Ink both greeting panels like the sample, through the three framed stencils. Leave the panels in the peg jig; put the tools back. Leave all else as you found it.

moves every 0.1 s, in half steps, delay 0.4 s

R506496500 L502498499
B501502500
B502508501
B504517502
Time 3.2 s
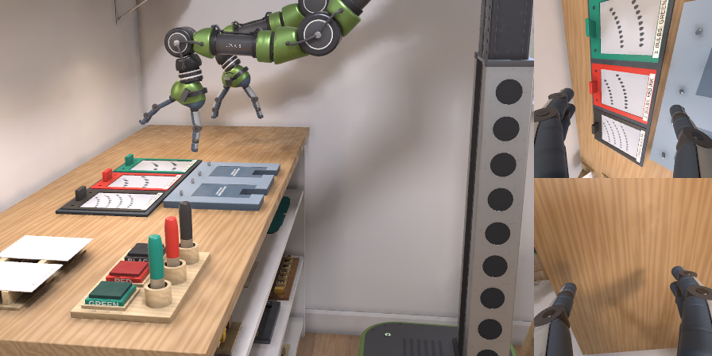C516 R478593768500600500402500518126t500425646i512574647m488574647e541506758 L439586666453588509586548484126t500575645i512426647m488426647e536524648

B507525502
L501500491 B509533503
B511540504
B513547504
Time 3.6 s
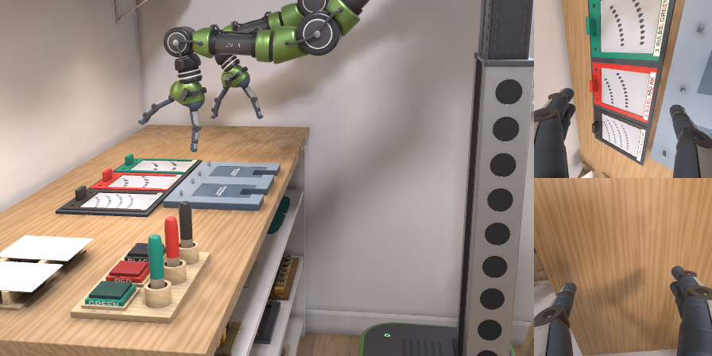C516 R477593765500600499402500518126t500425646i512574647m488574647e539506754 L438586664453588508586548484126t500575645i512426647m488426647e535524645

B515553504
B515557505
B516561506
B517565506
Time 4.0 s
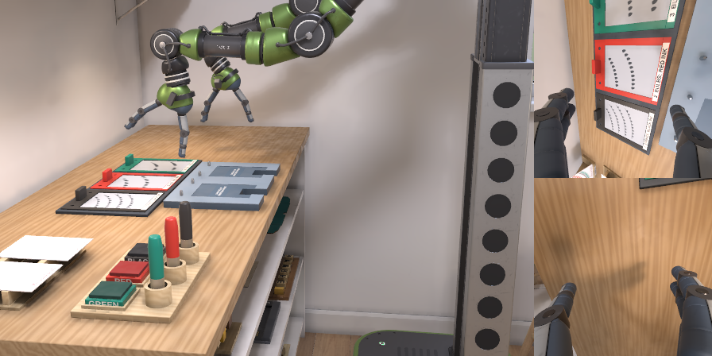C516 R468593747500600500401500517126t500425646i512574647m488574647e531506738 L431586645453588508587548485126t500575645i512426647m488426647e527524628

B518567506
B519568506
B519568506
B518567506
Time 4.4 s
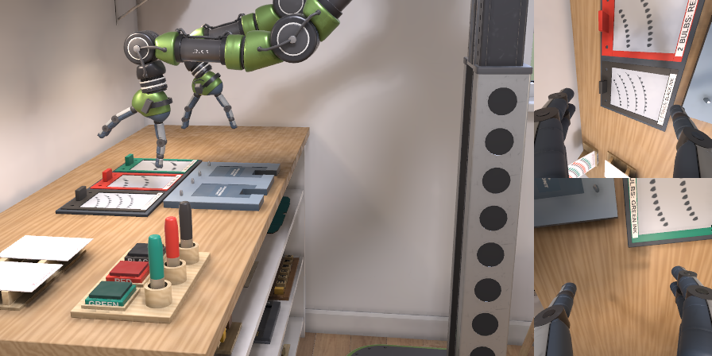C516 R456593720500600500401500515126t500425646i512574647m488574647e519506712 L420586618453588507587548486126t500575645i512426647m488426647e517524602

B517565506
B517563506
B516559505
B514553505
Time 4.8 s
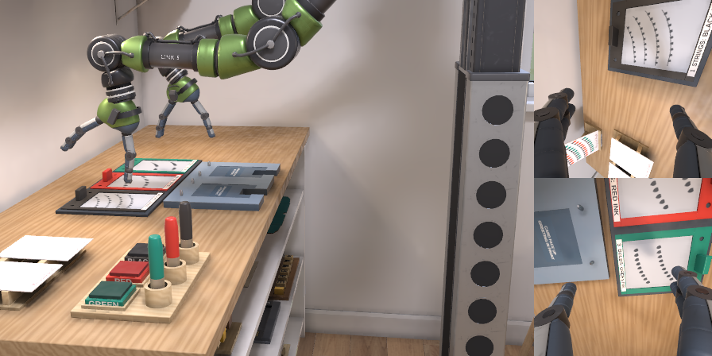C516 R442593689500600500401500514126t500425646i512574647m488574647e505506683 L408586586453588507587548488126t500575645i512426647m488426647e505524573

B513547505
B511541504
B509534503
B507527502
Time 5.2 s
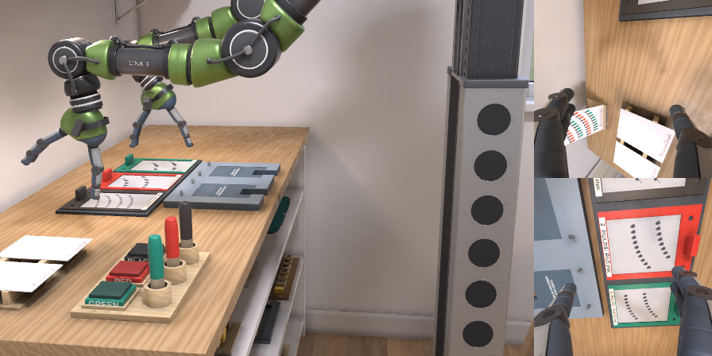C516 R430593662500600500401500512126t500425646i512574647m488574647e494506657 L398586558453588506587548490126t500575645i512426647m488426647e496524547

B506519502
B503510501
hold
hold
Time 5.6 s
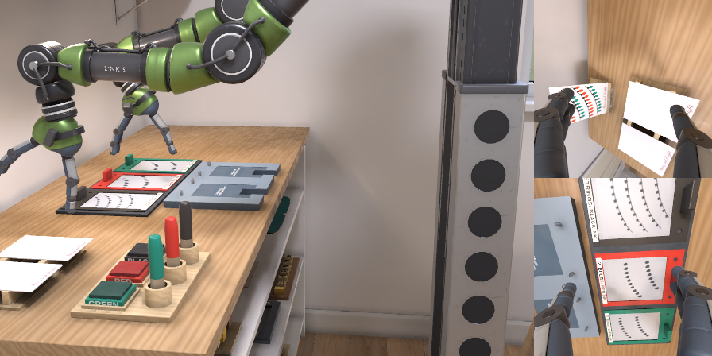C516 R424593646500600500401500511126t500425646i512574647m488574647e488506641 L393586542453588505587548490126t500575645i512426647m488426647e491524532

hold
hold
hold
hold
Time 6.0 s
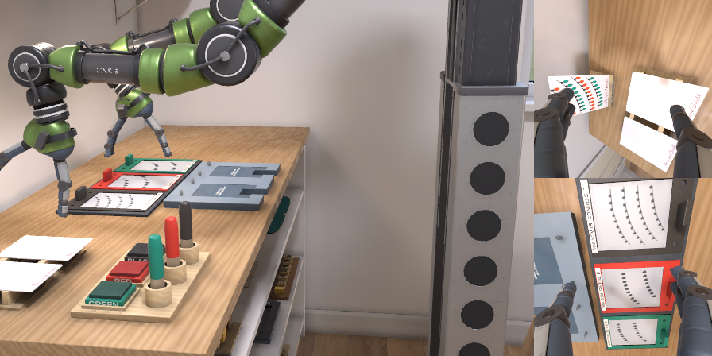C516 R423593643500600500401500511126t500425646i512574647m488574647e486506639 L392586539452588505587548490126t500575645i512426647m488426647e490524529

R498494510500506504500t500507500i500493500m500493500 L505498496502496499500t500495500i500505500m500505500
R490492524498512510500t500512500i500488500m500488500 L508498499504490498500
R482488540497518514500i500489500m500489500 L514498498505480496500t500495500i500505500m500505500
R477488549496522517500t500511499i500490499m500490499 L521498498507472495500t500496500i500504500m500504500
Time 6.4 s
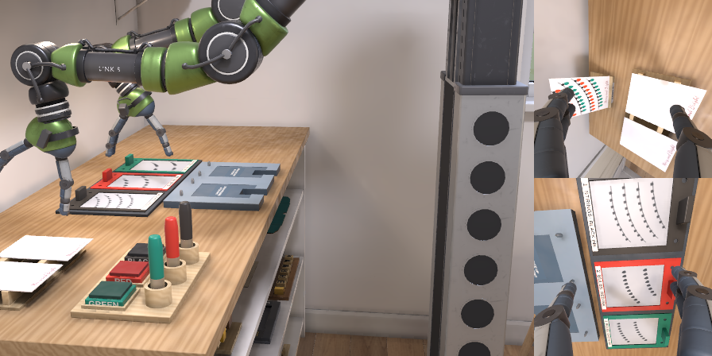C516 R423593644500600500401500511126t500425646i512574647m488574647e486506639 L392586540453588505587548490126t500575645i512426647m488426647e490524529

R471486560494528522500t500511500i500489500m500489500 L524498494508464492500t500497501
R465486567493534525500t500511500i500489500m500489500 L527498491511458491500t500484504i500512503m500512503
R465486571492536527500t500503500i500498500m500498500 L527496491511454491500t500495501i500503501m500503501
R466486573492538527500t500515500i500489500m500489500 L529496492512454488500t500483502i500513502m500513502
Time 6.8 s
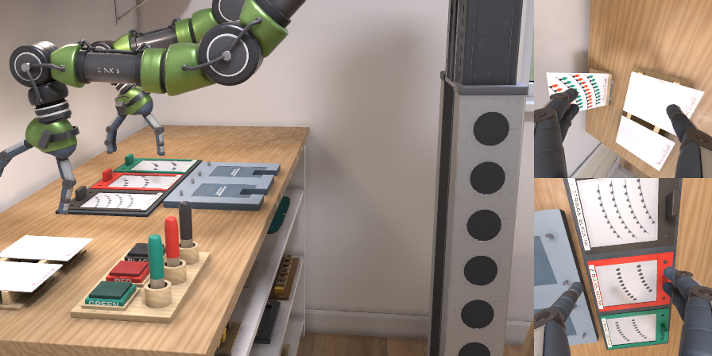C516 R419592649494600499402494519106t500438646i512561647m488561647e487507642 L393586539454589503589546500120t500569646i512432647m488432647e490524528

R471490571491538530500t500504500i500496500m500496500 L529494492512454488500t500503498i500499499m500499499
R475492569491538530500t500514500i500489500m500489500 L531494491512454488500t500491501i500508501m500508501
R477496564488538529500t500498500i500500499m500500499 L534494492511454489500t500511497i500492498m500492498
R480496561488538529500i500501500m500501500 L532494493511456489500
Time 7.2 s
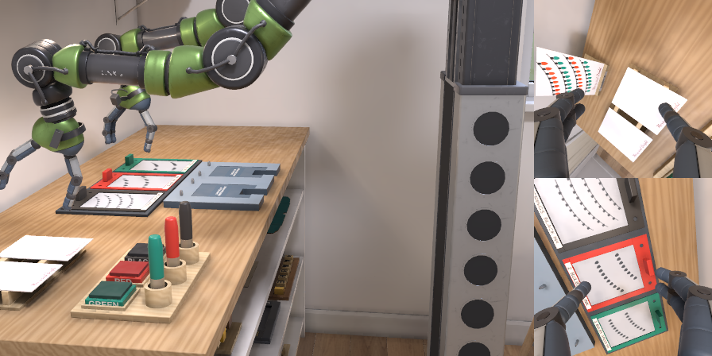C516 R412590660479598497410482539088t500448646i512552647m488552647e490509649 L398586538458591497588541525102t500559648i512440649m488440649e492526527

R482500555488538529500 L531492491512456486500
R484502550486538530500i500502500m500502500 L532494489512456486500
R488504544486538530500 L534492488512454486500
R493506540486536528500 L534492488512454486500
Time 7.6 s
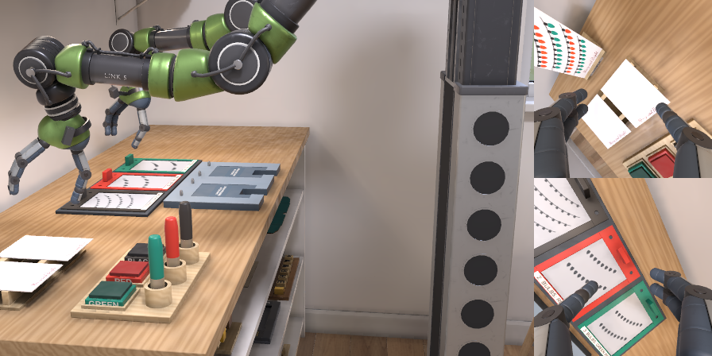C516 R407589671463593498424471559075t500454646i512546646m488546646e495513656 L403585536466594493580533550105t500561647i512439648m488439648e495528526

R495508535484536529500 L534490488512456486500
R498510531484536529500 L534490488511456485500
R500510526484536529500 L535490485511456485500
R503512523484536529500 L535490485513456484500
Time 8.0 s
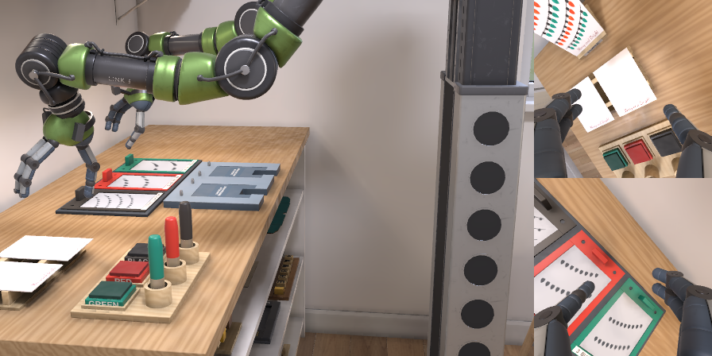C516 R404590680448585501445466576079t500452646i512548647m488548647e502519659 L408584535475597492566523571113t500566645i512435647m488435647e497530524

R506512519481536527500 L535490485513456484500
R509512516481536527500 L534488483513456484500
R511512515481538527500 L534488483511458485500
R514512513483538527500 L532488484510462487500
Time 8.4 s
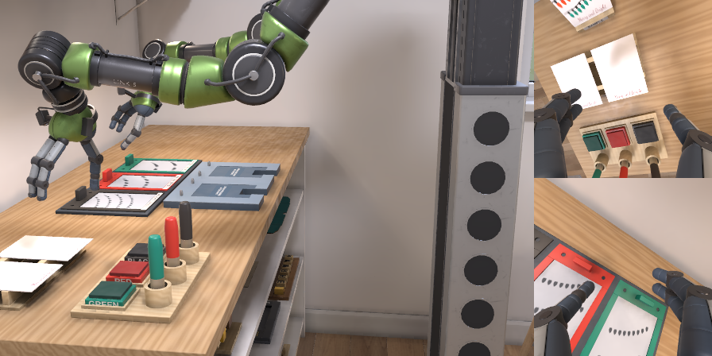C516 R403592685436576505467466588079t500451646i512548647m488548647e510525659 L414583533486599493547513587113t500566645i512435647m488435647e500532522

R519512514483538527500 L525492487508470488500
R523510514483538527500 L518492490505480491500
R526510515483538527500
R529510516482538525500 L505498496502496499500
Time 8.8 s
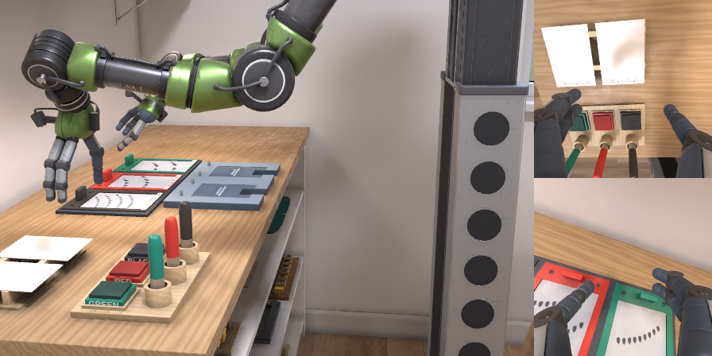C516 R404594688427567512492474596079t500451646i512548647m488548647e518532657 L419581530496600498525503597113t500566645i512435647m488435647e503534519

R534508518484538524500
R537508521486540523500
R542506523486542523500
R546504526487542521500
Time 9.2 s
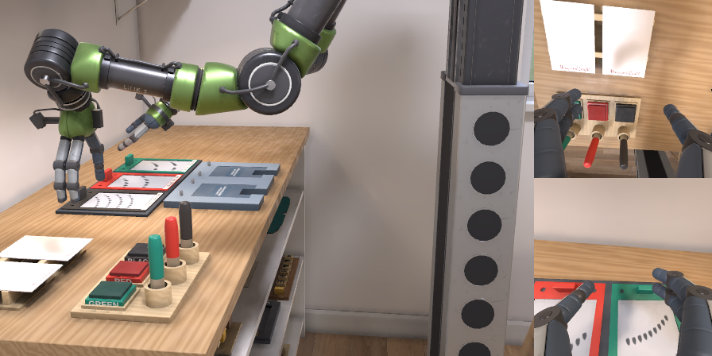C516 R408596691421557523517484597079t500451646i512548647m488548647e527538653 L421581529500600500517500599113t500566645i512435647m488435647e504535518

R552504530487542521500
R555504533489542520500
R559504538488544518500
R563502541490546517500
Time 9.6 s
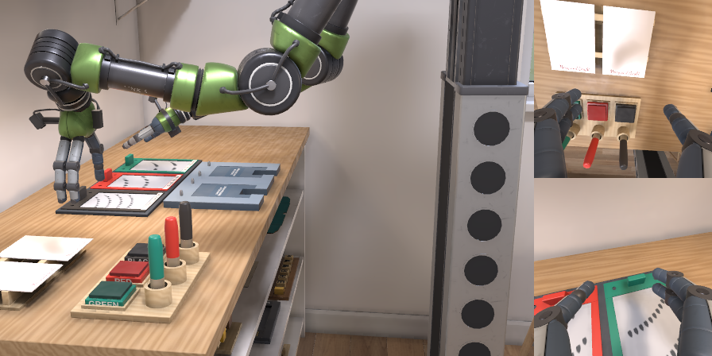C516 R414597695422550537540496591079t500451646i512548647m488548647e536543649 L421581529500600500516500599113t500566645i512435647m488435647e504535518

R568500543491546515500
R573500543491546515500
R575498544492546512500
R578498545491546510500
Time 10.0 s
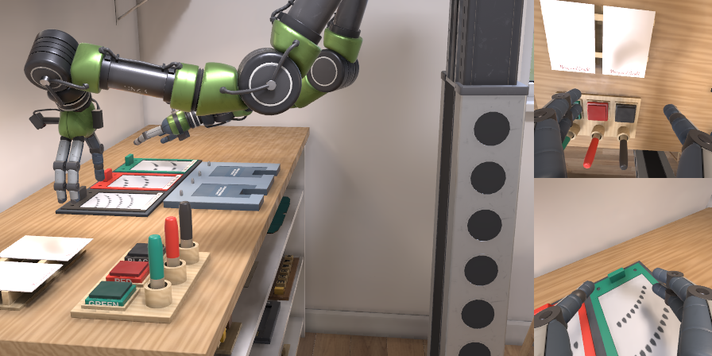C516 R423598701428545553562507578080t500451646i512548647m488548647e545546644 L421581529500600500516500599113t500566645i512435647m488435647e504535518

R580496546491548510500
R583496547492548508500
R587494548492548508500
R590492549492548506500
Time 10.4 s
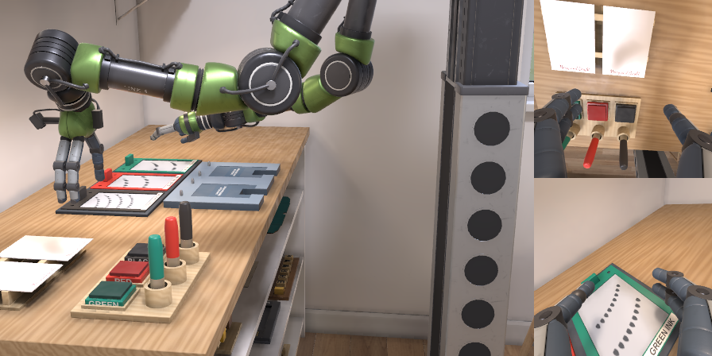C516 R436598709441544568579516559080t500451646i512548647m488548647e552547639 L421581529500600500516500599113t500566645i512435647m488435647e504535518

R592492548492548506500
R591488546493548505500
R594488543493548503500
R595486540490548502500
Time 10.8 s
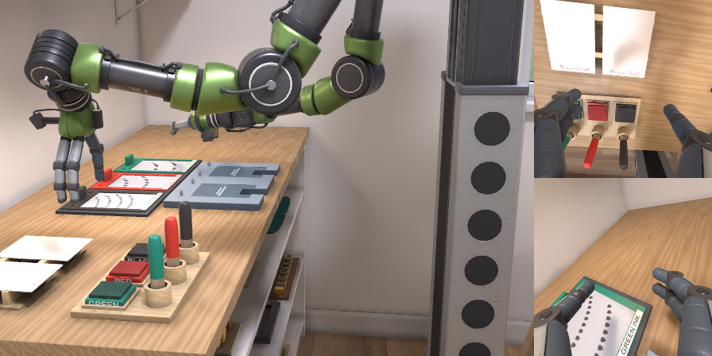C516 R450597718459545579591522534080t500451646i512548647m488548647e559548636 L421581529500600500516500599113t500566645i512435647m488435647e504535518

R596486538488548498500
R595484536487548499500
R594484532487548499500
R593482530487548499500
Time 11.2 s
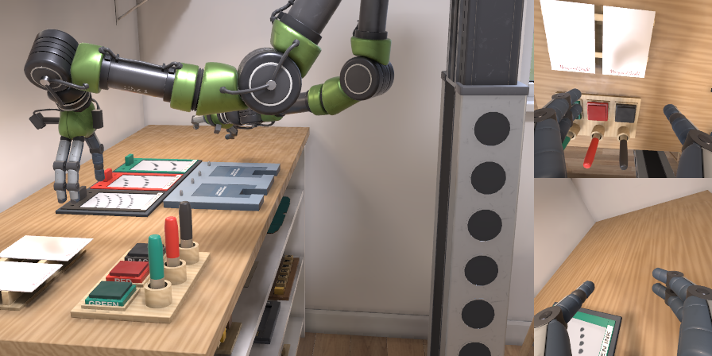C516 R466596726481548585596526507080t500451646i512548647m488548647e563548633 L421581529500600500516500599113t500566645i512435647m488435647e504535518

R591478525485546500500
R590476523482546499500
R588472519480546500500
R585468516480544500500
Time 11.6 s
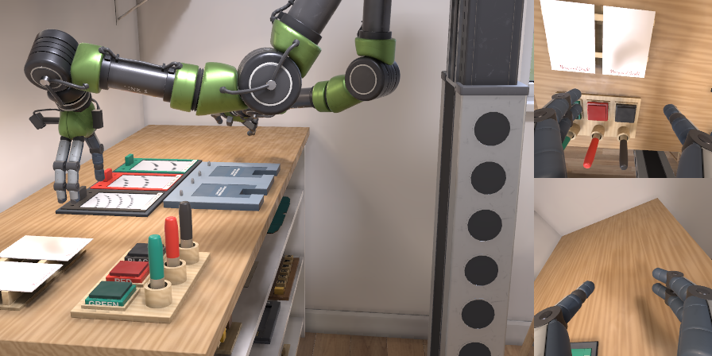C516 R482594731504555583594525479080t500451646i512548647m488548647e565548632 L421581529500600500516500599113t500566645i512435647m488435647e504535518

R582462513478544500500
R578458510477542501500
R577450509475542502500
R574444506473540503500
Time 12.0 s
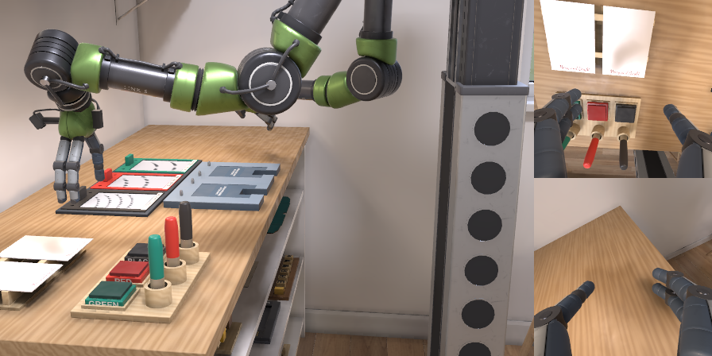C516 R497590735525564573585521452080t500451646i512548647m488548647e565548631 L421581529500600500516500599113t500566645i512435647m488435647e504535518

R571434503470538506500
R566424502469536509500
R560416503470530511500
R555414503472526512500
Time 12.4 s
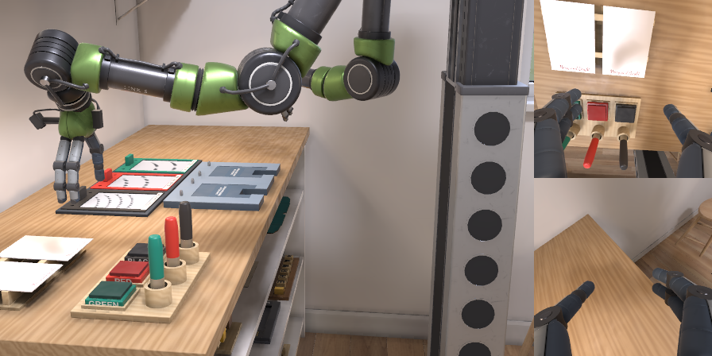C516 R511583736540573555571514431080t500451646i512548647m488548647e564548633 L421581529500600500516500599113t500566645i512435647m488435647e504535518

R545424503478518509500
R534440503483514507500
R520462500
R511480500
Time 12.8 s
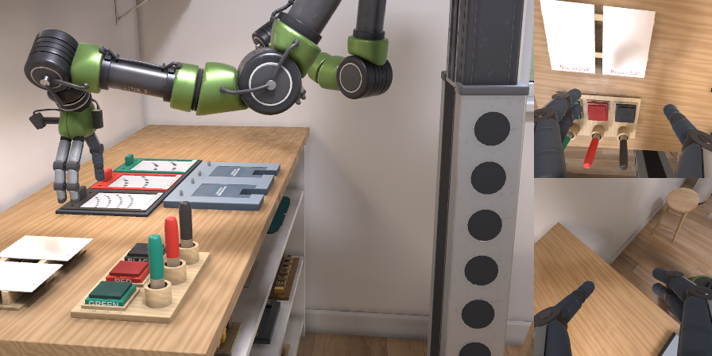C516 R521570736543584534557504418080t500451646i512548647m488548647e560548638 L421581529500600500516500599113t500566645i512435647m488435647e504535518

hold
hold
hold
hold
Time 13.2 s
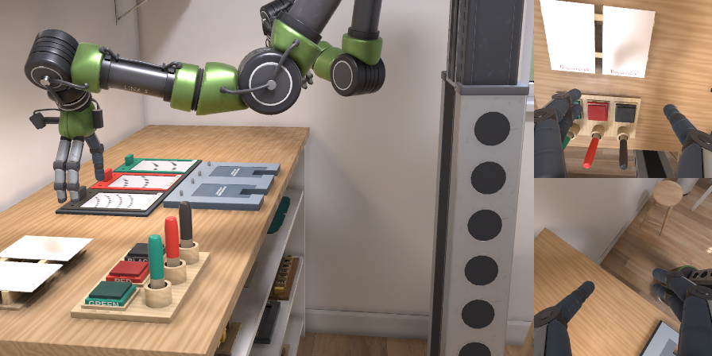C516 R525562736542587525552500414080t500451646i512548647m488548647e557548643 L421581529500600500516500599113t500566645i512435647m488435647e504535518

hold
L504498500
R504498498 L506498500
hold
L504498498
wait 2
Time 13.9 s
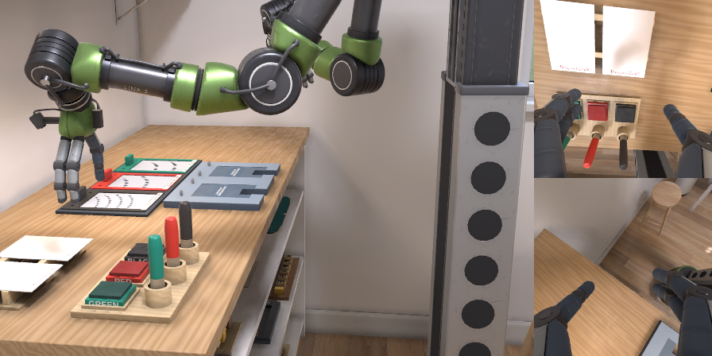C516 R525562736542587525551500414080t500451646i512548647m488548647e557548643 L421581529500600500516500599113t500566645i512435647m488435647e505535518

R502504499 L502502499
R502514499e499514503 L502514499e496514500
R502532499e499532503 L502530499e496532500
R502548499e498548501 L502550499e497546499
R502562499e501554497 L502562499e498552501
R502560499e502554499 L502560499e498552501
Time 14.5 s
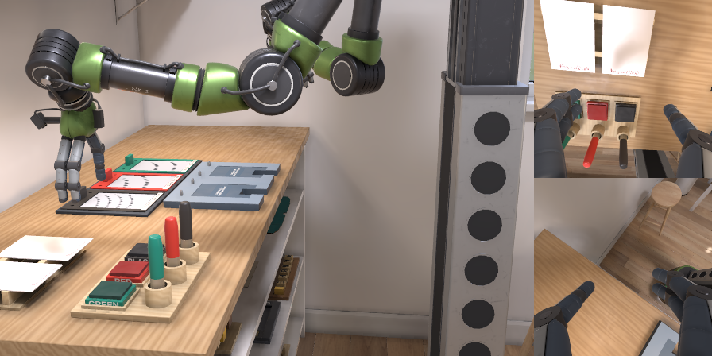C516 R525562736542587525551500414080t500451646i512548647m488548647e557548642 L422581529500600500516500599113t500566645i512435647m488435647e505535518

R502558499e500554500 L502558499e498552501
R502552499e498554501 L502552499e497552499
R502552499e499554503 L502552499e497552499
R502552499e499554503 L502552499e497552499
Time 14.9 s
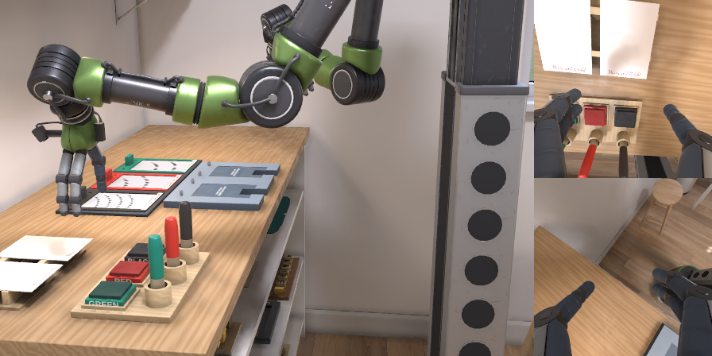C516 R525571736542587525551500414080t500451646i512548647m488548647e557556642 L422589529500600500516500599113t500566645i512435647m488435647e505544518

R502544499e497554503 L502544499e496552500
R502530499e496544506 L502530499e496544500
hold
hold
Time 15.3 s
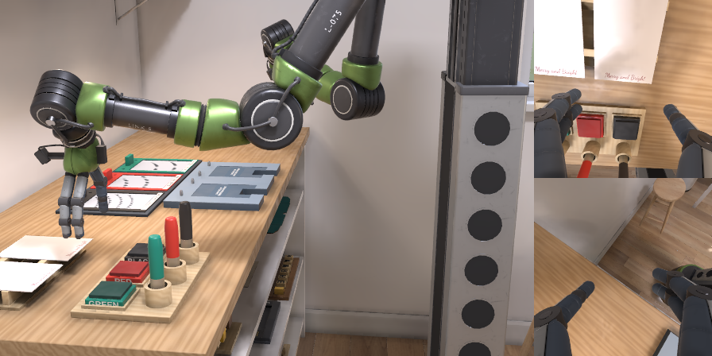C516 R525580736542587525551500414080t500451646i512548647m488548647e557565642 L422599529500600500516500599113t500566645i512435647m488435647e505553518

hold
hold
L502514499
L500526500
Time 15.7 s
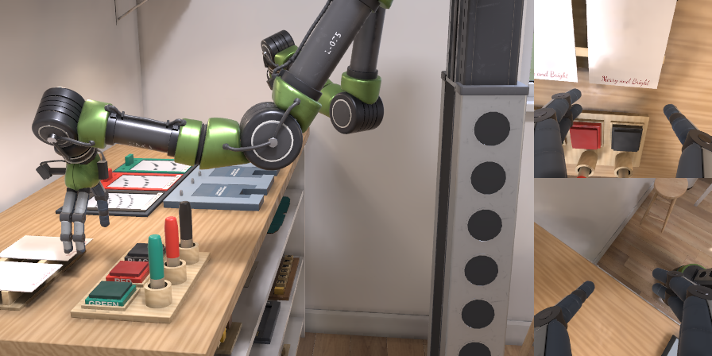C516 R525585736542587525551500414080t500451646i512548647m488548647e557571643 L422604529500600500516500599113t500566645i512435647m488435647e505558518

R502500499 L494538502
L488540503499498498500
L480528504
L474516505
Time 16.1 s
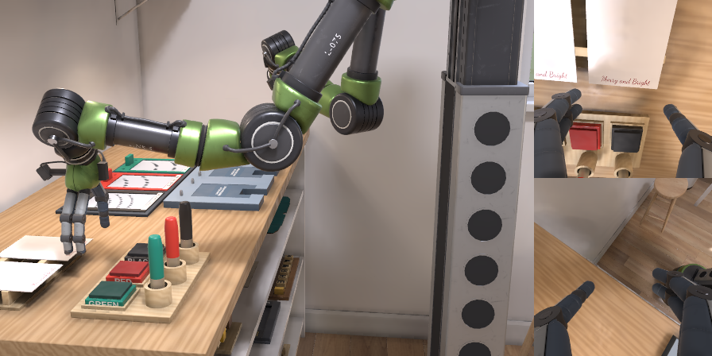C516 R525585736542587525551500414080t500451646i512548647m488548647e557571643 L422605529500600500516500599113t500566645i512435647m488435647e505558518

L469504504
L469500504501500502500
L469498504
L474498505
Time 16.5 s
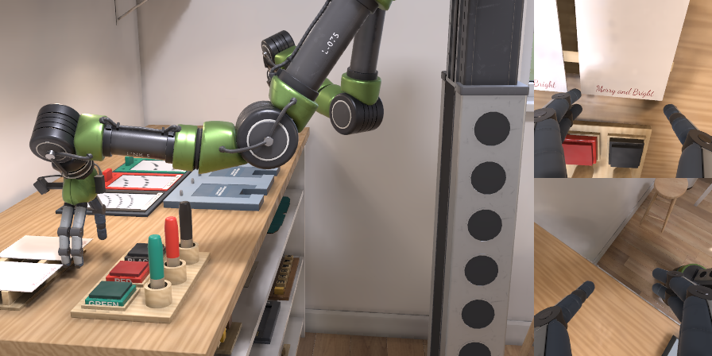C516 R525585736542587525551500414080t500451646i512548647m488548647e557571643 L419611530501600500516500599113t500566645i512435647m488435647e502557518

hold
hold
hold
Lt500495500i500503500m500503500
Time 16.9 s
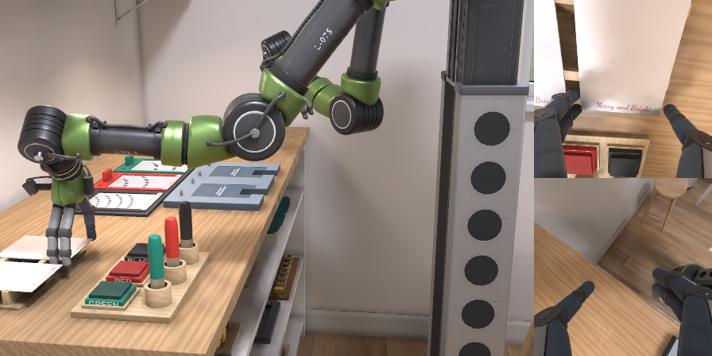C516 R525585736542587525551500414080t500451646i512548647m488548647e557571643 L413611531501600500516500599113t500566645i512435647m488435647e497553519

Li500504500m500504500
Lt500495500i500504500m500504500
Lt500495500i500504500m500504500
Lt500499500i500499500m500499500
Lt500495501i500502501m500502501
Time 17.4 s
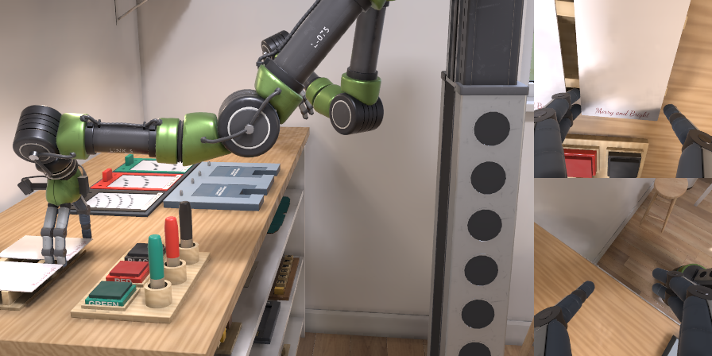C516 R525585736542587525551500414080t500451646i512548647m488548647e557571643 L412611531500600500516500599110t500564645i512437647m488437647e496552519

Lt500494501i500504501m500504501
Li500506501
Lm500506501
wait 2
L499488498t500494501
L502476499
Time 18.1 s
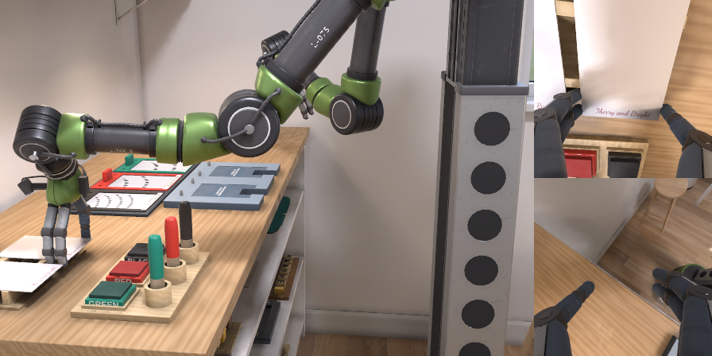C516 R525585736542587525551500414080t500451646i512548647m488548647e557571643 L412611531500600500516500599104t500560645i512439647m488439647e496552519

L503462501
L507456506
L517456525
L532458550
L548466577
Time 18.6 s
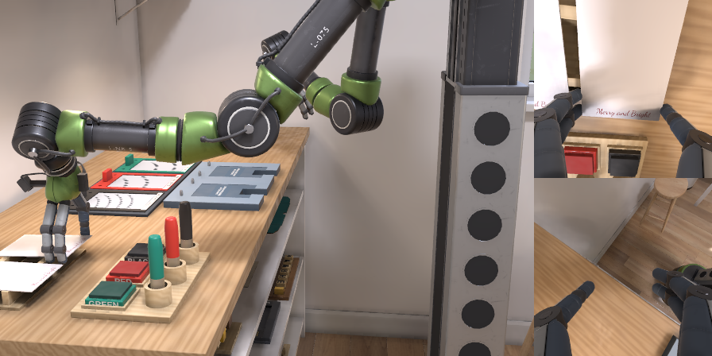C516 R525585736542587525551500414080t500451646i512548647m488548647e557571643 L412608531500600500516500599104t500560645i512439647m488439647e496552519

L561472598
L567480613
L571484616
L571488617501500497500
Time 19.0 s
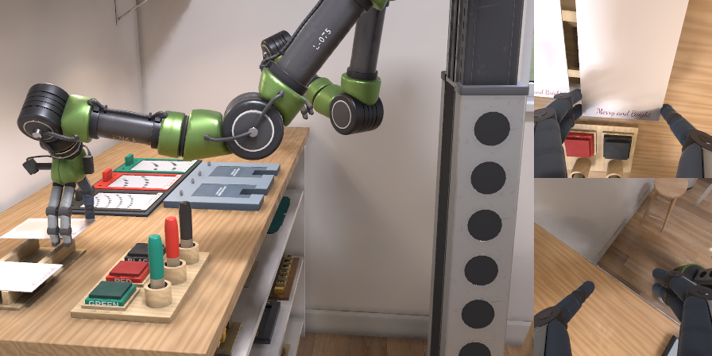C516 R525585736542587525551500414080t500451646i512548647m488548647e557571643 L416601538500600500516500599104t500560645i512439647m488439647e499555521

L572490615
L573494617
L571494616
L571496616
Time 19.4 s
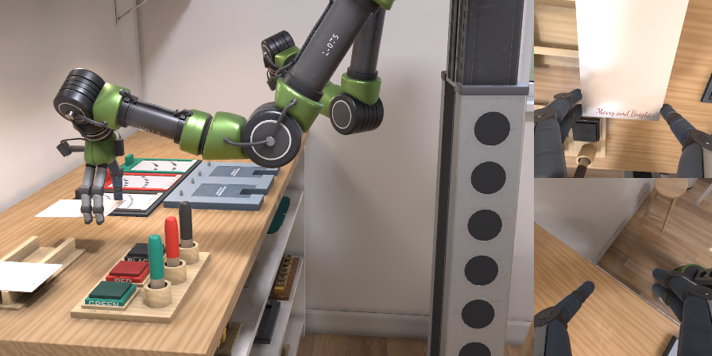C516 R525585736542587525551500414080t500451646i512548647m488548647e557571643 L427598557500600500516500599104t500560645i512439647m488439647e508560528

L571496616
L573496617
L573496617
L572498615
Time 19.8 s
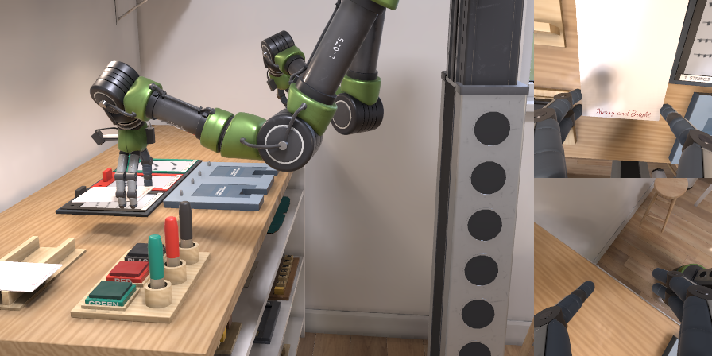C516 R525585736542587525551500414080t500451646i512548647m488548647e557571643 L439597577501600500516500599104t500560645i512439647m488439647e515563534

L571498616502498499500
L571500616
L571500616
L571498616
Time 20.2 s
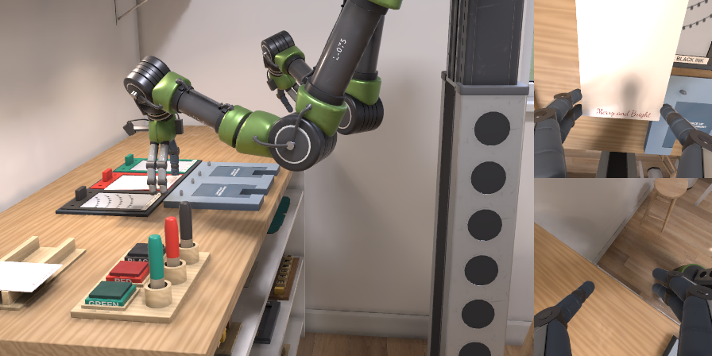C516 R525585736542587525551500414080t500451646i512548647m488548647e557571643 L451597597501600500516500599104t500560645i512439647m488439647e521564540

L571498616
L572500615
L572502615
L572502615
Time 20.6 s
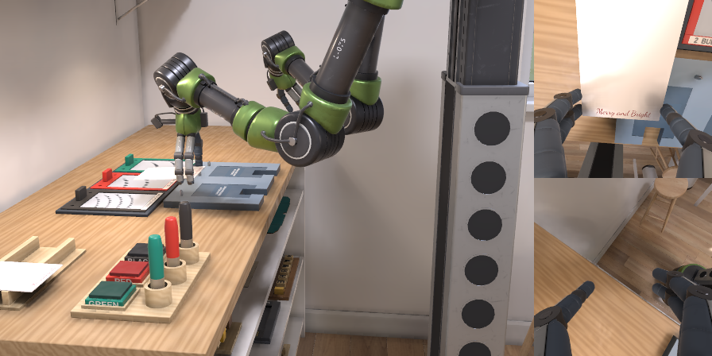C516 R525585736542587525551500414080t500451646i512548647m488548647e557571643 L462597616502600500515500599104t500560645i512439647m488439647e523564546

L572504615
L571504617502500499500
L571506617
L571510616
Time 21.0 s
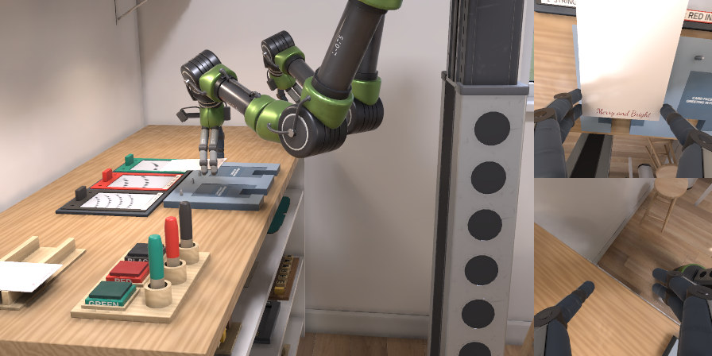C516 R525585736542587525551500414080t500451646i512548647m488548647e557571643 L474598636502600500515500599104t500560645i512439647m488439647e525561555

L571514611
L564522601
L556526587
L538530560502498499500
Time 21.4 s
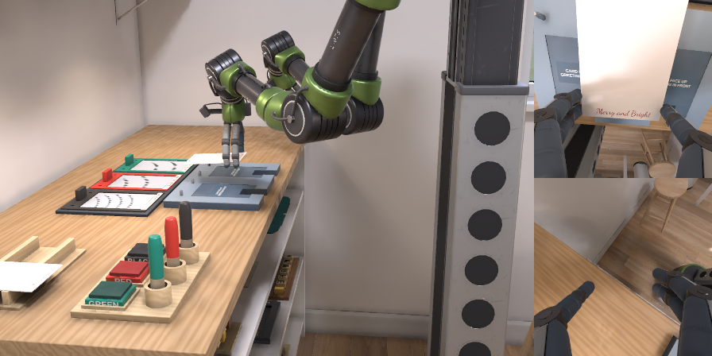C516 R525585736542587525551500414080t500451646i512548647m488548647e557571643 L485599656502600500515500599104t500560645i512439647m488439647e526557566

L522528532
L509520511
hold
hold
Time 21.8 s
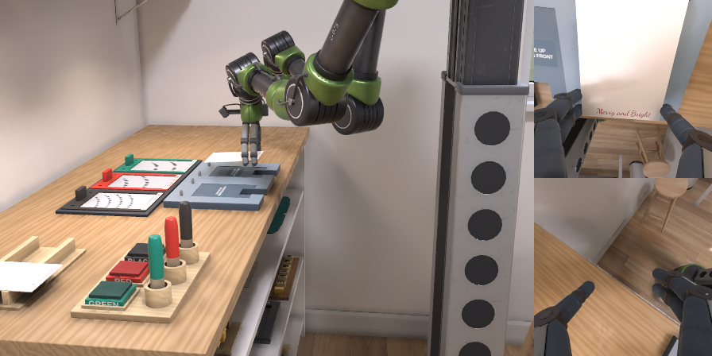C516 R525585736542587525551500414080t500451646i512548647m488548647e557571643 L495603672502600500515500599104t500560645i512439647m488439647e528551576

hold
hold
L501504497499502498500
L500508496496502495500
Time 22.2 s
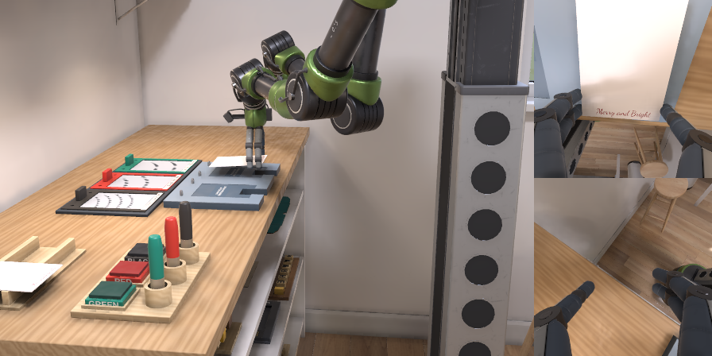C516 R525585736542587525551500414080t500451646i512548647m488548647e557571643 L496606674503600500514499599104t500560645i512439647m488439647e528550577

L500514494495502493500
L500518494494502492500
L500518496
L501516497
L500512500
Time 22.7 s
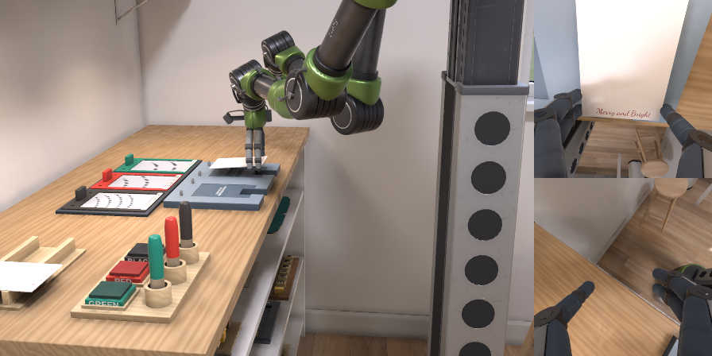C516 R525585736542587525551500414080t500451646i512548647m488548647e557571643 L496608673505600498515501599104t500560645i512439647m488439647e527549578

L497506503
hold
L497500499502500499500
hold
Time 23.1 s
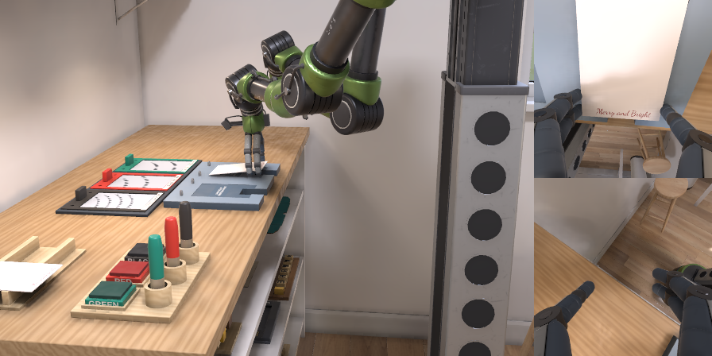C516 R525585736542587525551500414080t500451646i512548647m488548647e557571643 L495611673508600497515502599104t500560645i512439647m488439647e526547579

L500500496504500500500
hold
Lt500496501i500504501m500503501
L503498497500500500500t500499500i500501500m500501500
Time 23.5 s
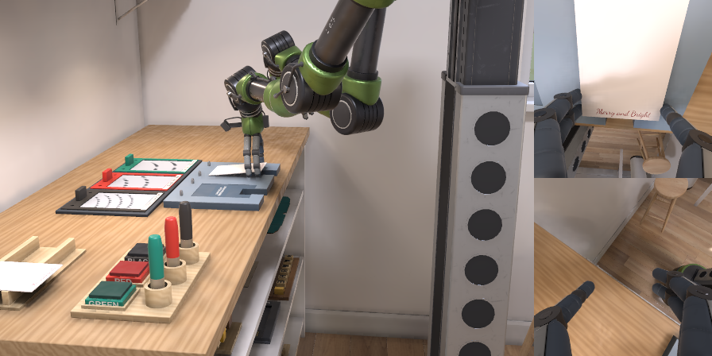C516 R525585736542587525551500414080t500451646i512548647m488548647e557571643 L495611673508600497515501599104t500560645i512439647m488439647e525547580

Lt500501500i500499500m500499500
L501498497t500502500i500498500m500498500
Lt500503500i500496500m500496500
Lt500503500
Lt500504500i500499500m500499500
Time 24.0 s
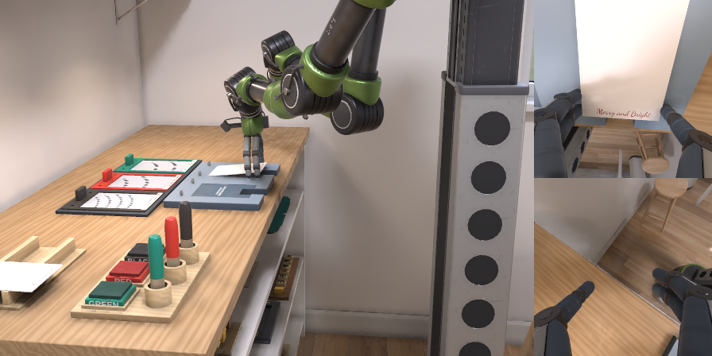C516 R525585736542587525551500414080t500451646i512548647m488548647e557571643 L495611673508600498516500599105t500561645i512438647m488438647e525547579

hold
hold
hold
L502486499t500502500i500498500m500498500
L500474496
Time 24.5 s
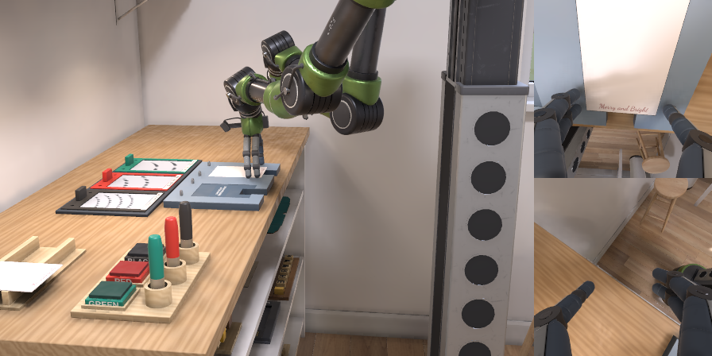C516 R525585736542587525551500414080t500451646i512548647m488548647e557571643 L495611673508600498516500599114t500566645i512435647m488435647e525547579

L494462481499496503500
L483460459498494505500
L466462430499490509500
L452468403499490509500
L442474383499490509500
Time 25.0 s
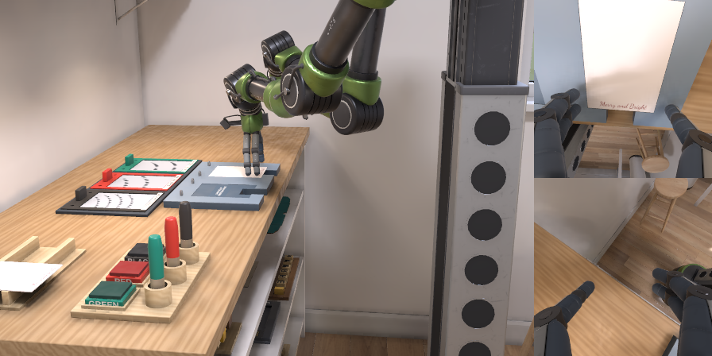C516 R525585736542587525551500414080t500451646i512548647m488548647e557571643 L495608673508600498515501599118t500568645i512433647m488433647e526548578

L436480375499490509500
L435484371497490508500
L435488371497492508500
L435490371499492507500
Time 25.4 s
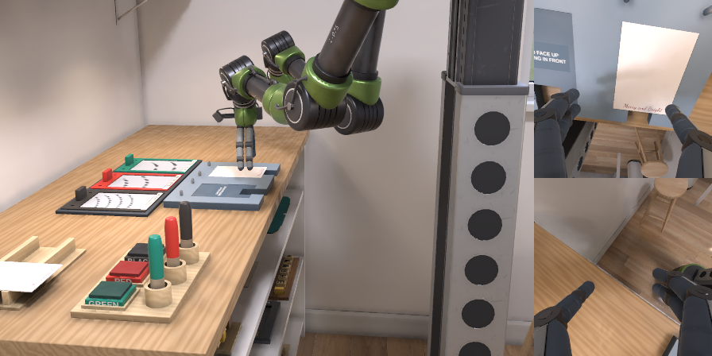C516 R525585736542587525551500414080t500451646i512548647m488548647e557571643 L487603659503600498509501600118t500568645i512433647m488433647e527556568

L435494371499494507500
L435494371498494505500
L434496369498496505500
L434496369
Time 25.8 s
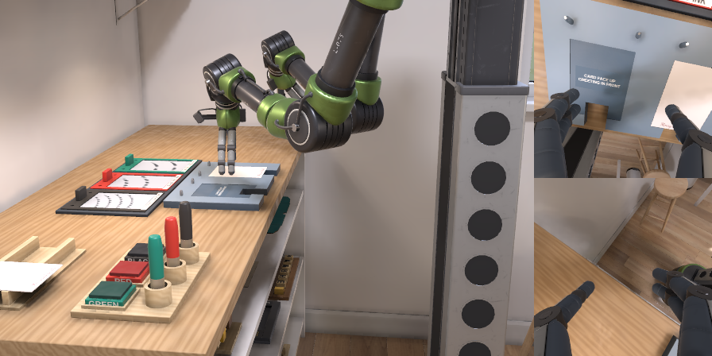C516 R525585736542587525551500414080t500451646i512548647m488548647e557571643 L476600638499600498504502600118t500568645i512433647m488433647e528562554

L435498371499496503500
L435498371499496503500
L435498371
L434500369499500503500
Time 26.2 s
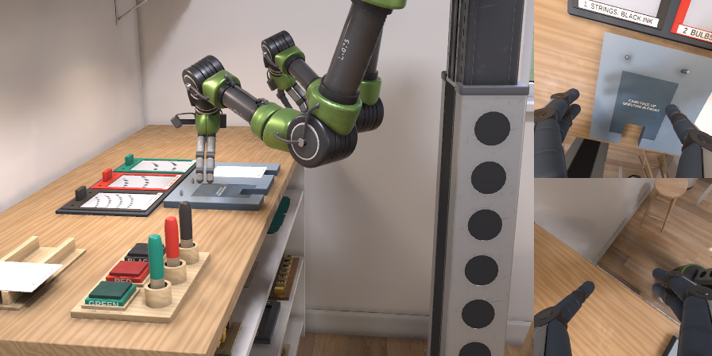C516 R525585736542587525551500414080t500451646i512548647m488548647e557571643 L464600616496600498501502600118t500568645i512433647m488433647e529566544

L434500369499500503500
L435500371499500503500
L437500370
L436500369499502503500
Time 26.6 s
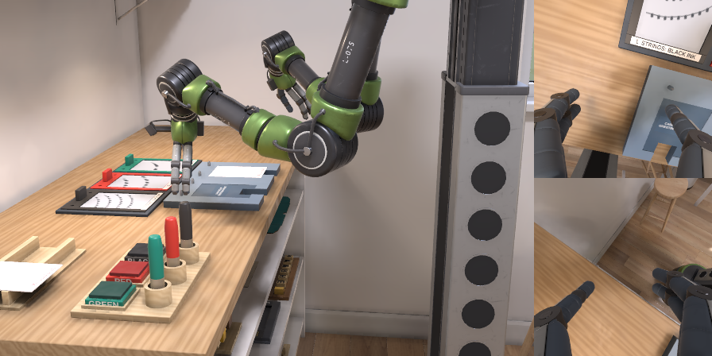C516 R525585736542587525551500414080t500451646i512548647m488548647e557571643 L453600595495600498500502600118t500568645i512433647m488433647e528567537

L436502369
L436502369500502500500
L438502368499504498500
L438500368
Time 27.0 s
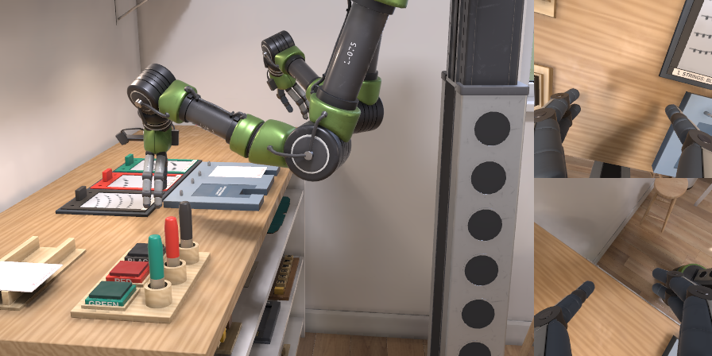C516 R525585736542587525551500414080t500451646i512548647m488548647e557571643 L442600574494600498500502600118t500568645i512433647m488433647e525567531

L439502367499506498500
L439502367499506498500
L440502369501506497500
L440502369501508497500
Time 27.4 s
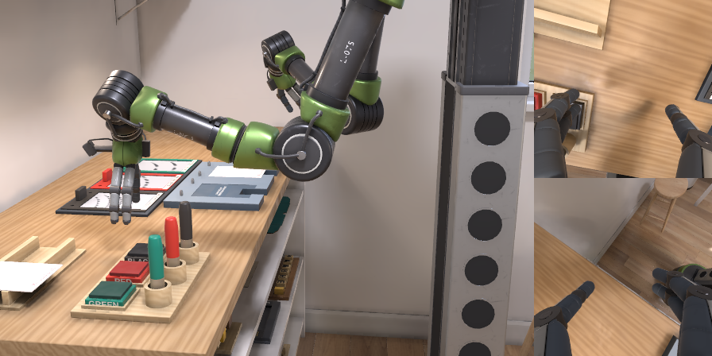C516 R525585736542587525551500414080t500451646i512548647m488548647e557571643 L431601552494600498502502600118t500568645i512433647m488433647e517565526

L439502367501508497500
L441502366500510496500
L445504369500510496500
L452504381500510496500
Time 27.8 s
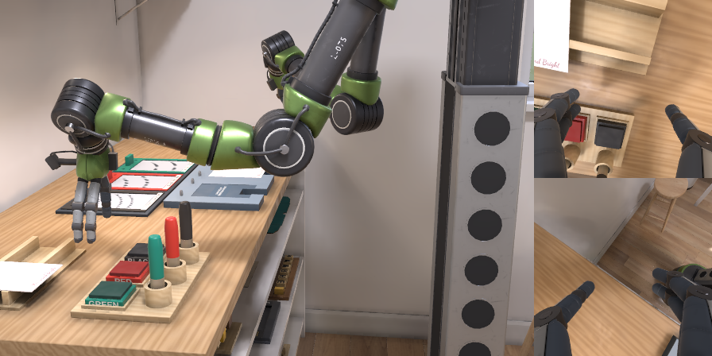C516 R525585736542587525551500414080t500451646i512548647m488548647e557571643 L421601530496600499506501600118t500568645i512433647m488433647e507560519

L461506402500510496500
L474508433500508496500
L486510462501506497500
hold
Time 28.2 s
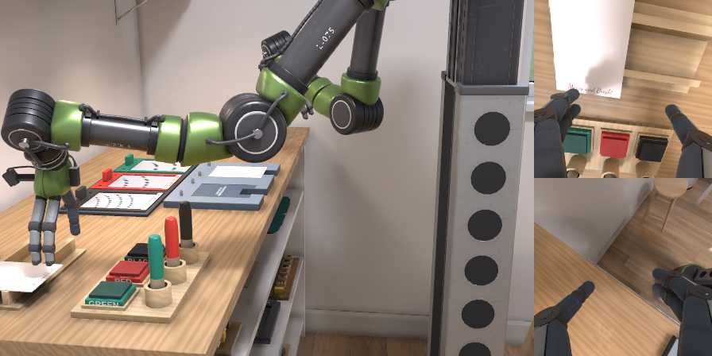C516 R525585736542587525551500414080t500451646i512548647m488548647e557571643 L411602508498600500512500599118t500568645i512433647m488433647e494550509

hold
L502500499
hold
hold
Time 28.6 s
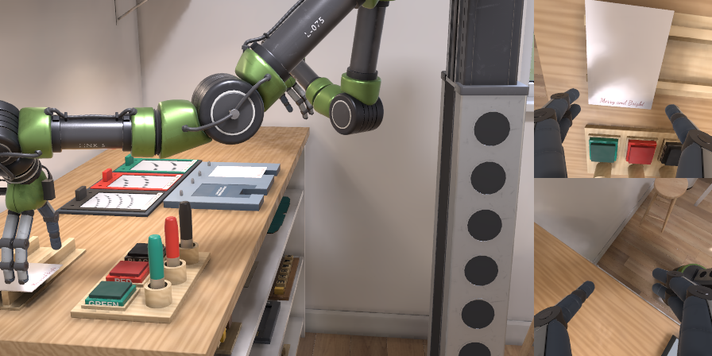C516 R525585736542587525551500414080t500451646i512548647m488548647e557571643 L407604499501600501516499599118t500568645i512433647m488433647e488543504

hold
L503506501
L501512502498500501500
L501522502
L501528502
L500528500
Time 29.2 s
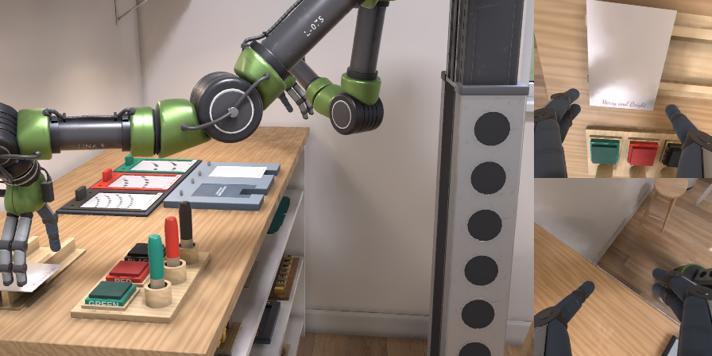C516 R525585736542587525551500414080t500451646i512548647m488548647e557571643 L407605499500600501516499599118t500568645i512433647m488433647e487543504

L502522499
L502514499
hold
hold
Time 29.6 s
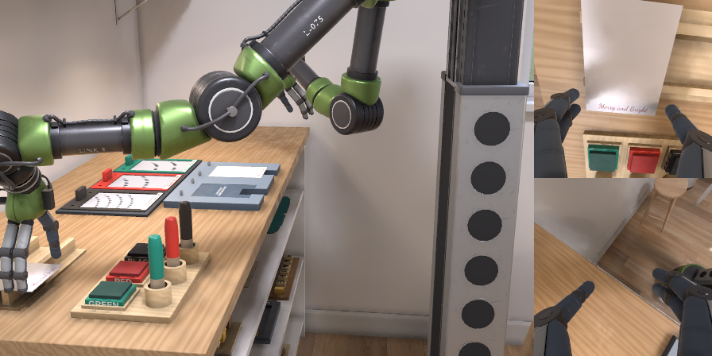C516 R525585736542587525551500414080t500451646i512548647m488548647e557571643 L407609500501600500516500599118t500568645i512433647m488433647e487542504

Lt500495501i500504500m500503500
Lt500489501i500511500m500511500
Lt500496501i500502500m500502500
Lt500498500i500501500m500501500
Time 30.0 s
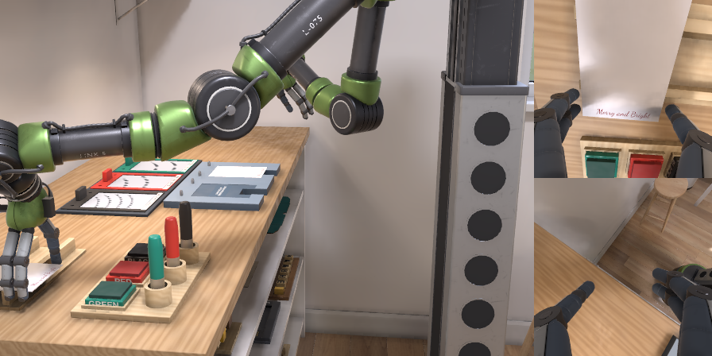C516 R525585736542587525551500414080t500451646i512548647m488548647e557571643 L407611500500600500516500599118t500568645i512433647m488433647e487542504

Li500501500m500501500
Lt500495501i500506501m500505501
Lt500494501
hold
Lm500503500
hold
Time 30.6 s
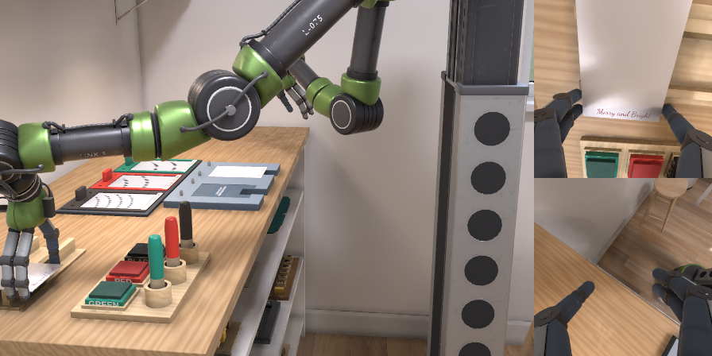C516 R525585736542587525551500414080t500451646i512548647m488548647e557571643 L407611500500600500516500599105t500562646i512440647m488440647e487542504

hold
L502486499
L502474499
L503466501
L504466505499500503500
L513472521499498503500
L526480541499496503500
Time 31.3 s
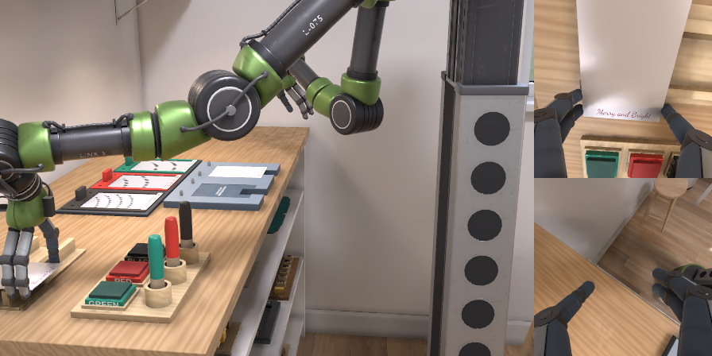C516 R525585736542587525551500414080t500451646i512548647m488548647e557571643 L407609500500600500516500599104t500561646i512440647m488440647e487542504

L543488571500494504500
L558490595500494504500
L569492612500494504500
L574492619
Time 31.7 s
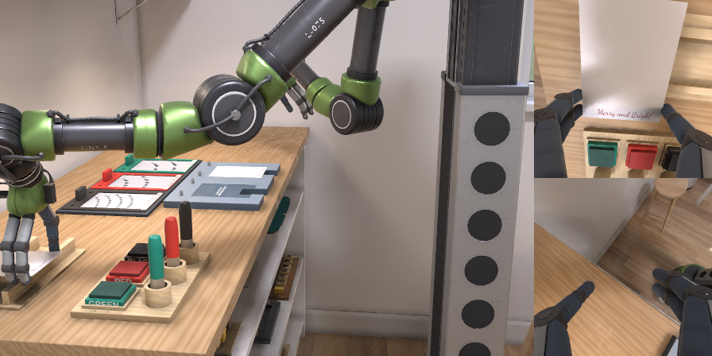C516 R525585736542587525551500414080t500451646i512548647m488548647e557571643 L408605502499600499515501599104t500561646i512440647m488440647e490546506

L575494620501496502500
L575494620501496502500
L577496620501496502500
L578494619501496502500
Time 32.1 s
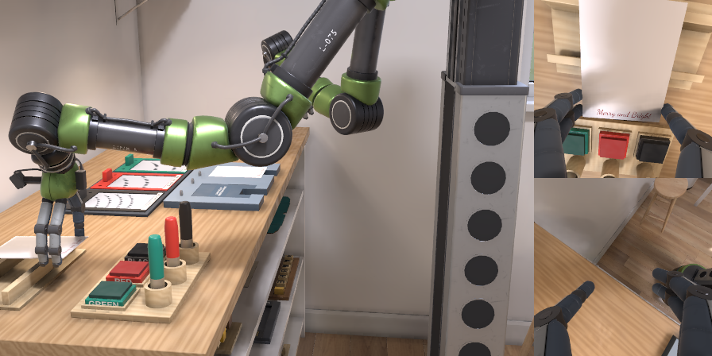C516 R525585736542587525551500414080t500451646i512548647m488548647e557571643 L418603519497600498511502599104t500561646i512440647m488440647e503557515

L578496619
L578494619
L578496617502498499500
L578496617
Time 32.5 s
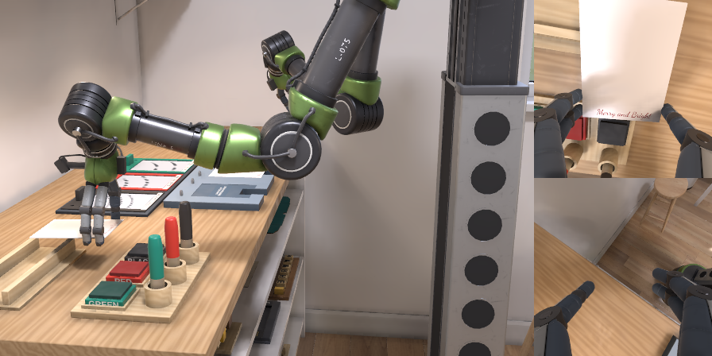C516 R525585736542587525551500414080t500451646i512548647m488548647e557571643 L430603540495600498509502600104t500561646i512440647m488440647e516564522

L578496617
L580496616
L580496616
L580498616
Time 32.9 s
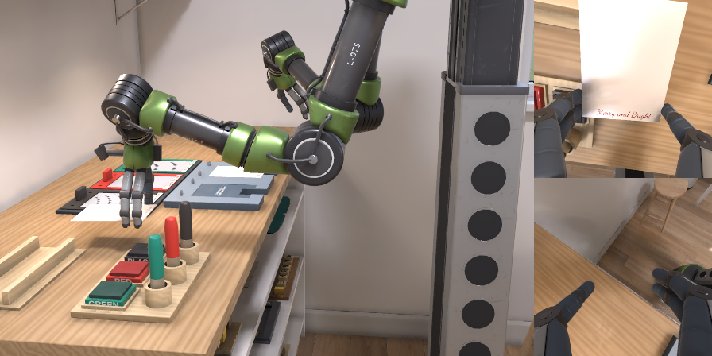C516 R525585736542587525551500414080t500451646i512548647m488548647e557571643 L443602560495600498508502600104t500561646i512440647m488440647e527568527

L580500616501502497500
L580500616503502497500
L580502616503502497500
L579502614503502497500
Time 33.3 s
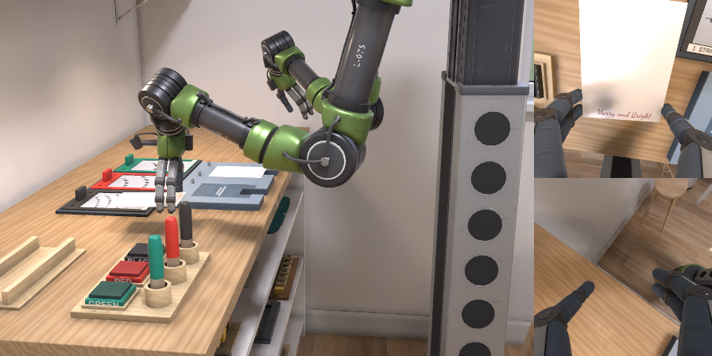C516 R525585736542587525551500414080t500451646i512548647m488548647e557571643 L456602580495600498508502600104t500561646i512440647m488440647e534569530

L579504614503504497500
L579504614502504495500
L579506614502506495500
L575508611502506495500
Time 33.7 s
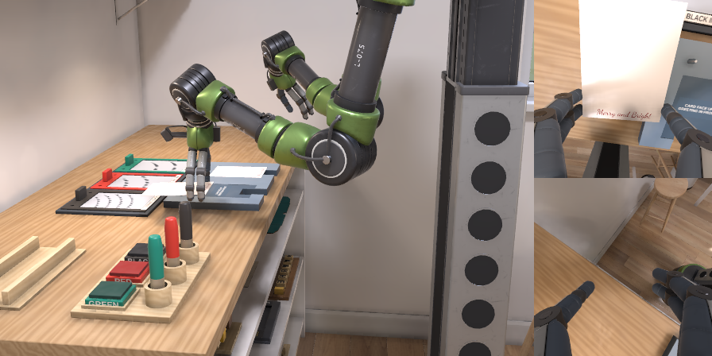C516 R525585736542587525551500414080t500451646i512548647m488548647e557571643 L469602599497600498509502600104t500561646i512440647m488440647e537570534

L565510596502506495500
L554512577502504495500
L535514548502504495500
L519514525
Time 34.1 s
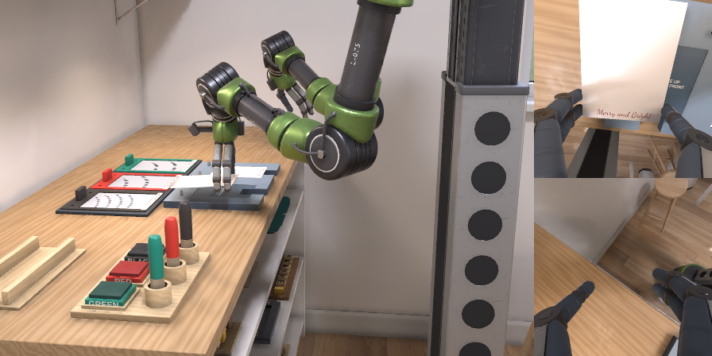C516 R525585736542587525551500414080t500451646i512548647m488548647e557571643 L482603619500600499512501599104t500561646i512440647m488440647e536569540

hold
L503504501
hold
hold
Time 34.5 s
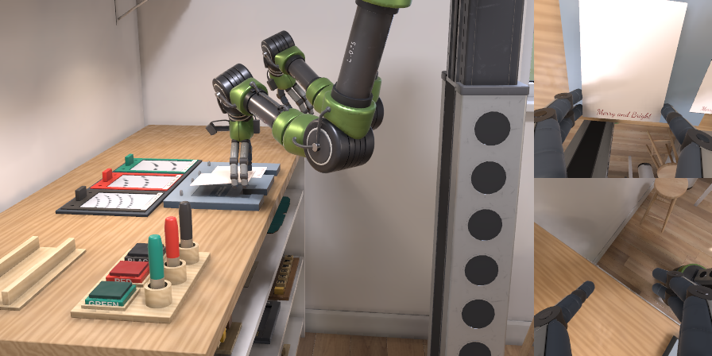C516 R525585736542587525551500414080t500451646i512548647m488548647e557571643 L489606629503600499514500599104t500561646i512440647m488440647e536567545

hold
L500508496499500498500
L500516494497500497500
L500522494m500504501
L500522496
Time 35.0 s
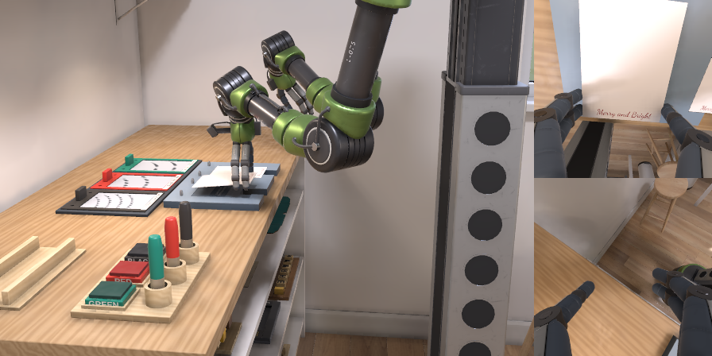C516 R525585736542587525551500414080t500451646i512548647m488548647e557571643 L489606630503600500514500599104t500561646i512440647m488440647e536567545

L499516498499500498500
L498510501
L496504502502500499500
hold
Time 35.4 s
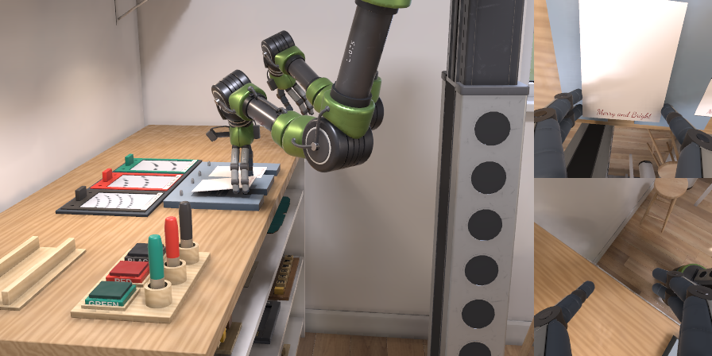C516 R525585736542587525551500414080t500451646i512548647m488548647e557571643 L489610629504600498514501599104t500561646i512440647m488440647e536567545

hold
L501500497503500501500
hold
L501500497502500499500t500497500i500503500m500503500
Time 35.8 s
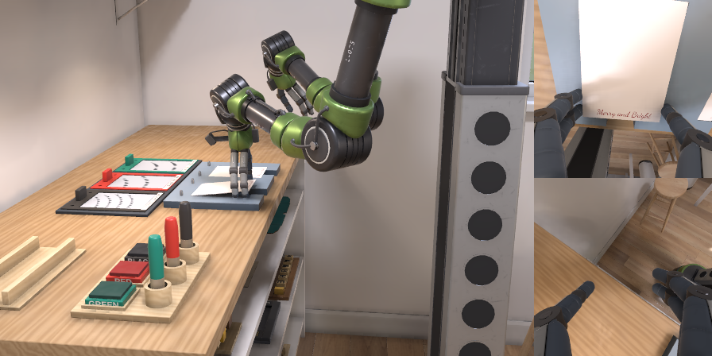C516 R525585736542587525551500414080t500451646i512548647m488548647e557571643 L488611630505600498514501599104t500561646i512440647m488440647e535567545

Lt500499500i500501500m500501500
Lt500501500i500499500m500499500
Lt500502500i500498500m500498500
Lt500502500i500497500m500497500
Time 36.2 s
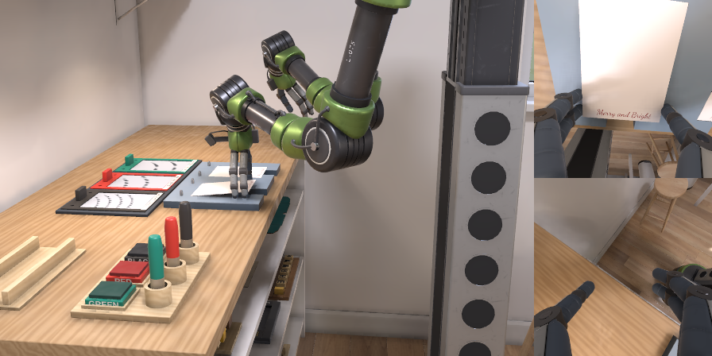C516 R525585736542587525551500414080t500451646i512548647m488548647e557571643 L488611630505600499514500599104t500561646i512440647m488440647e535567545

hold
Lt500501500m500498500
Lt500502500i500499500
Li500499500m500499500
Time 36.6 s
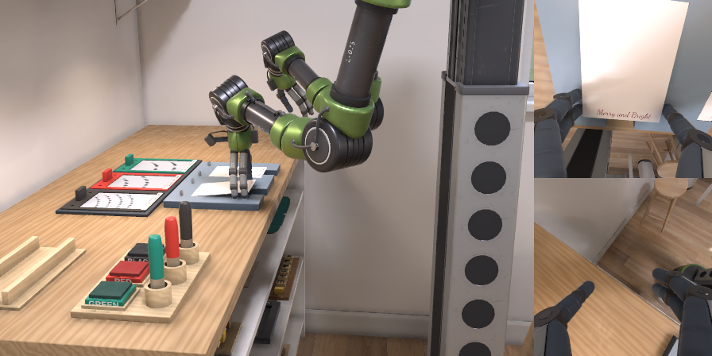C516 R525585736542587525551500414080t500451646i512548647m488548647e557571643 L488611630505600499514500599108t500563646i512438647m488438647e535567545

Li500499500m500499500
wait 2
L502488499t500492500i500508500m500508500
L501476497t500489500i500511500m500512500
L501456497t500498500i500501500m500501500
L503444497t500496500i500503500m500503500
L501444497t500499500i500499500m500499500
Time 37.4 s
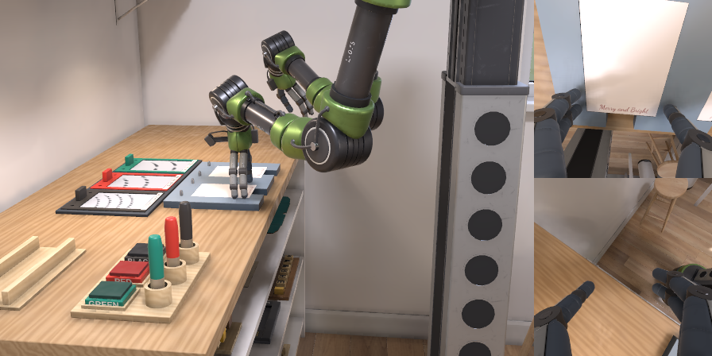C516 R525585736542587525551500414080t500451646i512548647m488548647e557571643 L488611630505600499514500599111t500565646i512437647m488436647e535567545

L503456497t500495500i500504500m500505500
L501474497t500494500i500505500m500505500
Lt500497500i500504500m500504500
Lt500498500i500502500
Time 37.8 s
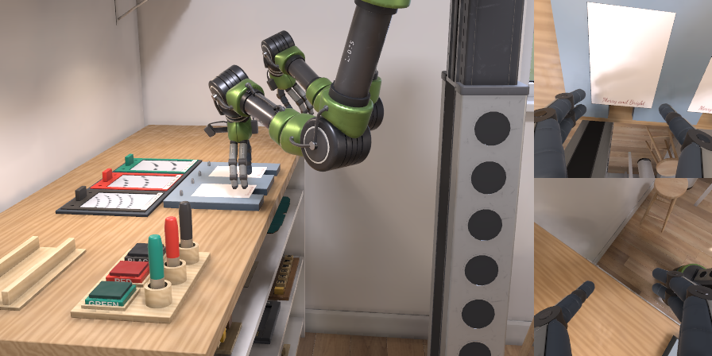C516 R525585736542587525551500414080t500451646i512548647m488548647e557571643 L488603630505600500514500599098t500558646i512442647m488442647e534567546

Lt500501500i500501500
hold
hold
L502498499
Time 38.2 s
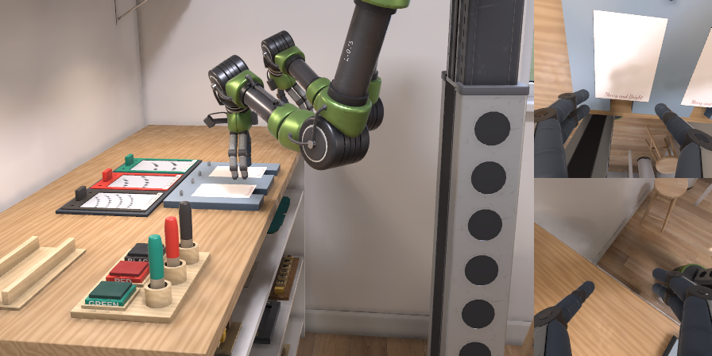C516 R525585736542587525551500414080t500451646i512548647m488548647e557571643 L488600630505600499514500599090t500554646i512446647m488447647e534567546

Re497506503 L502496499e499506503
Re496512506 Le497512503
R501496497e493520509 Le496520506
Re490528513 Le494526507
Re489534515 Le493532509
Re486540519 Le491538510
Re485544521 Le490542513
Re484546524 Le489544515
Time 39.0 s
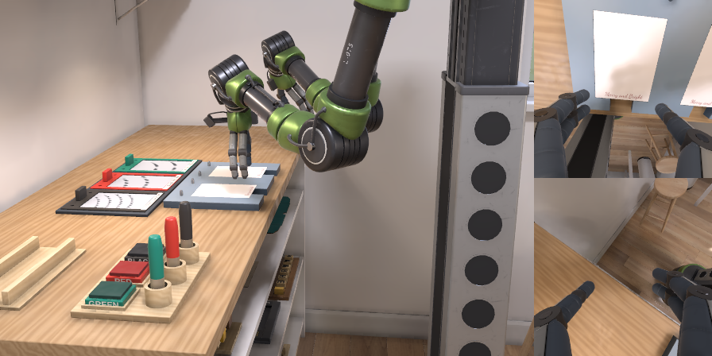C516 R525585736542587525551500414080t500451646i512548647m488548647e556574644 L488600630505600499514500599090t500554646i512447647m488447647e533569547

Re483546527 Le487544516
Re481546527 Le485544517
Re479546528 Le486544519
Re479544528 Le486542519
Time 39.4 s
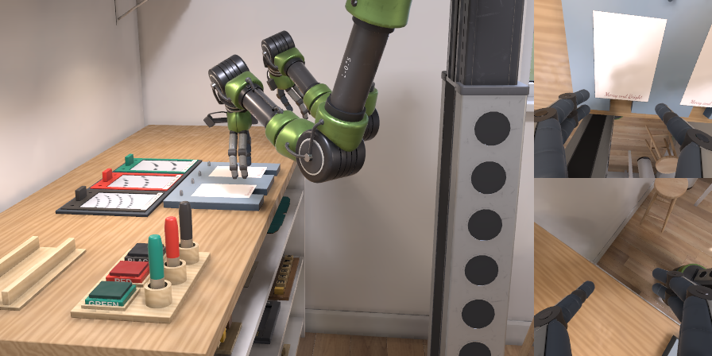C516 R525585736542587525551500414080t500451646i512548647m488548647e554581647 L488600630505600500514500599090t500554646i512447647m488447647e532576549

R504498498e481540527 Le485540517
Re482534525 Le487534516
Re485530521 L503500497e488528514
R501498497e488522518 Le491522510
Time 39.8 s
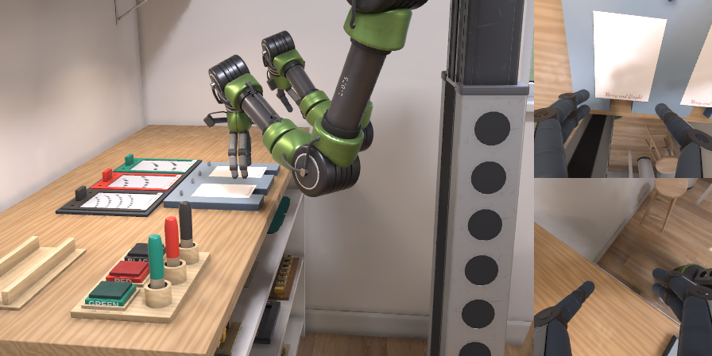C516 R525585736542587525551500414080t500451646i512548647m488548647e551588651 L488600630505600500514500599090t500554646i512447647m488447647e530584552

R501500497e490516513
hold
hold
hold
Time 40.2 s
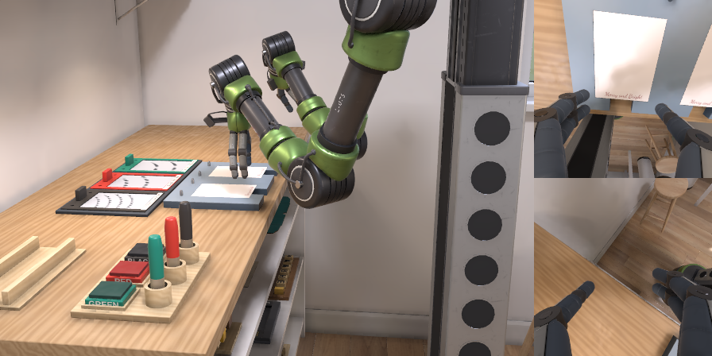C516 R525585736542587525551500414080t500451646i512548647m488548647e548594655 L488600630505600500514500599090t500554646i512447647m488447647e528589554

R500498496 L501500497
R493500488499498503500 L498498486500496500500t500492500i500509500m500509500
R481502475499496503500 L496494469500492500500t500489500i500511500m500511500
R458504453497492503500 L488488442501482502500t500489500i500511500m500511500
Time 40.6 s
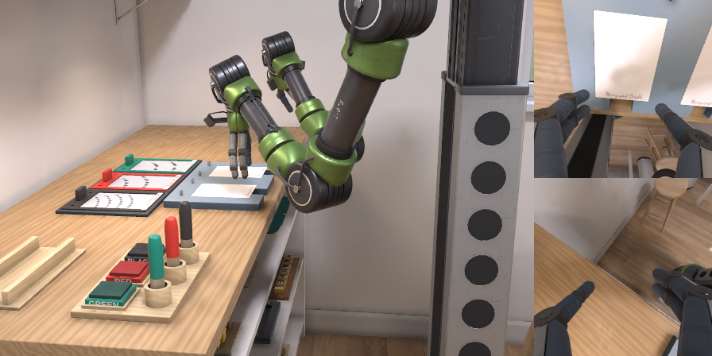C516 R525585736542587525551500414080t500451646i512548647m488548647e548595655 L488600630505600499514500599090t500554646i512447647m488447647e528590554

R436506431498488505500 L483480414501472502500t500489500i500512500m500512500
R420508412496484506500 L477472390501464502500t500489500i500512500m500512500
R409510402496482506500 L476468376500460500500t500499500i500501500m500501500
R404510397494480507500 L473466370499458503500t500495499i500504499m500504499
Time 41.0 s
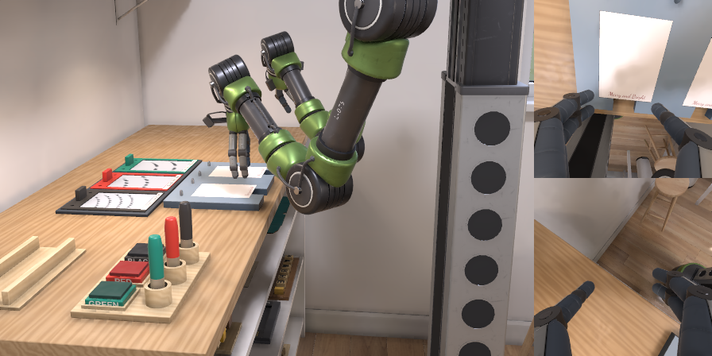C516 R522586733541588525553500415080t500451646i512548647m488548647e548595654 L487599626505600500510500599072t500545646i512456647m488456647e528591552

R402510396495480509500 L473466368499456503500t500496500i500504500m500504500
R402510396495482509500 L472466366499456503500t500497500i500503500m500503500
R402510396495482509500 L472468366499456503500t500494499i500505500m500505500
R402510396494482507500 L471472365499456503500t500499500i500501500m500501500
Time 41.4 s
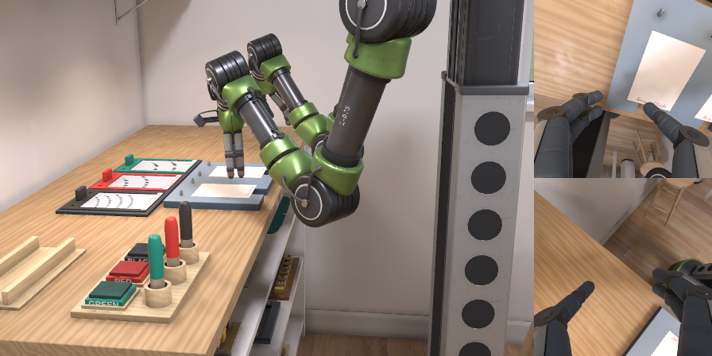C516 R507587718536589527561500421080t500451646i512548647m488548647e546596648 L483594606504600502488499599058t500538646i512463647m488463647e531594543

R402510396494480507500 L471474365497458503500t500495499i500503499m500503499
R401510394494480507500 L470478363497456503500t500500501i500501500m500501500
R402510396495480509500 L471480365498456505500
R402510396495482509500 L470484363498456505500t500501500
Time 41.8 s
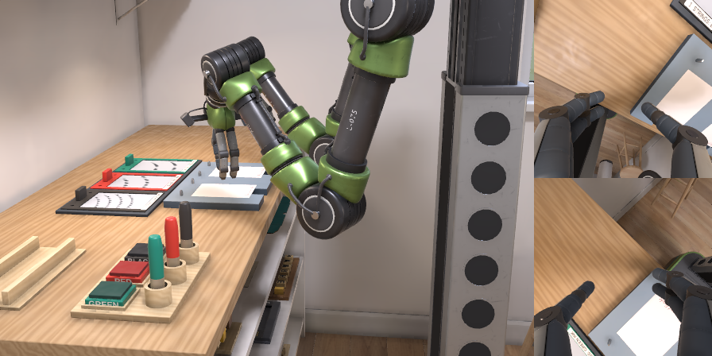C516 R490589701529591529569501428080t500451646i512548647m488548647e543596643 L478589585502600503464498593047t500532645i512468647m488468647e533596535

R402510396495482509500 L471486365498456505500
R402510396495480509500 L472488362498456505500
R400510397495480509500 L475488363499456507500
R402512396493480509500 L478488370499458507500
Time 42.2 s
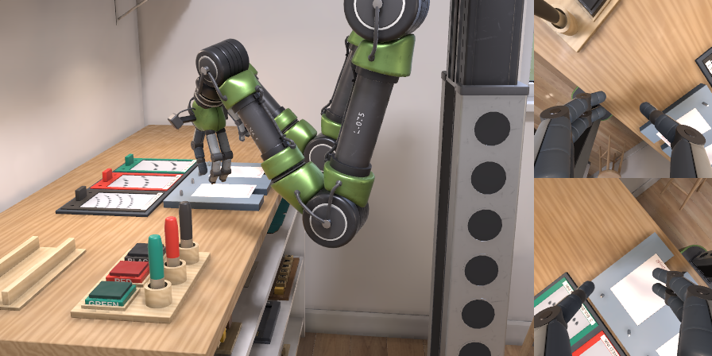C516 R473591684522593529577502436080t500451646i512548647m488548647e538595639 L472586562499600503441497581046t500532646i512469646m488469646e534597528

R402510396492480508500 L482486381499460507500
R403510398492480508500 L487486408498468505500
R403510400495480509500 L492490436497478503500
R408510404495482509500 L497494467
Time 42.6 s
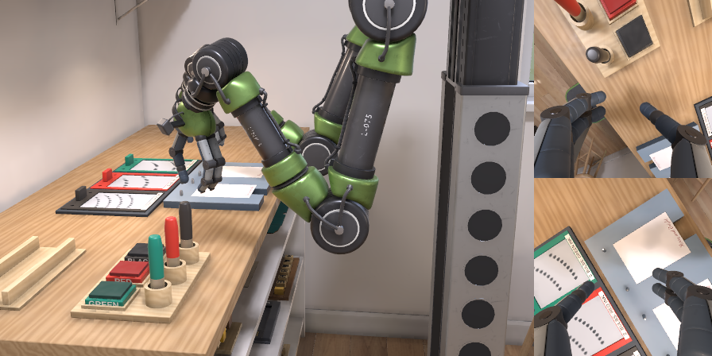C516 R456593667515595529584504445080t500451646i512548647m488548647e531593635 L468584540496600502423495564046t500532645i512469647m488469647e536598523

R415510412495482509500 L500496485
R434506430496486506500
R454504452498490505500
R476500473
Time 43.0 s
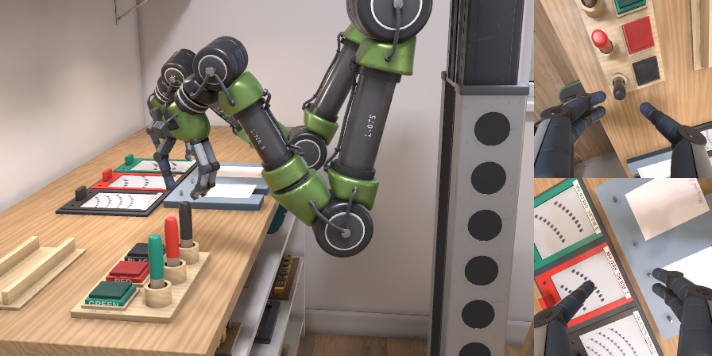C516 R439595650508596527589505455080t500451646i512548647m488548647e523590630 L466582527493600501415494552046t500532645i512469647m488469647e535598521

hold
hold
hold
hold
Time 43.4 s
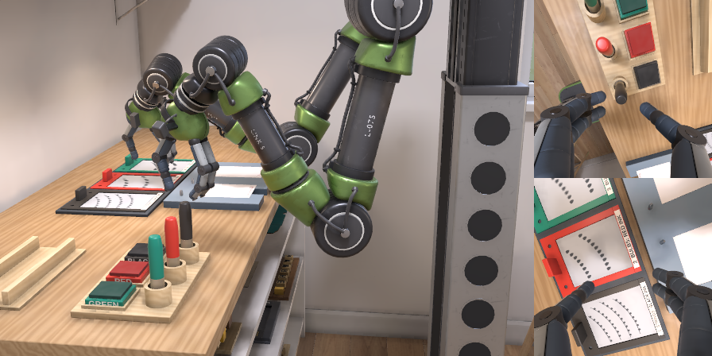C516 R430596640504596526592507461080t500451646i512548647m488548647e518587627 L466582526493600500414494551046t500532645i512469647m488469647e534598521

hold
hold
L503500501
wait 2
R495500498500498500500t500507500i500492500m500492500 L501498502
R484500494501496497500t500511500i500488500m500488500
R463502483507492495500t500511500i500488500m500488500
R443502474510488493500t500511499i500488500m500488500
R422504465514486492500t500512500i500488500m500488500
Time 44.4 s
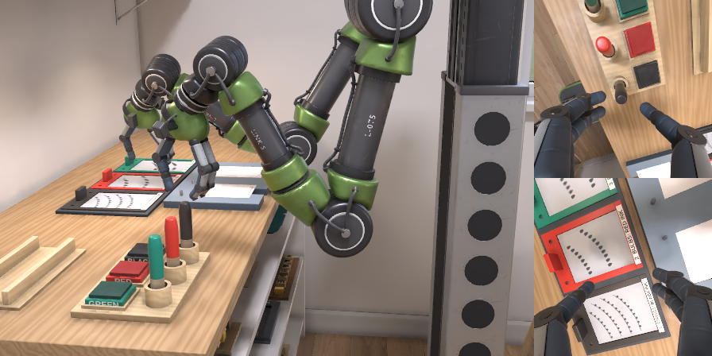C516 R429596640503597526592508461079t500452646i512548647m488548647e518587626 L466582526493600500414494551046t500532645i512469647m488469647e535598521

R409502458516484491500t500502500i500499500m500499500
R400502453516482491500t500510498i500493499m500493499
R397504452517482493500t500504500i500497500m500497500
R398504454517482493500t500505500i500495500m500495500
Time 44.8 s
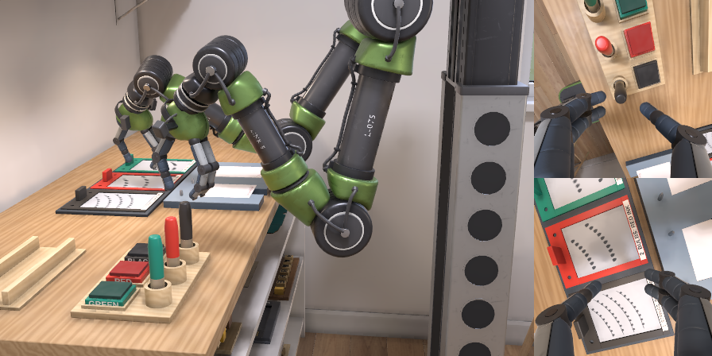C516 R422597637505595530594506466053t500464646i512534647m488534647e511582624 L465582526493600500414494551046t500532645i512469647m488469647e534598521

R404506458515482494500t500503500
R420506464513484495500t500516495i500487497m500487497
R438508472511486495500t500501500i500498500m500498500
R464512482t500497501
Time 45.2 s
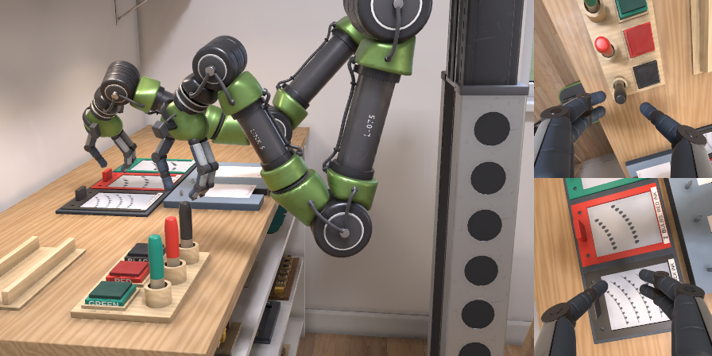C516 R405598629507592539597503475038t500473645i512528646m488528646e498571618 L465582526493600500414494551046t500532645i512469647m488469647e534598521

R483514492504494498500
R497512497t500496501
hold
hold
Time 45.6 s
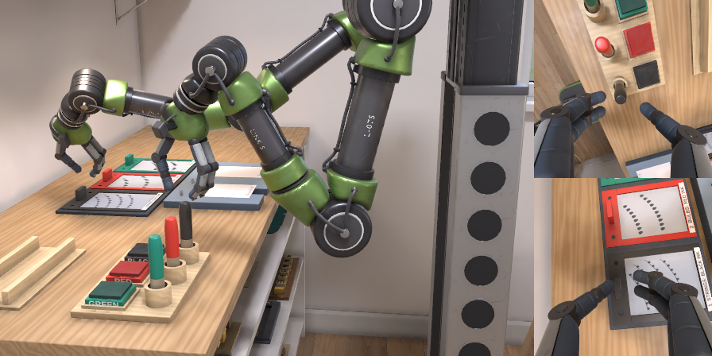C516 R392599624507588547599501484024t500480644i512521645m488521645e489558614 L465582526493600500414494551046t500532645i512469647m488469647e534598521

hold
hold
R503508503t500504500i500496500m500496500 L503508501t500496500i500504500m500504500
R503518503t500504499i500497499m500497499 L503520501499500498500i500505500m500505500
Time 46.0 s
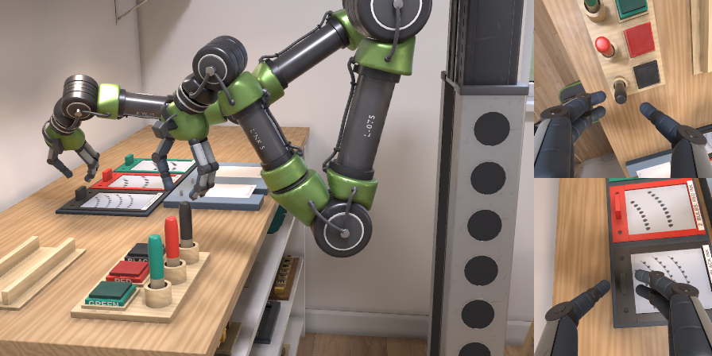C516 R391601623507587548599500486033t500474645i512525646m488525646e489557614 L466582526493600500414494551046t500532645i512469647m488469647e534598521

R503534503t500512496i500491497m500491497 L503542501500500496500t500495500i500505500m500505500
R502544504t500503500i500498500m500498500 L503558501500500494500i500502500m500502500
R502544504t500511496i500492498m500492498 L503570501499500492500t500488497i500509498m500509498
R502536504t500498502i500501502m500501502 L501572502500500494500t500496499i500504499m500504499
R503524501498502501500t500501501i500498501m500498501 L501560502500500494500t500488496i500510497m500510497
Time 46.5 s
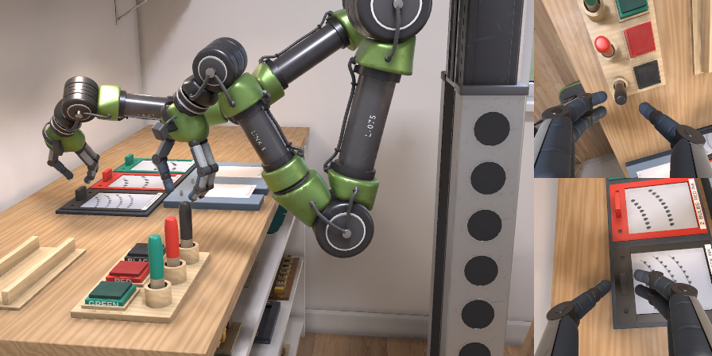C516 R391603623507587548599500486028t500477645i512522646m488522646e489558614 L466584526494600500414495551040t500529645i512472647m488472647e537598521

Rt500499503i500499502m500499502 L503544501t500500502i500501501m500501501
R503504501i500497501m500497501 L503526501t500499502i500502501m500502501
Rt500503501i500496500m500496500 Lt500501503i500501502m500501502
R503500501t500505500i500495500m500495500 Lt500497501i500503501m500503501
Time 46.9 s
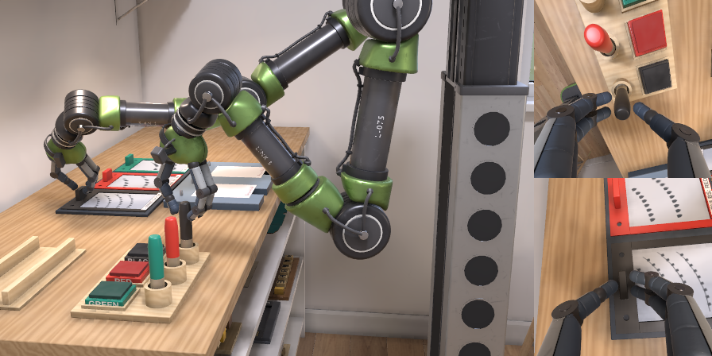C516 R390610623507587548599500486016t500484643i512517645m488517645e488557614 L465595526498600500414498551026t500521644i512478645m488478645e545599522

Rt500505500i500495500m500495500 L501502502t500495500i500504500m500504500
Rt500505500i500495500m500495500 Lt500495500i500505500m500505500
Rt500506497i500496498m500496498 Lt500495500i500505500m500505500
Rt500516491i500488494m500488494 L503498501t500499500i500501500m500501500
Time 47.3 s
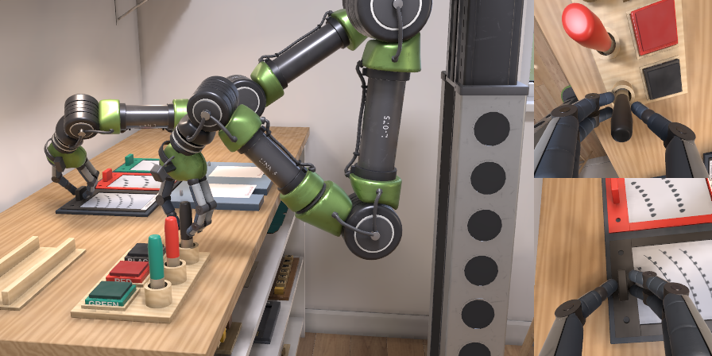C516 R390611623507588548599500485013t500485646i512515647m488515647e488557614 L466600526500600500414500551022t500519646i512481646m488481646e548599522

Rt500525485i500481490m500481490 Lt500489495i500507497m500507497
Rt500526485i500479490m500479490 Lt500479489i500515493m500515493
Rm500479490 Lt500472484i500521490m500521490
Lt500475486
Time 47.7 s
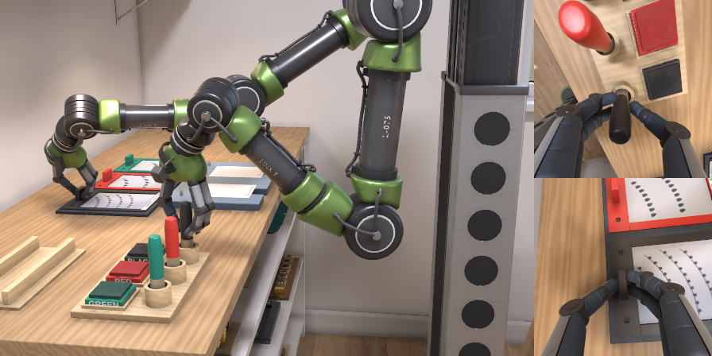C516 R390612623507588547599500485008t500487646i512512647m488513647e488557614 L466600526499600500414500551015t500516646i512484647m488484647e548599522

Li500522490m500521491
R503496503
hold
hold
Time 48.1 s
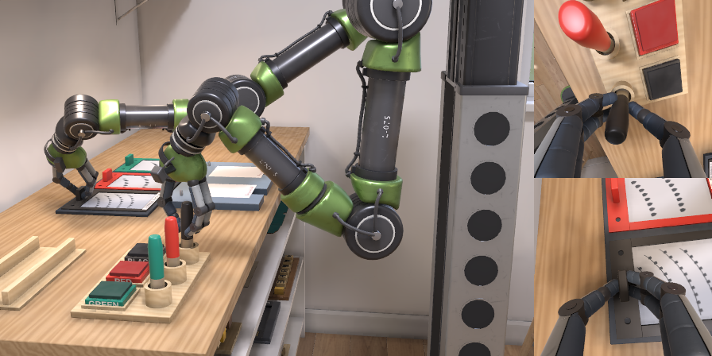C516 R390612623507588547599500485006t500489644i512512646m488512646e488557614 L466600526500600500414500551011t500513644i512484646m488485646e548599522

hold
R503486501 L503488501
R504476500 L503476501
R505464502500500500500 L503456501
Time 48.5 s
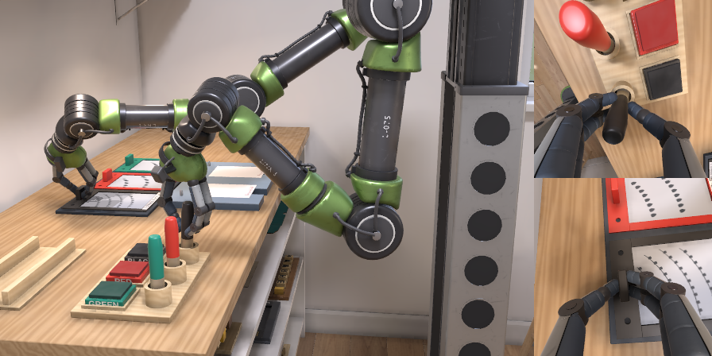C516 R390611623507588547599500485006t500489644i512512646m488512646e488557614 L466600526499600500414500551011t500513644i512484646m488485646e548599522

R509462507501500497500 L501444502
R525462522499500492500 L490446502499500498500
R543466540499500487500 L476460506498502496500
R567468561497500484500t500523487i500478489 L452480509
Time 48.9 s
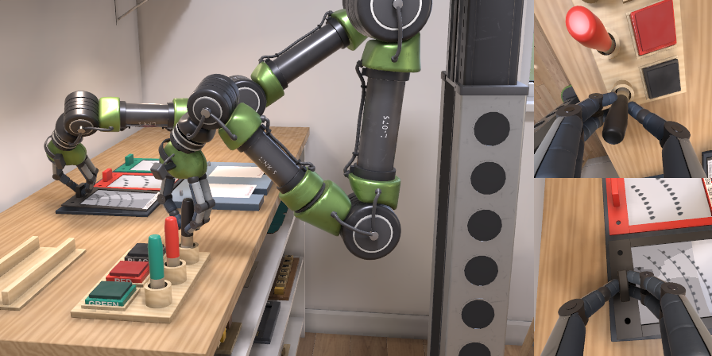C516 R391609623507588547599500485006t500489644i512512646m488512646e489558614 L466597526499600500414499551011t500513644i512484646m488485646e545599522

R585472577499500483500 L432496514498504496500
R597476585497500484500 L423504513
R605480588498500486500 L425508512501502502500
R606486587499502487500 L441508510t500477488i500523489m500521490
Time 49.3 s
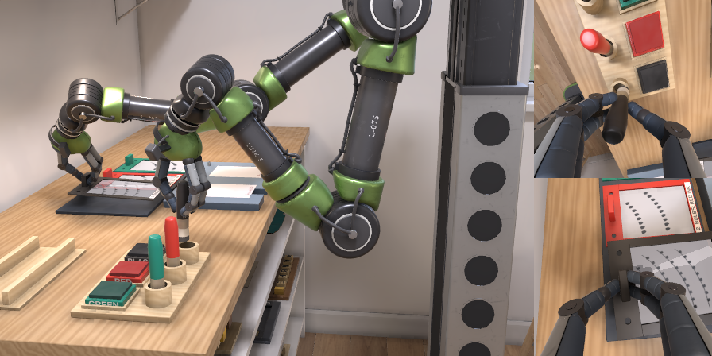C516 R396603629512587547599495485006t500490644i512512646m488512646e492563617 L462590527501600500415501552011t500513644i512484646m488485646e535598521

R610490586500502489500 L457506507502500506500
R609496584
R611498583500502496500 L490500502
R610504581
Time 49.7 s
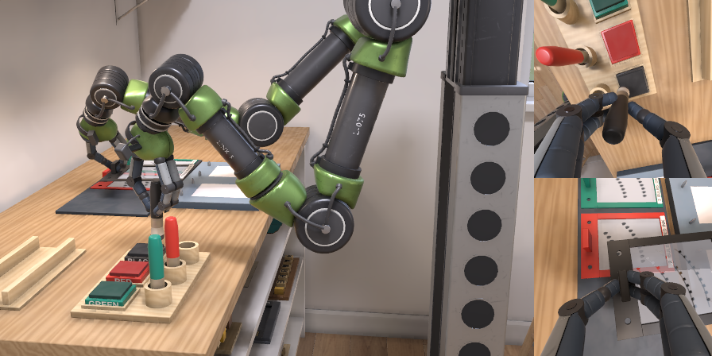C516 R413599643519587546598487485006t500490644i512512646m488512646e502575624 L449591529502600500415502553011t500513644i512484646m488485646e526595521

R612506581502504499500
R612510581502504504500
R611512579502504506500
R604512576501504508500
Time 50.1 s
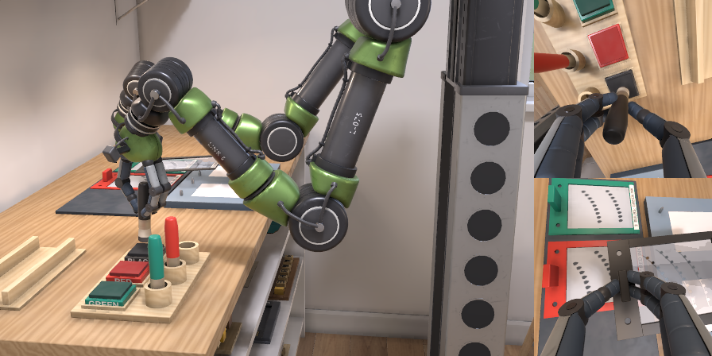C516 R431599657521586545597484485006t500490644i512512646m488512646e515585630 L446592529500600500415500553011t500513644i512484646m488485646e525595521

R593512567502502510500
R572510552501502508500
R550506537502502506500
R528502521502502504500
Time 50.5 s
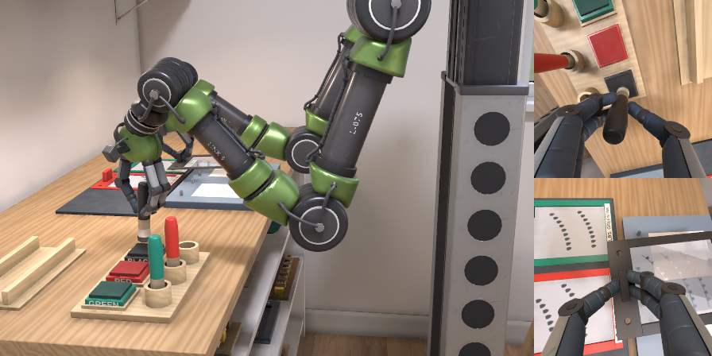C516 R449601670519587546598487483006t500490644i512512646m488512646e530593635 L446592529500600500415500553011t500513644i512484646m488485646e525595521

Rt500522488m500478489
hold
hold
Lt500478489
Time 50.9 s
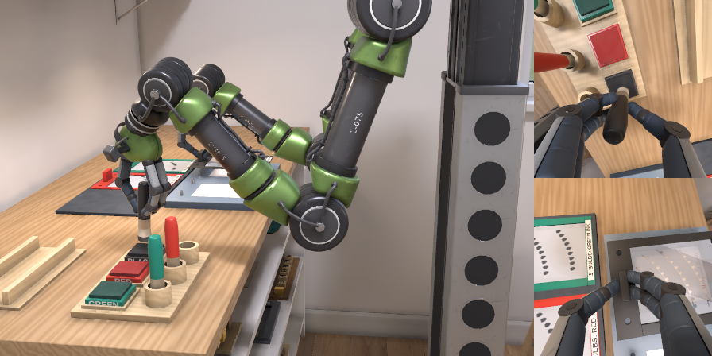C516 R459603677516587546598492481006t500490644i512512646m488512646e540596636 L446592529500600500415500553011t500513644i512484646m488485646e525595521

hold
R502500499
R501502497
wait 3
R501502502499500498500 L501508502497500497500
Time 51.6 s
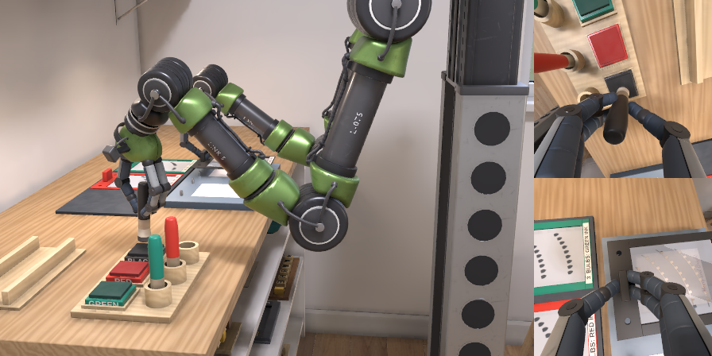C516 R459603678516587546598492481006t500489644i512512646m488512646e541596636 L446592529500600500415500553011t500513644i512484646m488485646e525595521

R501508502500500494500 L501516502493500494500
R500514504 L499524503492500492500
R499518503500502494500 L498524501492500492500
R501520502 L498516501
R502520499500500500500t500522489i500477488 L500508500
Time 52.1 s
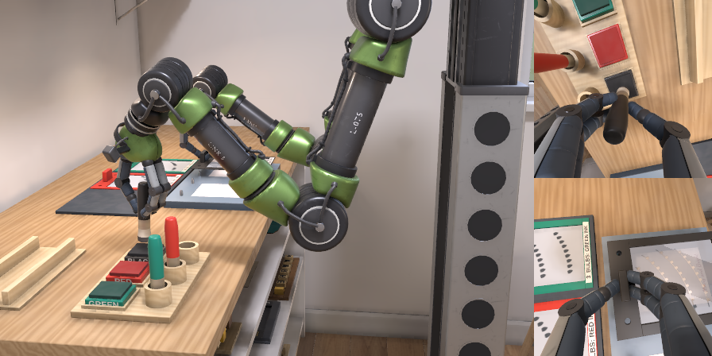C516 R459604677516587546598491481006t500489644i512512646m488512646e541596636 L446593530500600499415501553011t500513644i512484646m488485646e524595522

R504518498
R502518499500500504500t500517492i500482491m500483492
R502512499t500506498i500494498m500494498
R502508499t500499500i500501500m500501500
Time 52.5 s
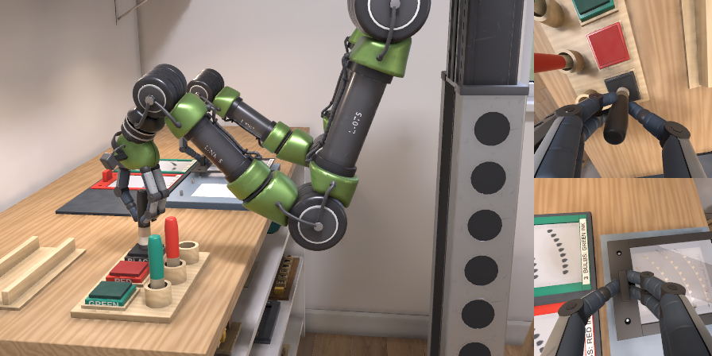C516 R459607678520587546597488480006t500489644i512512646m488512646e541596636 L446596530504600496415506553011t500513644i512484646m488485646e524595522

Rt500498500i500502500m500502500
Rt500497500i500503500m500503500
Rt500496500i500504500m500504500
Rt500492500i500507500m500507500 Lt500478490i500524489
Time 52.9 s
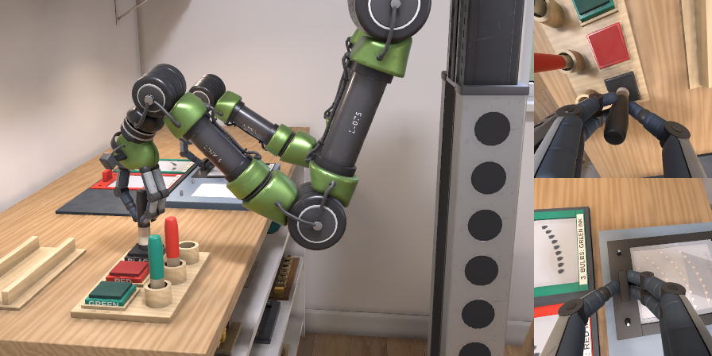C516 R459609678518587546598490481007t500489644i512513646m488513646e543597636 L446596530504600495415506553011t500513644i512484646m488486646e524595522

Rt500493501i500505500m500509500
Rm500508501
R500494500t500493501i500506500m500511500 L504500498
R500480500i500505500m500505500 L504488498
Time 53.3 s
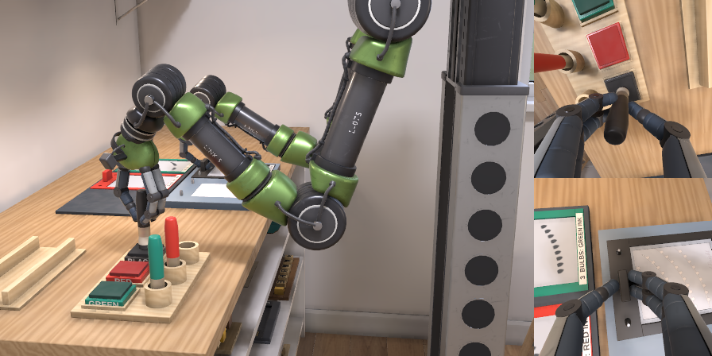C516 R459610678518587546598490481014t500485644i512516647m488515646e543597636 L446596530504600495415506553011t500513644i512484646m488486646e524595522

R505464502500502500500m500502500 L504480505500502500500
R515450509500508500500 L504474516500506500500
R535446522500518500500m500498500 L510476539502510499500
R563448541500526500500 L518478568501516497500
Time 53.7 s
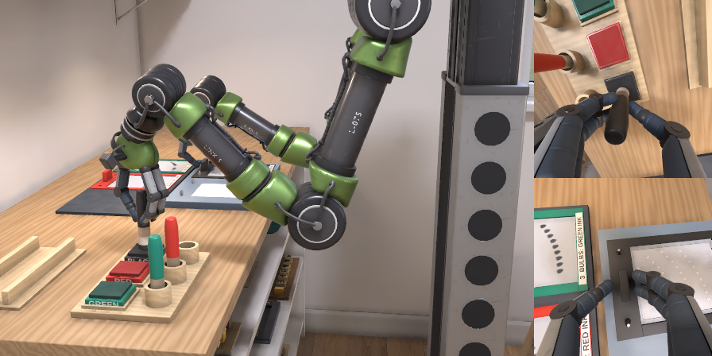C516 R459610678518587546598490481030t500477645i512522647m488525646e542597636 L446596530504600495415506553011t500513644i512485646m488486646e524595522

R587456557500532500500 L523480596502520499500
R604466571500536500500 L526480619502524499500
R613474576500536500500 L529482631502526499500
R615480577499536498500 L531486635502526499500
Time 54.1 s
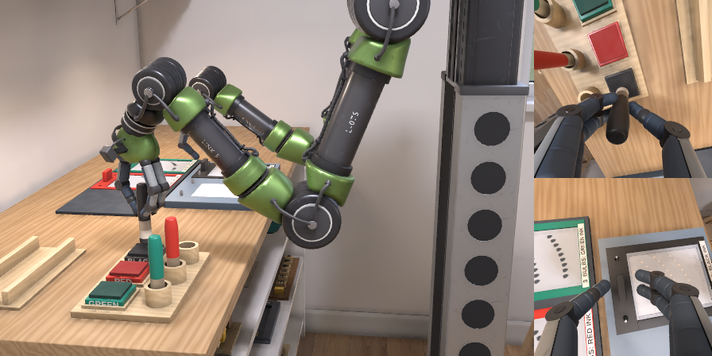C516 R462602680521587545596490475034t500474646i512525647m488526646e540596637 L446592533505600496417506556011t500514644i512485646m488486646e522594524

R617484576501534497500 L529490635502526499500
R618486578501536497500 L529494635502526499500
R618488578502536499500 L530496637504526498500
R618488578502536499500 L530502637504528498500
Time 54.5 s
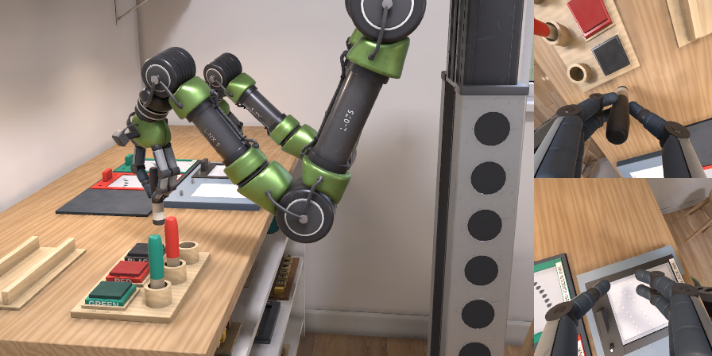C516 R479596691528587539590490456034t500474646i512525647m488525646e545597639 L450589553505600495426507567011t500514644i512485646m488486646e520593531

R617492576500534500500 L529506635502528499500
R617492576499534498500 L529508635503528501500
R617494576500536500500 L529510635503528501500
R618492578502536499500 L527510636503528501500
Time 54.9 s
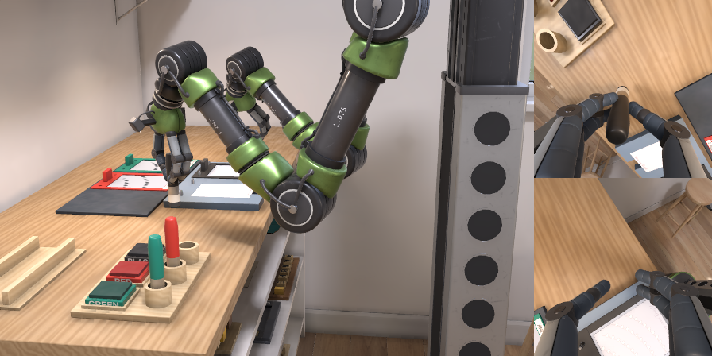C516 R498594705536587532579490439034t500474646i512525647m488525646e550598641 L455589576505600495437507577011t500514644i512485646m488486646e519592539

R615492577502536499500 L527510636503528501500
R608490571501534497500 L527508636503528501500
R593490561501530497500 L529504635503528501500
R571492544502522499500 L528500634501526502500
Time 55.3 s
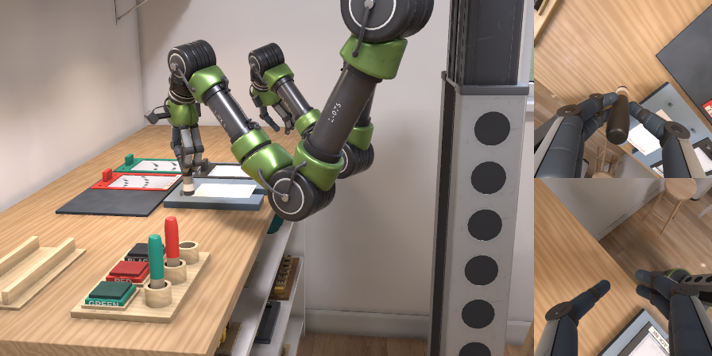C516 R518594718542588524565489424034t500474646i512525647m488525646e553598644 L459590599504600495450506587011t500514645i512485646m488486645e519589549

R546492526502514499500 L528496634501526502500
R524496511 L528494634501526502500
L529492635501526502500
L531492635501524502500
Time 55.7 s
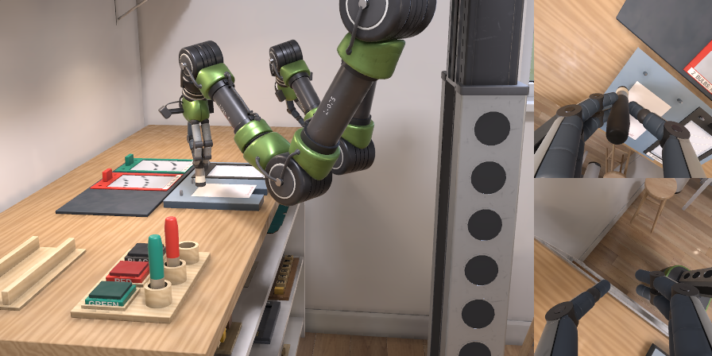C516 R535592729546587515549489413034t500474646i512525647m488525646e554597650 L464592622503600495465506594011t500514645i512485646m488486645e517584560

L528490627501524502500
L526492613501522502500
L520494587501518502500
L514502555503514501500
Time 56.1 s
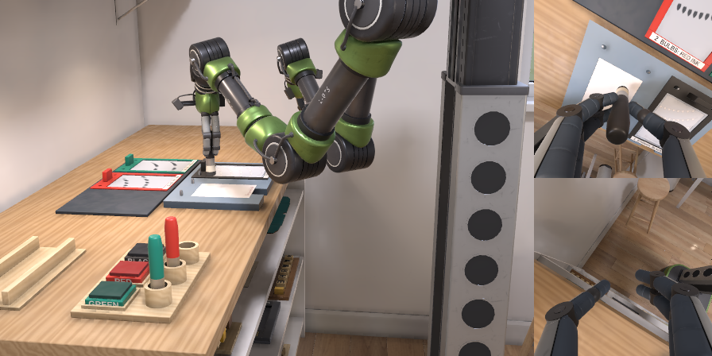C516 R539592732547587514545490411034t500474646i512525647m488525646e554597651 L468591645501600493480507598011t500514645i512485646m488486645e516575573

L507506527
hold
hold
L501498497500500500500
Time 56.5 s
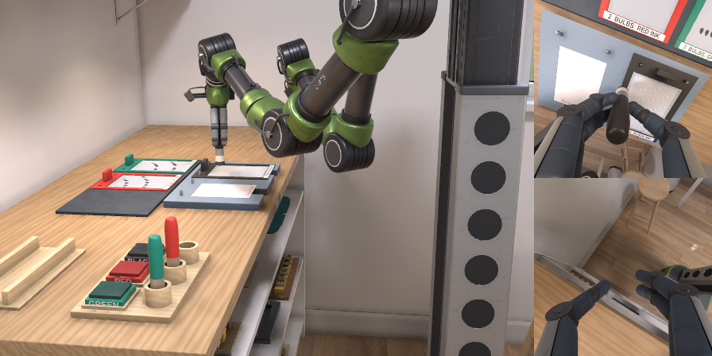C516 R539592732547587514545490411034t500474646i512525647m488525646e554597651 L472590664500600493491507599011t500514645i512485646m488486645e516567583

hold
hold
hold
hold
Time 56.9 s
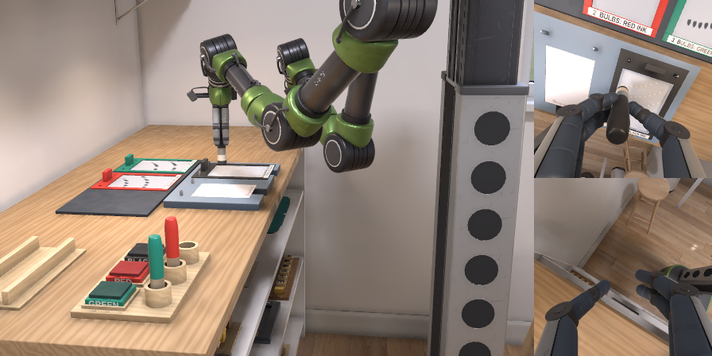C516 R539592732547587514545490411034t500474646i512525647m488525646e554597651 L472591666499600494494506600011t500514645i512485646m488486645e516566583

R501496497 L502498495
R500496496
L502498495
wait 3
L503516497503500503500
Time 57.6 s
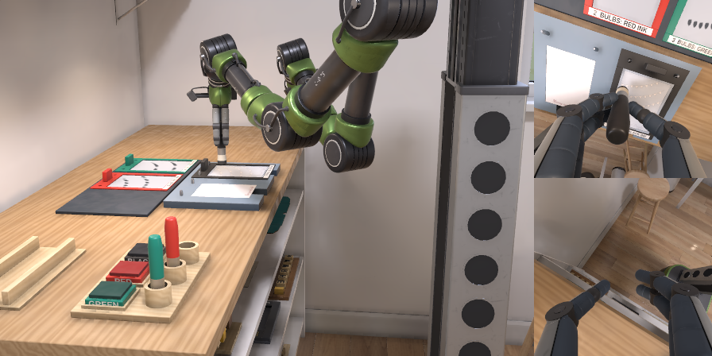C516 R539592732547587514545490411034t500474646i512525647m488525646e554597651 L472591666499600494494506600011t500514645i512485646m488486645e516567583

L505534496506500504500
L505552496i500524488m500520491
L504552498
L498520501503500501500
L493486503
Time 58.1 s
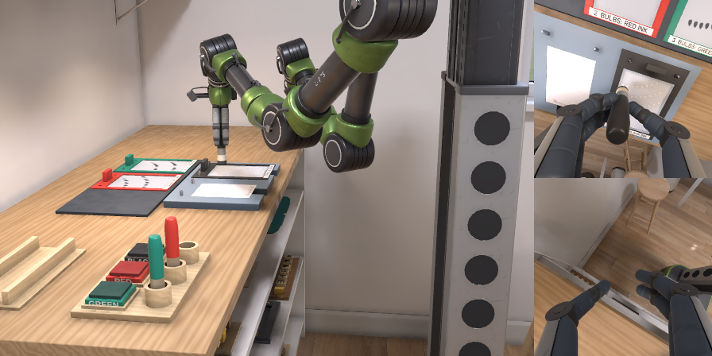C516 R539592732547587514545490411034t500474646i512525647m488525646e554597651 L472592666499600494494506600011t500514645i512485646m488486645e517568582

L489494505
L488512507
L495504513
L504482520
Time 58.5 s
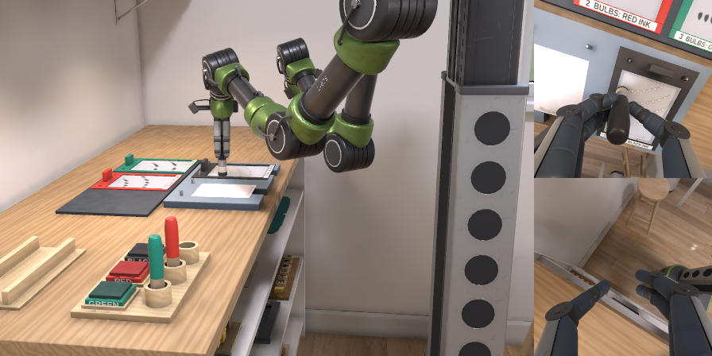C516 R539592732547587514545490411034t500474646i512525647m488525646e554597651 L472599666498600496494504600011t500514645i512485646m488486645e517570580

L511494526
L514512527
L508504518
L502482510
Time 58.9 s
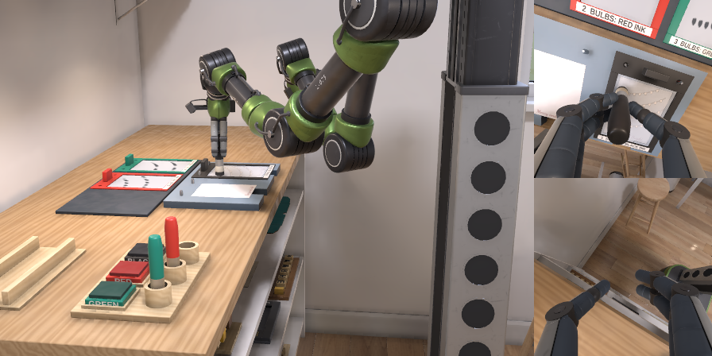C516 R539592732547587514545490411034t500474646i512525647m488525646e554597651 L470599668498600496494503600011t500514645i512485646m488486645e516568582

L495494504
L493514505
L493506509
L496482517
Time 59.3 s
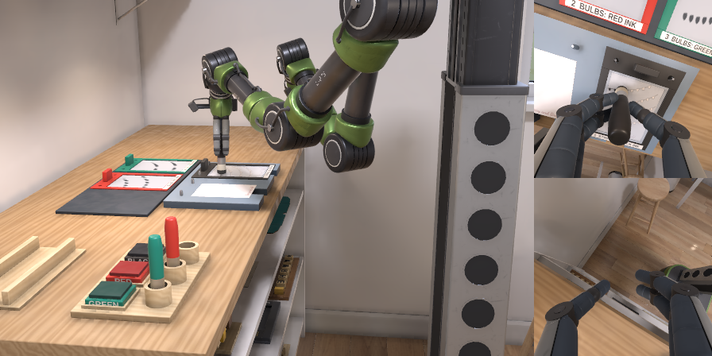C516 R539592732547587514545490411034t500474646i512525647m488525646e554597651 L472599672498600496494503600011t500514645i512485646m488486645e516566584

L497494523
L498512525
L497504519
L498482512
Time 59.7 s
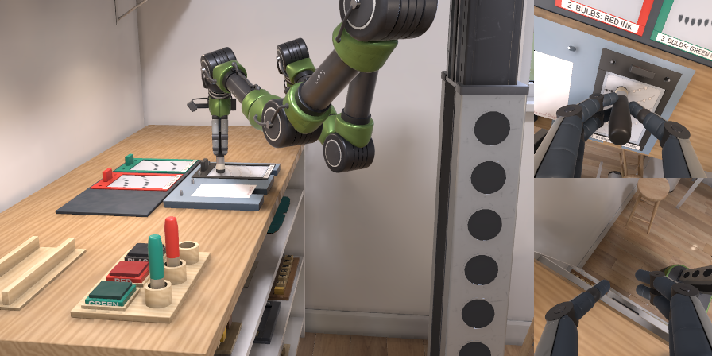C516 R539592732547587514545490411034t500474646i512525647m488525646e554597651 L471599673498600497494503600011t500514645i512485646m488486645e515564586

L498494505
L500514504
L497506508
L496482517
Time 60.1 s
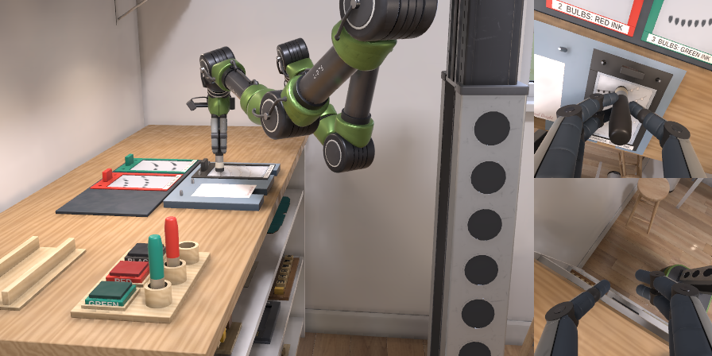C516 R539592732547587514545490411034t500474646i512525647m488525646e554597651 L470599677498600496494504600011t500514645i512485645m488487645e515560588

L492494523
L493512525
L497506519
L502480510
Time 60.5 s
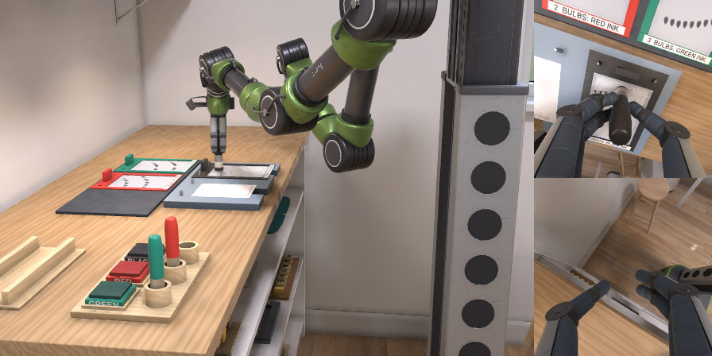C516 R539592732547587514545490411034t500474646i512525647m488525646e554597651 L469599679498600496494503600011t500514645i512485645m488487645e514558590

L506494504
L506512504
L506506508
L504482516
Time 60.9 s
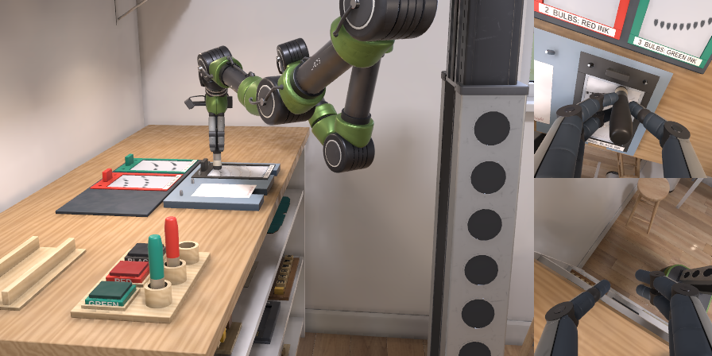C516 R539592732547587514545490411034t500474646i512525647m488525646e554597651 L468599683498600496494503600011t500514645i512485645m488487645e513553593

L505494522
L505512522
L512504512
L520482500
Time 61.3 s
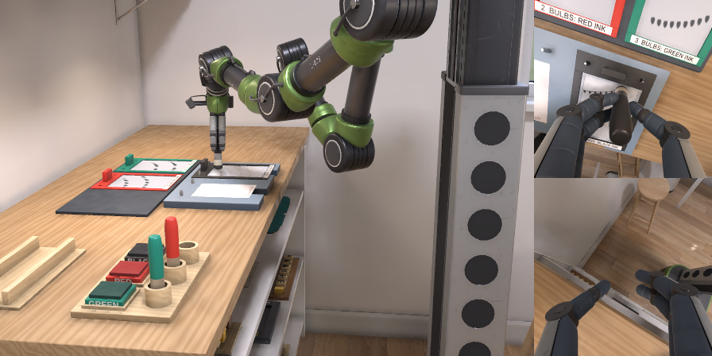C516 R539592732547587514545490411034t500474646i512525647m488525646e554597651 L469599684498600497494503600011t500514645i512486645m488487645e513552594

L526494494
L524512490
L517506489
L508482488
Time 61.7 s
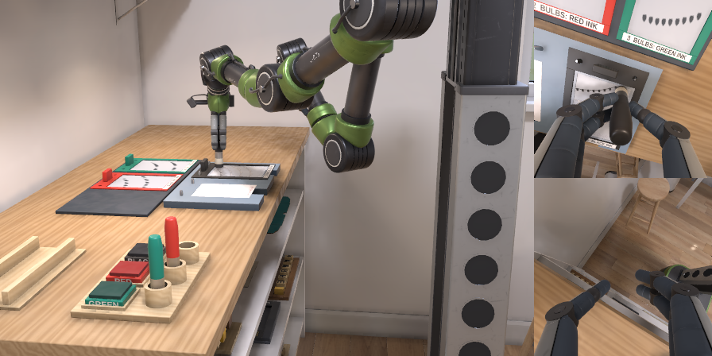C516 R539592732547587514545490411034t500474646i512525647m488525646e554597651 L470599688498600496494503600011t500514645i512486645m488487645e513549596

L503494486
L500512485
L507506480
L513480479
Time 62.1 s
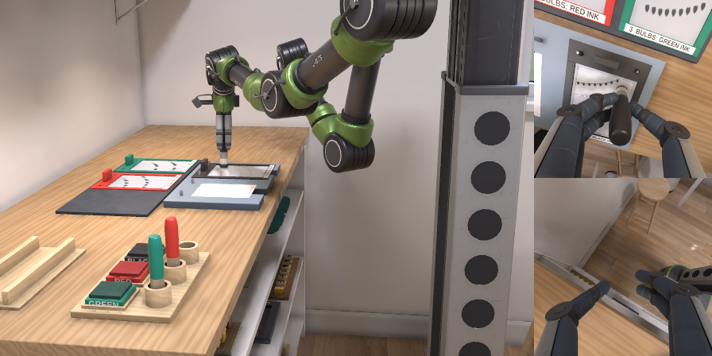C516 R539592732547587514545490411034t500474646i512525647m488525646e554597651 L473599687497600497494503600011t500514645i512486645m488487645e515553594

L518494477
L519512479
L516506480
L509482485
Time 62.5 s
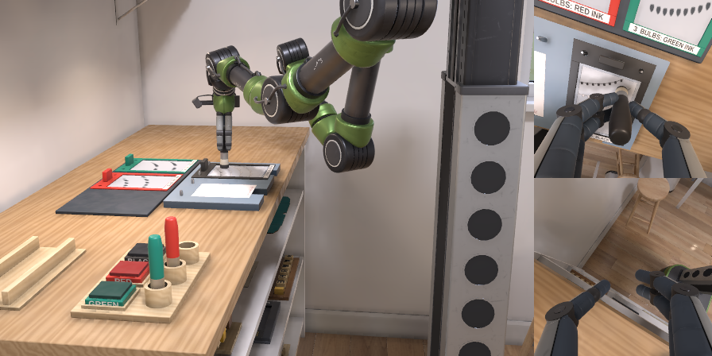C516 R539592732547587514545490411034t500474646i512525647m488525646e554597651 L473599684497600497494503600011t500514645i512486645m488487645e516556592

L503494488t500476488i500523489m500518492
L500514489
L504508483
L508482477
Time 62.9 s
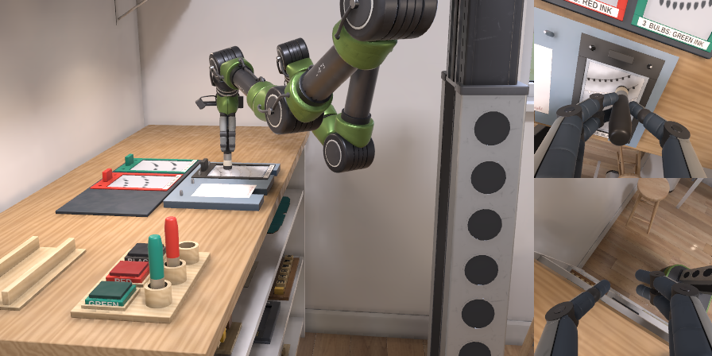C516 R539592732547587514545490411034t500474646i512525647m488525646e554597651 L476599681497600497494503600011t500514645i512486645m488487645e518560590

L512494471
L512512471
L510506476
L505482485
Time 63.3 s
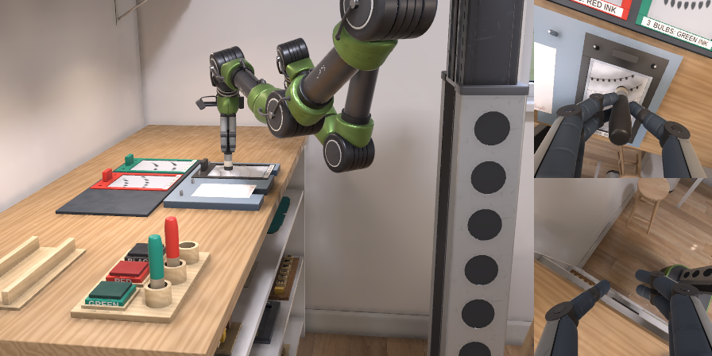C516 R539592732547587514545490411034t500474646i512525647m488525646e554597651 L476599679498600497494503600011t500514645i512485645m488487645e518562588

L502494490
L501512491
L505506485
L506482478
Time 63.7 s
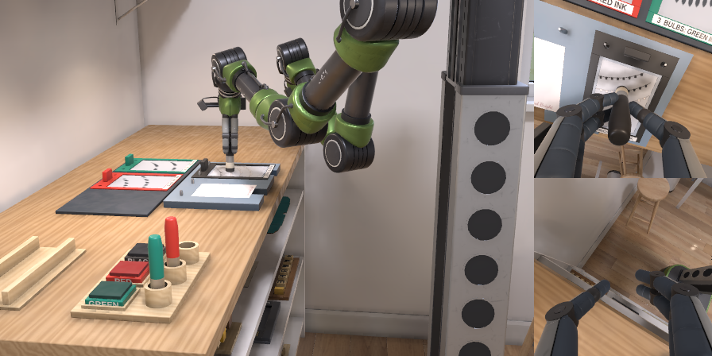C516 R539592732547587514545490411034t500474646i512525647m488525646e554597651 L477599675497600497494503600011t500514645i512485645m488487645e519566586

L510494472
L508514473
L508506477
L504482483
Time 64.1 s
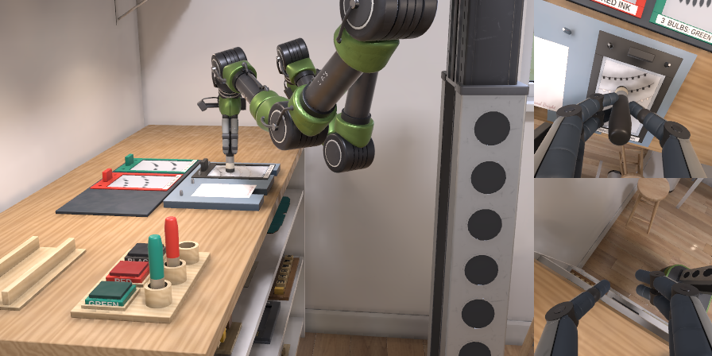C516 R539592732547587514545490411034t500474646i512525647m488525646e554597651 L477599674497600497494503600011t500514645i512485645m488487645e519567584

L502494488
L501514491
L499506487
L497478484
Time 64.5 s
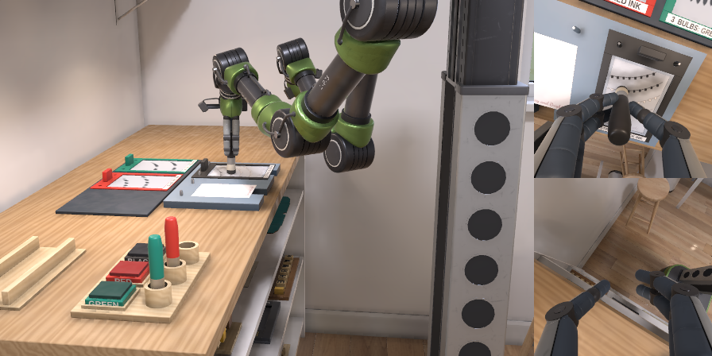C516 R539592732547587514545490411034t500474646i512525647m488525646e554597651 L479599670497600497494503600011t500514645i512485645m488487645e520570582

L496472480
L496478480
L497490484
hold
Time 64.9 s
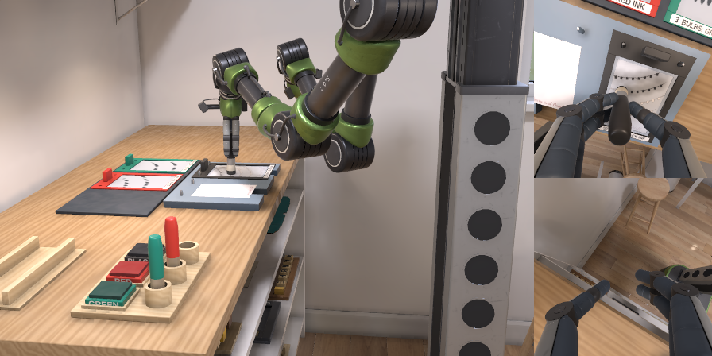C516 R539592732547587514545490411034t500474646i512525647m488525646e554597651 L478599668497600497494503600011t500514645i512485645m488487645e520571581

hold
hold
hold
L502522499
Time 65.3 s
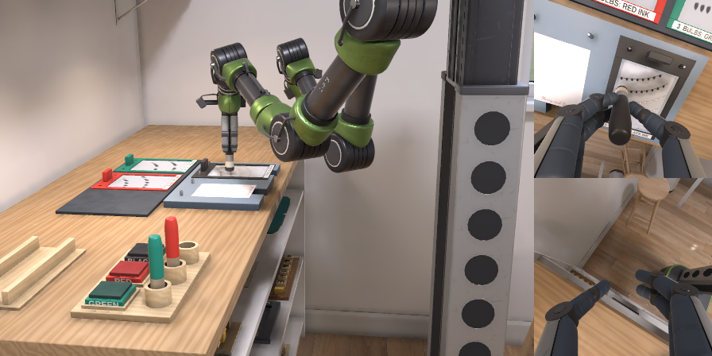C516 R539592732547587514545490411034t500474646i512525647m488525646e554597651 L477596666498600497494503600011t500514645i512485645m488487645e520572580

L503536497
L507518495
L511484491
L515494489
L518514490
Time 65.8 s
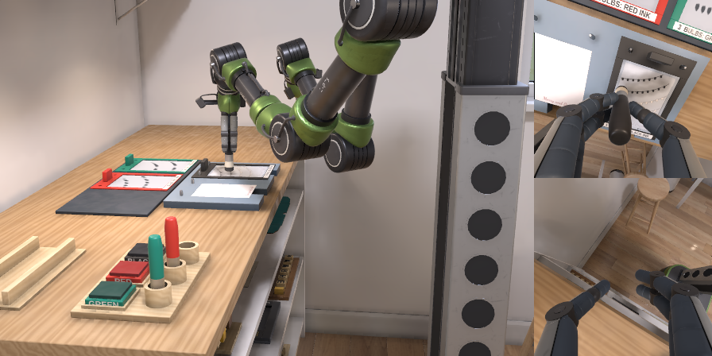C516 R539592732547587514545490411034t500474646i512525647m488525646e554597651 L477597666498600497494503600011t500514645i512485645m488487645e520572579

L520506491
L524482494
L524494496
L523512499
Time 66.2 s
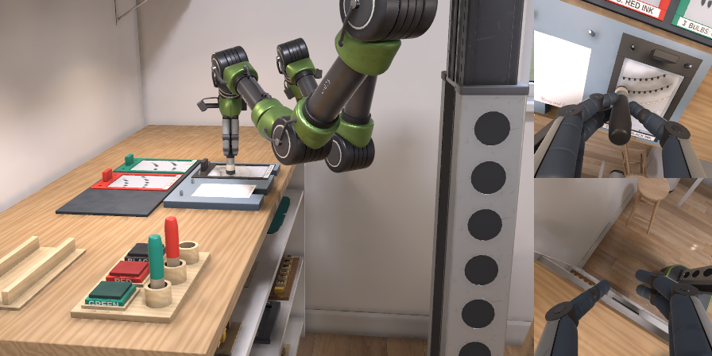C516 R539592732547587514545490411034t500474646i512525647m488525646e554597651 L479598665497600497494503600011t500514645i512485645m488487645e521574578

L521506498
L515482500
L512494502
L506514504
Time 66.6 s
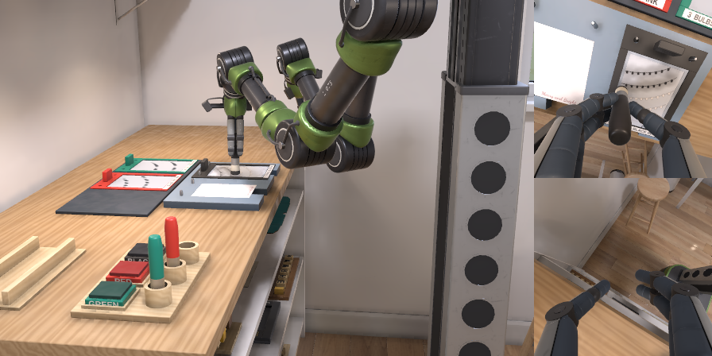C516 R539592732547587514545490411034t500474646i512525647m488525646e554597651 L482598664497600497494503600011t500514645i512485645m488487645e523575578

L504506509
L501482517
L497494523
L496514526
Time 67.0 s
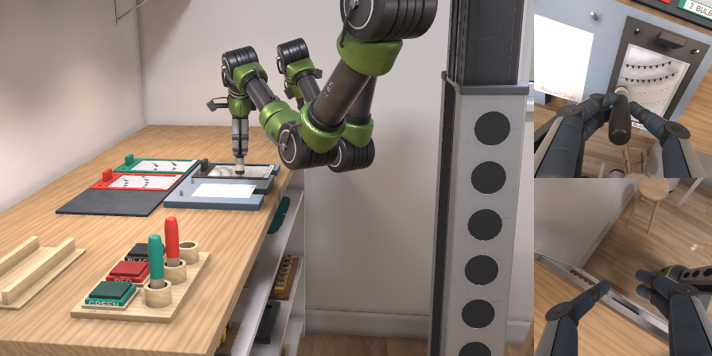C516 R539592732547587514545490411034t500474646i512525647m488525646e554597651 L485598665497600497494503600011t500514645i512485645m488487645e524575578

L498506520
L502482514
L504494509
L504512509
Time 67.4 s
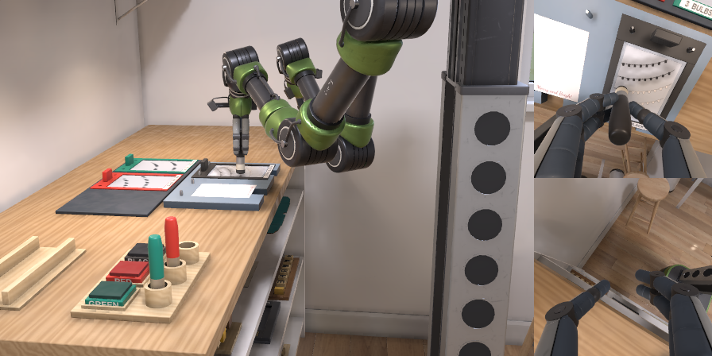C516 R539592732547587514545490411034t500474646i512525647m488525646e554597651 L484598668498600497494503600011t500514645i512485645m488487645e523573580

L505506511
L504482516
L503494518
L502514521
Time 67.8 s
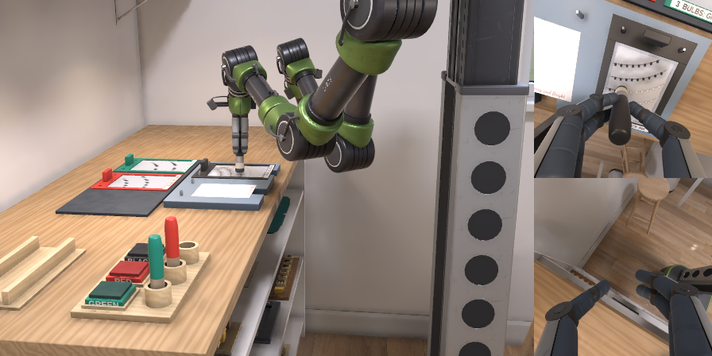C516 R539592732547587514545490411034t500474646i512525647m488525646e554597651 L484598671498600497494503600011t500514645i512485645m488487645e523571582

L501506517
L497482514
L497494512
L495512513
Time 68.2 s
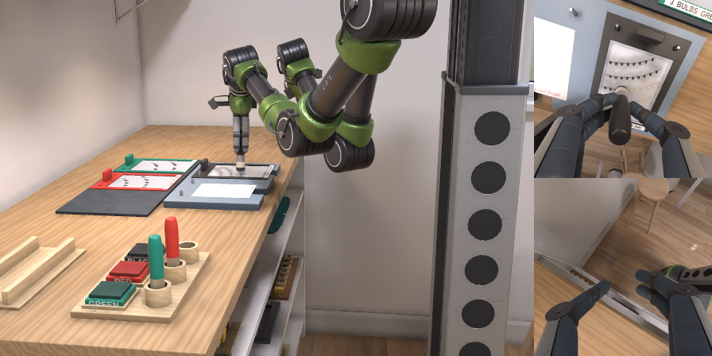C516 R539592732547587514545490411034t500474646i512525647m488525646e554597651 L484598673498600496494503600011t500514645i512485645m488487645e523569584

L497506512
L497482514
L497494514
L498512516
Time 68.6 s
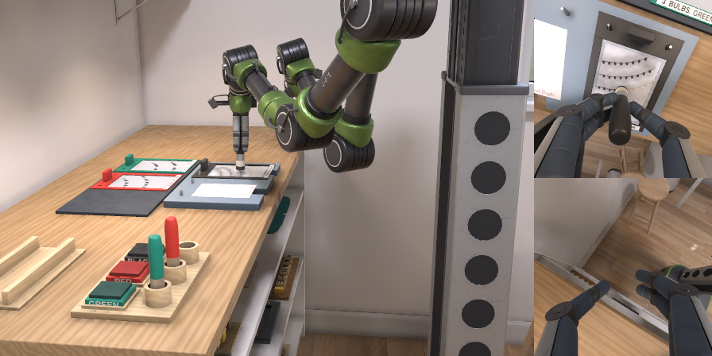C516 R539592732547587514545490411034t500474646i512525647m488525646e554597651 L484598676498600496494503600011t500514645i512485645m488487645e522567586

L497506514
L497482514
L495494513
L495512515
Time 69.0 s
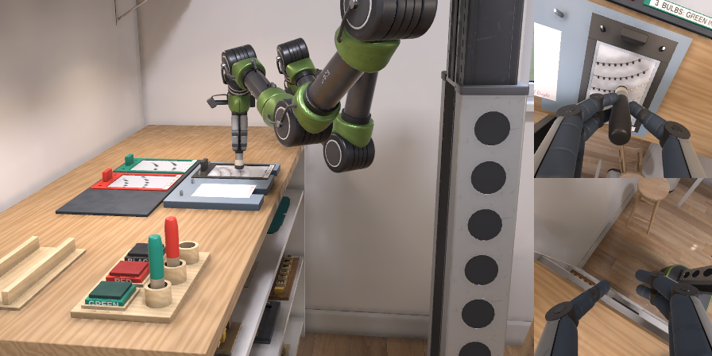C516 R539592732547587514545490411034t500474646i512525647m488525646e554597651 L483598679498600497494503600011t500514645i512485645m488487645e521564588

L495506513
L495482513
L497494512
L495512513
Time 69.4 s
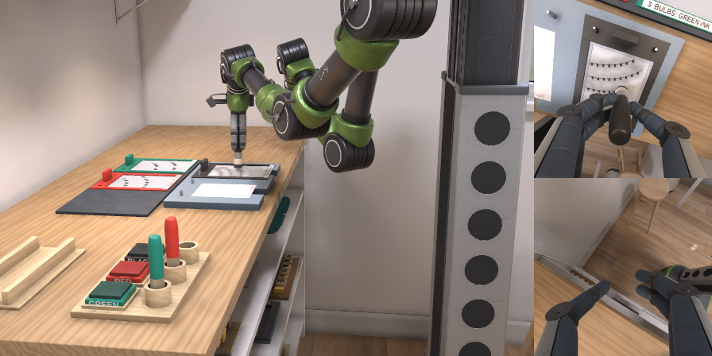C516 R539592732547587514545490411034t500474646i512525647m488525646e554597651 L482598682498600496494503600011t500514645i512485645m488487645e521562590

L488506514
L481480517
L475494517
L475512517
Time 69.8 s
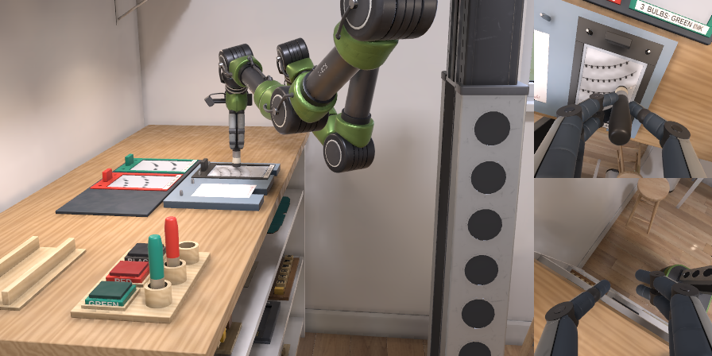C516 R539592732547587514545490411034t500474646i512525647m488525646e554597651 L481598685498600496494503600011t500514645i512485645m488487645e520559592

L489506505
L508480494
L524494485
L531512485
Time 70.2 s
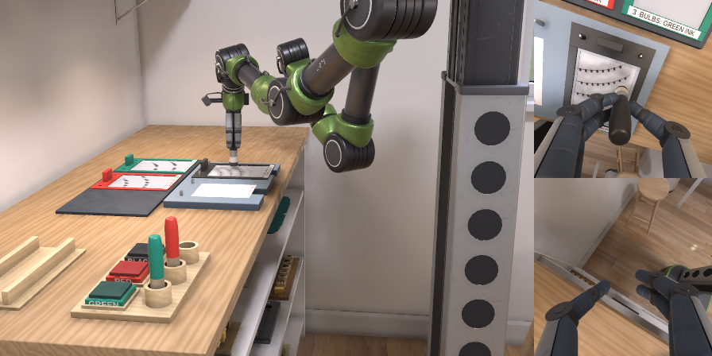C516 R539592732547587514545490411034t500474646i512525647m488525646e554597651 L478598688498600497494503600011t500514645i512485645m488487645e517553595

L536506487
L540482492
L543494495
L542514497
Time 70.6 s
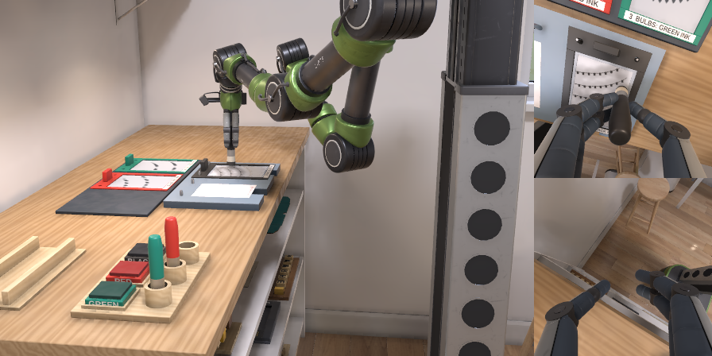C516 R539592732547587514545490411034t500474646i512525647m488525646e554597651 L478598687497600497494503600011t500514645i512485645m488487645e519556594

L530506494
L516482491
L504494490
L499512487
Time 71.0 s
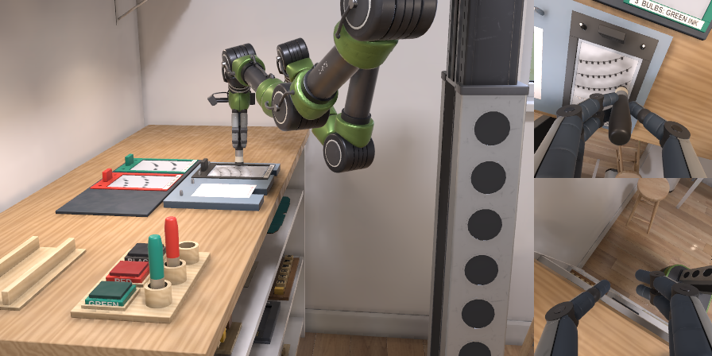C516 R539592732547587514545490411034t500474646i512525647m488525646e554597651 L485598686497600497494503600011t500514645i512485645m488487645e522560593

L503506481
L510482476
L514494472
L514512472
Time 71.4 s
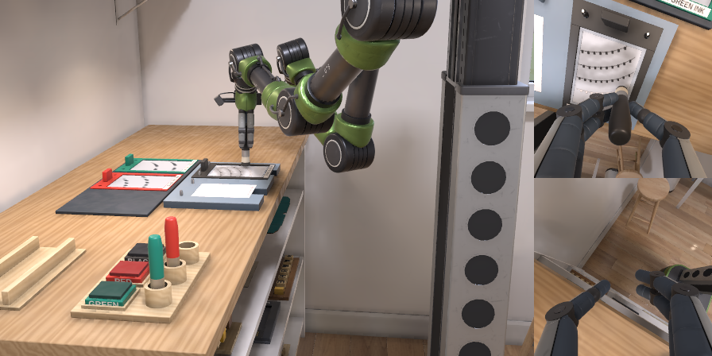C516 R539592732547587514545490411034t500474646i512525647m488525646e554597651 L487598685497600497494503600011t500514645i512485645m488487645e523561592

L512506477
L507482486
L506494493
L504514494
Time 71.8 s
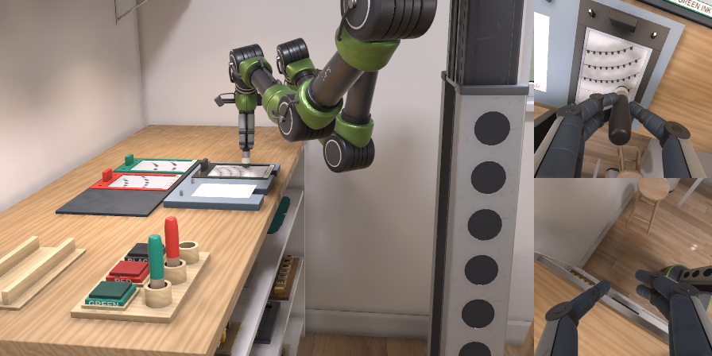C516 R539592732547587514545490411034t500474646i512525647m488525646e554597651 L488598682497600497494503600011t500514645i512485645m488487645e524565589

L505506485
L505482476
L504494468
L504512468
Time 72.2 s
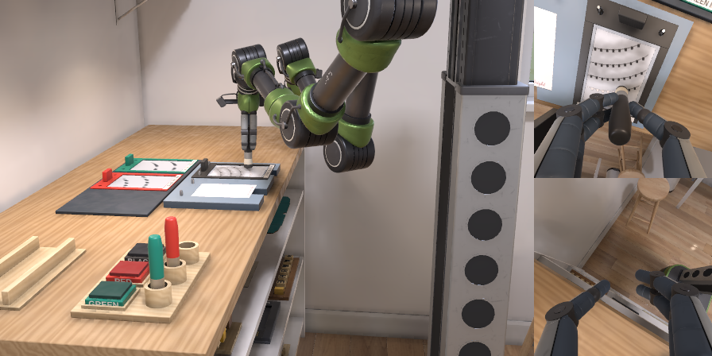C516 R539592732547587514545490411034t500474646i512525647m488525646e554597651 L489598680497600497494503600011t500514645i512485645m488487645e525567588

L506506474
L506478484
L505472491
hold
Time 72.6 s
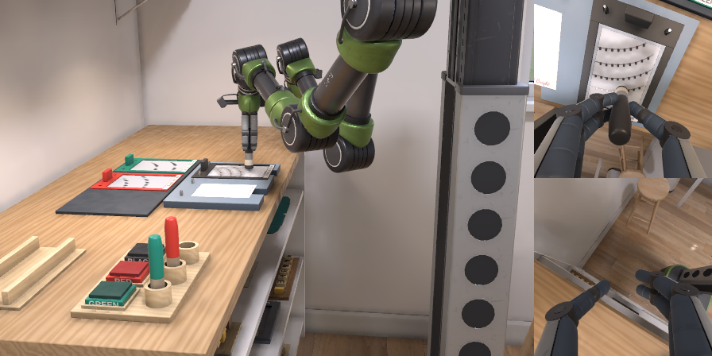C516 R539592732547587514545490411034t500474646i512525647m488525646e554597651 L490598677497600497494503600011t500514645i512485645m488487645e525570585

hold
hold
L504496498
hold
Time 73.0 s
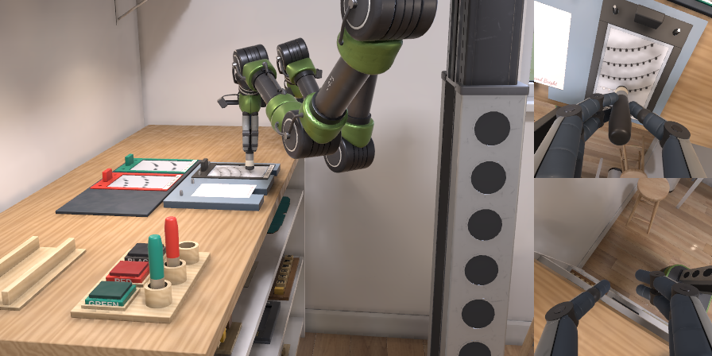C516 R539592732547587514545490411034t500474646i512525647m488525646e554597651 L490596674497600497494503600011t500514645i512485645m488487645e526571584

L502510499
L501532497
L501530491
L505496481
L505484472
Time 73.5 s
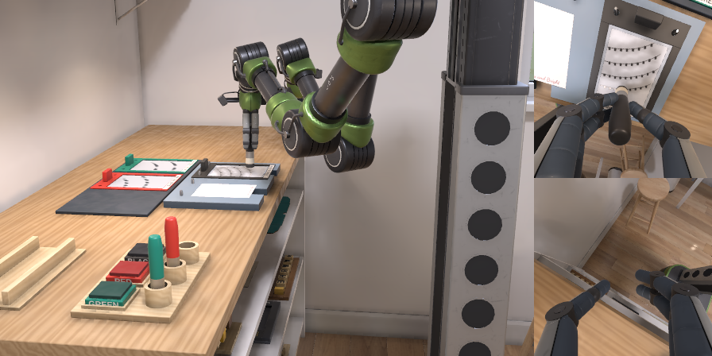C516 R539592732547587514545490411034t500474646i512525647m488525646e554597651 L491596674498600497494503600011t500514645i512485645m488487645e526571584

L505506465
L502512469
L500492478
L497484488
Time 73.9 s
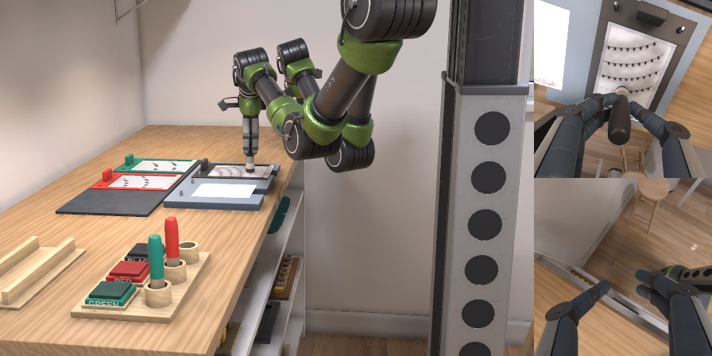C516 R539592732547587514545490411034t500474646i512525647m488525646e554597651 L491598673498600497494503600011t500514645i512485645m488487645e526573582

L496506495
L499514492
L503492481
L505484472
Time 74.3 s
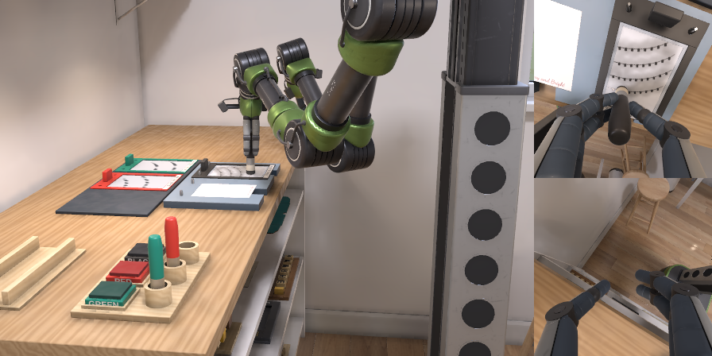C516 R539592732547587514545490411034t500474646i512525647m488525646e554597651 L491598668497600497494503600011t500514645i512485645m488487645e527575580

L506506467
L503514471
L497492482
L491484493
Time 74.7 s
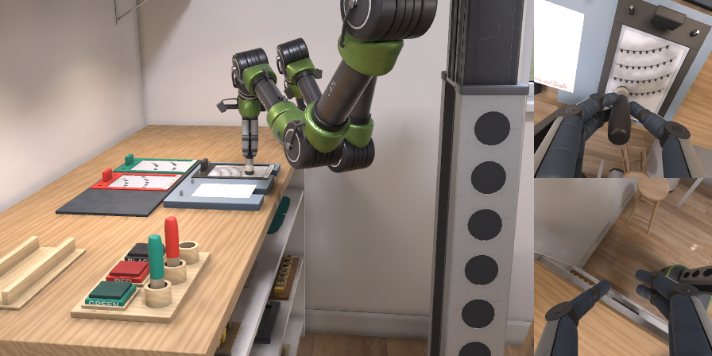C516 R539592732547587514545490411034t500474646i512525647m488525646e554597651 L491598667498600497494503600011t500514645i512485645m488487645e527576578

L487506499
L487514501
L493492499
L500466500
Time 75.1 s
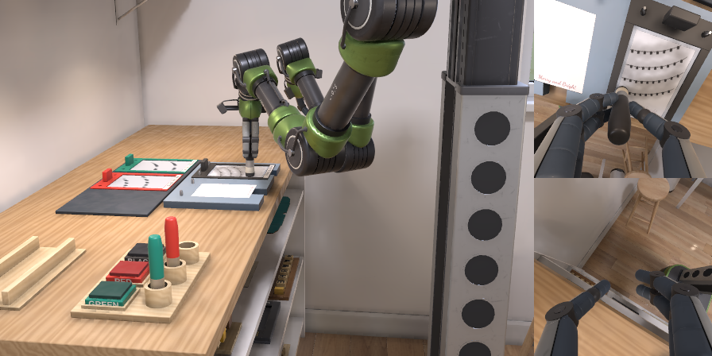C516 R539592732547587514545490411034t500474646i512525647m488525646e554597651 L490598663497600497494503600011t500514645i512485645m488487645e527578576

L507456506
L514446513
L522434521
L525430522
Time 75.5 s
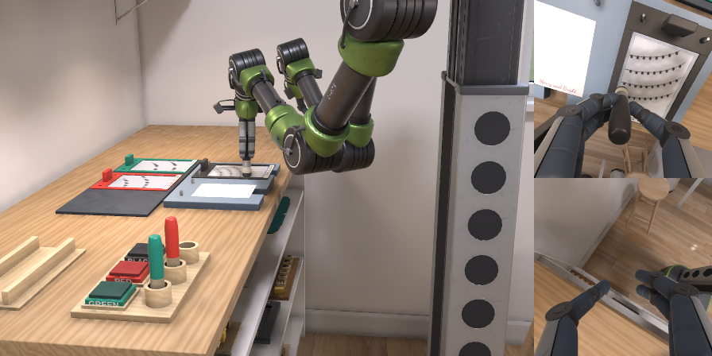C516 R539592732547587514545490411034t500474646i512525647m488525646e554597651 L488598663498600497494503600011t500514645i512485645m488487645e526577577

L521440519
L516458513
hold
hold
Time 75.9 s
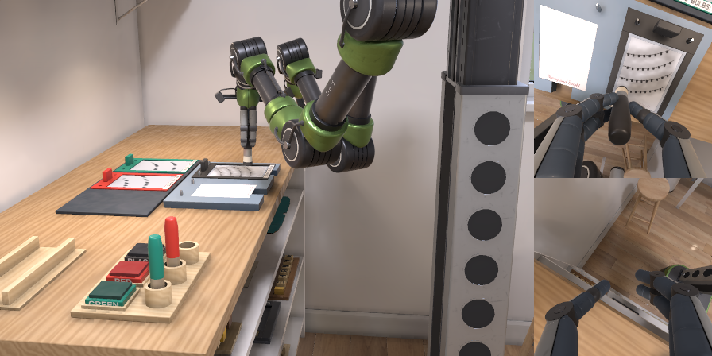C516 R539592732547587514545490411034t500474646i512525647m488525646e554597651 L490589666498600497494503600011t500514645i512485645m488487645e525573582

hold
hold
R494498492500498500500 L499498487500498500500
R481498482501494502500 L493498473500496500500
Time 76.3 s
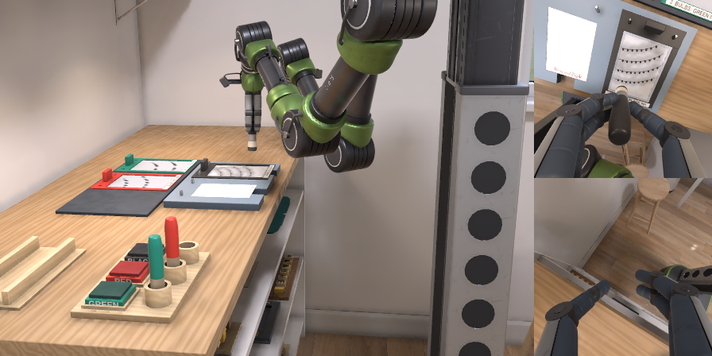C516 R539592732547587514545490411034t500474646i512525647m488525646e554597651 L493583668497600497494503600011t500514645i512485645m488487645e525570584

R457498466501484502500 L482500442501492502500t500475487i500522489
R433498450502476504500 L473502416502486504500
R414496436502470504500 L465500391502482504500
R402494426502466504500 L459498378502480504500
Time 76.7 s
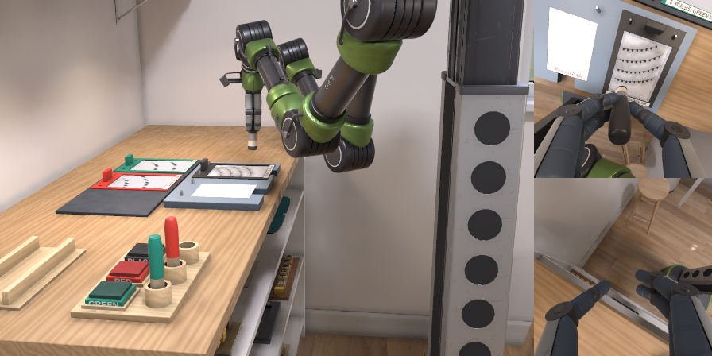C516 R538592731547587514546490412034t500474646i512525647m488525646e554597650 L492582667497600497493503600011t500514645i512485645m488487645e525571584

R396492423503464503500 L456496371500478504500
R393494421502464504500 L457494368500478504500
R394494423502464506500 L457494368500476504500
R394494423502464506500 L457494368502476504500
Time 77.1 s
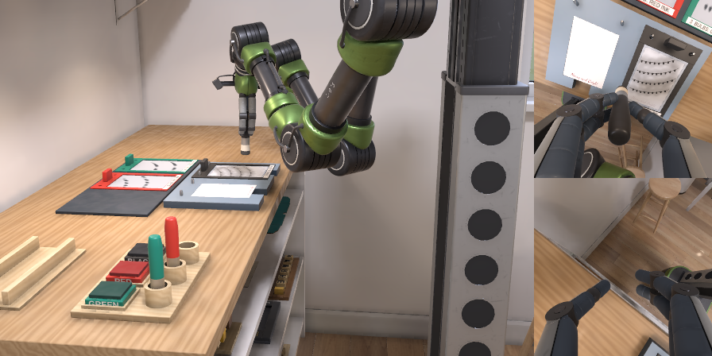C516 R525591722543588522559491420034t500474646i512525647m488525646e553598646 L487583651496600498484502599011t500514645i512485645m488486645e525578574

R393494421502464506500 L457494368501476502500
R393496421502464504500 L459494367501478502500
R393498421502466504500 L459496367501478502500
R393498421502466504500 L459498367501476502500
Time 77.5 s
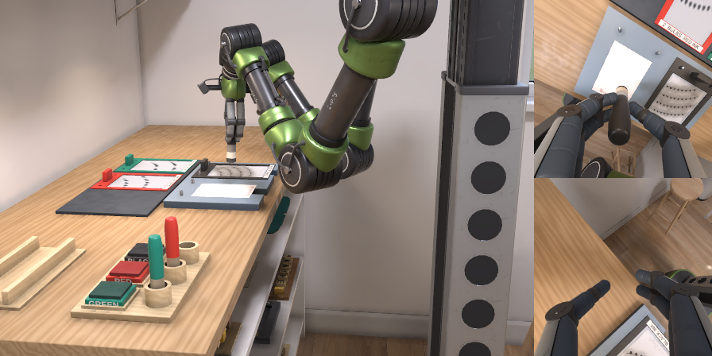C516 R506591710535588532575494434034t500474646i512525647m488525646e552598642 L479582630494600498471500596011t500514645i512485645m488486645e524585563

R395500421502466506500 L457498368501476502500
R395504421502464506500 L457498368500476500500
R396508423502464506500 L459500367500476500500
R396514424502462504500 L459502367500476500500
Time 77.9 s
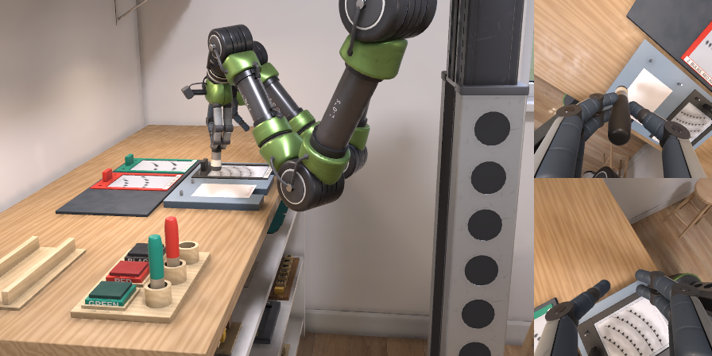C516 R488590697527588540587496451034t500474646i512525647m488525646e547597640 L472581608493600498459499591011t500514645i512485645m488486645e524590551

R409526434502464504500 L460502369500476500500
R427534446500468504500 L460504369502474499500
R455538465500476504500 L460504369502474499500
R479534481 L459506367501474497500
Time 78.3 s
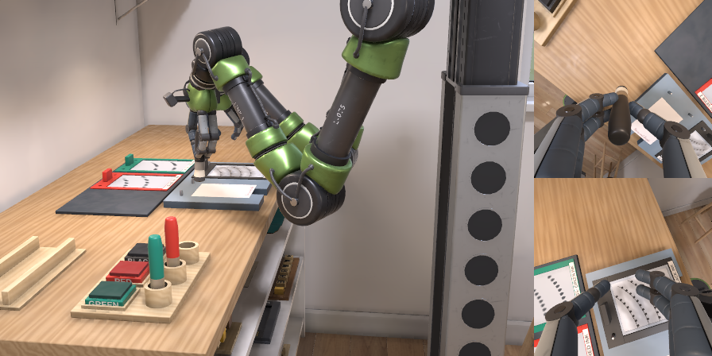C516 R470592684516588546595498470034t500474646i512525647m488525646e543597637 L464581586493600498446498584011t500514645i512485645m488486645e523593542

R494522492501492502500 L460508369499474498500
L458512370499472498500
L458516370499472498500
R503500501 L459520372501470497500
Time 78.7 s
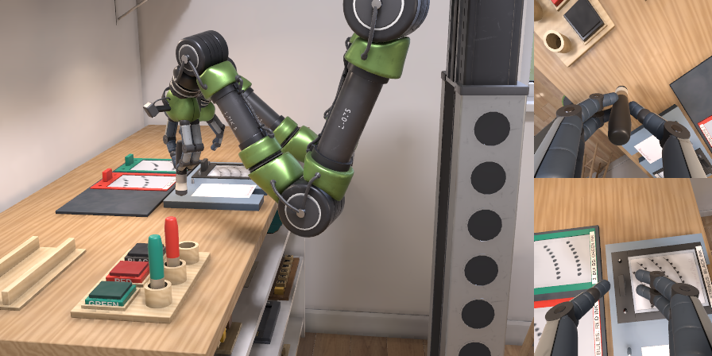C516 R460598677508588548599500484034t500474646i512525647m488525646e543597636 L457582564495600499434497575011t500514645i512485645m488486645e523594533

L465528387500472496500
L471534406498474496500
L482536438498480496500
L490532467
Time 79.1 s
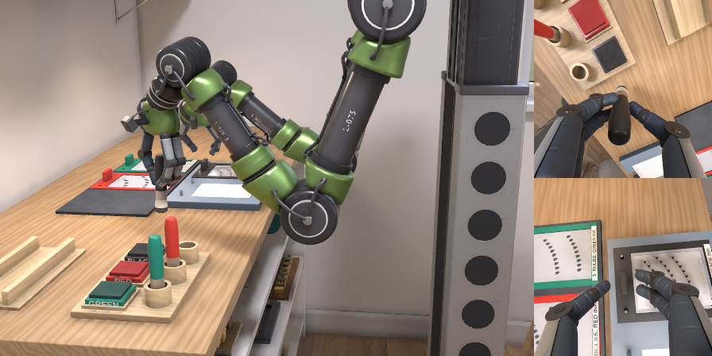C516 R459599677506587548599500486034t500474646i512525647m488525646e545597635 L450585542497600499423498564011t500514645i512485645m488486645e522594525

L499522487500494500500
L501510497
L503502501498498501500
hold
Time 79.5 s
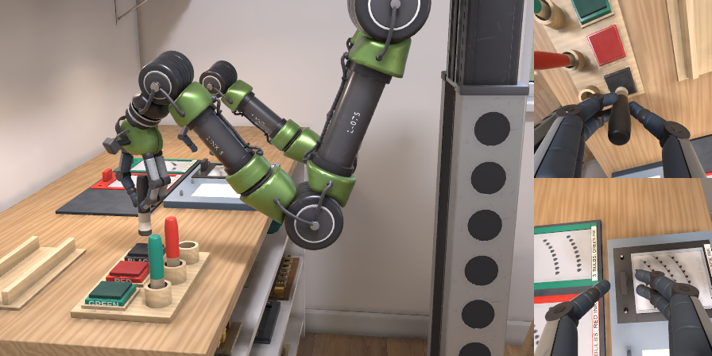C516 R459599677506587548599500486034t500474646i512525647m488525646e545597635 L446591530499600499416500554011t500514645i512485645m488486645e524595522

hold
hold
L502498499
hold
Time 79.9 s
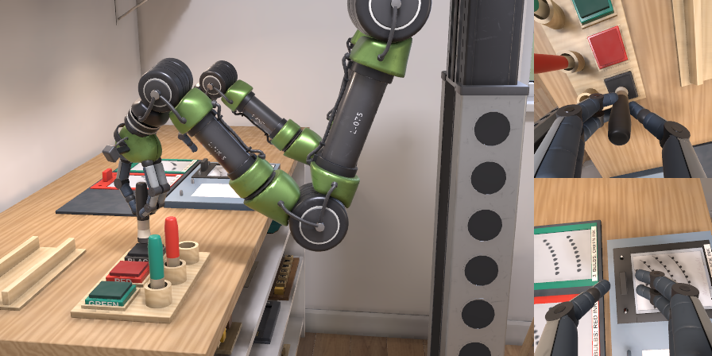C516 R459599677506587548599500486034t500474646i512525647m488525646e545597635 L446592529499600498415500552011t500514645i512485645m488486645e525595522

R501498502 L503498501
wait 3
R503508501t500504500i500496500m500496500
R503518501t500505500i500495500
R503536501m500496500
R503546501t500507498i500495499m500495499
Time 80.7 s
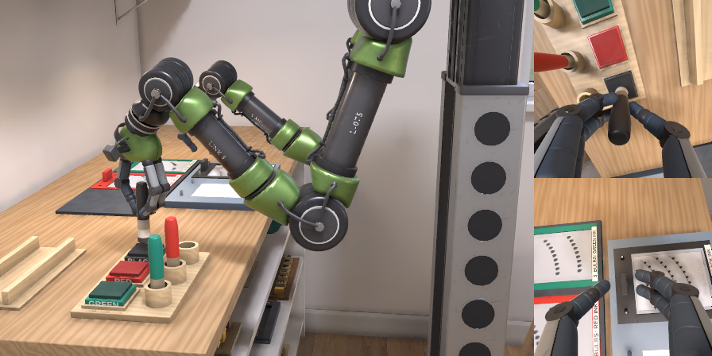C516 R459599677506587548599500486034t500474646i512525647m488525646e545597635 L446592530499600498415500552011t500514645i512485645m488486645e525595522

R501546502t500501500i500499500m500498500
R503536501t500507498i500495499m500495499
R503522501t500501501i500498501m500498501
R503512501500500500500t500503501i500496501m500496501
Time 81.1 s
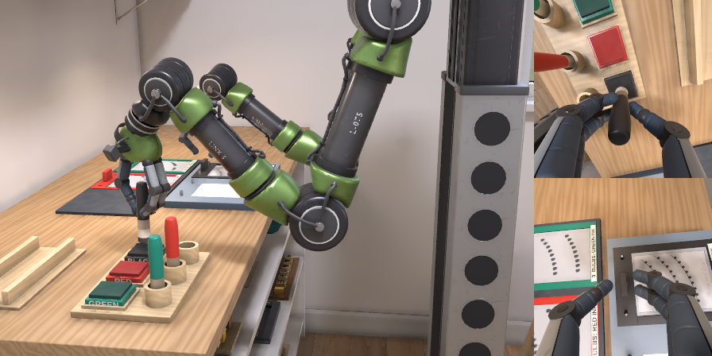C516 R459603678506587548599500486026t500478645i512521647m488521646e547598635 L446592530499600498415500552011t500514645i512485645m488486645e525595522

Rt500502501i500496500
R502502499t500504500i500494500m500495500
Rt500505500i500494500m500494500
Rt500505500i500495500m500494500
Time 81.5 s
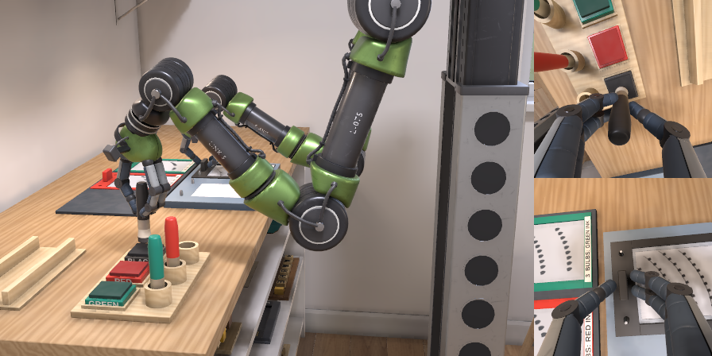C516 R459609678507587548599500486017t500483645i512517647m488518646e549598635 L446592530499600498415500552011t500514645i512485645m488486645e525595522

Rt500499500i500499500m500494500
Rt500508496i500492497m500493497
Rt500519490i500485493m500486493
Rt500528484i500478489m500480489
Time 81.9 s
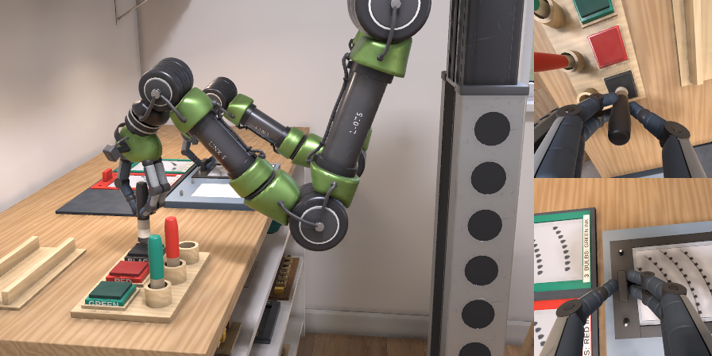C516 R459609678507587548599500486010t500486646i512513647m488513647e550598635 L446592530499600498415500552011t500514645i512485645m488486645e525595522

R501492502
R502480499m500480490
R501470497t500525486
R501464491500502500500
R498466475499502498500
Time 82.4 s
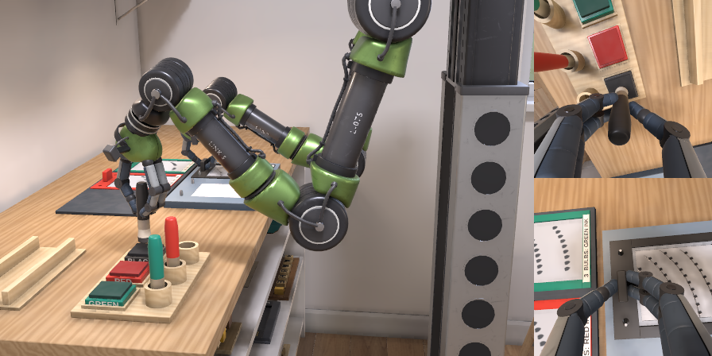C516 R459609678507587548599500486006t500488644i512511646m488511646e549598635 L446592530499600498415500552011t500514645i512485645m488486645e525595522

R494472450498504496500
R491480421498504494500
R487484393497506493500
R484488374497506493500
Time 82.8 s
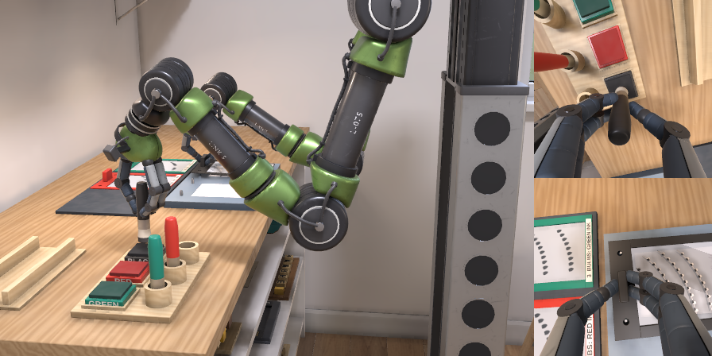C516 R459605677507587548599500485005t500488644i512511647m488511646e547598635 L446592530499600498415500552011t500514645i512485645m488486645e525595522

R482492364497506493500
R481498367500504494500
R480504376500502494500
R484508396500500496500t500524487i500478488m500479489
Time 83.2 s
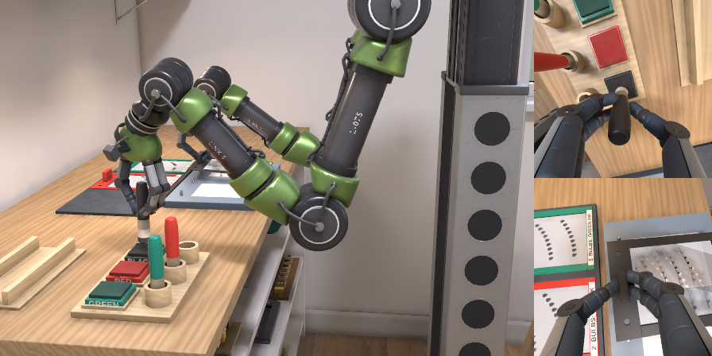C516 R457602664511588547598497483005t500489644i512511647m488511646e542597632 L446592530499600498415500552011t500514645i512485645m488486645e525595522

R487510423
R493508453499498498500
R497504477
L501498502
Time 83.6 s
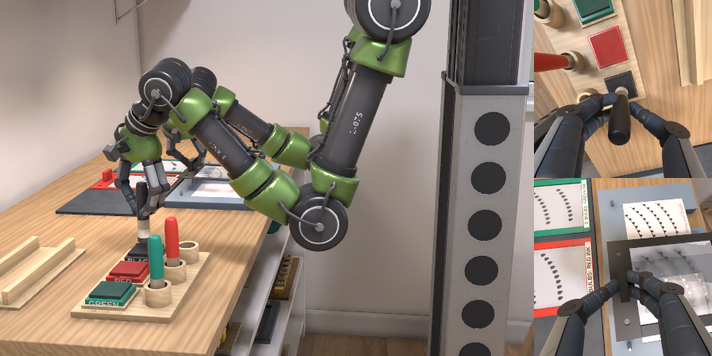C516 R454602642515587546598493481005t500489644i512511647m488511646e536595626 L446592530499600498415500552011t500514645i512485645m488486645e525595522

hold
hold
hold
R502504504499500498500 L503508501
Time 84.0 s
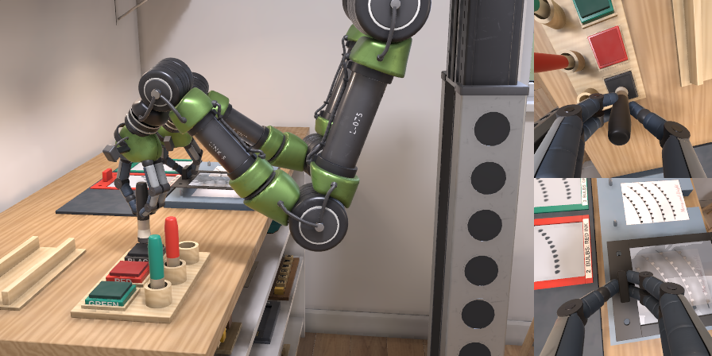C516 R452603634516587547598492482005t500489644i512511646m488511646e534594624 L446592530499600498415500552011t500514645i512485645m488486645e525595522

R502508504500502496500 L503516501
R502516504500502494500 L504524500502502499500
R502518504 L504524500
R502520504500500496500 L504518500
R503520503502500499500
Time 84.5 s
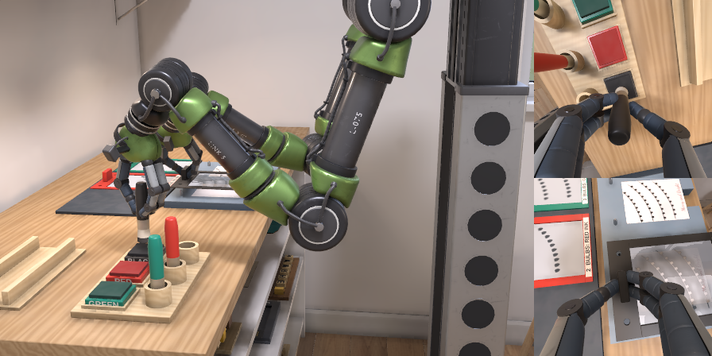C516 R452603634516587546598491482005t500489644i512511646m488511646e534594624 L446593530499600498415500552011t500514645i512485645m488486645e525595522

R503520501501500502500
R502518499t500518492i500483492m500484492
R502514499t500506498i500494498m500494498
R502508499501500502500t500499500i500501500m500501500
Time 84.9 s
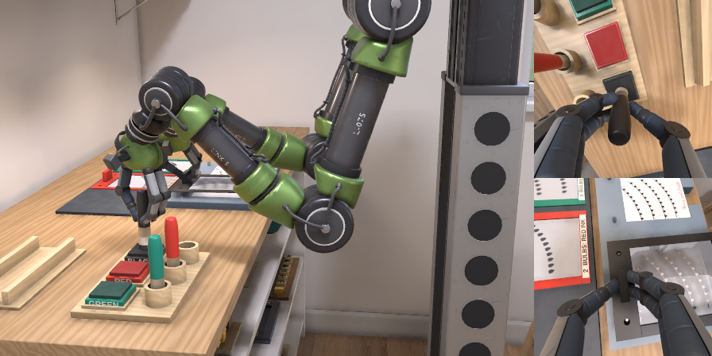C516 R452606634519587546597489481005t500489644i512511646m488511646e534594624 L446596530499600499415500553011t500514644i512485645m488486645e527596522

Rt500498500i500502500m500502500
Rt500497500i500503500m500503500
Rt500496500i500504500m500504500
Rt500491501i500508500m500509500
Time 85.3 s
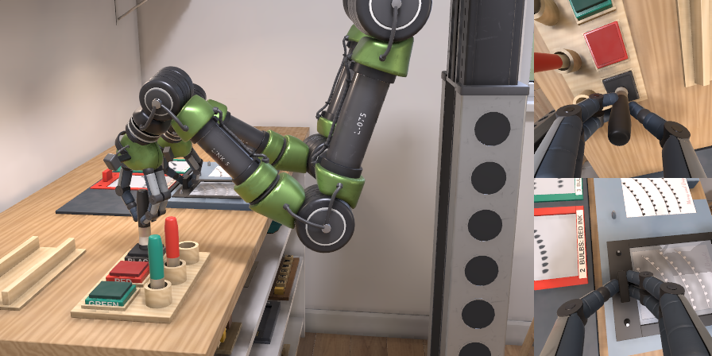C516 R452609634518587546598490481007t500488644i512512647m488512647e536595624 L446596530499600499415500553011t500514644i512485645m488486645e527596522

Rt500493501i500506500m500510500
Rm500509500
R501494502t500495501i500506500m500507500 L503502501
R501482502m500503500 L503490501
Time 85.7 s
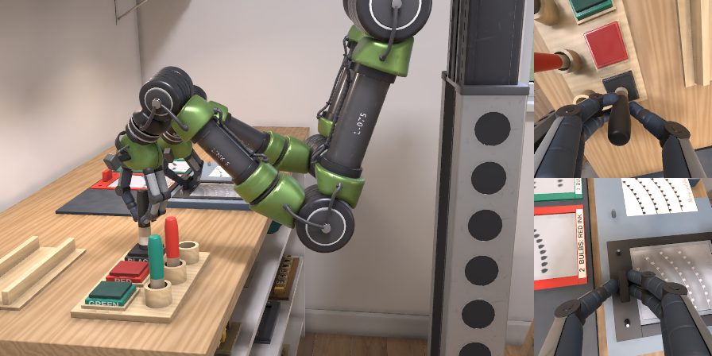C516 R453610634518587547598490481014t500484644i512516647m488515646e536595624 L446596530499600499415500553011t500514644i512485645m488486645e527596522

R503472503t500496500 L503482507500502500500
R508468508500504500500t500498500 L506476519500508500500
R519468520500508500500 L512474543500516500500
R539468540500514500500 L519478577500524500500
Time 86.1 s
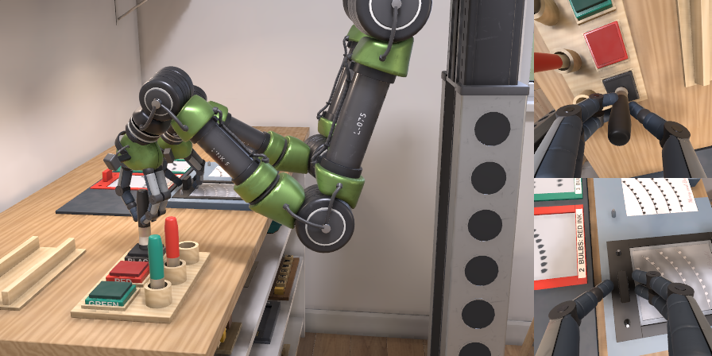C516 R453609635518586547598490481030t500477645i512522647m488525647e536595624 L446596530499600499415500553011t500514644i512485645m488486645e527596522

R557468563500518500500 L525480605500530500500
R574470582500522500500 L529484625500534500500
R584470595500524500500 L530486633501536502500
R590472599500526500500 L532488636501536502500
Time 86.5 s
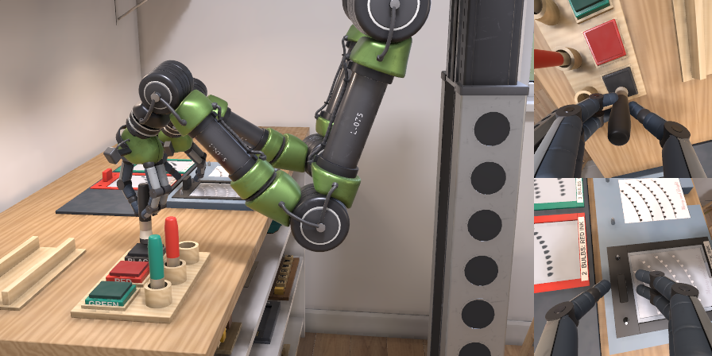C516 R454605636519587546597490478034t500474645i512525647m488525647e535594625 L447593534500600499418500558011t500514644i512485645m488486645e525595523

R592474600500526500500 L532490636500534500500
R592476600500526500500 L533492636500534500500
R592478600501524497500 L533494636502534499500
R590480601502526499500 L532494636502534499500
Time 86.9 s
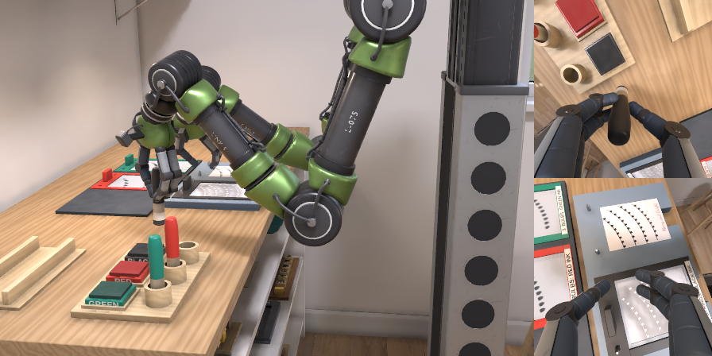C516 R466600650524587543594490466034t500474645i512525647m488525647e542596629 L451590554499600498431500572011t500514644i512485645m488486645e524595530

R593482602502526499500 L532496636502534499500
R593484602502526499500 L532496636502534499500
R593486602502528499500 L533498636502536499500
R592488600502528499500 L533500636503536501500
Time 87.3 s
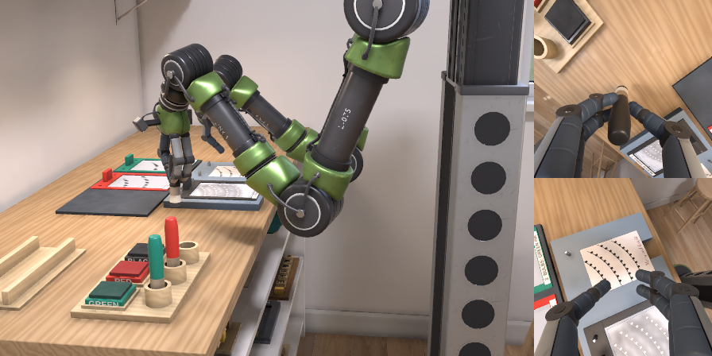C516 R481596667530587539588490453034t500474645i512525647m488525647e549598633 L456589577499600498447501585011t500514644i512485645m488486645e522593538

R589490597500528500500 L531502630503536501500
R584490590500526500500 L528506618501534502500
R572490578502522499500 L523508595500528500500
R555492557502516499500 L515512561500520500500
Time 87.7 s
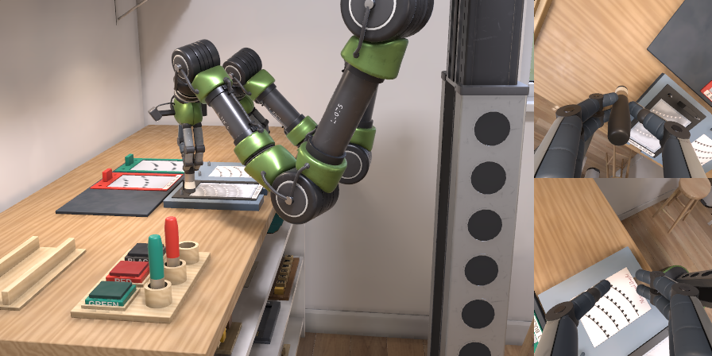C516 R496593684536587534579490440034t500474645i512525647m488525647e554599635 L461589600499600498465501594011t500514644i512485645m488486645e520590548

R534494535502510499500 L509512531502512499500
R518496516
hold
L503500497
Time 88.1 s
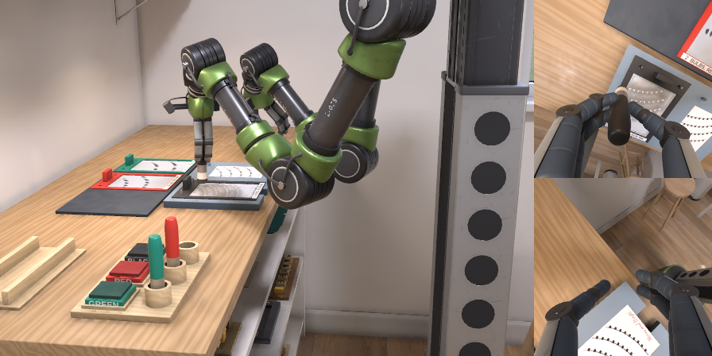C516 R510592699541587527570490429034t500474645i512525647m488525647e555599638 L465590619498600498483501598011t500514644i512485645m488486645e519586556

hold
hold
hold
hold
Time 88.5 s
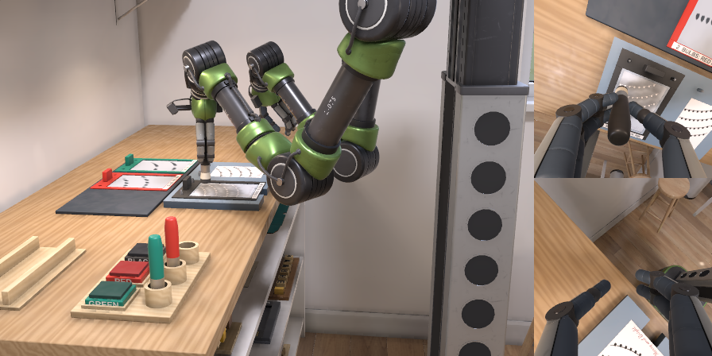C516 R513592702542587527567490427034t500474645i512525647m488525647e555599638 L466591622498600499486501599011t500514644i512485645m488486645e519586556

R502498495
hold
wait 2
L503516497
L503534497499500498500
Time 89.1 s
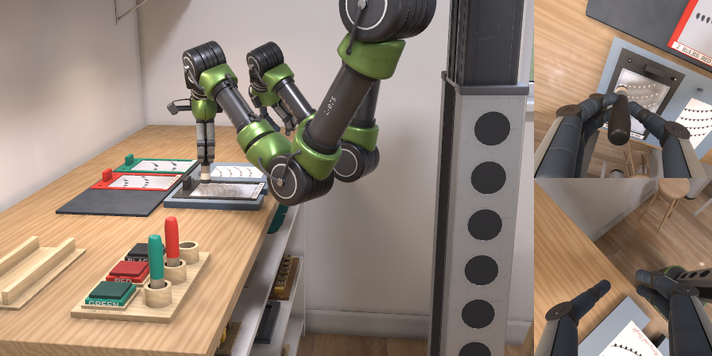C516 R513592702542587527568490427034t500474645i512525647m488525647e555599638 L466591622498600499486500599011t500514644i512485645m488486645e519586556

L503552497
L501554497
L497522499
L493486503
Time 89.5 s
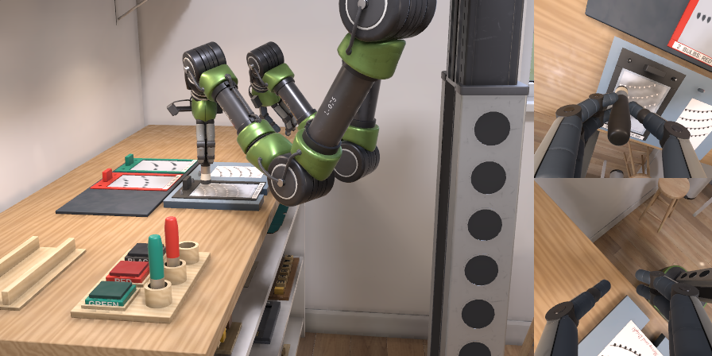C516 R513592702542587527568490427034t500474645i512525647m488525647e555599638 L466594622499600499486501599011t500514644i512485645m488486645e520587555

L489494505
L488512507
L495504513
L504482520
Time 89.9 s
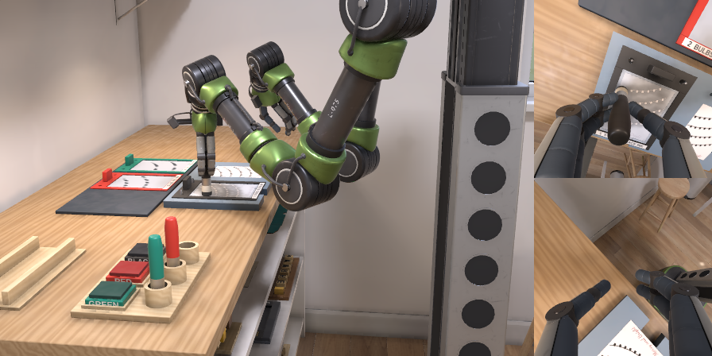C516 R513592702542587527568490427034t500474645i512525647m488525647e555599638 L466599622499600499486501599011t500514644i512485645m488486645e521588554

L511494526
L512514528
L507506521
L500482511
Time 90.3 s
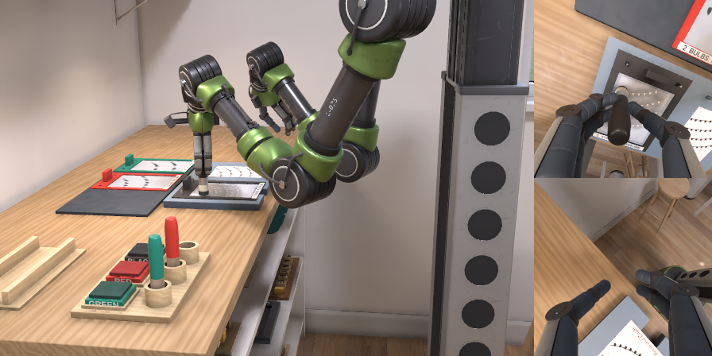C516 R513592702542587527568490427034t500474645i512525647m488525647e555599638 L464598624499600499486501599011t500514644i512485645m488486645e520587555

L495494504
L494514502
L495506509
L496482517
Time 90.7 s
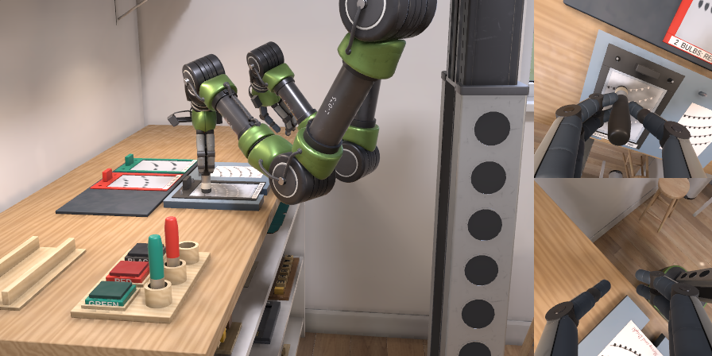C516 R513592702542587527568490427034t500474645i512525647m488525647e555599638 L465598628499600499486501599011t500514644i512485645m488486645e519586557

L495494524
L496514526
L497506519
L498482512
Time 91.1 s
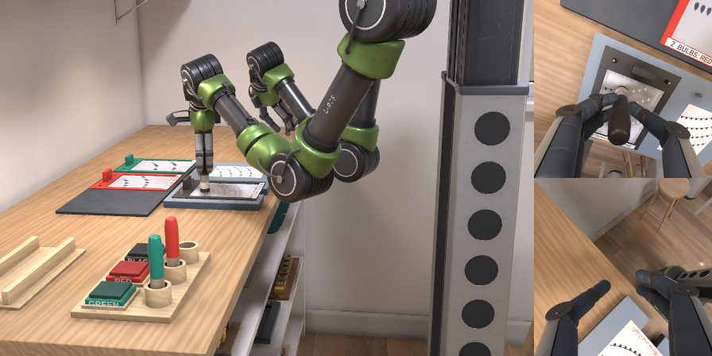C516 R513592702542587527568490427034t500474645i512525647m488525647e555599638 L464598630499600499486501599011t500514644i512485645m488486645e519585558

L500494504
L498514505
L498506510
L494482518
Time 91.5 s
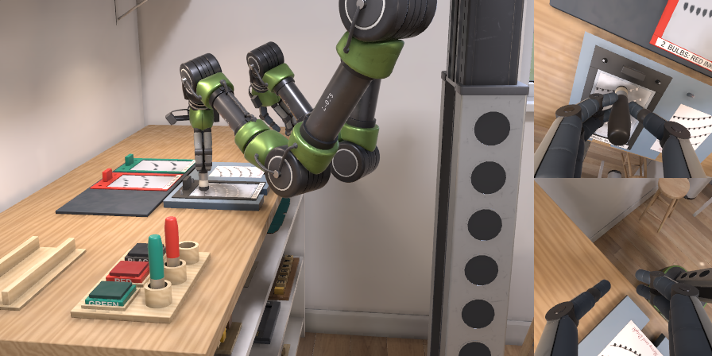C516 R513592702542587527568490427034t500474645i512525647m488525647e555599638 L463598634499600499486501599011t500514644i512485645m488486645e517583561

L492494523
L491514525
L497506519
L502482510
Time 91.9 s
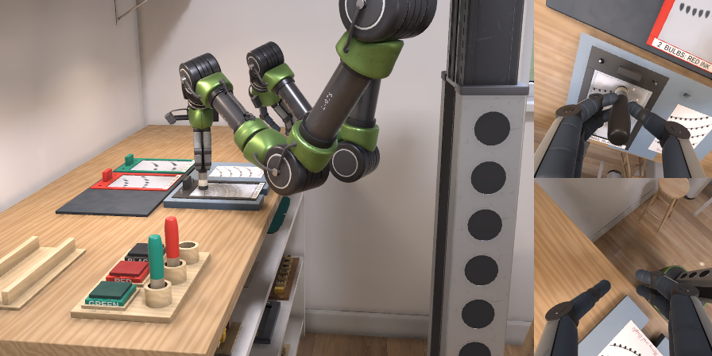C516 R513592702542587527568490427034t500474645i512525647m488525647e555599638 L463598636499600499486501599011t500514644i512485645m488486645e517582562

L507494506
L507514506
L507506510
L504482516
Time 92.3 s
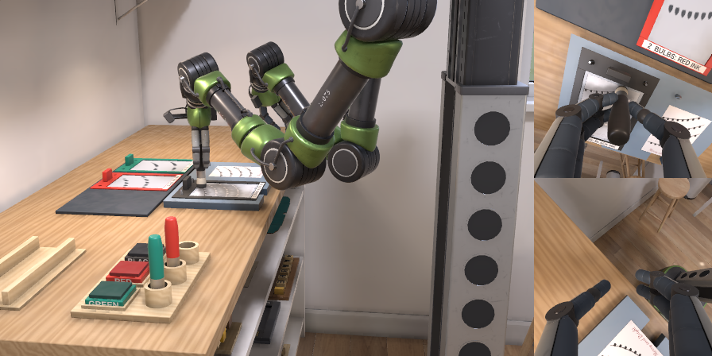C516 R513592702542587527568490427034t500474645i512525647m488525647e555599638 L461598639499600499486501599011t500514644i512485645m488486645e516581564

L505494522
L505514522
L512506512
L518482501
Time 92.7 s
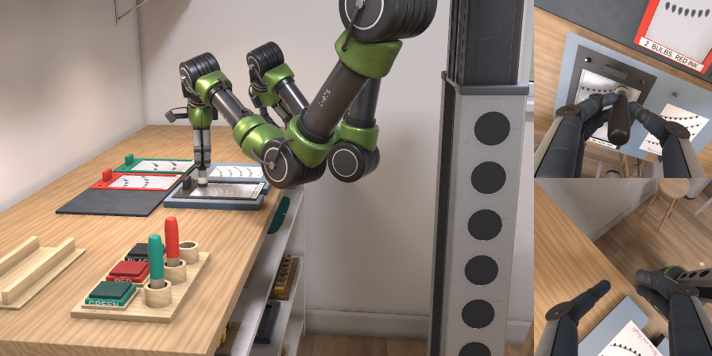C516 R513592702542587527568490427034t500474645i512525647m488525647e555599638 L462598641499600499486501599011t500514644i512485645m488486645e516580565

L524494494
L525514492
L519506488
L510482487
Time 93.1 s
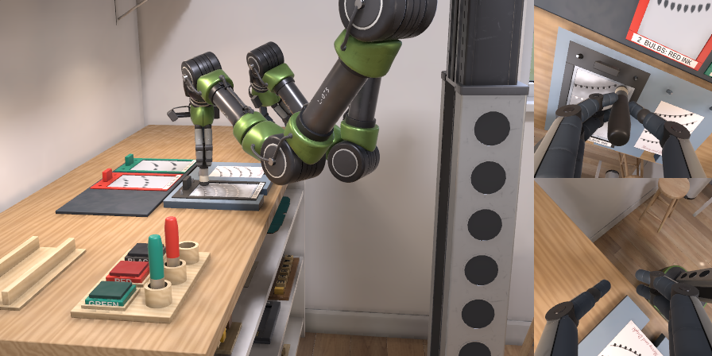C516 R513592702542587527568490427034t500474645i512525647m488525647e555599638 L463598644499600499486501599011t500514644i512485645m488486645e516579567

L503494486
L500514485
L506508482
L513482479
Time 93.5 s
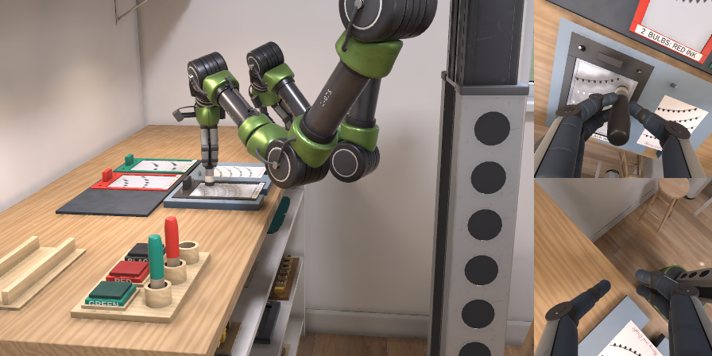C516 R513592702542587527568490427034t500474645i512525647m488525647e555599638 L467598643499600499486501599011t500514644i512485645m488486645e518581565

L518494477
L518514477
L516506480
L507482486
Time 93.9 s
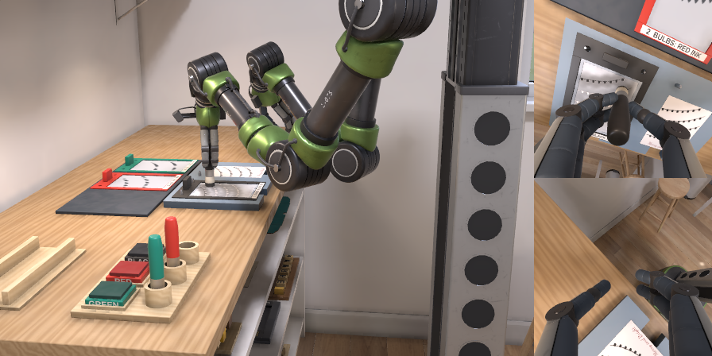C516 R513592702542587527568490427034t500474645i512525647m488525647e555599638 L467598640499600499486501599011t500514644i512485645m488486645e519582564

L502494488
L500514489
L504506483
L509484479
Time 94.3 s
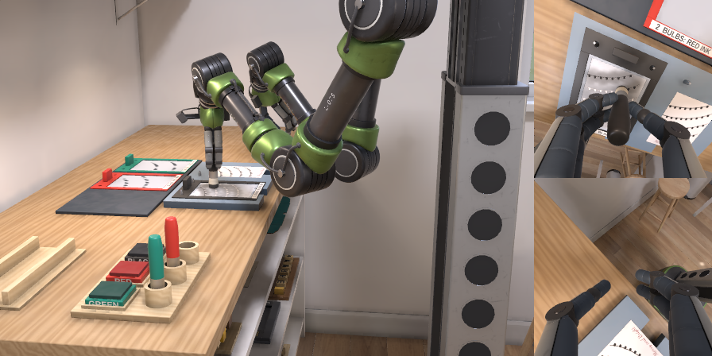C516 R513592702542587527568490427034t500474645i512525647m488525647e555599638 L469598637499600499486501599011t500514644i512485645m488486645e520584562

L512494473
L512514473
L510506476
L505482485
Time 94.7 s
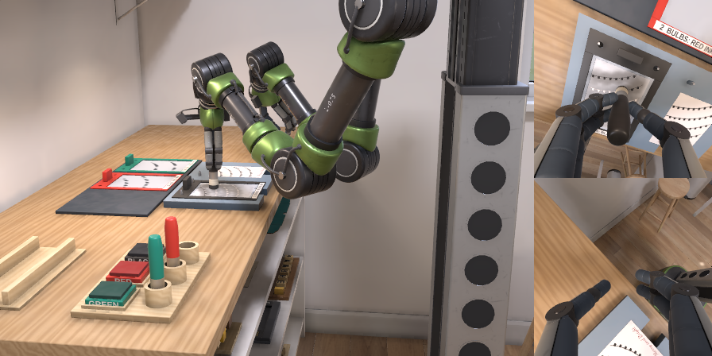C516 R513592702542587527568490427034t500474645i512525647m488525647e555599638 L470598635499600499486501599011t500514644i512485645m488486645e521585560

L502494488
L501514491
L505506485
L506482478
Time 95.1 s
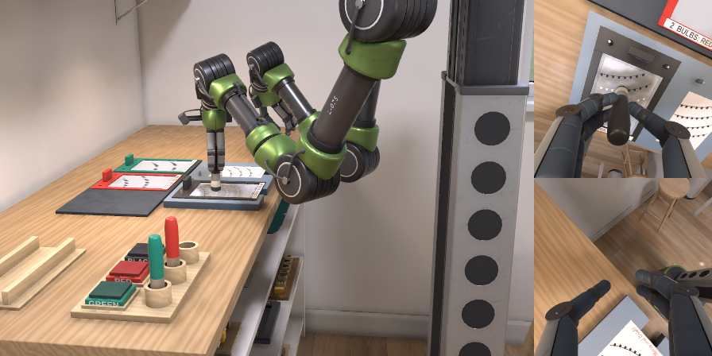C516 R513592702542587527568490427034t500474645i512525647m488525647e555599638 L471598631499600499486501599011t500514644i512485645m488486645e522587558

L508494473
L507514471
L508508477
L505484485
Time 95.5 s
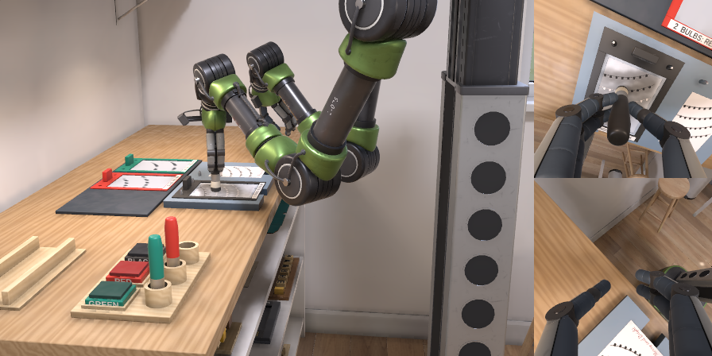C516 R513592702542587527568490427034t500474645i512525647m488525647e555599638 L471598630499600499486501599011t500514644i512485645m488486645e523587557

L502494488
L501514491
L499506487
L497480484
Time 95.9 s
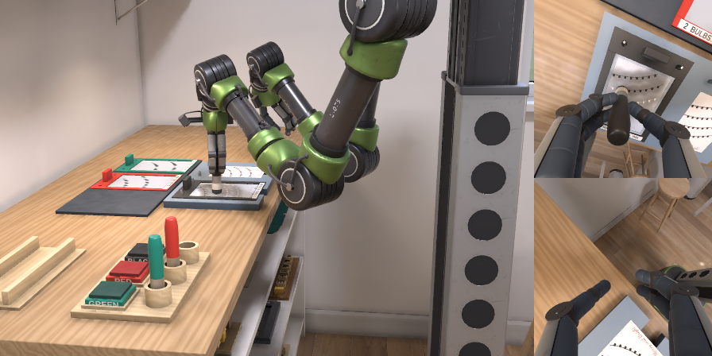C516 R513592702542587527568490427034t500474645i512525647m488525647e555599638 L472599626499600499486501599011t500514644i512485645m488486645e524589555

L496472480
L494478481
L497490484
hold
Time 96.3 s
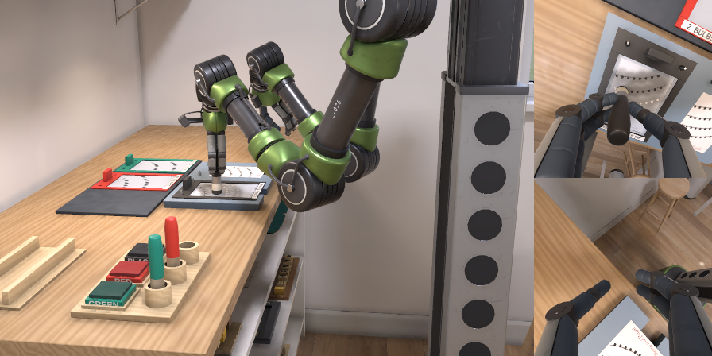C516 R513592702542587527568490427034t500474645i512525647m488525647e555599638 L472598624499600499486501599011t500514644i512485645m488486645e524589554

L502498495
hold
hold
L501522497
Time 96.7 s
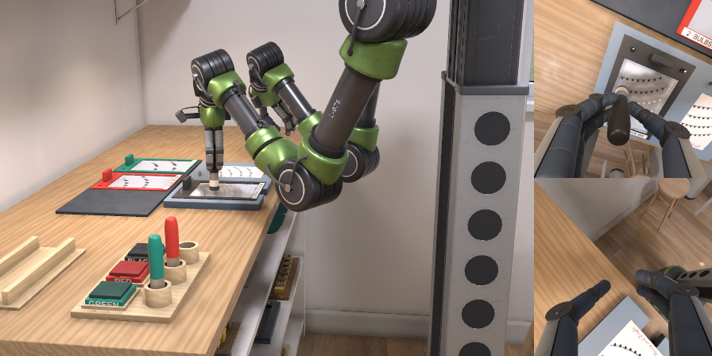C516 R513592702542587527568490427034t500474645i512525647m488525647e555599638 L471596622499600499486501599011t500514644i512485645m488486645e523589553

L501536497
L507518495
L510484493
L516494491
L516514491
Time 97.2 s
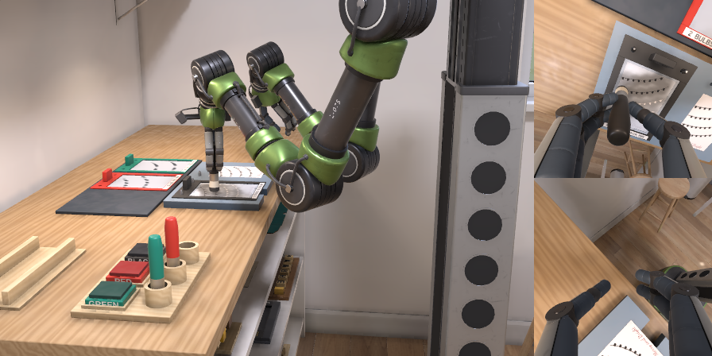C516 R513592702542587527568490427034t500474645i512525647m488525647e555599638 L471599622499600499486501599011t500514644i512485645m488486645e524589552

L520506491
L523482492
L526494495
L525514498
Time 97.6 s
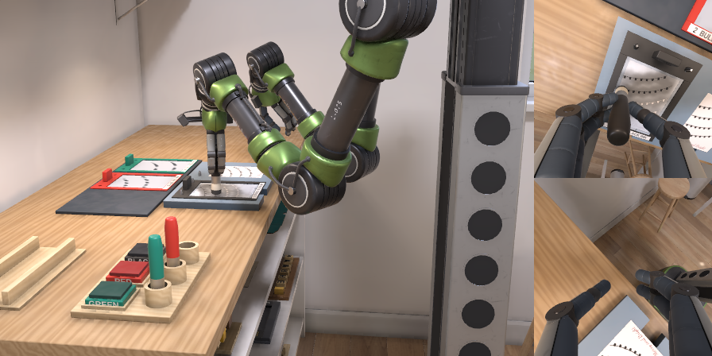C516 R513592702542587527568490427034t500474645i512525647m488525647e555599638 L473599621499600499486501599011t500514644i512485645m488486645e525590551

L522506500
L513484501
L510494502
L506514504
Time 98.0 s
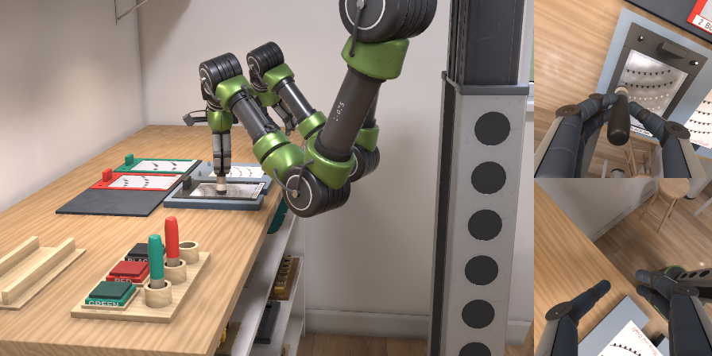C516 R513592702542587527568490427034t500474645i512525647m488525647e555599638 L476599620499600499486501599011t500514644i512485645m488486645e527591550

L504506509
L501484517
L499494522
L498514525i500522491
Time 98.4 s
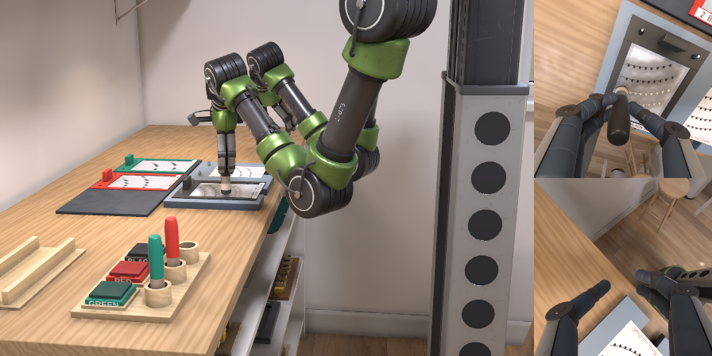C516 R513592702542587527568490427034t500474645i512525647m488525647e555599638 L478599621499600499486501599011t500514644i512485645m488486645e528591550

L498506520
L502482514
L502494510
L504514509
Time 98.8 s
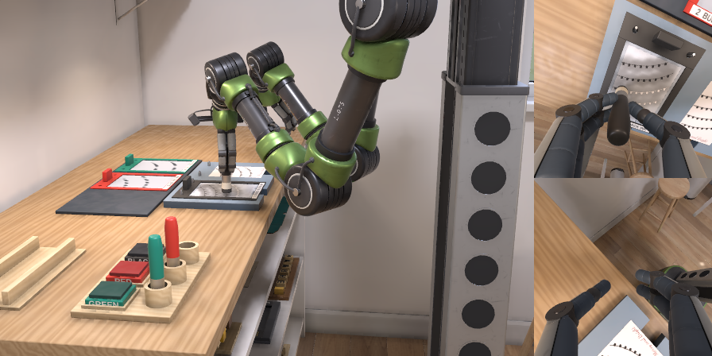C516 R513592702542587527568490427034t500474645i512525647m488525647e555599638 L478599624499600499486501599011t500514644i512485645m488486645e527590553

L503506512
L504484516
L503494518
L502514521
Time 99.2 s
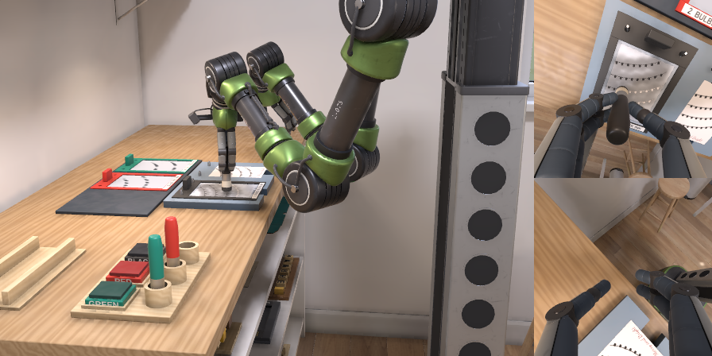C516 R513592702542587527568490427034t500474645i512525647m488525647e555599638 L478599627499600499486501599011t500513644i512485646m488486645e527590554

L499506518
L497484514
L497494512
L497514512
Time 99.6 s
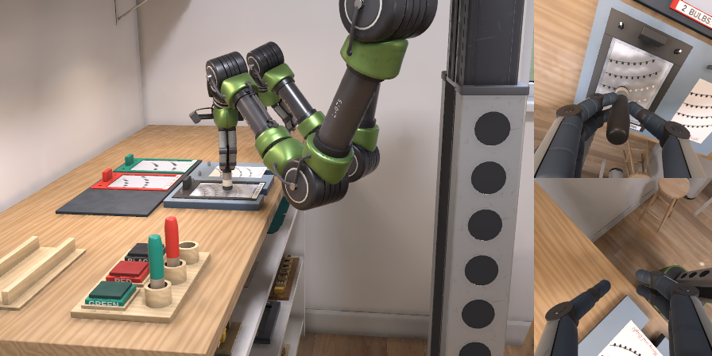C516 R513592702542587527568490427034t500474645i512525647m488525647e555599638 L478599630499600499486501599011t500513644i512485646m488486645e526589556

L497506512
L497482514
L498494516
L496514517
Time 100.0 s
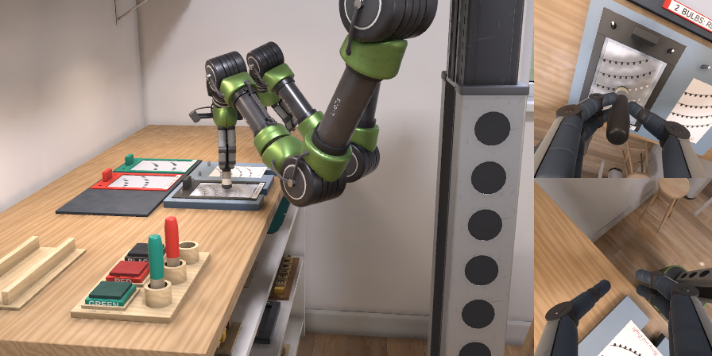C516 R513592702542587527568490427034t500474645i512525647m488525647e555599638 L477599633499600499486501599011t500513644i512485646m488486645e525588558

L498506516
L495482515
L495494515
L493514514t500476488i500523489
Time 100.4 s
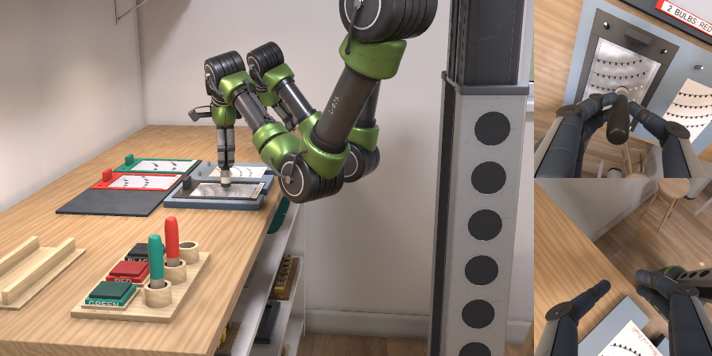C516 R513592702542587527568490427034t500474645i512525647m488525647e555599638 L476599636499600499486501599011t500513644i512485646m488486645e524587560

L495506513
L497482512
L497494512
L493514514
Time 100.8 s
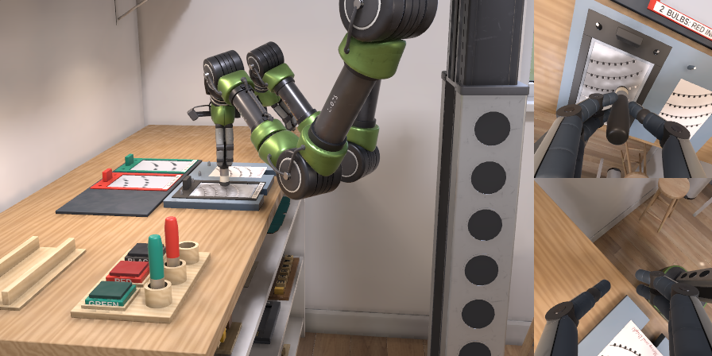C516 R513592702542587527568490427034t500474645i512525647m488525647e555599638 L475599639499600499486501599011t500513644i512485646m488486645e523585562

L487508514
L480484515
L475494517
L475512517
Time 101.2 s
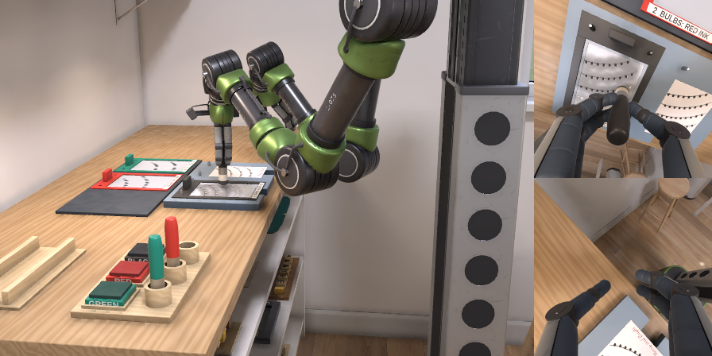C516 R513592702542587527568490427034t500474645i512525647m488525647e555599638 L474599641499600499486501599011t500513644i512485646m488486645e522584563

L492506506
L509482496
L524494485
L531514485
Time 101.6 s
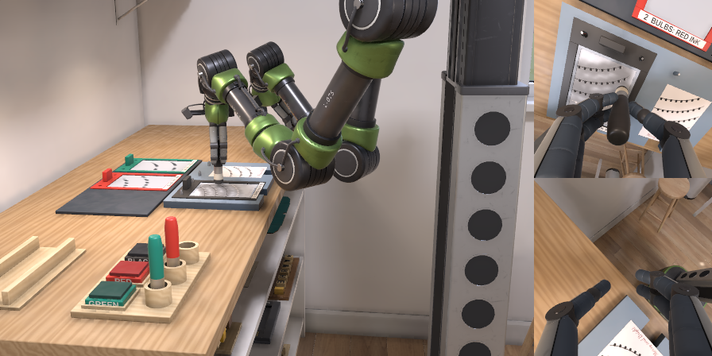C516 R513592702542587527568490427034t500474645i512525647m488525647e555599638 L470599644499600499486501599011t500514644i512485646m488486645e520582566

L536506487
L540484492
L543496495
L542514497
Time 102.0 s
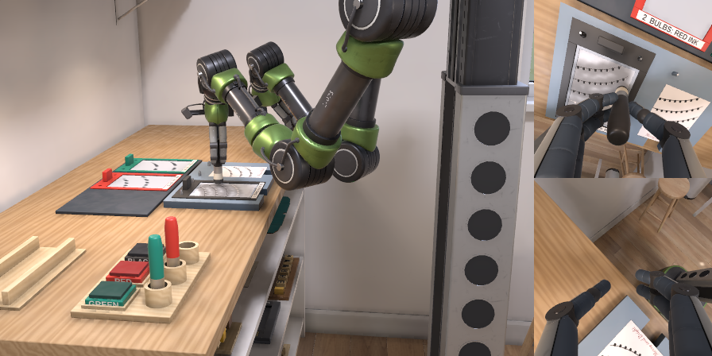C516 R513592702542587527568490427034t500474645i512525647m488525647e555599638 L473599643499600499486501599011t500514644i512485646m488486645e521583565

L530506494
L514482492
L504496490
L500514489
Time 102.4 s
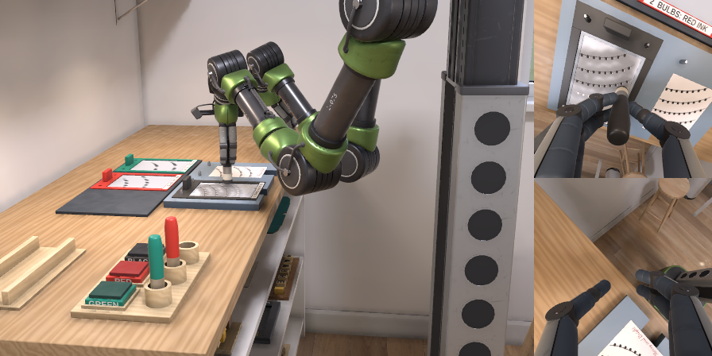C516 R513592702542587527568490427034t500474645i512525647m488525647e555599638 L479599643499600499486501599011t500514644i512485645m488486645e525585563

L504506483
L508482477
L512496471
L512514473
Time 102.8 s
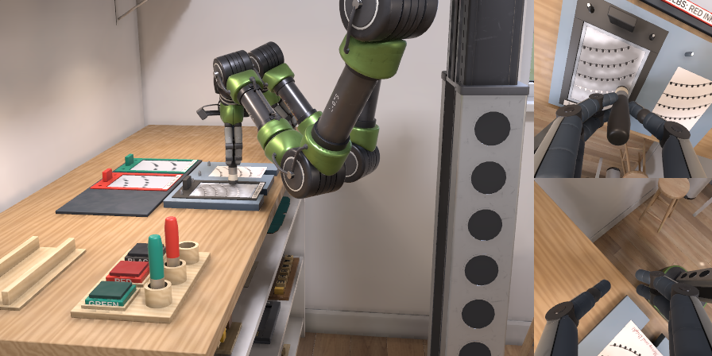C516 R513592702542587527568490427034t500474645i512525647m488525647e555599638 L481599641499600499486501599011t500514644i512485645m488486645e526586562

L512506477
L509482485
L507496491
L504514494
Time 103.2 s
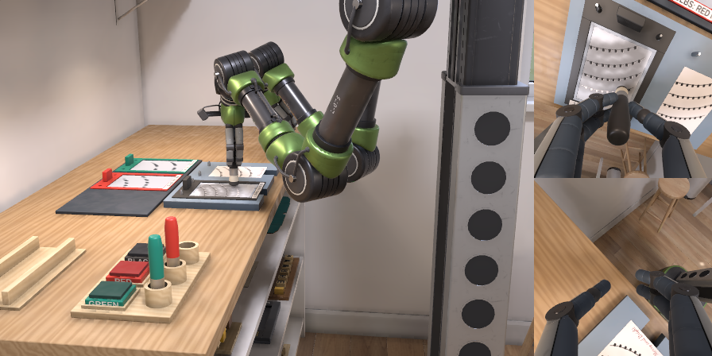C516 R513592702542587527568490427034t500474645i512525647m488525647e555599638 L482599638499600499486501599011t500514644i512485645m488486645e527588560

L505506485
L505482476
L504496468
L504514468
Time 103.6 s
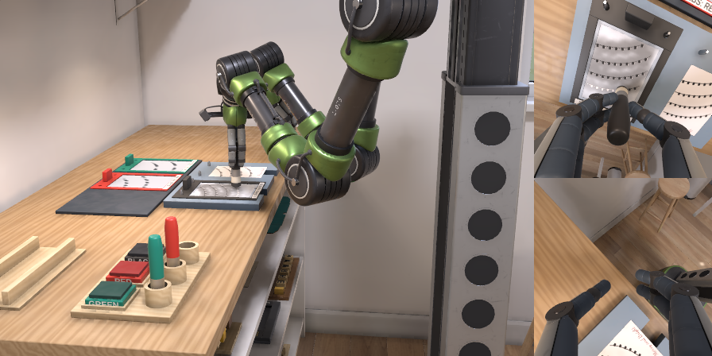C516 R513592702542587527568490427034t500474645i512525647m488525647e555599638 L483599636499600499486501599011t500514644i512485645m488486645e528588559

L506506474
L506478484
L508474492
L504478498
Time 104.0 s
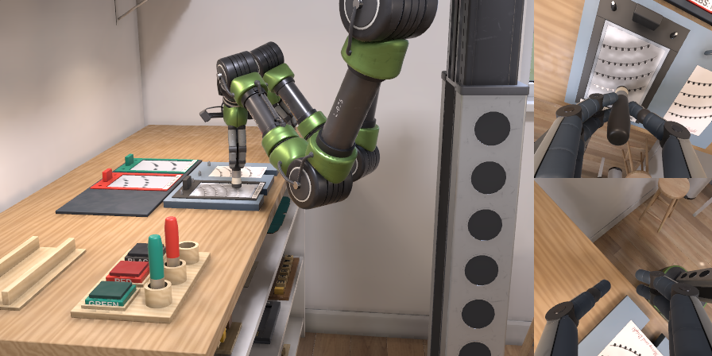C516 R513592702542587527568490427034t500474645i512525647m488525647e555599638 L483599632499600499486501599011t500514644i512485645m488486645e529590556

L504490498
hold
hold
hold
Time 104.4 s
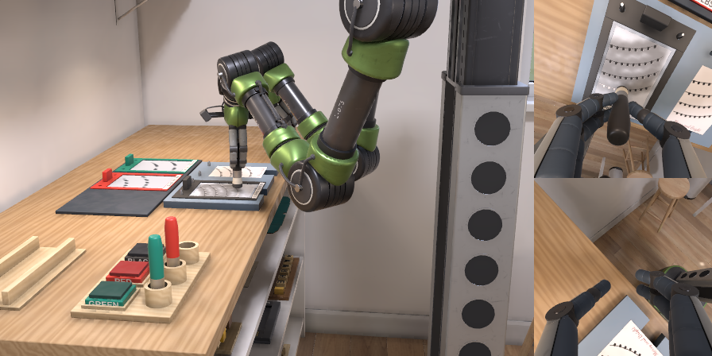C516 R513592702542587527568490427034t500474645i512525647m488525647e555599638 L484596630499600499486501599011t500514644i512485645m488486645e529590556

L501522497
L501538497
L503518486
L505484476
L506496467
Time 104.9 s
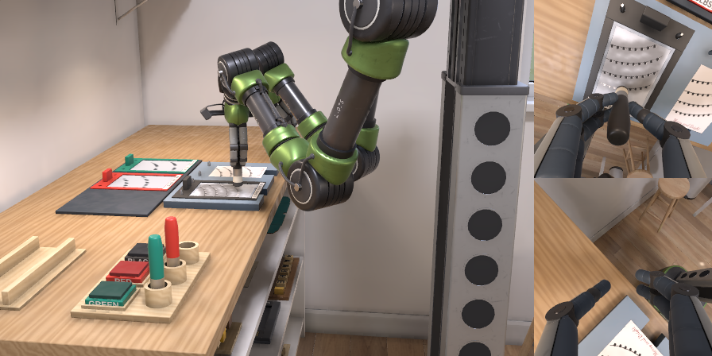C516 R513592702542587527568490427034t500474645i512525647m488525647e555599638 L484596630499600499486501599011t500514644i512485645m488486645e529590556

L503514466
L502506473
L499482483
L496496491
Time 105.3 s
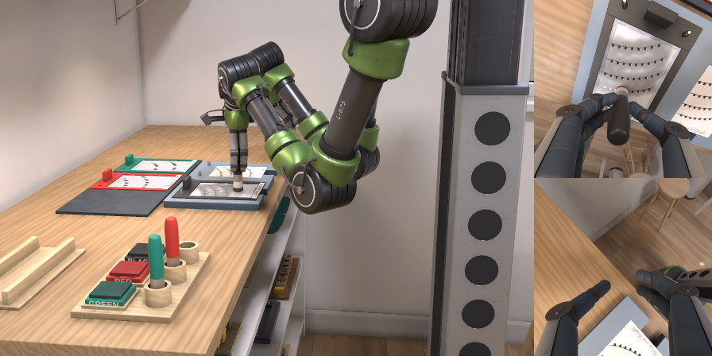C516 R513592702542587527568490427034t500474645i512525647m488525647e555599638 L485598628499600499486501599011t500514644i512485645m488486645e530591553

L496514495
L499506487
L503482477
L506496467
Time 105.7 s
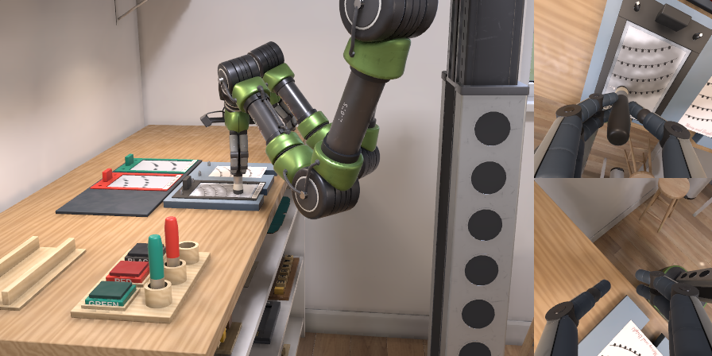C516 R513592702542587527568490427034t500474645i512525647m488525647e555599638 L484598624499600499486501599011t500514644i512485645m488486645e530592552

L506514467
L501506476
L493482488
L488496497
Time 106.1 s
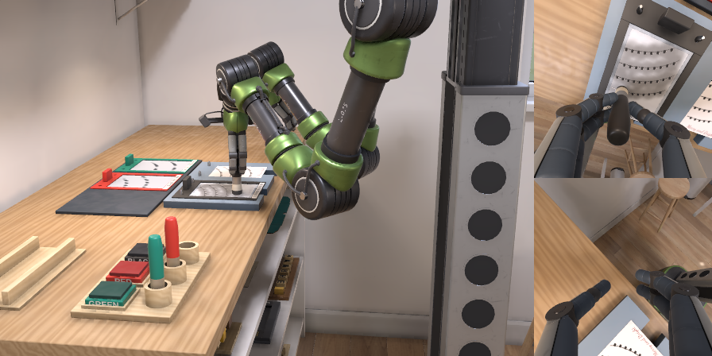C516 R513592702542587527568490427034t500474645i512525647m488525647e555599638 L484598622499600499486501599011t500514644i512485645m488486645e531592550

L486514502
L490506502
L498476501
L503462503
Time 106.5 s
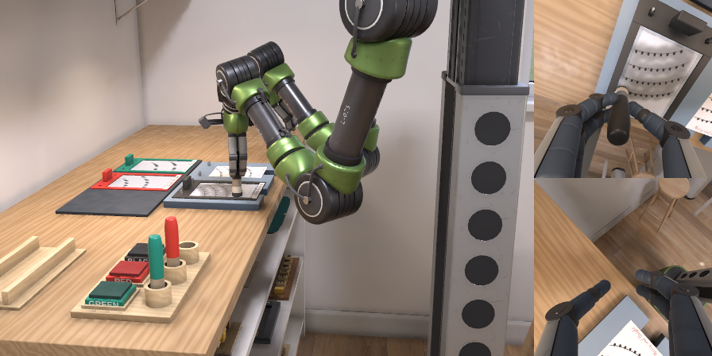C516 R513592702542587527568490427034t500474645i512525647m488525647e555599638 L484598619499600499486501599011t500514644i512485645m488486645e531593549

L510452509
L518442516
L523430523
L523434523
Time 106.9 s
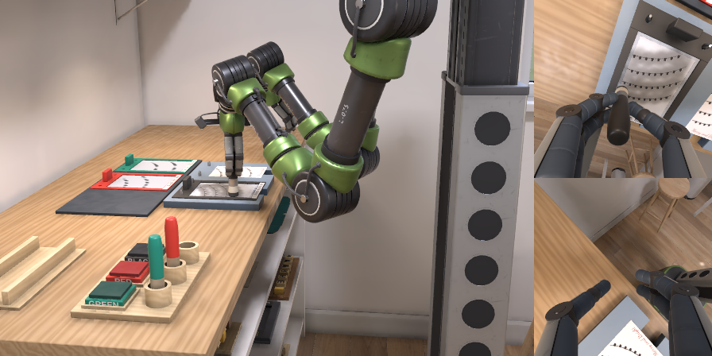C516 R513592702542587527568490427034t500474645i512525647m488525647e555599638 L482597619499600499486501599011t500514644i512485645m488486645e530592550

L519448518
L513468510
hold
hold
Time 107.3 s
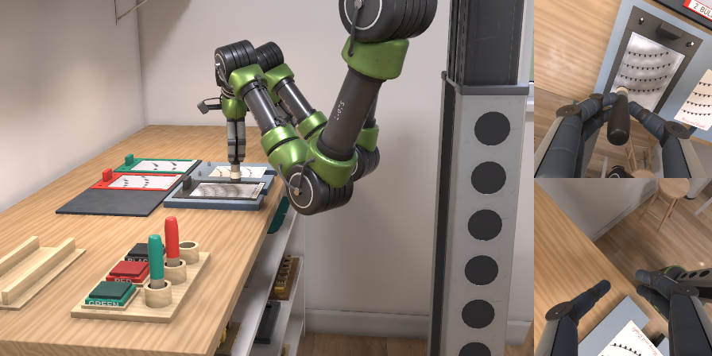C516 R513592702542587527568490427034t500474645i512525647m488525647e555599638 L485588623499600499486501599011t500514644i512485645m488486645e527589556

hold
hold
R493500488500498500500 L499500487501496502500
R481500475500494500500 L494502470501492502500
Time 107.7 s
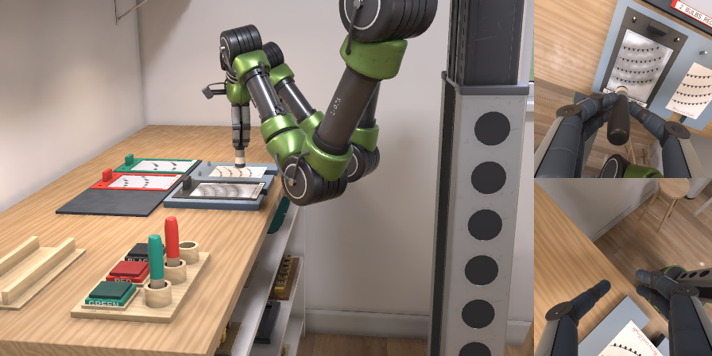C516 R513592702542587527568490427034t500474645i512525647m488525647e555599638 L486583625499600499486501599011t500514644i512485645m488486645e526588559

R462502451501488502500 L484504442501484502500
R444504430502482504500 L475506415500476504500
R428504411502476504500 L467508390500468504500
R416504399502470504500 L461510377500464504500
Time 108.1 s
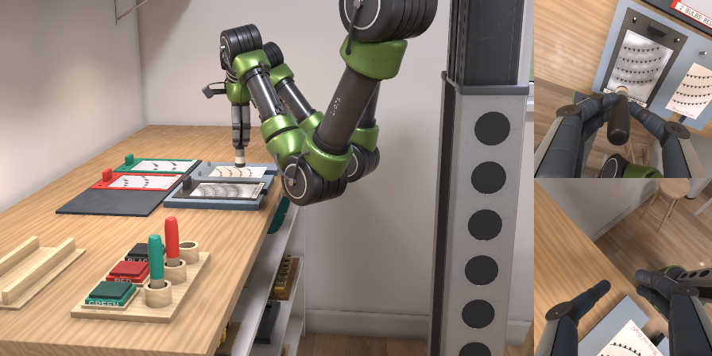C516 R512592701541587527568490428034t500474645i512525647m488525647e555599638 L486583623499600499485501599011t500514644i512485645m488486645e526588558

R412508394502468506500 L458512370500464504500
R411512392502468506500 L455514369500464504500
R411514392500468506500 L457516368499464503500
R411512392500470504500 L459516367501464502500
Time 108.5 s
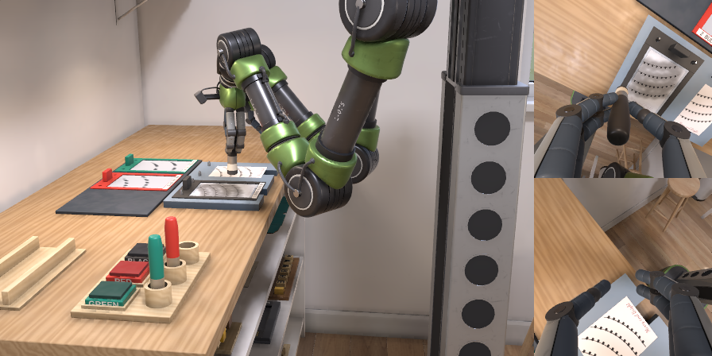C516 R500593688536587533577492437034t500474645i512525647m488525647e555599635 L481584607497600499469500595011t500514644i512485645m488486645e528592549

R411510392500470504500 L463516366500466500500
R411510392500472506500 L467514366500466500500
R411508392500472506500 L471512365500468500500
R411506392500472506500 L475508365498468501500
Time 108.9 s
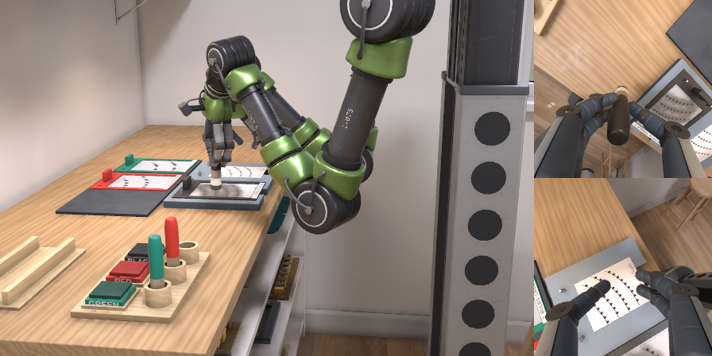C516 R485595670527587540588495452034t500474645i512525647m488525647e553599633 L473587585496600499450499586011t500514644i512485645m488486645e531596538

R410502395502472504500 L479506363497468499500
R413502398502472504500 L484502364499468498500
R424502408500474504500 L489498361499468498500
R438504426500478504500 L493494366498468496500
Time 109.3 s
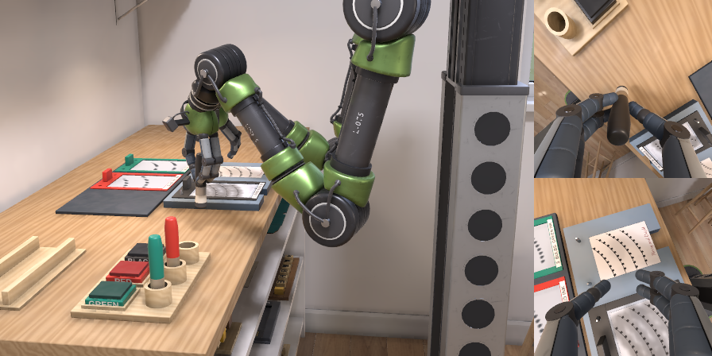C516 R469597652518588545594498467034t500474645i512525647m488525647e546597630 L467589563496600499434498575011t500514644i512485645m488486645e535597529

R462508451500484504500 L500494381498470496500
R481512475 L503496403498474496500
R494512492 L504504438498482496500
L504510468
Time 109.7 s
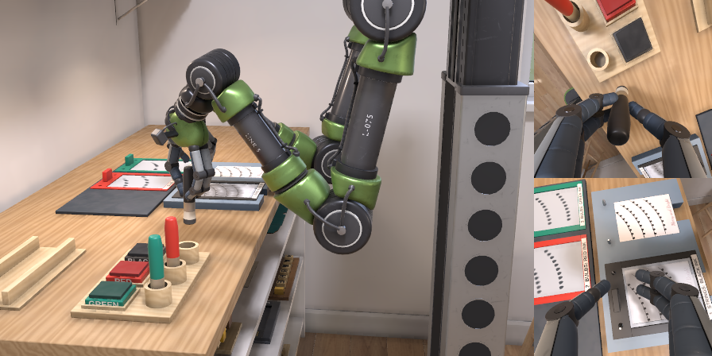C516 R456597637510587548598499481034t500474645i512525647m488525647e538595625 L465589540498600498421499562011t500514644i512485645m488486645e537598524

L503510488497496499500
L503506497498498501500
L502500499
hold
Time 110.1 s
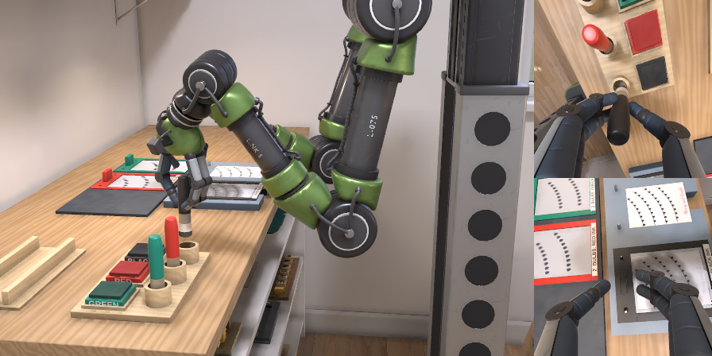C516 R453599633507587548599501485034t500474645i512525647m488525647e538595624 L465590527500600498415501552011t500514644i512485645m488486645e537598521

hold
hold
hold
R502498504 L502498504
hold
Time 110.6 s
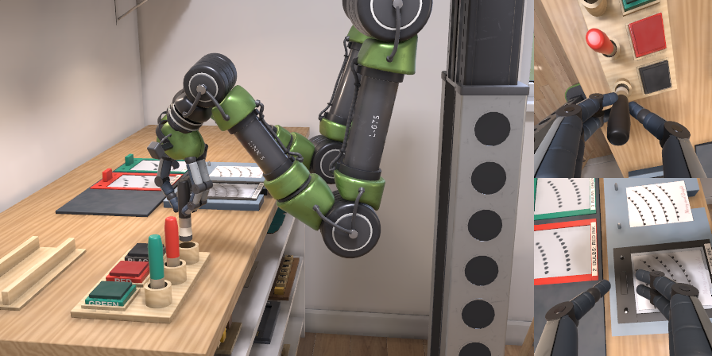C516 R453599634507587548599501485034t500474645i512525647m488525647e538595624 L465590526500600498414501551011t500514644i512485645m488486645e538598521

L502498504
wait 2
L503500501
hold
R503504501t500505500i500495500m500495500 L503502501
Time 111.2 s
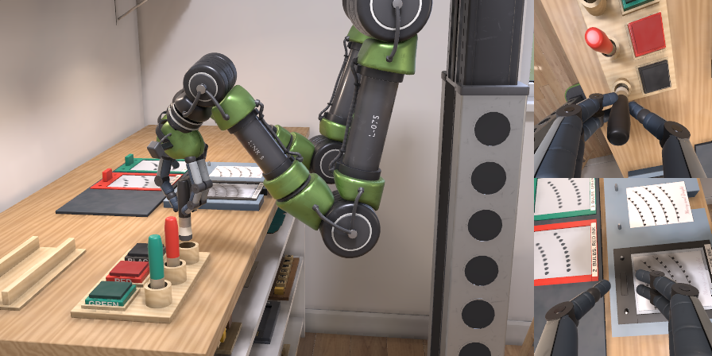C516 R453599634507587548599501485034t500474645i512525647m488525647e538595624 L465590527500600497414501551011t500514644i512485645m488486645e538598521

R503512501 L504508500
R503526501t500502500i500498500m500498500 L505518502
R503540501499500498500t500507498i500494498m500494499 L504528500
R503546501t500501500i500498500m500498500 L503536501
R503542503i500499500 L503538501
R503530501t500503501i500496501m500496501 L503536501
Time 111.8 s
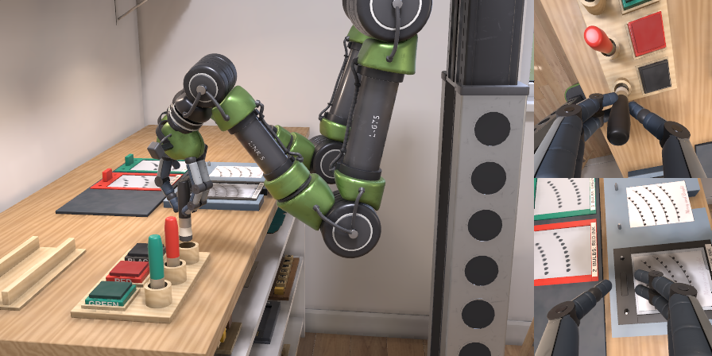C516 R453600634507587548599501485027t500478645i512522647m488522647e539595625 L465591527500600498414502551011t500514644i512485645m488486645e540598522

R503518501i500495500m500495500 L503528501
Rt500505500m500495500 L503520501t500488495i500512495m500510496
Rt500505500i500494500m500494500 Lt500501500i500501500m500501500
Rt500505500i500495500m500495500 L502506499t500501500i500499500m500499500
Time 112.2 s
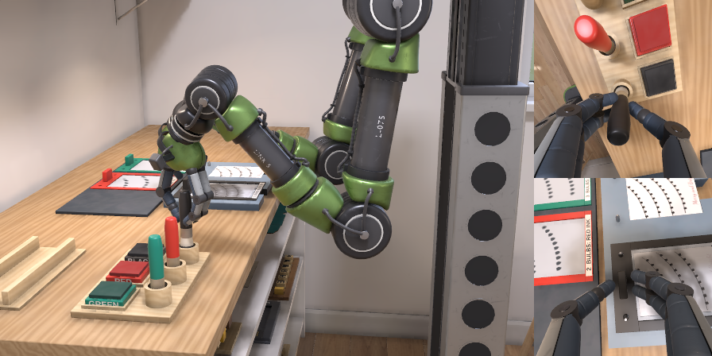C516 R453607634507588548599500485022t500480645i512520647m488519647e541596625 L465597527500600498414502551011t500514644i512485645m488486645e545599522

Rt500502500i500495500m500495500 Lt500502500i500497500m500497500
Rt500499500i500494500m500494500 Lt500503500i500496500m500496500
Rt500511496i500492497m500492497 Lt500509500i500492500m500491500
Rt500521490i500485493m500485493 Lt500513500i500488500m500487500
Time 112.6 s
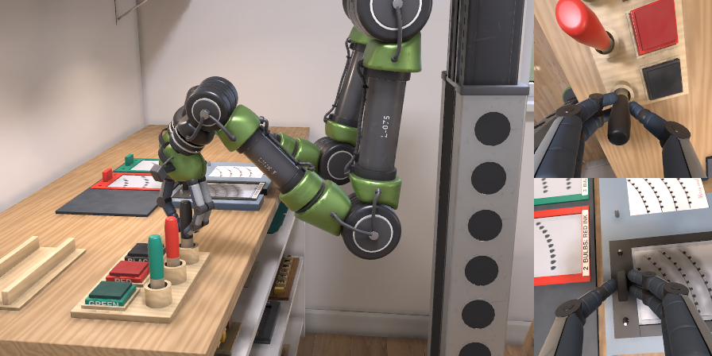C516 R453609634507588548599500485011t500485646i512514647m488514647e542596626 L465601527500600497414501551013t500516645i512484646m488486646e547599522

Rt500530483i500480489m500480489 Lt500510501i500492501m500490501
Rt500528484 Lt500503501i500498501m500497501
R503490501t500528484i500479489m500479489 L503488501t500505500i500496500m500495500
R503478501t500527485m500478489 L503472501i500497500m500496500
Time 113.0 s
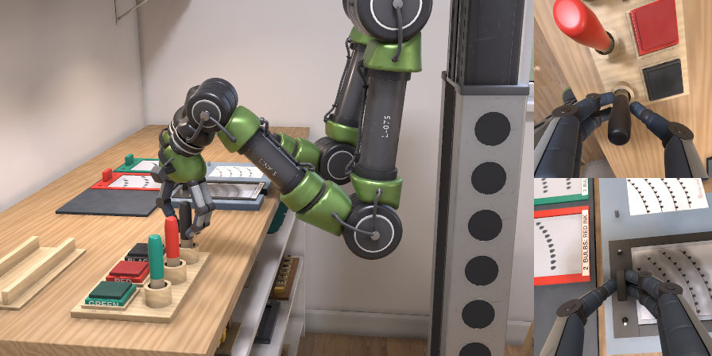C516 R453609634507588548599500485008t500486646i512510647m488510647e542596626 L465601527500600497414501551025t500521645i512478646m488480646e547599522

R500468500 L503444501m500496500
R496464500501500497500 L502422499
R476466495502500495500 L499420492503496501500i500499500
R451472492501498491500 L499434481504488500500
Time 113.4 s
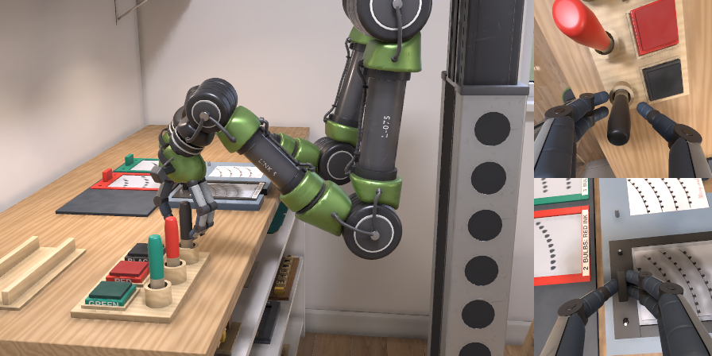C516 R453609634507588548599500485006t500488645i512510647m488510647e542596625 L465600527500600497414502551040t500529646i512472647m488472646e546599522

R421478488499498487500 L494454455506478504500
R395480483501500487500 L490468426507468506500
R379482480500500489500 L490478409504462509500
R371486478501500491500 L489482407502460510500
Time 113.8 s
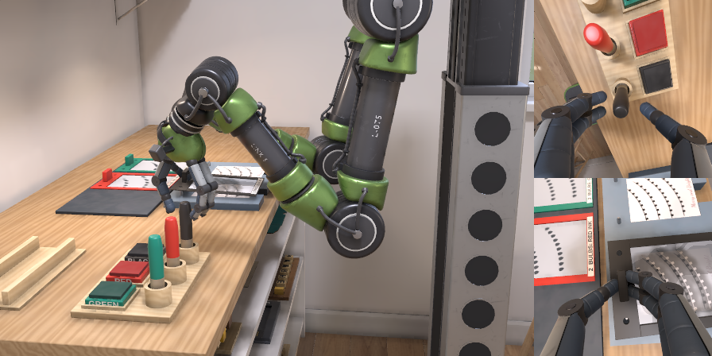C516 R451603634509587548599498485006t500488645i512511647m488510647e535594624 L465589526500600498414501550046t500532645i512470646m488469646e536598521

R370490479 L494486424497466508500
R368494480499502498500 L496488445496476506500
R368500480499502503500 L500492470
R368508480498502505500 L501496487496494502500
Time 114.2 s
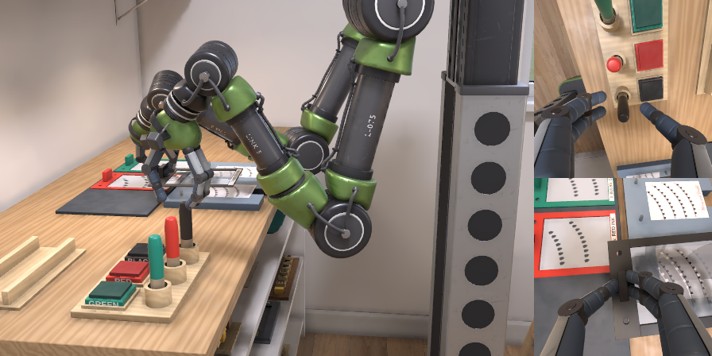C516 R433600631515586549598491485006t500488645i512511647m488510647e516585620 L463584515496600501406496534046t500532645i512469646m488469646e533597518

R378518478498502510500 L503498497498498501500
R391526479497504512500
R418530480497504514500
R445528484498502512500
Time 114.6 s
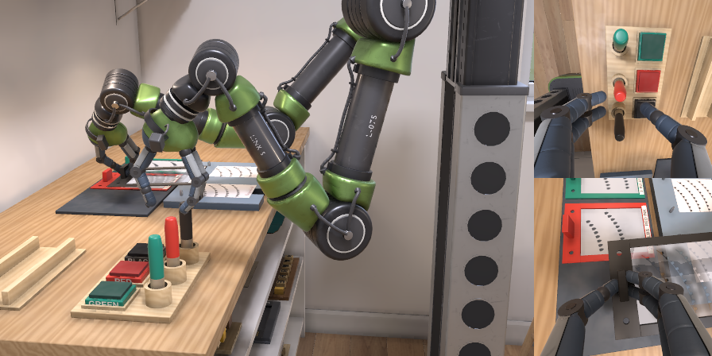C516 R411600627518586548598489484005t500488645i512511647m488510647e498570616 L462582505493600500402493521046t500532645i512469646m488469646e532597516

R472520490
hold
hold
R502500499499500503500
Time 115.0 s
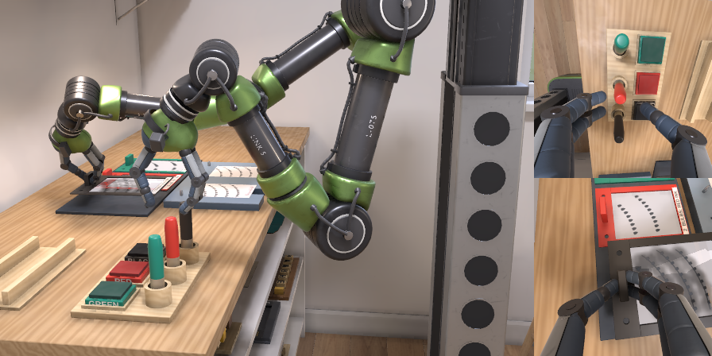C516 R393604624515587547598494482005t500488645i512511647m488510647e486554614 L462582505493600499402493521046t500532645i512469646m488469646e533597516

hold
hold
R503504503499500498500
R504512505498498496500
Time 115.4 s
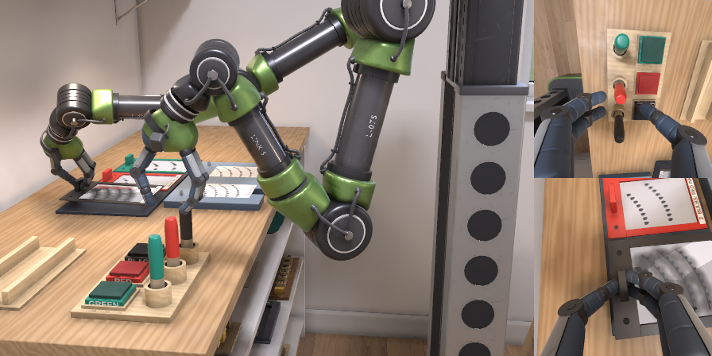C516 R390606623512587547598496482005t500488645i512511647m488510647e485552613 L462582505493600499402493521046t500532645i512469646m488469646e533597516

R502520506
R502524506498498494500
R502520504t500526486i500477488
R503516503t500520490i500483492m500483492
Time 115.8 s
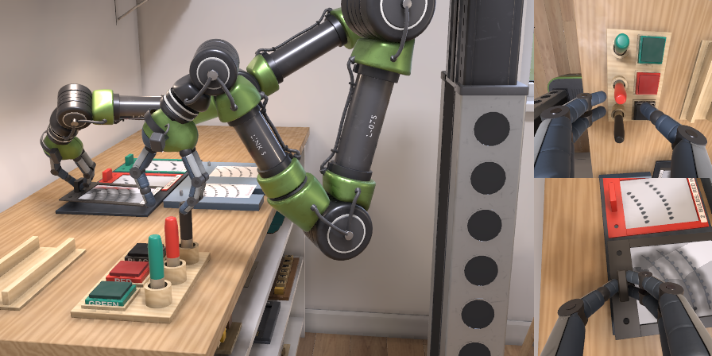C516 R390607623512587547598496482005t500488645i512511647m488510647e485552613 L462582505493600499402493521046t500532645i512469646m488469646e533597516

R503512503t500507498i500494498m500494498
R503506503t500499500i500501500m500501500
Rt500498500i500502500m500502500
Rt500497500i500503500m500503500
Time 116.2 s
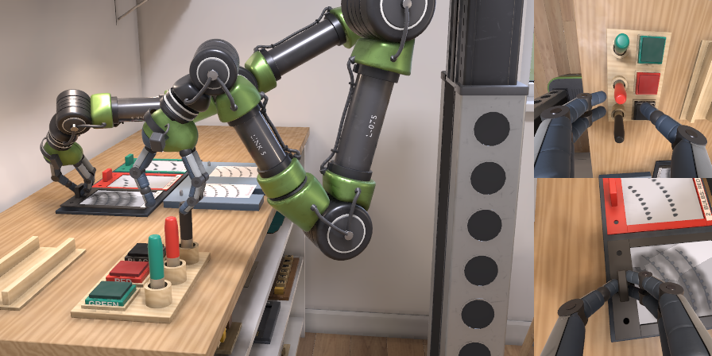C516 R390611623514587546598493483005t500488645i512511647m488510647e484549613 L462582505493600499402493521046t500532645i512469646m488469646e533597516

Rt500496500i500504500m500504500
Rt500491500i500508500m500510500
Rt500493500m500511499
Rm500511500
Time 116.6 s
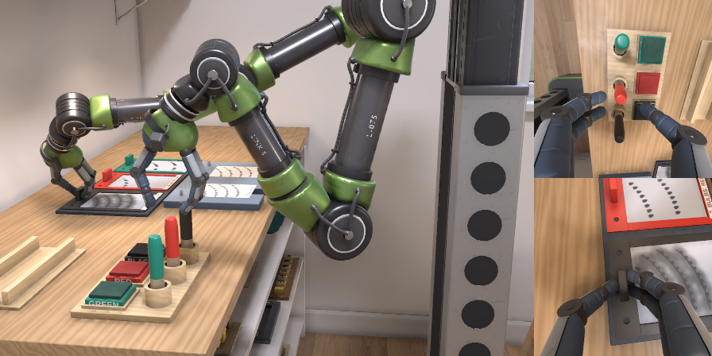C516 R390612623514587546598493483010t500486645i512513647m488513647e483549613 L462582505493600499402493521046t500532645i512469646m488469646e533597516

hold
Rm500501500
R505496502m500497500
hold
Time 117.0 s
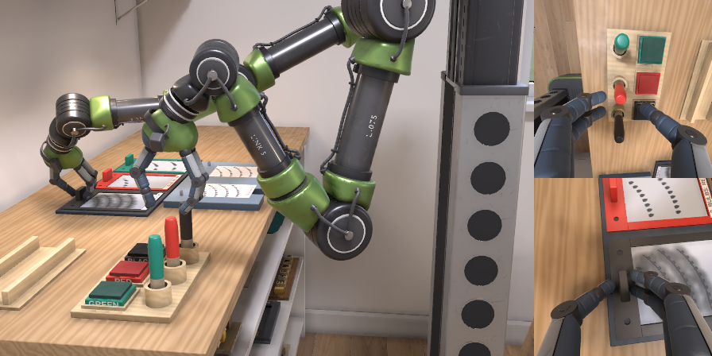C516 R390612623515588546598493483025t500478645i512520647m488521646e483549613 L462582505493600499402493521046t500532645i512469646m488469646e533597516

hold
hold
R505486502t500496500i500504499m500503500
R504474505
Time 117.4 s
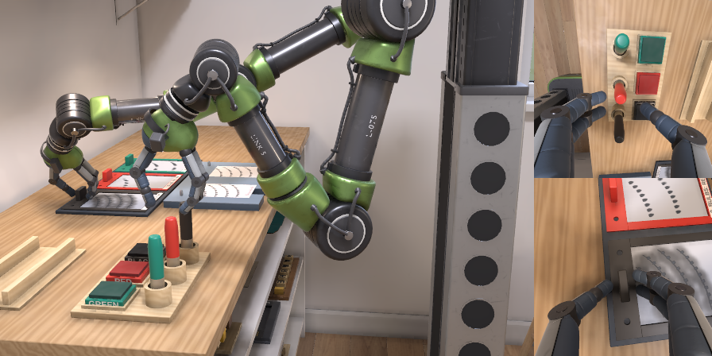C516 R390612623514588546598493483028t500477645i512521647m488523646e484549613 L462582505493600499402493521046t500532645i512469646m488469646e533597516

R505464513
R507464527i500502500
R513466555503500501500
R516468584505498502500
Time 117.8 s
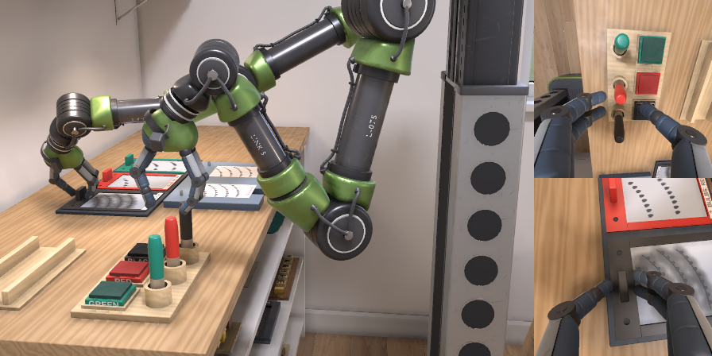C516 R391611623514588546598493483030t500476645i512523647m488523646e484550614 L462582505493600499402493521046t500532645i512469646m488469646e533597516

R521470611508498503500
R522470625510496504500
R525472631511496506500
R523476627511498506500
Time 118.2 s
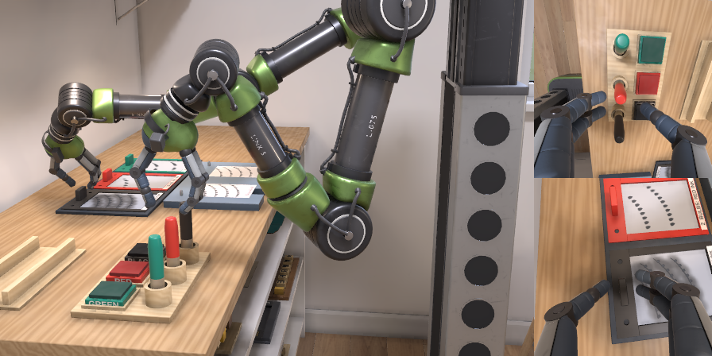C516 R391606629514587547598493483034t500474645i512525646m488525646e487556617 L462582505493600499402493521046t500532645i512469646m488469646e533597516

R521484611509498505500
R517492586509498505500
R513502555
R508510529
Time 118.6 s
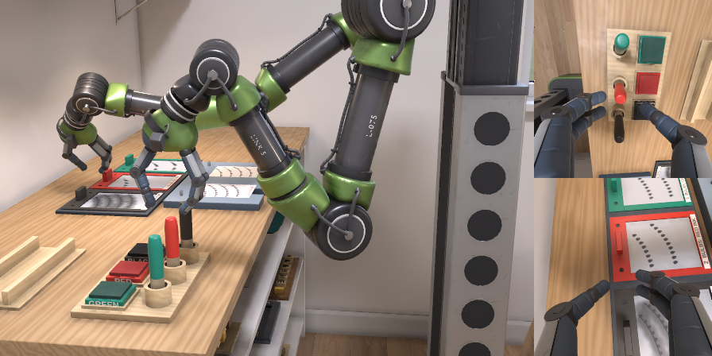C516 R395601649511585552599497485034t500474645i512525646m488525646e492565626 L462582505493600499402493521046t500532645i512469646m488469646e533597516

R503508512
hold
R502502499
hold
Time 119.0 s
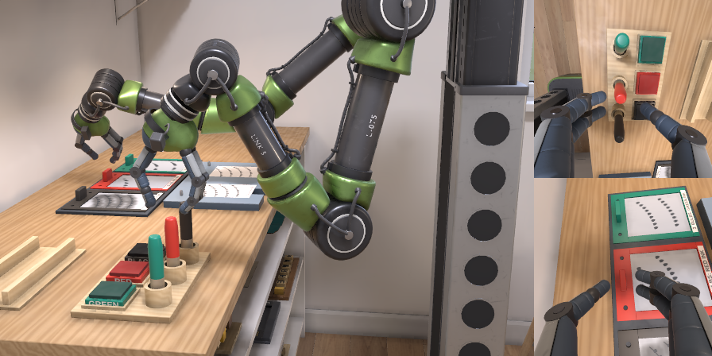C516 R397600663508583555599500486034t500474645i512525646m488525646e495569631 L462582505493600499402493521046t500532645i512469646m488469646e533597516

hold
hold
hold
hold
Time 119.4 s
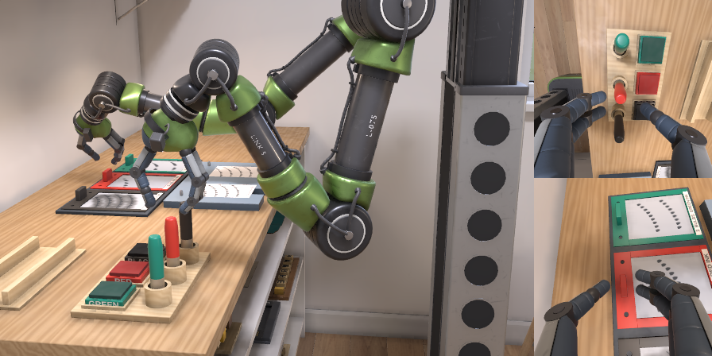C516 R397601664508583555599500486034t500474645i512525646m488525646e495569631 L462582505493600499402493521046t500532645i512469646m488469646e533597516

R502500499
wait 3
R503508501t500503500i500497500m500496500 L503508501t500496500i500504500m500504500
R501518502t500504500i500496500 L503520501501500497500i500505500m500505500
R502534504m500496500 L501542502500500496500t500496500
R502544504i500499500m500499500 L501558502501500493500i500502500m500502500
R503544503500502500500t500510497i500492498m500492498 L501570502501498491500t500489497i500508498m500508498
R503536503t500504500i500496500m500496500 L503572501501498491500t500497499i500503499m500503499
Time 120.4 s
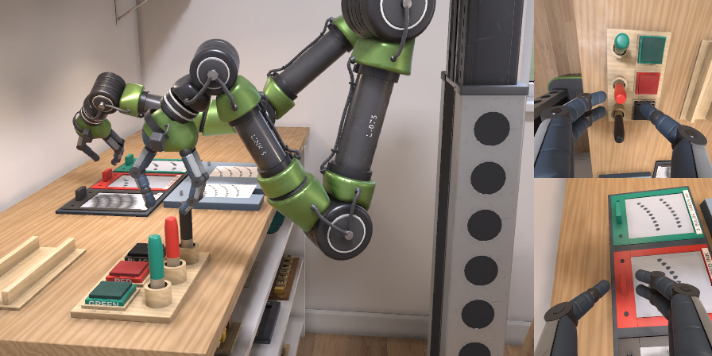C516 R397602663508583555599500486032t500475645i512524646m488523646e496569631 L462583505493600499402493521043t500531645i512471647m488471646e534597517

R503524501t500503501 L503560501t500488497i500510498m500510498
Rt500501502i500498501m500498501 L503544501500500496500t500500501i500501501m500500501
R502506499t500503501i500497501m500497501 L503526501t500491498i500507499m500507499
Rt500505500i500496500m500496500 L503514501t500500502i500502501m500502501
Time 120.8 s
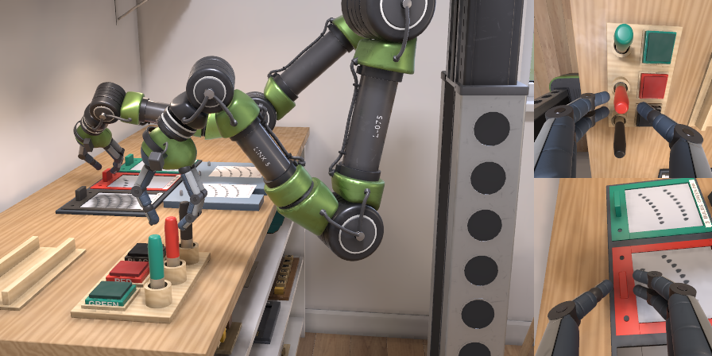C516 R397609664508583556599500485021t500481644i512519646m488518646e496569631 L462592505497600500402498520030t500524644i512477646m488477646e540598519

Rt500505500i500495500m500495500 Lt500499502
Rt500505500i500495500m500495500 Lt500505502i500497501m500502501
R503498501t500501500i500495500m500495500 L502500499m500503501
Rt500505498i500497499m500496499
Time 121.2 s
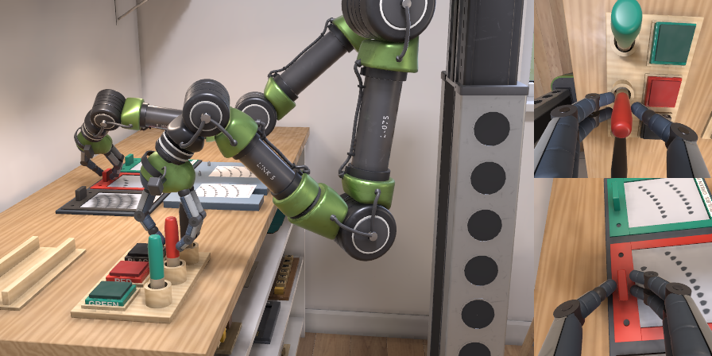C516 R397612664509583555599500485015t500484646i512516647m488515647e496570631 L462600505500600500402500520019t500518643i512482645m488481645e544599520

Rt500516492i500489495m500489495 Lm500504500
Rt500526486i500483491m500482491 Lm500505500
Rt500528484i500480490m500479489 Lm500505500
Rt500525487i500482492m500481491 Lm500505500
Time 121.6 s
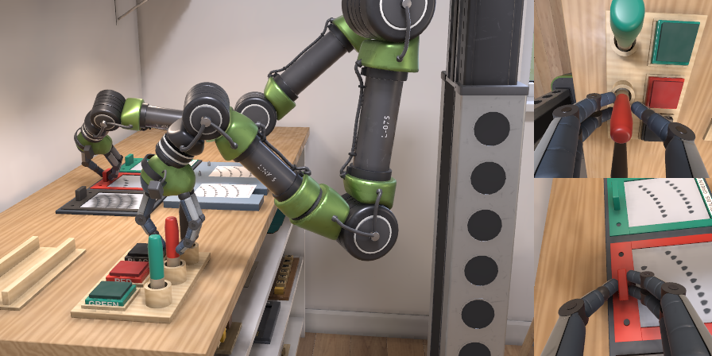C516 R397612664508583555599500485009t500486646i512512647m488512647e496570631 L462600505500600500402500520022t500521645i512480646m488484646e544599520

Rt500519491i500486494m500485494 Lm500505500
Lm500505500
Lm500505500
Lt500490497i500507498m500507497
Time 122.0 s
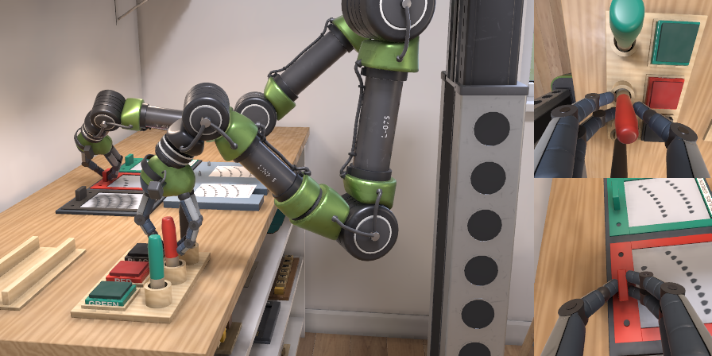C516 R397612664509583555599500485006t500488645i512511646m488511646e496569631 L462600505500600500402500520021t500522645i512480646m488489647e544599520

Lt500498500i500502500m500503500
Lt500506500i500494500m500480500
Lt500512501i500489501m500476501
Lt500510501i500491501
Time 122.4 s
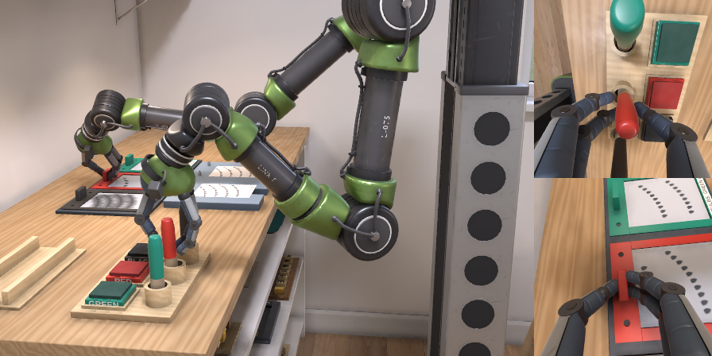C516 R397612664509583555599500485006t500488645i512511646m488511646e496569631 L462600505500600500402500520018t500522645i512480646m488494647e544599520

Lt500504500i500496500
Lt500501500i500499500
hold
hold
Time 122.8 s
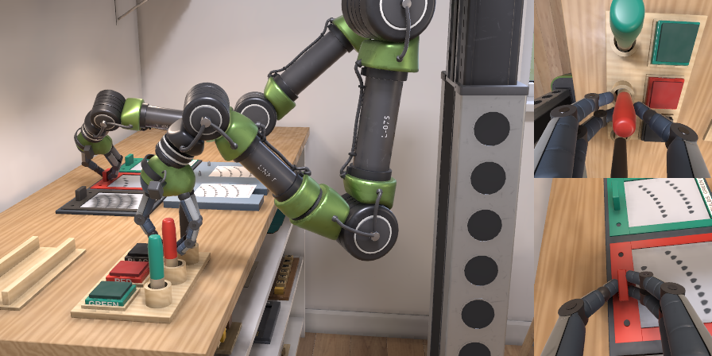C516 R397612664509583555599500485006t500488645i512511646m488511646e496570631 L462600505500600500402500520031t500526645i512475646m488480647e544599520

hold
hold
hold
Lt500496500i500505500m500505500
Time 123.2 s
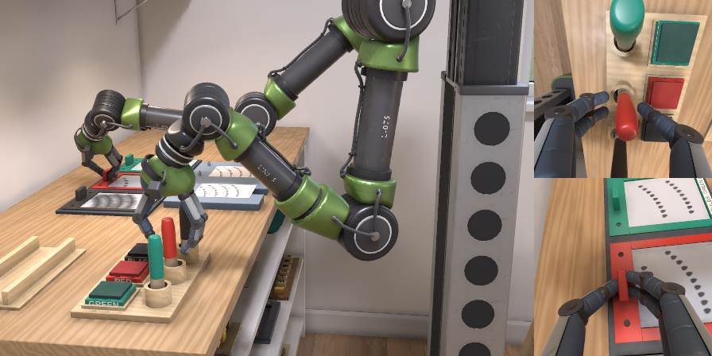C516 R397612664509583555599500485006t500488645i512511646m488511646e496570631 L462600505500600500402500520038t500528645i512473646m488473646e544599520

hold
Lt500496500
Lt500496500i500505500m500505500
Lt500496500i500505500m500504500
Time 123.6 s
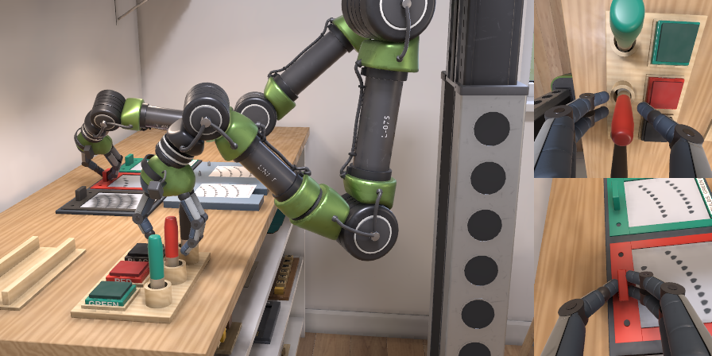C516 R397612664509583555599500485006t500488645i512511646m488511646e496570631 L462600505500600500402500520038t500528645i512473646m488473646e544599520

Lt500496500i500505500m500504500
Lt500496500i500505500m500505500
Lt500496500i500505500
Lt500496500i500505500m500505500
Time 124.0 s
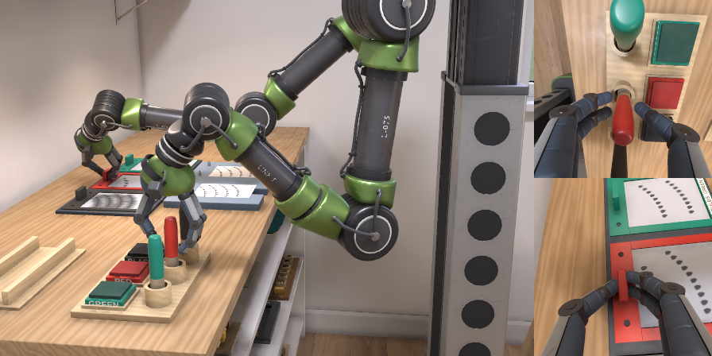C516 R397612664509583555599500485006t500488645i512511646m488511646e496570631 L462600505500600500402500520027t500523645i512479646m488479646e544599520

Lt500496500i500505500m500505500
Lt500501500i500500499m500505500
Li500499500m500502500
Lt500492497i500507497m500505498
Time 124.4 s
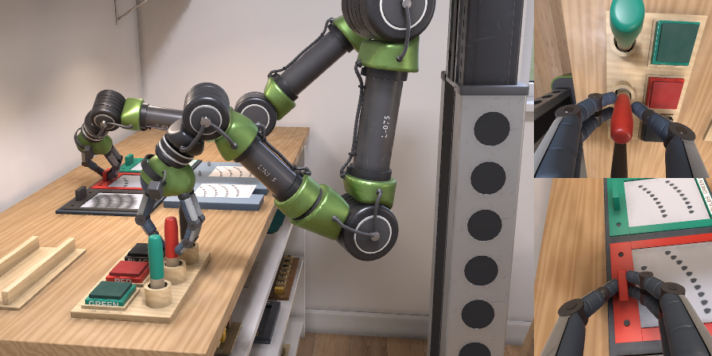C516 R397612664509583555599500485006t500488645i512511646m488511646e496570631 L462600505500600500402500520018t500519645i512484647m488484646e544599520

Lt500481492i500515495m500511495
Li500514495
Lt500482492i500516494m500512494
Li500517493m500513494
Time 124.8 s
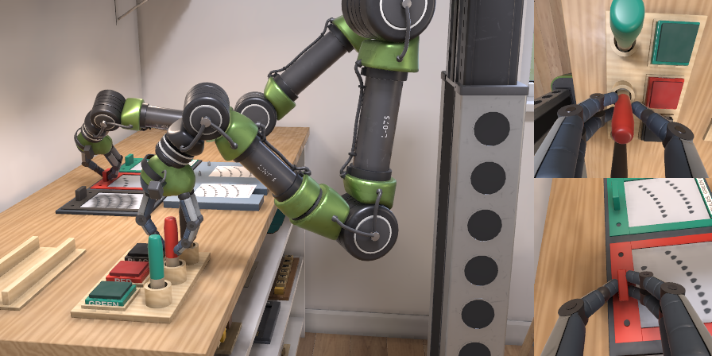C516 R397612664509583555599500485006t500488645i512511646m488511646e496570631 L462600505500600500402500520017t500520645i512485647m488487647e544599520

L502498499
Lm500512495
hold
hold
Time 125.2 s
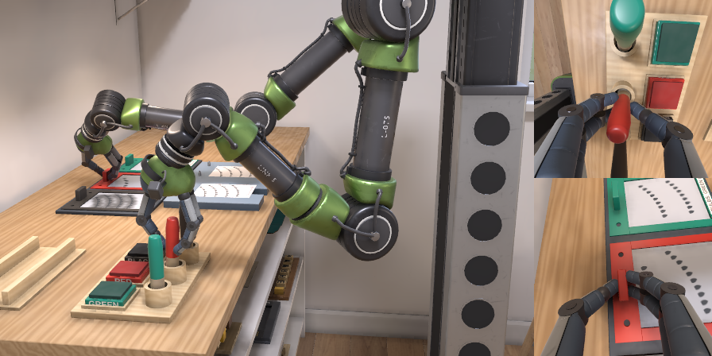C516 R397612664509583555599500485006t500488645i512511646m488511646e496570631 L462600505500600500402500520012t500516644i512486646m488488646e544599520

R503488501 L503488501
R503474501 L503476501
R505456502 L503458501
R510446502499500498500t500518492m500484493 L501446502
R531444506 L492446501500502500500
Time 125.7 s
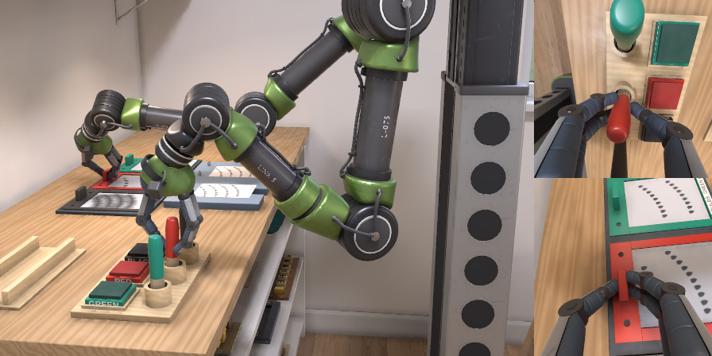C516 R397611664509583555599500485006t500488645i512511646m488511646e496570631 L462600505500600500402500520012t500516644i512486646m488488646e544599520

R556450513500502494500 L477458503501504497500
R588466519500502494500t500519491i500484493m500483492 L456478508500506496500
R610478525499504492500t500521489i500482491m500481490 L436492512501506493500
R627492529t500524487i500480490m500479489 L423502513501508497500
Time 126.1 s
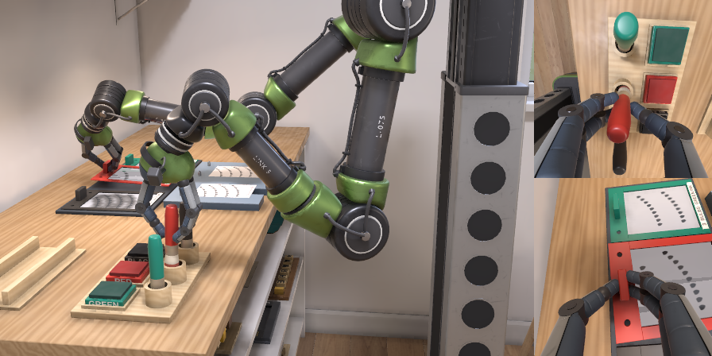C516 R398604664509583555599500485006t500489645i512512646m488512647e496570631 L462593505500600500402500520012t500516644i512486646m488488646e538598518

R632498529500504494500t500525486i500479489m500478488 L421508514501506502500
R634504528500502494500 L435508510500506504500t500482492i500519492m500513494
R634506528500504494500 L456506508499502507500t500479490i500521490m500515493
R634508528 L476504504t500477489i500523489m500517492
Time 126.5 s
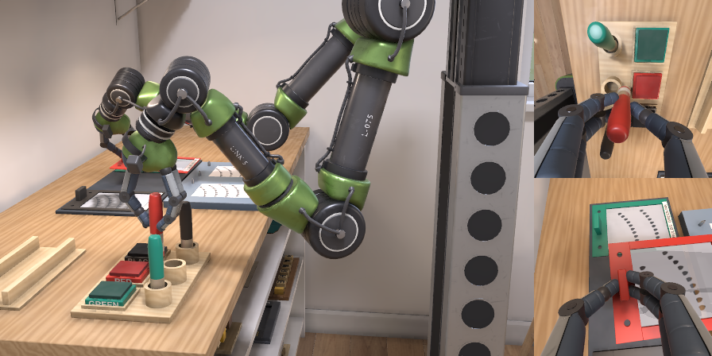C516 R414599668512583554599496484006t500489645i512512646m488511646e507580633 L453590507503600500403503524012t500516644i512486646m488488646e527596516

R632510529500504496500 Lt500482493i500519492m500513495
R625512528 Lt500483493i500517492m500512495
R612512524
R586510518
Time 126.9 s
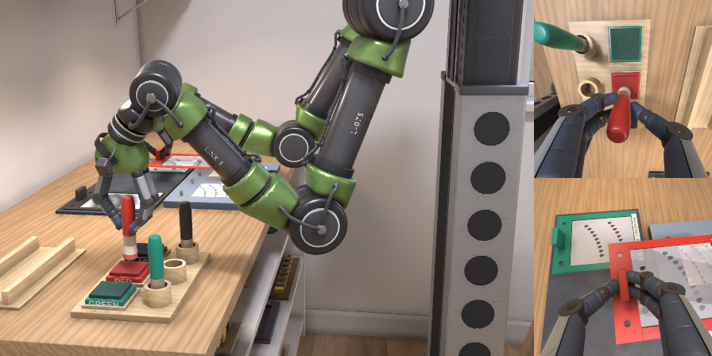C516 R436600672515583554598494482006t500489644i512512646m488511646e523590634 L443592508501600500403501526011t500516644i512486646m488489646e522594516

R559508512
R533504506
hold
hold
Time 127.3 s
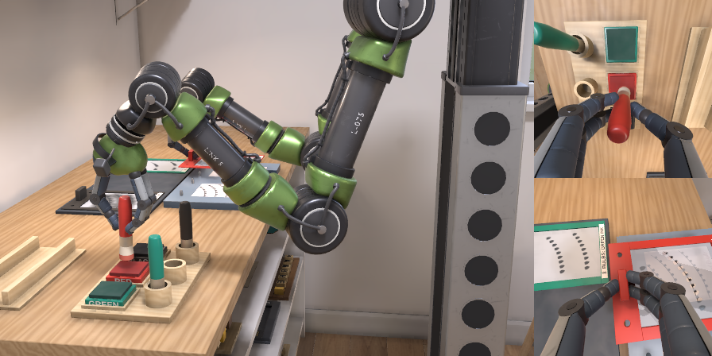C516 R455602677516583554598493481006t500489644i512512646m488511646e539596635 L443592508500600500403500526011t500516644i512486646m488488646e523594516

L503498501
R503498501
hold
R503504501 L503502501499500498500
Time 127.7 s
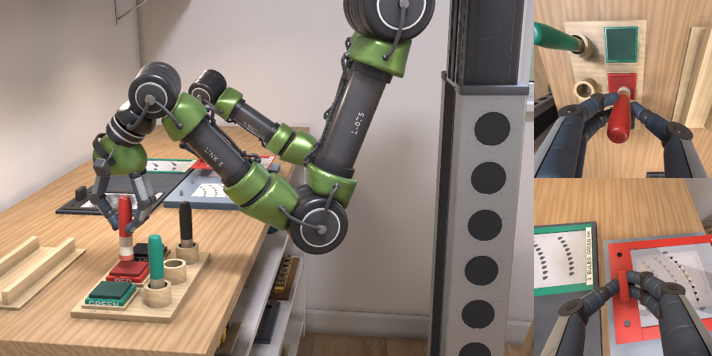C516 R459603677517583554598492481006t500489644i512512646m488511646e542597635 L443592508500600500403500526011t500516644i512486646m488488646e523594516

R502512504501500497500t500524487 L503510501497502497500
R500518504 L503518503494502496500
R500522504 L503524503493500494500
R501522502 L503520503493500494500
R503522501499500503500
R504520498t500513495i500489495m500488495 L503504501
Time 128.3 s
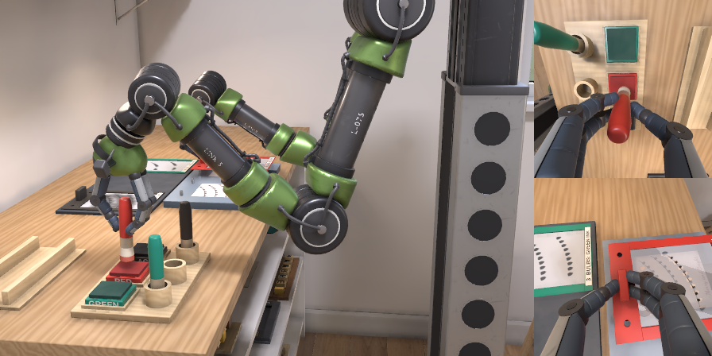C516 R459605678518582554598491481006t500489644i512512646m488511646e543597635 L443593508502600498404502526011t500516644i512486646m488488646e523594516

R503516501t500499500i500500501m500499500 Lt500481492i500520491m500514494
R503508501t500498500i500501500m500501500 Lt500478490i500522490m500516493
Rt500497500i500502500m500502500 Lt500476488i500524488m500518491
Rt500497500i500503500m500503500 Lm500518492
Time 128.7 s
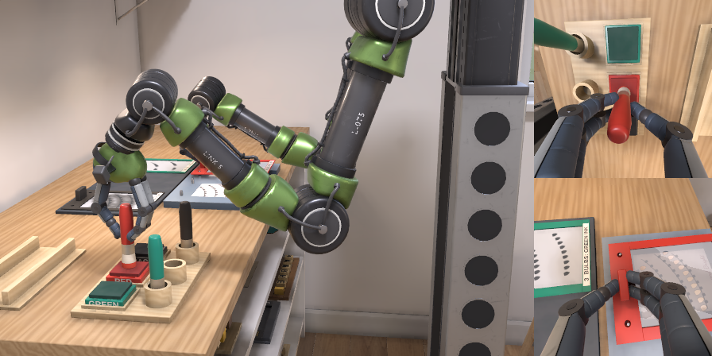C516 R459608678517582554598492481006t500489644i512512646m488512646e544597634 L443596509504600495404505526011t500516644i512486646m488489646e523594517

Rt500493500i500507500m500508500 Lm500517492
Rt500492500
Rt500494501m500507500
Ri500503500
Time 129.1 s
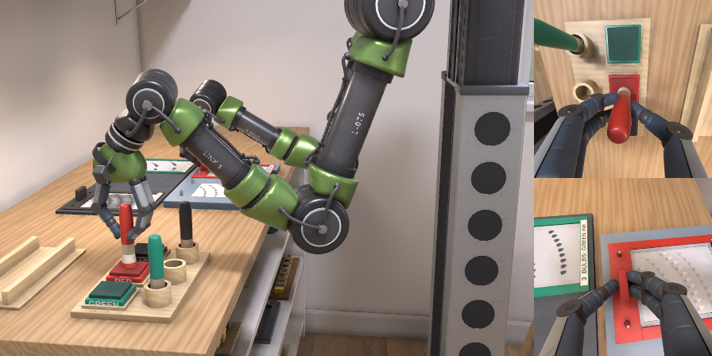C516 R459610678517583554598492481012t500485645i512514647m488514647e545597634 L443596509504600495404505526011t500515644i512486646m488489645e523594517

R502488499t500495501i500505500m500505500 L502490499
R502476499t500496500 L503478501
R506460504501504502500 L505464517501508502500t500478490i500523489m500516493
R515452511500510500500m500501500 L509456537501516502500t500484494i500518492m500511496
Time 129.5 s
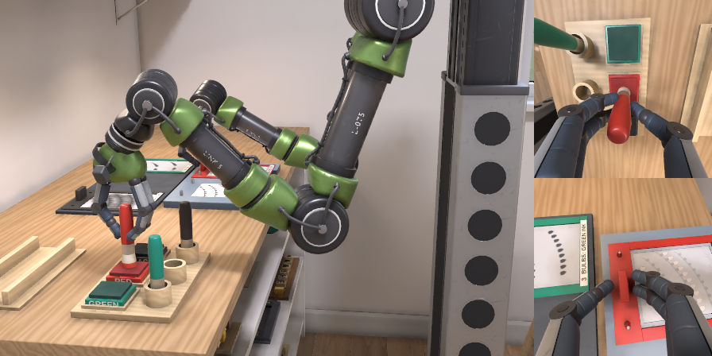C516 R459610678517583554598492481026t500478645i512520647m488522647e545597634 L443596509504600495404505526011t500515644i512486646m488489645e523595517

R537452530500518500500 L516458574499526503500
R559460551500524500500 L522464604499532503500
R580470571500530500500 L526474628499534503500
R593480582500532500500 L528480638499534503500t500482492i500519491m500512494
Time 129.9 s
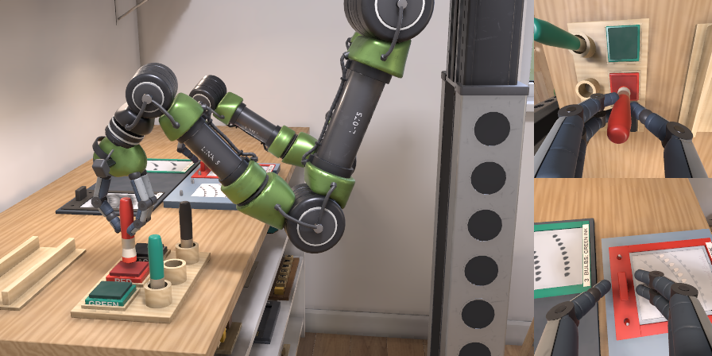C516 R460604678518582554598493479033t500474646i512525647m488525647e543597635 L444591511503600495405505530011t500516644i512486646m488489646e521594517

R601486585500534500500 L529484642501534502500t500482493m500512495
R603492585502532499500 L529488642501534502500t500483493i500518492m500511495
R601494585502532499500 L529490642501532502500t500481492i500520491m500513495
R601498585502532499500 L528492642501530502500t500478490i500522489m500515493
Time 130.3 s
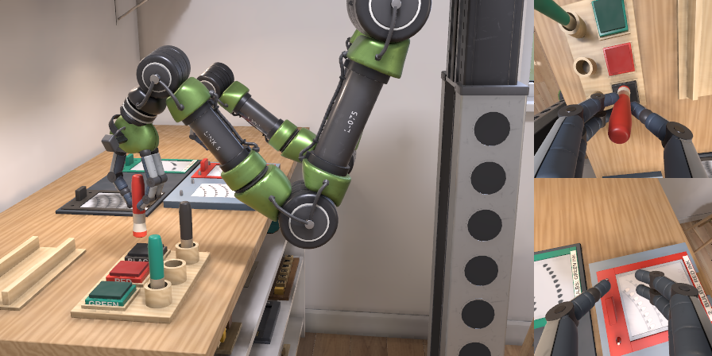C516 R471599688526583550593493464034t500474645i512525647m488525647e544597637 L447587530501600494412504547011t500516644i512486646m488489646e521594523

R602500587500532500500 L528494642501530502500t500476488i500524488m500517492
R602502587500532500500 L528494642500530500500
R602502587500532500500 L529494640500530500500
R602504587502532499500 L529494640500530500500
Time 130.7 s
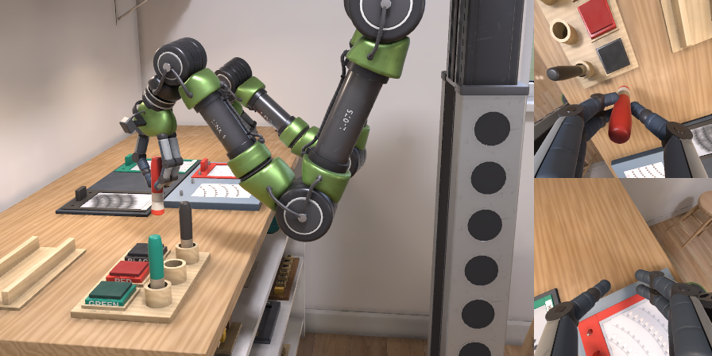C516 R488598703534583545585493448034t500474645i512525647m488525647e550598639 L451585554499600493422503563011t500516644i512486646m488489646e521593531

R601504585501532497500 L531496639500530500500
R603504585501534497500 L529496640500530500500t500478490i500523489m500516493
R603504585500534500500 L529496642500530500500
R601506585500534500500 L529496640500528500500t500477489i500524488m500517492
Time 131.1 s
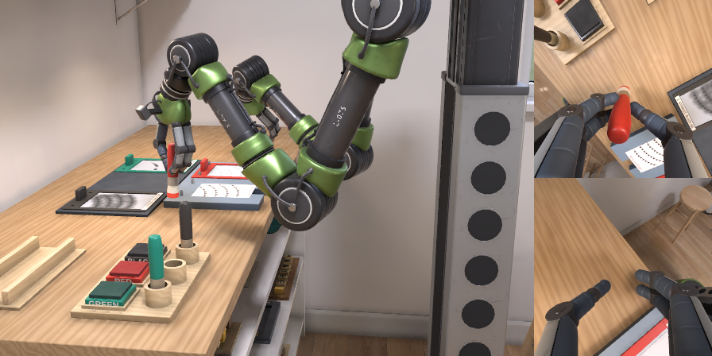C516 R505599718542583537574493433034t500474645i512525647m488525647e552598641 L456584578497600493434504575011t500516644i512486646m488489646e520592540

R597504581502532499500 L529496640502528499500
R588502574502528499500 L531498639502528499500
R569498555502522499500 L531498639502528499500
R549496538502516499500 L531498639502528499500
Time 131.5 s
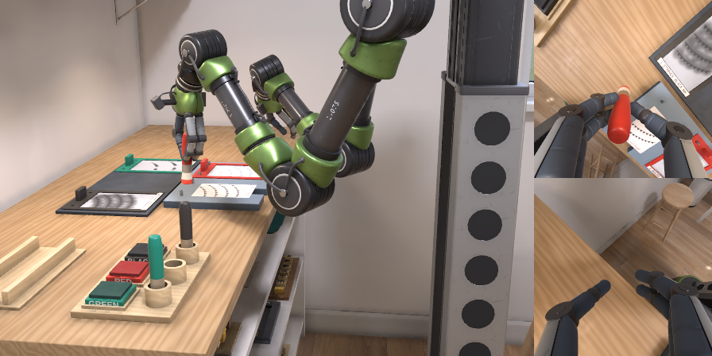C516 R522600732549583528559492420034t500474645i512525647m488525647e553597646 L460584602496600492448505585011t500516644i512486646m488489646e519588551

R528496521 L528500638502528499500
L528502638501528497500
L528506638501530497500
R503498497500500500500 L530510637501530497500
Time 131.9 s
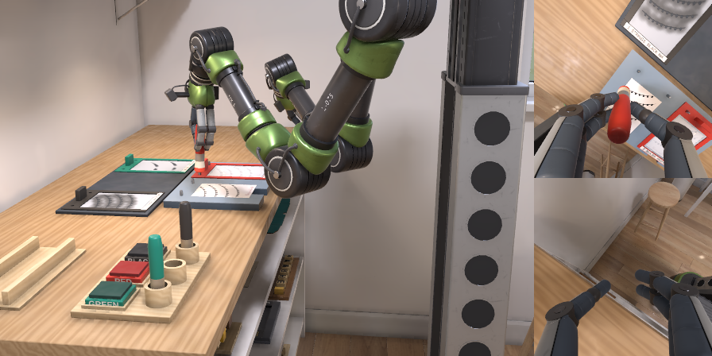C516 R535600743552583521547492412034t500474645i512525647m488525647e552596652 L465584626496600493462505592011t500516644i512486646m488489646e517582563

L528516627503530497500
L525524611503528497500
L518528579504522498500
L511530545504516498500
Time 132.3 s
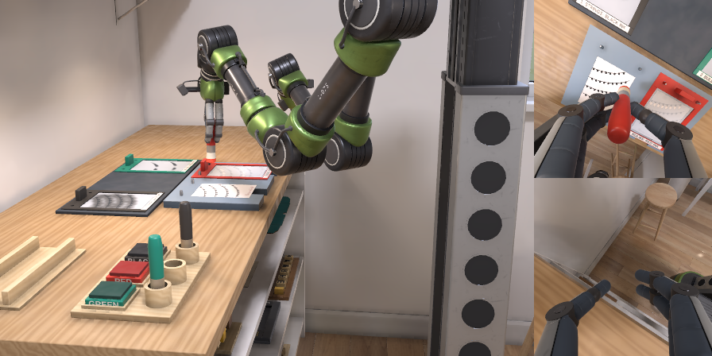C516 R536600744553582520546492411034t500474645i512525647m488525647e553596653 L469585649496600493479506597011t500516644i512486646m488489646e517574575

L503522518
L502512504t500478490m500516492
Lt500484494i500519491m500511495
R502498499
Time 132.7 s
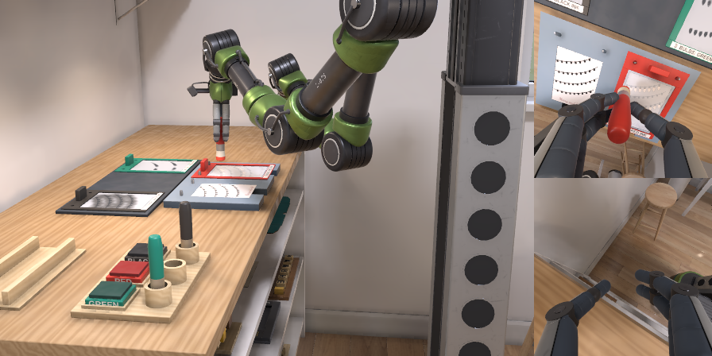C516 R536600744553583520546492411034t500474645i512525647m488525647e553596653 L473589665497600494492506600011t500516644i512486646m488489646e517568583

L501498497t500484494
hold
hold
hold
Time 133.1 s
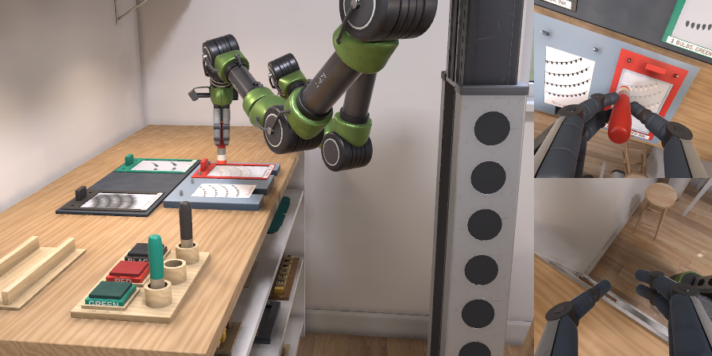C516 R536600744553583520546492411034t500474645i512525647m488525647e553596653 L473591666497600495494505600011t500516645i512486646m488489645e517568582

R500498496 L500498494
hold
hold
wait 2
L506516498503500501500
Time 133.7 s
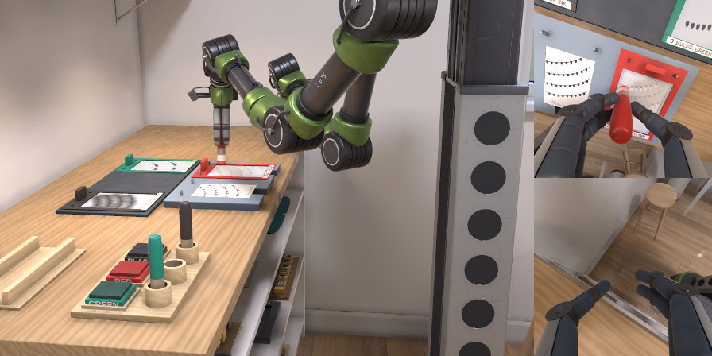C516 R536600744553583520546492411034t500474645i512525647m488525647e553596653 L472591666497600495494505600011t500516645i512487646m488489645e517568582

L506534498504500500500
L506554498
L505554496
L507520497
L513486495
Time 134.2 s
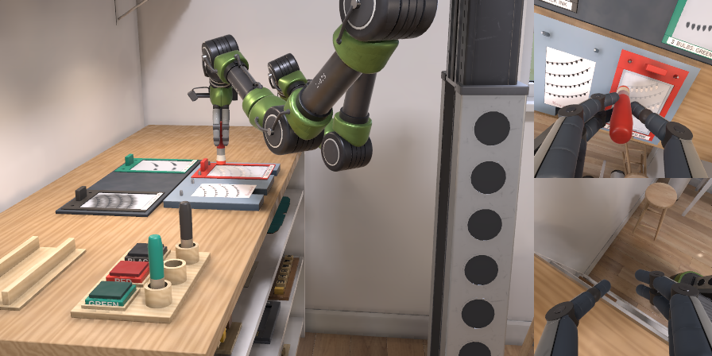C516 R536600744553583520546492411034t500474645i512525647m488525647e553596653 L472592665497600496494504600011t500516645i512487646m488489645e517569581

L517494493t500482492i500519491
L516514496t500483493i500518492m500510496
L509506505
R501496497 L498482516
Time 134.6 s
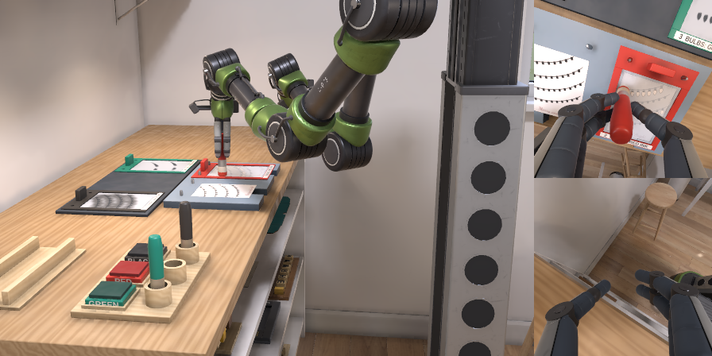C516 R536600744553583520546492411034t500474645i512525647m488525647e553596653 L473599665497600497494503600011t500516645i512487646m488489645e518571579

L490494528t500481492i500520491m500512495
L487512531t500483494i500519492m500510496
L492504523
L500482511t500483493
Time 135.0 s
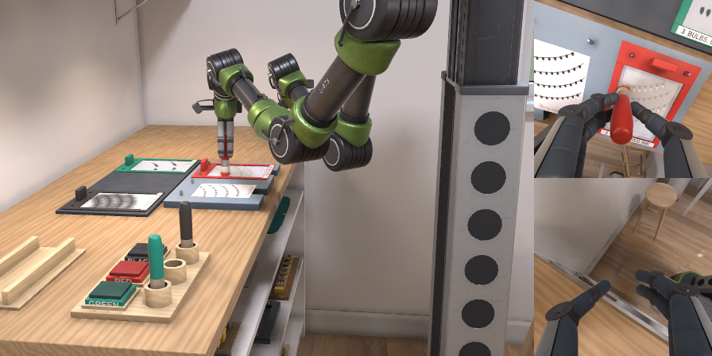C516 R536600744553583520546492411034t500474645i512525647m488525647e553596653 L475599665497600497494503600011t500516645i512487646m488489645e519572580

L505496502t500480491i500521490m500512495
L505514502
L503506507
L497482514
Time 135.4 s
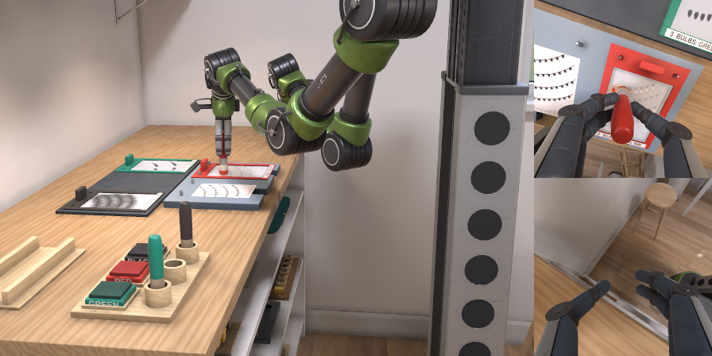C516 R536600744553583520546492411034t500474645i512525647m488525647e552596653 L473599670497600497494503600011t500516645i512487646m488489646e517568583

L494494518t500479490i500523489m500515494
L493512518
L498506516
L504482514t500481492i500521490m500512495
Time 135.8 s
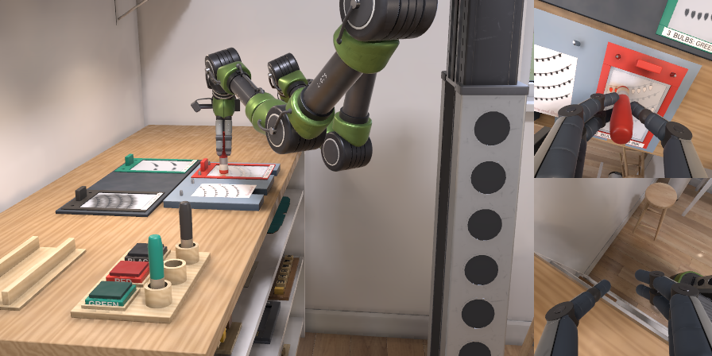C516 R536600743553583520546492411034t500474645i512525647m488525647e552596653 L474599671497600497494503600011t500516645i512486646m488489646e517567584

L507494512t500480491i500522489m500513494
L507514510t500484493i500519491m500510495
L502504510
L498482510m500510496
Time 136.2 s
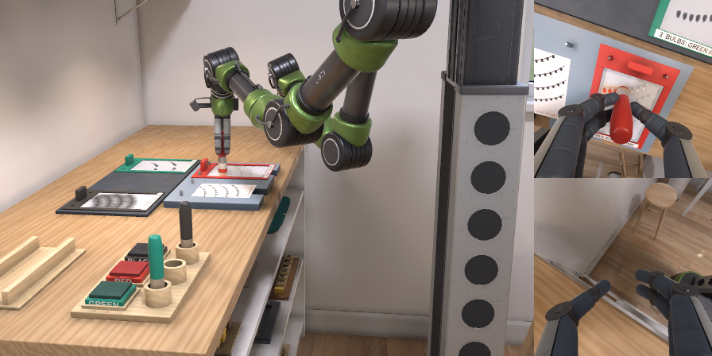C516 R536600744553583520546492411034t500474645i512525647m488525647e552596653 L472599674497600497494503600011t500516644i512486646m488489646e517564586

L494494511t500481491i500521490m500512495
L490514513
L489506511
L489480511t500481492
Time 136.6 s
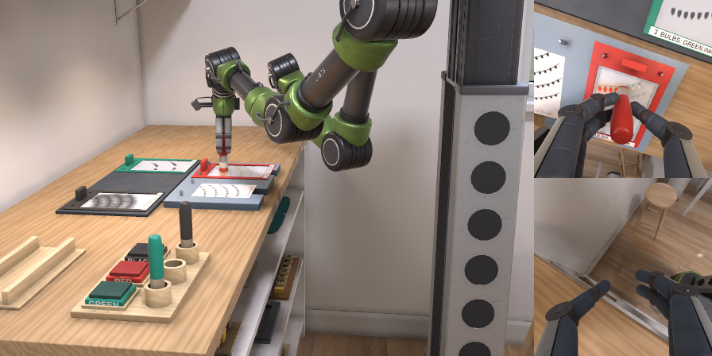C516 R536600744553583520546492411034t500474645i512525647m488525647e552596653 L473599677497600497494503600011t500516645i512487646m488489645e517562587

L491494510t500479490i500523489m500514494
L491514510
L493506509
L494482511
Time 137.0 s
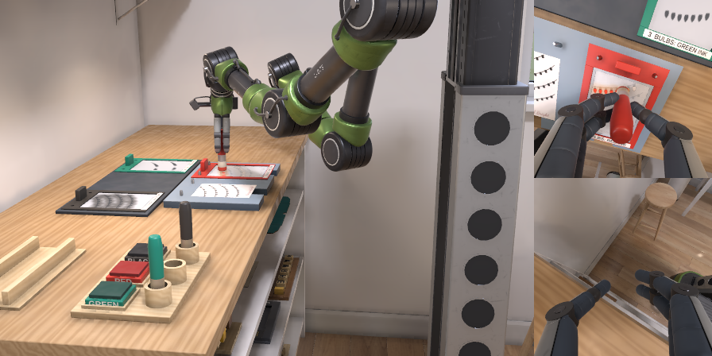C516 R536600744553583520546492411034t500474645i512525647m488525647e552596653 L471599679497600497494503600011t500516644i512486646m488489645e515559589

L494494511t500476489i500525488m500516493
L494512511t500481492i500521490m500512495
L503504507t500484494i500519491m500510496
L512482502
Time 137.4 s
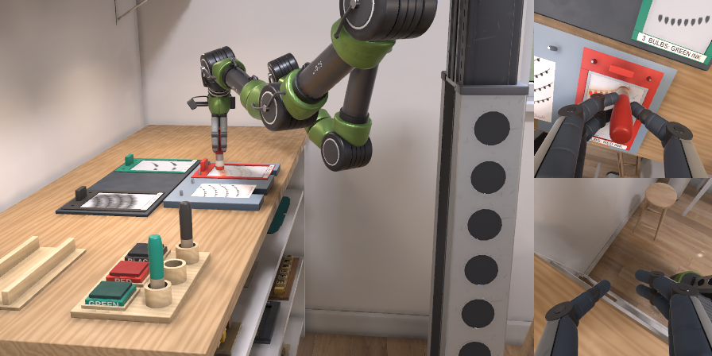C516 R536600744553583520546492411034t500474645i512525647m488525647e552596653 L470599681497600497494503600011t500516644i512486646m488489645e514556591

L520494500t500481492i500521490m500512495
L522514500t500483493i500519491m500510496
L522506500
L522478501
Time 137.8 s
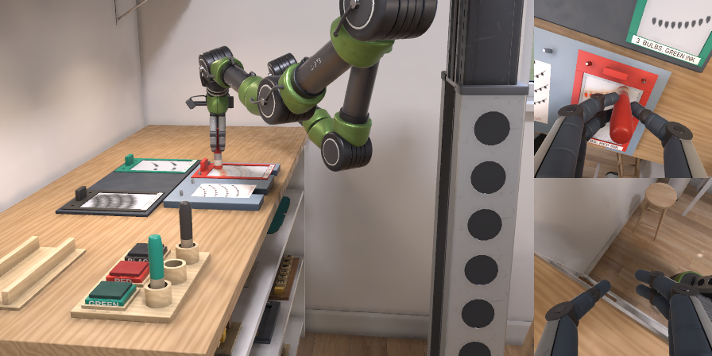C516 R536600744553583520546492411034t500474645i512525647m488525647e552596653 L469599683497600497494503600011t500516645i512487646m488489645e514554592

L539472510t500481491i500521490m500512495
L553480519
L551512518
L534534509t500481492
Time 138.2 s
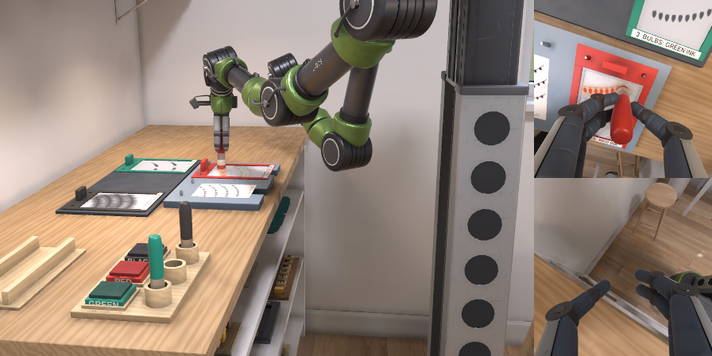C516 R536600744553583520546492411034t500474645i512525647m488525647e552596653 L472599684497600497494503600011t500516645i512487646m488489645e515556592

L522514500
L516484496
L518494492t500480491i500522490m500513495
L518512492
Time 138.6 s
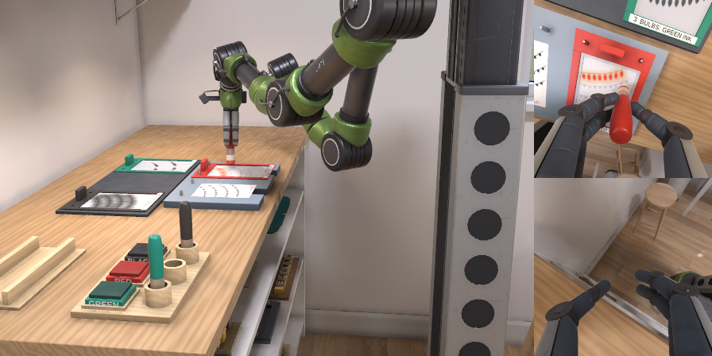C516 R536600744553583520546492411034t500474645i512525647m488525647e552596653 L479597686497600497494503600011t500516644i512487646m488489645e519557593

L515506485
L512482482i500522489
L508494477t500477489i500524488m500515493
L506514478t500482493i500520491m500511496
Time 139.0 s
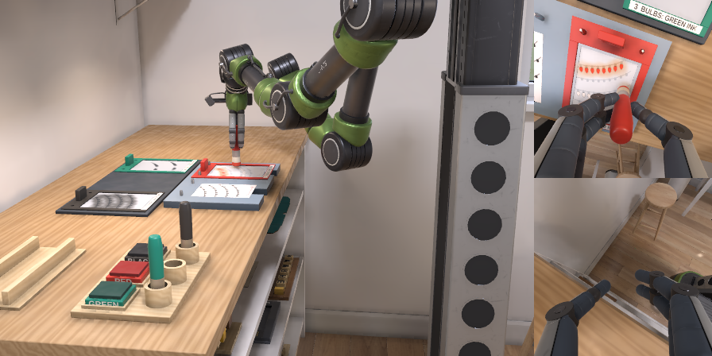C516 R536600744553583520546492411034t500474645i512525647m488525647e552596653 L482598686497600497494503600011t500516644i512487646m488489646e521559593

L506506478t500484494i500519491m500510496
L507482482
L510494483t500481492i500521490m500512495
L510514487t500483493i500519491m500509496
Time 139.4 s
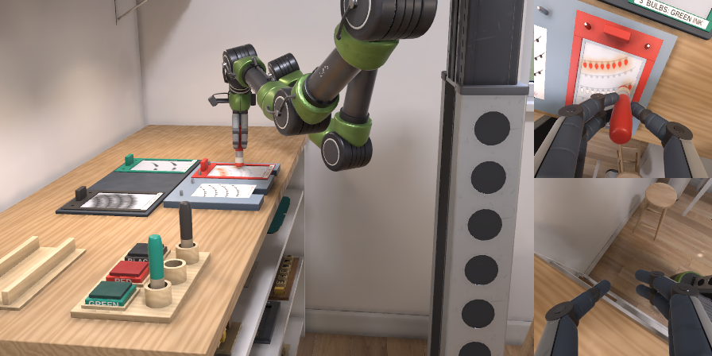C516 R536600744553583520546492411034t500474645i512525647m488525647e552596653 L483598684497600497494503600011t500516644i512487646m488489646e522562590

L511506485
L510482483
L509494479t500480491i500521490m500511495
L507512480
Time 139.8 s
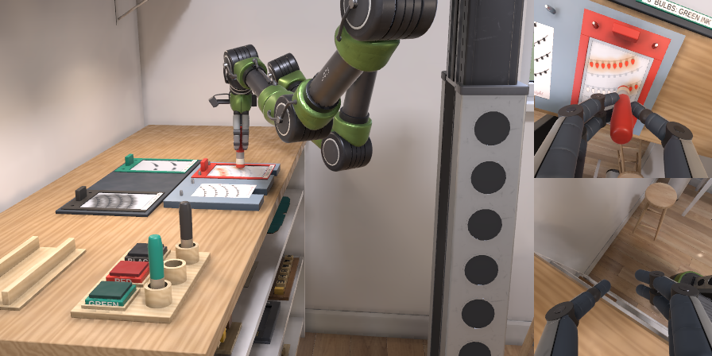C516 R536600744553583520546492411034t500474645i512525647m488525647e552596653 L484598681497600497494503600011t500516645i512487646m488489646e522565589

L507506480
L507484480
L505494481t500480491i500522489m500512495
L503514481t500484493i500519491m500509496
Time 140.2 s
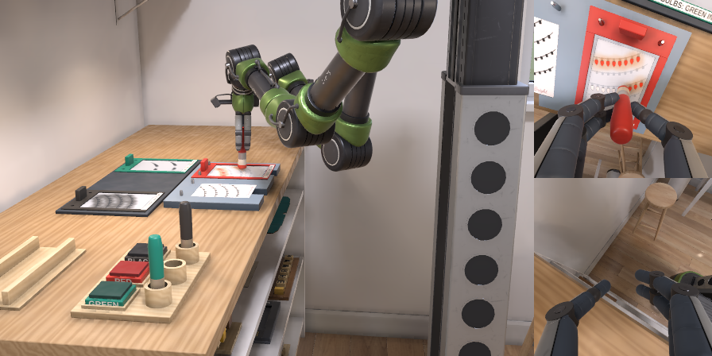C516 R536600744553583520546492411034t500474645i512525647m488525647e552596653 L486598679497600497494503600011t500516645i512487646m488489646e523567587

L503506481
L504482483
L505494485t500481492i500521490m500511495
L503514486t500483493i500519491m500509496
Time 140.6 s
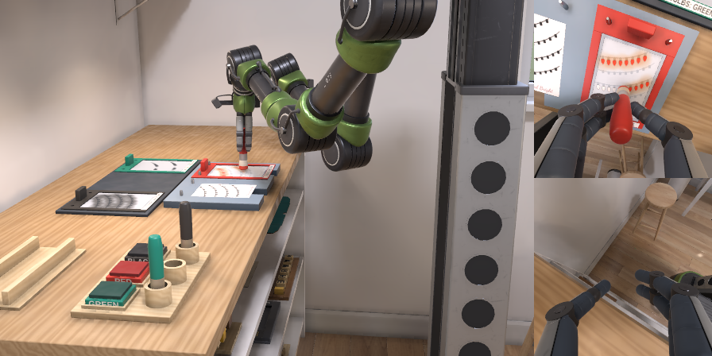C516 R536600744553583520546492411034t500474645i512525647m488525647e552596653 L486598676497600497494503600011t500516644i512487646m488489645e524569585

L502506480
L502478475
L501472478t500481492i500521490m500511496
hold
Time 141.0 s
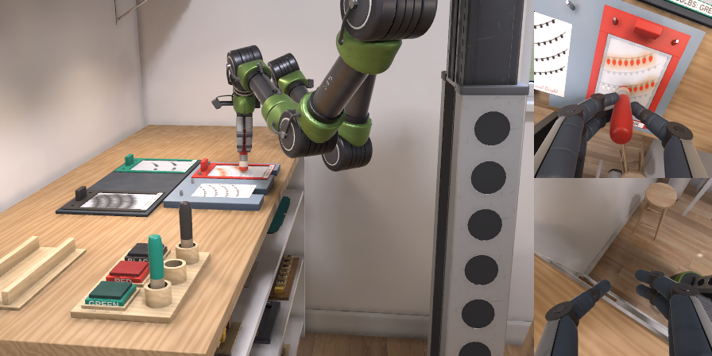C516 R536600744553583520546492411034t500474645i512525647m488525647e552596653 L487598673497600497494503600011t500516644i512487646m488489645e524571583

L501490493
hold
hold
hold
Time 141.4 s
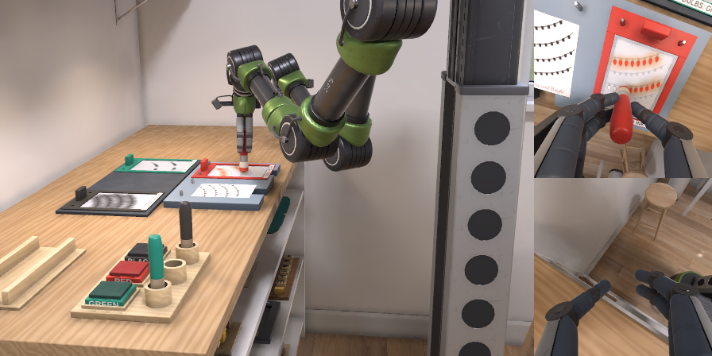C516 R536600744553583520546492411034t500474645i512525647m488525647e552596653 L487596670497600497494503600011t500516644i512487646m488489645e524572582

L502520499
L501536497
L502518490
L503486486
L505494481t500479491i500522490m500512495
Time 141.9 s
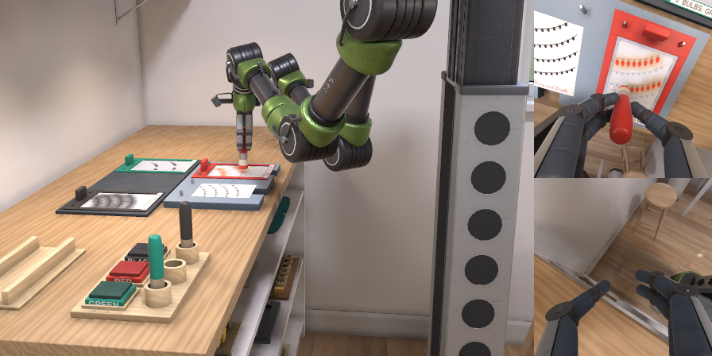C516 R536600744553583520546492411034t500474645i512525647m488525647e552596653 L487596670497600497494503600011t500516644i512487646m488489646e524572581

L502514480i500522489
L501506478
L497482477
L495494478t500477489i500524488m500514493
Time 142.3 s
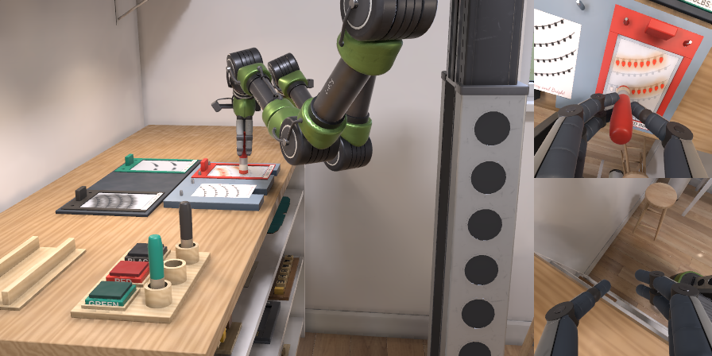C516 R536600744553583520546492411034t500474645i512525647m488525647e552596653 L487598669497600497494503600011t500516644i512487646m488489646e525574580

L496514480t500482493i500520491m500510496
L502506484t500484493i500519491m500509496
L508482488
L513494490t500481492i500521490m500511495
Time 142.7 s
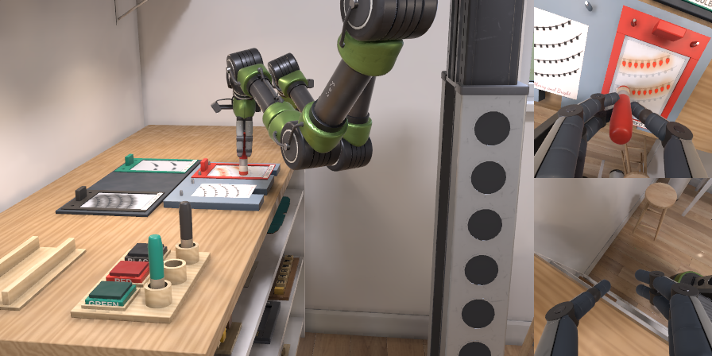C516 R536600744553583520546492411034t500474645i512525647m488525647e552596653 L486598665497600497494503600011t500516644i512487646m488489646e525576578

L514514492t500483493i500519491m500509496
L510506493
L507478497
L505464502t500481492i500521490m500511496
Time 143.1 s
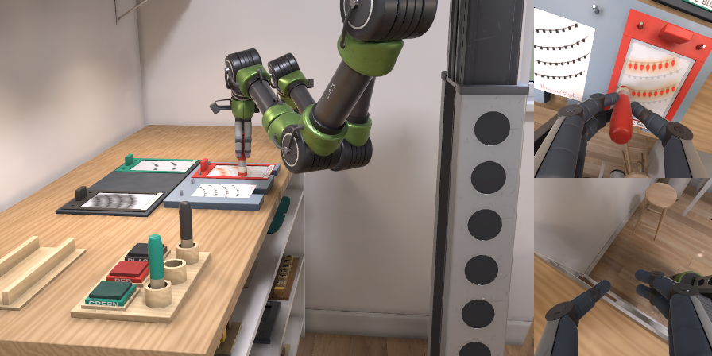C516 R536600744553583520546492411034t500474645i512525647m488525647e552596653 L487598663497600497494503600011t500516644i512487646m488489645e525577577

L505456511
L508452518
L511444526
L510446524
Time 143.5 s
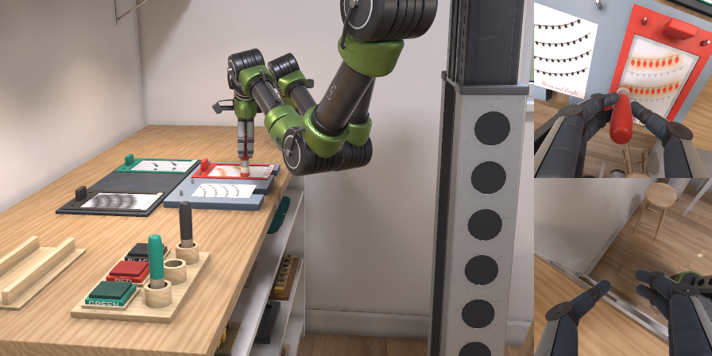C516 R536600744553583520546492411034t500474645i512525647m488525647e552596653 L488597662497600497494503600011t500516644i512487646m488489645e526577577

L508456518
L505474511
hold
hold
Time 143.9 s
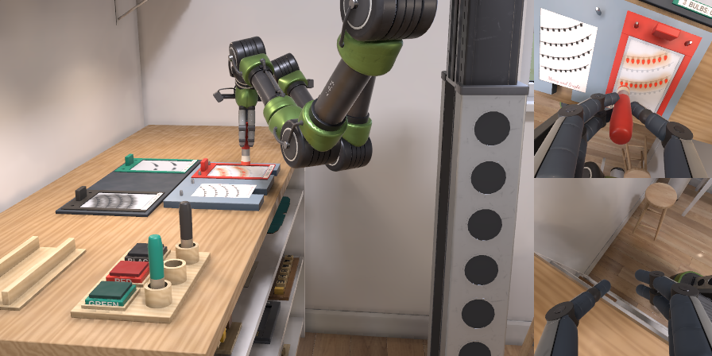C516 R536600744553583520546492411034t500474645i512525647m488525647e552596653 L489589666497600497494503600011t500516644i512487646m488489646e525573582

hold
R493498490500496500500 L498498486501498502500
R480496478500492500500 L493500468501494502500
R458494457501484502500 L482500438499488503500
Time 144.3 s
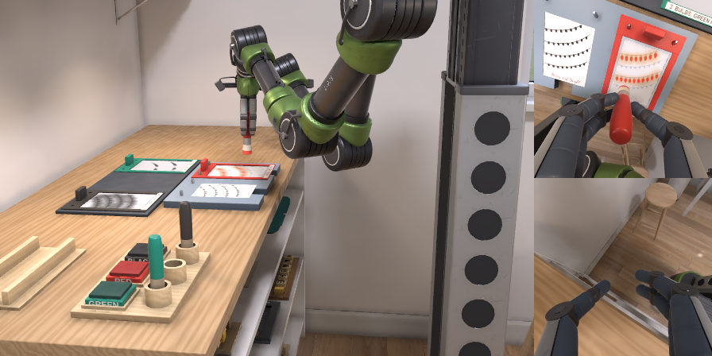C516 R536600744553583520546492411034t500474645i512525647m488525647e552596653 L490585668497600497494503600011t500516644i512487646m488489646e524571584

R435490438501478502500 L474500409500484504500
R417486422502470504500 L466496384500480504500
R407482413502466504500 L463494370500478506500
R403482409502464504500 L461492362500474504500t500478490i500523489m500514494
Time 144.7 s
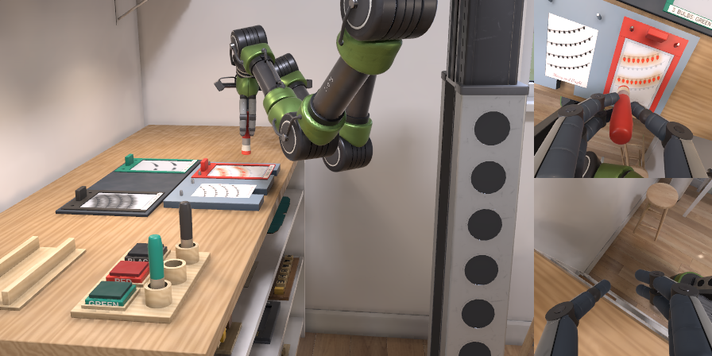C516 R533600741552583522549492413034t500474645i512525647m488525647e553597651 L488585664496600497491503600011t500516644i512487646m488489646e524573581

R400482408502464504500 L461492362500474504500t500476488i500525487m500516492
R399482406502464504500 L461490362500474504500
R399482406502466504500 L461490362500474504500m500515493
R399482406502466504500 L462490360500472504500
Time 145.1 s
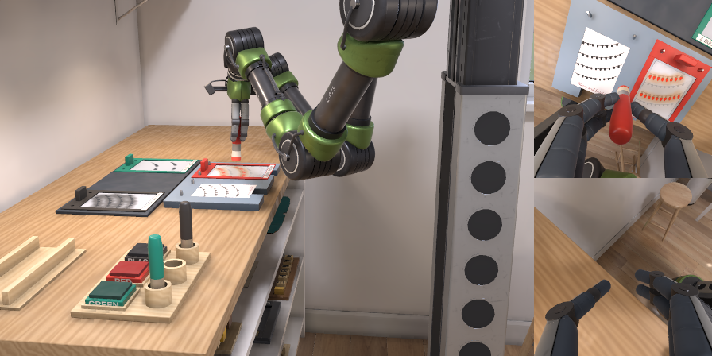C516 R518597728546583532564494424034t500474645i512525647m488525647e553598644 L482585644494600497479502598011t500516644i512487646m488489646e524581570

R399484406502466504500 L462492360499472503500
R399486406502466504500 L462492360499472503500
R399488406501466502500 L461494362501472502500
R399490406499466503500 L461494362501472502500
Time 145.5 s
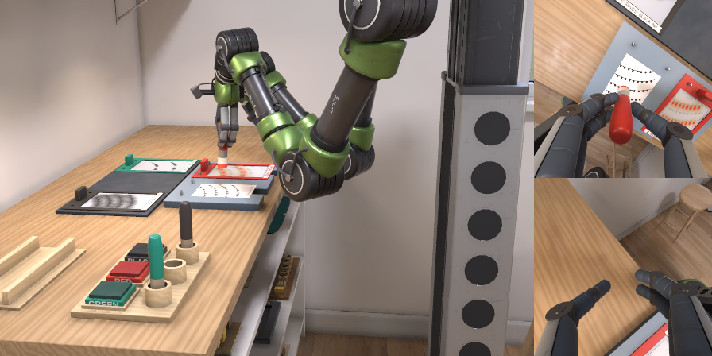C516 R500595713537583542578496438034t500474645i512525647m488525647e552598640 L475583621492600497464500593011t500516644i512487646m488490645e525588558

R398492407500464504500 L463496361501472502500
R398496407500464504500 L462496360500472500500
R401504409502464504500 L462498360500470500500
R414514419502466504500 L462498360502470499500
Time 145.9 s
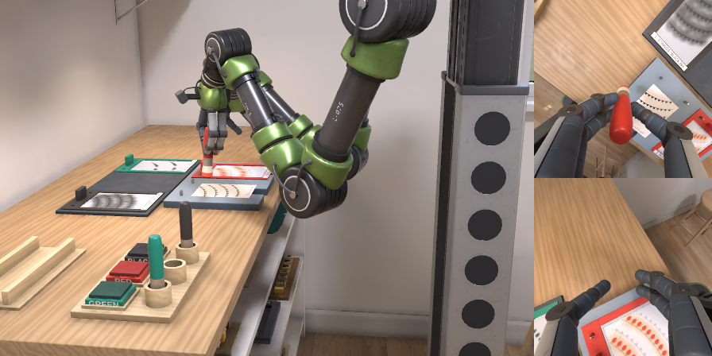C516 R483593697527583549589497455034t500474645i512525647m488525647e548598638 L468582598491600496449499586011t500516644i512487646m488490645e525592547

R430526432502470504500 L463500361502470499500
R455532456499476503500 L463500361502470499500
R477534477499484503500 L464502363502470499500
R494524492 L463504361501468497500
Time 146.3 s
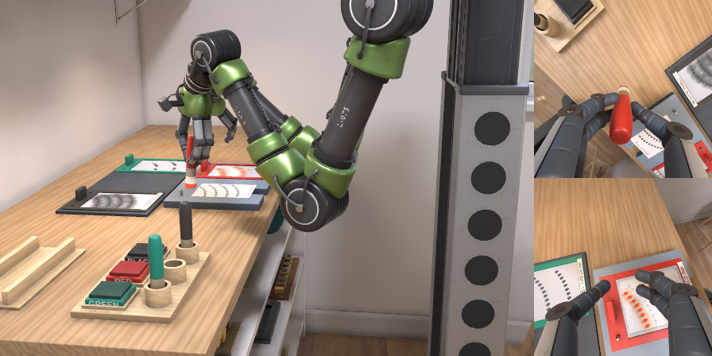C516 R466593683515583554597499474034t500474645i512525647m488525647e544597636 L462582575492600496436498576011t500516644i512487646m488490645e525594538

L463504361501468497500
L463506361501466497500
L461508362501466497500
L462514364500464496500
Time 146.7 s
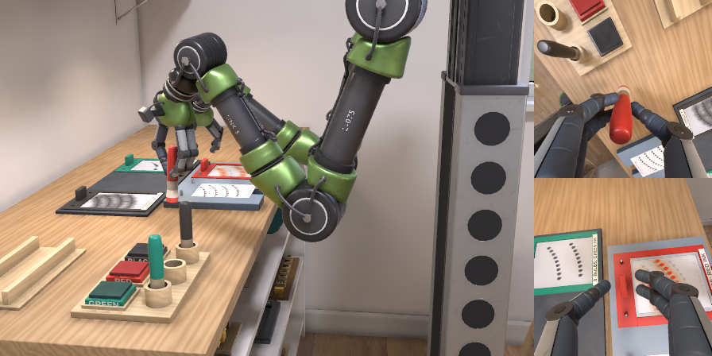C516 R459599677508583555599500485034t500474645i512525647m488525647e545597634 L455583552494600497423498564011t500516644i512487646m488490645e524595529

L463518366500464496500
L467526375500464496500
L472532392500464496500
L482534427500472496500
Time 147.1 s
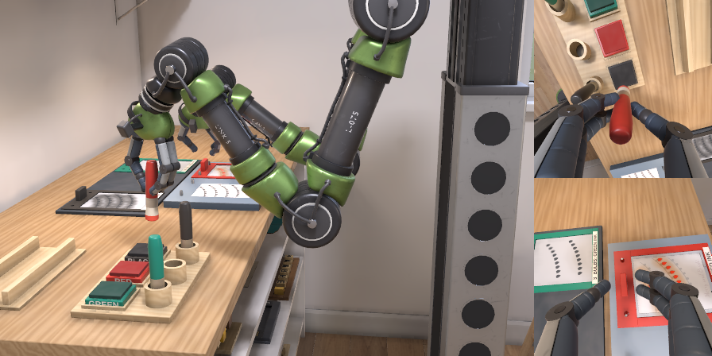C516 R459599677508583555599501485034t500474645i512525647m488525647e546597634 L448584529497600497412499548011t500516644i512487646m488490645e522594522

L492532460498482496500
L498522486
Lt500481493i500521490m500511496
Lt500484494i500519491m500508497
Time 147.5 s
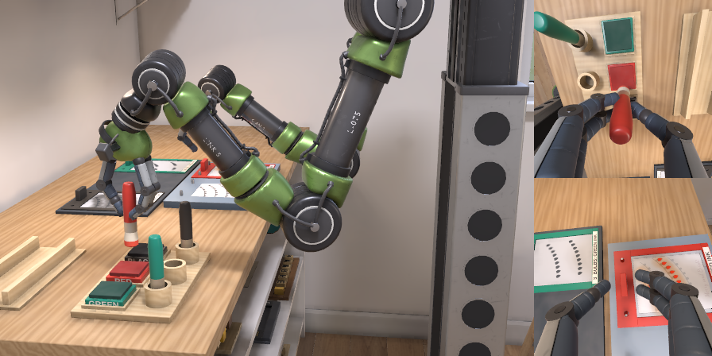C516 R459599677508583555599501485034t500474645i512525647m488525647e546597634 L443589510501600498404502529011t500516644i512487646m488490645e521593517

hold
Lm500509496
hold
hold
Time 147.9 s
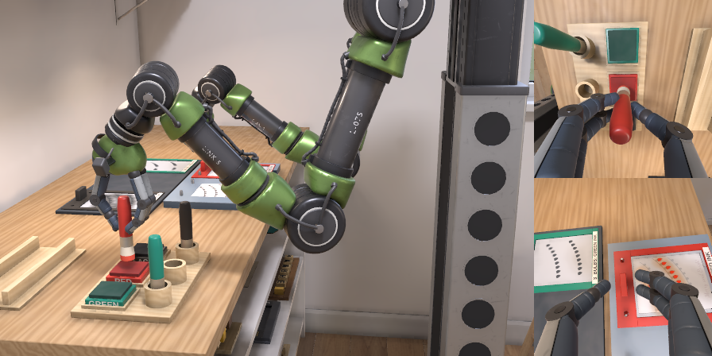C516 R459599677508583555599501485034t500474645i512525647m488525647e546597634 L443592508502600497403503525011t500516645i512487646m488490646e522594517

hold
R502500504 L503498503
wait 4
R502506499t500501500i500499500m500499500
R503518501t500508498i500494499m500494499
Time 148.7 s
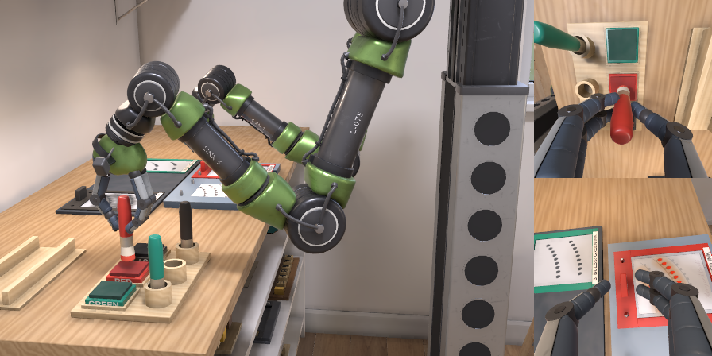C516 R459599677508583555599501485034t500474645i512525647m488525647e546597634 L443592509502600497403503526011t500516645i512487646m488490646e522594517

R503534501502500499500t500503500i500496500m500496500
R503544501t500507498i500494498m500494498
R503544501t500516494i500487496m500487496
R503536501t500502500i500498500m500498500
R503522501t500507498i500494499m500494499
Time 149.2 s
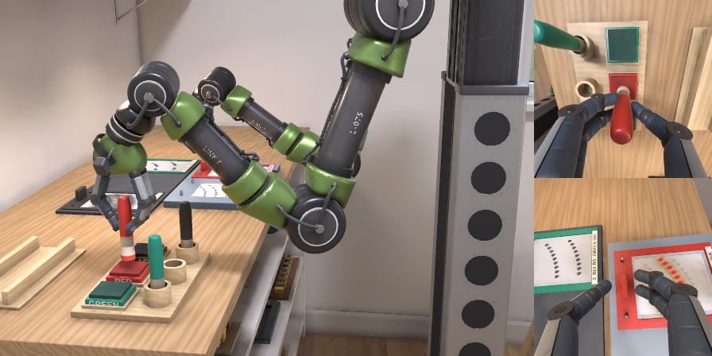C516 R459602677508583555599501485026t500479645i512521646m488522646e547598634 L443592509502600497403503526011t500516645i512487646m488490646e522594517

R502514499t500492504i500500503m500500503
hold
R502502499i500498501m500498501
Ri500495500m500495500
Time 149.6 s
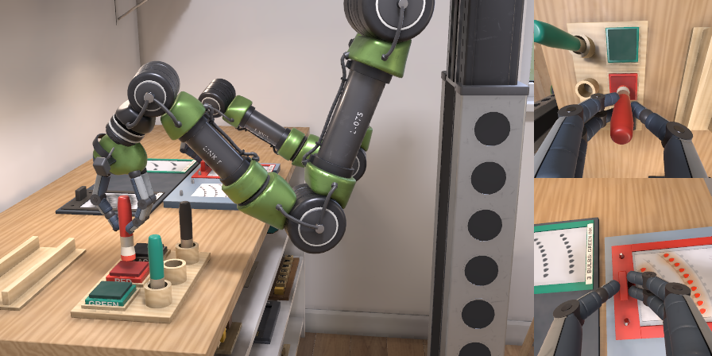C516 R459608678508583556599500485013t500485643i512515645m488515645e550598634 L443592509502600497403503526011t500516645i512487646m488490646e522594517

Rt500499500i500494500m500495500
Rm500495500
Rt500507498i500495498m500496498
R501500502t500518493i500488494m500488494
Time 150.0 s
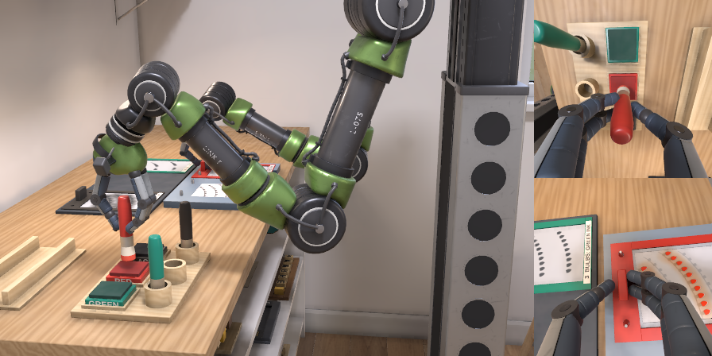C516 R459609677508583556599500485016t500480646i512513647m488513647e551598634 L443592509502600497403503526011t500516645i512487646m488490646e522594517

Rt500526487i500481489m500481490
R500494500t500524487i500480489m500480489
R500482500500500500500t500523488i500479489m500480490
R499470498t500522489
R500462494m500480490
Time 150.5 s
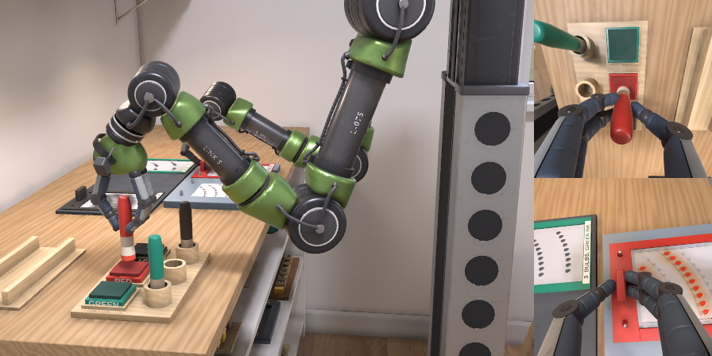C516 R460609678508583556599500485007t500485644i512509646m488510646e551598634 L443592509502600497403503526011t500516645i512487646m488490646e522594517

R497464477499502498500
R495472452498504496500
R490480424498506494500
R487486397498506494500
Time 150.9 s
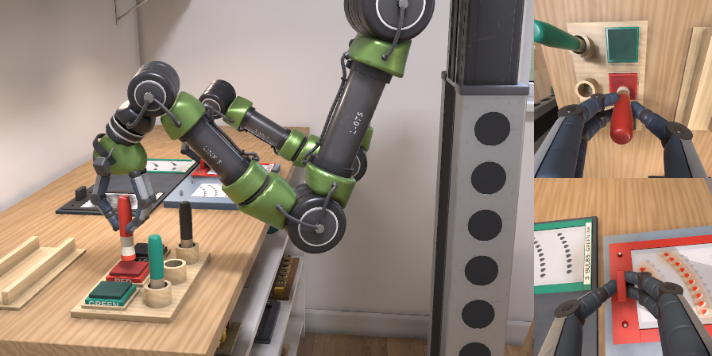C516 R459607678508583556599500485006t500486643i512509646m488509646e549598634 L443592509502600497403503526011t500516645i512487646m488490646e522594517

R484488379500506494500
R481492367500504494500
R481498367500504494500
R482504375498502494500
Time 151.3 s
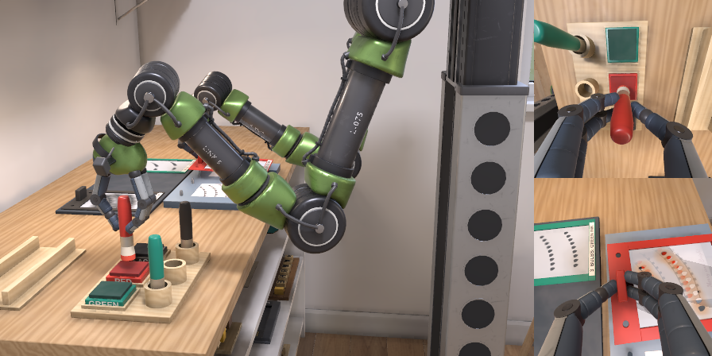C516 R458602669511583555598498483006t500486643i512509646m488509646e544597632 L443592509502600497403503526011t500516645i512487646m488490646e522594517

R483508394498500494500
R489508422
R492506451
R498504475
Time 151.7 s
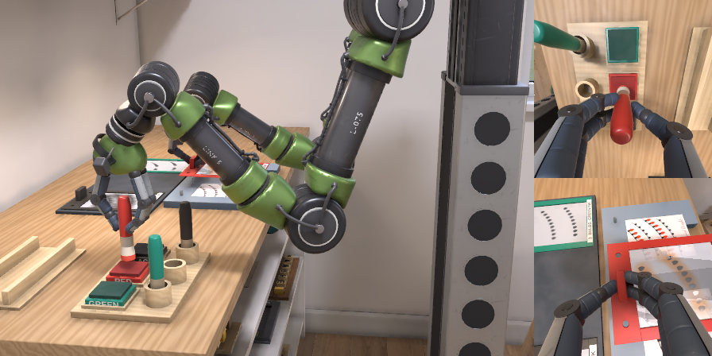C516 R455601647515582555598495480006t500486643i512509646m488509646e538595626 L443592509502600497403503526011t500516645i512487646m488490646e522594517

hold
hold
hold
R503508503 L503508503
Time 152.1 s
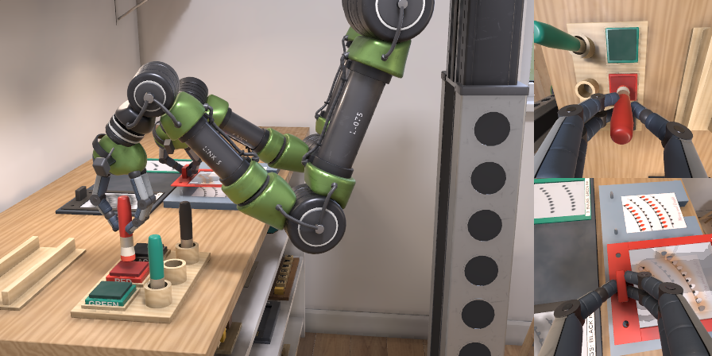C516 R453603634517582554598493481006t500486643i512509646m488509646e535594623 L443592509502600497403503526011t500516645i512487646m488490646e522594517

R504516505499498498500 L503516503501500502500
R504522505 L503524503
R503522503 L505524502
R503522501501500502500 L505518502
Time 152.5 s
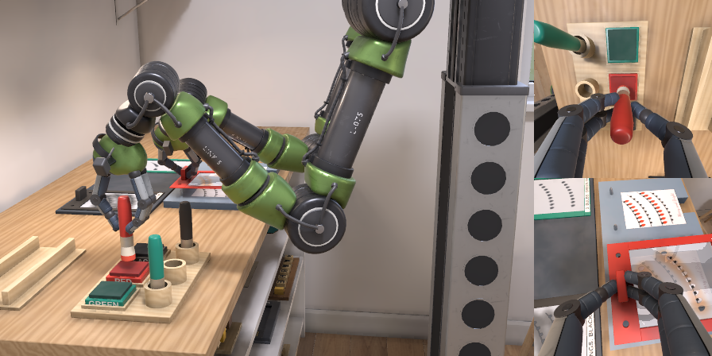C516 R452603634517583554598493481006t500486643i512509646m488509646e535594623 L443592509502600497403503526011t500516645i512487646m488490646e522594517

R503522501502500504500t500516493i500484493m500484493
R503518501t500506498i500494498m500494498 Lt500480491i500520490m500511495
Rt500499500i500501500m500501500 Lt500477489i500522489m500513494
R500504500t500498500i500502500m500502500 Lt500475488i500524488m500514494
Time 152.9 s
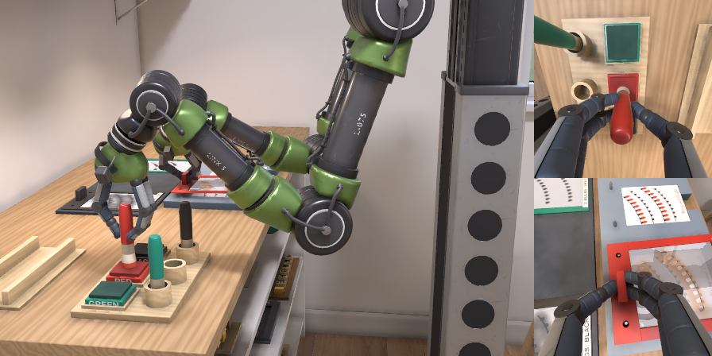C516 R453607634517583554598492481006t500486643i512509646m488509646e536595623 L443596509501600497403502526011t500516645i512487645m488490645e525595517

Rt500497500i500503500m500503500
Rt500496500i500503499m500504499 L503506501
Rt500493501i500509500m500509500
Ri500508500m500510500
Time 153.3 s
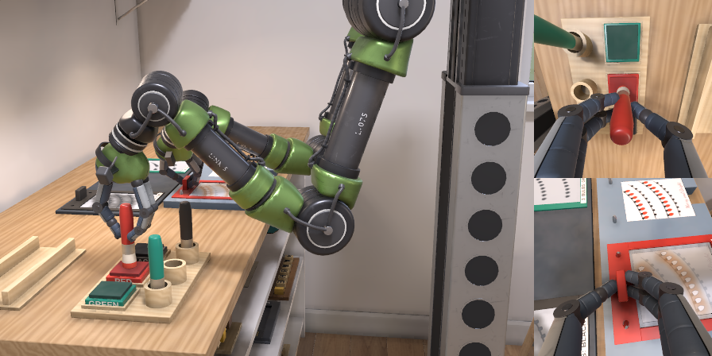C516 R453609634516582554598493481010t500485643i512511647m488511646e538595624 L443596509501600497403501526010t500516644i512487645m488490645e525595517

Rt500498502m500507501
R502492499t500496501i500507500m500507500 L503500501
R502482499t500496501 L503488501
R503472503m500503500 L504474509500504500500
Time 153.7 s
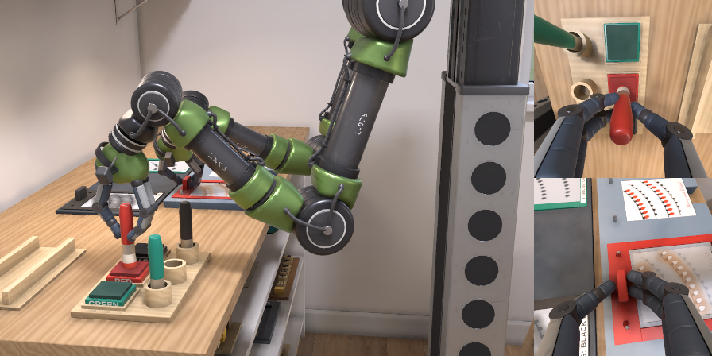C516 R453610634516582554598493481022t500479644i512518646m488518646e538595624 L443596509501600497403501526010t500516644i512487645m488490645e525595517

R505468507501502502500 L507458521500512500500t500478490i500523489m500513495
R516466522500504500500 L512454549500522500500t500484494i500519492m500508497
R529466542500508500500 L519458581500530500500
R544464568500510500500 L525468611500536500500t500483493m500509496
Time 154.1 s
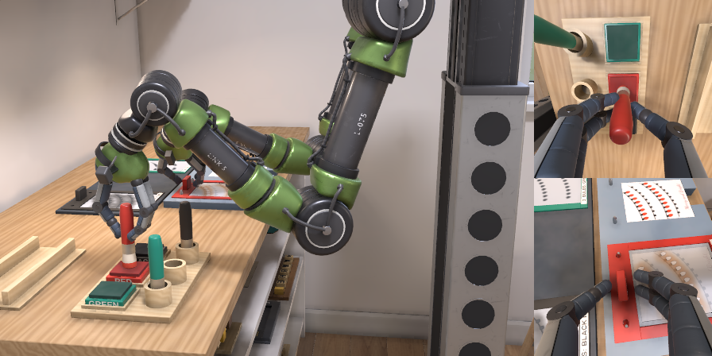C516 R453608634516582554598493482032t500475645i512524646m488524646e537595623 L443595509501600497403502526011t500516644i512487645m488490645e524595517

R559462588500512500500 L528476627500538500500
R567458602500512500500 L529484635500538500500t500481492i500520491m500510496
R572460609500514500500 L529488635500538500500t500483492i500519491m500509496
R573460610500514500500 L531492635500536500500t500480491i500521490m500511495
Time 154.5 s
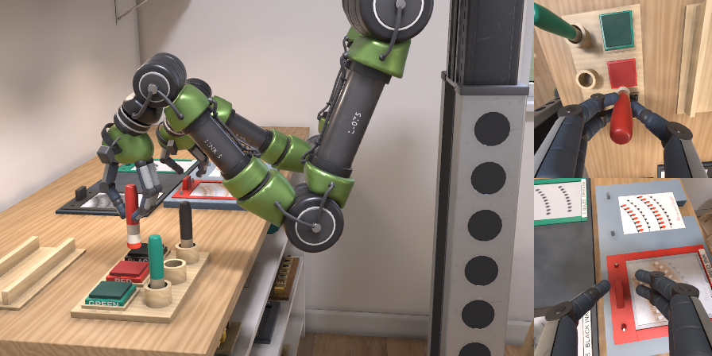C516 R456602640518582554597493478034t500474645i512525646m488525646e538595625 L446588520501600497408502540011t500516645i512486646m488489646e521594520

R573462610500514500500 L529494635502536499500t500478490i500523489m500513495
R573464610502514499500 L529494635502536499500t500476488i500525487m500515493
R575466610502514499500 L529494635502536499500
R573468610502514499500 L530494633503536501500
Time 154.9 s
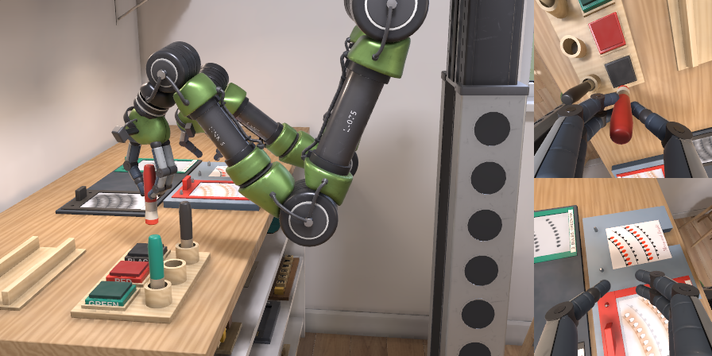C516 R468595657521583552595494471034t500474645i512525646m488525646e543597630 L450586543500600496420502559011t500516644i512486646m488489646e522594526

R575468610502514499500 L530496633503536501500
R575470611502514499500 L530496633503536501500
R575472611500514500500 L528496634500536500500t500481492i500521490m500511496
R572476609500514500500 L531498635500536500500
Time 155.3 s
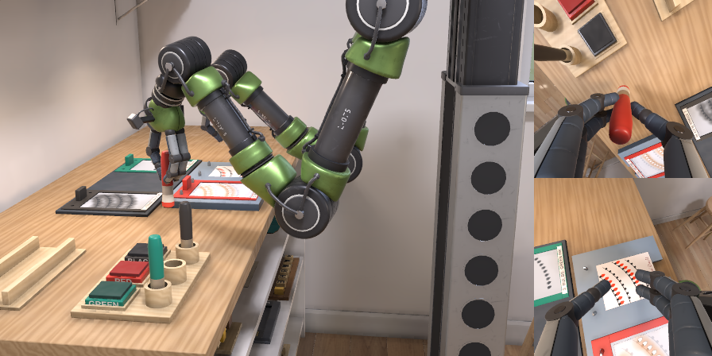C516 R480590676525583550593494463034t500474645i512525646m488525646e548598634 L455585565499600496434502575011t500516644i512486646m488490646e521593534

R567476602500514500500 L529498635500536500500t500478490i500523489m500513494
R557480582502512499500 L530500633502538499500t500476488i500525487m500515493
R543484560502510499500 L529504631502538499500
R528490536 L529510625502538499500
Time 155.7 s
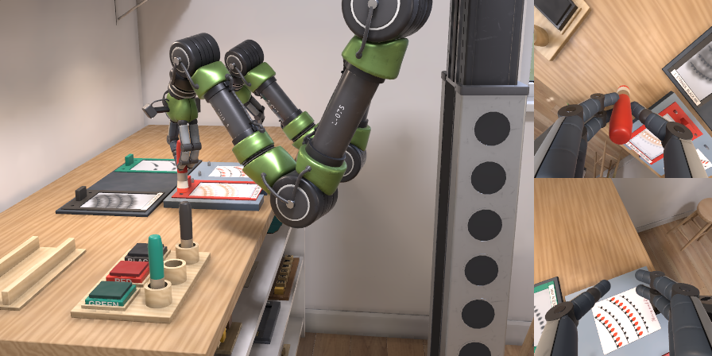C516 R492585694529583547590493456034t500474645i512525646m488525646e549598638 L459585588498600496451502587011t500516644i512486646m488490646e520591543

L525522611503536501500
L521528585503532501500
L512532549503522501500
L507526521502514499500
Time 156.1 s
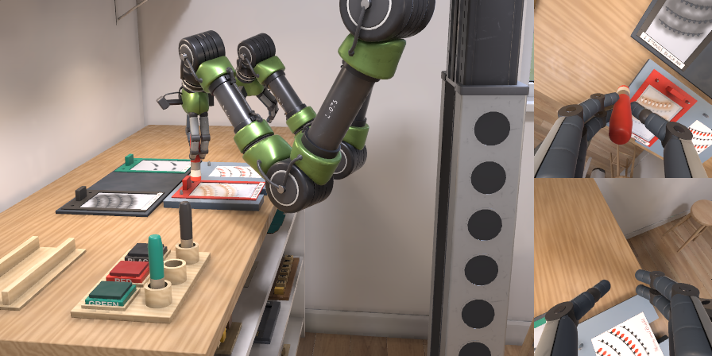C516 R500583706533583545587493451034t500474645i512525646m488525646e548597642 L464586611498600497471503596011t500516644i512486646m488490646e518587553

Lt500478490i500523489m500513494
Lt500484493i500519491m500509496
hold
R502498499
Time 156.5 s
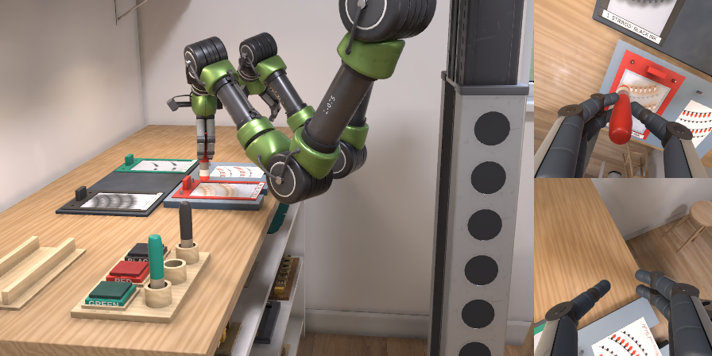C516 R500583707533583546587493450034t500474645i512525646m488525646e548597642 L466591622498600497485502599011t500516644i512486646m488490646e519586556

hold
hold
hold
R500498496
L500498496
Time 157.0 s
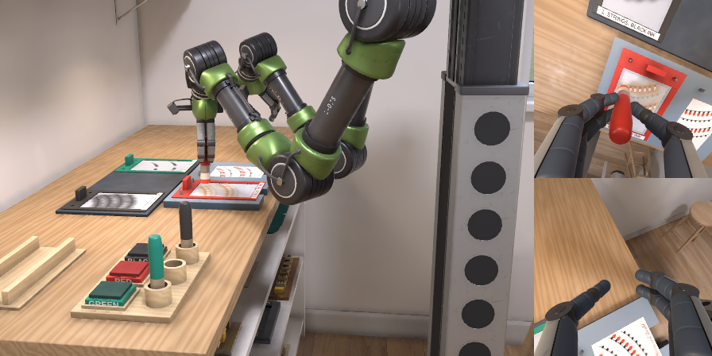C516 R500583707533583546586493450034t500474645i512525646m488525646e548597642 L466591622498600498486502599011t500516644i512486646m488490646e519586556

hold
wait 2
L504516498498500501500
L504534500497500499500
L504554500
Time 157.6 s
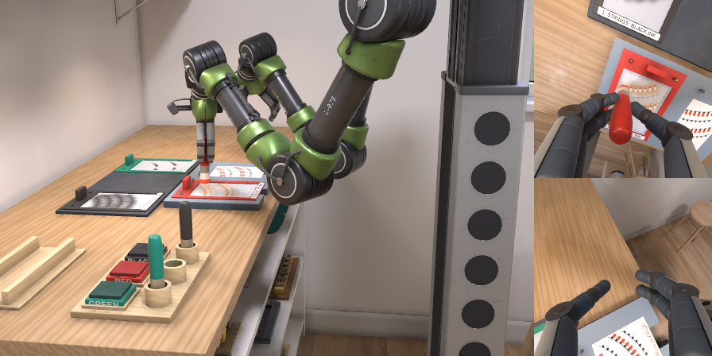C516 R500583707533583546586493450034t500474645i512525646m488525646e548597642 L466591622498600498486502599011t500516644i512486646m488490646e519586556

L504554498
L507522495
L512486493
R501498497 L517496493t500481492i500521490m500511495
L516512496t500482493i500520491m500510496
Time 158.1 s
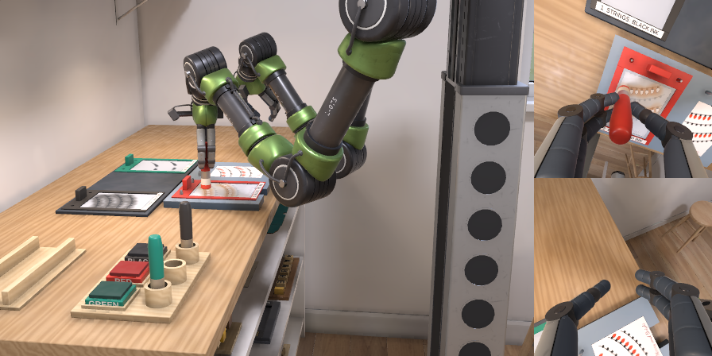C516 R500583707533583546586493450034t500474645i512525646m488525646e548597642 L466597622498600497486503599011t500516644i512486646m488490646e521588554

L509504505t500483493i500519491m500509496
L498482516
L489496526t500481492i500521490m500511496
L485514530t500483493i500519491m500509496
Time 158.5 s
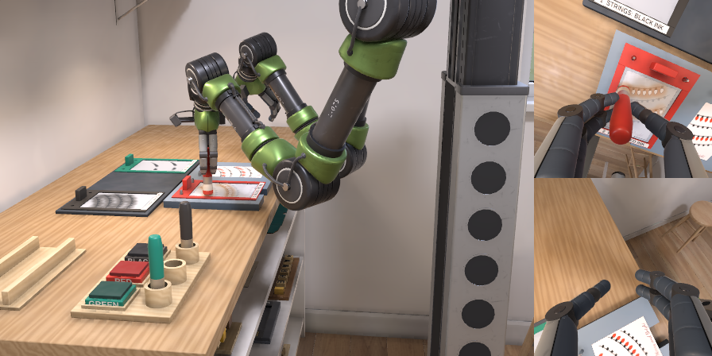C516 R500583707533583546586493450034t500474645i512525646m488525646e548597642 L468598621498600497486503599011t500516644i512487645m488490645e523589553

L492506523
L501482513
L504496505t500481492i500521491m500511496
L506514504t500483494i500519492m500508497
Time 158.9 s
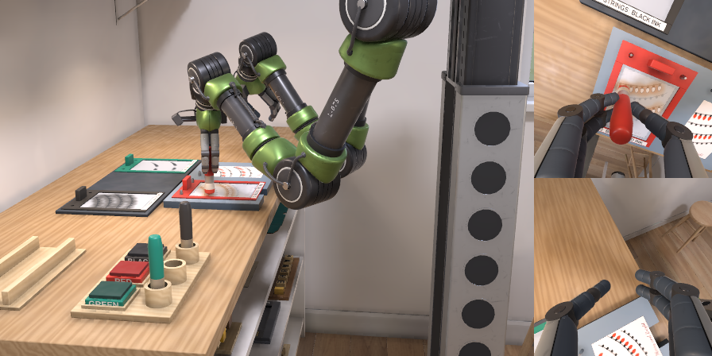C516 R500582707533583546587493450034t500474645i512525646m488525646e548597642 L467598624498600496486503599011t500516644i512487645m488490646e521587556

L503506507
L499482513i500519491
L494496518t500481491i500521490m500511495
L491514519t500483493i500519491m500509496
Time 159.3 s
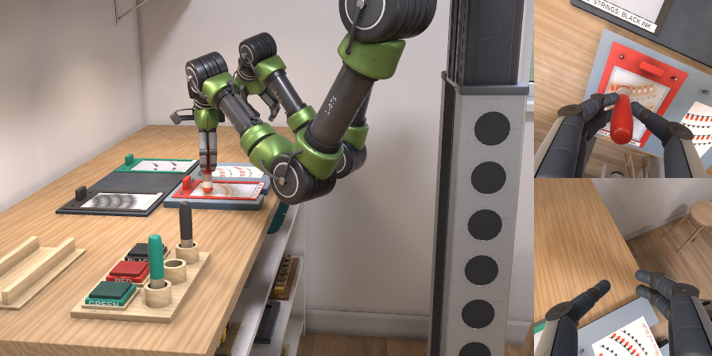C516 R500583707533583546587493450034t500474645i512525646m488525646e548597642 L467598627498600496486503599011t500516644i512486646m488490645e521587557

L496506517
L503482512
L507496510t500481491i500521490m500511495
L507514510t500483493i500519491m500509497
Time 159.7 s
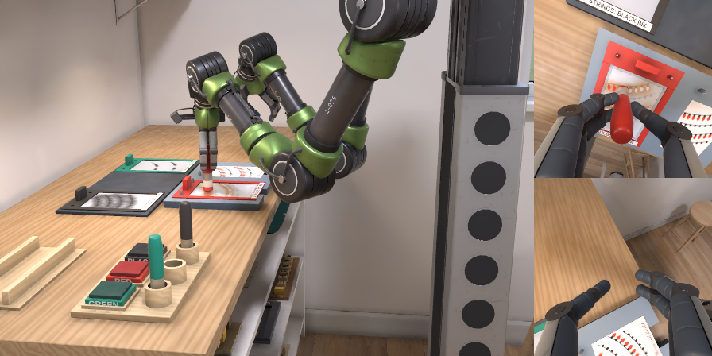C516 R500582707533583546587493450034t500474645i512525646m488525646e548597642 L466598630499600496486503599011t500516645i512486646m488489646e520585559

L503506512
L498482512
L493496514t500481491i500522490m500511495
L490514513t500484493i500519491m500509496
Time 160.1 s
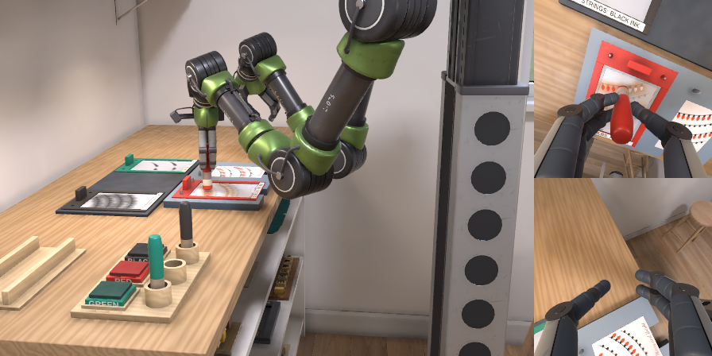C516 R500582707533583546586493450034t500474645i512525646m488525646e548597642 L466598632498600496486503599011t500516645i512486645m488489645e519585560

L490506513
L491482510
L491496510t500481492i500521491m500511496
L491514510t500483493i500519492m500509497
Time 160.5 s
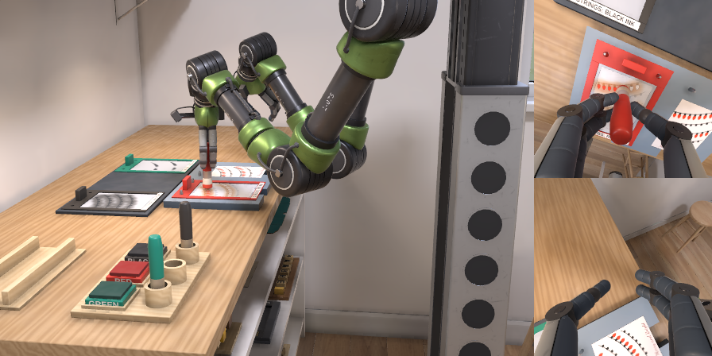C516 R500582707533583546587493450034t500474645i512525646m488525646e548597642 L465598635499600496486503599011t500516645i512486645m488489646e518583562

L493506509
L494482511t500484493
L492496512t500481492i500522490m500511495
L494514511t500484493i500520491m500509496
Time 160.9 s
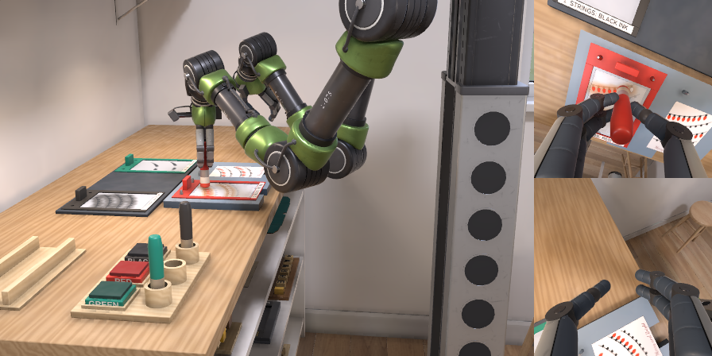C516 R500582707533583546587493450034t500474645i512525646m488525646e548597642 L464598637499600496486503599011t500516644i512486645m488489645e517582563

L503506507
L512482503
L520496500t500481492i500522490m500511496
L522514500t500484493i500519491m500509496
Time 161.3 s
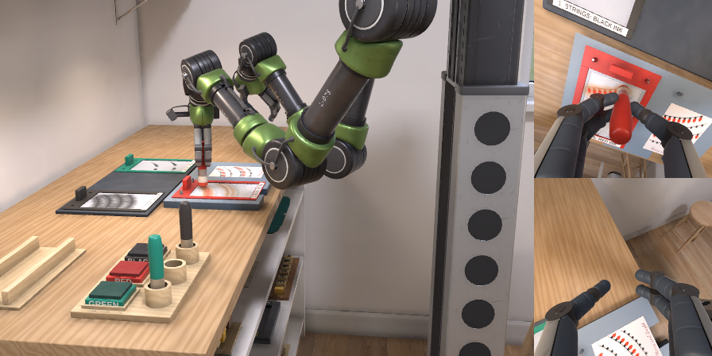C516 R500582707533583546587493450034t500474645i512525646m488525646e548597642 L462598639499600496486503599011t500516644i512486646m488489646e516581565

L522506500
L522478501
L538474512t500481492i500521491m500511496
L552482519t500483494i500519492m500509497
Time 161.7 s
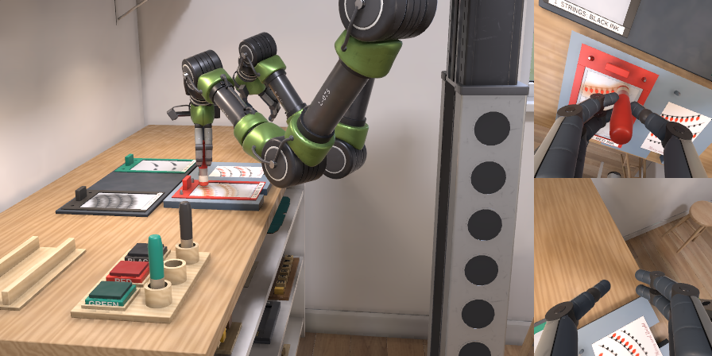C516 R500582707533583546586493450034t500474645i512525646m488525646e548597642 L464598640498600496486503599011t500516644i512486645m488489646e517581565

L549512518
L534534509
L522514500
L517484495
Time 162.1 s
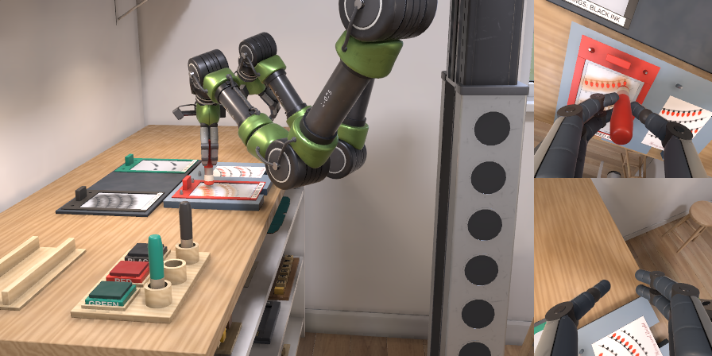C516 R500582707533583546586493450034t500474645i512525646m488525646e548597642 L468597641498600497487503599011t500516644i512486645m488489645e519581566

L518496492t500481491i500522490m500512495
L517514493t500483493i500520491m500509496
L514506487
L509482481
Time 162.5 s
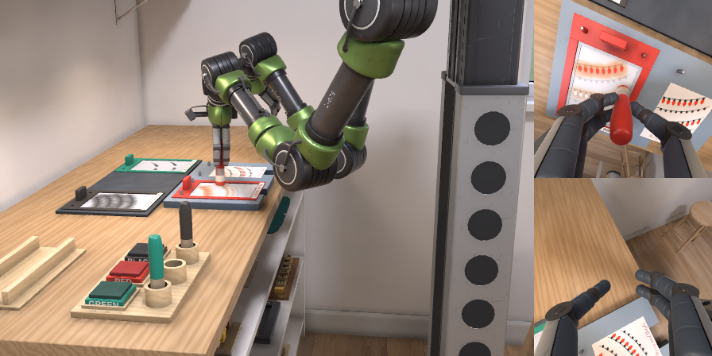C516 R500582707533583546586493450034t500474645i512525646m488525646e548597642 L474599643498600497486503599011t500516645i512486646m488489646e522583565

L508496477t500481491i500522490m500512495
L506514478t500484493i500520491m500509496
L509506479
L510482483
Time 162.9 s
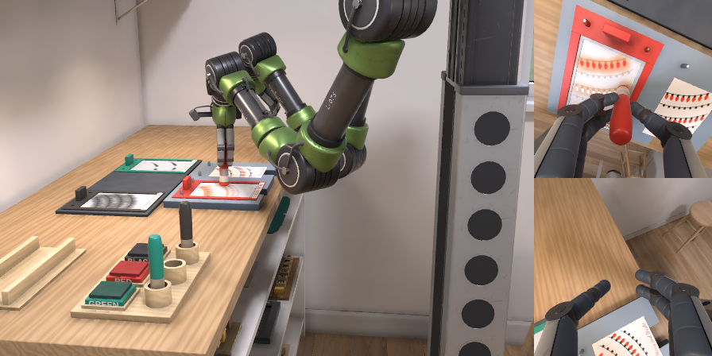C516 R500582707533583546586493450034t500474645i512525646m488525646e548597642 L476599642498600497486503599011t500516645i512486646m488489646e523584564

L511496485t500481491i500521490m500511495
L510514487t500484493i500520491m500509496
L509506485
L507482482
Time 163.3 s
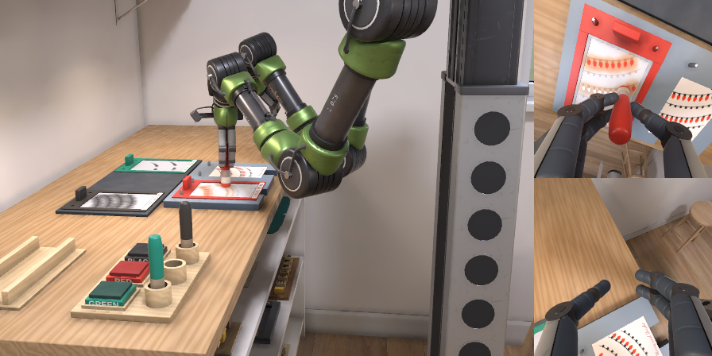C516 R500582707533583546586493450034t500474645i512525646m488525646e548597642 L477599639498600497486503599011t500516645i512486646m488489646e524586562

L509496479t500481491i500521490m500511495
L507514480t500484493i500519491m500509496
L507506480
L507482480
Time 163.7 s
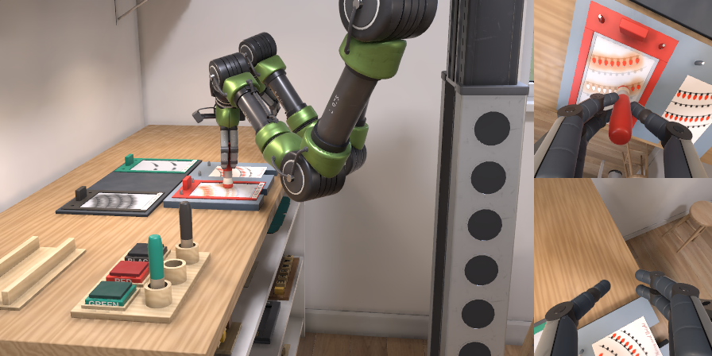C516 R500582707533583546586493450034t500474645i512525646m488525646e548597642 L479599637498600497486503599011t500516644i512486646m488489645e525587560

L505496481t500481492i500521491m500511496
L505514481t500483494i500519492m500509497
L504506483
L504482483
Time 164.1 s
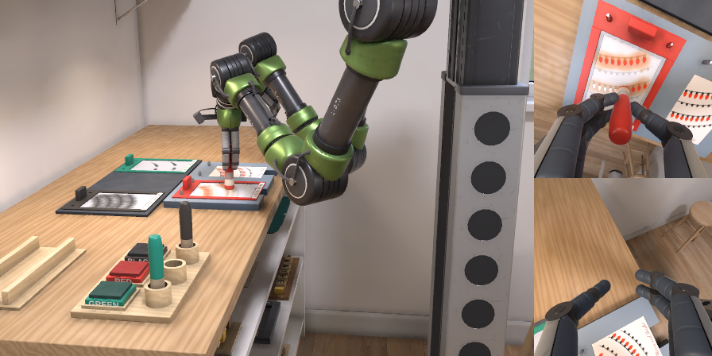C516 R500582707533583546586493450034t500474645i512525646m488525646e548597642 L479599634498600497486503599011t500516644i512486645m488489645e526588558

L505496485t500481491i500521490m500511495
L503514486t500483493i500520491m500509496
L502506480
L502478473
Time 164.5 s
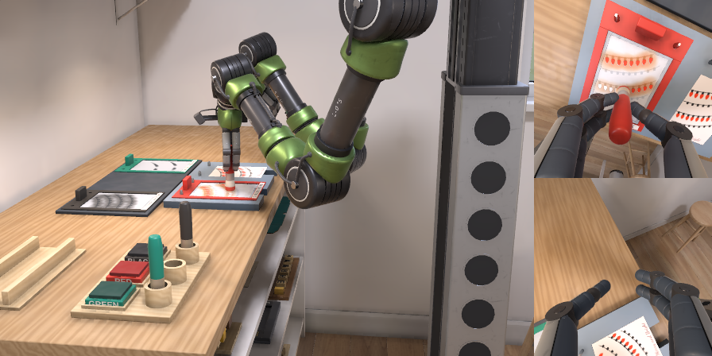C516 R500582707533583546586493450034t500474645i512525646m488525646e548597642 L480599631498600497486503599011t500516645i512486646m488489646e527589557

L501474478t500481491i500522490m500511495
Lt500484493i500520491m500509496
hold
L501496497
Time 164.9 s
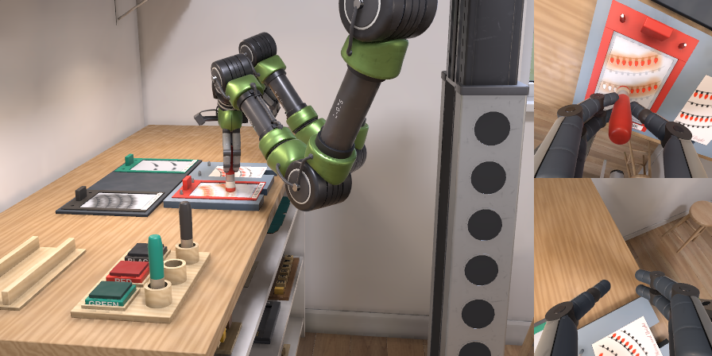C516 R500582707533583546586493450034t500474645i512525646m488525646e548597642 L480599628498600497486503599011t500516645i512486646m488489646e528590555

hold
hold
L501522497
L503536497
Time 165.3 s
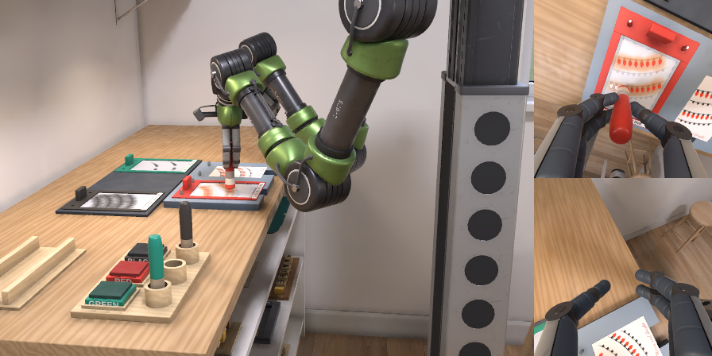C516 R500582707533583546587493450034t500474645i512525646m488525646e548597642 L480596626498600497486503599011t500516645i512486646m488489646e527589555

L502518490
L503484486
L503496481t500481491i500522490m500511495
L502514480t500484493i500520492m500509497
L501506478
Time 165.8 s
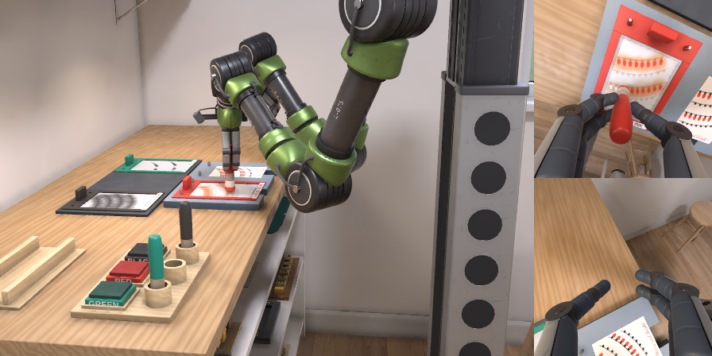C516 R500582707533583546587493450034t500474645i512525646m488525646e548597642 L480599626498600497486503599011t500516644i512486646m488489645e528590554

L499482477i500520491
L497496477t500481492i500522490m500511496
L496516480t500484493i500520491m500509496
L502506484
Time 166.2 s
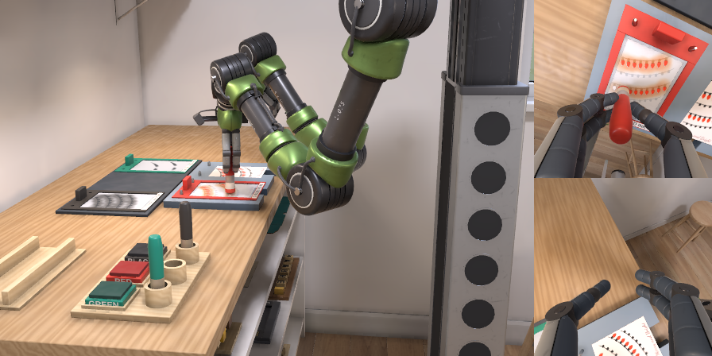C516 R500583707533583546586493450034t500474645i512525646m488525646e548597642 L480599624498600497486503599011t500516644i512486646m488489645e529591552

L508482488
L511496489t500481492i500521490m500511496
L512514493t500483493i500519491m500509496
L510506493
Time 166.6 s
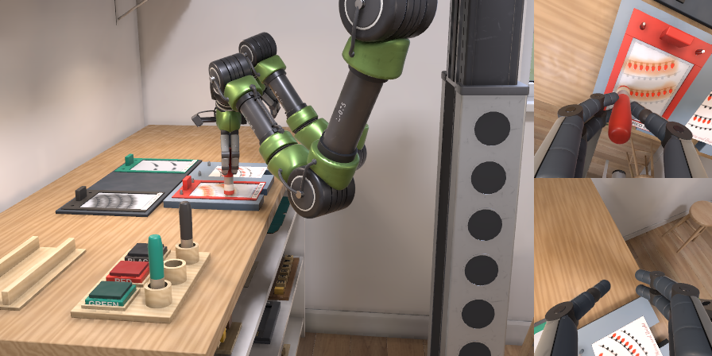C516 R500582707533583546587493450034t500474645i512525646m488525646e548597642 L480599621498600497486503599011t500516644i512486646m488490645e529592550

L507478497
L505464502t500481492i500521490m500511496
L505458511t500483493i500519491m500508496
L507452521
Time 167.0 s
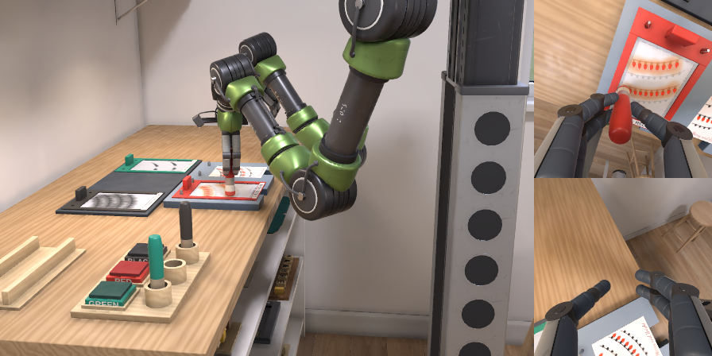C516 R500582707533583546586493450034t500474645i512525646m488525646e548597642 L481599619498600497486503599011t500516644i512486646m488490645e530592549

L509444527
L509446527
L508458518
L507474510
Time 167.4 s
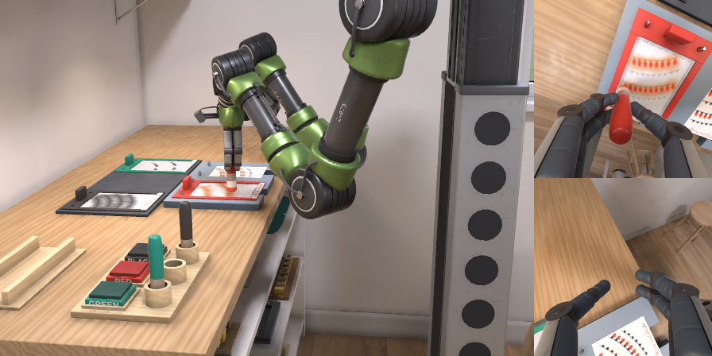C516 R500582707533583546586493450034t500474645i512525646m488525646e548597642 L482594620498600497486503599011t500516644i512486646m488489645e528591553

hold
hold
L501498497
hold
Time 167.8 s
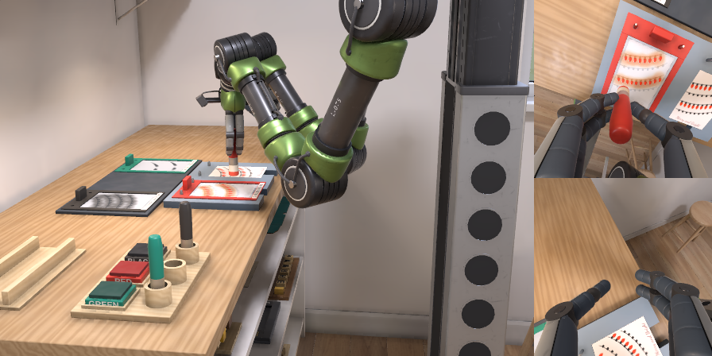C516 R500582707533583546586493450034t500474645i512525646m488525646e548597642 L483586624498600496486503599011t500516644i512486646m488489645e525588558

hold
R496500486501498502500 L498498486501496502500
R486504473501496502500 L496498469499490503500
R471508447501492502500 L488496440500480504500
R455512424501490502500 L476494412500472506500
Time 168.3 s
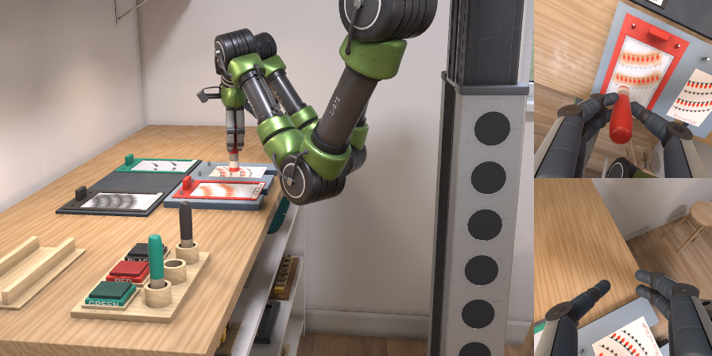C516 R500582707533583546587493450034t500474645i512525646m488525646e548597642 L483585625498600497486503599011t500516644i512486646m488489645e525587559

R442516403501486502500 L464492389503464507500
R434520389502484504500 L457490377503460507500
R429524384502482504500 L450490371503460507500
R429528383502482504500 L445488371500460506500t500481492i500522490m500511496
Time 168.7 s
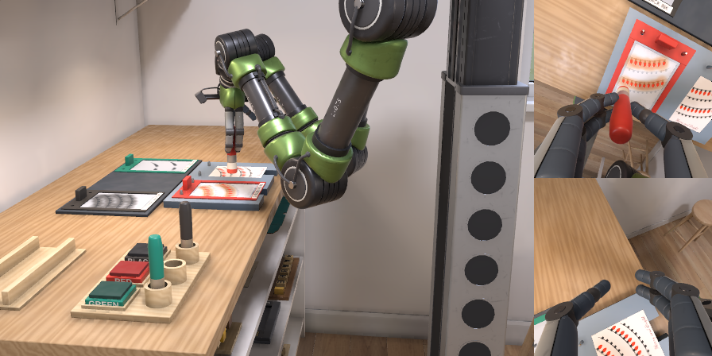C516 R496584700530583547588494453034t500474645i512525646m488525646e549598639 L481585617497600496477503597011t500516644i512486646m488489645e526589555

R429528383499482503500 L444488372500460506500t500478490i500524489m500513495
R429528383500482504500 L442490373502460504500t500476488i500525487m500515494
R429526383500484504500 L444490372502460504500
R429524383500484504500 L445492371502462504500t500478490i500524489m500512495
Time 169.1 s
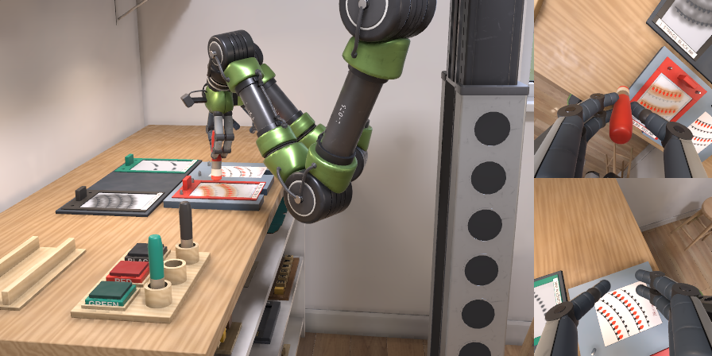C516 R484588682524583551592496462034t500474645i512525646m488525646e550598635 L472583596493600497456499590011t500516644i512486646m488489645e527593545

R428520381499484503500 L451494369502464504500t500477489i500525488m500513494
R429518383499484503500 L455496367501464502500t500476488i500526487m500514494
R429516384499484503500 L461498367502464499500
R434516389500486504500 L467500364502464499500
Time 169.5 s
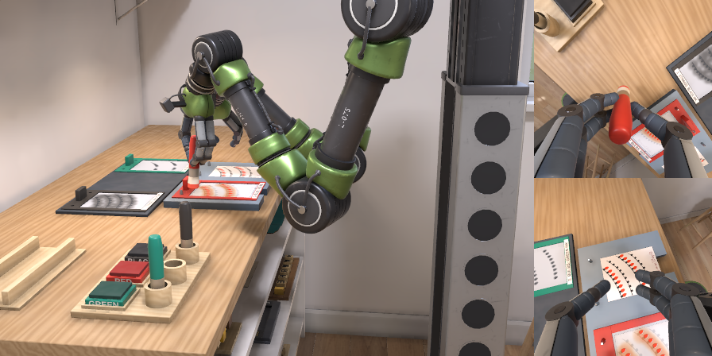C516 R471592663518583553596498471034t500474645i512525646m488525646e547598631 L462582575492600497436497577010t500516644i512486646m488490645e525594537

R443514407500486504500 L477502364502464499500
R458514427 L485506363499464498500
R475514456499492503500 L496510363499464498500
R489514479 L508512364498464496500
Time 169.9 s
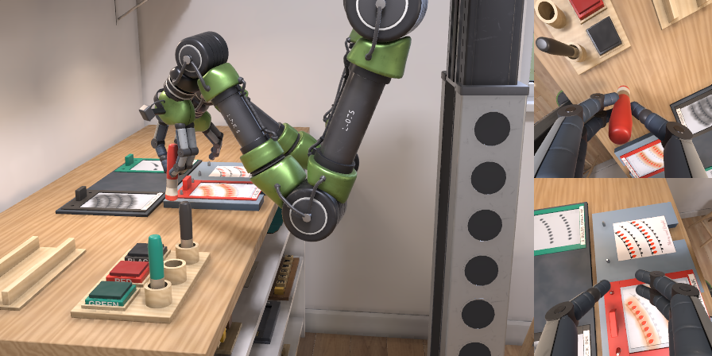C516 R459596643512583555598499480034t500474645i512525646m488525646e540596626 L455582553493600497422496562010t500516644i512486646m488490645e524595530

R498512494 L524516366498464496500
L534520370500464494500
R503502501500500500500 L543524386498466494500
L545528407497470493500
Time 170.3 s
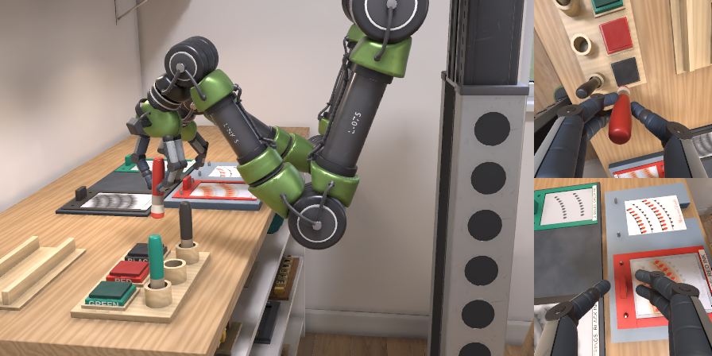C516 R453598634508583555599501485034t500474645i512525646m488525646e537595623 L453583530495600497411497545010t500516644i512486646m488490645e526595523

L537526439498478494500
L524524468498486496500t500479490i500524488m500512495
L511514489t500484494i500520491m500508497
hold
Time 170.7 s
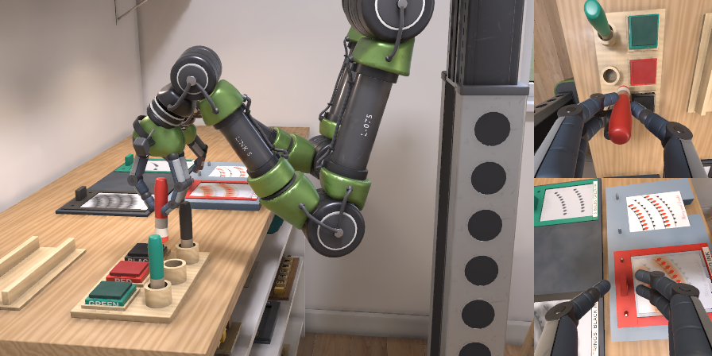C516 R453599633508583555599501485034t500474645i512525646m488525646e538595623 L459587510499600496403500526010t500516644i512486646m488490645e532597518

hold
Lt500483493
hold
hold
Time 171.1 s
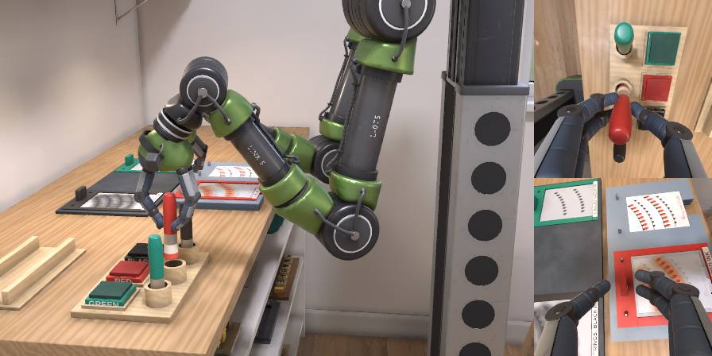C516 R453599633508583555599501485034t500474645i512525646m488525646e538595623 L462591505501600496402502520011t500516645i512486646m488490646e536598518

hold
hold
R502500504 L502498504
R502500506
hold
hold
R503498501
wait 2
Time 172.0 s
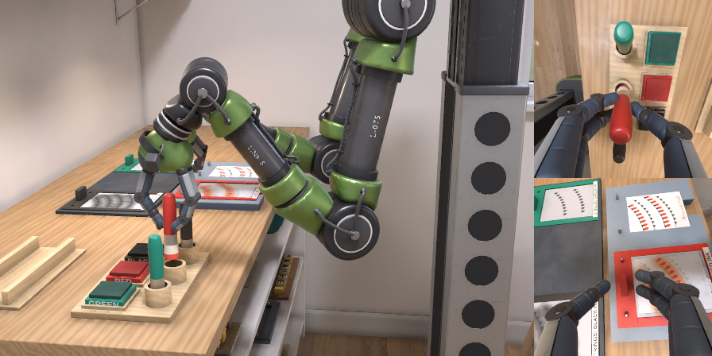C516 R453599634508583555599501485034t500474645i512525646m488525646e538595623 L462591506501600496402502520011t500516645i512486646m488490646e536598518

R503508501t500505500i500496500m500496500 L505506502
R503518501 L505514502501500497500
R503534501i500496500m500496500 L505524502
R503544501t500506498i500495499m500495499 L505532502
R503544501499500498500t500501500i500498500m500499500 L504536500
R503536501t500507498i500495499m500496499 L503538501
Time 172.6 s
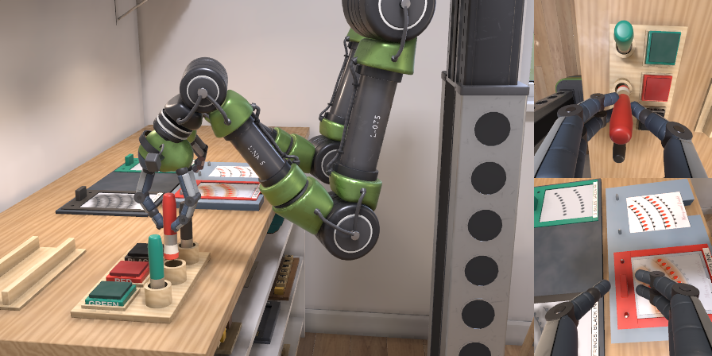C516 R453600634508583555599501485030t500476645i512524646m488523646e538595623 L462591506501600496402502520011t500516645i512486646m488490646e537598518

R501522502t500501501i500498501m500498501 L503532501
R502514499t500503501i500496501m500497501 L503524501t500487495i500515494m500506498
Rt500502502i500497501m500497501 L501514502t500496498i500505498m500502499
R502502499t500504501i500495500m500495500 Lt500501500i500499500m500499500
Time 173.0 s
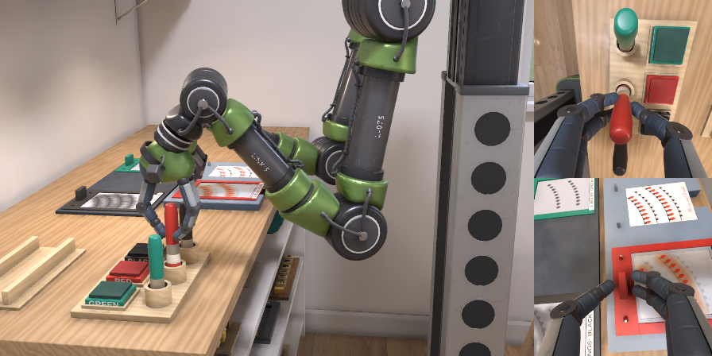C516 R453607634508583555599500485021t500481645i512519646m488519646e541596624 L463597506502600496402503520011t500516645i512486646m488490646e541599519

Rt500505500i500494500m500495500 L503502501t500502500i500498500m500498500
Rt500501500i500494500m500495500 Lt500503500i500497500m500496500
Ri500495500m500495500 L502500499t500504500i500496500m500495500
Ri500500499m500497500 Lt500512500i500488500m500484500
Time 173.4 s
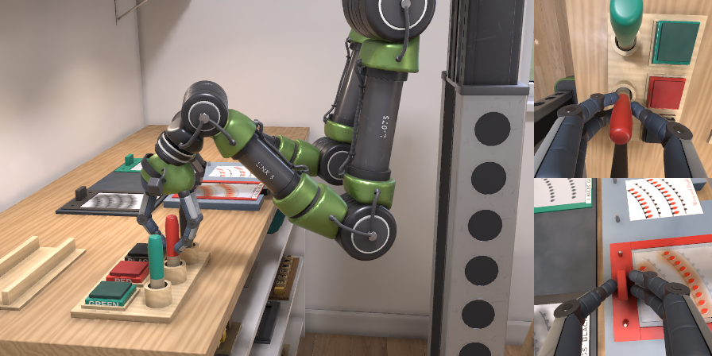C516 R453609634509583555599500485015t500484646i512516647m488516647e542596624 L463601506502600496402503520012t500517645i512486646m488489646e544599520

Rt500514494i500491496m500492496 Lt500510500
Rt500524488i500484492m500486493 Lt500507501i500492501m500489501
R501494502t500530483i500478489m500480489 L503492501t500504501i500495501m500494501
R503484501t500528484 L503482501t500503500i500496500m500496500
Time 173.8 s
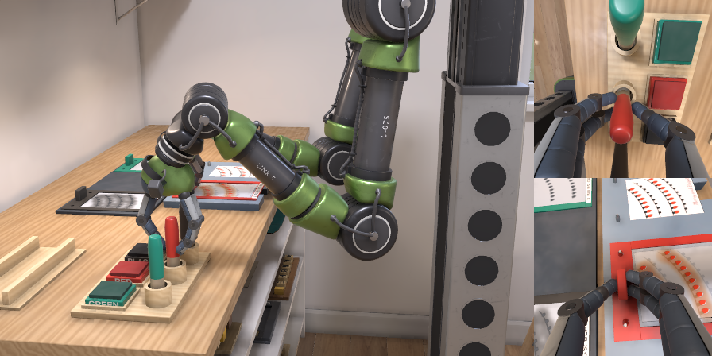C516 R453609634509583555599500485010t500485646i512511647m488512647e542596624 L463601506502600496402503520020t500521645i512482646m488485646e544599520

R501472502t500527485m500480490 L503462501t500502500m500497500
R499464503501500497500 L503436501
R487464510500500496500 L501422497501498502500t500501500i500499500
R465470519501502491500 L500426489501496502500m500499500
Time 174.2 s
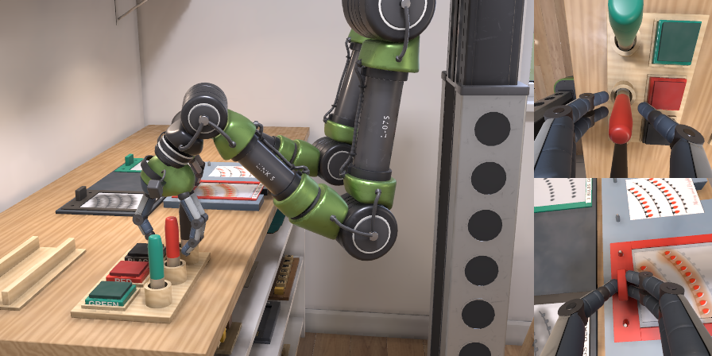C516 R453609634509583555599500485006t500488645i512511646m488511646e541596624 L463601506502600496402503520041t500530646i512472647m488472647e543599520

R438476533499504487500 L497442473502490504500
R411480546498504486500 L494458446501484508500
R393484556498504486500 L491472421503480512500
R385488562497504488500 L488480405501476513500
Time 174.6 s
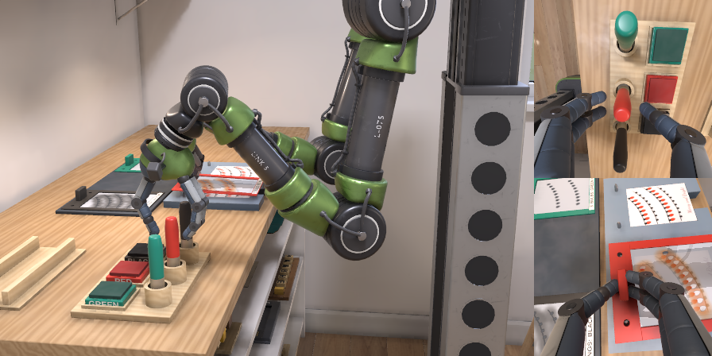C516 R452604635510583555599498485006t500488645i512511646m488511646e537595624 L463591506501600496402502520045t500532645i512469646m488470646e535598518

R383492562499504492500 L488484410502478510500
R381494563 L491488428500482506500
R381502563 L496490454
R382510565500500504500 L499494477499494503500
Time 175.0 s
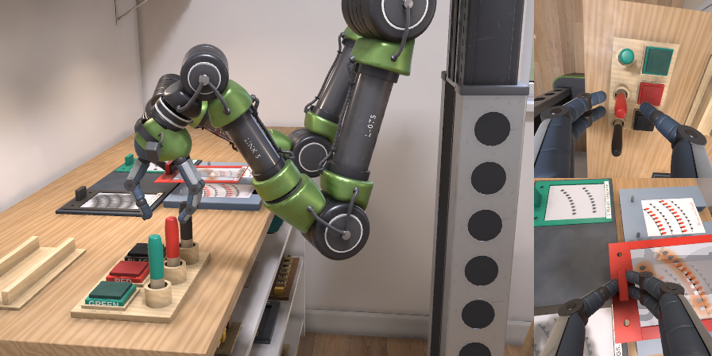C516 R437601642518582554598490483006t500488645i512511646m488511646e519587624 L461584496497600498401497511046t500532645i512469647m488469646e530596513

R388520563499500507500
R399528558500500511500
R417532550501498513500
R441530536501498513500
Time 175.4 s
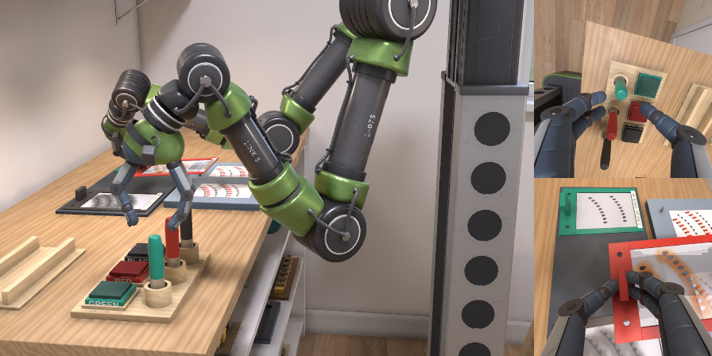C516 R417601652522581554597486481006t500488645i512511646m488511646e502576627 L459582485494600498400494501046t500532645i512469647m488469646e528595509

R466522523
R485514511
hold
hold
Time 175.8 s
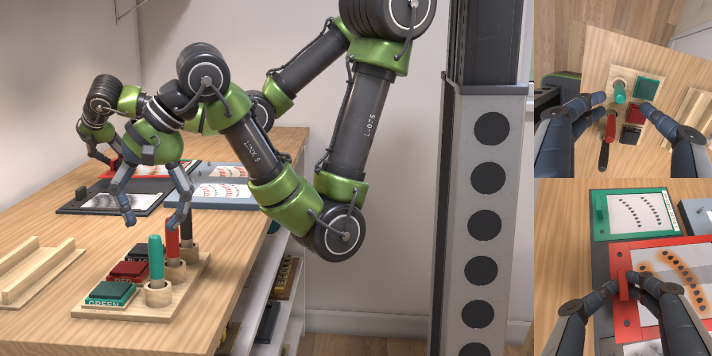C516 R400605662519582554598491480006t500488645i512511646m488511646e493566630 L459582484493600498400493500046t500532645i512469647m488469646e528595510

hold
R500506500501498502500t500525486i500477489m500479489
R500516500
R501522502
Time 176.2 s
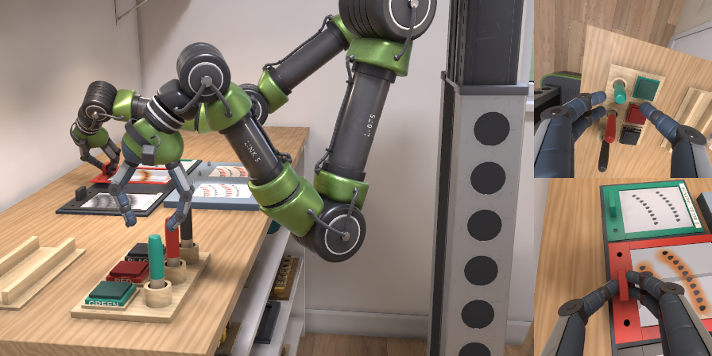C516 R397608664516583554598494481006t500488645i512511646m488511646e492565631 L459582484493600497400493500046t500532645i512469647m488469646e528595510

R503522501500498500500t500520490i500483492m500484492
R503516501t500507497i500494498m500494498
R503510501t500499500i500501500m500501500
Rt500498500i500502500m500502500
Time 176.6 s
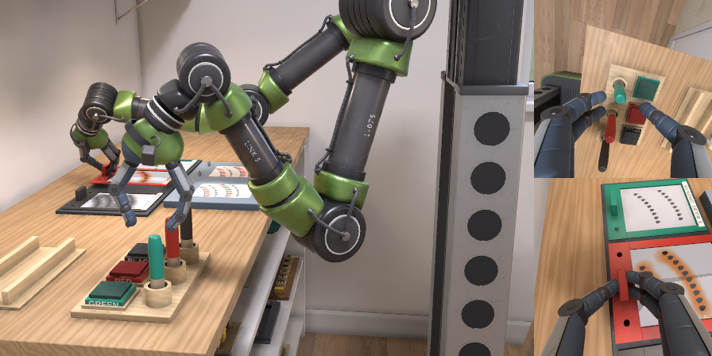C516 R396609664515582555598494482006t500488644i512511646m488511646e492565631 L459582484493600497400493500046t500532645i512469647m488469646e528595510

Rt500497500i500503500m500503500
Rt500496500i500504500m500504500
Rt500492500i500508500m500509500
Rm500510501
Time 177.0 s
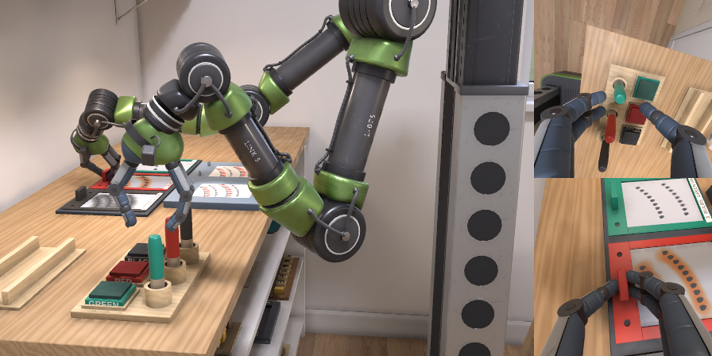C516 R396612664515582555598494482009t500487645i512513647m488512647e492565631 L459582484493600497400493500046t500532645i512469647m488469646e528595510

Ri500505500m500510501
R503494501t500495501i500506500m500512501
R503482501t500496501m500511501
R502472506m500507500
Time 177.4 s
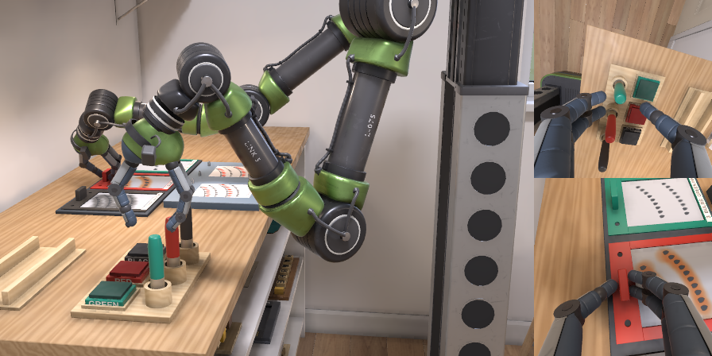C516 R396612664515582555598494482019t500481645i512518647m488516646e492565631 L459582484493600497400493500046t500532645i512469647m488469646e528595510

R504464516t500498500m500499500
R508464535m500496500
R513466566501498502500
R518468594
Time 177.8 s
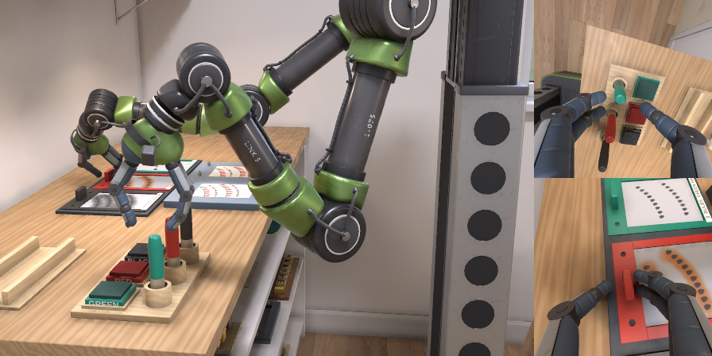C516 R396611664515582555598494482034t500475646i512524647m488528647e492565631 L459582484493600497400493500046t500532645i512469647m488469646e528595510

R521470617503498503500
R524470629504498505500
R526474632505496507500
R524478624505496507500
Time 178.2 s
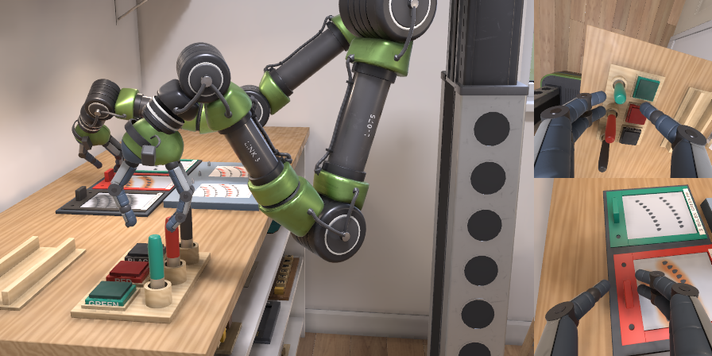C516 R397605671514582555598495483034t500474646i512525647m488526647e493567635 L459582484493600498400493500046t500532645i512469647m488469646e528595510

R520484604505498507500
R516494578
R509506548502500504500
R506512524
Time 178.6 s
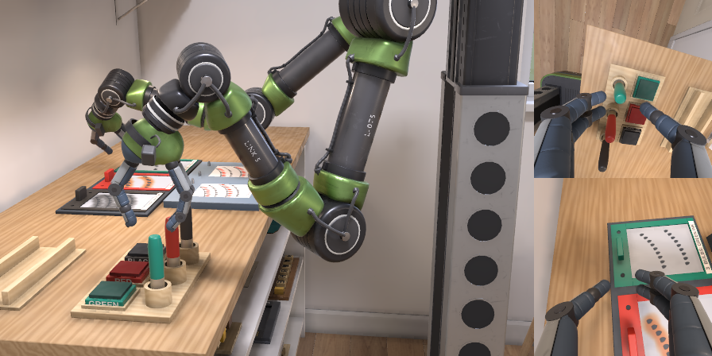C516 R401601692511582557599498484034t500474646i512525647m488525647e497569644 L459582484493600497400493500046t500532645i512469647m488469646e528595510

hold
hold
hold
R503508501t500503500i500497500m500497500 L503508501t500498500i500502500m500502500
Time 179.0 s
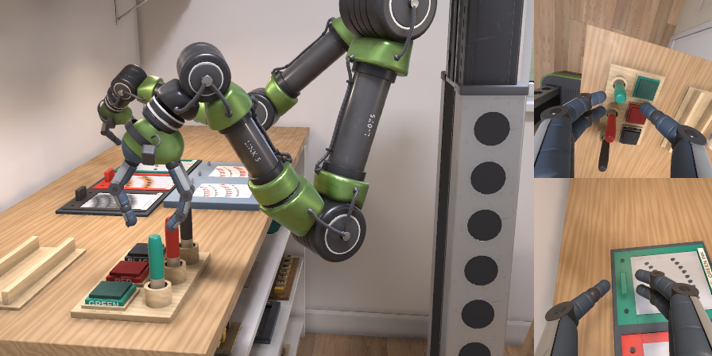C516 R403600704509581558599500485034t500474646i512525647m488525647e498570649 L459582484493600497400493500046t500532645i512469647m488469646e528595510

R503518501t500503499i500497499m500497499 L503520501501500497500t500495500i500505500m500505500
R503536501502500499500t500512496i500490497m500491497 L503542501502500495500
R502546499t500502500i500498500m500498500 L502558499503500492500t500498500i500501500m500501500
R504546498t500510497i500492498m500492498 L504570498503500492500t500493498i500505499m500505499
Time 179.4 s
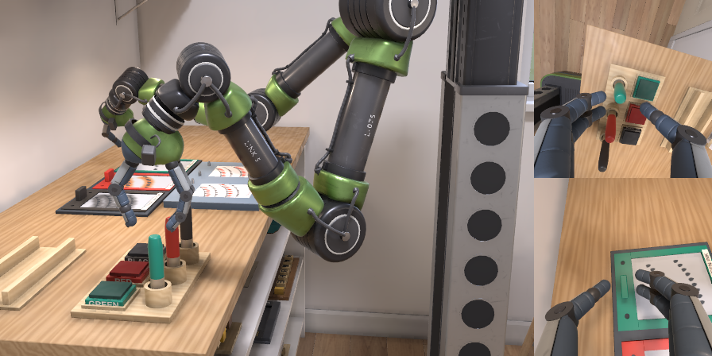C516 R403601705508581558599501485034t500474646i512525647m488525647e499570649 L459582484493600497400493500046t500532645i512469647m488469646e528595510

R502536499t500498502i500500501m500500501 L504572498503500492500t500498500i500502500m500502500
R503524501t500501501i500497501m500497501 L504560498t500491498i500507499m500507499
R503514501t500500502i500498501 L504544498500500496500t500499501i500502501m500502501
Rt500502501i500497501m500497501 L504526498t500497501i500504501m500504501
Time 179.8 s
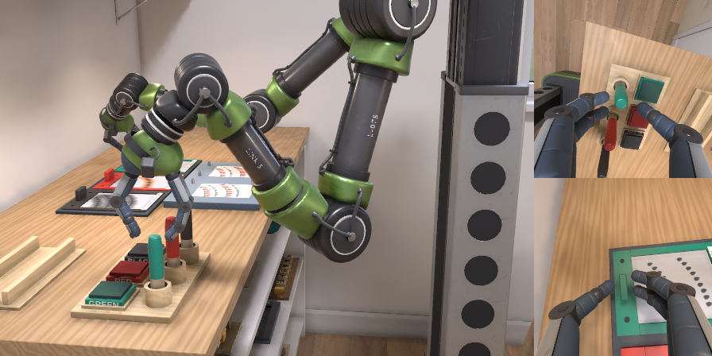C516 R403607705509581559599500485021t500481644i512519646m488520645e499571648 L459589484496600499400496500038t500528645i512473646m488473646e533597512

R502502499t500504500i500496500m500496500 L503514501t500498502i500504501m500504501
Rt500504500i500496500m500495500 L503506501t500496501i500505500m500505500
Rt500504500i500495500m500495500 Lt500495500i500506500m500506500
Rt500499500i500495500m500495500 Lt500494500i500506500m500506500
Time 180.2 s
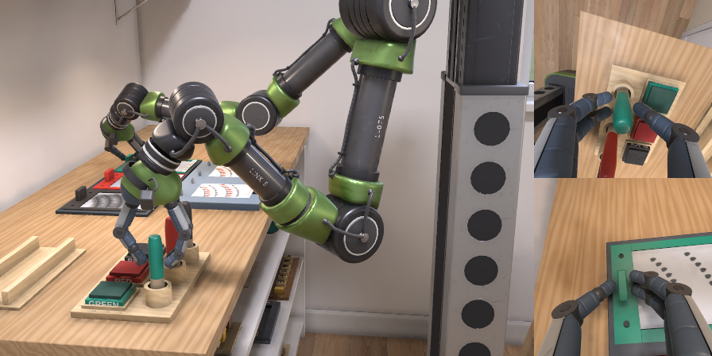C516 R403612705509581559599500485017t500482645i512516646m488517646e499571648 L459599484500600500400500500027t500522645i512478646m488478646e537598514

Ri500495500m500495500 Lt500494500i500506500m500506500
Ri500501500m500495500 Lt500499500i500506500m500503500
Rm500495500 Lt500493497i500506498m500506498
Ri500502500m500495500 Lt500482491i500513494m500513494
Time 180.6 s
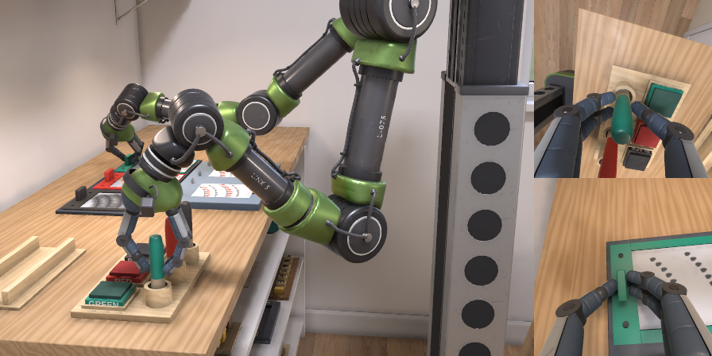C516 R403612705509580559599500485010t500485646i512512647m488513647e499571648 L460600484500600500400500500018t500518646i512483647m488483647e538598515

Rm500494500 Lt500472485i500520490m500520490
R503496501t500511496i500491497m500493497 L500494500t500472485i500521490m500521490
R503486501t500522490i500484493m500486492 L502484499t500474486i500522490m500522490
R504468500t500529484i500478489m500480488 L502466499i500522489
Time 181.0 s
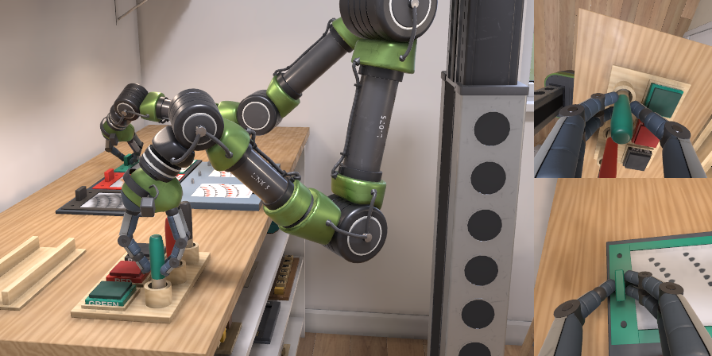C516 R403612705509580559599500485011t500482646i512512647m488509647e499571648 L460600484500600500400500500014t500517646i512486647m488485647e538598515

R506450500500500500500t500524487i500483491m500481489 L503448501
R518442492499500498500t500518492i500487494m500484492 L496444502
R536444483498502496500t500517493i500486494 L488454503500502500500
R563454469498502494500t500516493 L469472504500504500500
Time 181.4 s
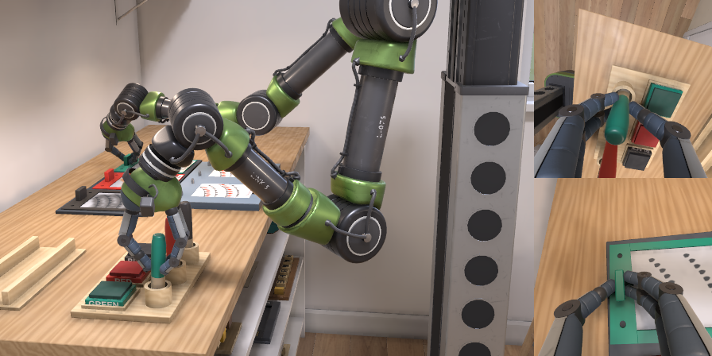C516 R403611705509581559599500485007t500485645i512509646m488508646e499571648 L459599484500600500400500500011t500514644i512486647m488486646e537598514

R588470456497502493500i500485493 L446488510502508499500
R606484449499504492500t500519492i500483492m500481491 L427500513500510500500
R617496444499504492500t500522489i500481490m500479489 L417508515500510500500
R621502442499504492500t500524488i500479489m500477488 L423508513501510502500
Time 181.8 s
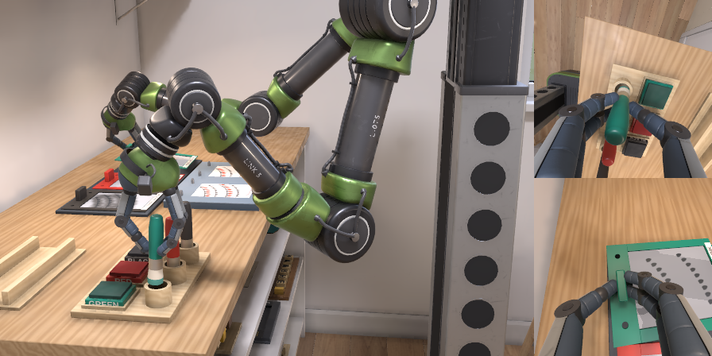C516 R406602703510581558599499485006t500486644i512510646m488508647e502574647 L458591484500600499400500501011t500514644i512486647m488486646e530596511

R622506444 L441506510
R621508442500504494500 L464502507501504502500
R624510443
R618510446
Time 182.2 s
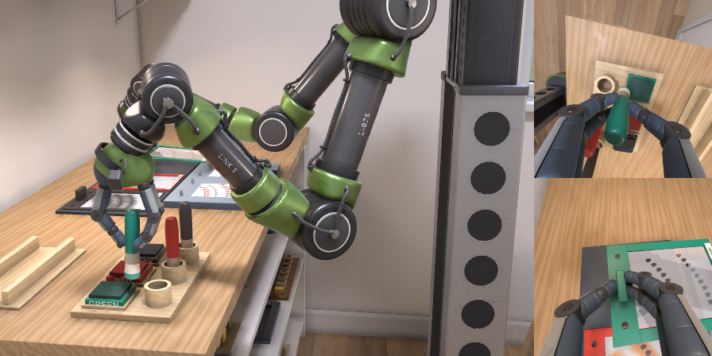C516 R423600695513581557598495483006t500486644i512509646m488508647e515584642 L446591486501600500400501506011t500514644i512486647m488486646e521593509

R611512449
R591512457
R567510469502502499500
R542506482
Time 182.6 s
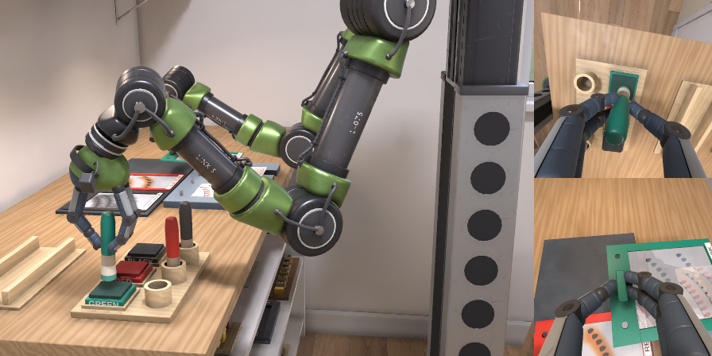C516 R443601685516581557598493482006t500486644i512509646m488508646e531593637 L440592487500600500400500508011t500514644i512486647m488486646e519592509

R522504491t500518492i500483491m500481490
R509502496499502498500t500516494i500485493m500483492
hold
hold
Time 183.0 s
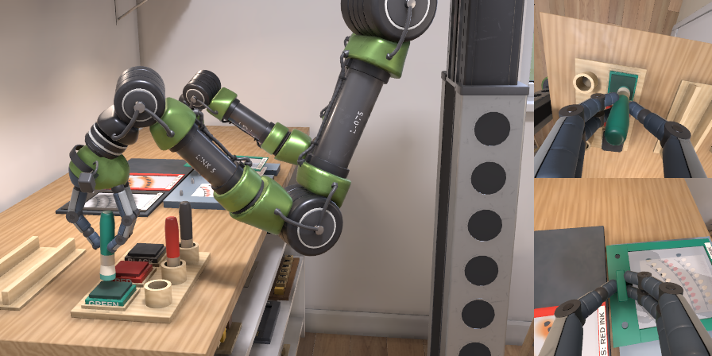C516 R457603678517581557598493482006t500486644i512509646m488508646e542597634 L440592487500600500400500509011t500514644i512486647m488486646e519592509

Lt500475488
hold
R503500501499500498500 L502504499499500498500
R503504503500500496500 L502508499498500494500
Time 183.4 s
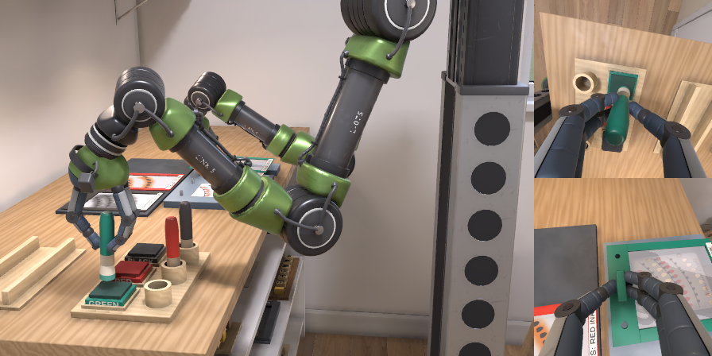C516 R459603677518580557598492481006t500485644i512509646m488508647e543597634 L439592487500600500400500509011t500514644i512486647m488486646e519592509

R503510503500498494500 L500516500497500493500
R503514503500498494500 L500520500496500491500
R503516501 L500520500496500491500
R503518501 L503516501499500492500
R503520501 L503510501
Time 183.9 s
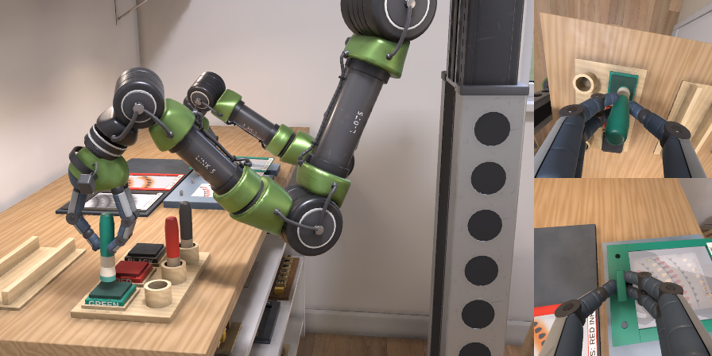C516 R459604678519580557598491481006t500485644i512509646m488508647e542597634 L440593487502600500400502509011t500514644i512486647m488486646e518592509

R503520501501500502500t500512496i500488495m500487494 L503506501
R503516501t500504498i500496498m500495498 L503506501499500498500
Rt500499500i500501500m500501500
Rt500498500i500502500m500502500
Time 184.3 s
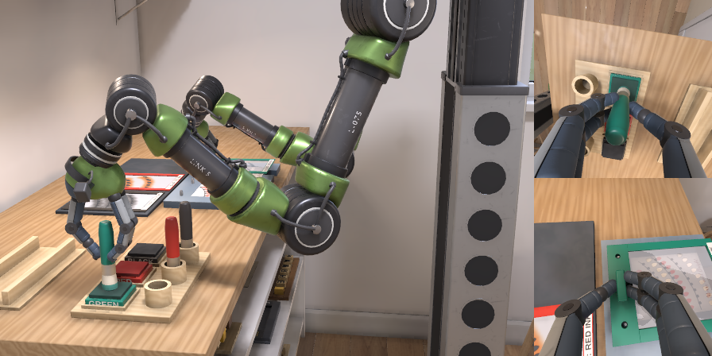C516 R459607678520580557598488482006t500485644i512509646m488508647e543597634 L439596487507600498401507509011t500514644i512486646m488486646e518592510

Rt500497500i500503500m500503500
Rt500496500i500504500m500504500
Rt500492501i500509500m500511500
R502500499t500495501m500509500
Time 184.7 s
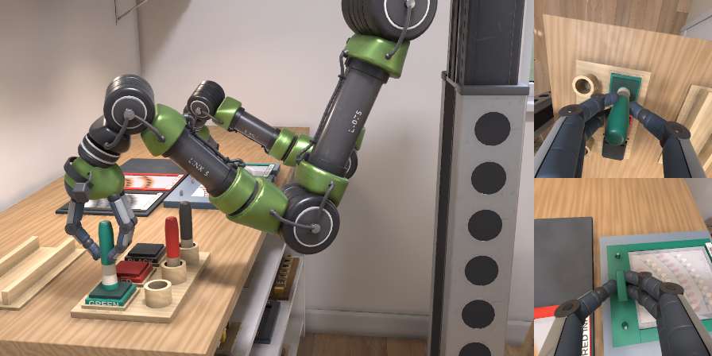C516 R460609678520580557598489481009t500484644i512511646m488510647e544597634 L439596487507600498401507509011t500514644i512486646m488486646e517592510

Rt500498501
hold
hold
R501498497
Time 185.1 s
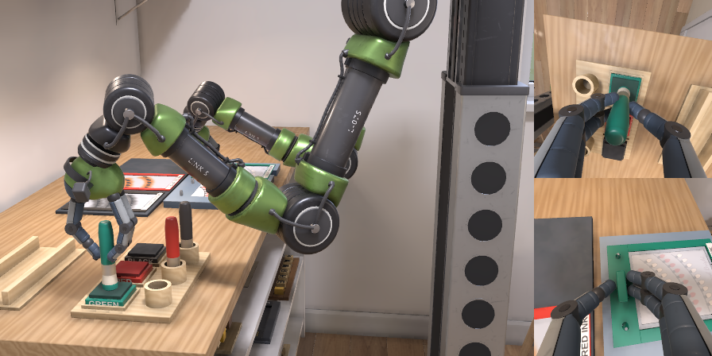C516 R460609678520580557598489481021t500479645i512517646m488516647e545597634 L439596487507600497401507509011t500514644i512486646m488486646e517592510

hold
hold
Lt500476488i500523488m500522489
hold
hold
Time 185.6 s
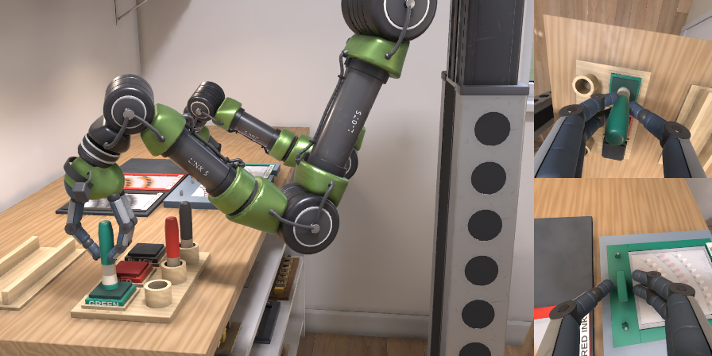C516 R460609678520580557598489481026t500478646i512521646m488521647e545597634 L439596487507600497401507509011t500514644i512486646m488486646e517592510

R500488500t500496500i500504500m500504500 L503492501
R503476501 L503480503500502500500
R509460505501506502500 L506466519499510503500
R521452515500512500500 L509458542499520503500
R544452533500522500500 L516460578498528505500
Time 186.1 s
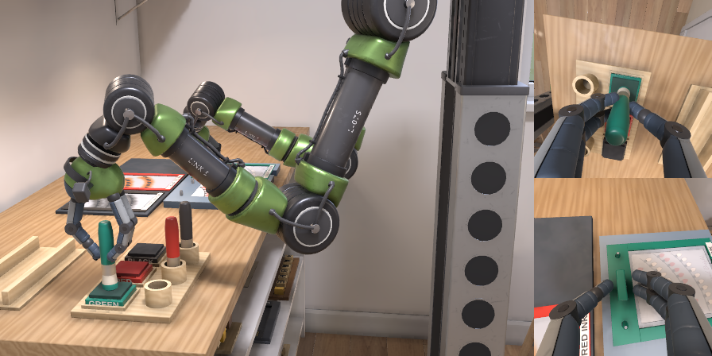C516 R460609678520580557598489481027t500478646i512521646m488521647e544597634 L439596487507600498401508509011t500514644i512486646m488487646e517592510

R567458552500528500500 L519466607498534505500
R590470568500532500500 L524474629498536505500
R602480576500534500500 L525478637498536505500
R608486580500534500500 L524482640498534505500
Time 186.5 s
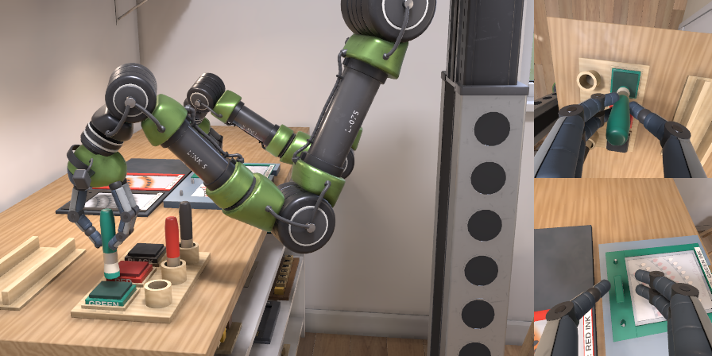C516 R462602679523580556597489476033t500474646i512525646m488525647e542597635 L440590493506600496402506517011t500514644i512486646m488487646e516591511

R610492580500534500500 L525486641497534503500
R610494581500534500500 L524490640499532503500
R610498581500534500500 L526490639499532503500
R610498581500534500500 L526492639499530503500
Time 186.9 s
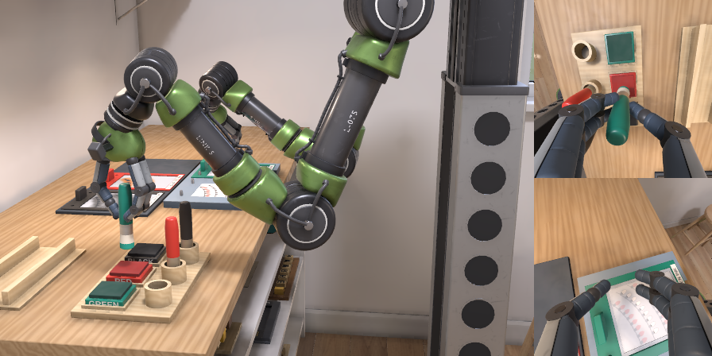C516 R478598691532580550590490458033t500474646i512525646m488525647e546597637 L444586515501600494407503537011t500514644i512486646m488487646e518593518

R610500580501532497500 L526492639499530503500
R610502580501532497500 L524492640498528501500
R610502580502532499500 L524494640498528501500
R610504580502534499500 L524494640498528501500
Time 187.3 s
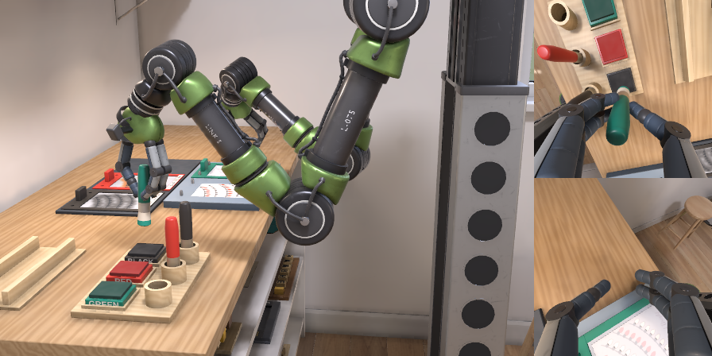C516 R496597705541581543580490442033t500474646i512525646m488525647e552598638 L447585538498600492416503554011t500514644i512487646m488487646e520593526

R610504580502534499500 L526494639498528501500
R610506581500534500500 L526496639500526500500
R610506581500534500500 L526496639500526500500
R610506580500534500500 L526496639500526500500
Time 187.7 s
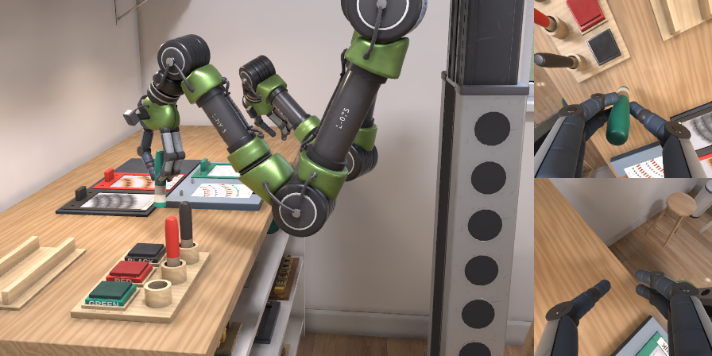C516 R515598718549580534568489427033t500474646i512525646m488525647e555598640 L451584562496599490425504567011t500514644i512487646m488487646e520592535

R607506579502534499500 L525496637500526500500
R603502574502532499500 L527496636499524498500
R593500567502530499500 L527498636499524498500
R574498551502524499500 L527498636499524498500
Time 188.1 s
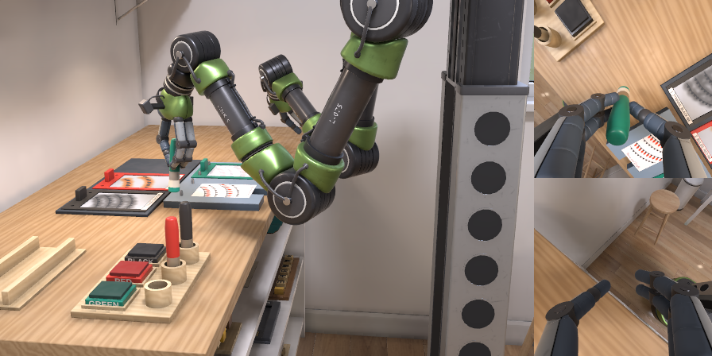C516 R533599732555581523552489415033t500474646i512525646m488525647e555598645 L455583585495599490437504577011t500514644i512487646m488487646e519590545

R552498535502516499500 L525498637499524498500
R527496519 L525498637501524497500
L525498637501524497500
R504498500 L527500636501524497500
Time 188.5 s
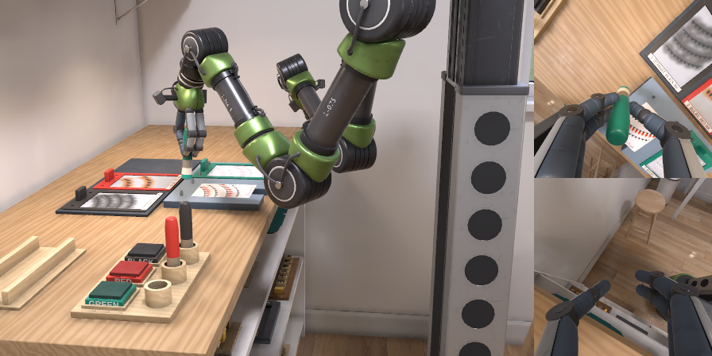C516 R549600744558580513536489407033t500474646i512525646m488525647e555597652 L459583609494599489448506585011t500514644i512487646m488487646e517586556

L527500636501522497500
L527502636501522497500
L527502636503522497500
L527504636503522497500
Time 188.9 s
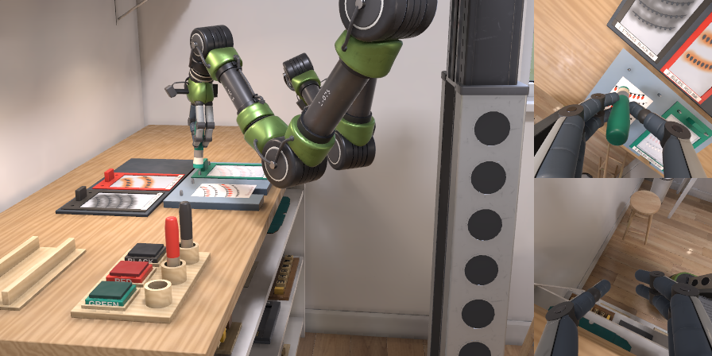C516 R552600746559580512533490406033t500474646i512525646m488525647e555596654 L463583632495599489461508592011t500514644i512487646m488487646e516579568

L527506636502522495500
L527508636502522495500
L526512634502524495500
L524518622504522494500
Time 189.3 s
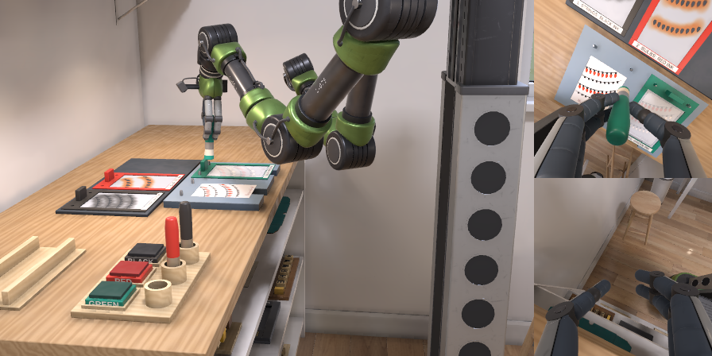C516 R552600746559580512533490406033t500474646i512525646m488525647e555596654 L467584656495599490473509596011t500514644i512487646m488487646e516569581

L520524604504520494500
L514528570505516496500
L507528538
L504520514504506498500
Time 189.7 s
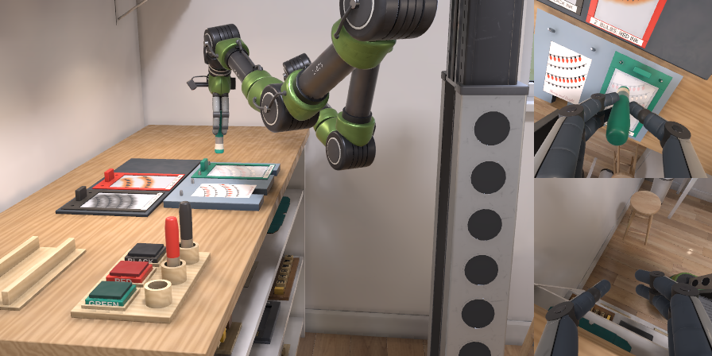C516 R552600746559580512533490406033t500474646i512525646m488525647e555596654 L472586678497599490486510599011t500514644i512487646m488487646e515554593

hold
L501502497
hold
hold
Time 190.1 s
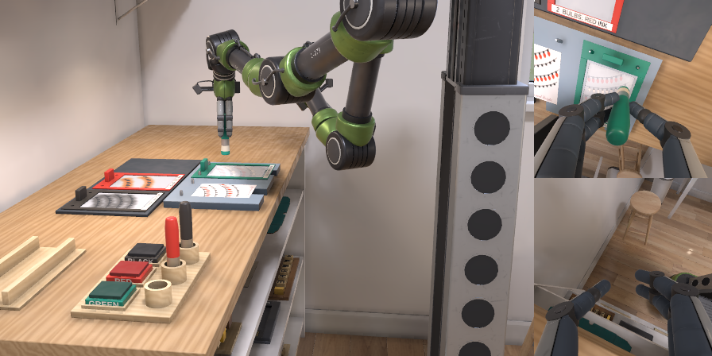C516 R552600746559580512533490406033t500474646i512525646m488525647e555596654 L473591688499600491493509599011t500514644i512487646m488487646e514545598

hold
hold
hold
R501496497 L502498495
L501498493
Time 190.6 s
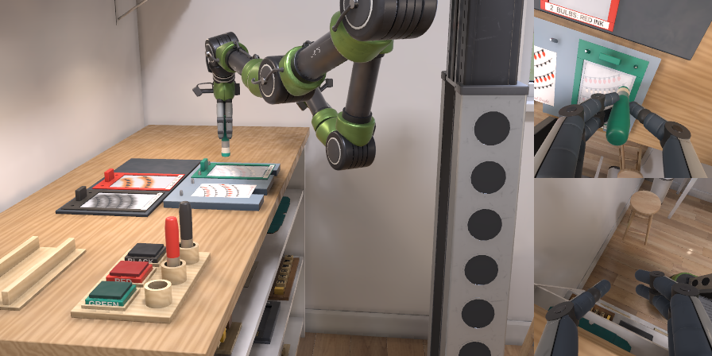C516 R552600746559580512533490406033t500474646i512525646m488525647e555596654 L473591688499600492494508600011t500514644i512487646m488487646e514545598

hold
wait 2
R503498497 L504514498503500501500
L506532498505500502500
L506552498
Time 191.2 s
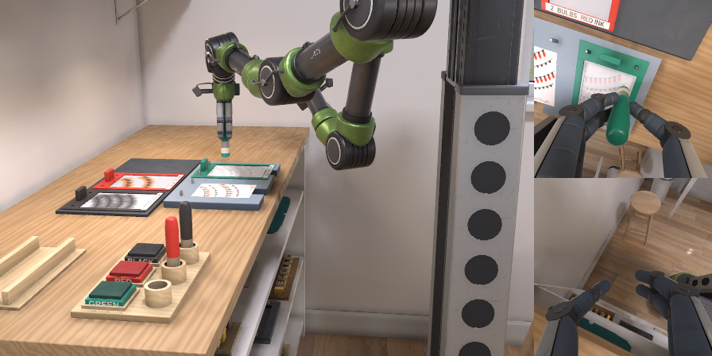C516 R552600746559580512533490406033t500474646i512525646m488525647e555596654 L473592688499600492494508600011t500514644i512487646m488487646e514545598

L506552498
L506520493
L510484487t500477489i500523488
L512496482
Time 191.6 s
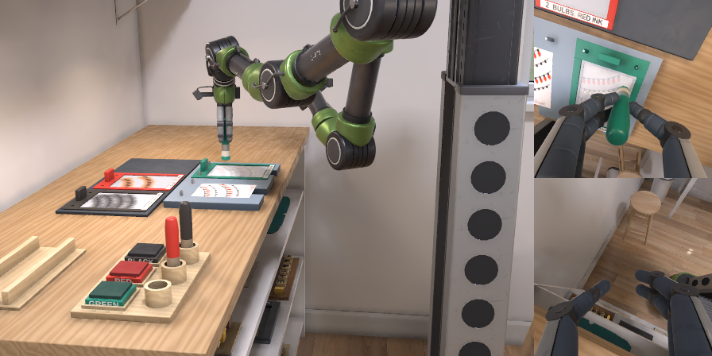C516 R552600746559580512533490406033t500474646i512525646m488525647e555596654 L473596688499600494494506600011t500514644i512487646m488487646e515548597

L511512480
L511506480
L511482480
L513496479
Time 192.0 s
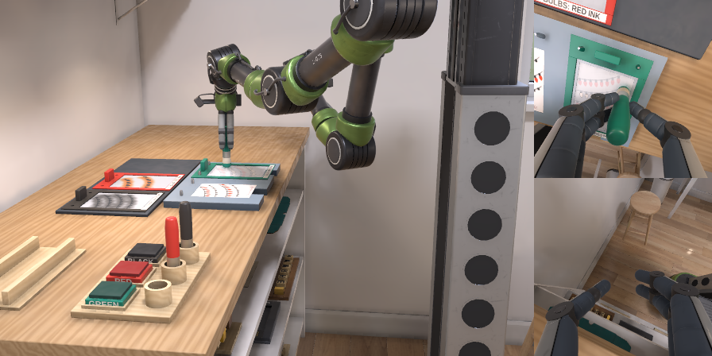C516 R552600746559580512533490406033t500474646i512525646m488525647e555596654 L474598687498600494494506600011t500514645i512487646m488487646e516551595

L512514482
L512506482
L509480485
L509496485
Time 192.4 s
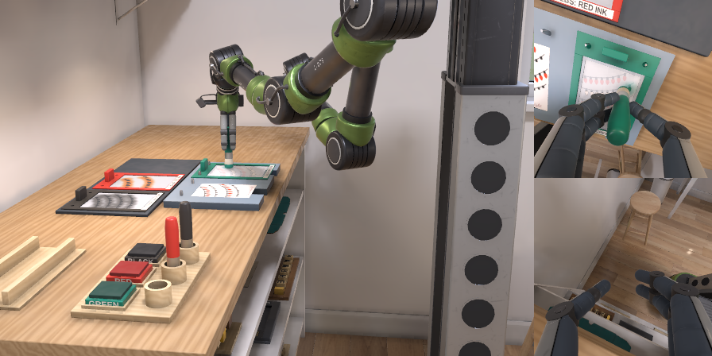C516 R552600746559580512533490406033t500474646i512525646m488525647e555596654 L476598684498600495494505600011t500514645i512487646m488487646e517556593

L507512486
L507506482
L506482478
L506496474
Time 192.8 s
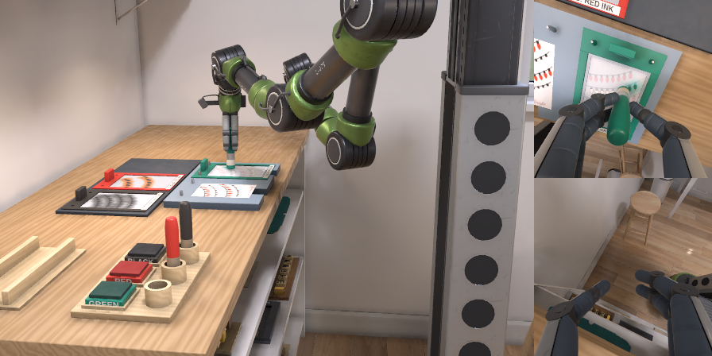C516 R552600746559580512533490406033t500474646i512525646m488525647e555596654 L477598682498600494494506600011t500515645i512487646m488487646e518559591

L505512476
L506506478
L504482483
L505496487
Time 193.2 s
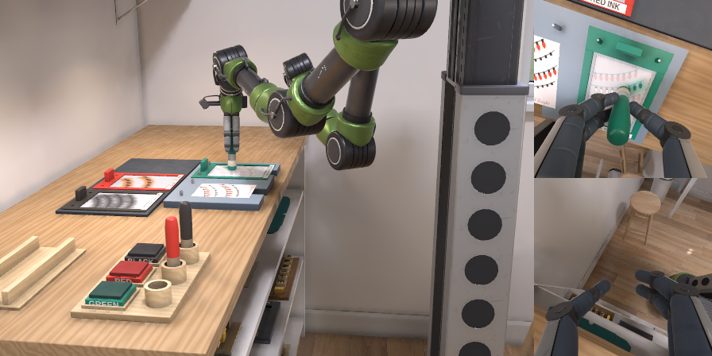C516 R552600746559580512533490406033t500474646i512525646m488525647e555596654 L478598679498600494494505600011t500515645i512487646m488487646e519562589

L504514490
L505506485
L504482479
L504496474
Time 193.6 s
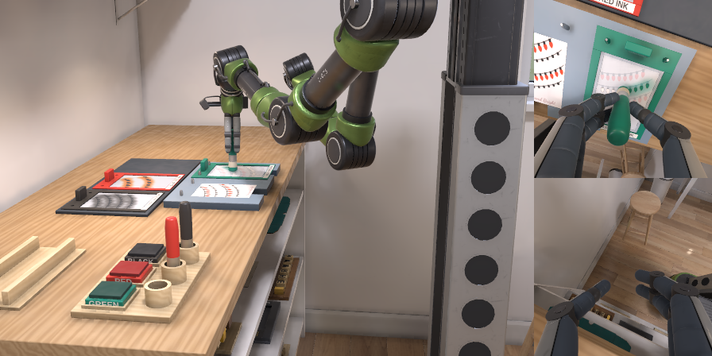C516 R552600746559580512533490406033t500474646i512525646m488525647e555596654 L479598676498600494494505600011t500515645i512487646m488487646e519564587

L502514475
L504506479
L506482484
L508496488
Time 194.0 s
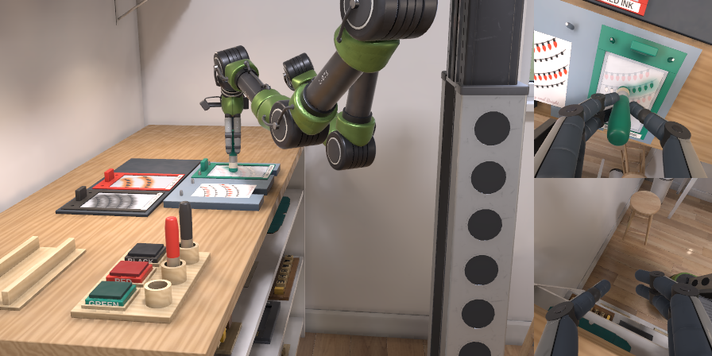C516 R552600746559580512533490406033t500474646i512525646m488525647e555596654 L479598673498600494494505600011t500515645i512487646m488487646e520567585

L507514491
L505506485
L500482478
L495496472
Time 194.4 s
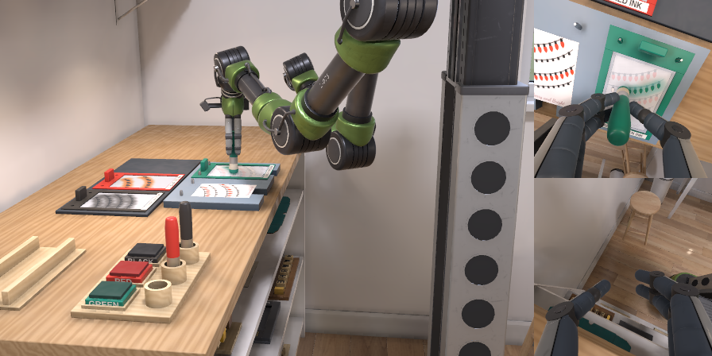C516 R552600746559580512533490406033t500474646i512525646m488525647e555596654 L480598671498600494494505600011t500515645i512487646m488487646e520569583

L493512473
L500506478
L507482486
L511496491
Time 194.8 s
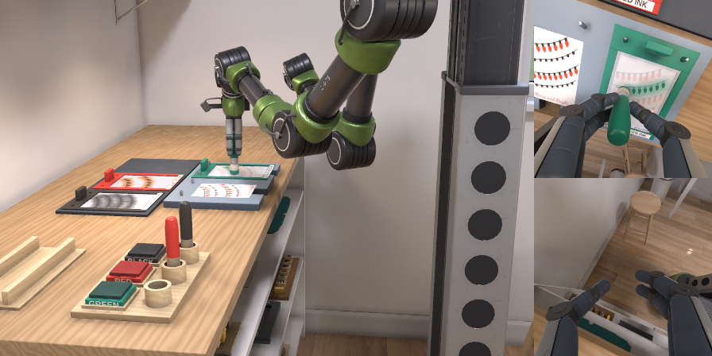C516 R552600746559580512533490406033t500474646i512525646m488525647e555596654 L480598668498600494494505600011t500515645i512487646m488487646e521571582

L513512495
L516506496
L522478495
L551474492
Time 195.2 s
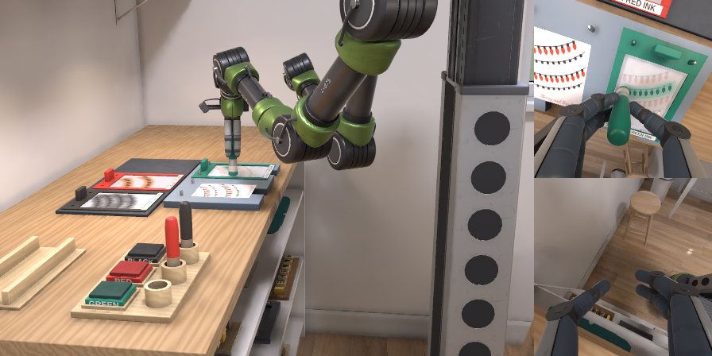C516 R552600746559580512533490406033t500474646i512525646m488525647e555596654 L480598665498600494494505600011t500515645i512487646m488487646e521572580

L574482490
L570514490
L545532494
L520514500
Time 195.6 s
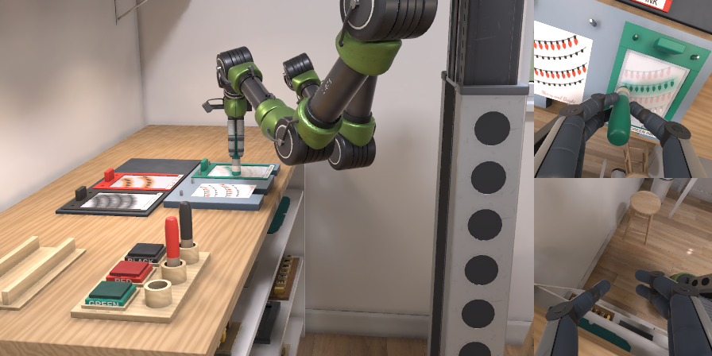C516 R552600746559580512533490406033t500474646i512525646m488525647e555596654 L483597665498600494494506600011t500515645i512487646m488487646e523573580

R499498498 L506484508
L502496514
L501514517
L503504516
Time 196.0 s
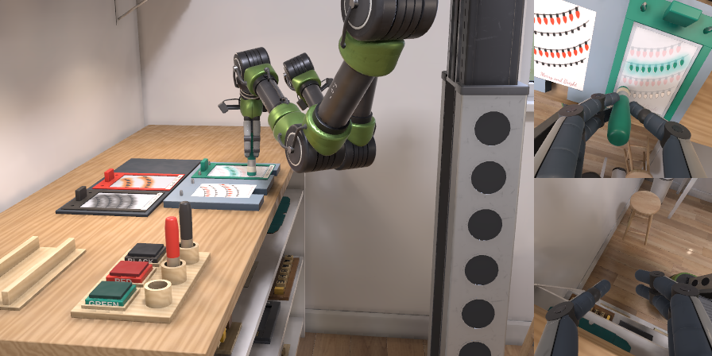C516 R552600746559580512533490406033t500474646i512525646m488525647e555596654 L492599664498600494494505600011t500515645i512487646m488487646e527577577

L504482516
L507496517
L505514517
L504506516
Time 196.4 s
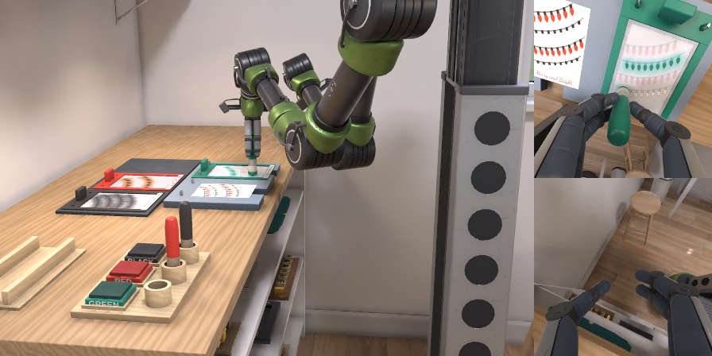C516 R552600746559580512533490406033t500474646i512525646m488525647e555596654 L492599667498600494494506600011t500515645i512487646m488487646e527575579

L503482512
L499496509
L499514509
L498504512
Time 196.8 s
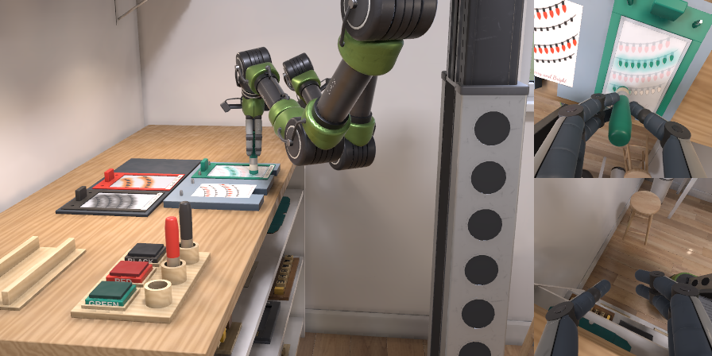C516 R552600746559580512533490406033t500474646i512525646m488525647e555596654 L493599670498600494494506600011t500515645i512487646m488487646e527574581

L502482514
L501496519
L502514521
L501506517
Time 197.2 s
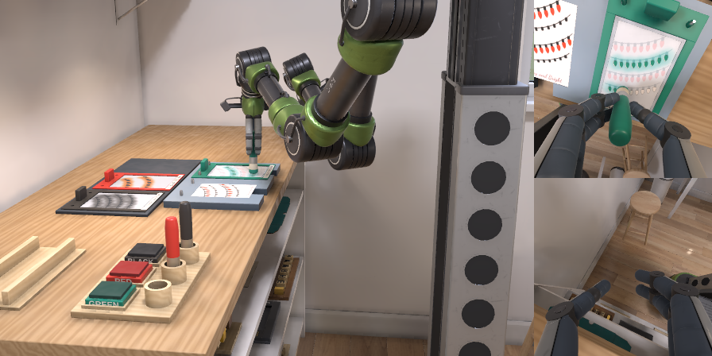C516 R552600746559580512533490406033t500474646i512525646m488525647e555596654 L493599672498600494494506600011t500515645i512487646m488487646e527572583

L499482513
L498496510
L498514510
L498506510
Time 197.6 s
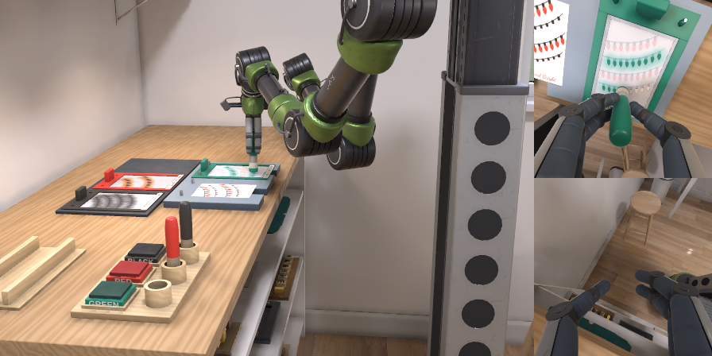C516 R552600746559580512533490406033t500474646i512525646m488525647e555596654 L493599675499600494494506600011t500515645i512487646m488487646e526570585

L499482513
L501496517
L500514520
L498506516
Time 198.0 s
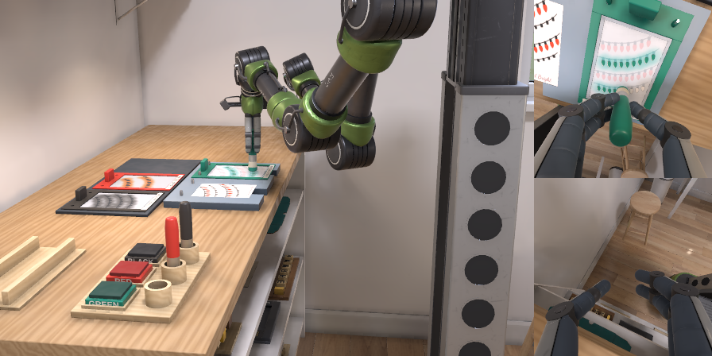C516 R552600746559580512533490406033t500474646i512525646m488525647e555596654 L492599677499600494494506600011t500515645i512487646m488487646e526568587

L497478512
L499474507
hold
hold
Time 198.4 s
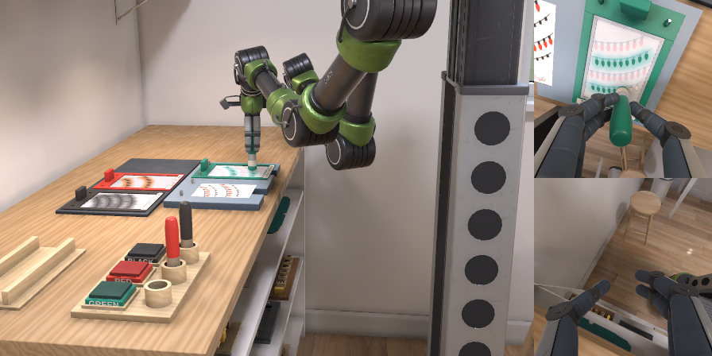C516 R552600746559580512533490406033t500474646i512525646m488525647e555596654 L492599681499600494494506600011t500515645i512487646m488487646e525565589

L501494497
hold
hold
L502520499
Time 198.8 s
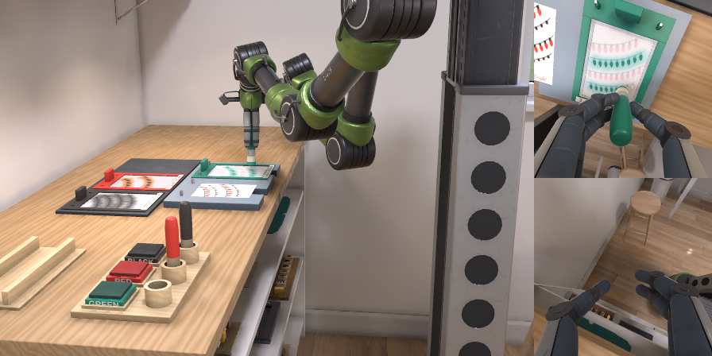C516 R552600746559580512533490406033t500474646i512525646m488525647e555596654 L491596682499600494494506600011t500515645i512487646m488487646e525563591

L500536500
L497518503
L491486510
L487496516
L486512519
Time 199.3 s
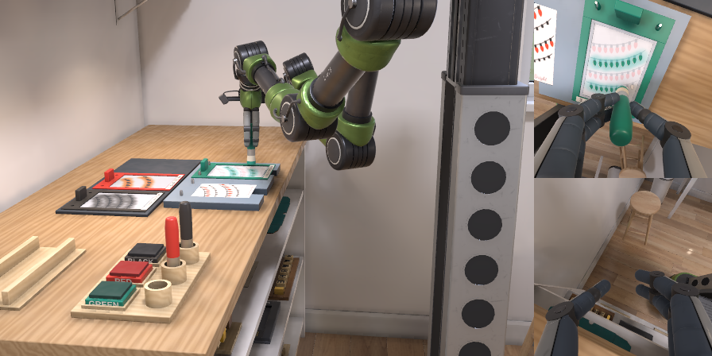C516 R552600746559580512533490406033t500474646i512525646m488525647e555596654 L491597682498600494494506600011t500515645i512487646m488487646e525564590

L490506513
L495482509
L497496503
L499514503
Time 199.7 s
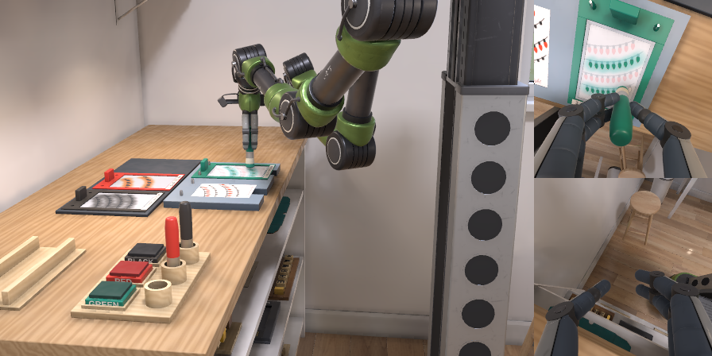C516 R552600746559580512533490406033t500474646i512525646m488525647e555596654 L489598684499600494494506600011t500515645i512487646m488487646e524561592

L500504500
L504476498
L509464492
L517456484
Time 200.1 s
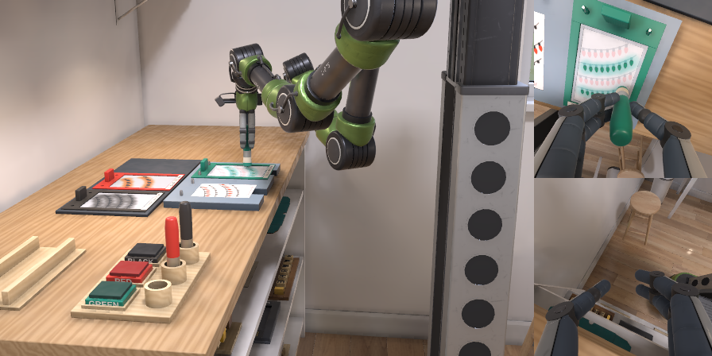C516 R552600746559580512533490406033t500474646i512525646m488525647e555596654 L488598686499600494494506600011t500515645i512487646m488487646e523559593

L532450469
L544442460
L544444460t500475488i500522489m500520491
L534456468
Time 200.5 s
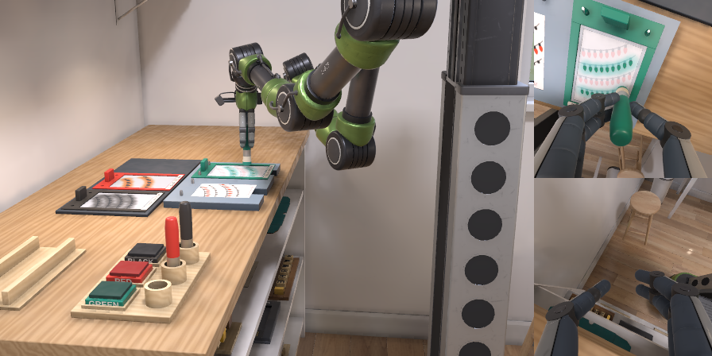C516 R552600746559580512533490406033t500474646i512525646m488525647e555596654 L488596686499600494494506600011t500515645i512487646m488487646e523559593

L520474481
hold
hold
L503498497
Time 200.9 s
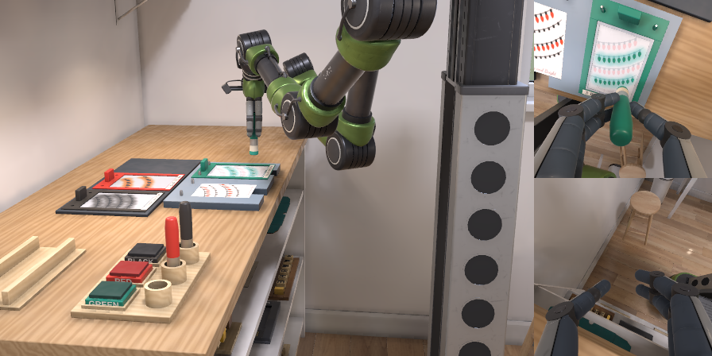C516 R552600746559580512533490406033t500474646i512525646m488525647e555596654 L495587680498600495494505600011t500515645i512487646m488487646e526564591

hold
hold
L497498484501498502500
R500498496 L491498469499496503500
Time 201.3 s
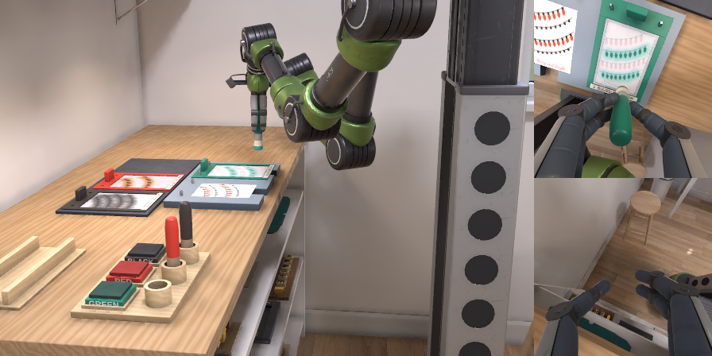C516 R552600746559580512533490406033t500474646i512525646m488525647e555596654 L496585679499600494494506600011t500515645i512487646m488487646e527564591

R492498491500498500500 L481500439500492504500
R478496479500492500500 L472500412500488506500
R453494461501484502500 L465498387499484507500
R430492443501476502500 L459496372499482509500
R411486427502470504500 L460492365499482509500
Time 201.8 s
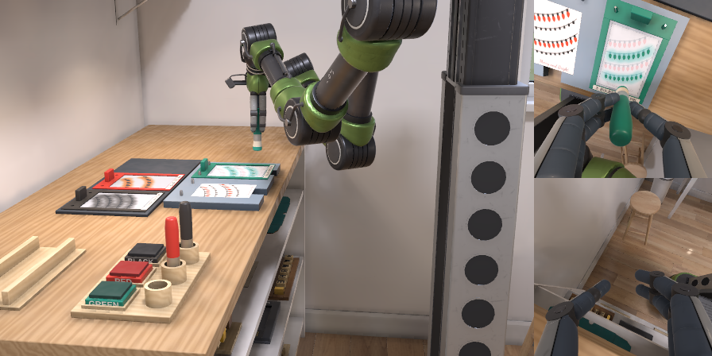C516 R552600746559580512533489406033t500474646i512525646m488525647e555596654 L495585675497600494492506600011t500515645i512487646m488487646e526567588

R399484419502466504500 L459492363499480507500
R392482415502464504500 L459490363499480507500
R392482413502462504500 L459490363499478507500
R392482413502462504500 L461490362500478506500
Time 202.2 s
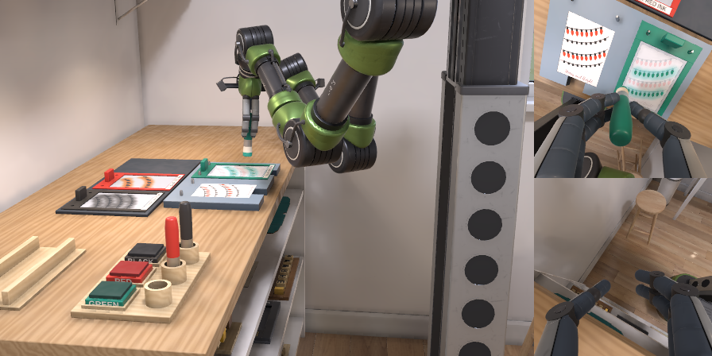C516 R541599738556581519544490411033t500474646i512525646m488525647e555597648 L488585655493600494482505598011t500515645i512487646m488487646e526577577

R392484413502464504500 L461490360500478506500
R391484411502464504500 L461490360500476504500
R391484411502464504500 L461492362500476504500
R389486412502464506500 L461492362502476504500
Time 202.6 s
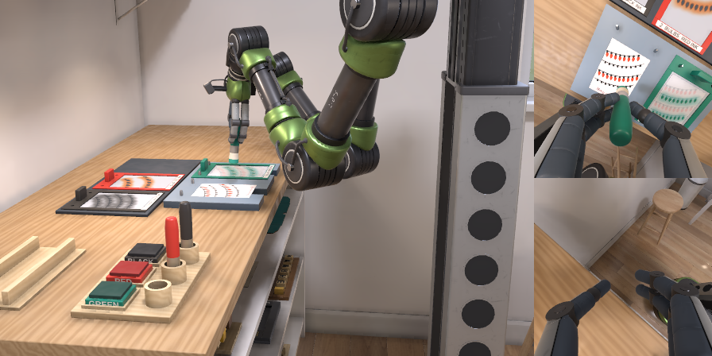C516 R523596724549581532562492422033t500474646i512525646m488525647e555598642 L481583633490599494471503596011t500515645i512487646m488487646e526585565

R390488414502464506500 L463494361502476504500
R390490414502466504500 L463494361502474504500
R392490413502466504500 L463494361502474504500
R390492414502464504500 L463494361503474503500
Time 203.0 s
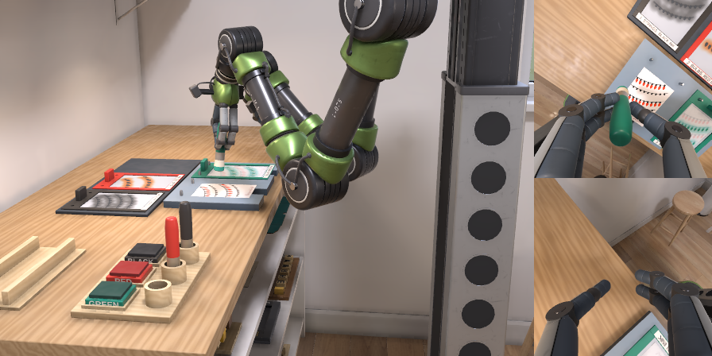C516 R504594710540581542577495437033t500474646i512525646m488525647e554599639 L474582610489599493458501591011t500515645i512487646m488487646e526590553

R390496414502464504500 L463496361503474501500
R390500414502462504500 L463498361503472501500
R392506415500462504500 L463498361503472501500
R405518423500464504500 L463500361503470501500
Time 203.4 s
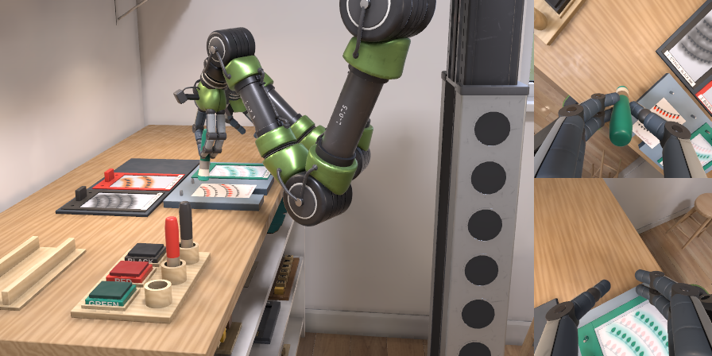C516 R485592696529581551589497454033t500474646i512525646m488525647e549598637 L468581587488599494445499583011t500515645i512487646m488487646e527593542

R421528436502468506500 L463500361503470501500
R449534456502476504500 L464502363504470498500
R475534476501484502500 L464502363504470498500
R492522491499490503500 L464504363504470498500
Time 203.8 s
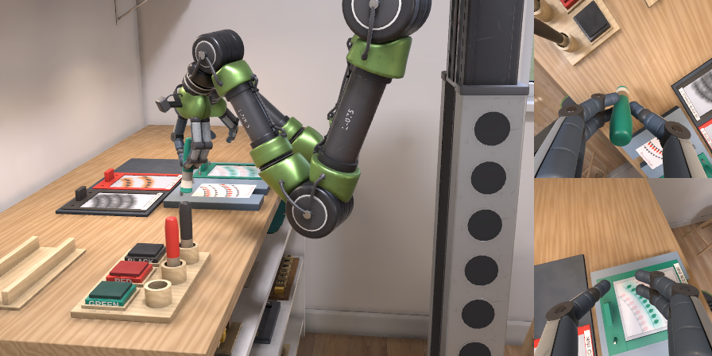C516 R466593683517581556596499474033t500474646i512525646m488525647e544597635 L461581564489599494432497573011t500515645i512487646m488487646e527595533

R499512498 L464504363504468498500
L464506363504466498500
R502500499500500500500 L463508361503466497500
L461510362503464497500
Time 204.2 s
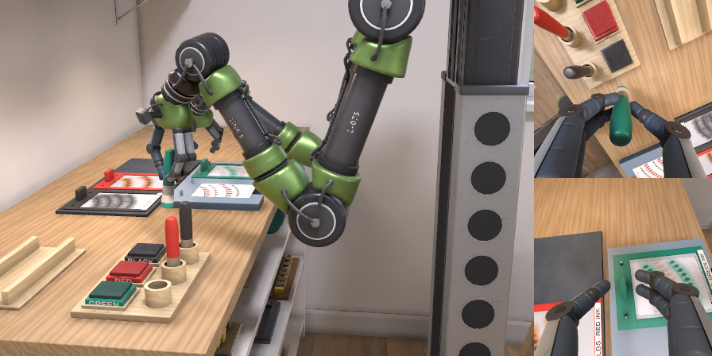C516 R459599677509581558599500485033t500474646i512525646m488525647e546597634 L455582541491599495420495560011t500515645i512487646m488487646e526595526

L462512364503464497500
L465516365503462497500
L465520367502460495500
L469528381504460494500
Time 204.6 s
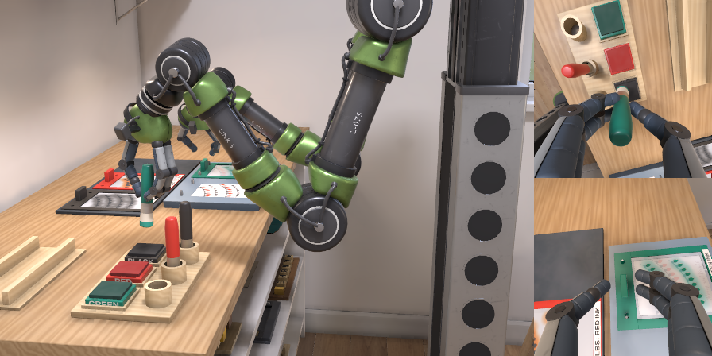C516 R459599677508581558599500486033t500474646i512525646m488525647e546598634 L448583518493600496410496544011t500515645i512487646m488487646e523594518

L472532399504462494500
R503500501 L483534433502470495500
L492530465499480498500
L499520487
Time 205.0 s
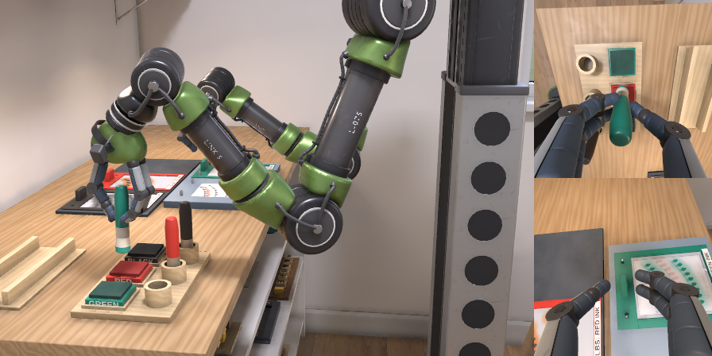C516 R459599677508581558599500485033t500474646i512525646m488525647e546598634 L442587496497600498403498522011t500515645i512487646m488487646e519592511

L502510499
hold
hold
hold
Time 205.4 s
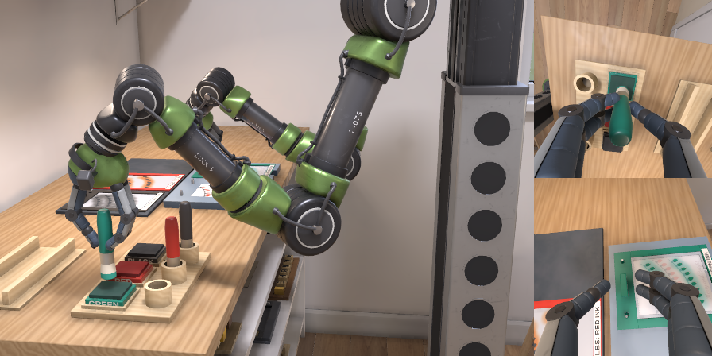C516 R459599677508581558599500485033t500474646i512525646m488525647e546598634 L439592487500600499400500508011t500515645i512487646m488487646e519592509

Lt500475487i500521490
hold
R502498504 L503498503
hold
L502498504
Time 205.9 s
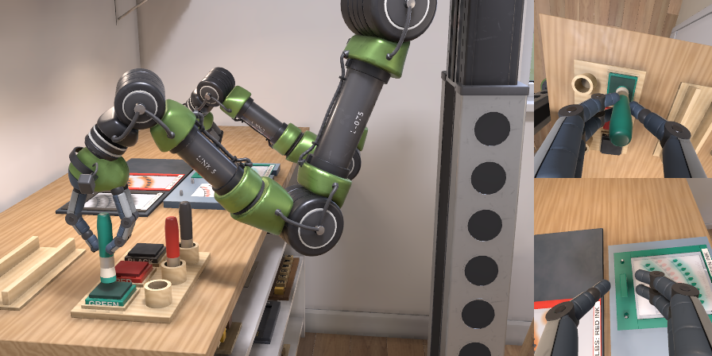C516 R459599677508581558599500485033t500474646i512525646m488525647e546598634 L439593487500600498400500508011t500515645i512487646m488487646e519592509

hold
R503500501
L503498501
hold
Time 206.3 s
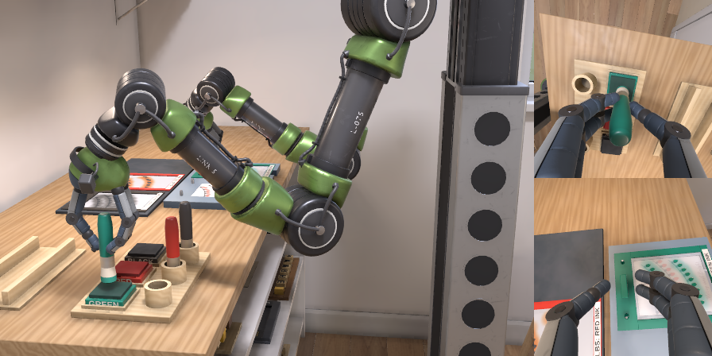C516 R459599677508581558599500485033t500474646i512525646m488525647e546598634 L439593487500600498400500508011t500515645i512487646m488487646e519592510

R503500501t500505500i500496500m500495500
R503508501t500504499i500498500m500496499
R503518501t500513496i500491498m500489497
R503534501t500503499i500498500m500497499
R503544501t500511496i500491497m500491497
R503544501t500496502i500501501m500503501
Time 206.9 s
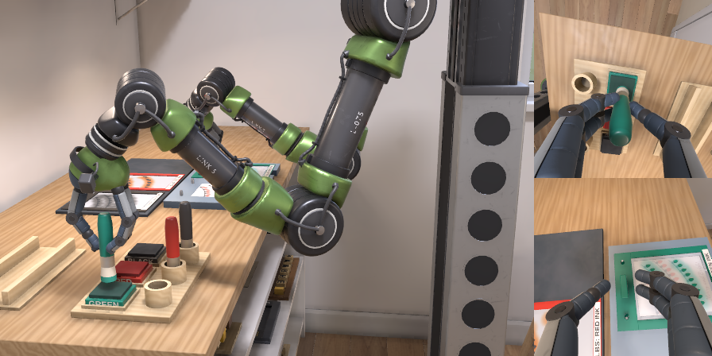C516 R459599677508581558599500485030t500476646i512523646m488523647e547598634 L439592487500600498400500508011t500515645i512487646m488487646e519592510

R503536501t500500502i500498501m500499501
R503524501t500499503i500499502m500499502
R503514501t500502501i500497501
R501506502t500504500i500495500m500496500
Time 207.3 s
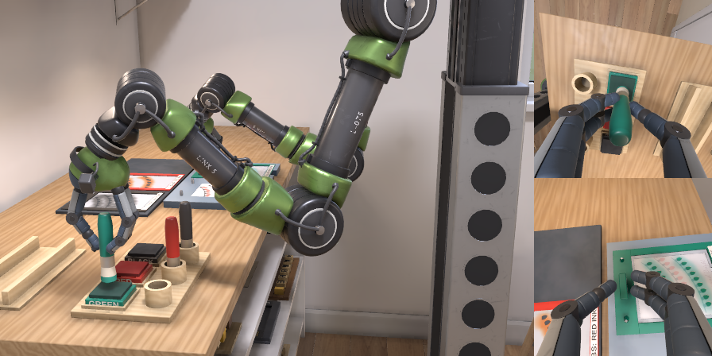C516 R459605677508581558599500485014t500485643i512517645m488515645e550598634 L439593487500600498400500508011t500515645i512487646m488487646e519592510

Rt500505500i500495500m500495500
Rt500502500i500495500m500495500
Rt500499500i500495500
Rt500505498i500496499m500497499
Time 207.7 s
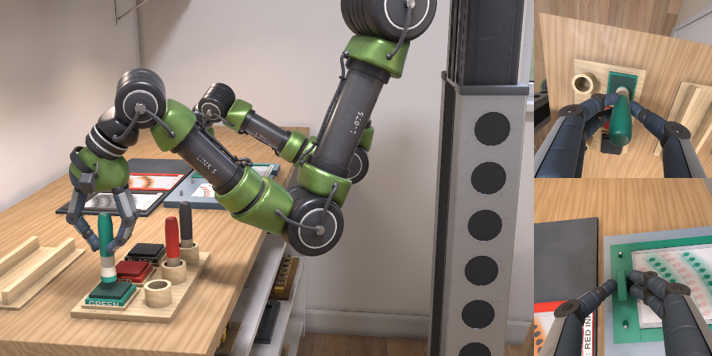C516 R459609678508581558599500485014t500484645i512516647m488515647e551598633 L439593487500600498400500508011t500515645i512487646m488487646e519592510

Rt500517492i500489495m500490495
Rt500526486i500483491m500483491
Rt500526486i500482490m500482491
R503492501t500519491i500486493m500486494
R503480501500500500500i500486494
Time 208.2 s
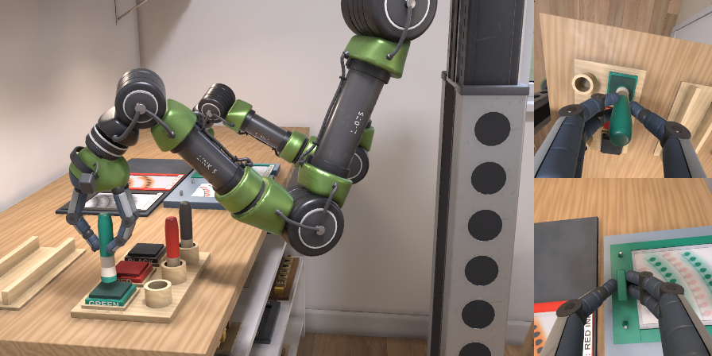C516 R459609678508581558599500485009t500486646i512511647m488512647e551598633 L439593487500600498400500508011t500515645i512487646m488487646e519592510

R501470497
R501464493
R499468477499502498500
R496474454500502496500t500519491i500484492m500485493
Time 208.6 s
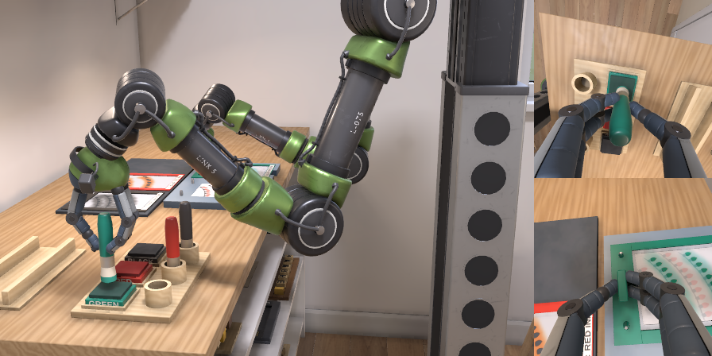C516 R459609678508581558599500485006t500488644i512511646m488511646e551598633 L439593487500600498400500508011t500515645i512487646m488487646e519592510

R490480424500504496500t500518492i500484493
R486484395501504493500t500517492m500485494
R482488375501504493500
R480490365500504494500
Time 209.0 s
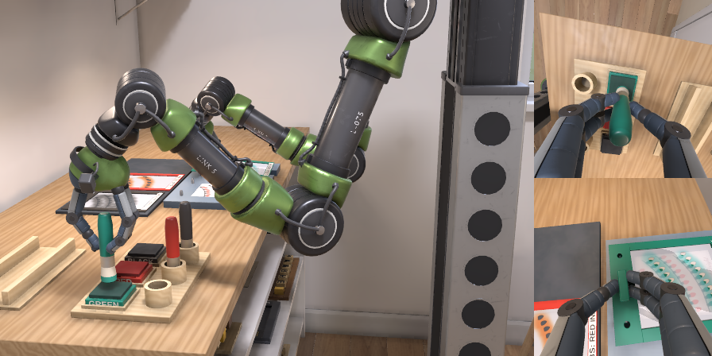C516 R459604676509581558599500485006t500488644i512512646m488511646e548598633 L439592487500600498400500508011t500515645i512487646m488487646e519592510

R481498367498504494500t500520490i500482492m500483492
R480506376498504494500t500522489i500480491m500481491
R484510396498504494500t500525486i500478489m500479489
R489510422t500522489i500480491m500481491
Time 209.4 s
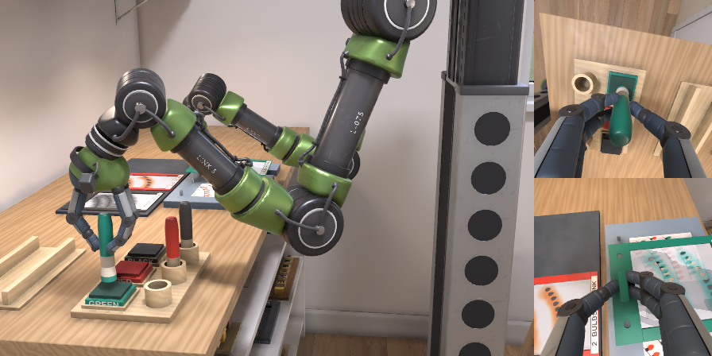C516 R456601658513580559598496483006t500488644i512512646m488512646e542596629 L439593487500600498400500508011t500515645i512487646m488487646e519592510

R493508453497502497500t500519491i500482492m500483492
Rt500516493i500484493m500485494
Rm500485493
R502500499498500501500
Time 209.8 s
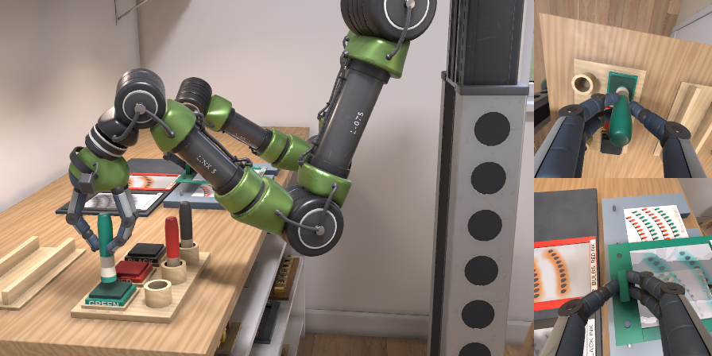C516 R453602638517580558598493481006t500489644i512512646m488511646e535594623 L439593487500600498400500508011t500515645i512487646m488487646e519592510

hold
hold
R502506504499500498500 L503506501501500497500
R502512504498500496500 L503516501
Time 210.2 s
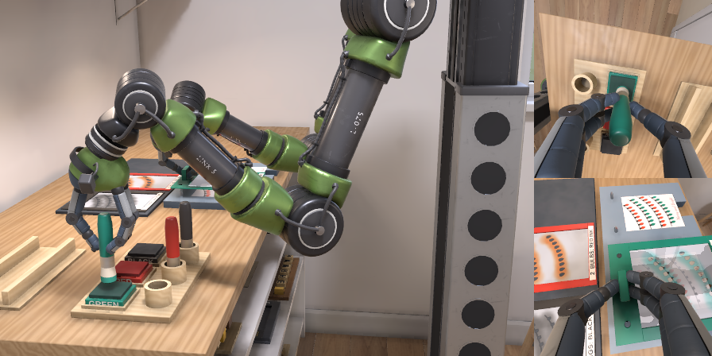C516 R452603634518580557598492480006t500488644i512512647m488512646e534594622 L439593487500600498400500508011t500515645i512487646m488487646e519592510

R502520504 L503522503
R502522504 L505522502
R503522503501500502500 L505514502500502500500
R503520503t500513495i500488495m500488495
R503516501t500504498i500496498m500496498 L503506501
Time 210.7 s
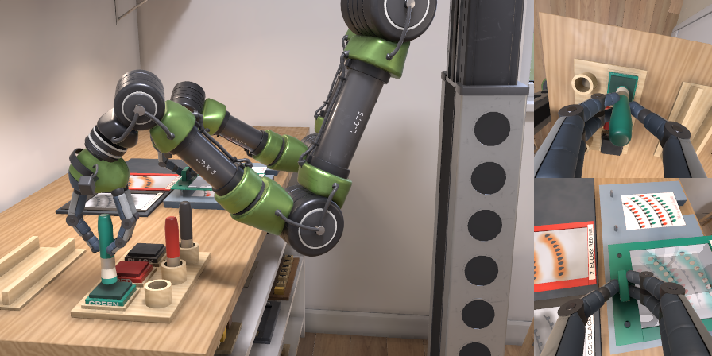C516 R452605634519581556598491480006t500488644i512512647m488512646e534594622 L439594487501600499400501508011t500515645i512487646m488487646e520593510

Rt500499500i500501500m500501500
R500506500t500498500i500502500m500502500
Rt500497500i500503500m500503500
Rt500496500i500504500m500504500
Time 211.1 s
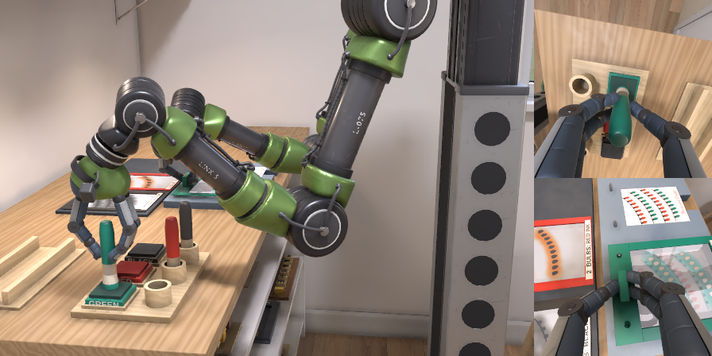C516 R452608634518581556598492480006t500488644i512512647m488512646e536594623 L440596488501600499400501509011t500515645i512487646m488487646e521593510

Rt500492501i500507500m500507500
Rt500494501
Rt500495501
R502494499t500495500i500504500m500505500 L503502501
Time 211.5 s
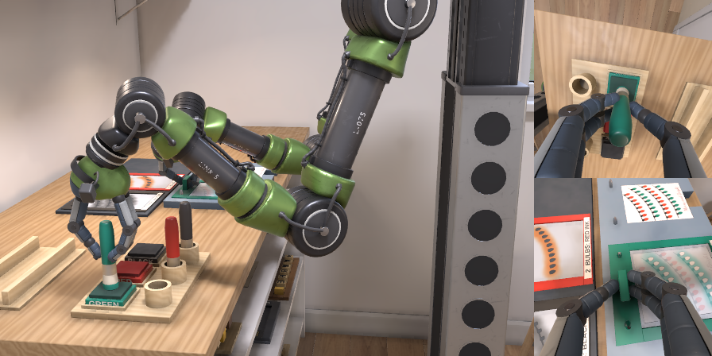C516 R452609634518581556598492480012t500485645i512515647m488514647e536594623 L440596487501600499400501509011t500515645i512487646m488487646e521593510

R503484501t500495500i500504500m500505500 L503490501
R503474501 L502476506500502500500
R504470505 L505462522500510500500
R511472515499502503500t500499500 L509454548500520500500
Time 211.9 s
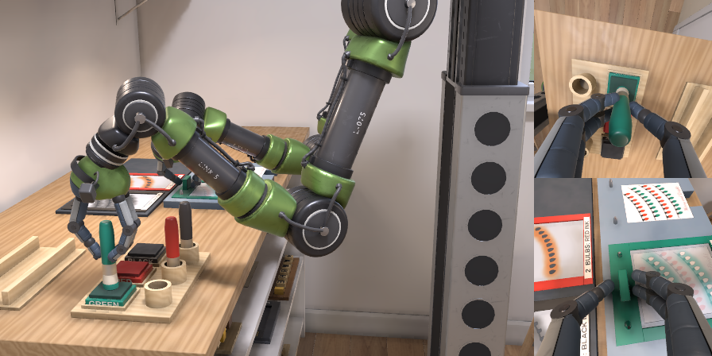C516 R452610634518581556598492480025t500479646i512521647m488521647e536594623 L440596487501600499400501509011t500515645i512487646m488487646e521593510

R519476535499504503500 L516458584500530500500
R532482560500508500500 L522464614498534501500
R546486587500510500500 L526472632498536501500
R555488605500512500500 L527480641500536500500
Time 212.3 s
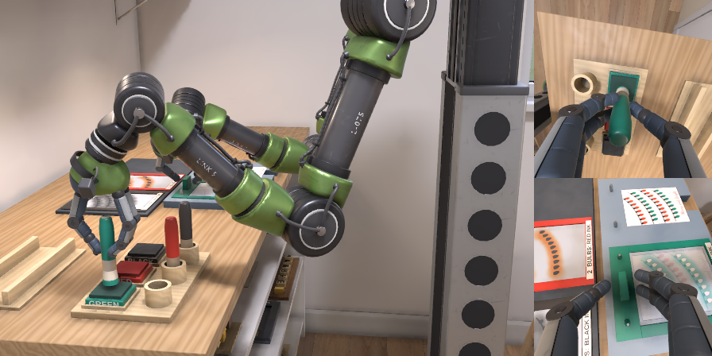C516 R452606634518581556598492480033t500474645i512524647m488525647e535594623 L440592489501600499401501512011t500515645i512487646m488487646e519592510

R562488615500514500500 L528484642500536500500
R563488619500514500500 L528488642500534500500
R564490621502514499500 L528490642501534502500
R564490621502514499500 L528492642502532499500
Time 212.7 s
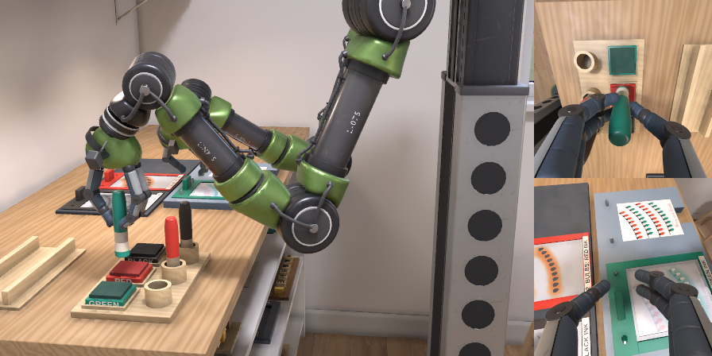C516 R458603645520581555597492476034t500474646i512525647m488525647e540596627 L443587507500600498405501531011t500515645i512487646m488487646e519593516

R563492619502514499500 L528494642502532499500
R563492619500514500500 L528494642500532500500
R563492619500512500500 L525496641500532500500
R563494619500512500500 L525496641500532500500
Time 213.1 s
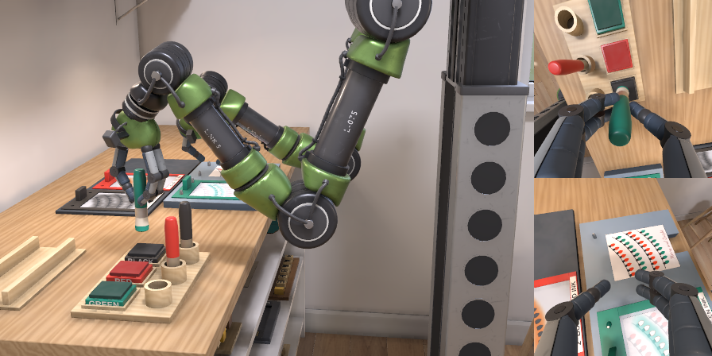C516 R468601664524581553595492469034t500474646i512525647m488525647e547598632 L447585531499600497413501549011t500515645i512487646m488487646e520594524

R563496619503514501500 L527496641502532499500
R563496619503514501500 L528496642503532501500
R563496619502514499500 L527496641503530501500
R564498616502514499500 L527496641502530499500
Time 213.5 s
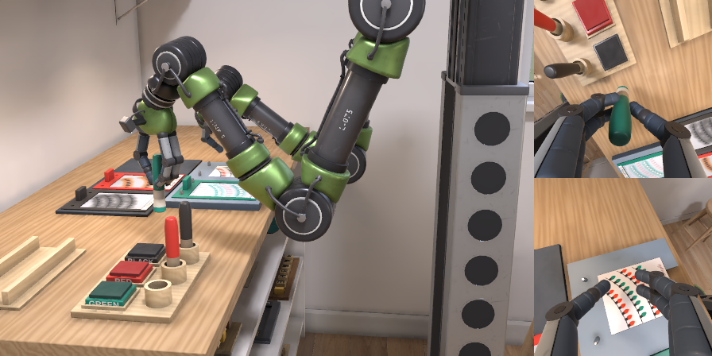C516 R478600684529581551592492461034t500474646i512525647m488525647e551598635 L451584555499600497423502564011t500515645i512487646m488487646e520593532

R559498610500514500500 L527498641502530499500
R551498596500512500500 L527500641502532499500
R539496572502510499500 L529500640502532499500
R528496547502506499500 L527500641502532499500
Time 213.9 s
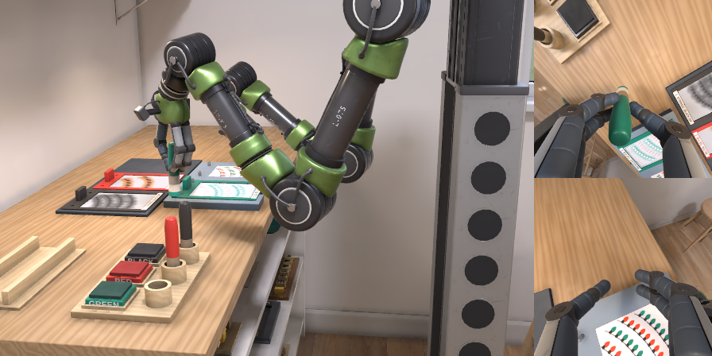C516 R489600704533581549588492454034t500474646i512525647m488525647e552598638 L455584579498600497436501577011t500515645i512487646m488487646e519591541

L528502638502532499500
R508498508 L526504639502532499500
L528506638502532499500
L526512634503532501500
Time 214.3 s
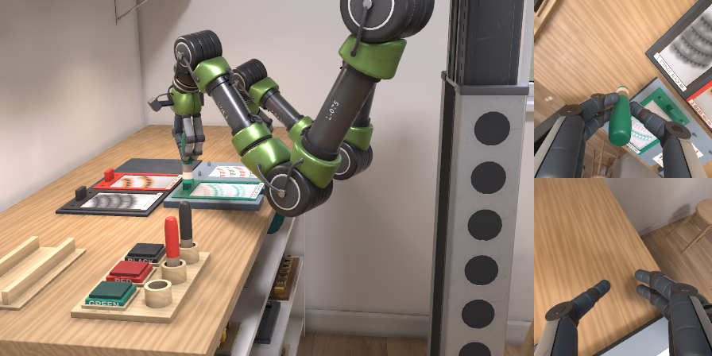C516 R497600720536581546585492448034t500474646i512525647m488525647e551598642 L460584603499600497451502587011t500515645i512487646m488487646e517587552

L524520624503532501500
L520528604502530499500
L514530568502522499500
L508528535502516499500
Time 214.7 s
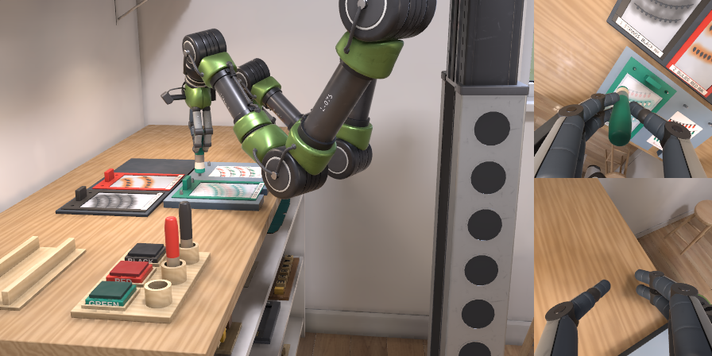C516 R498600722537581546585492447034t500474646i512525647m488525647e551598642 L464585627499600497468502595011t500515645i512487646m488487646e516582563

L505518511
hold
L501502497503500501500
L501500497
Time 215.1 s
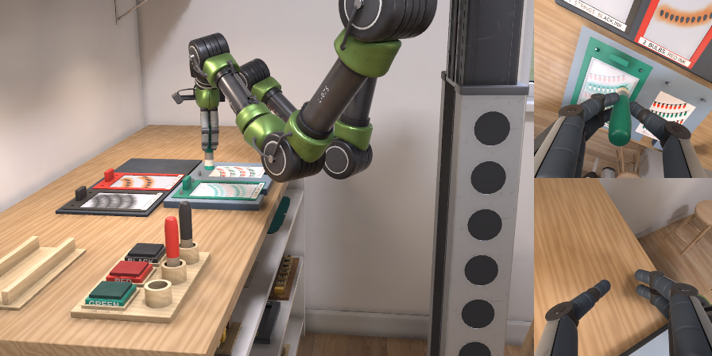C516 R498600722537581546585492447034t500474646i512525647m488525647e551598642 L467590643499600498484502599011t500515645i512487646m488487646e516578569

hold
hold
hold
hold
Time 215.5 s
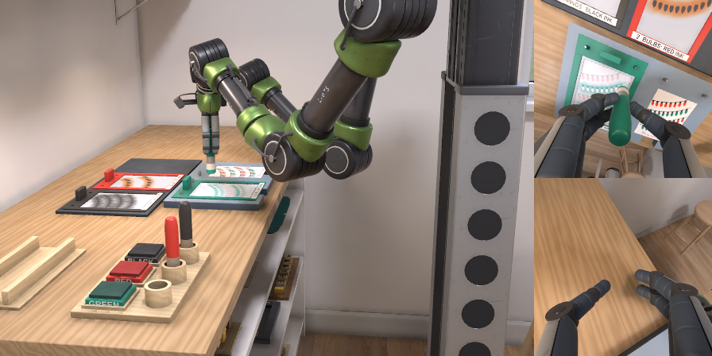C516 R498600722537581546585492447034t500474646i512525647m488525647e551598642 L467592644499600499486501599011t500515645i512487646m488487646e516579569

R500496496 L502498495
hold
L500498496
hold
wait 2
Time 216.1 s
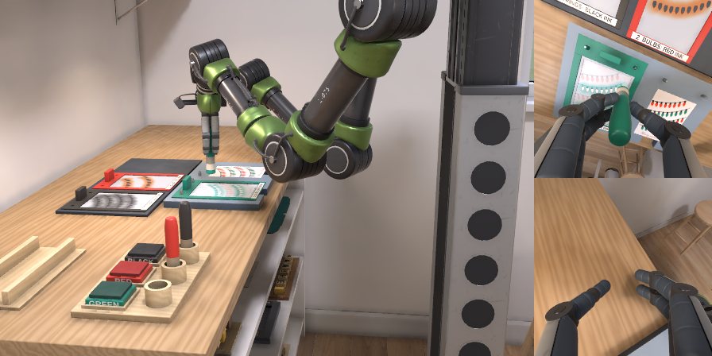C516 R498600722537581546585492447034t500474646i512525647m488525647e551598642 L467592644499600499486501599011t500515645i512487646m488487646e517579568

L504514498
L504532500498500501500
L504552500
L504554498
L505520491500500500500
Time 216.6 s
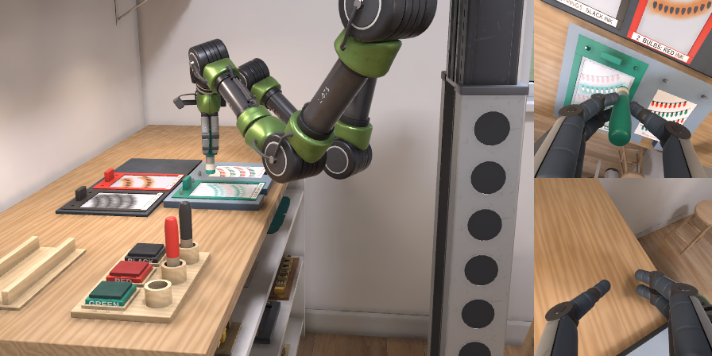C516 R498600722537581546585492447034t500474646i512525647m488525647e551598642 L467592644499600499486501599011t500515645i512487646m488487646e517579568

L507486486
L510496483
L512514482
L512506482
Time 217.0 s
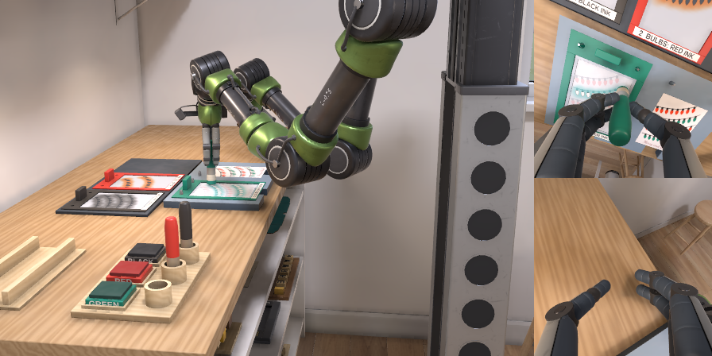C516 R498599722537581546585492447034t500474646i512525647m488525647e551598642 L467599644498600498486502599011t500515645i512487646m488487646e518581566

L512482482
L513496479
L512514482
L512506482
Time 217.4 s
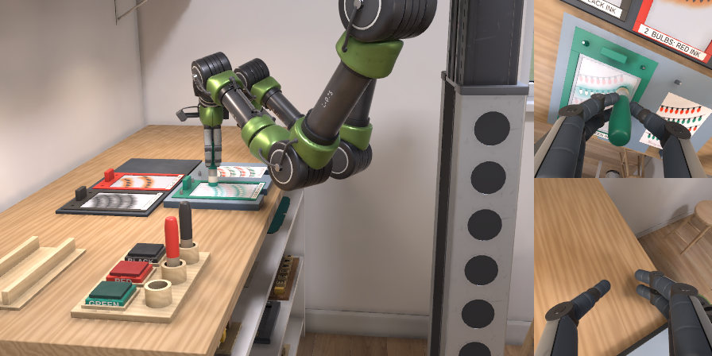C516 R498599722537581546585492447034t500474646i512525647m488525647e551598642 L469599642498600498486501599011t500515645i512487646m488487646e520582565

L509482485
L509496485
L505514487
L506506482
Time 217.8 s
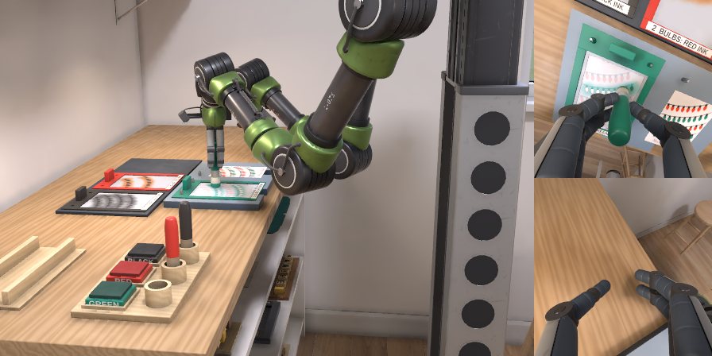C516 R498599722537581546585492447034t500474646i512525647m488525647e551598642 L470599639498600498486501599011t500515645i512487646m488487646e521584563

L506482478
L506496474
L505514476
L505506481
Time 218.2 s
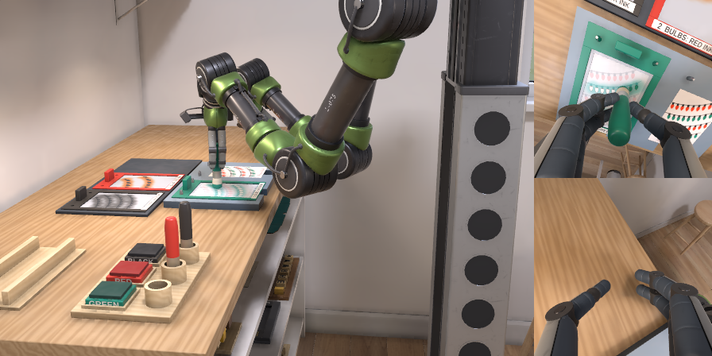C516 R498599722537581546585492447034t500474646i512525647m488525647e551598642 L471599637499600498486502599011t500514645i512487646m488487646e522585561

L505482485
L505496487
L504514490
L505506485
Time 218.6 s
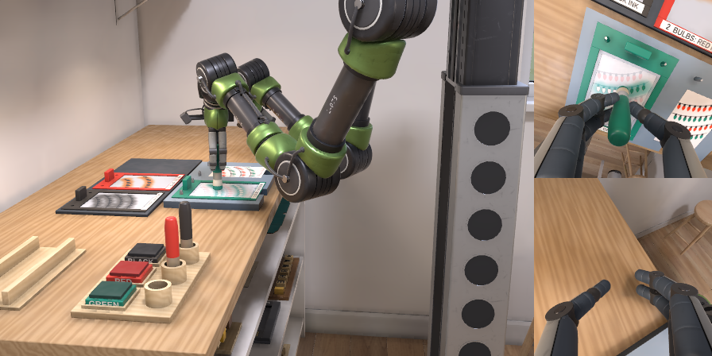C516 R498599722537581546585492447034t500474646i512525647m488525647e551598642 L472599633498600498486501599011t500514645i512487646m488487646e523586559

L504482479
L504496474
L504516474
L504506479
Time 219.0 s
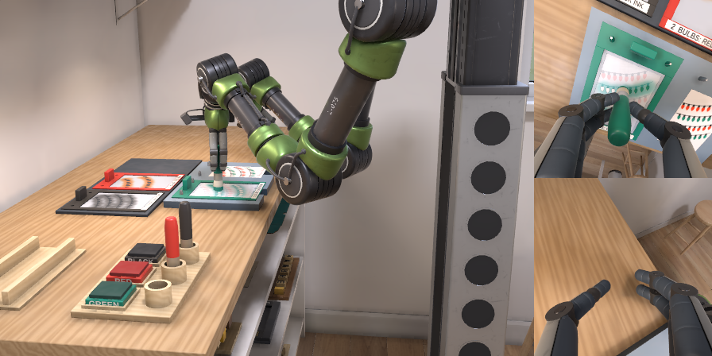C516 R498599722537581546585492447034t500474646i512525647m488525647e551598642 L472599632499600498486502599011t500514645i512487646m488487646e523587558

L506482484
L508496488
L507514491
L503506486
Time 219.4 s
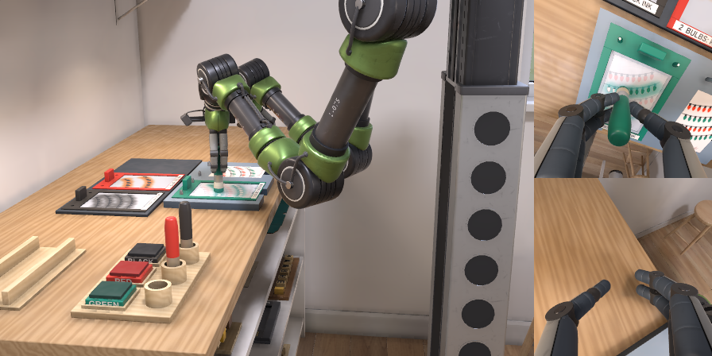C516 R498599722537581546585492447034t500474646i512525647m488525647e551598642 L473599628499600498486501599011t500514645i512487646m488487646e524588556

L498484479
L495496472
L493514473
L500506478
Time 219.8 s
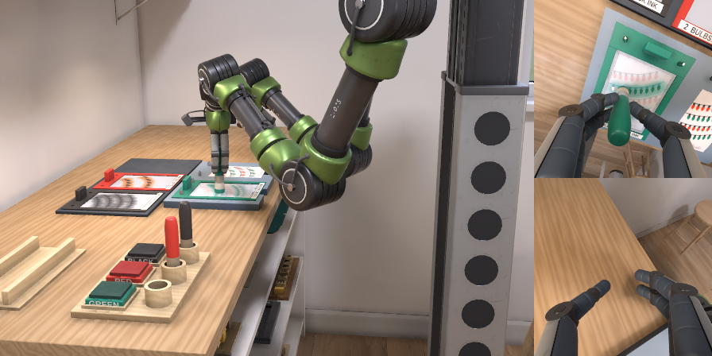C516 R498599722537581546585492447034t500474646i512525647m488525647e551598642 L474599626499600498486502599011t500514645i512487646m488487646e525589554

L507482486
L511496491
L513514495
L516506496
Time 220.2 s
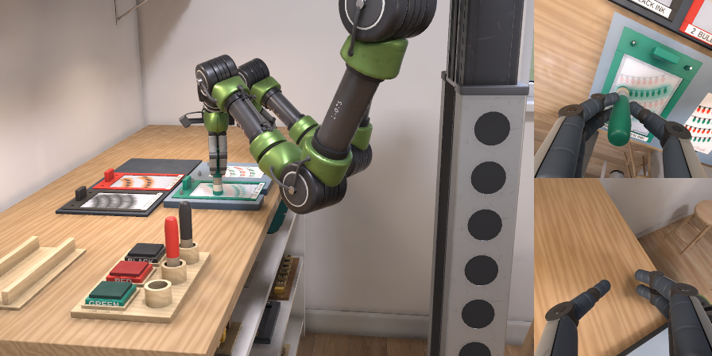C516 R498599722537581546585492447034t500474646i512525647m488525647e551598642 L472599622499600498486501599011t500514645i512487646m488487646e525590552

L522480495
L549474492
L574482490
L570514490
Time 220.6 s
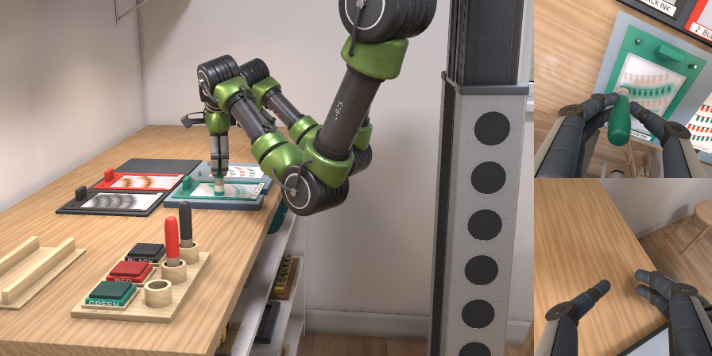C516 R498599722537581546585492447034t500474646i512525647m488525647e551598642 L474599621499600498486502599011t500514645i512487646m488487646e526591552

L547534493
L520514500
L506484508
L501498513
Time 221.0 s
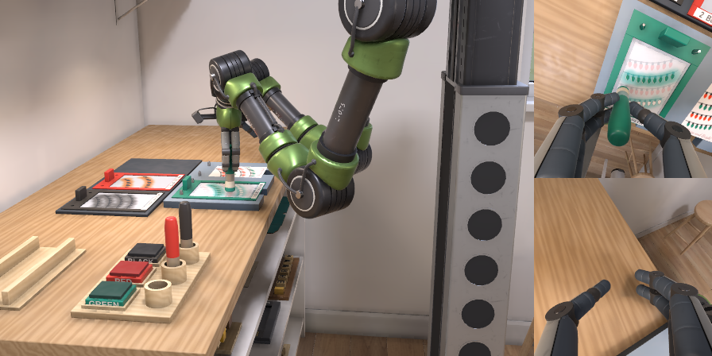C516 R498600722537581546585492447034t500474646i512525647m488525647e551598642 L483597620498600498486502599011t500514645i512487646m488487646e531592550

L498514516
L503506516
L505482517
L508496518
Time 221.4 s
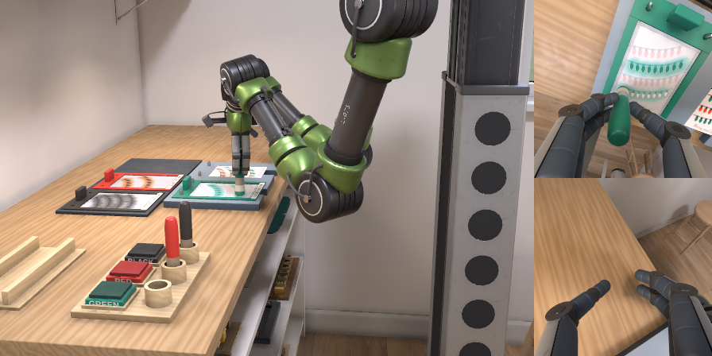C516 R498600722537581546585492447034t500474646i512525647m488525647e551598642 L486598621499600498486502599011t500514645i512487646m488487646e532593550

L506514519
L504506514
L502482510
L499496509
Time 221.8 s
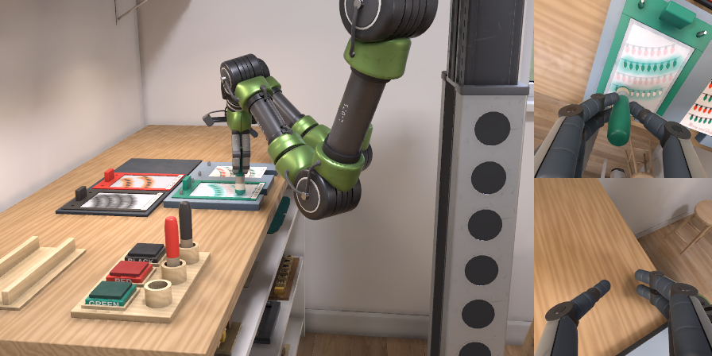C516 R498599722537581546585492447034t500474646i512525647m488525647e551598642 L486598625499600498486502599011t500514644i512487646m488487646e531592552

L498514510
L499506513
L502484514
L501496519
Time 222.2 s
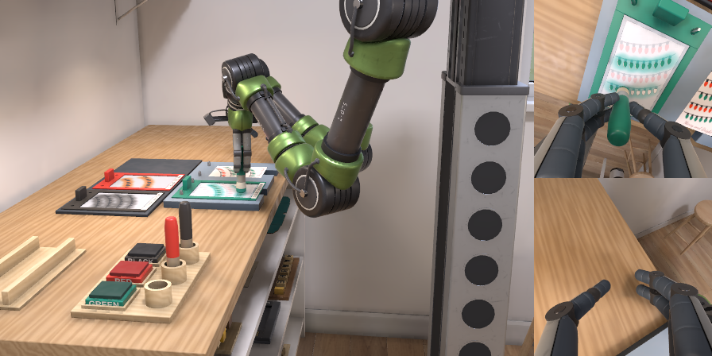C516 R498600722537581546585492447034t500474646i512525647m488525647e551598642 L486598627499600498486502599011t500514644i512487646m488487646e531591553

L502514521
L501504517
L499482513
L498496510
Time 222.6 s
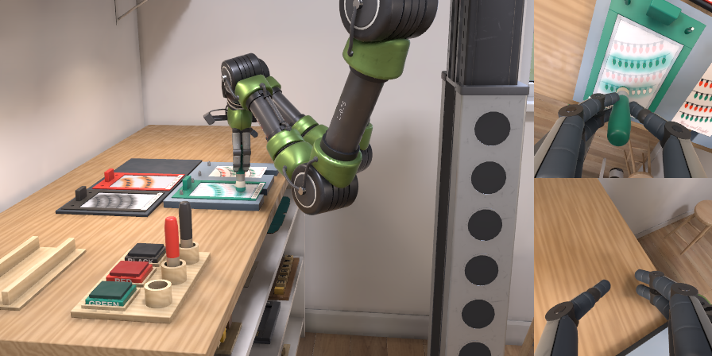C516 R498599722537581546585492447034t500474646i512525647m488525647e551598642 L486598630499600498486502599011t500514644i512487646m488487646e530590555

L498514510
L498506512
L500482515
L499496518
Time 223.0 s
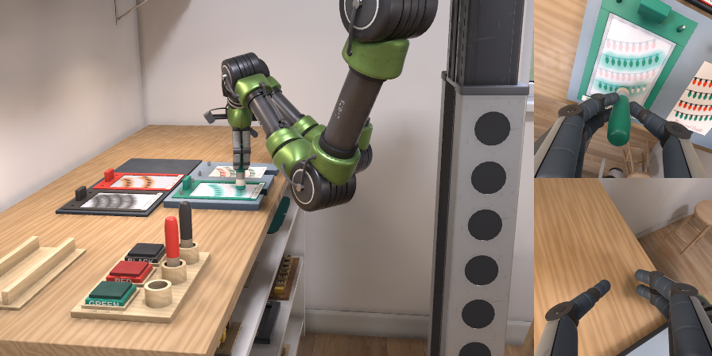C516 R498600722537581546585492447034t500474646i512525647m488525647e551598642 L486598633499600498486502599011t500514644i512487646m488487646e529590557

L500514520
L498506516
L499478513
L499474507
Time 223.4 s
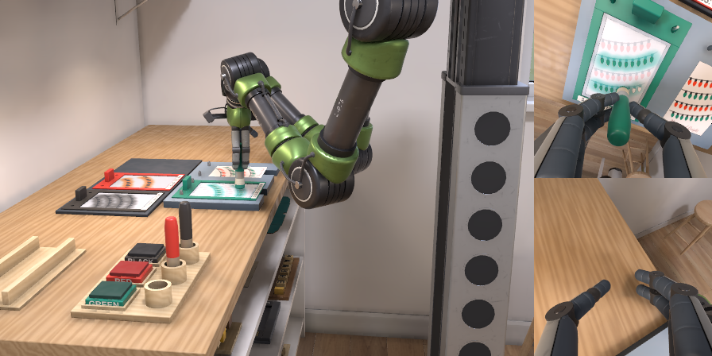C516 R498599722537581546585492447034t500474646i512525647m488525647e551598642 L485598635499600498486502599011t500514644i512487646m488487646e529589559

L500478504
hold
hold
hold
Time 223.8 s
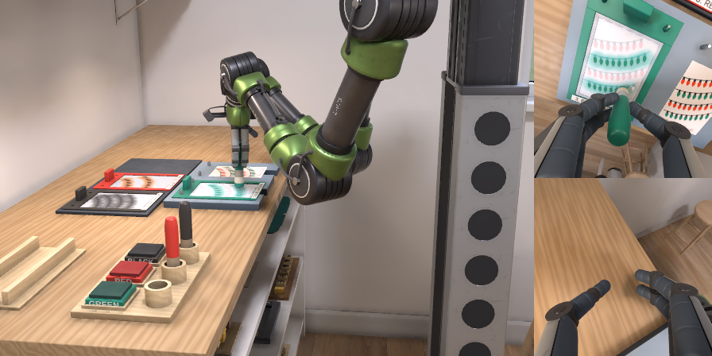C516 R498600722537581546585492447034t500474646i512525647m488525647e551598642 L485597638499600498486502599011t500514644i512487646m488487646e528587561

L501498497m500522490
L501510497
L501532497
L498530501
L494498507
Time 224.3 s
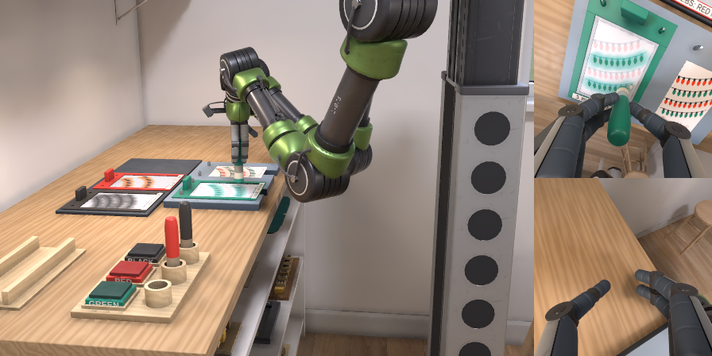C516 R498599722537581546585492447034t500474646i512525647m488525647e551598642 L485596638499600498486502599011t500514644i512487646m488487646e527587561

L490486513
L486508519
L488514518
L492490512
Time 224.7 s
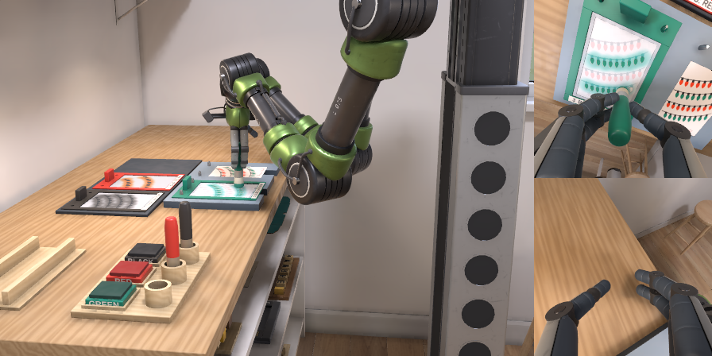C516 R498599722537581546585492447034t500474646i512525647m488525647e551598642 L484599639499600498486502599011t500514644i512487646m488487646e528587560

L496486506
L497508503
L499514503
L500492500
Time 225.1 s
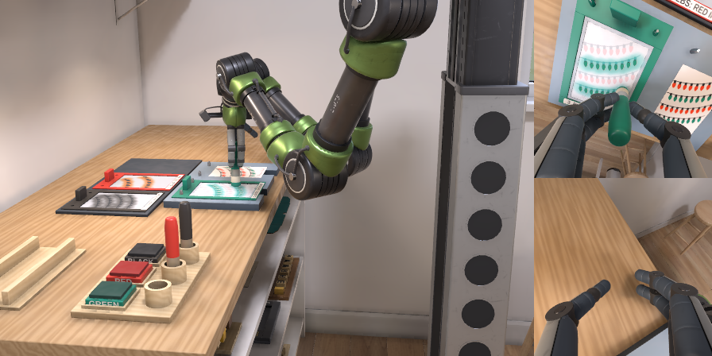C516 R498599722537581546585492447034t500474646i512525647m488525647e551598642 L482599642499600498486502599011t500514644i512487646m488487646e526586563

L505470496
L511460489
L524452479
L539444464
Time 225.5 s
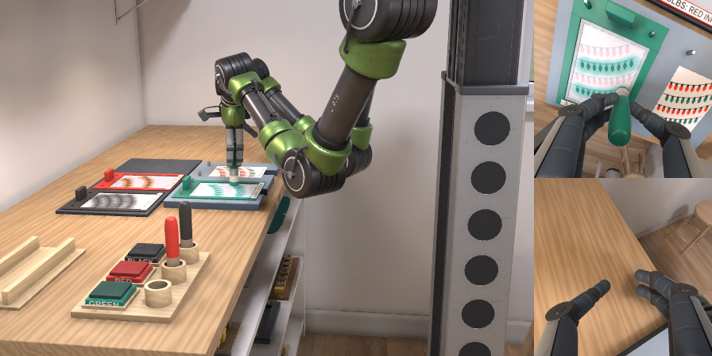C516 R498599722537581546585492447034t500474646i512525647m488525647e551598642 L481599643499600498486502599011t500514644i512487646m488487646e526585563

L546442459
L538450462
L528466473
hold
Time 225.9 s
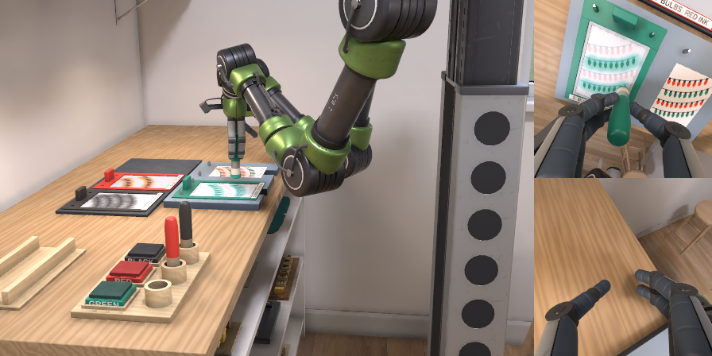C516 R498600722537581546585492447034t500474646i512525647m488525647e551598642 L484592640499600498486502599011t500514644i512487646m488487646e526585564

hold
hold
hold
R496498486501498502500 L498498486500496500500
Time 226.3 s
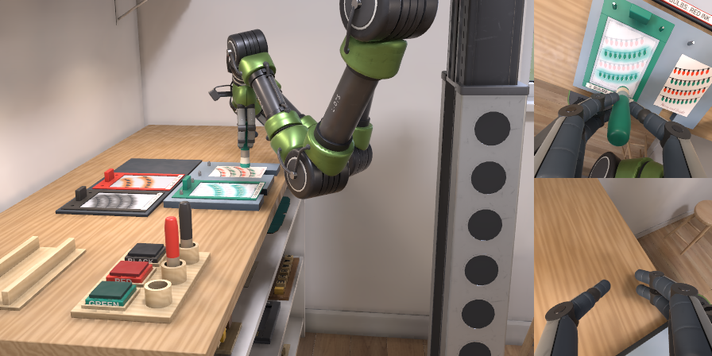C516 R498599722537581546585492447034t500474646i512525647m488525647e551598642 L489585635498600498486501599011t500514644i512487646m488487646e527586563

R490498472501496502500 L492498471501492502500
R476496443501492502500 L480500441502486504500
R463496418501490502500 L469498416500480506500
R452496397501486502500 L457496392501472508500
R445496384502484504500 L451490379501468508500
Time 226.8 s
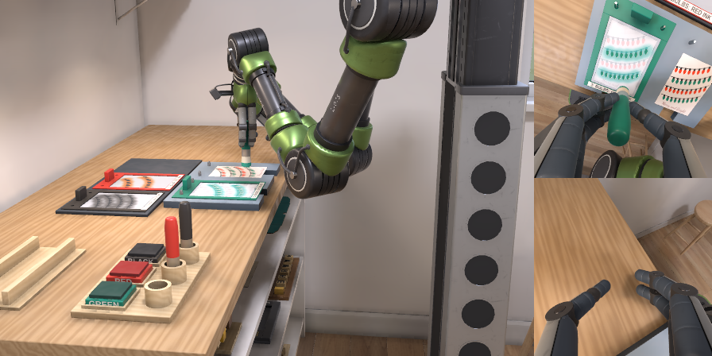C516 R497600721536581546585492448034t500474646i512525647m488525647e552598641 L489585634499600498485502599011t500514644i512487646m488487646e527586562

R442496377502484504500 L445486376503466507500
R441498375502484504500 L443482374503466507500
R440498373502484504500 L441478375503466507500
R438498374500482504500 L439478376502466506500
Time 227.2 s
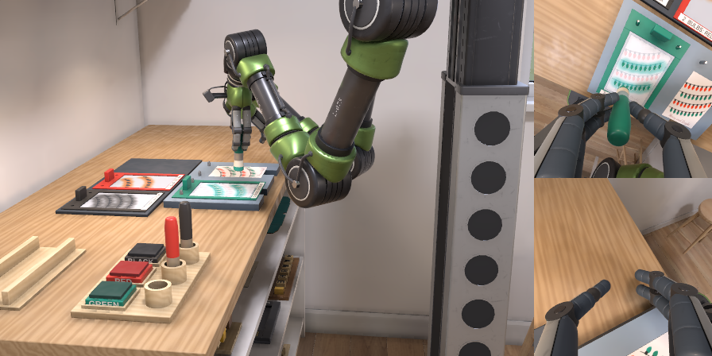C516 R491599708532581549588493453034t500474646i512525647m488525647e553599637 L483585621496600499473500596011t500514644i512487646m488487646e528590554

R438496374500484504500 L439476376502466506500
R439496376499484503500 L439478376502466504500
R441496375501484502500 L443480374503466503500
R441494375501484502500 L443482374503466503500
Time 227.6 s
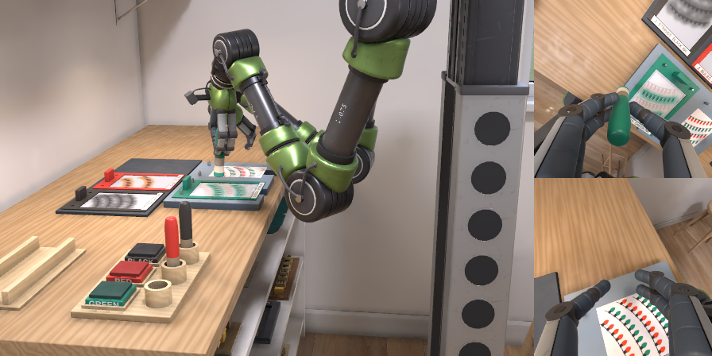C516 R480599687526581553592496462034t500474646i512525647m488525647e553599634 L473582600492600500455496589011t500514644i512487646m488487646e527593545

R440494373499484503500 L445486371503466503500
R441492375500486504500 L449488369503466501500
R442492377500486504500 L455492367502466499500
R445494384502486504500 L459496367502466499500
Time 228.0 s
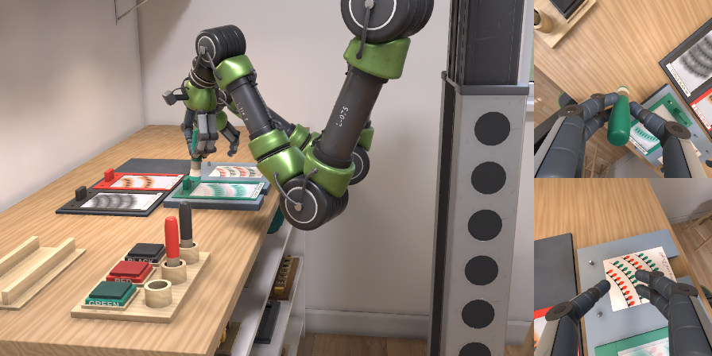C516 R469599667519581556596497471034t500474646i512525647m488525647e548598631 L463579579490599500438494578011t500514644i512487646m488487646e524593538

R452496403501488502500 L465500365502466499500
R464500426499488503500 L471502365502466499500
R479506457 L479506363501466497500
R491512480 L488510364500466496500
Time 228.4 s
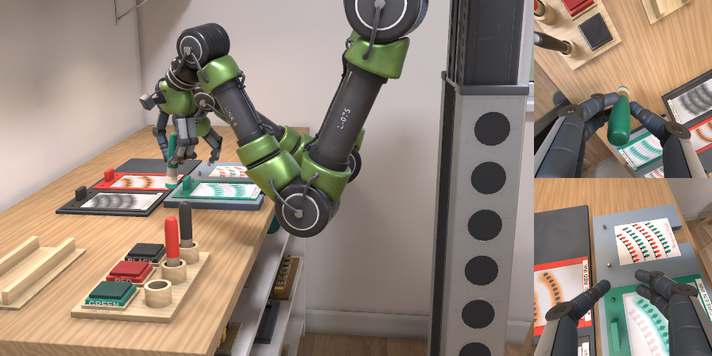C516 R459598646513581557598499479034t500474646i512525647m488525647e541596626 L454577557490599500424492564011t500514644i512487646m488487646e521593531

R500510494 L496514363500466496500
L503518364500466496500
L512522365500466494500
L519526366500466494500
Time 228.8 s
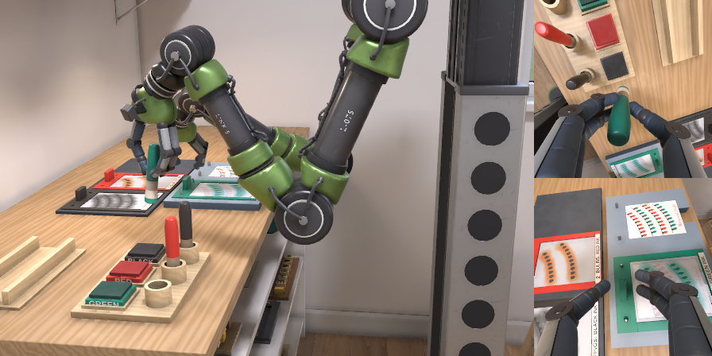C516 R453598634509581558599500485034t500474646i512525647m488525647e537595623 L449578535491600500413492548011t500514644i512487646m488487646e520593523

L529528368499464492500
L538530373499464492500
L543532386498464490500
L544532403496466491500
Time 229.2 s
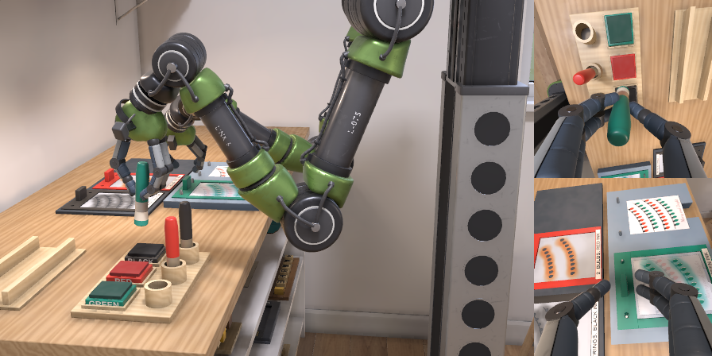C516 R453599633508581558599500485034t500474646i512525647m488525647e538595623 L449581512495600500405495530011t500514644i512487646m488487646e522594515

L533530434497474493500
L520524465498484494500
L510516487
L504506498497496499500
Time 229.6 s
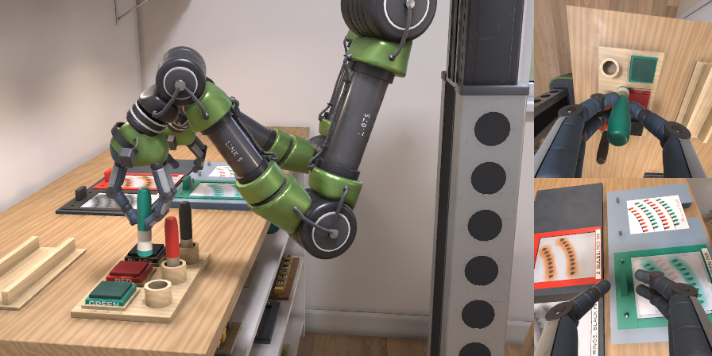C516 R453599633508581558599501485034t500474646i512525647m488525647e538595623 L455587491500600499400500510011t500514644i512487646m488487646e527595511

hold
R503500501
hold
hold
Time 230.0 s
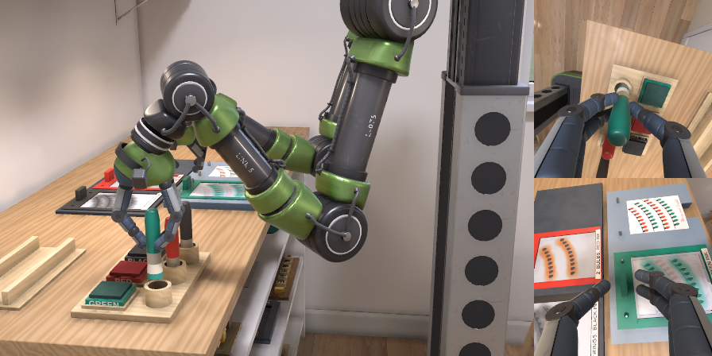C516 R453599633508581558599501485034t500474646i512525647m488525647e538595623 L458591484503600499400503500011t500514644i512487646m488487646e529596511

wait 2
R502500504 L502498506
R502500506
L502498506
hold
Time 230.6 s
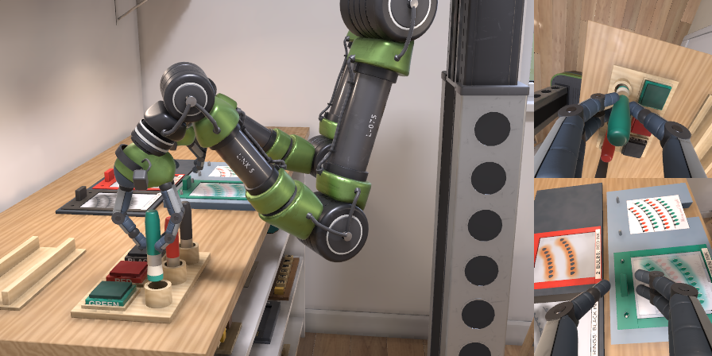C516 R453599633508581558599501485034t500474646i512525647m488525647e538595623 L458591484503600498400503500011t500514644i512487646m488487646e529596511

hold
hold
R503508501t500502500i500499500m500498500 L504504500502502499500
R503518501t500507498i500494498m500494499 L507512501
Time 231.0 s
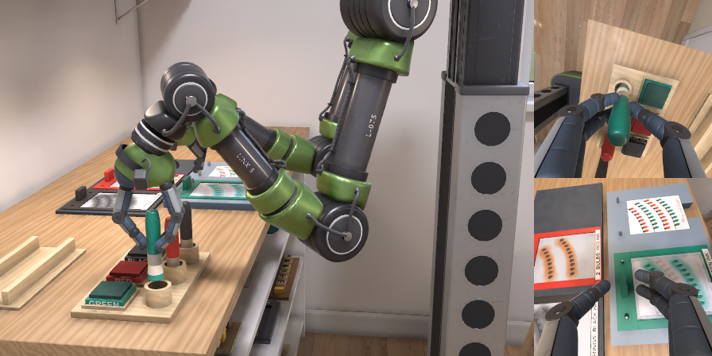C516 R453599634508581558599500485034t500474646i512525647m488525647e538595623 L458591485503600498400503500011t500514644i512487646m488487646e529596511

R503534501502500499500t500503500i500496500m500497500 L507524501
R503544501t500507498i500494498m500495498 L505532502
R503544501t500516494i500487496m500487496 L503536501
R502536504t500502500i500498500m500498500 L503536501
R501522502t500507498i500494499m500494499 L501530502t500476488m500522489
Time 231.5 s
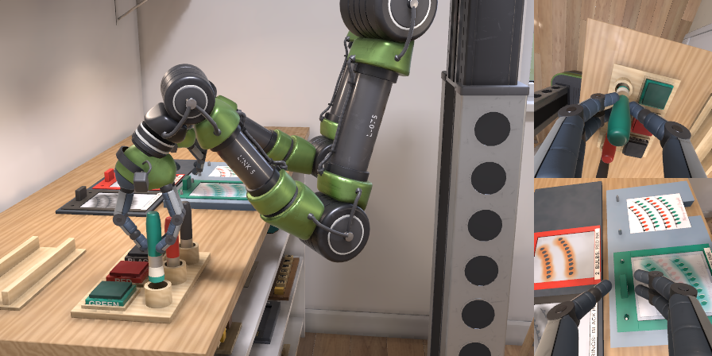C516 R453602634508581558599500485026t500478645i512521646m488522646e539595623 L459593485503600499400503500011t500514644i512487646m488487646e531596512

R503514501t500492504i500501503m500501503 L503524501t500481492i500517493m500517492
R503506501i500499502m500499502 L503514501t500494498i500506498m500506498
Ri500504502m500498502 L503508501t500501500i500499500m500499500
Ri500503500m500496500 Lt500502500i500498500m500498500
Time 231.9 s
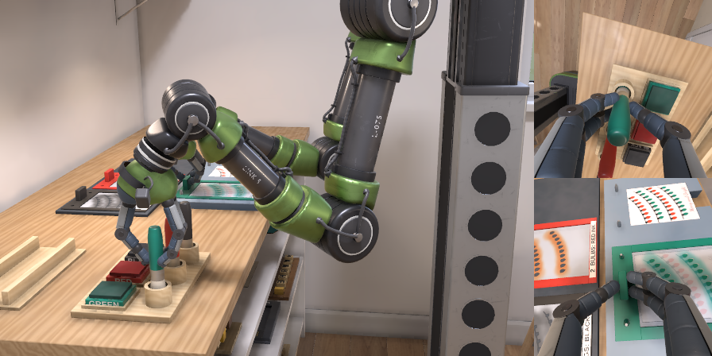C516 R453608634509580559599500485013t500485643i512515645m488516645e541596624 L459599485504600499400504500011t500514644i512487646m488487646e535597514

Rt500499500m500495500 Lt500503500i500497500m500497500
Rm500494500 Lt500503500i500496500m500496500
Rm500495500 Lt500512500i500487500m500487500
Rt500511497i500493498m500493497
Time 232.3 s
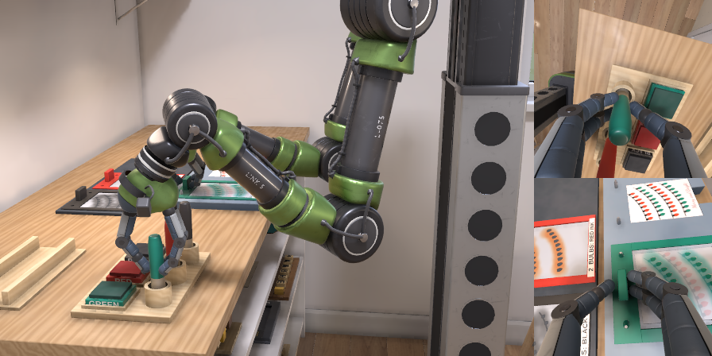C516 R453609634509581559599500485018t500480646i512516647m488514647e542596624 L459601485503600499400503500015t500517645i512485646m488485646e536598514

Rt500521491i500484494m500485492 Lt500508500i500491500m500491500
Rt500527486i500479491m500479488 Lt500503500i500497500
R501500502t500522488
Ri500484493m500478489
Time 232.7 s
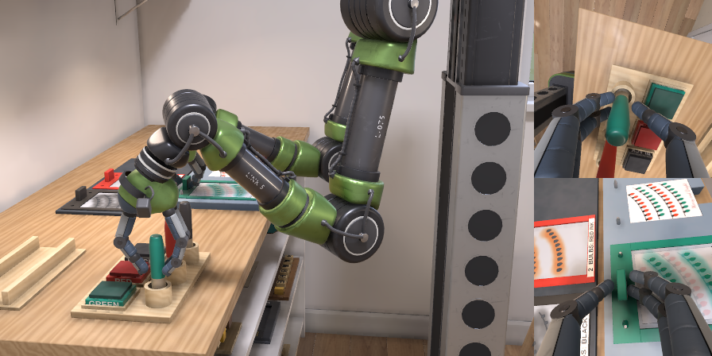C516 R453609634509581559599500485016t500481645i512516646m488511647e542596624 L459601485503600499400503500033t500526645i512475646m488476646e536598514

hold
hold
R503488501 L503490501t500507500i500493500m500493500
R501476502 L503478501t500516500i500485500m500485500
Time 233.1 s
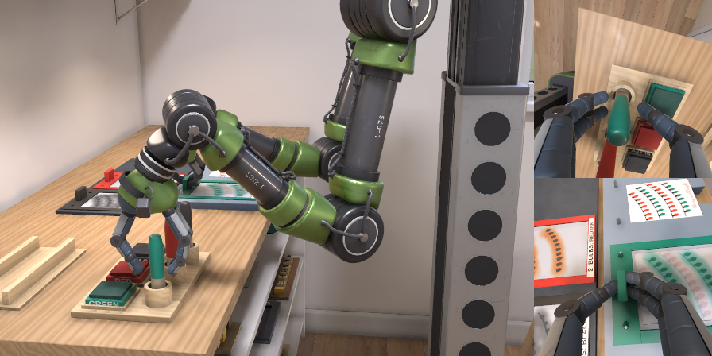C516 R453609634509581559599500485006t500487643i512510644m488510646e542596624 L459601485503600499400503500039t500529645i512472646m488472646e536598514

R499462503499500498500 L501454502
R493454509498500496500 L503434501t500510500
R480456530498500494500 L501416502500500504500
R464464554496502491500 L503410501497500508500
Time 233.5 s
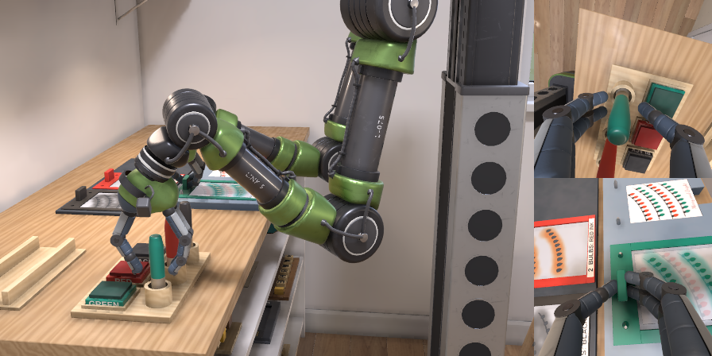C516 R453608634509581559599500485006t500487643i512511644m488510646e541596624 L459600485503600499400503500050t500534645i512467647m488467647e536597514

R447472579497502488500t500520490i500482491 L504410500495500513500
R434480595496502486500 L505418502493500518500
R427486605497502488500 L505434502493500518500
R424492608498502490500 L505454502495500513500
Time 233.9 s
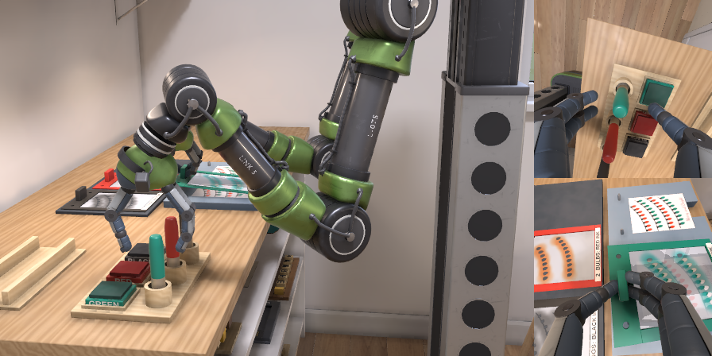C516 R450601638511581558599497485006t500488642i512511645m488510646e535594624 L459588485501600498400501500069t500544645i512458646m488458646e528595510

R423496611498502494500 L503472503497500508500
R423498611498502496500
R422502609
R422504609
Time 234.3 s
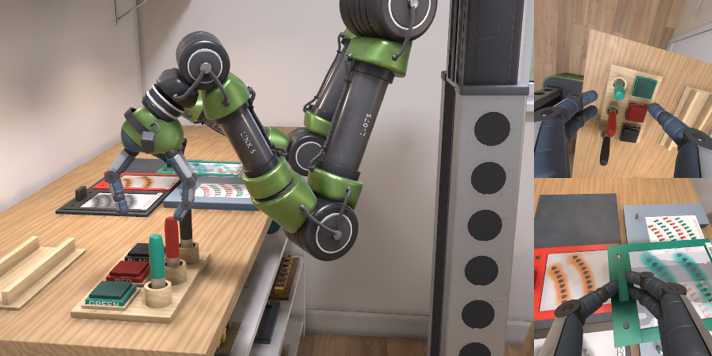C516 R438599654519581556598489483006t500488642i512511645m488510646e523589628 L459576485492599494400492501069t500544645i512457646m488457646e524594508

R422508609501500502500
R422512609502502504500
R424518608502502506500
R428524607503500507500
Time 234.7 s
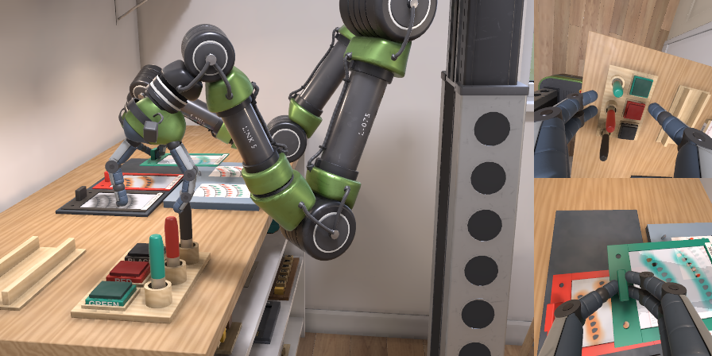C516 R425599672521581555597486482006t500488642i512511645m488510646e511582634 L459575485490599494400490501069t500544645i512457646m488457646e524594508

R435530599504500509500
R444532589502500510500t500519491i500481491m500478489
R460528569502500510500
R475520548
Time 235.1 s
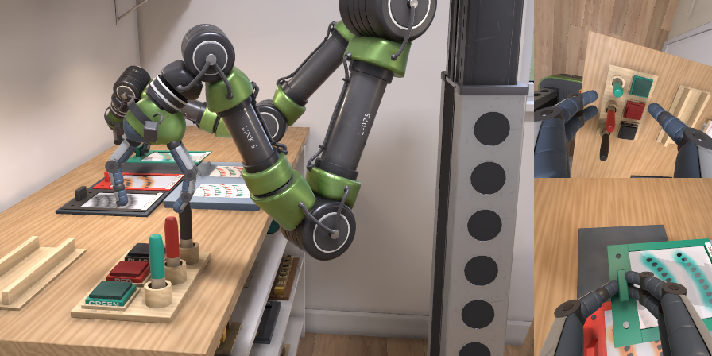C516 R412602690521580556597488481006t500488642i512511645m488510646e501574642 L459575485490599494400490501069t500544645i512457646m488457646e524594508

R489512524
hold
hold
R500498500501500502500
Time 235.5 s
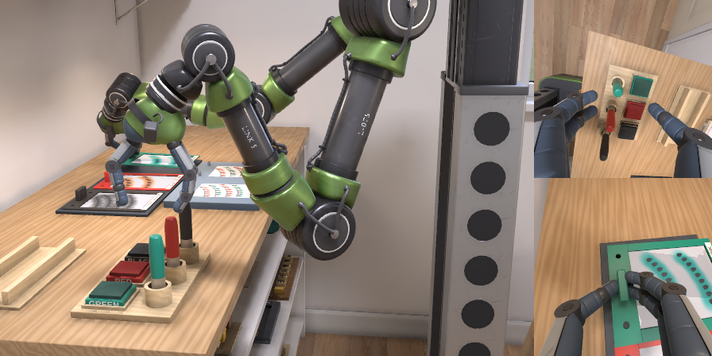C516 R404607704518581556598493480006t500488643i512511645m488510646e495567648 L459575485490599494400490501069t500544645i512457646m488457646e524594508

R502498499 L502500499
hold
R502500499
R502502499501500497500
R500508500502500495500
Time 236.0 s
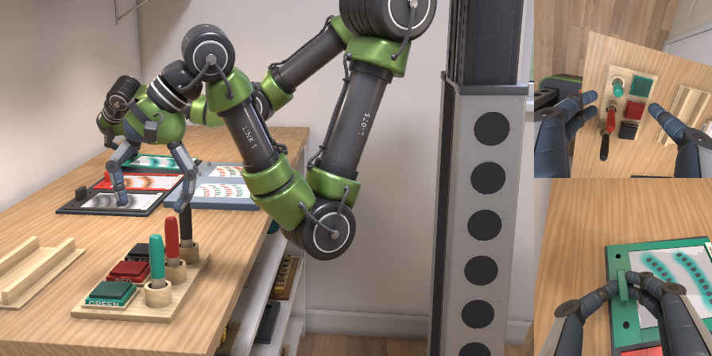C516 R403608705516581557598494480006t500488643i512511645m488510646e495566649 L459575485490599494400490501069t500544645i512457646m488457646e524594508

R500512500502500490500
R500516500
R502516499
R503514501501498497500t500510496i500490495m500488495
R503508501t500501500i500499500m500499500
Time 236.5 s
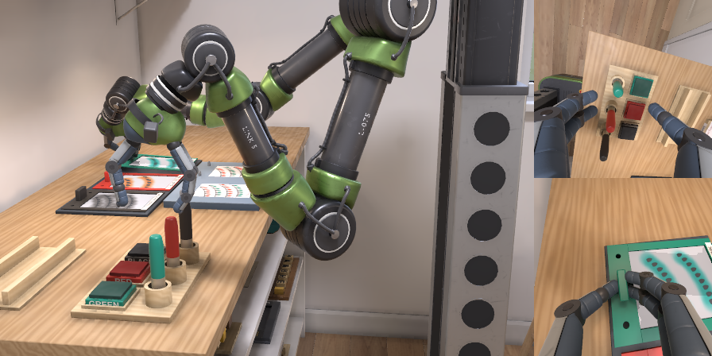C516 R403609705518580557598492480006t500488643i512511645m488510646e494565649 L459575485490599494400490501069t500544645i512457646m488457646e524594508

Rt500499500i500501500m500501500
R502500499500500500500t500497500i500503500m500503500
Rt500497500i500503500m500503500
Rt500497500i500503500m500503500
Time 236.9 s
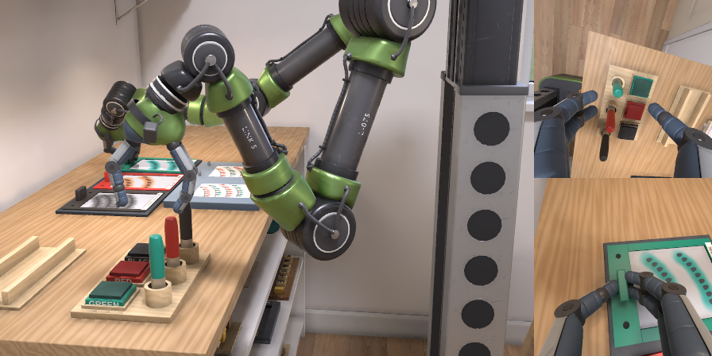C516 R402612705520579558598489481006t500487643i512511645m488510646e493564649 L459575485490599494400490501069t500544645i512457646m488457646e524594508

Ri500503500m500503500
Rt500501500
Ri500501500m500503500
Rm500501500
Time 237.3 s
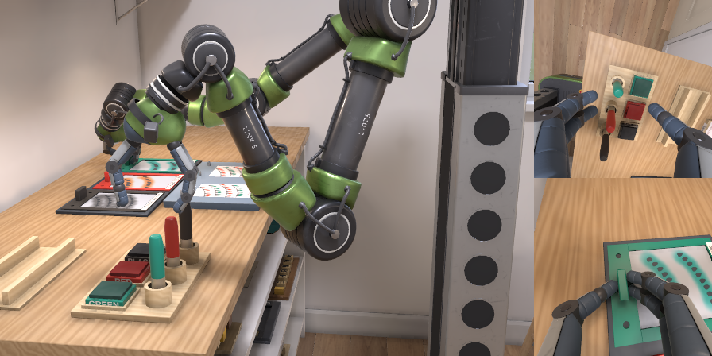C516 R402612705520579558598489481013t500484643i512514645m488513647e493563649 L459575485490599494400490501069t500544645i512457646m488457646e524594508

R504498500
Rt500497501i500503501m500504500
Rt500495502m500505500
Ri500504501
Rt500496501
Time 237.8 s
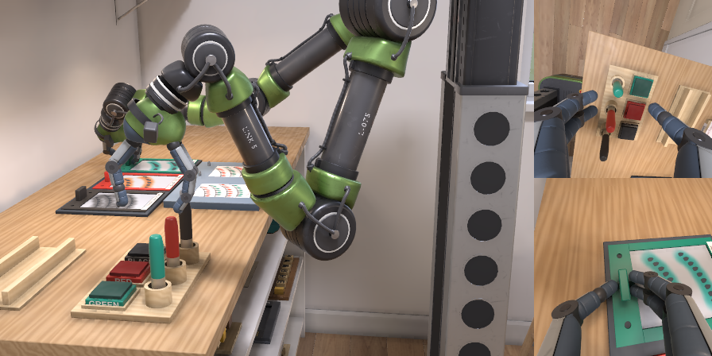C516 R402612705520579558598489481015t500484643i512516645m488516647e493564649 L459575485490599494400490501069t500544645i512457646m488457646e524594508

Rt500498501
hold
R502496499t500495500i500505500m500504500
R502484499t500487500i500513500m500513500
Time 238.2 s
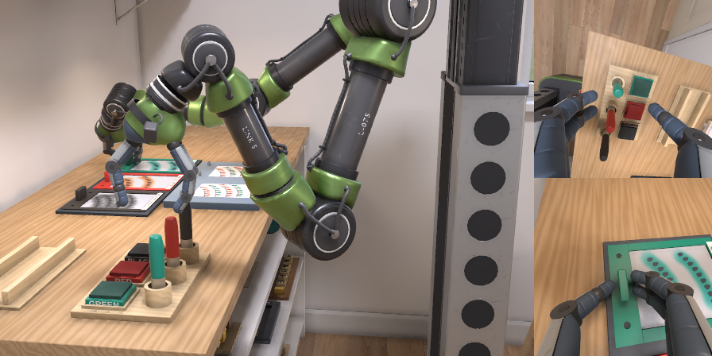C516 R403612705520579558598489481024t500479645i512520646m488521647e493564649 L459575485490599494400490501069t500544645i512457646m488457646e524594508

R504472498t500479500i500521500m500521500
R511460495t500481500i500519500
R524452490t500488500m500512500
R548446480
R572442470
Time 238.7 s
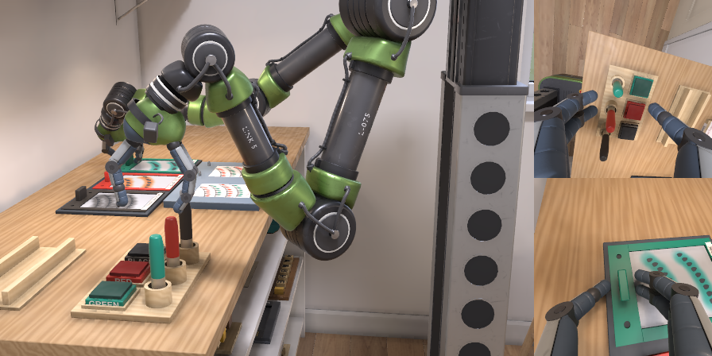C516 R402610705520579558598489481046t500468646i512530646m488531647e493564649 L459575485490599494400490501069t500544645i512457646m488457646e524594508

R594438460
R607436455
R608436452
R601440455
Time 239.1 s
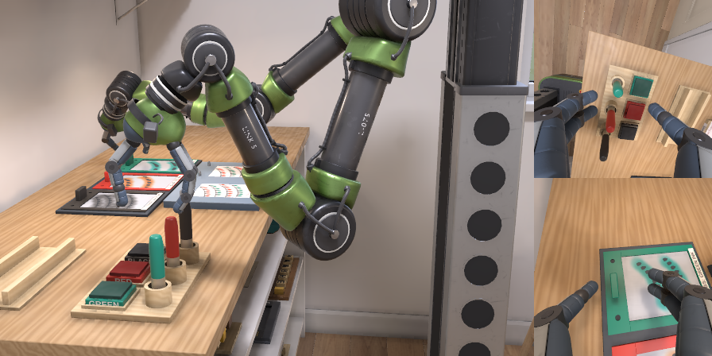C516 R409602702520579558598490481069t500456645i512543646m488542647e498570647 L459575485490599494400490501069t500544645i512457646m488457646e524594508

R578452465
R555466477
R530480489
R516490496
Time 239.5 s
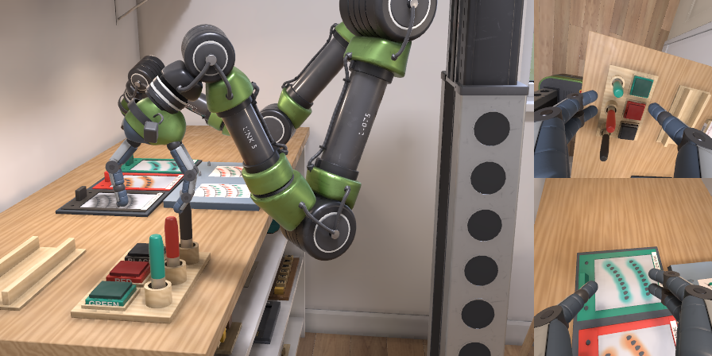C516 R425592694519579558598490481069t500456645i512543646m488542647e510581643 L459575485490599494400490501069t500544645i512457646m488457646e524594508

hold
hold
hold
hold
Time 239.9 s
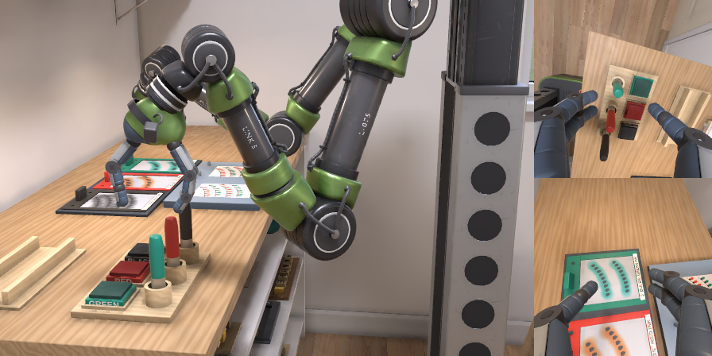C516 R432587691520579558598490481069t500456645i512543646m488542647e513583642 L459575485490599494400490501069t500544645i512457646m488457646e524594508

hold
hold
hold
hold
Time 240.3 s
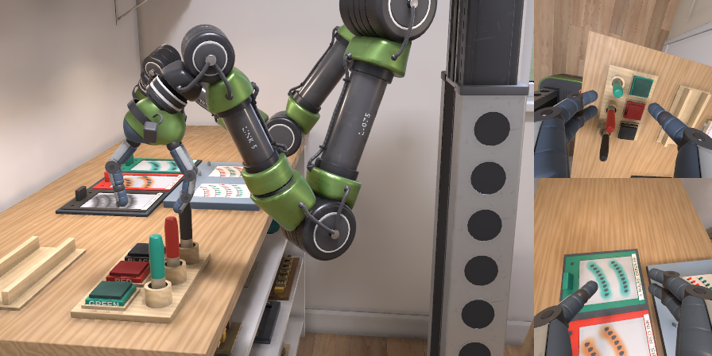C516 R432587691520579558598489481069t500456645i512543646m488542647e513583641 L459575485490599494400490501069t500544645i512457646m488457646e524594508

hold
hold
hold
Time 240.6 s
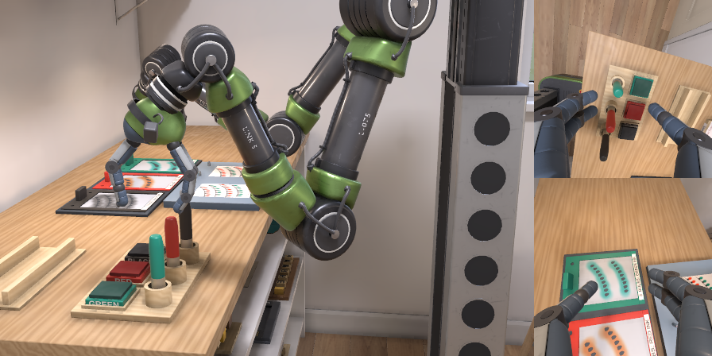C516 R432587691520579558598489481069t500456645i512543646m488542647e513583642 L459575485490599494400490501069t500544645i512457646m488457646e524594508

hold
hold
hold
hold
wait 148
done
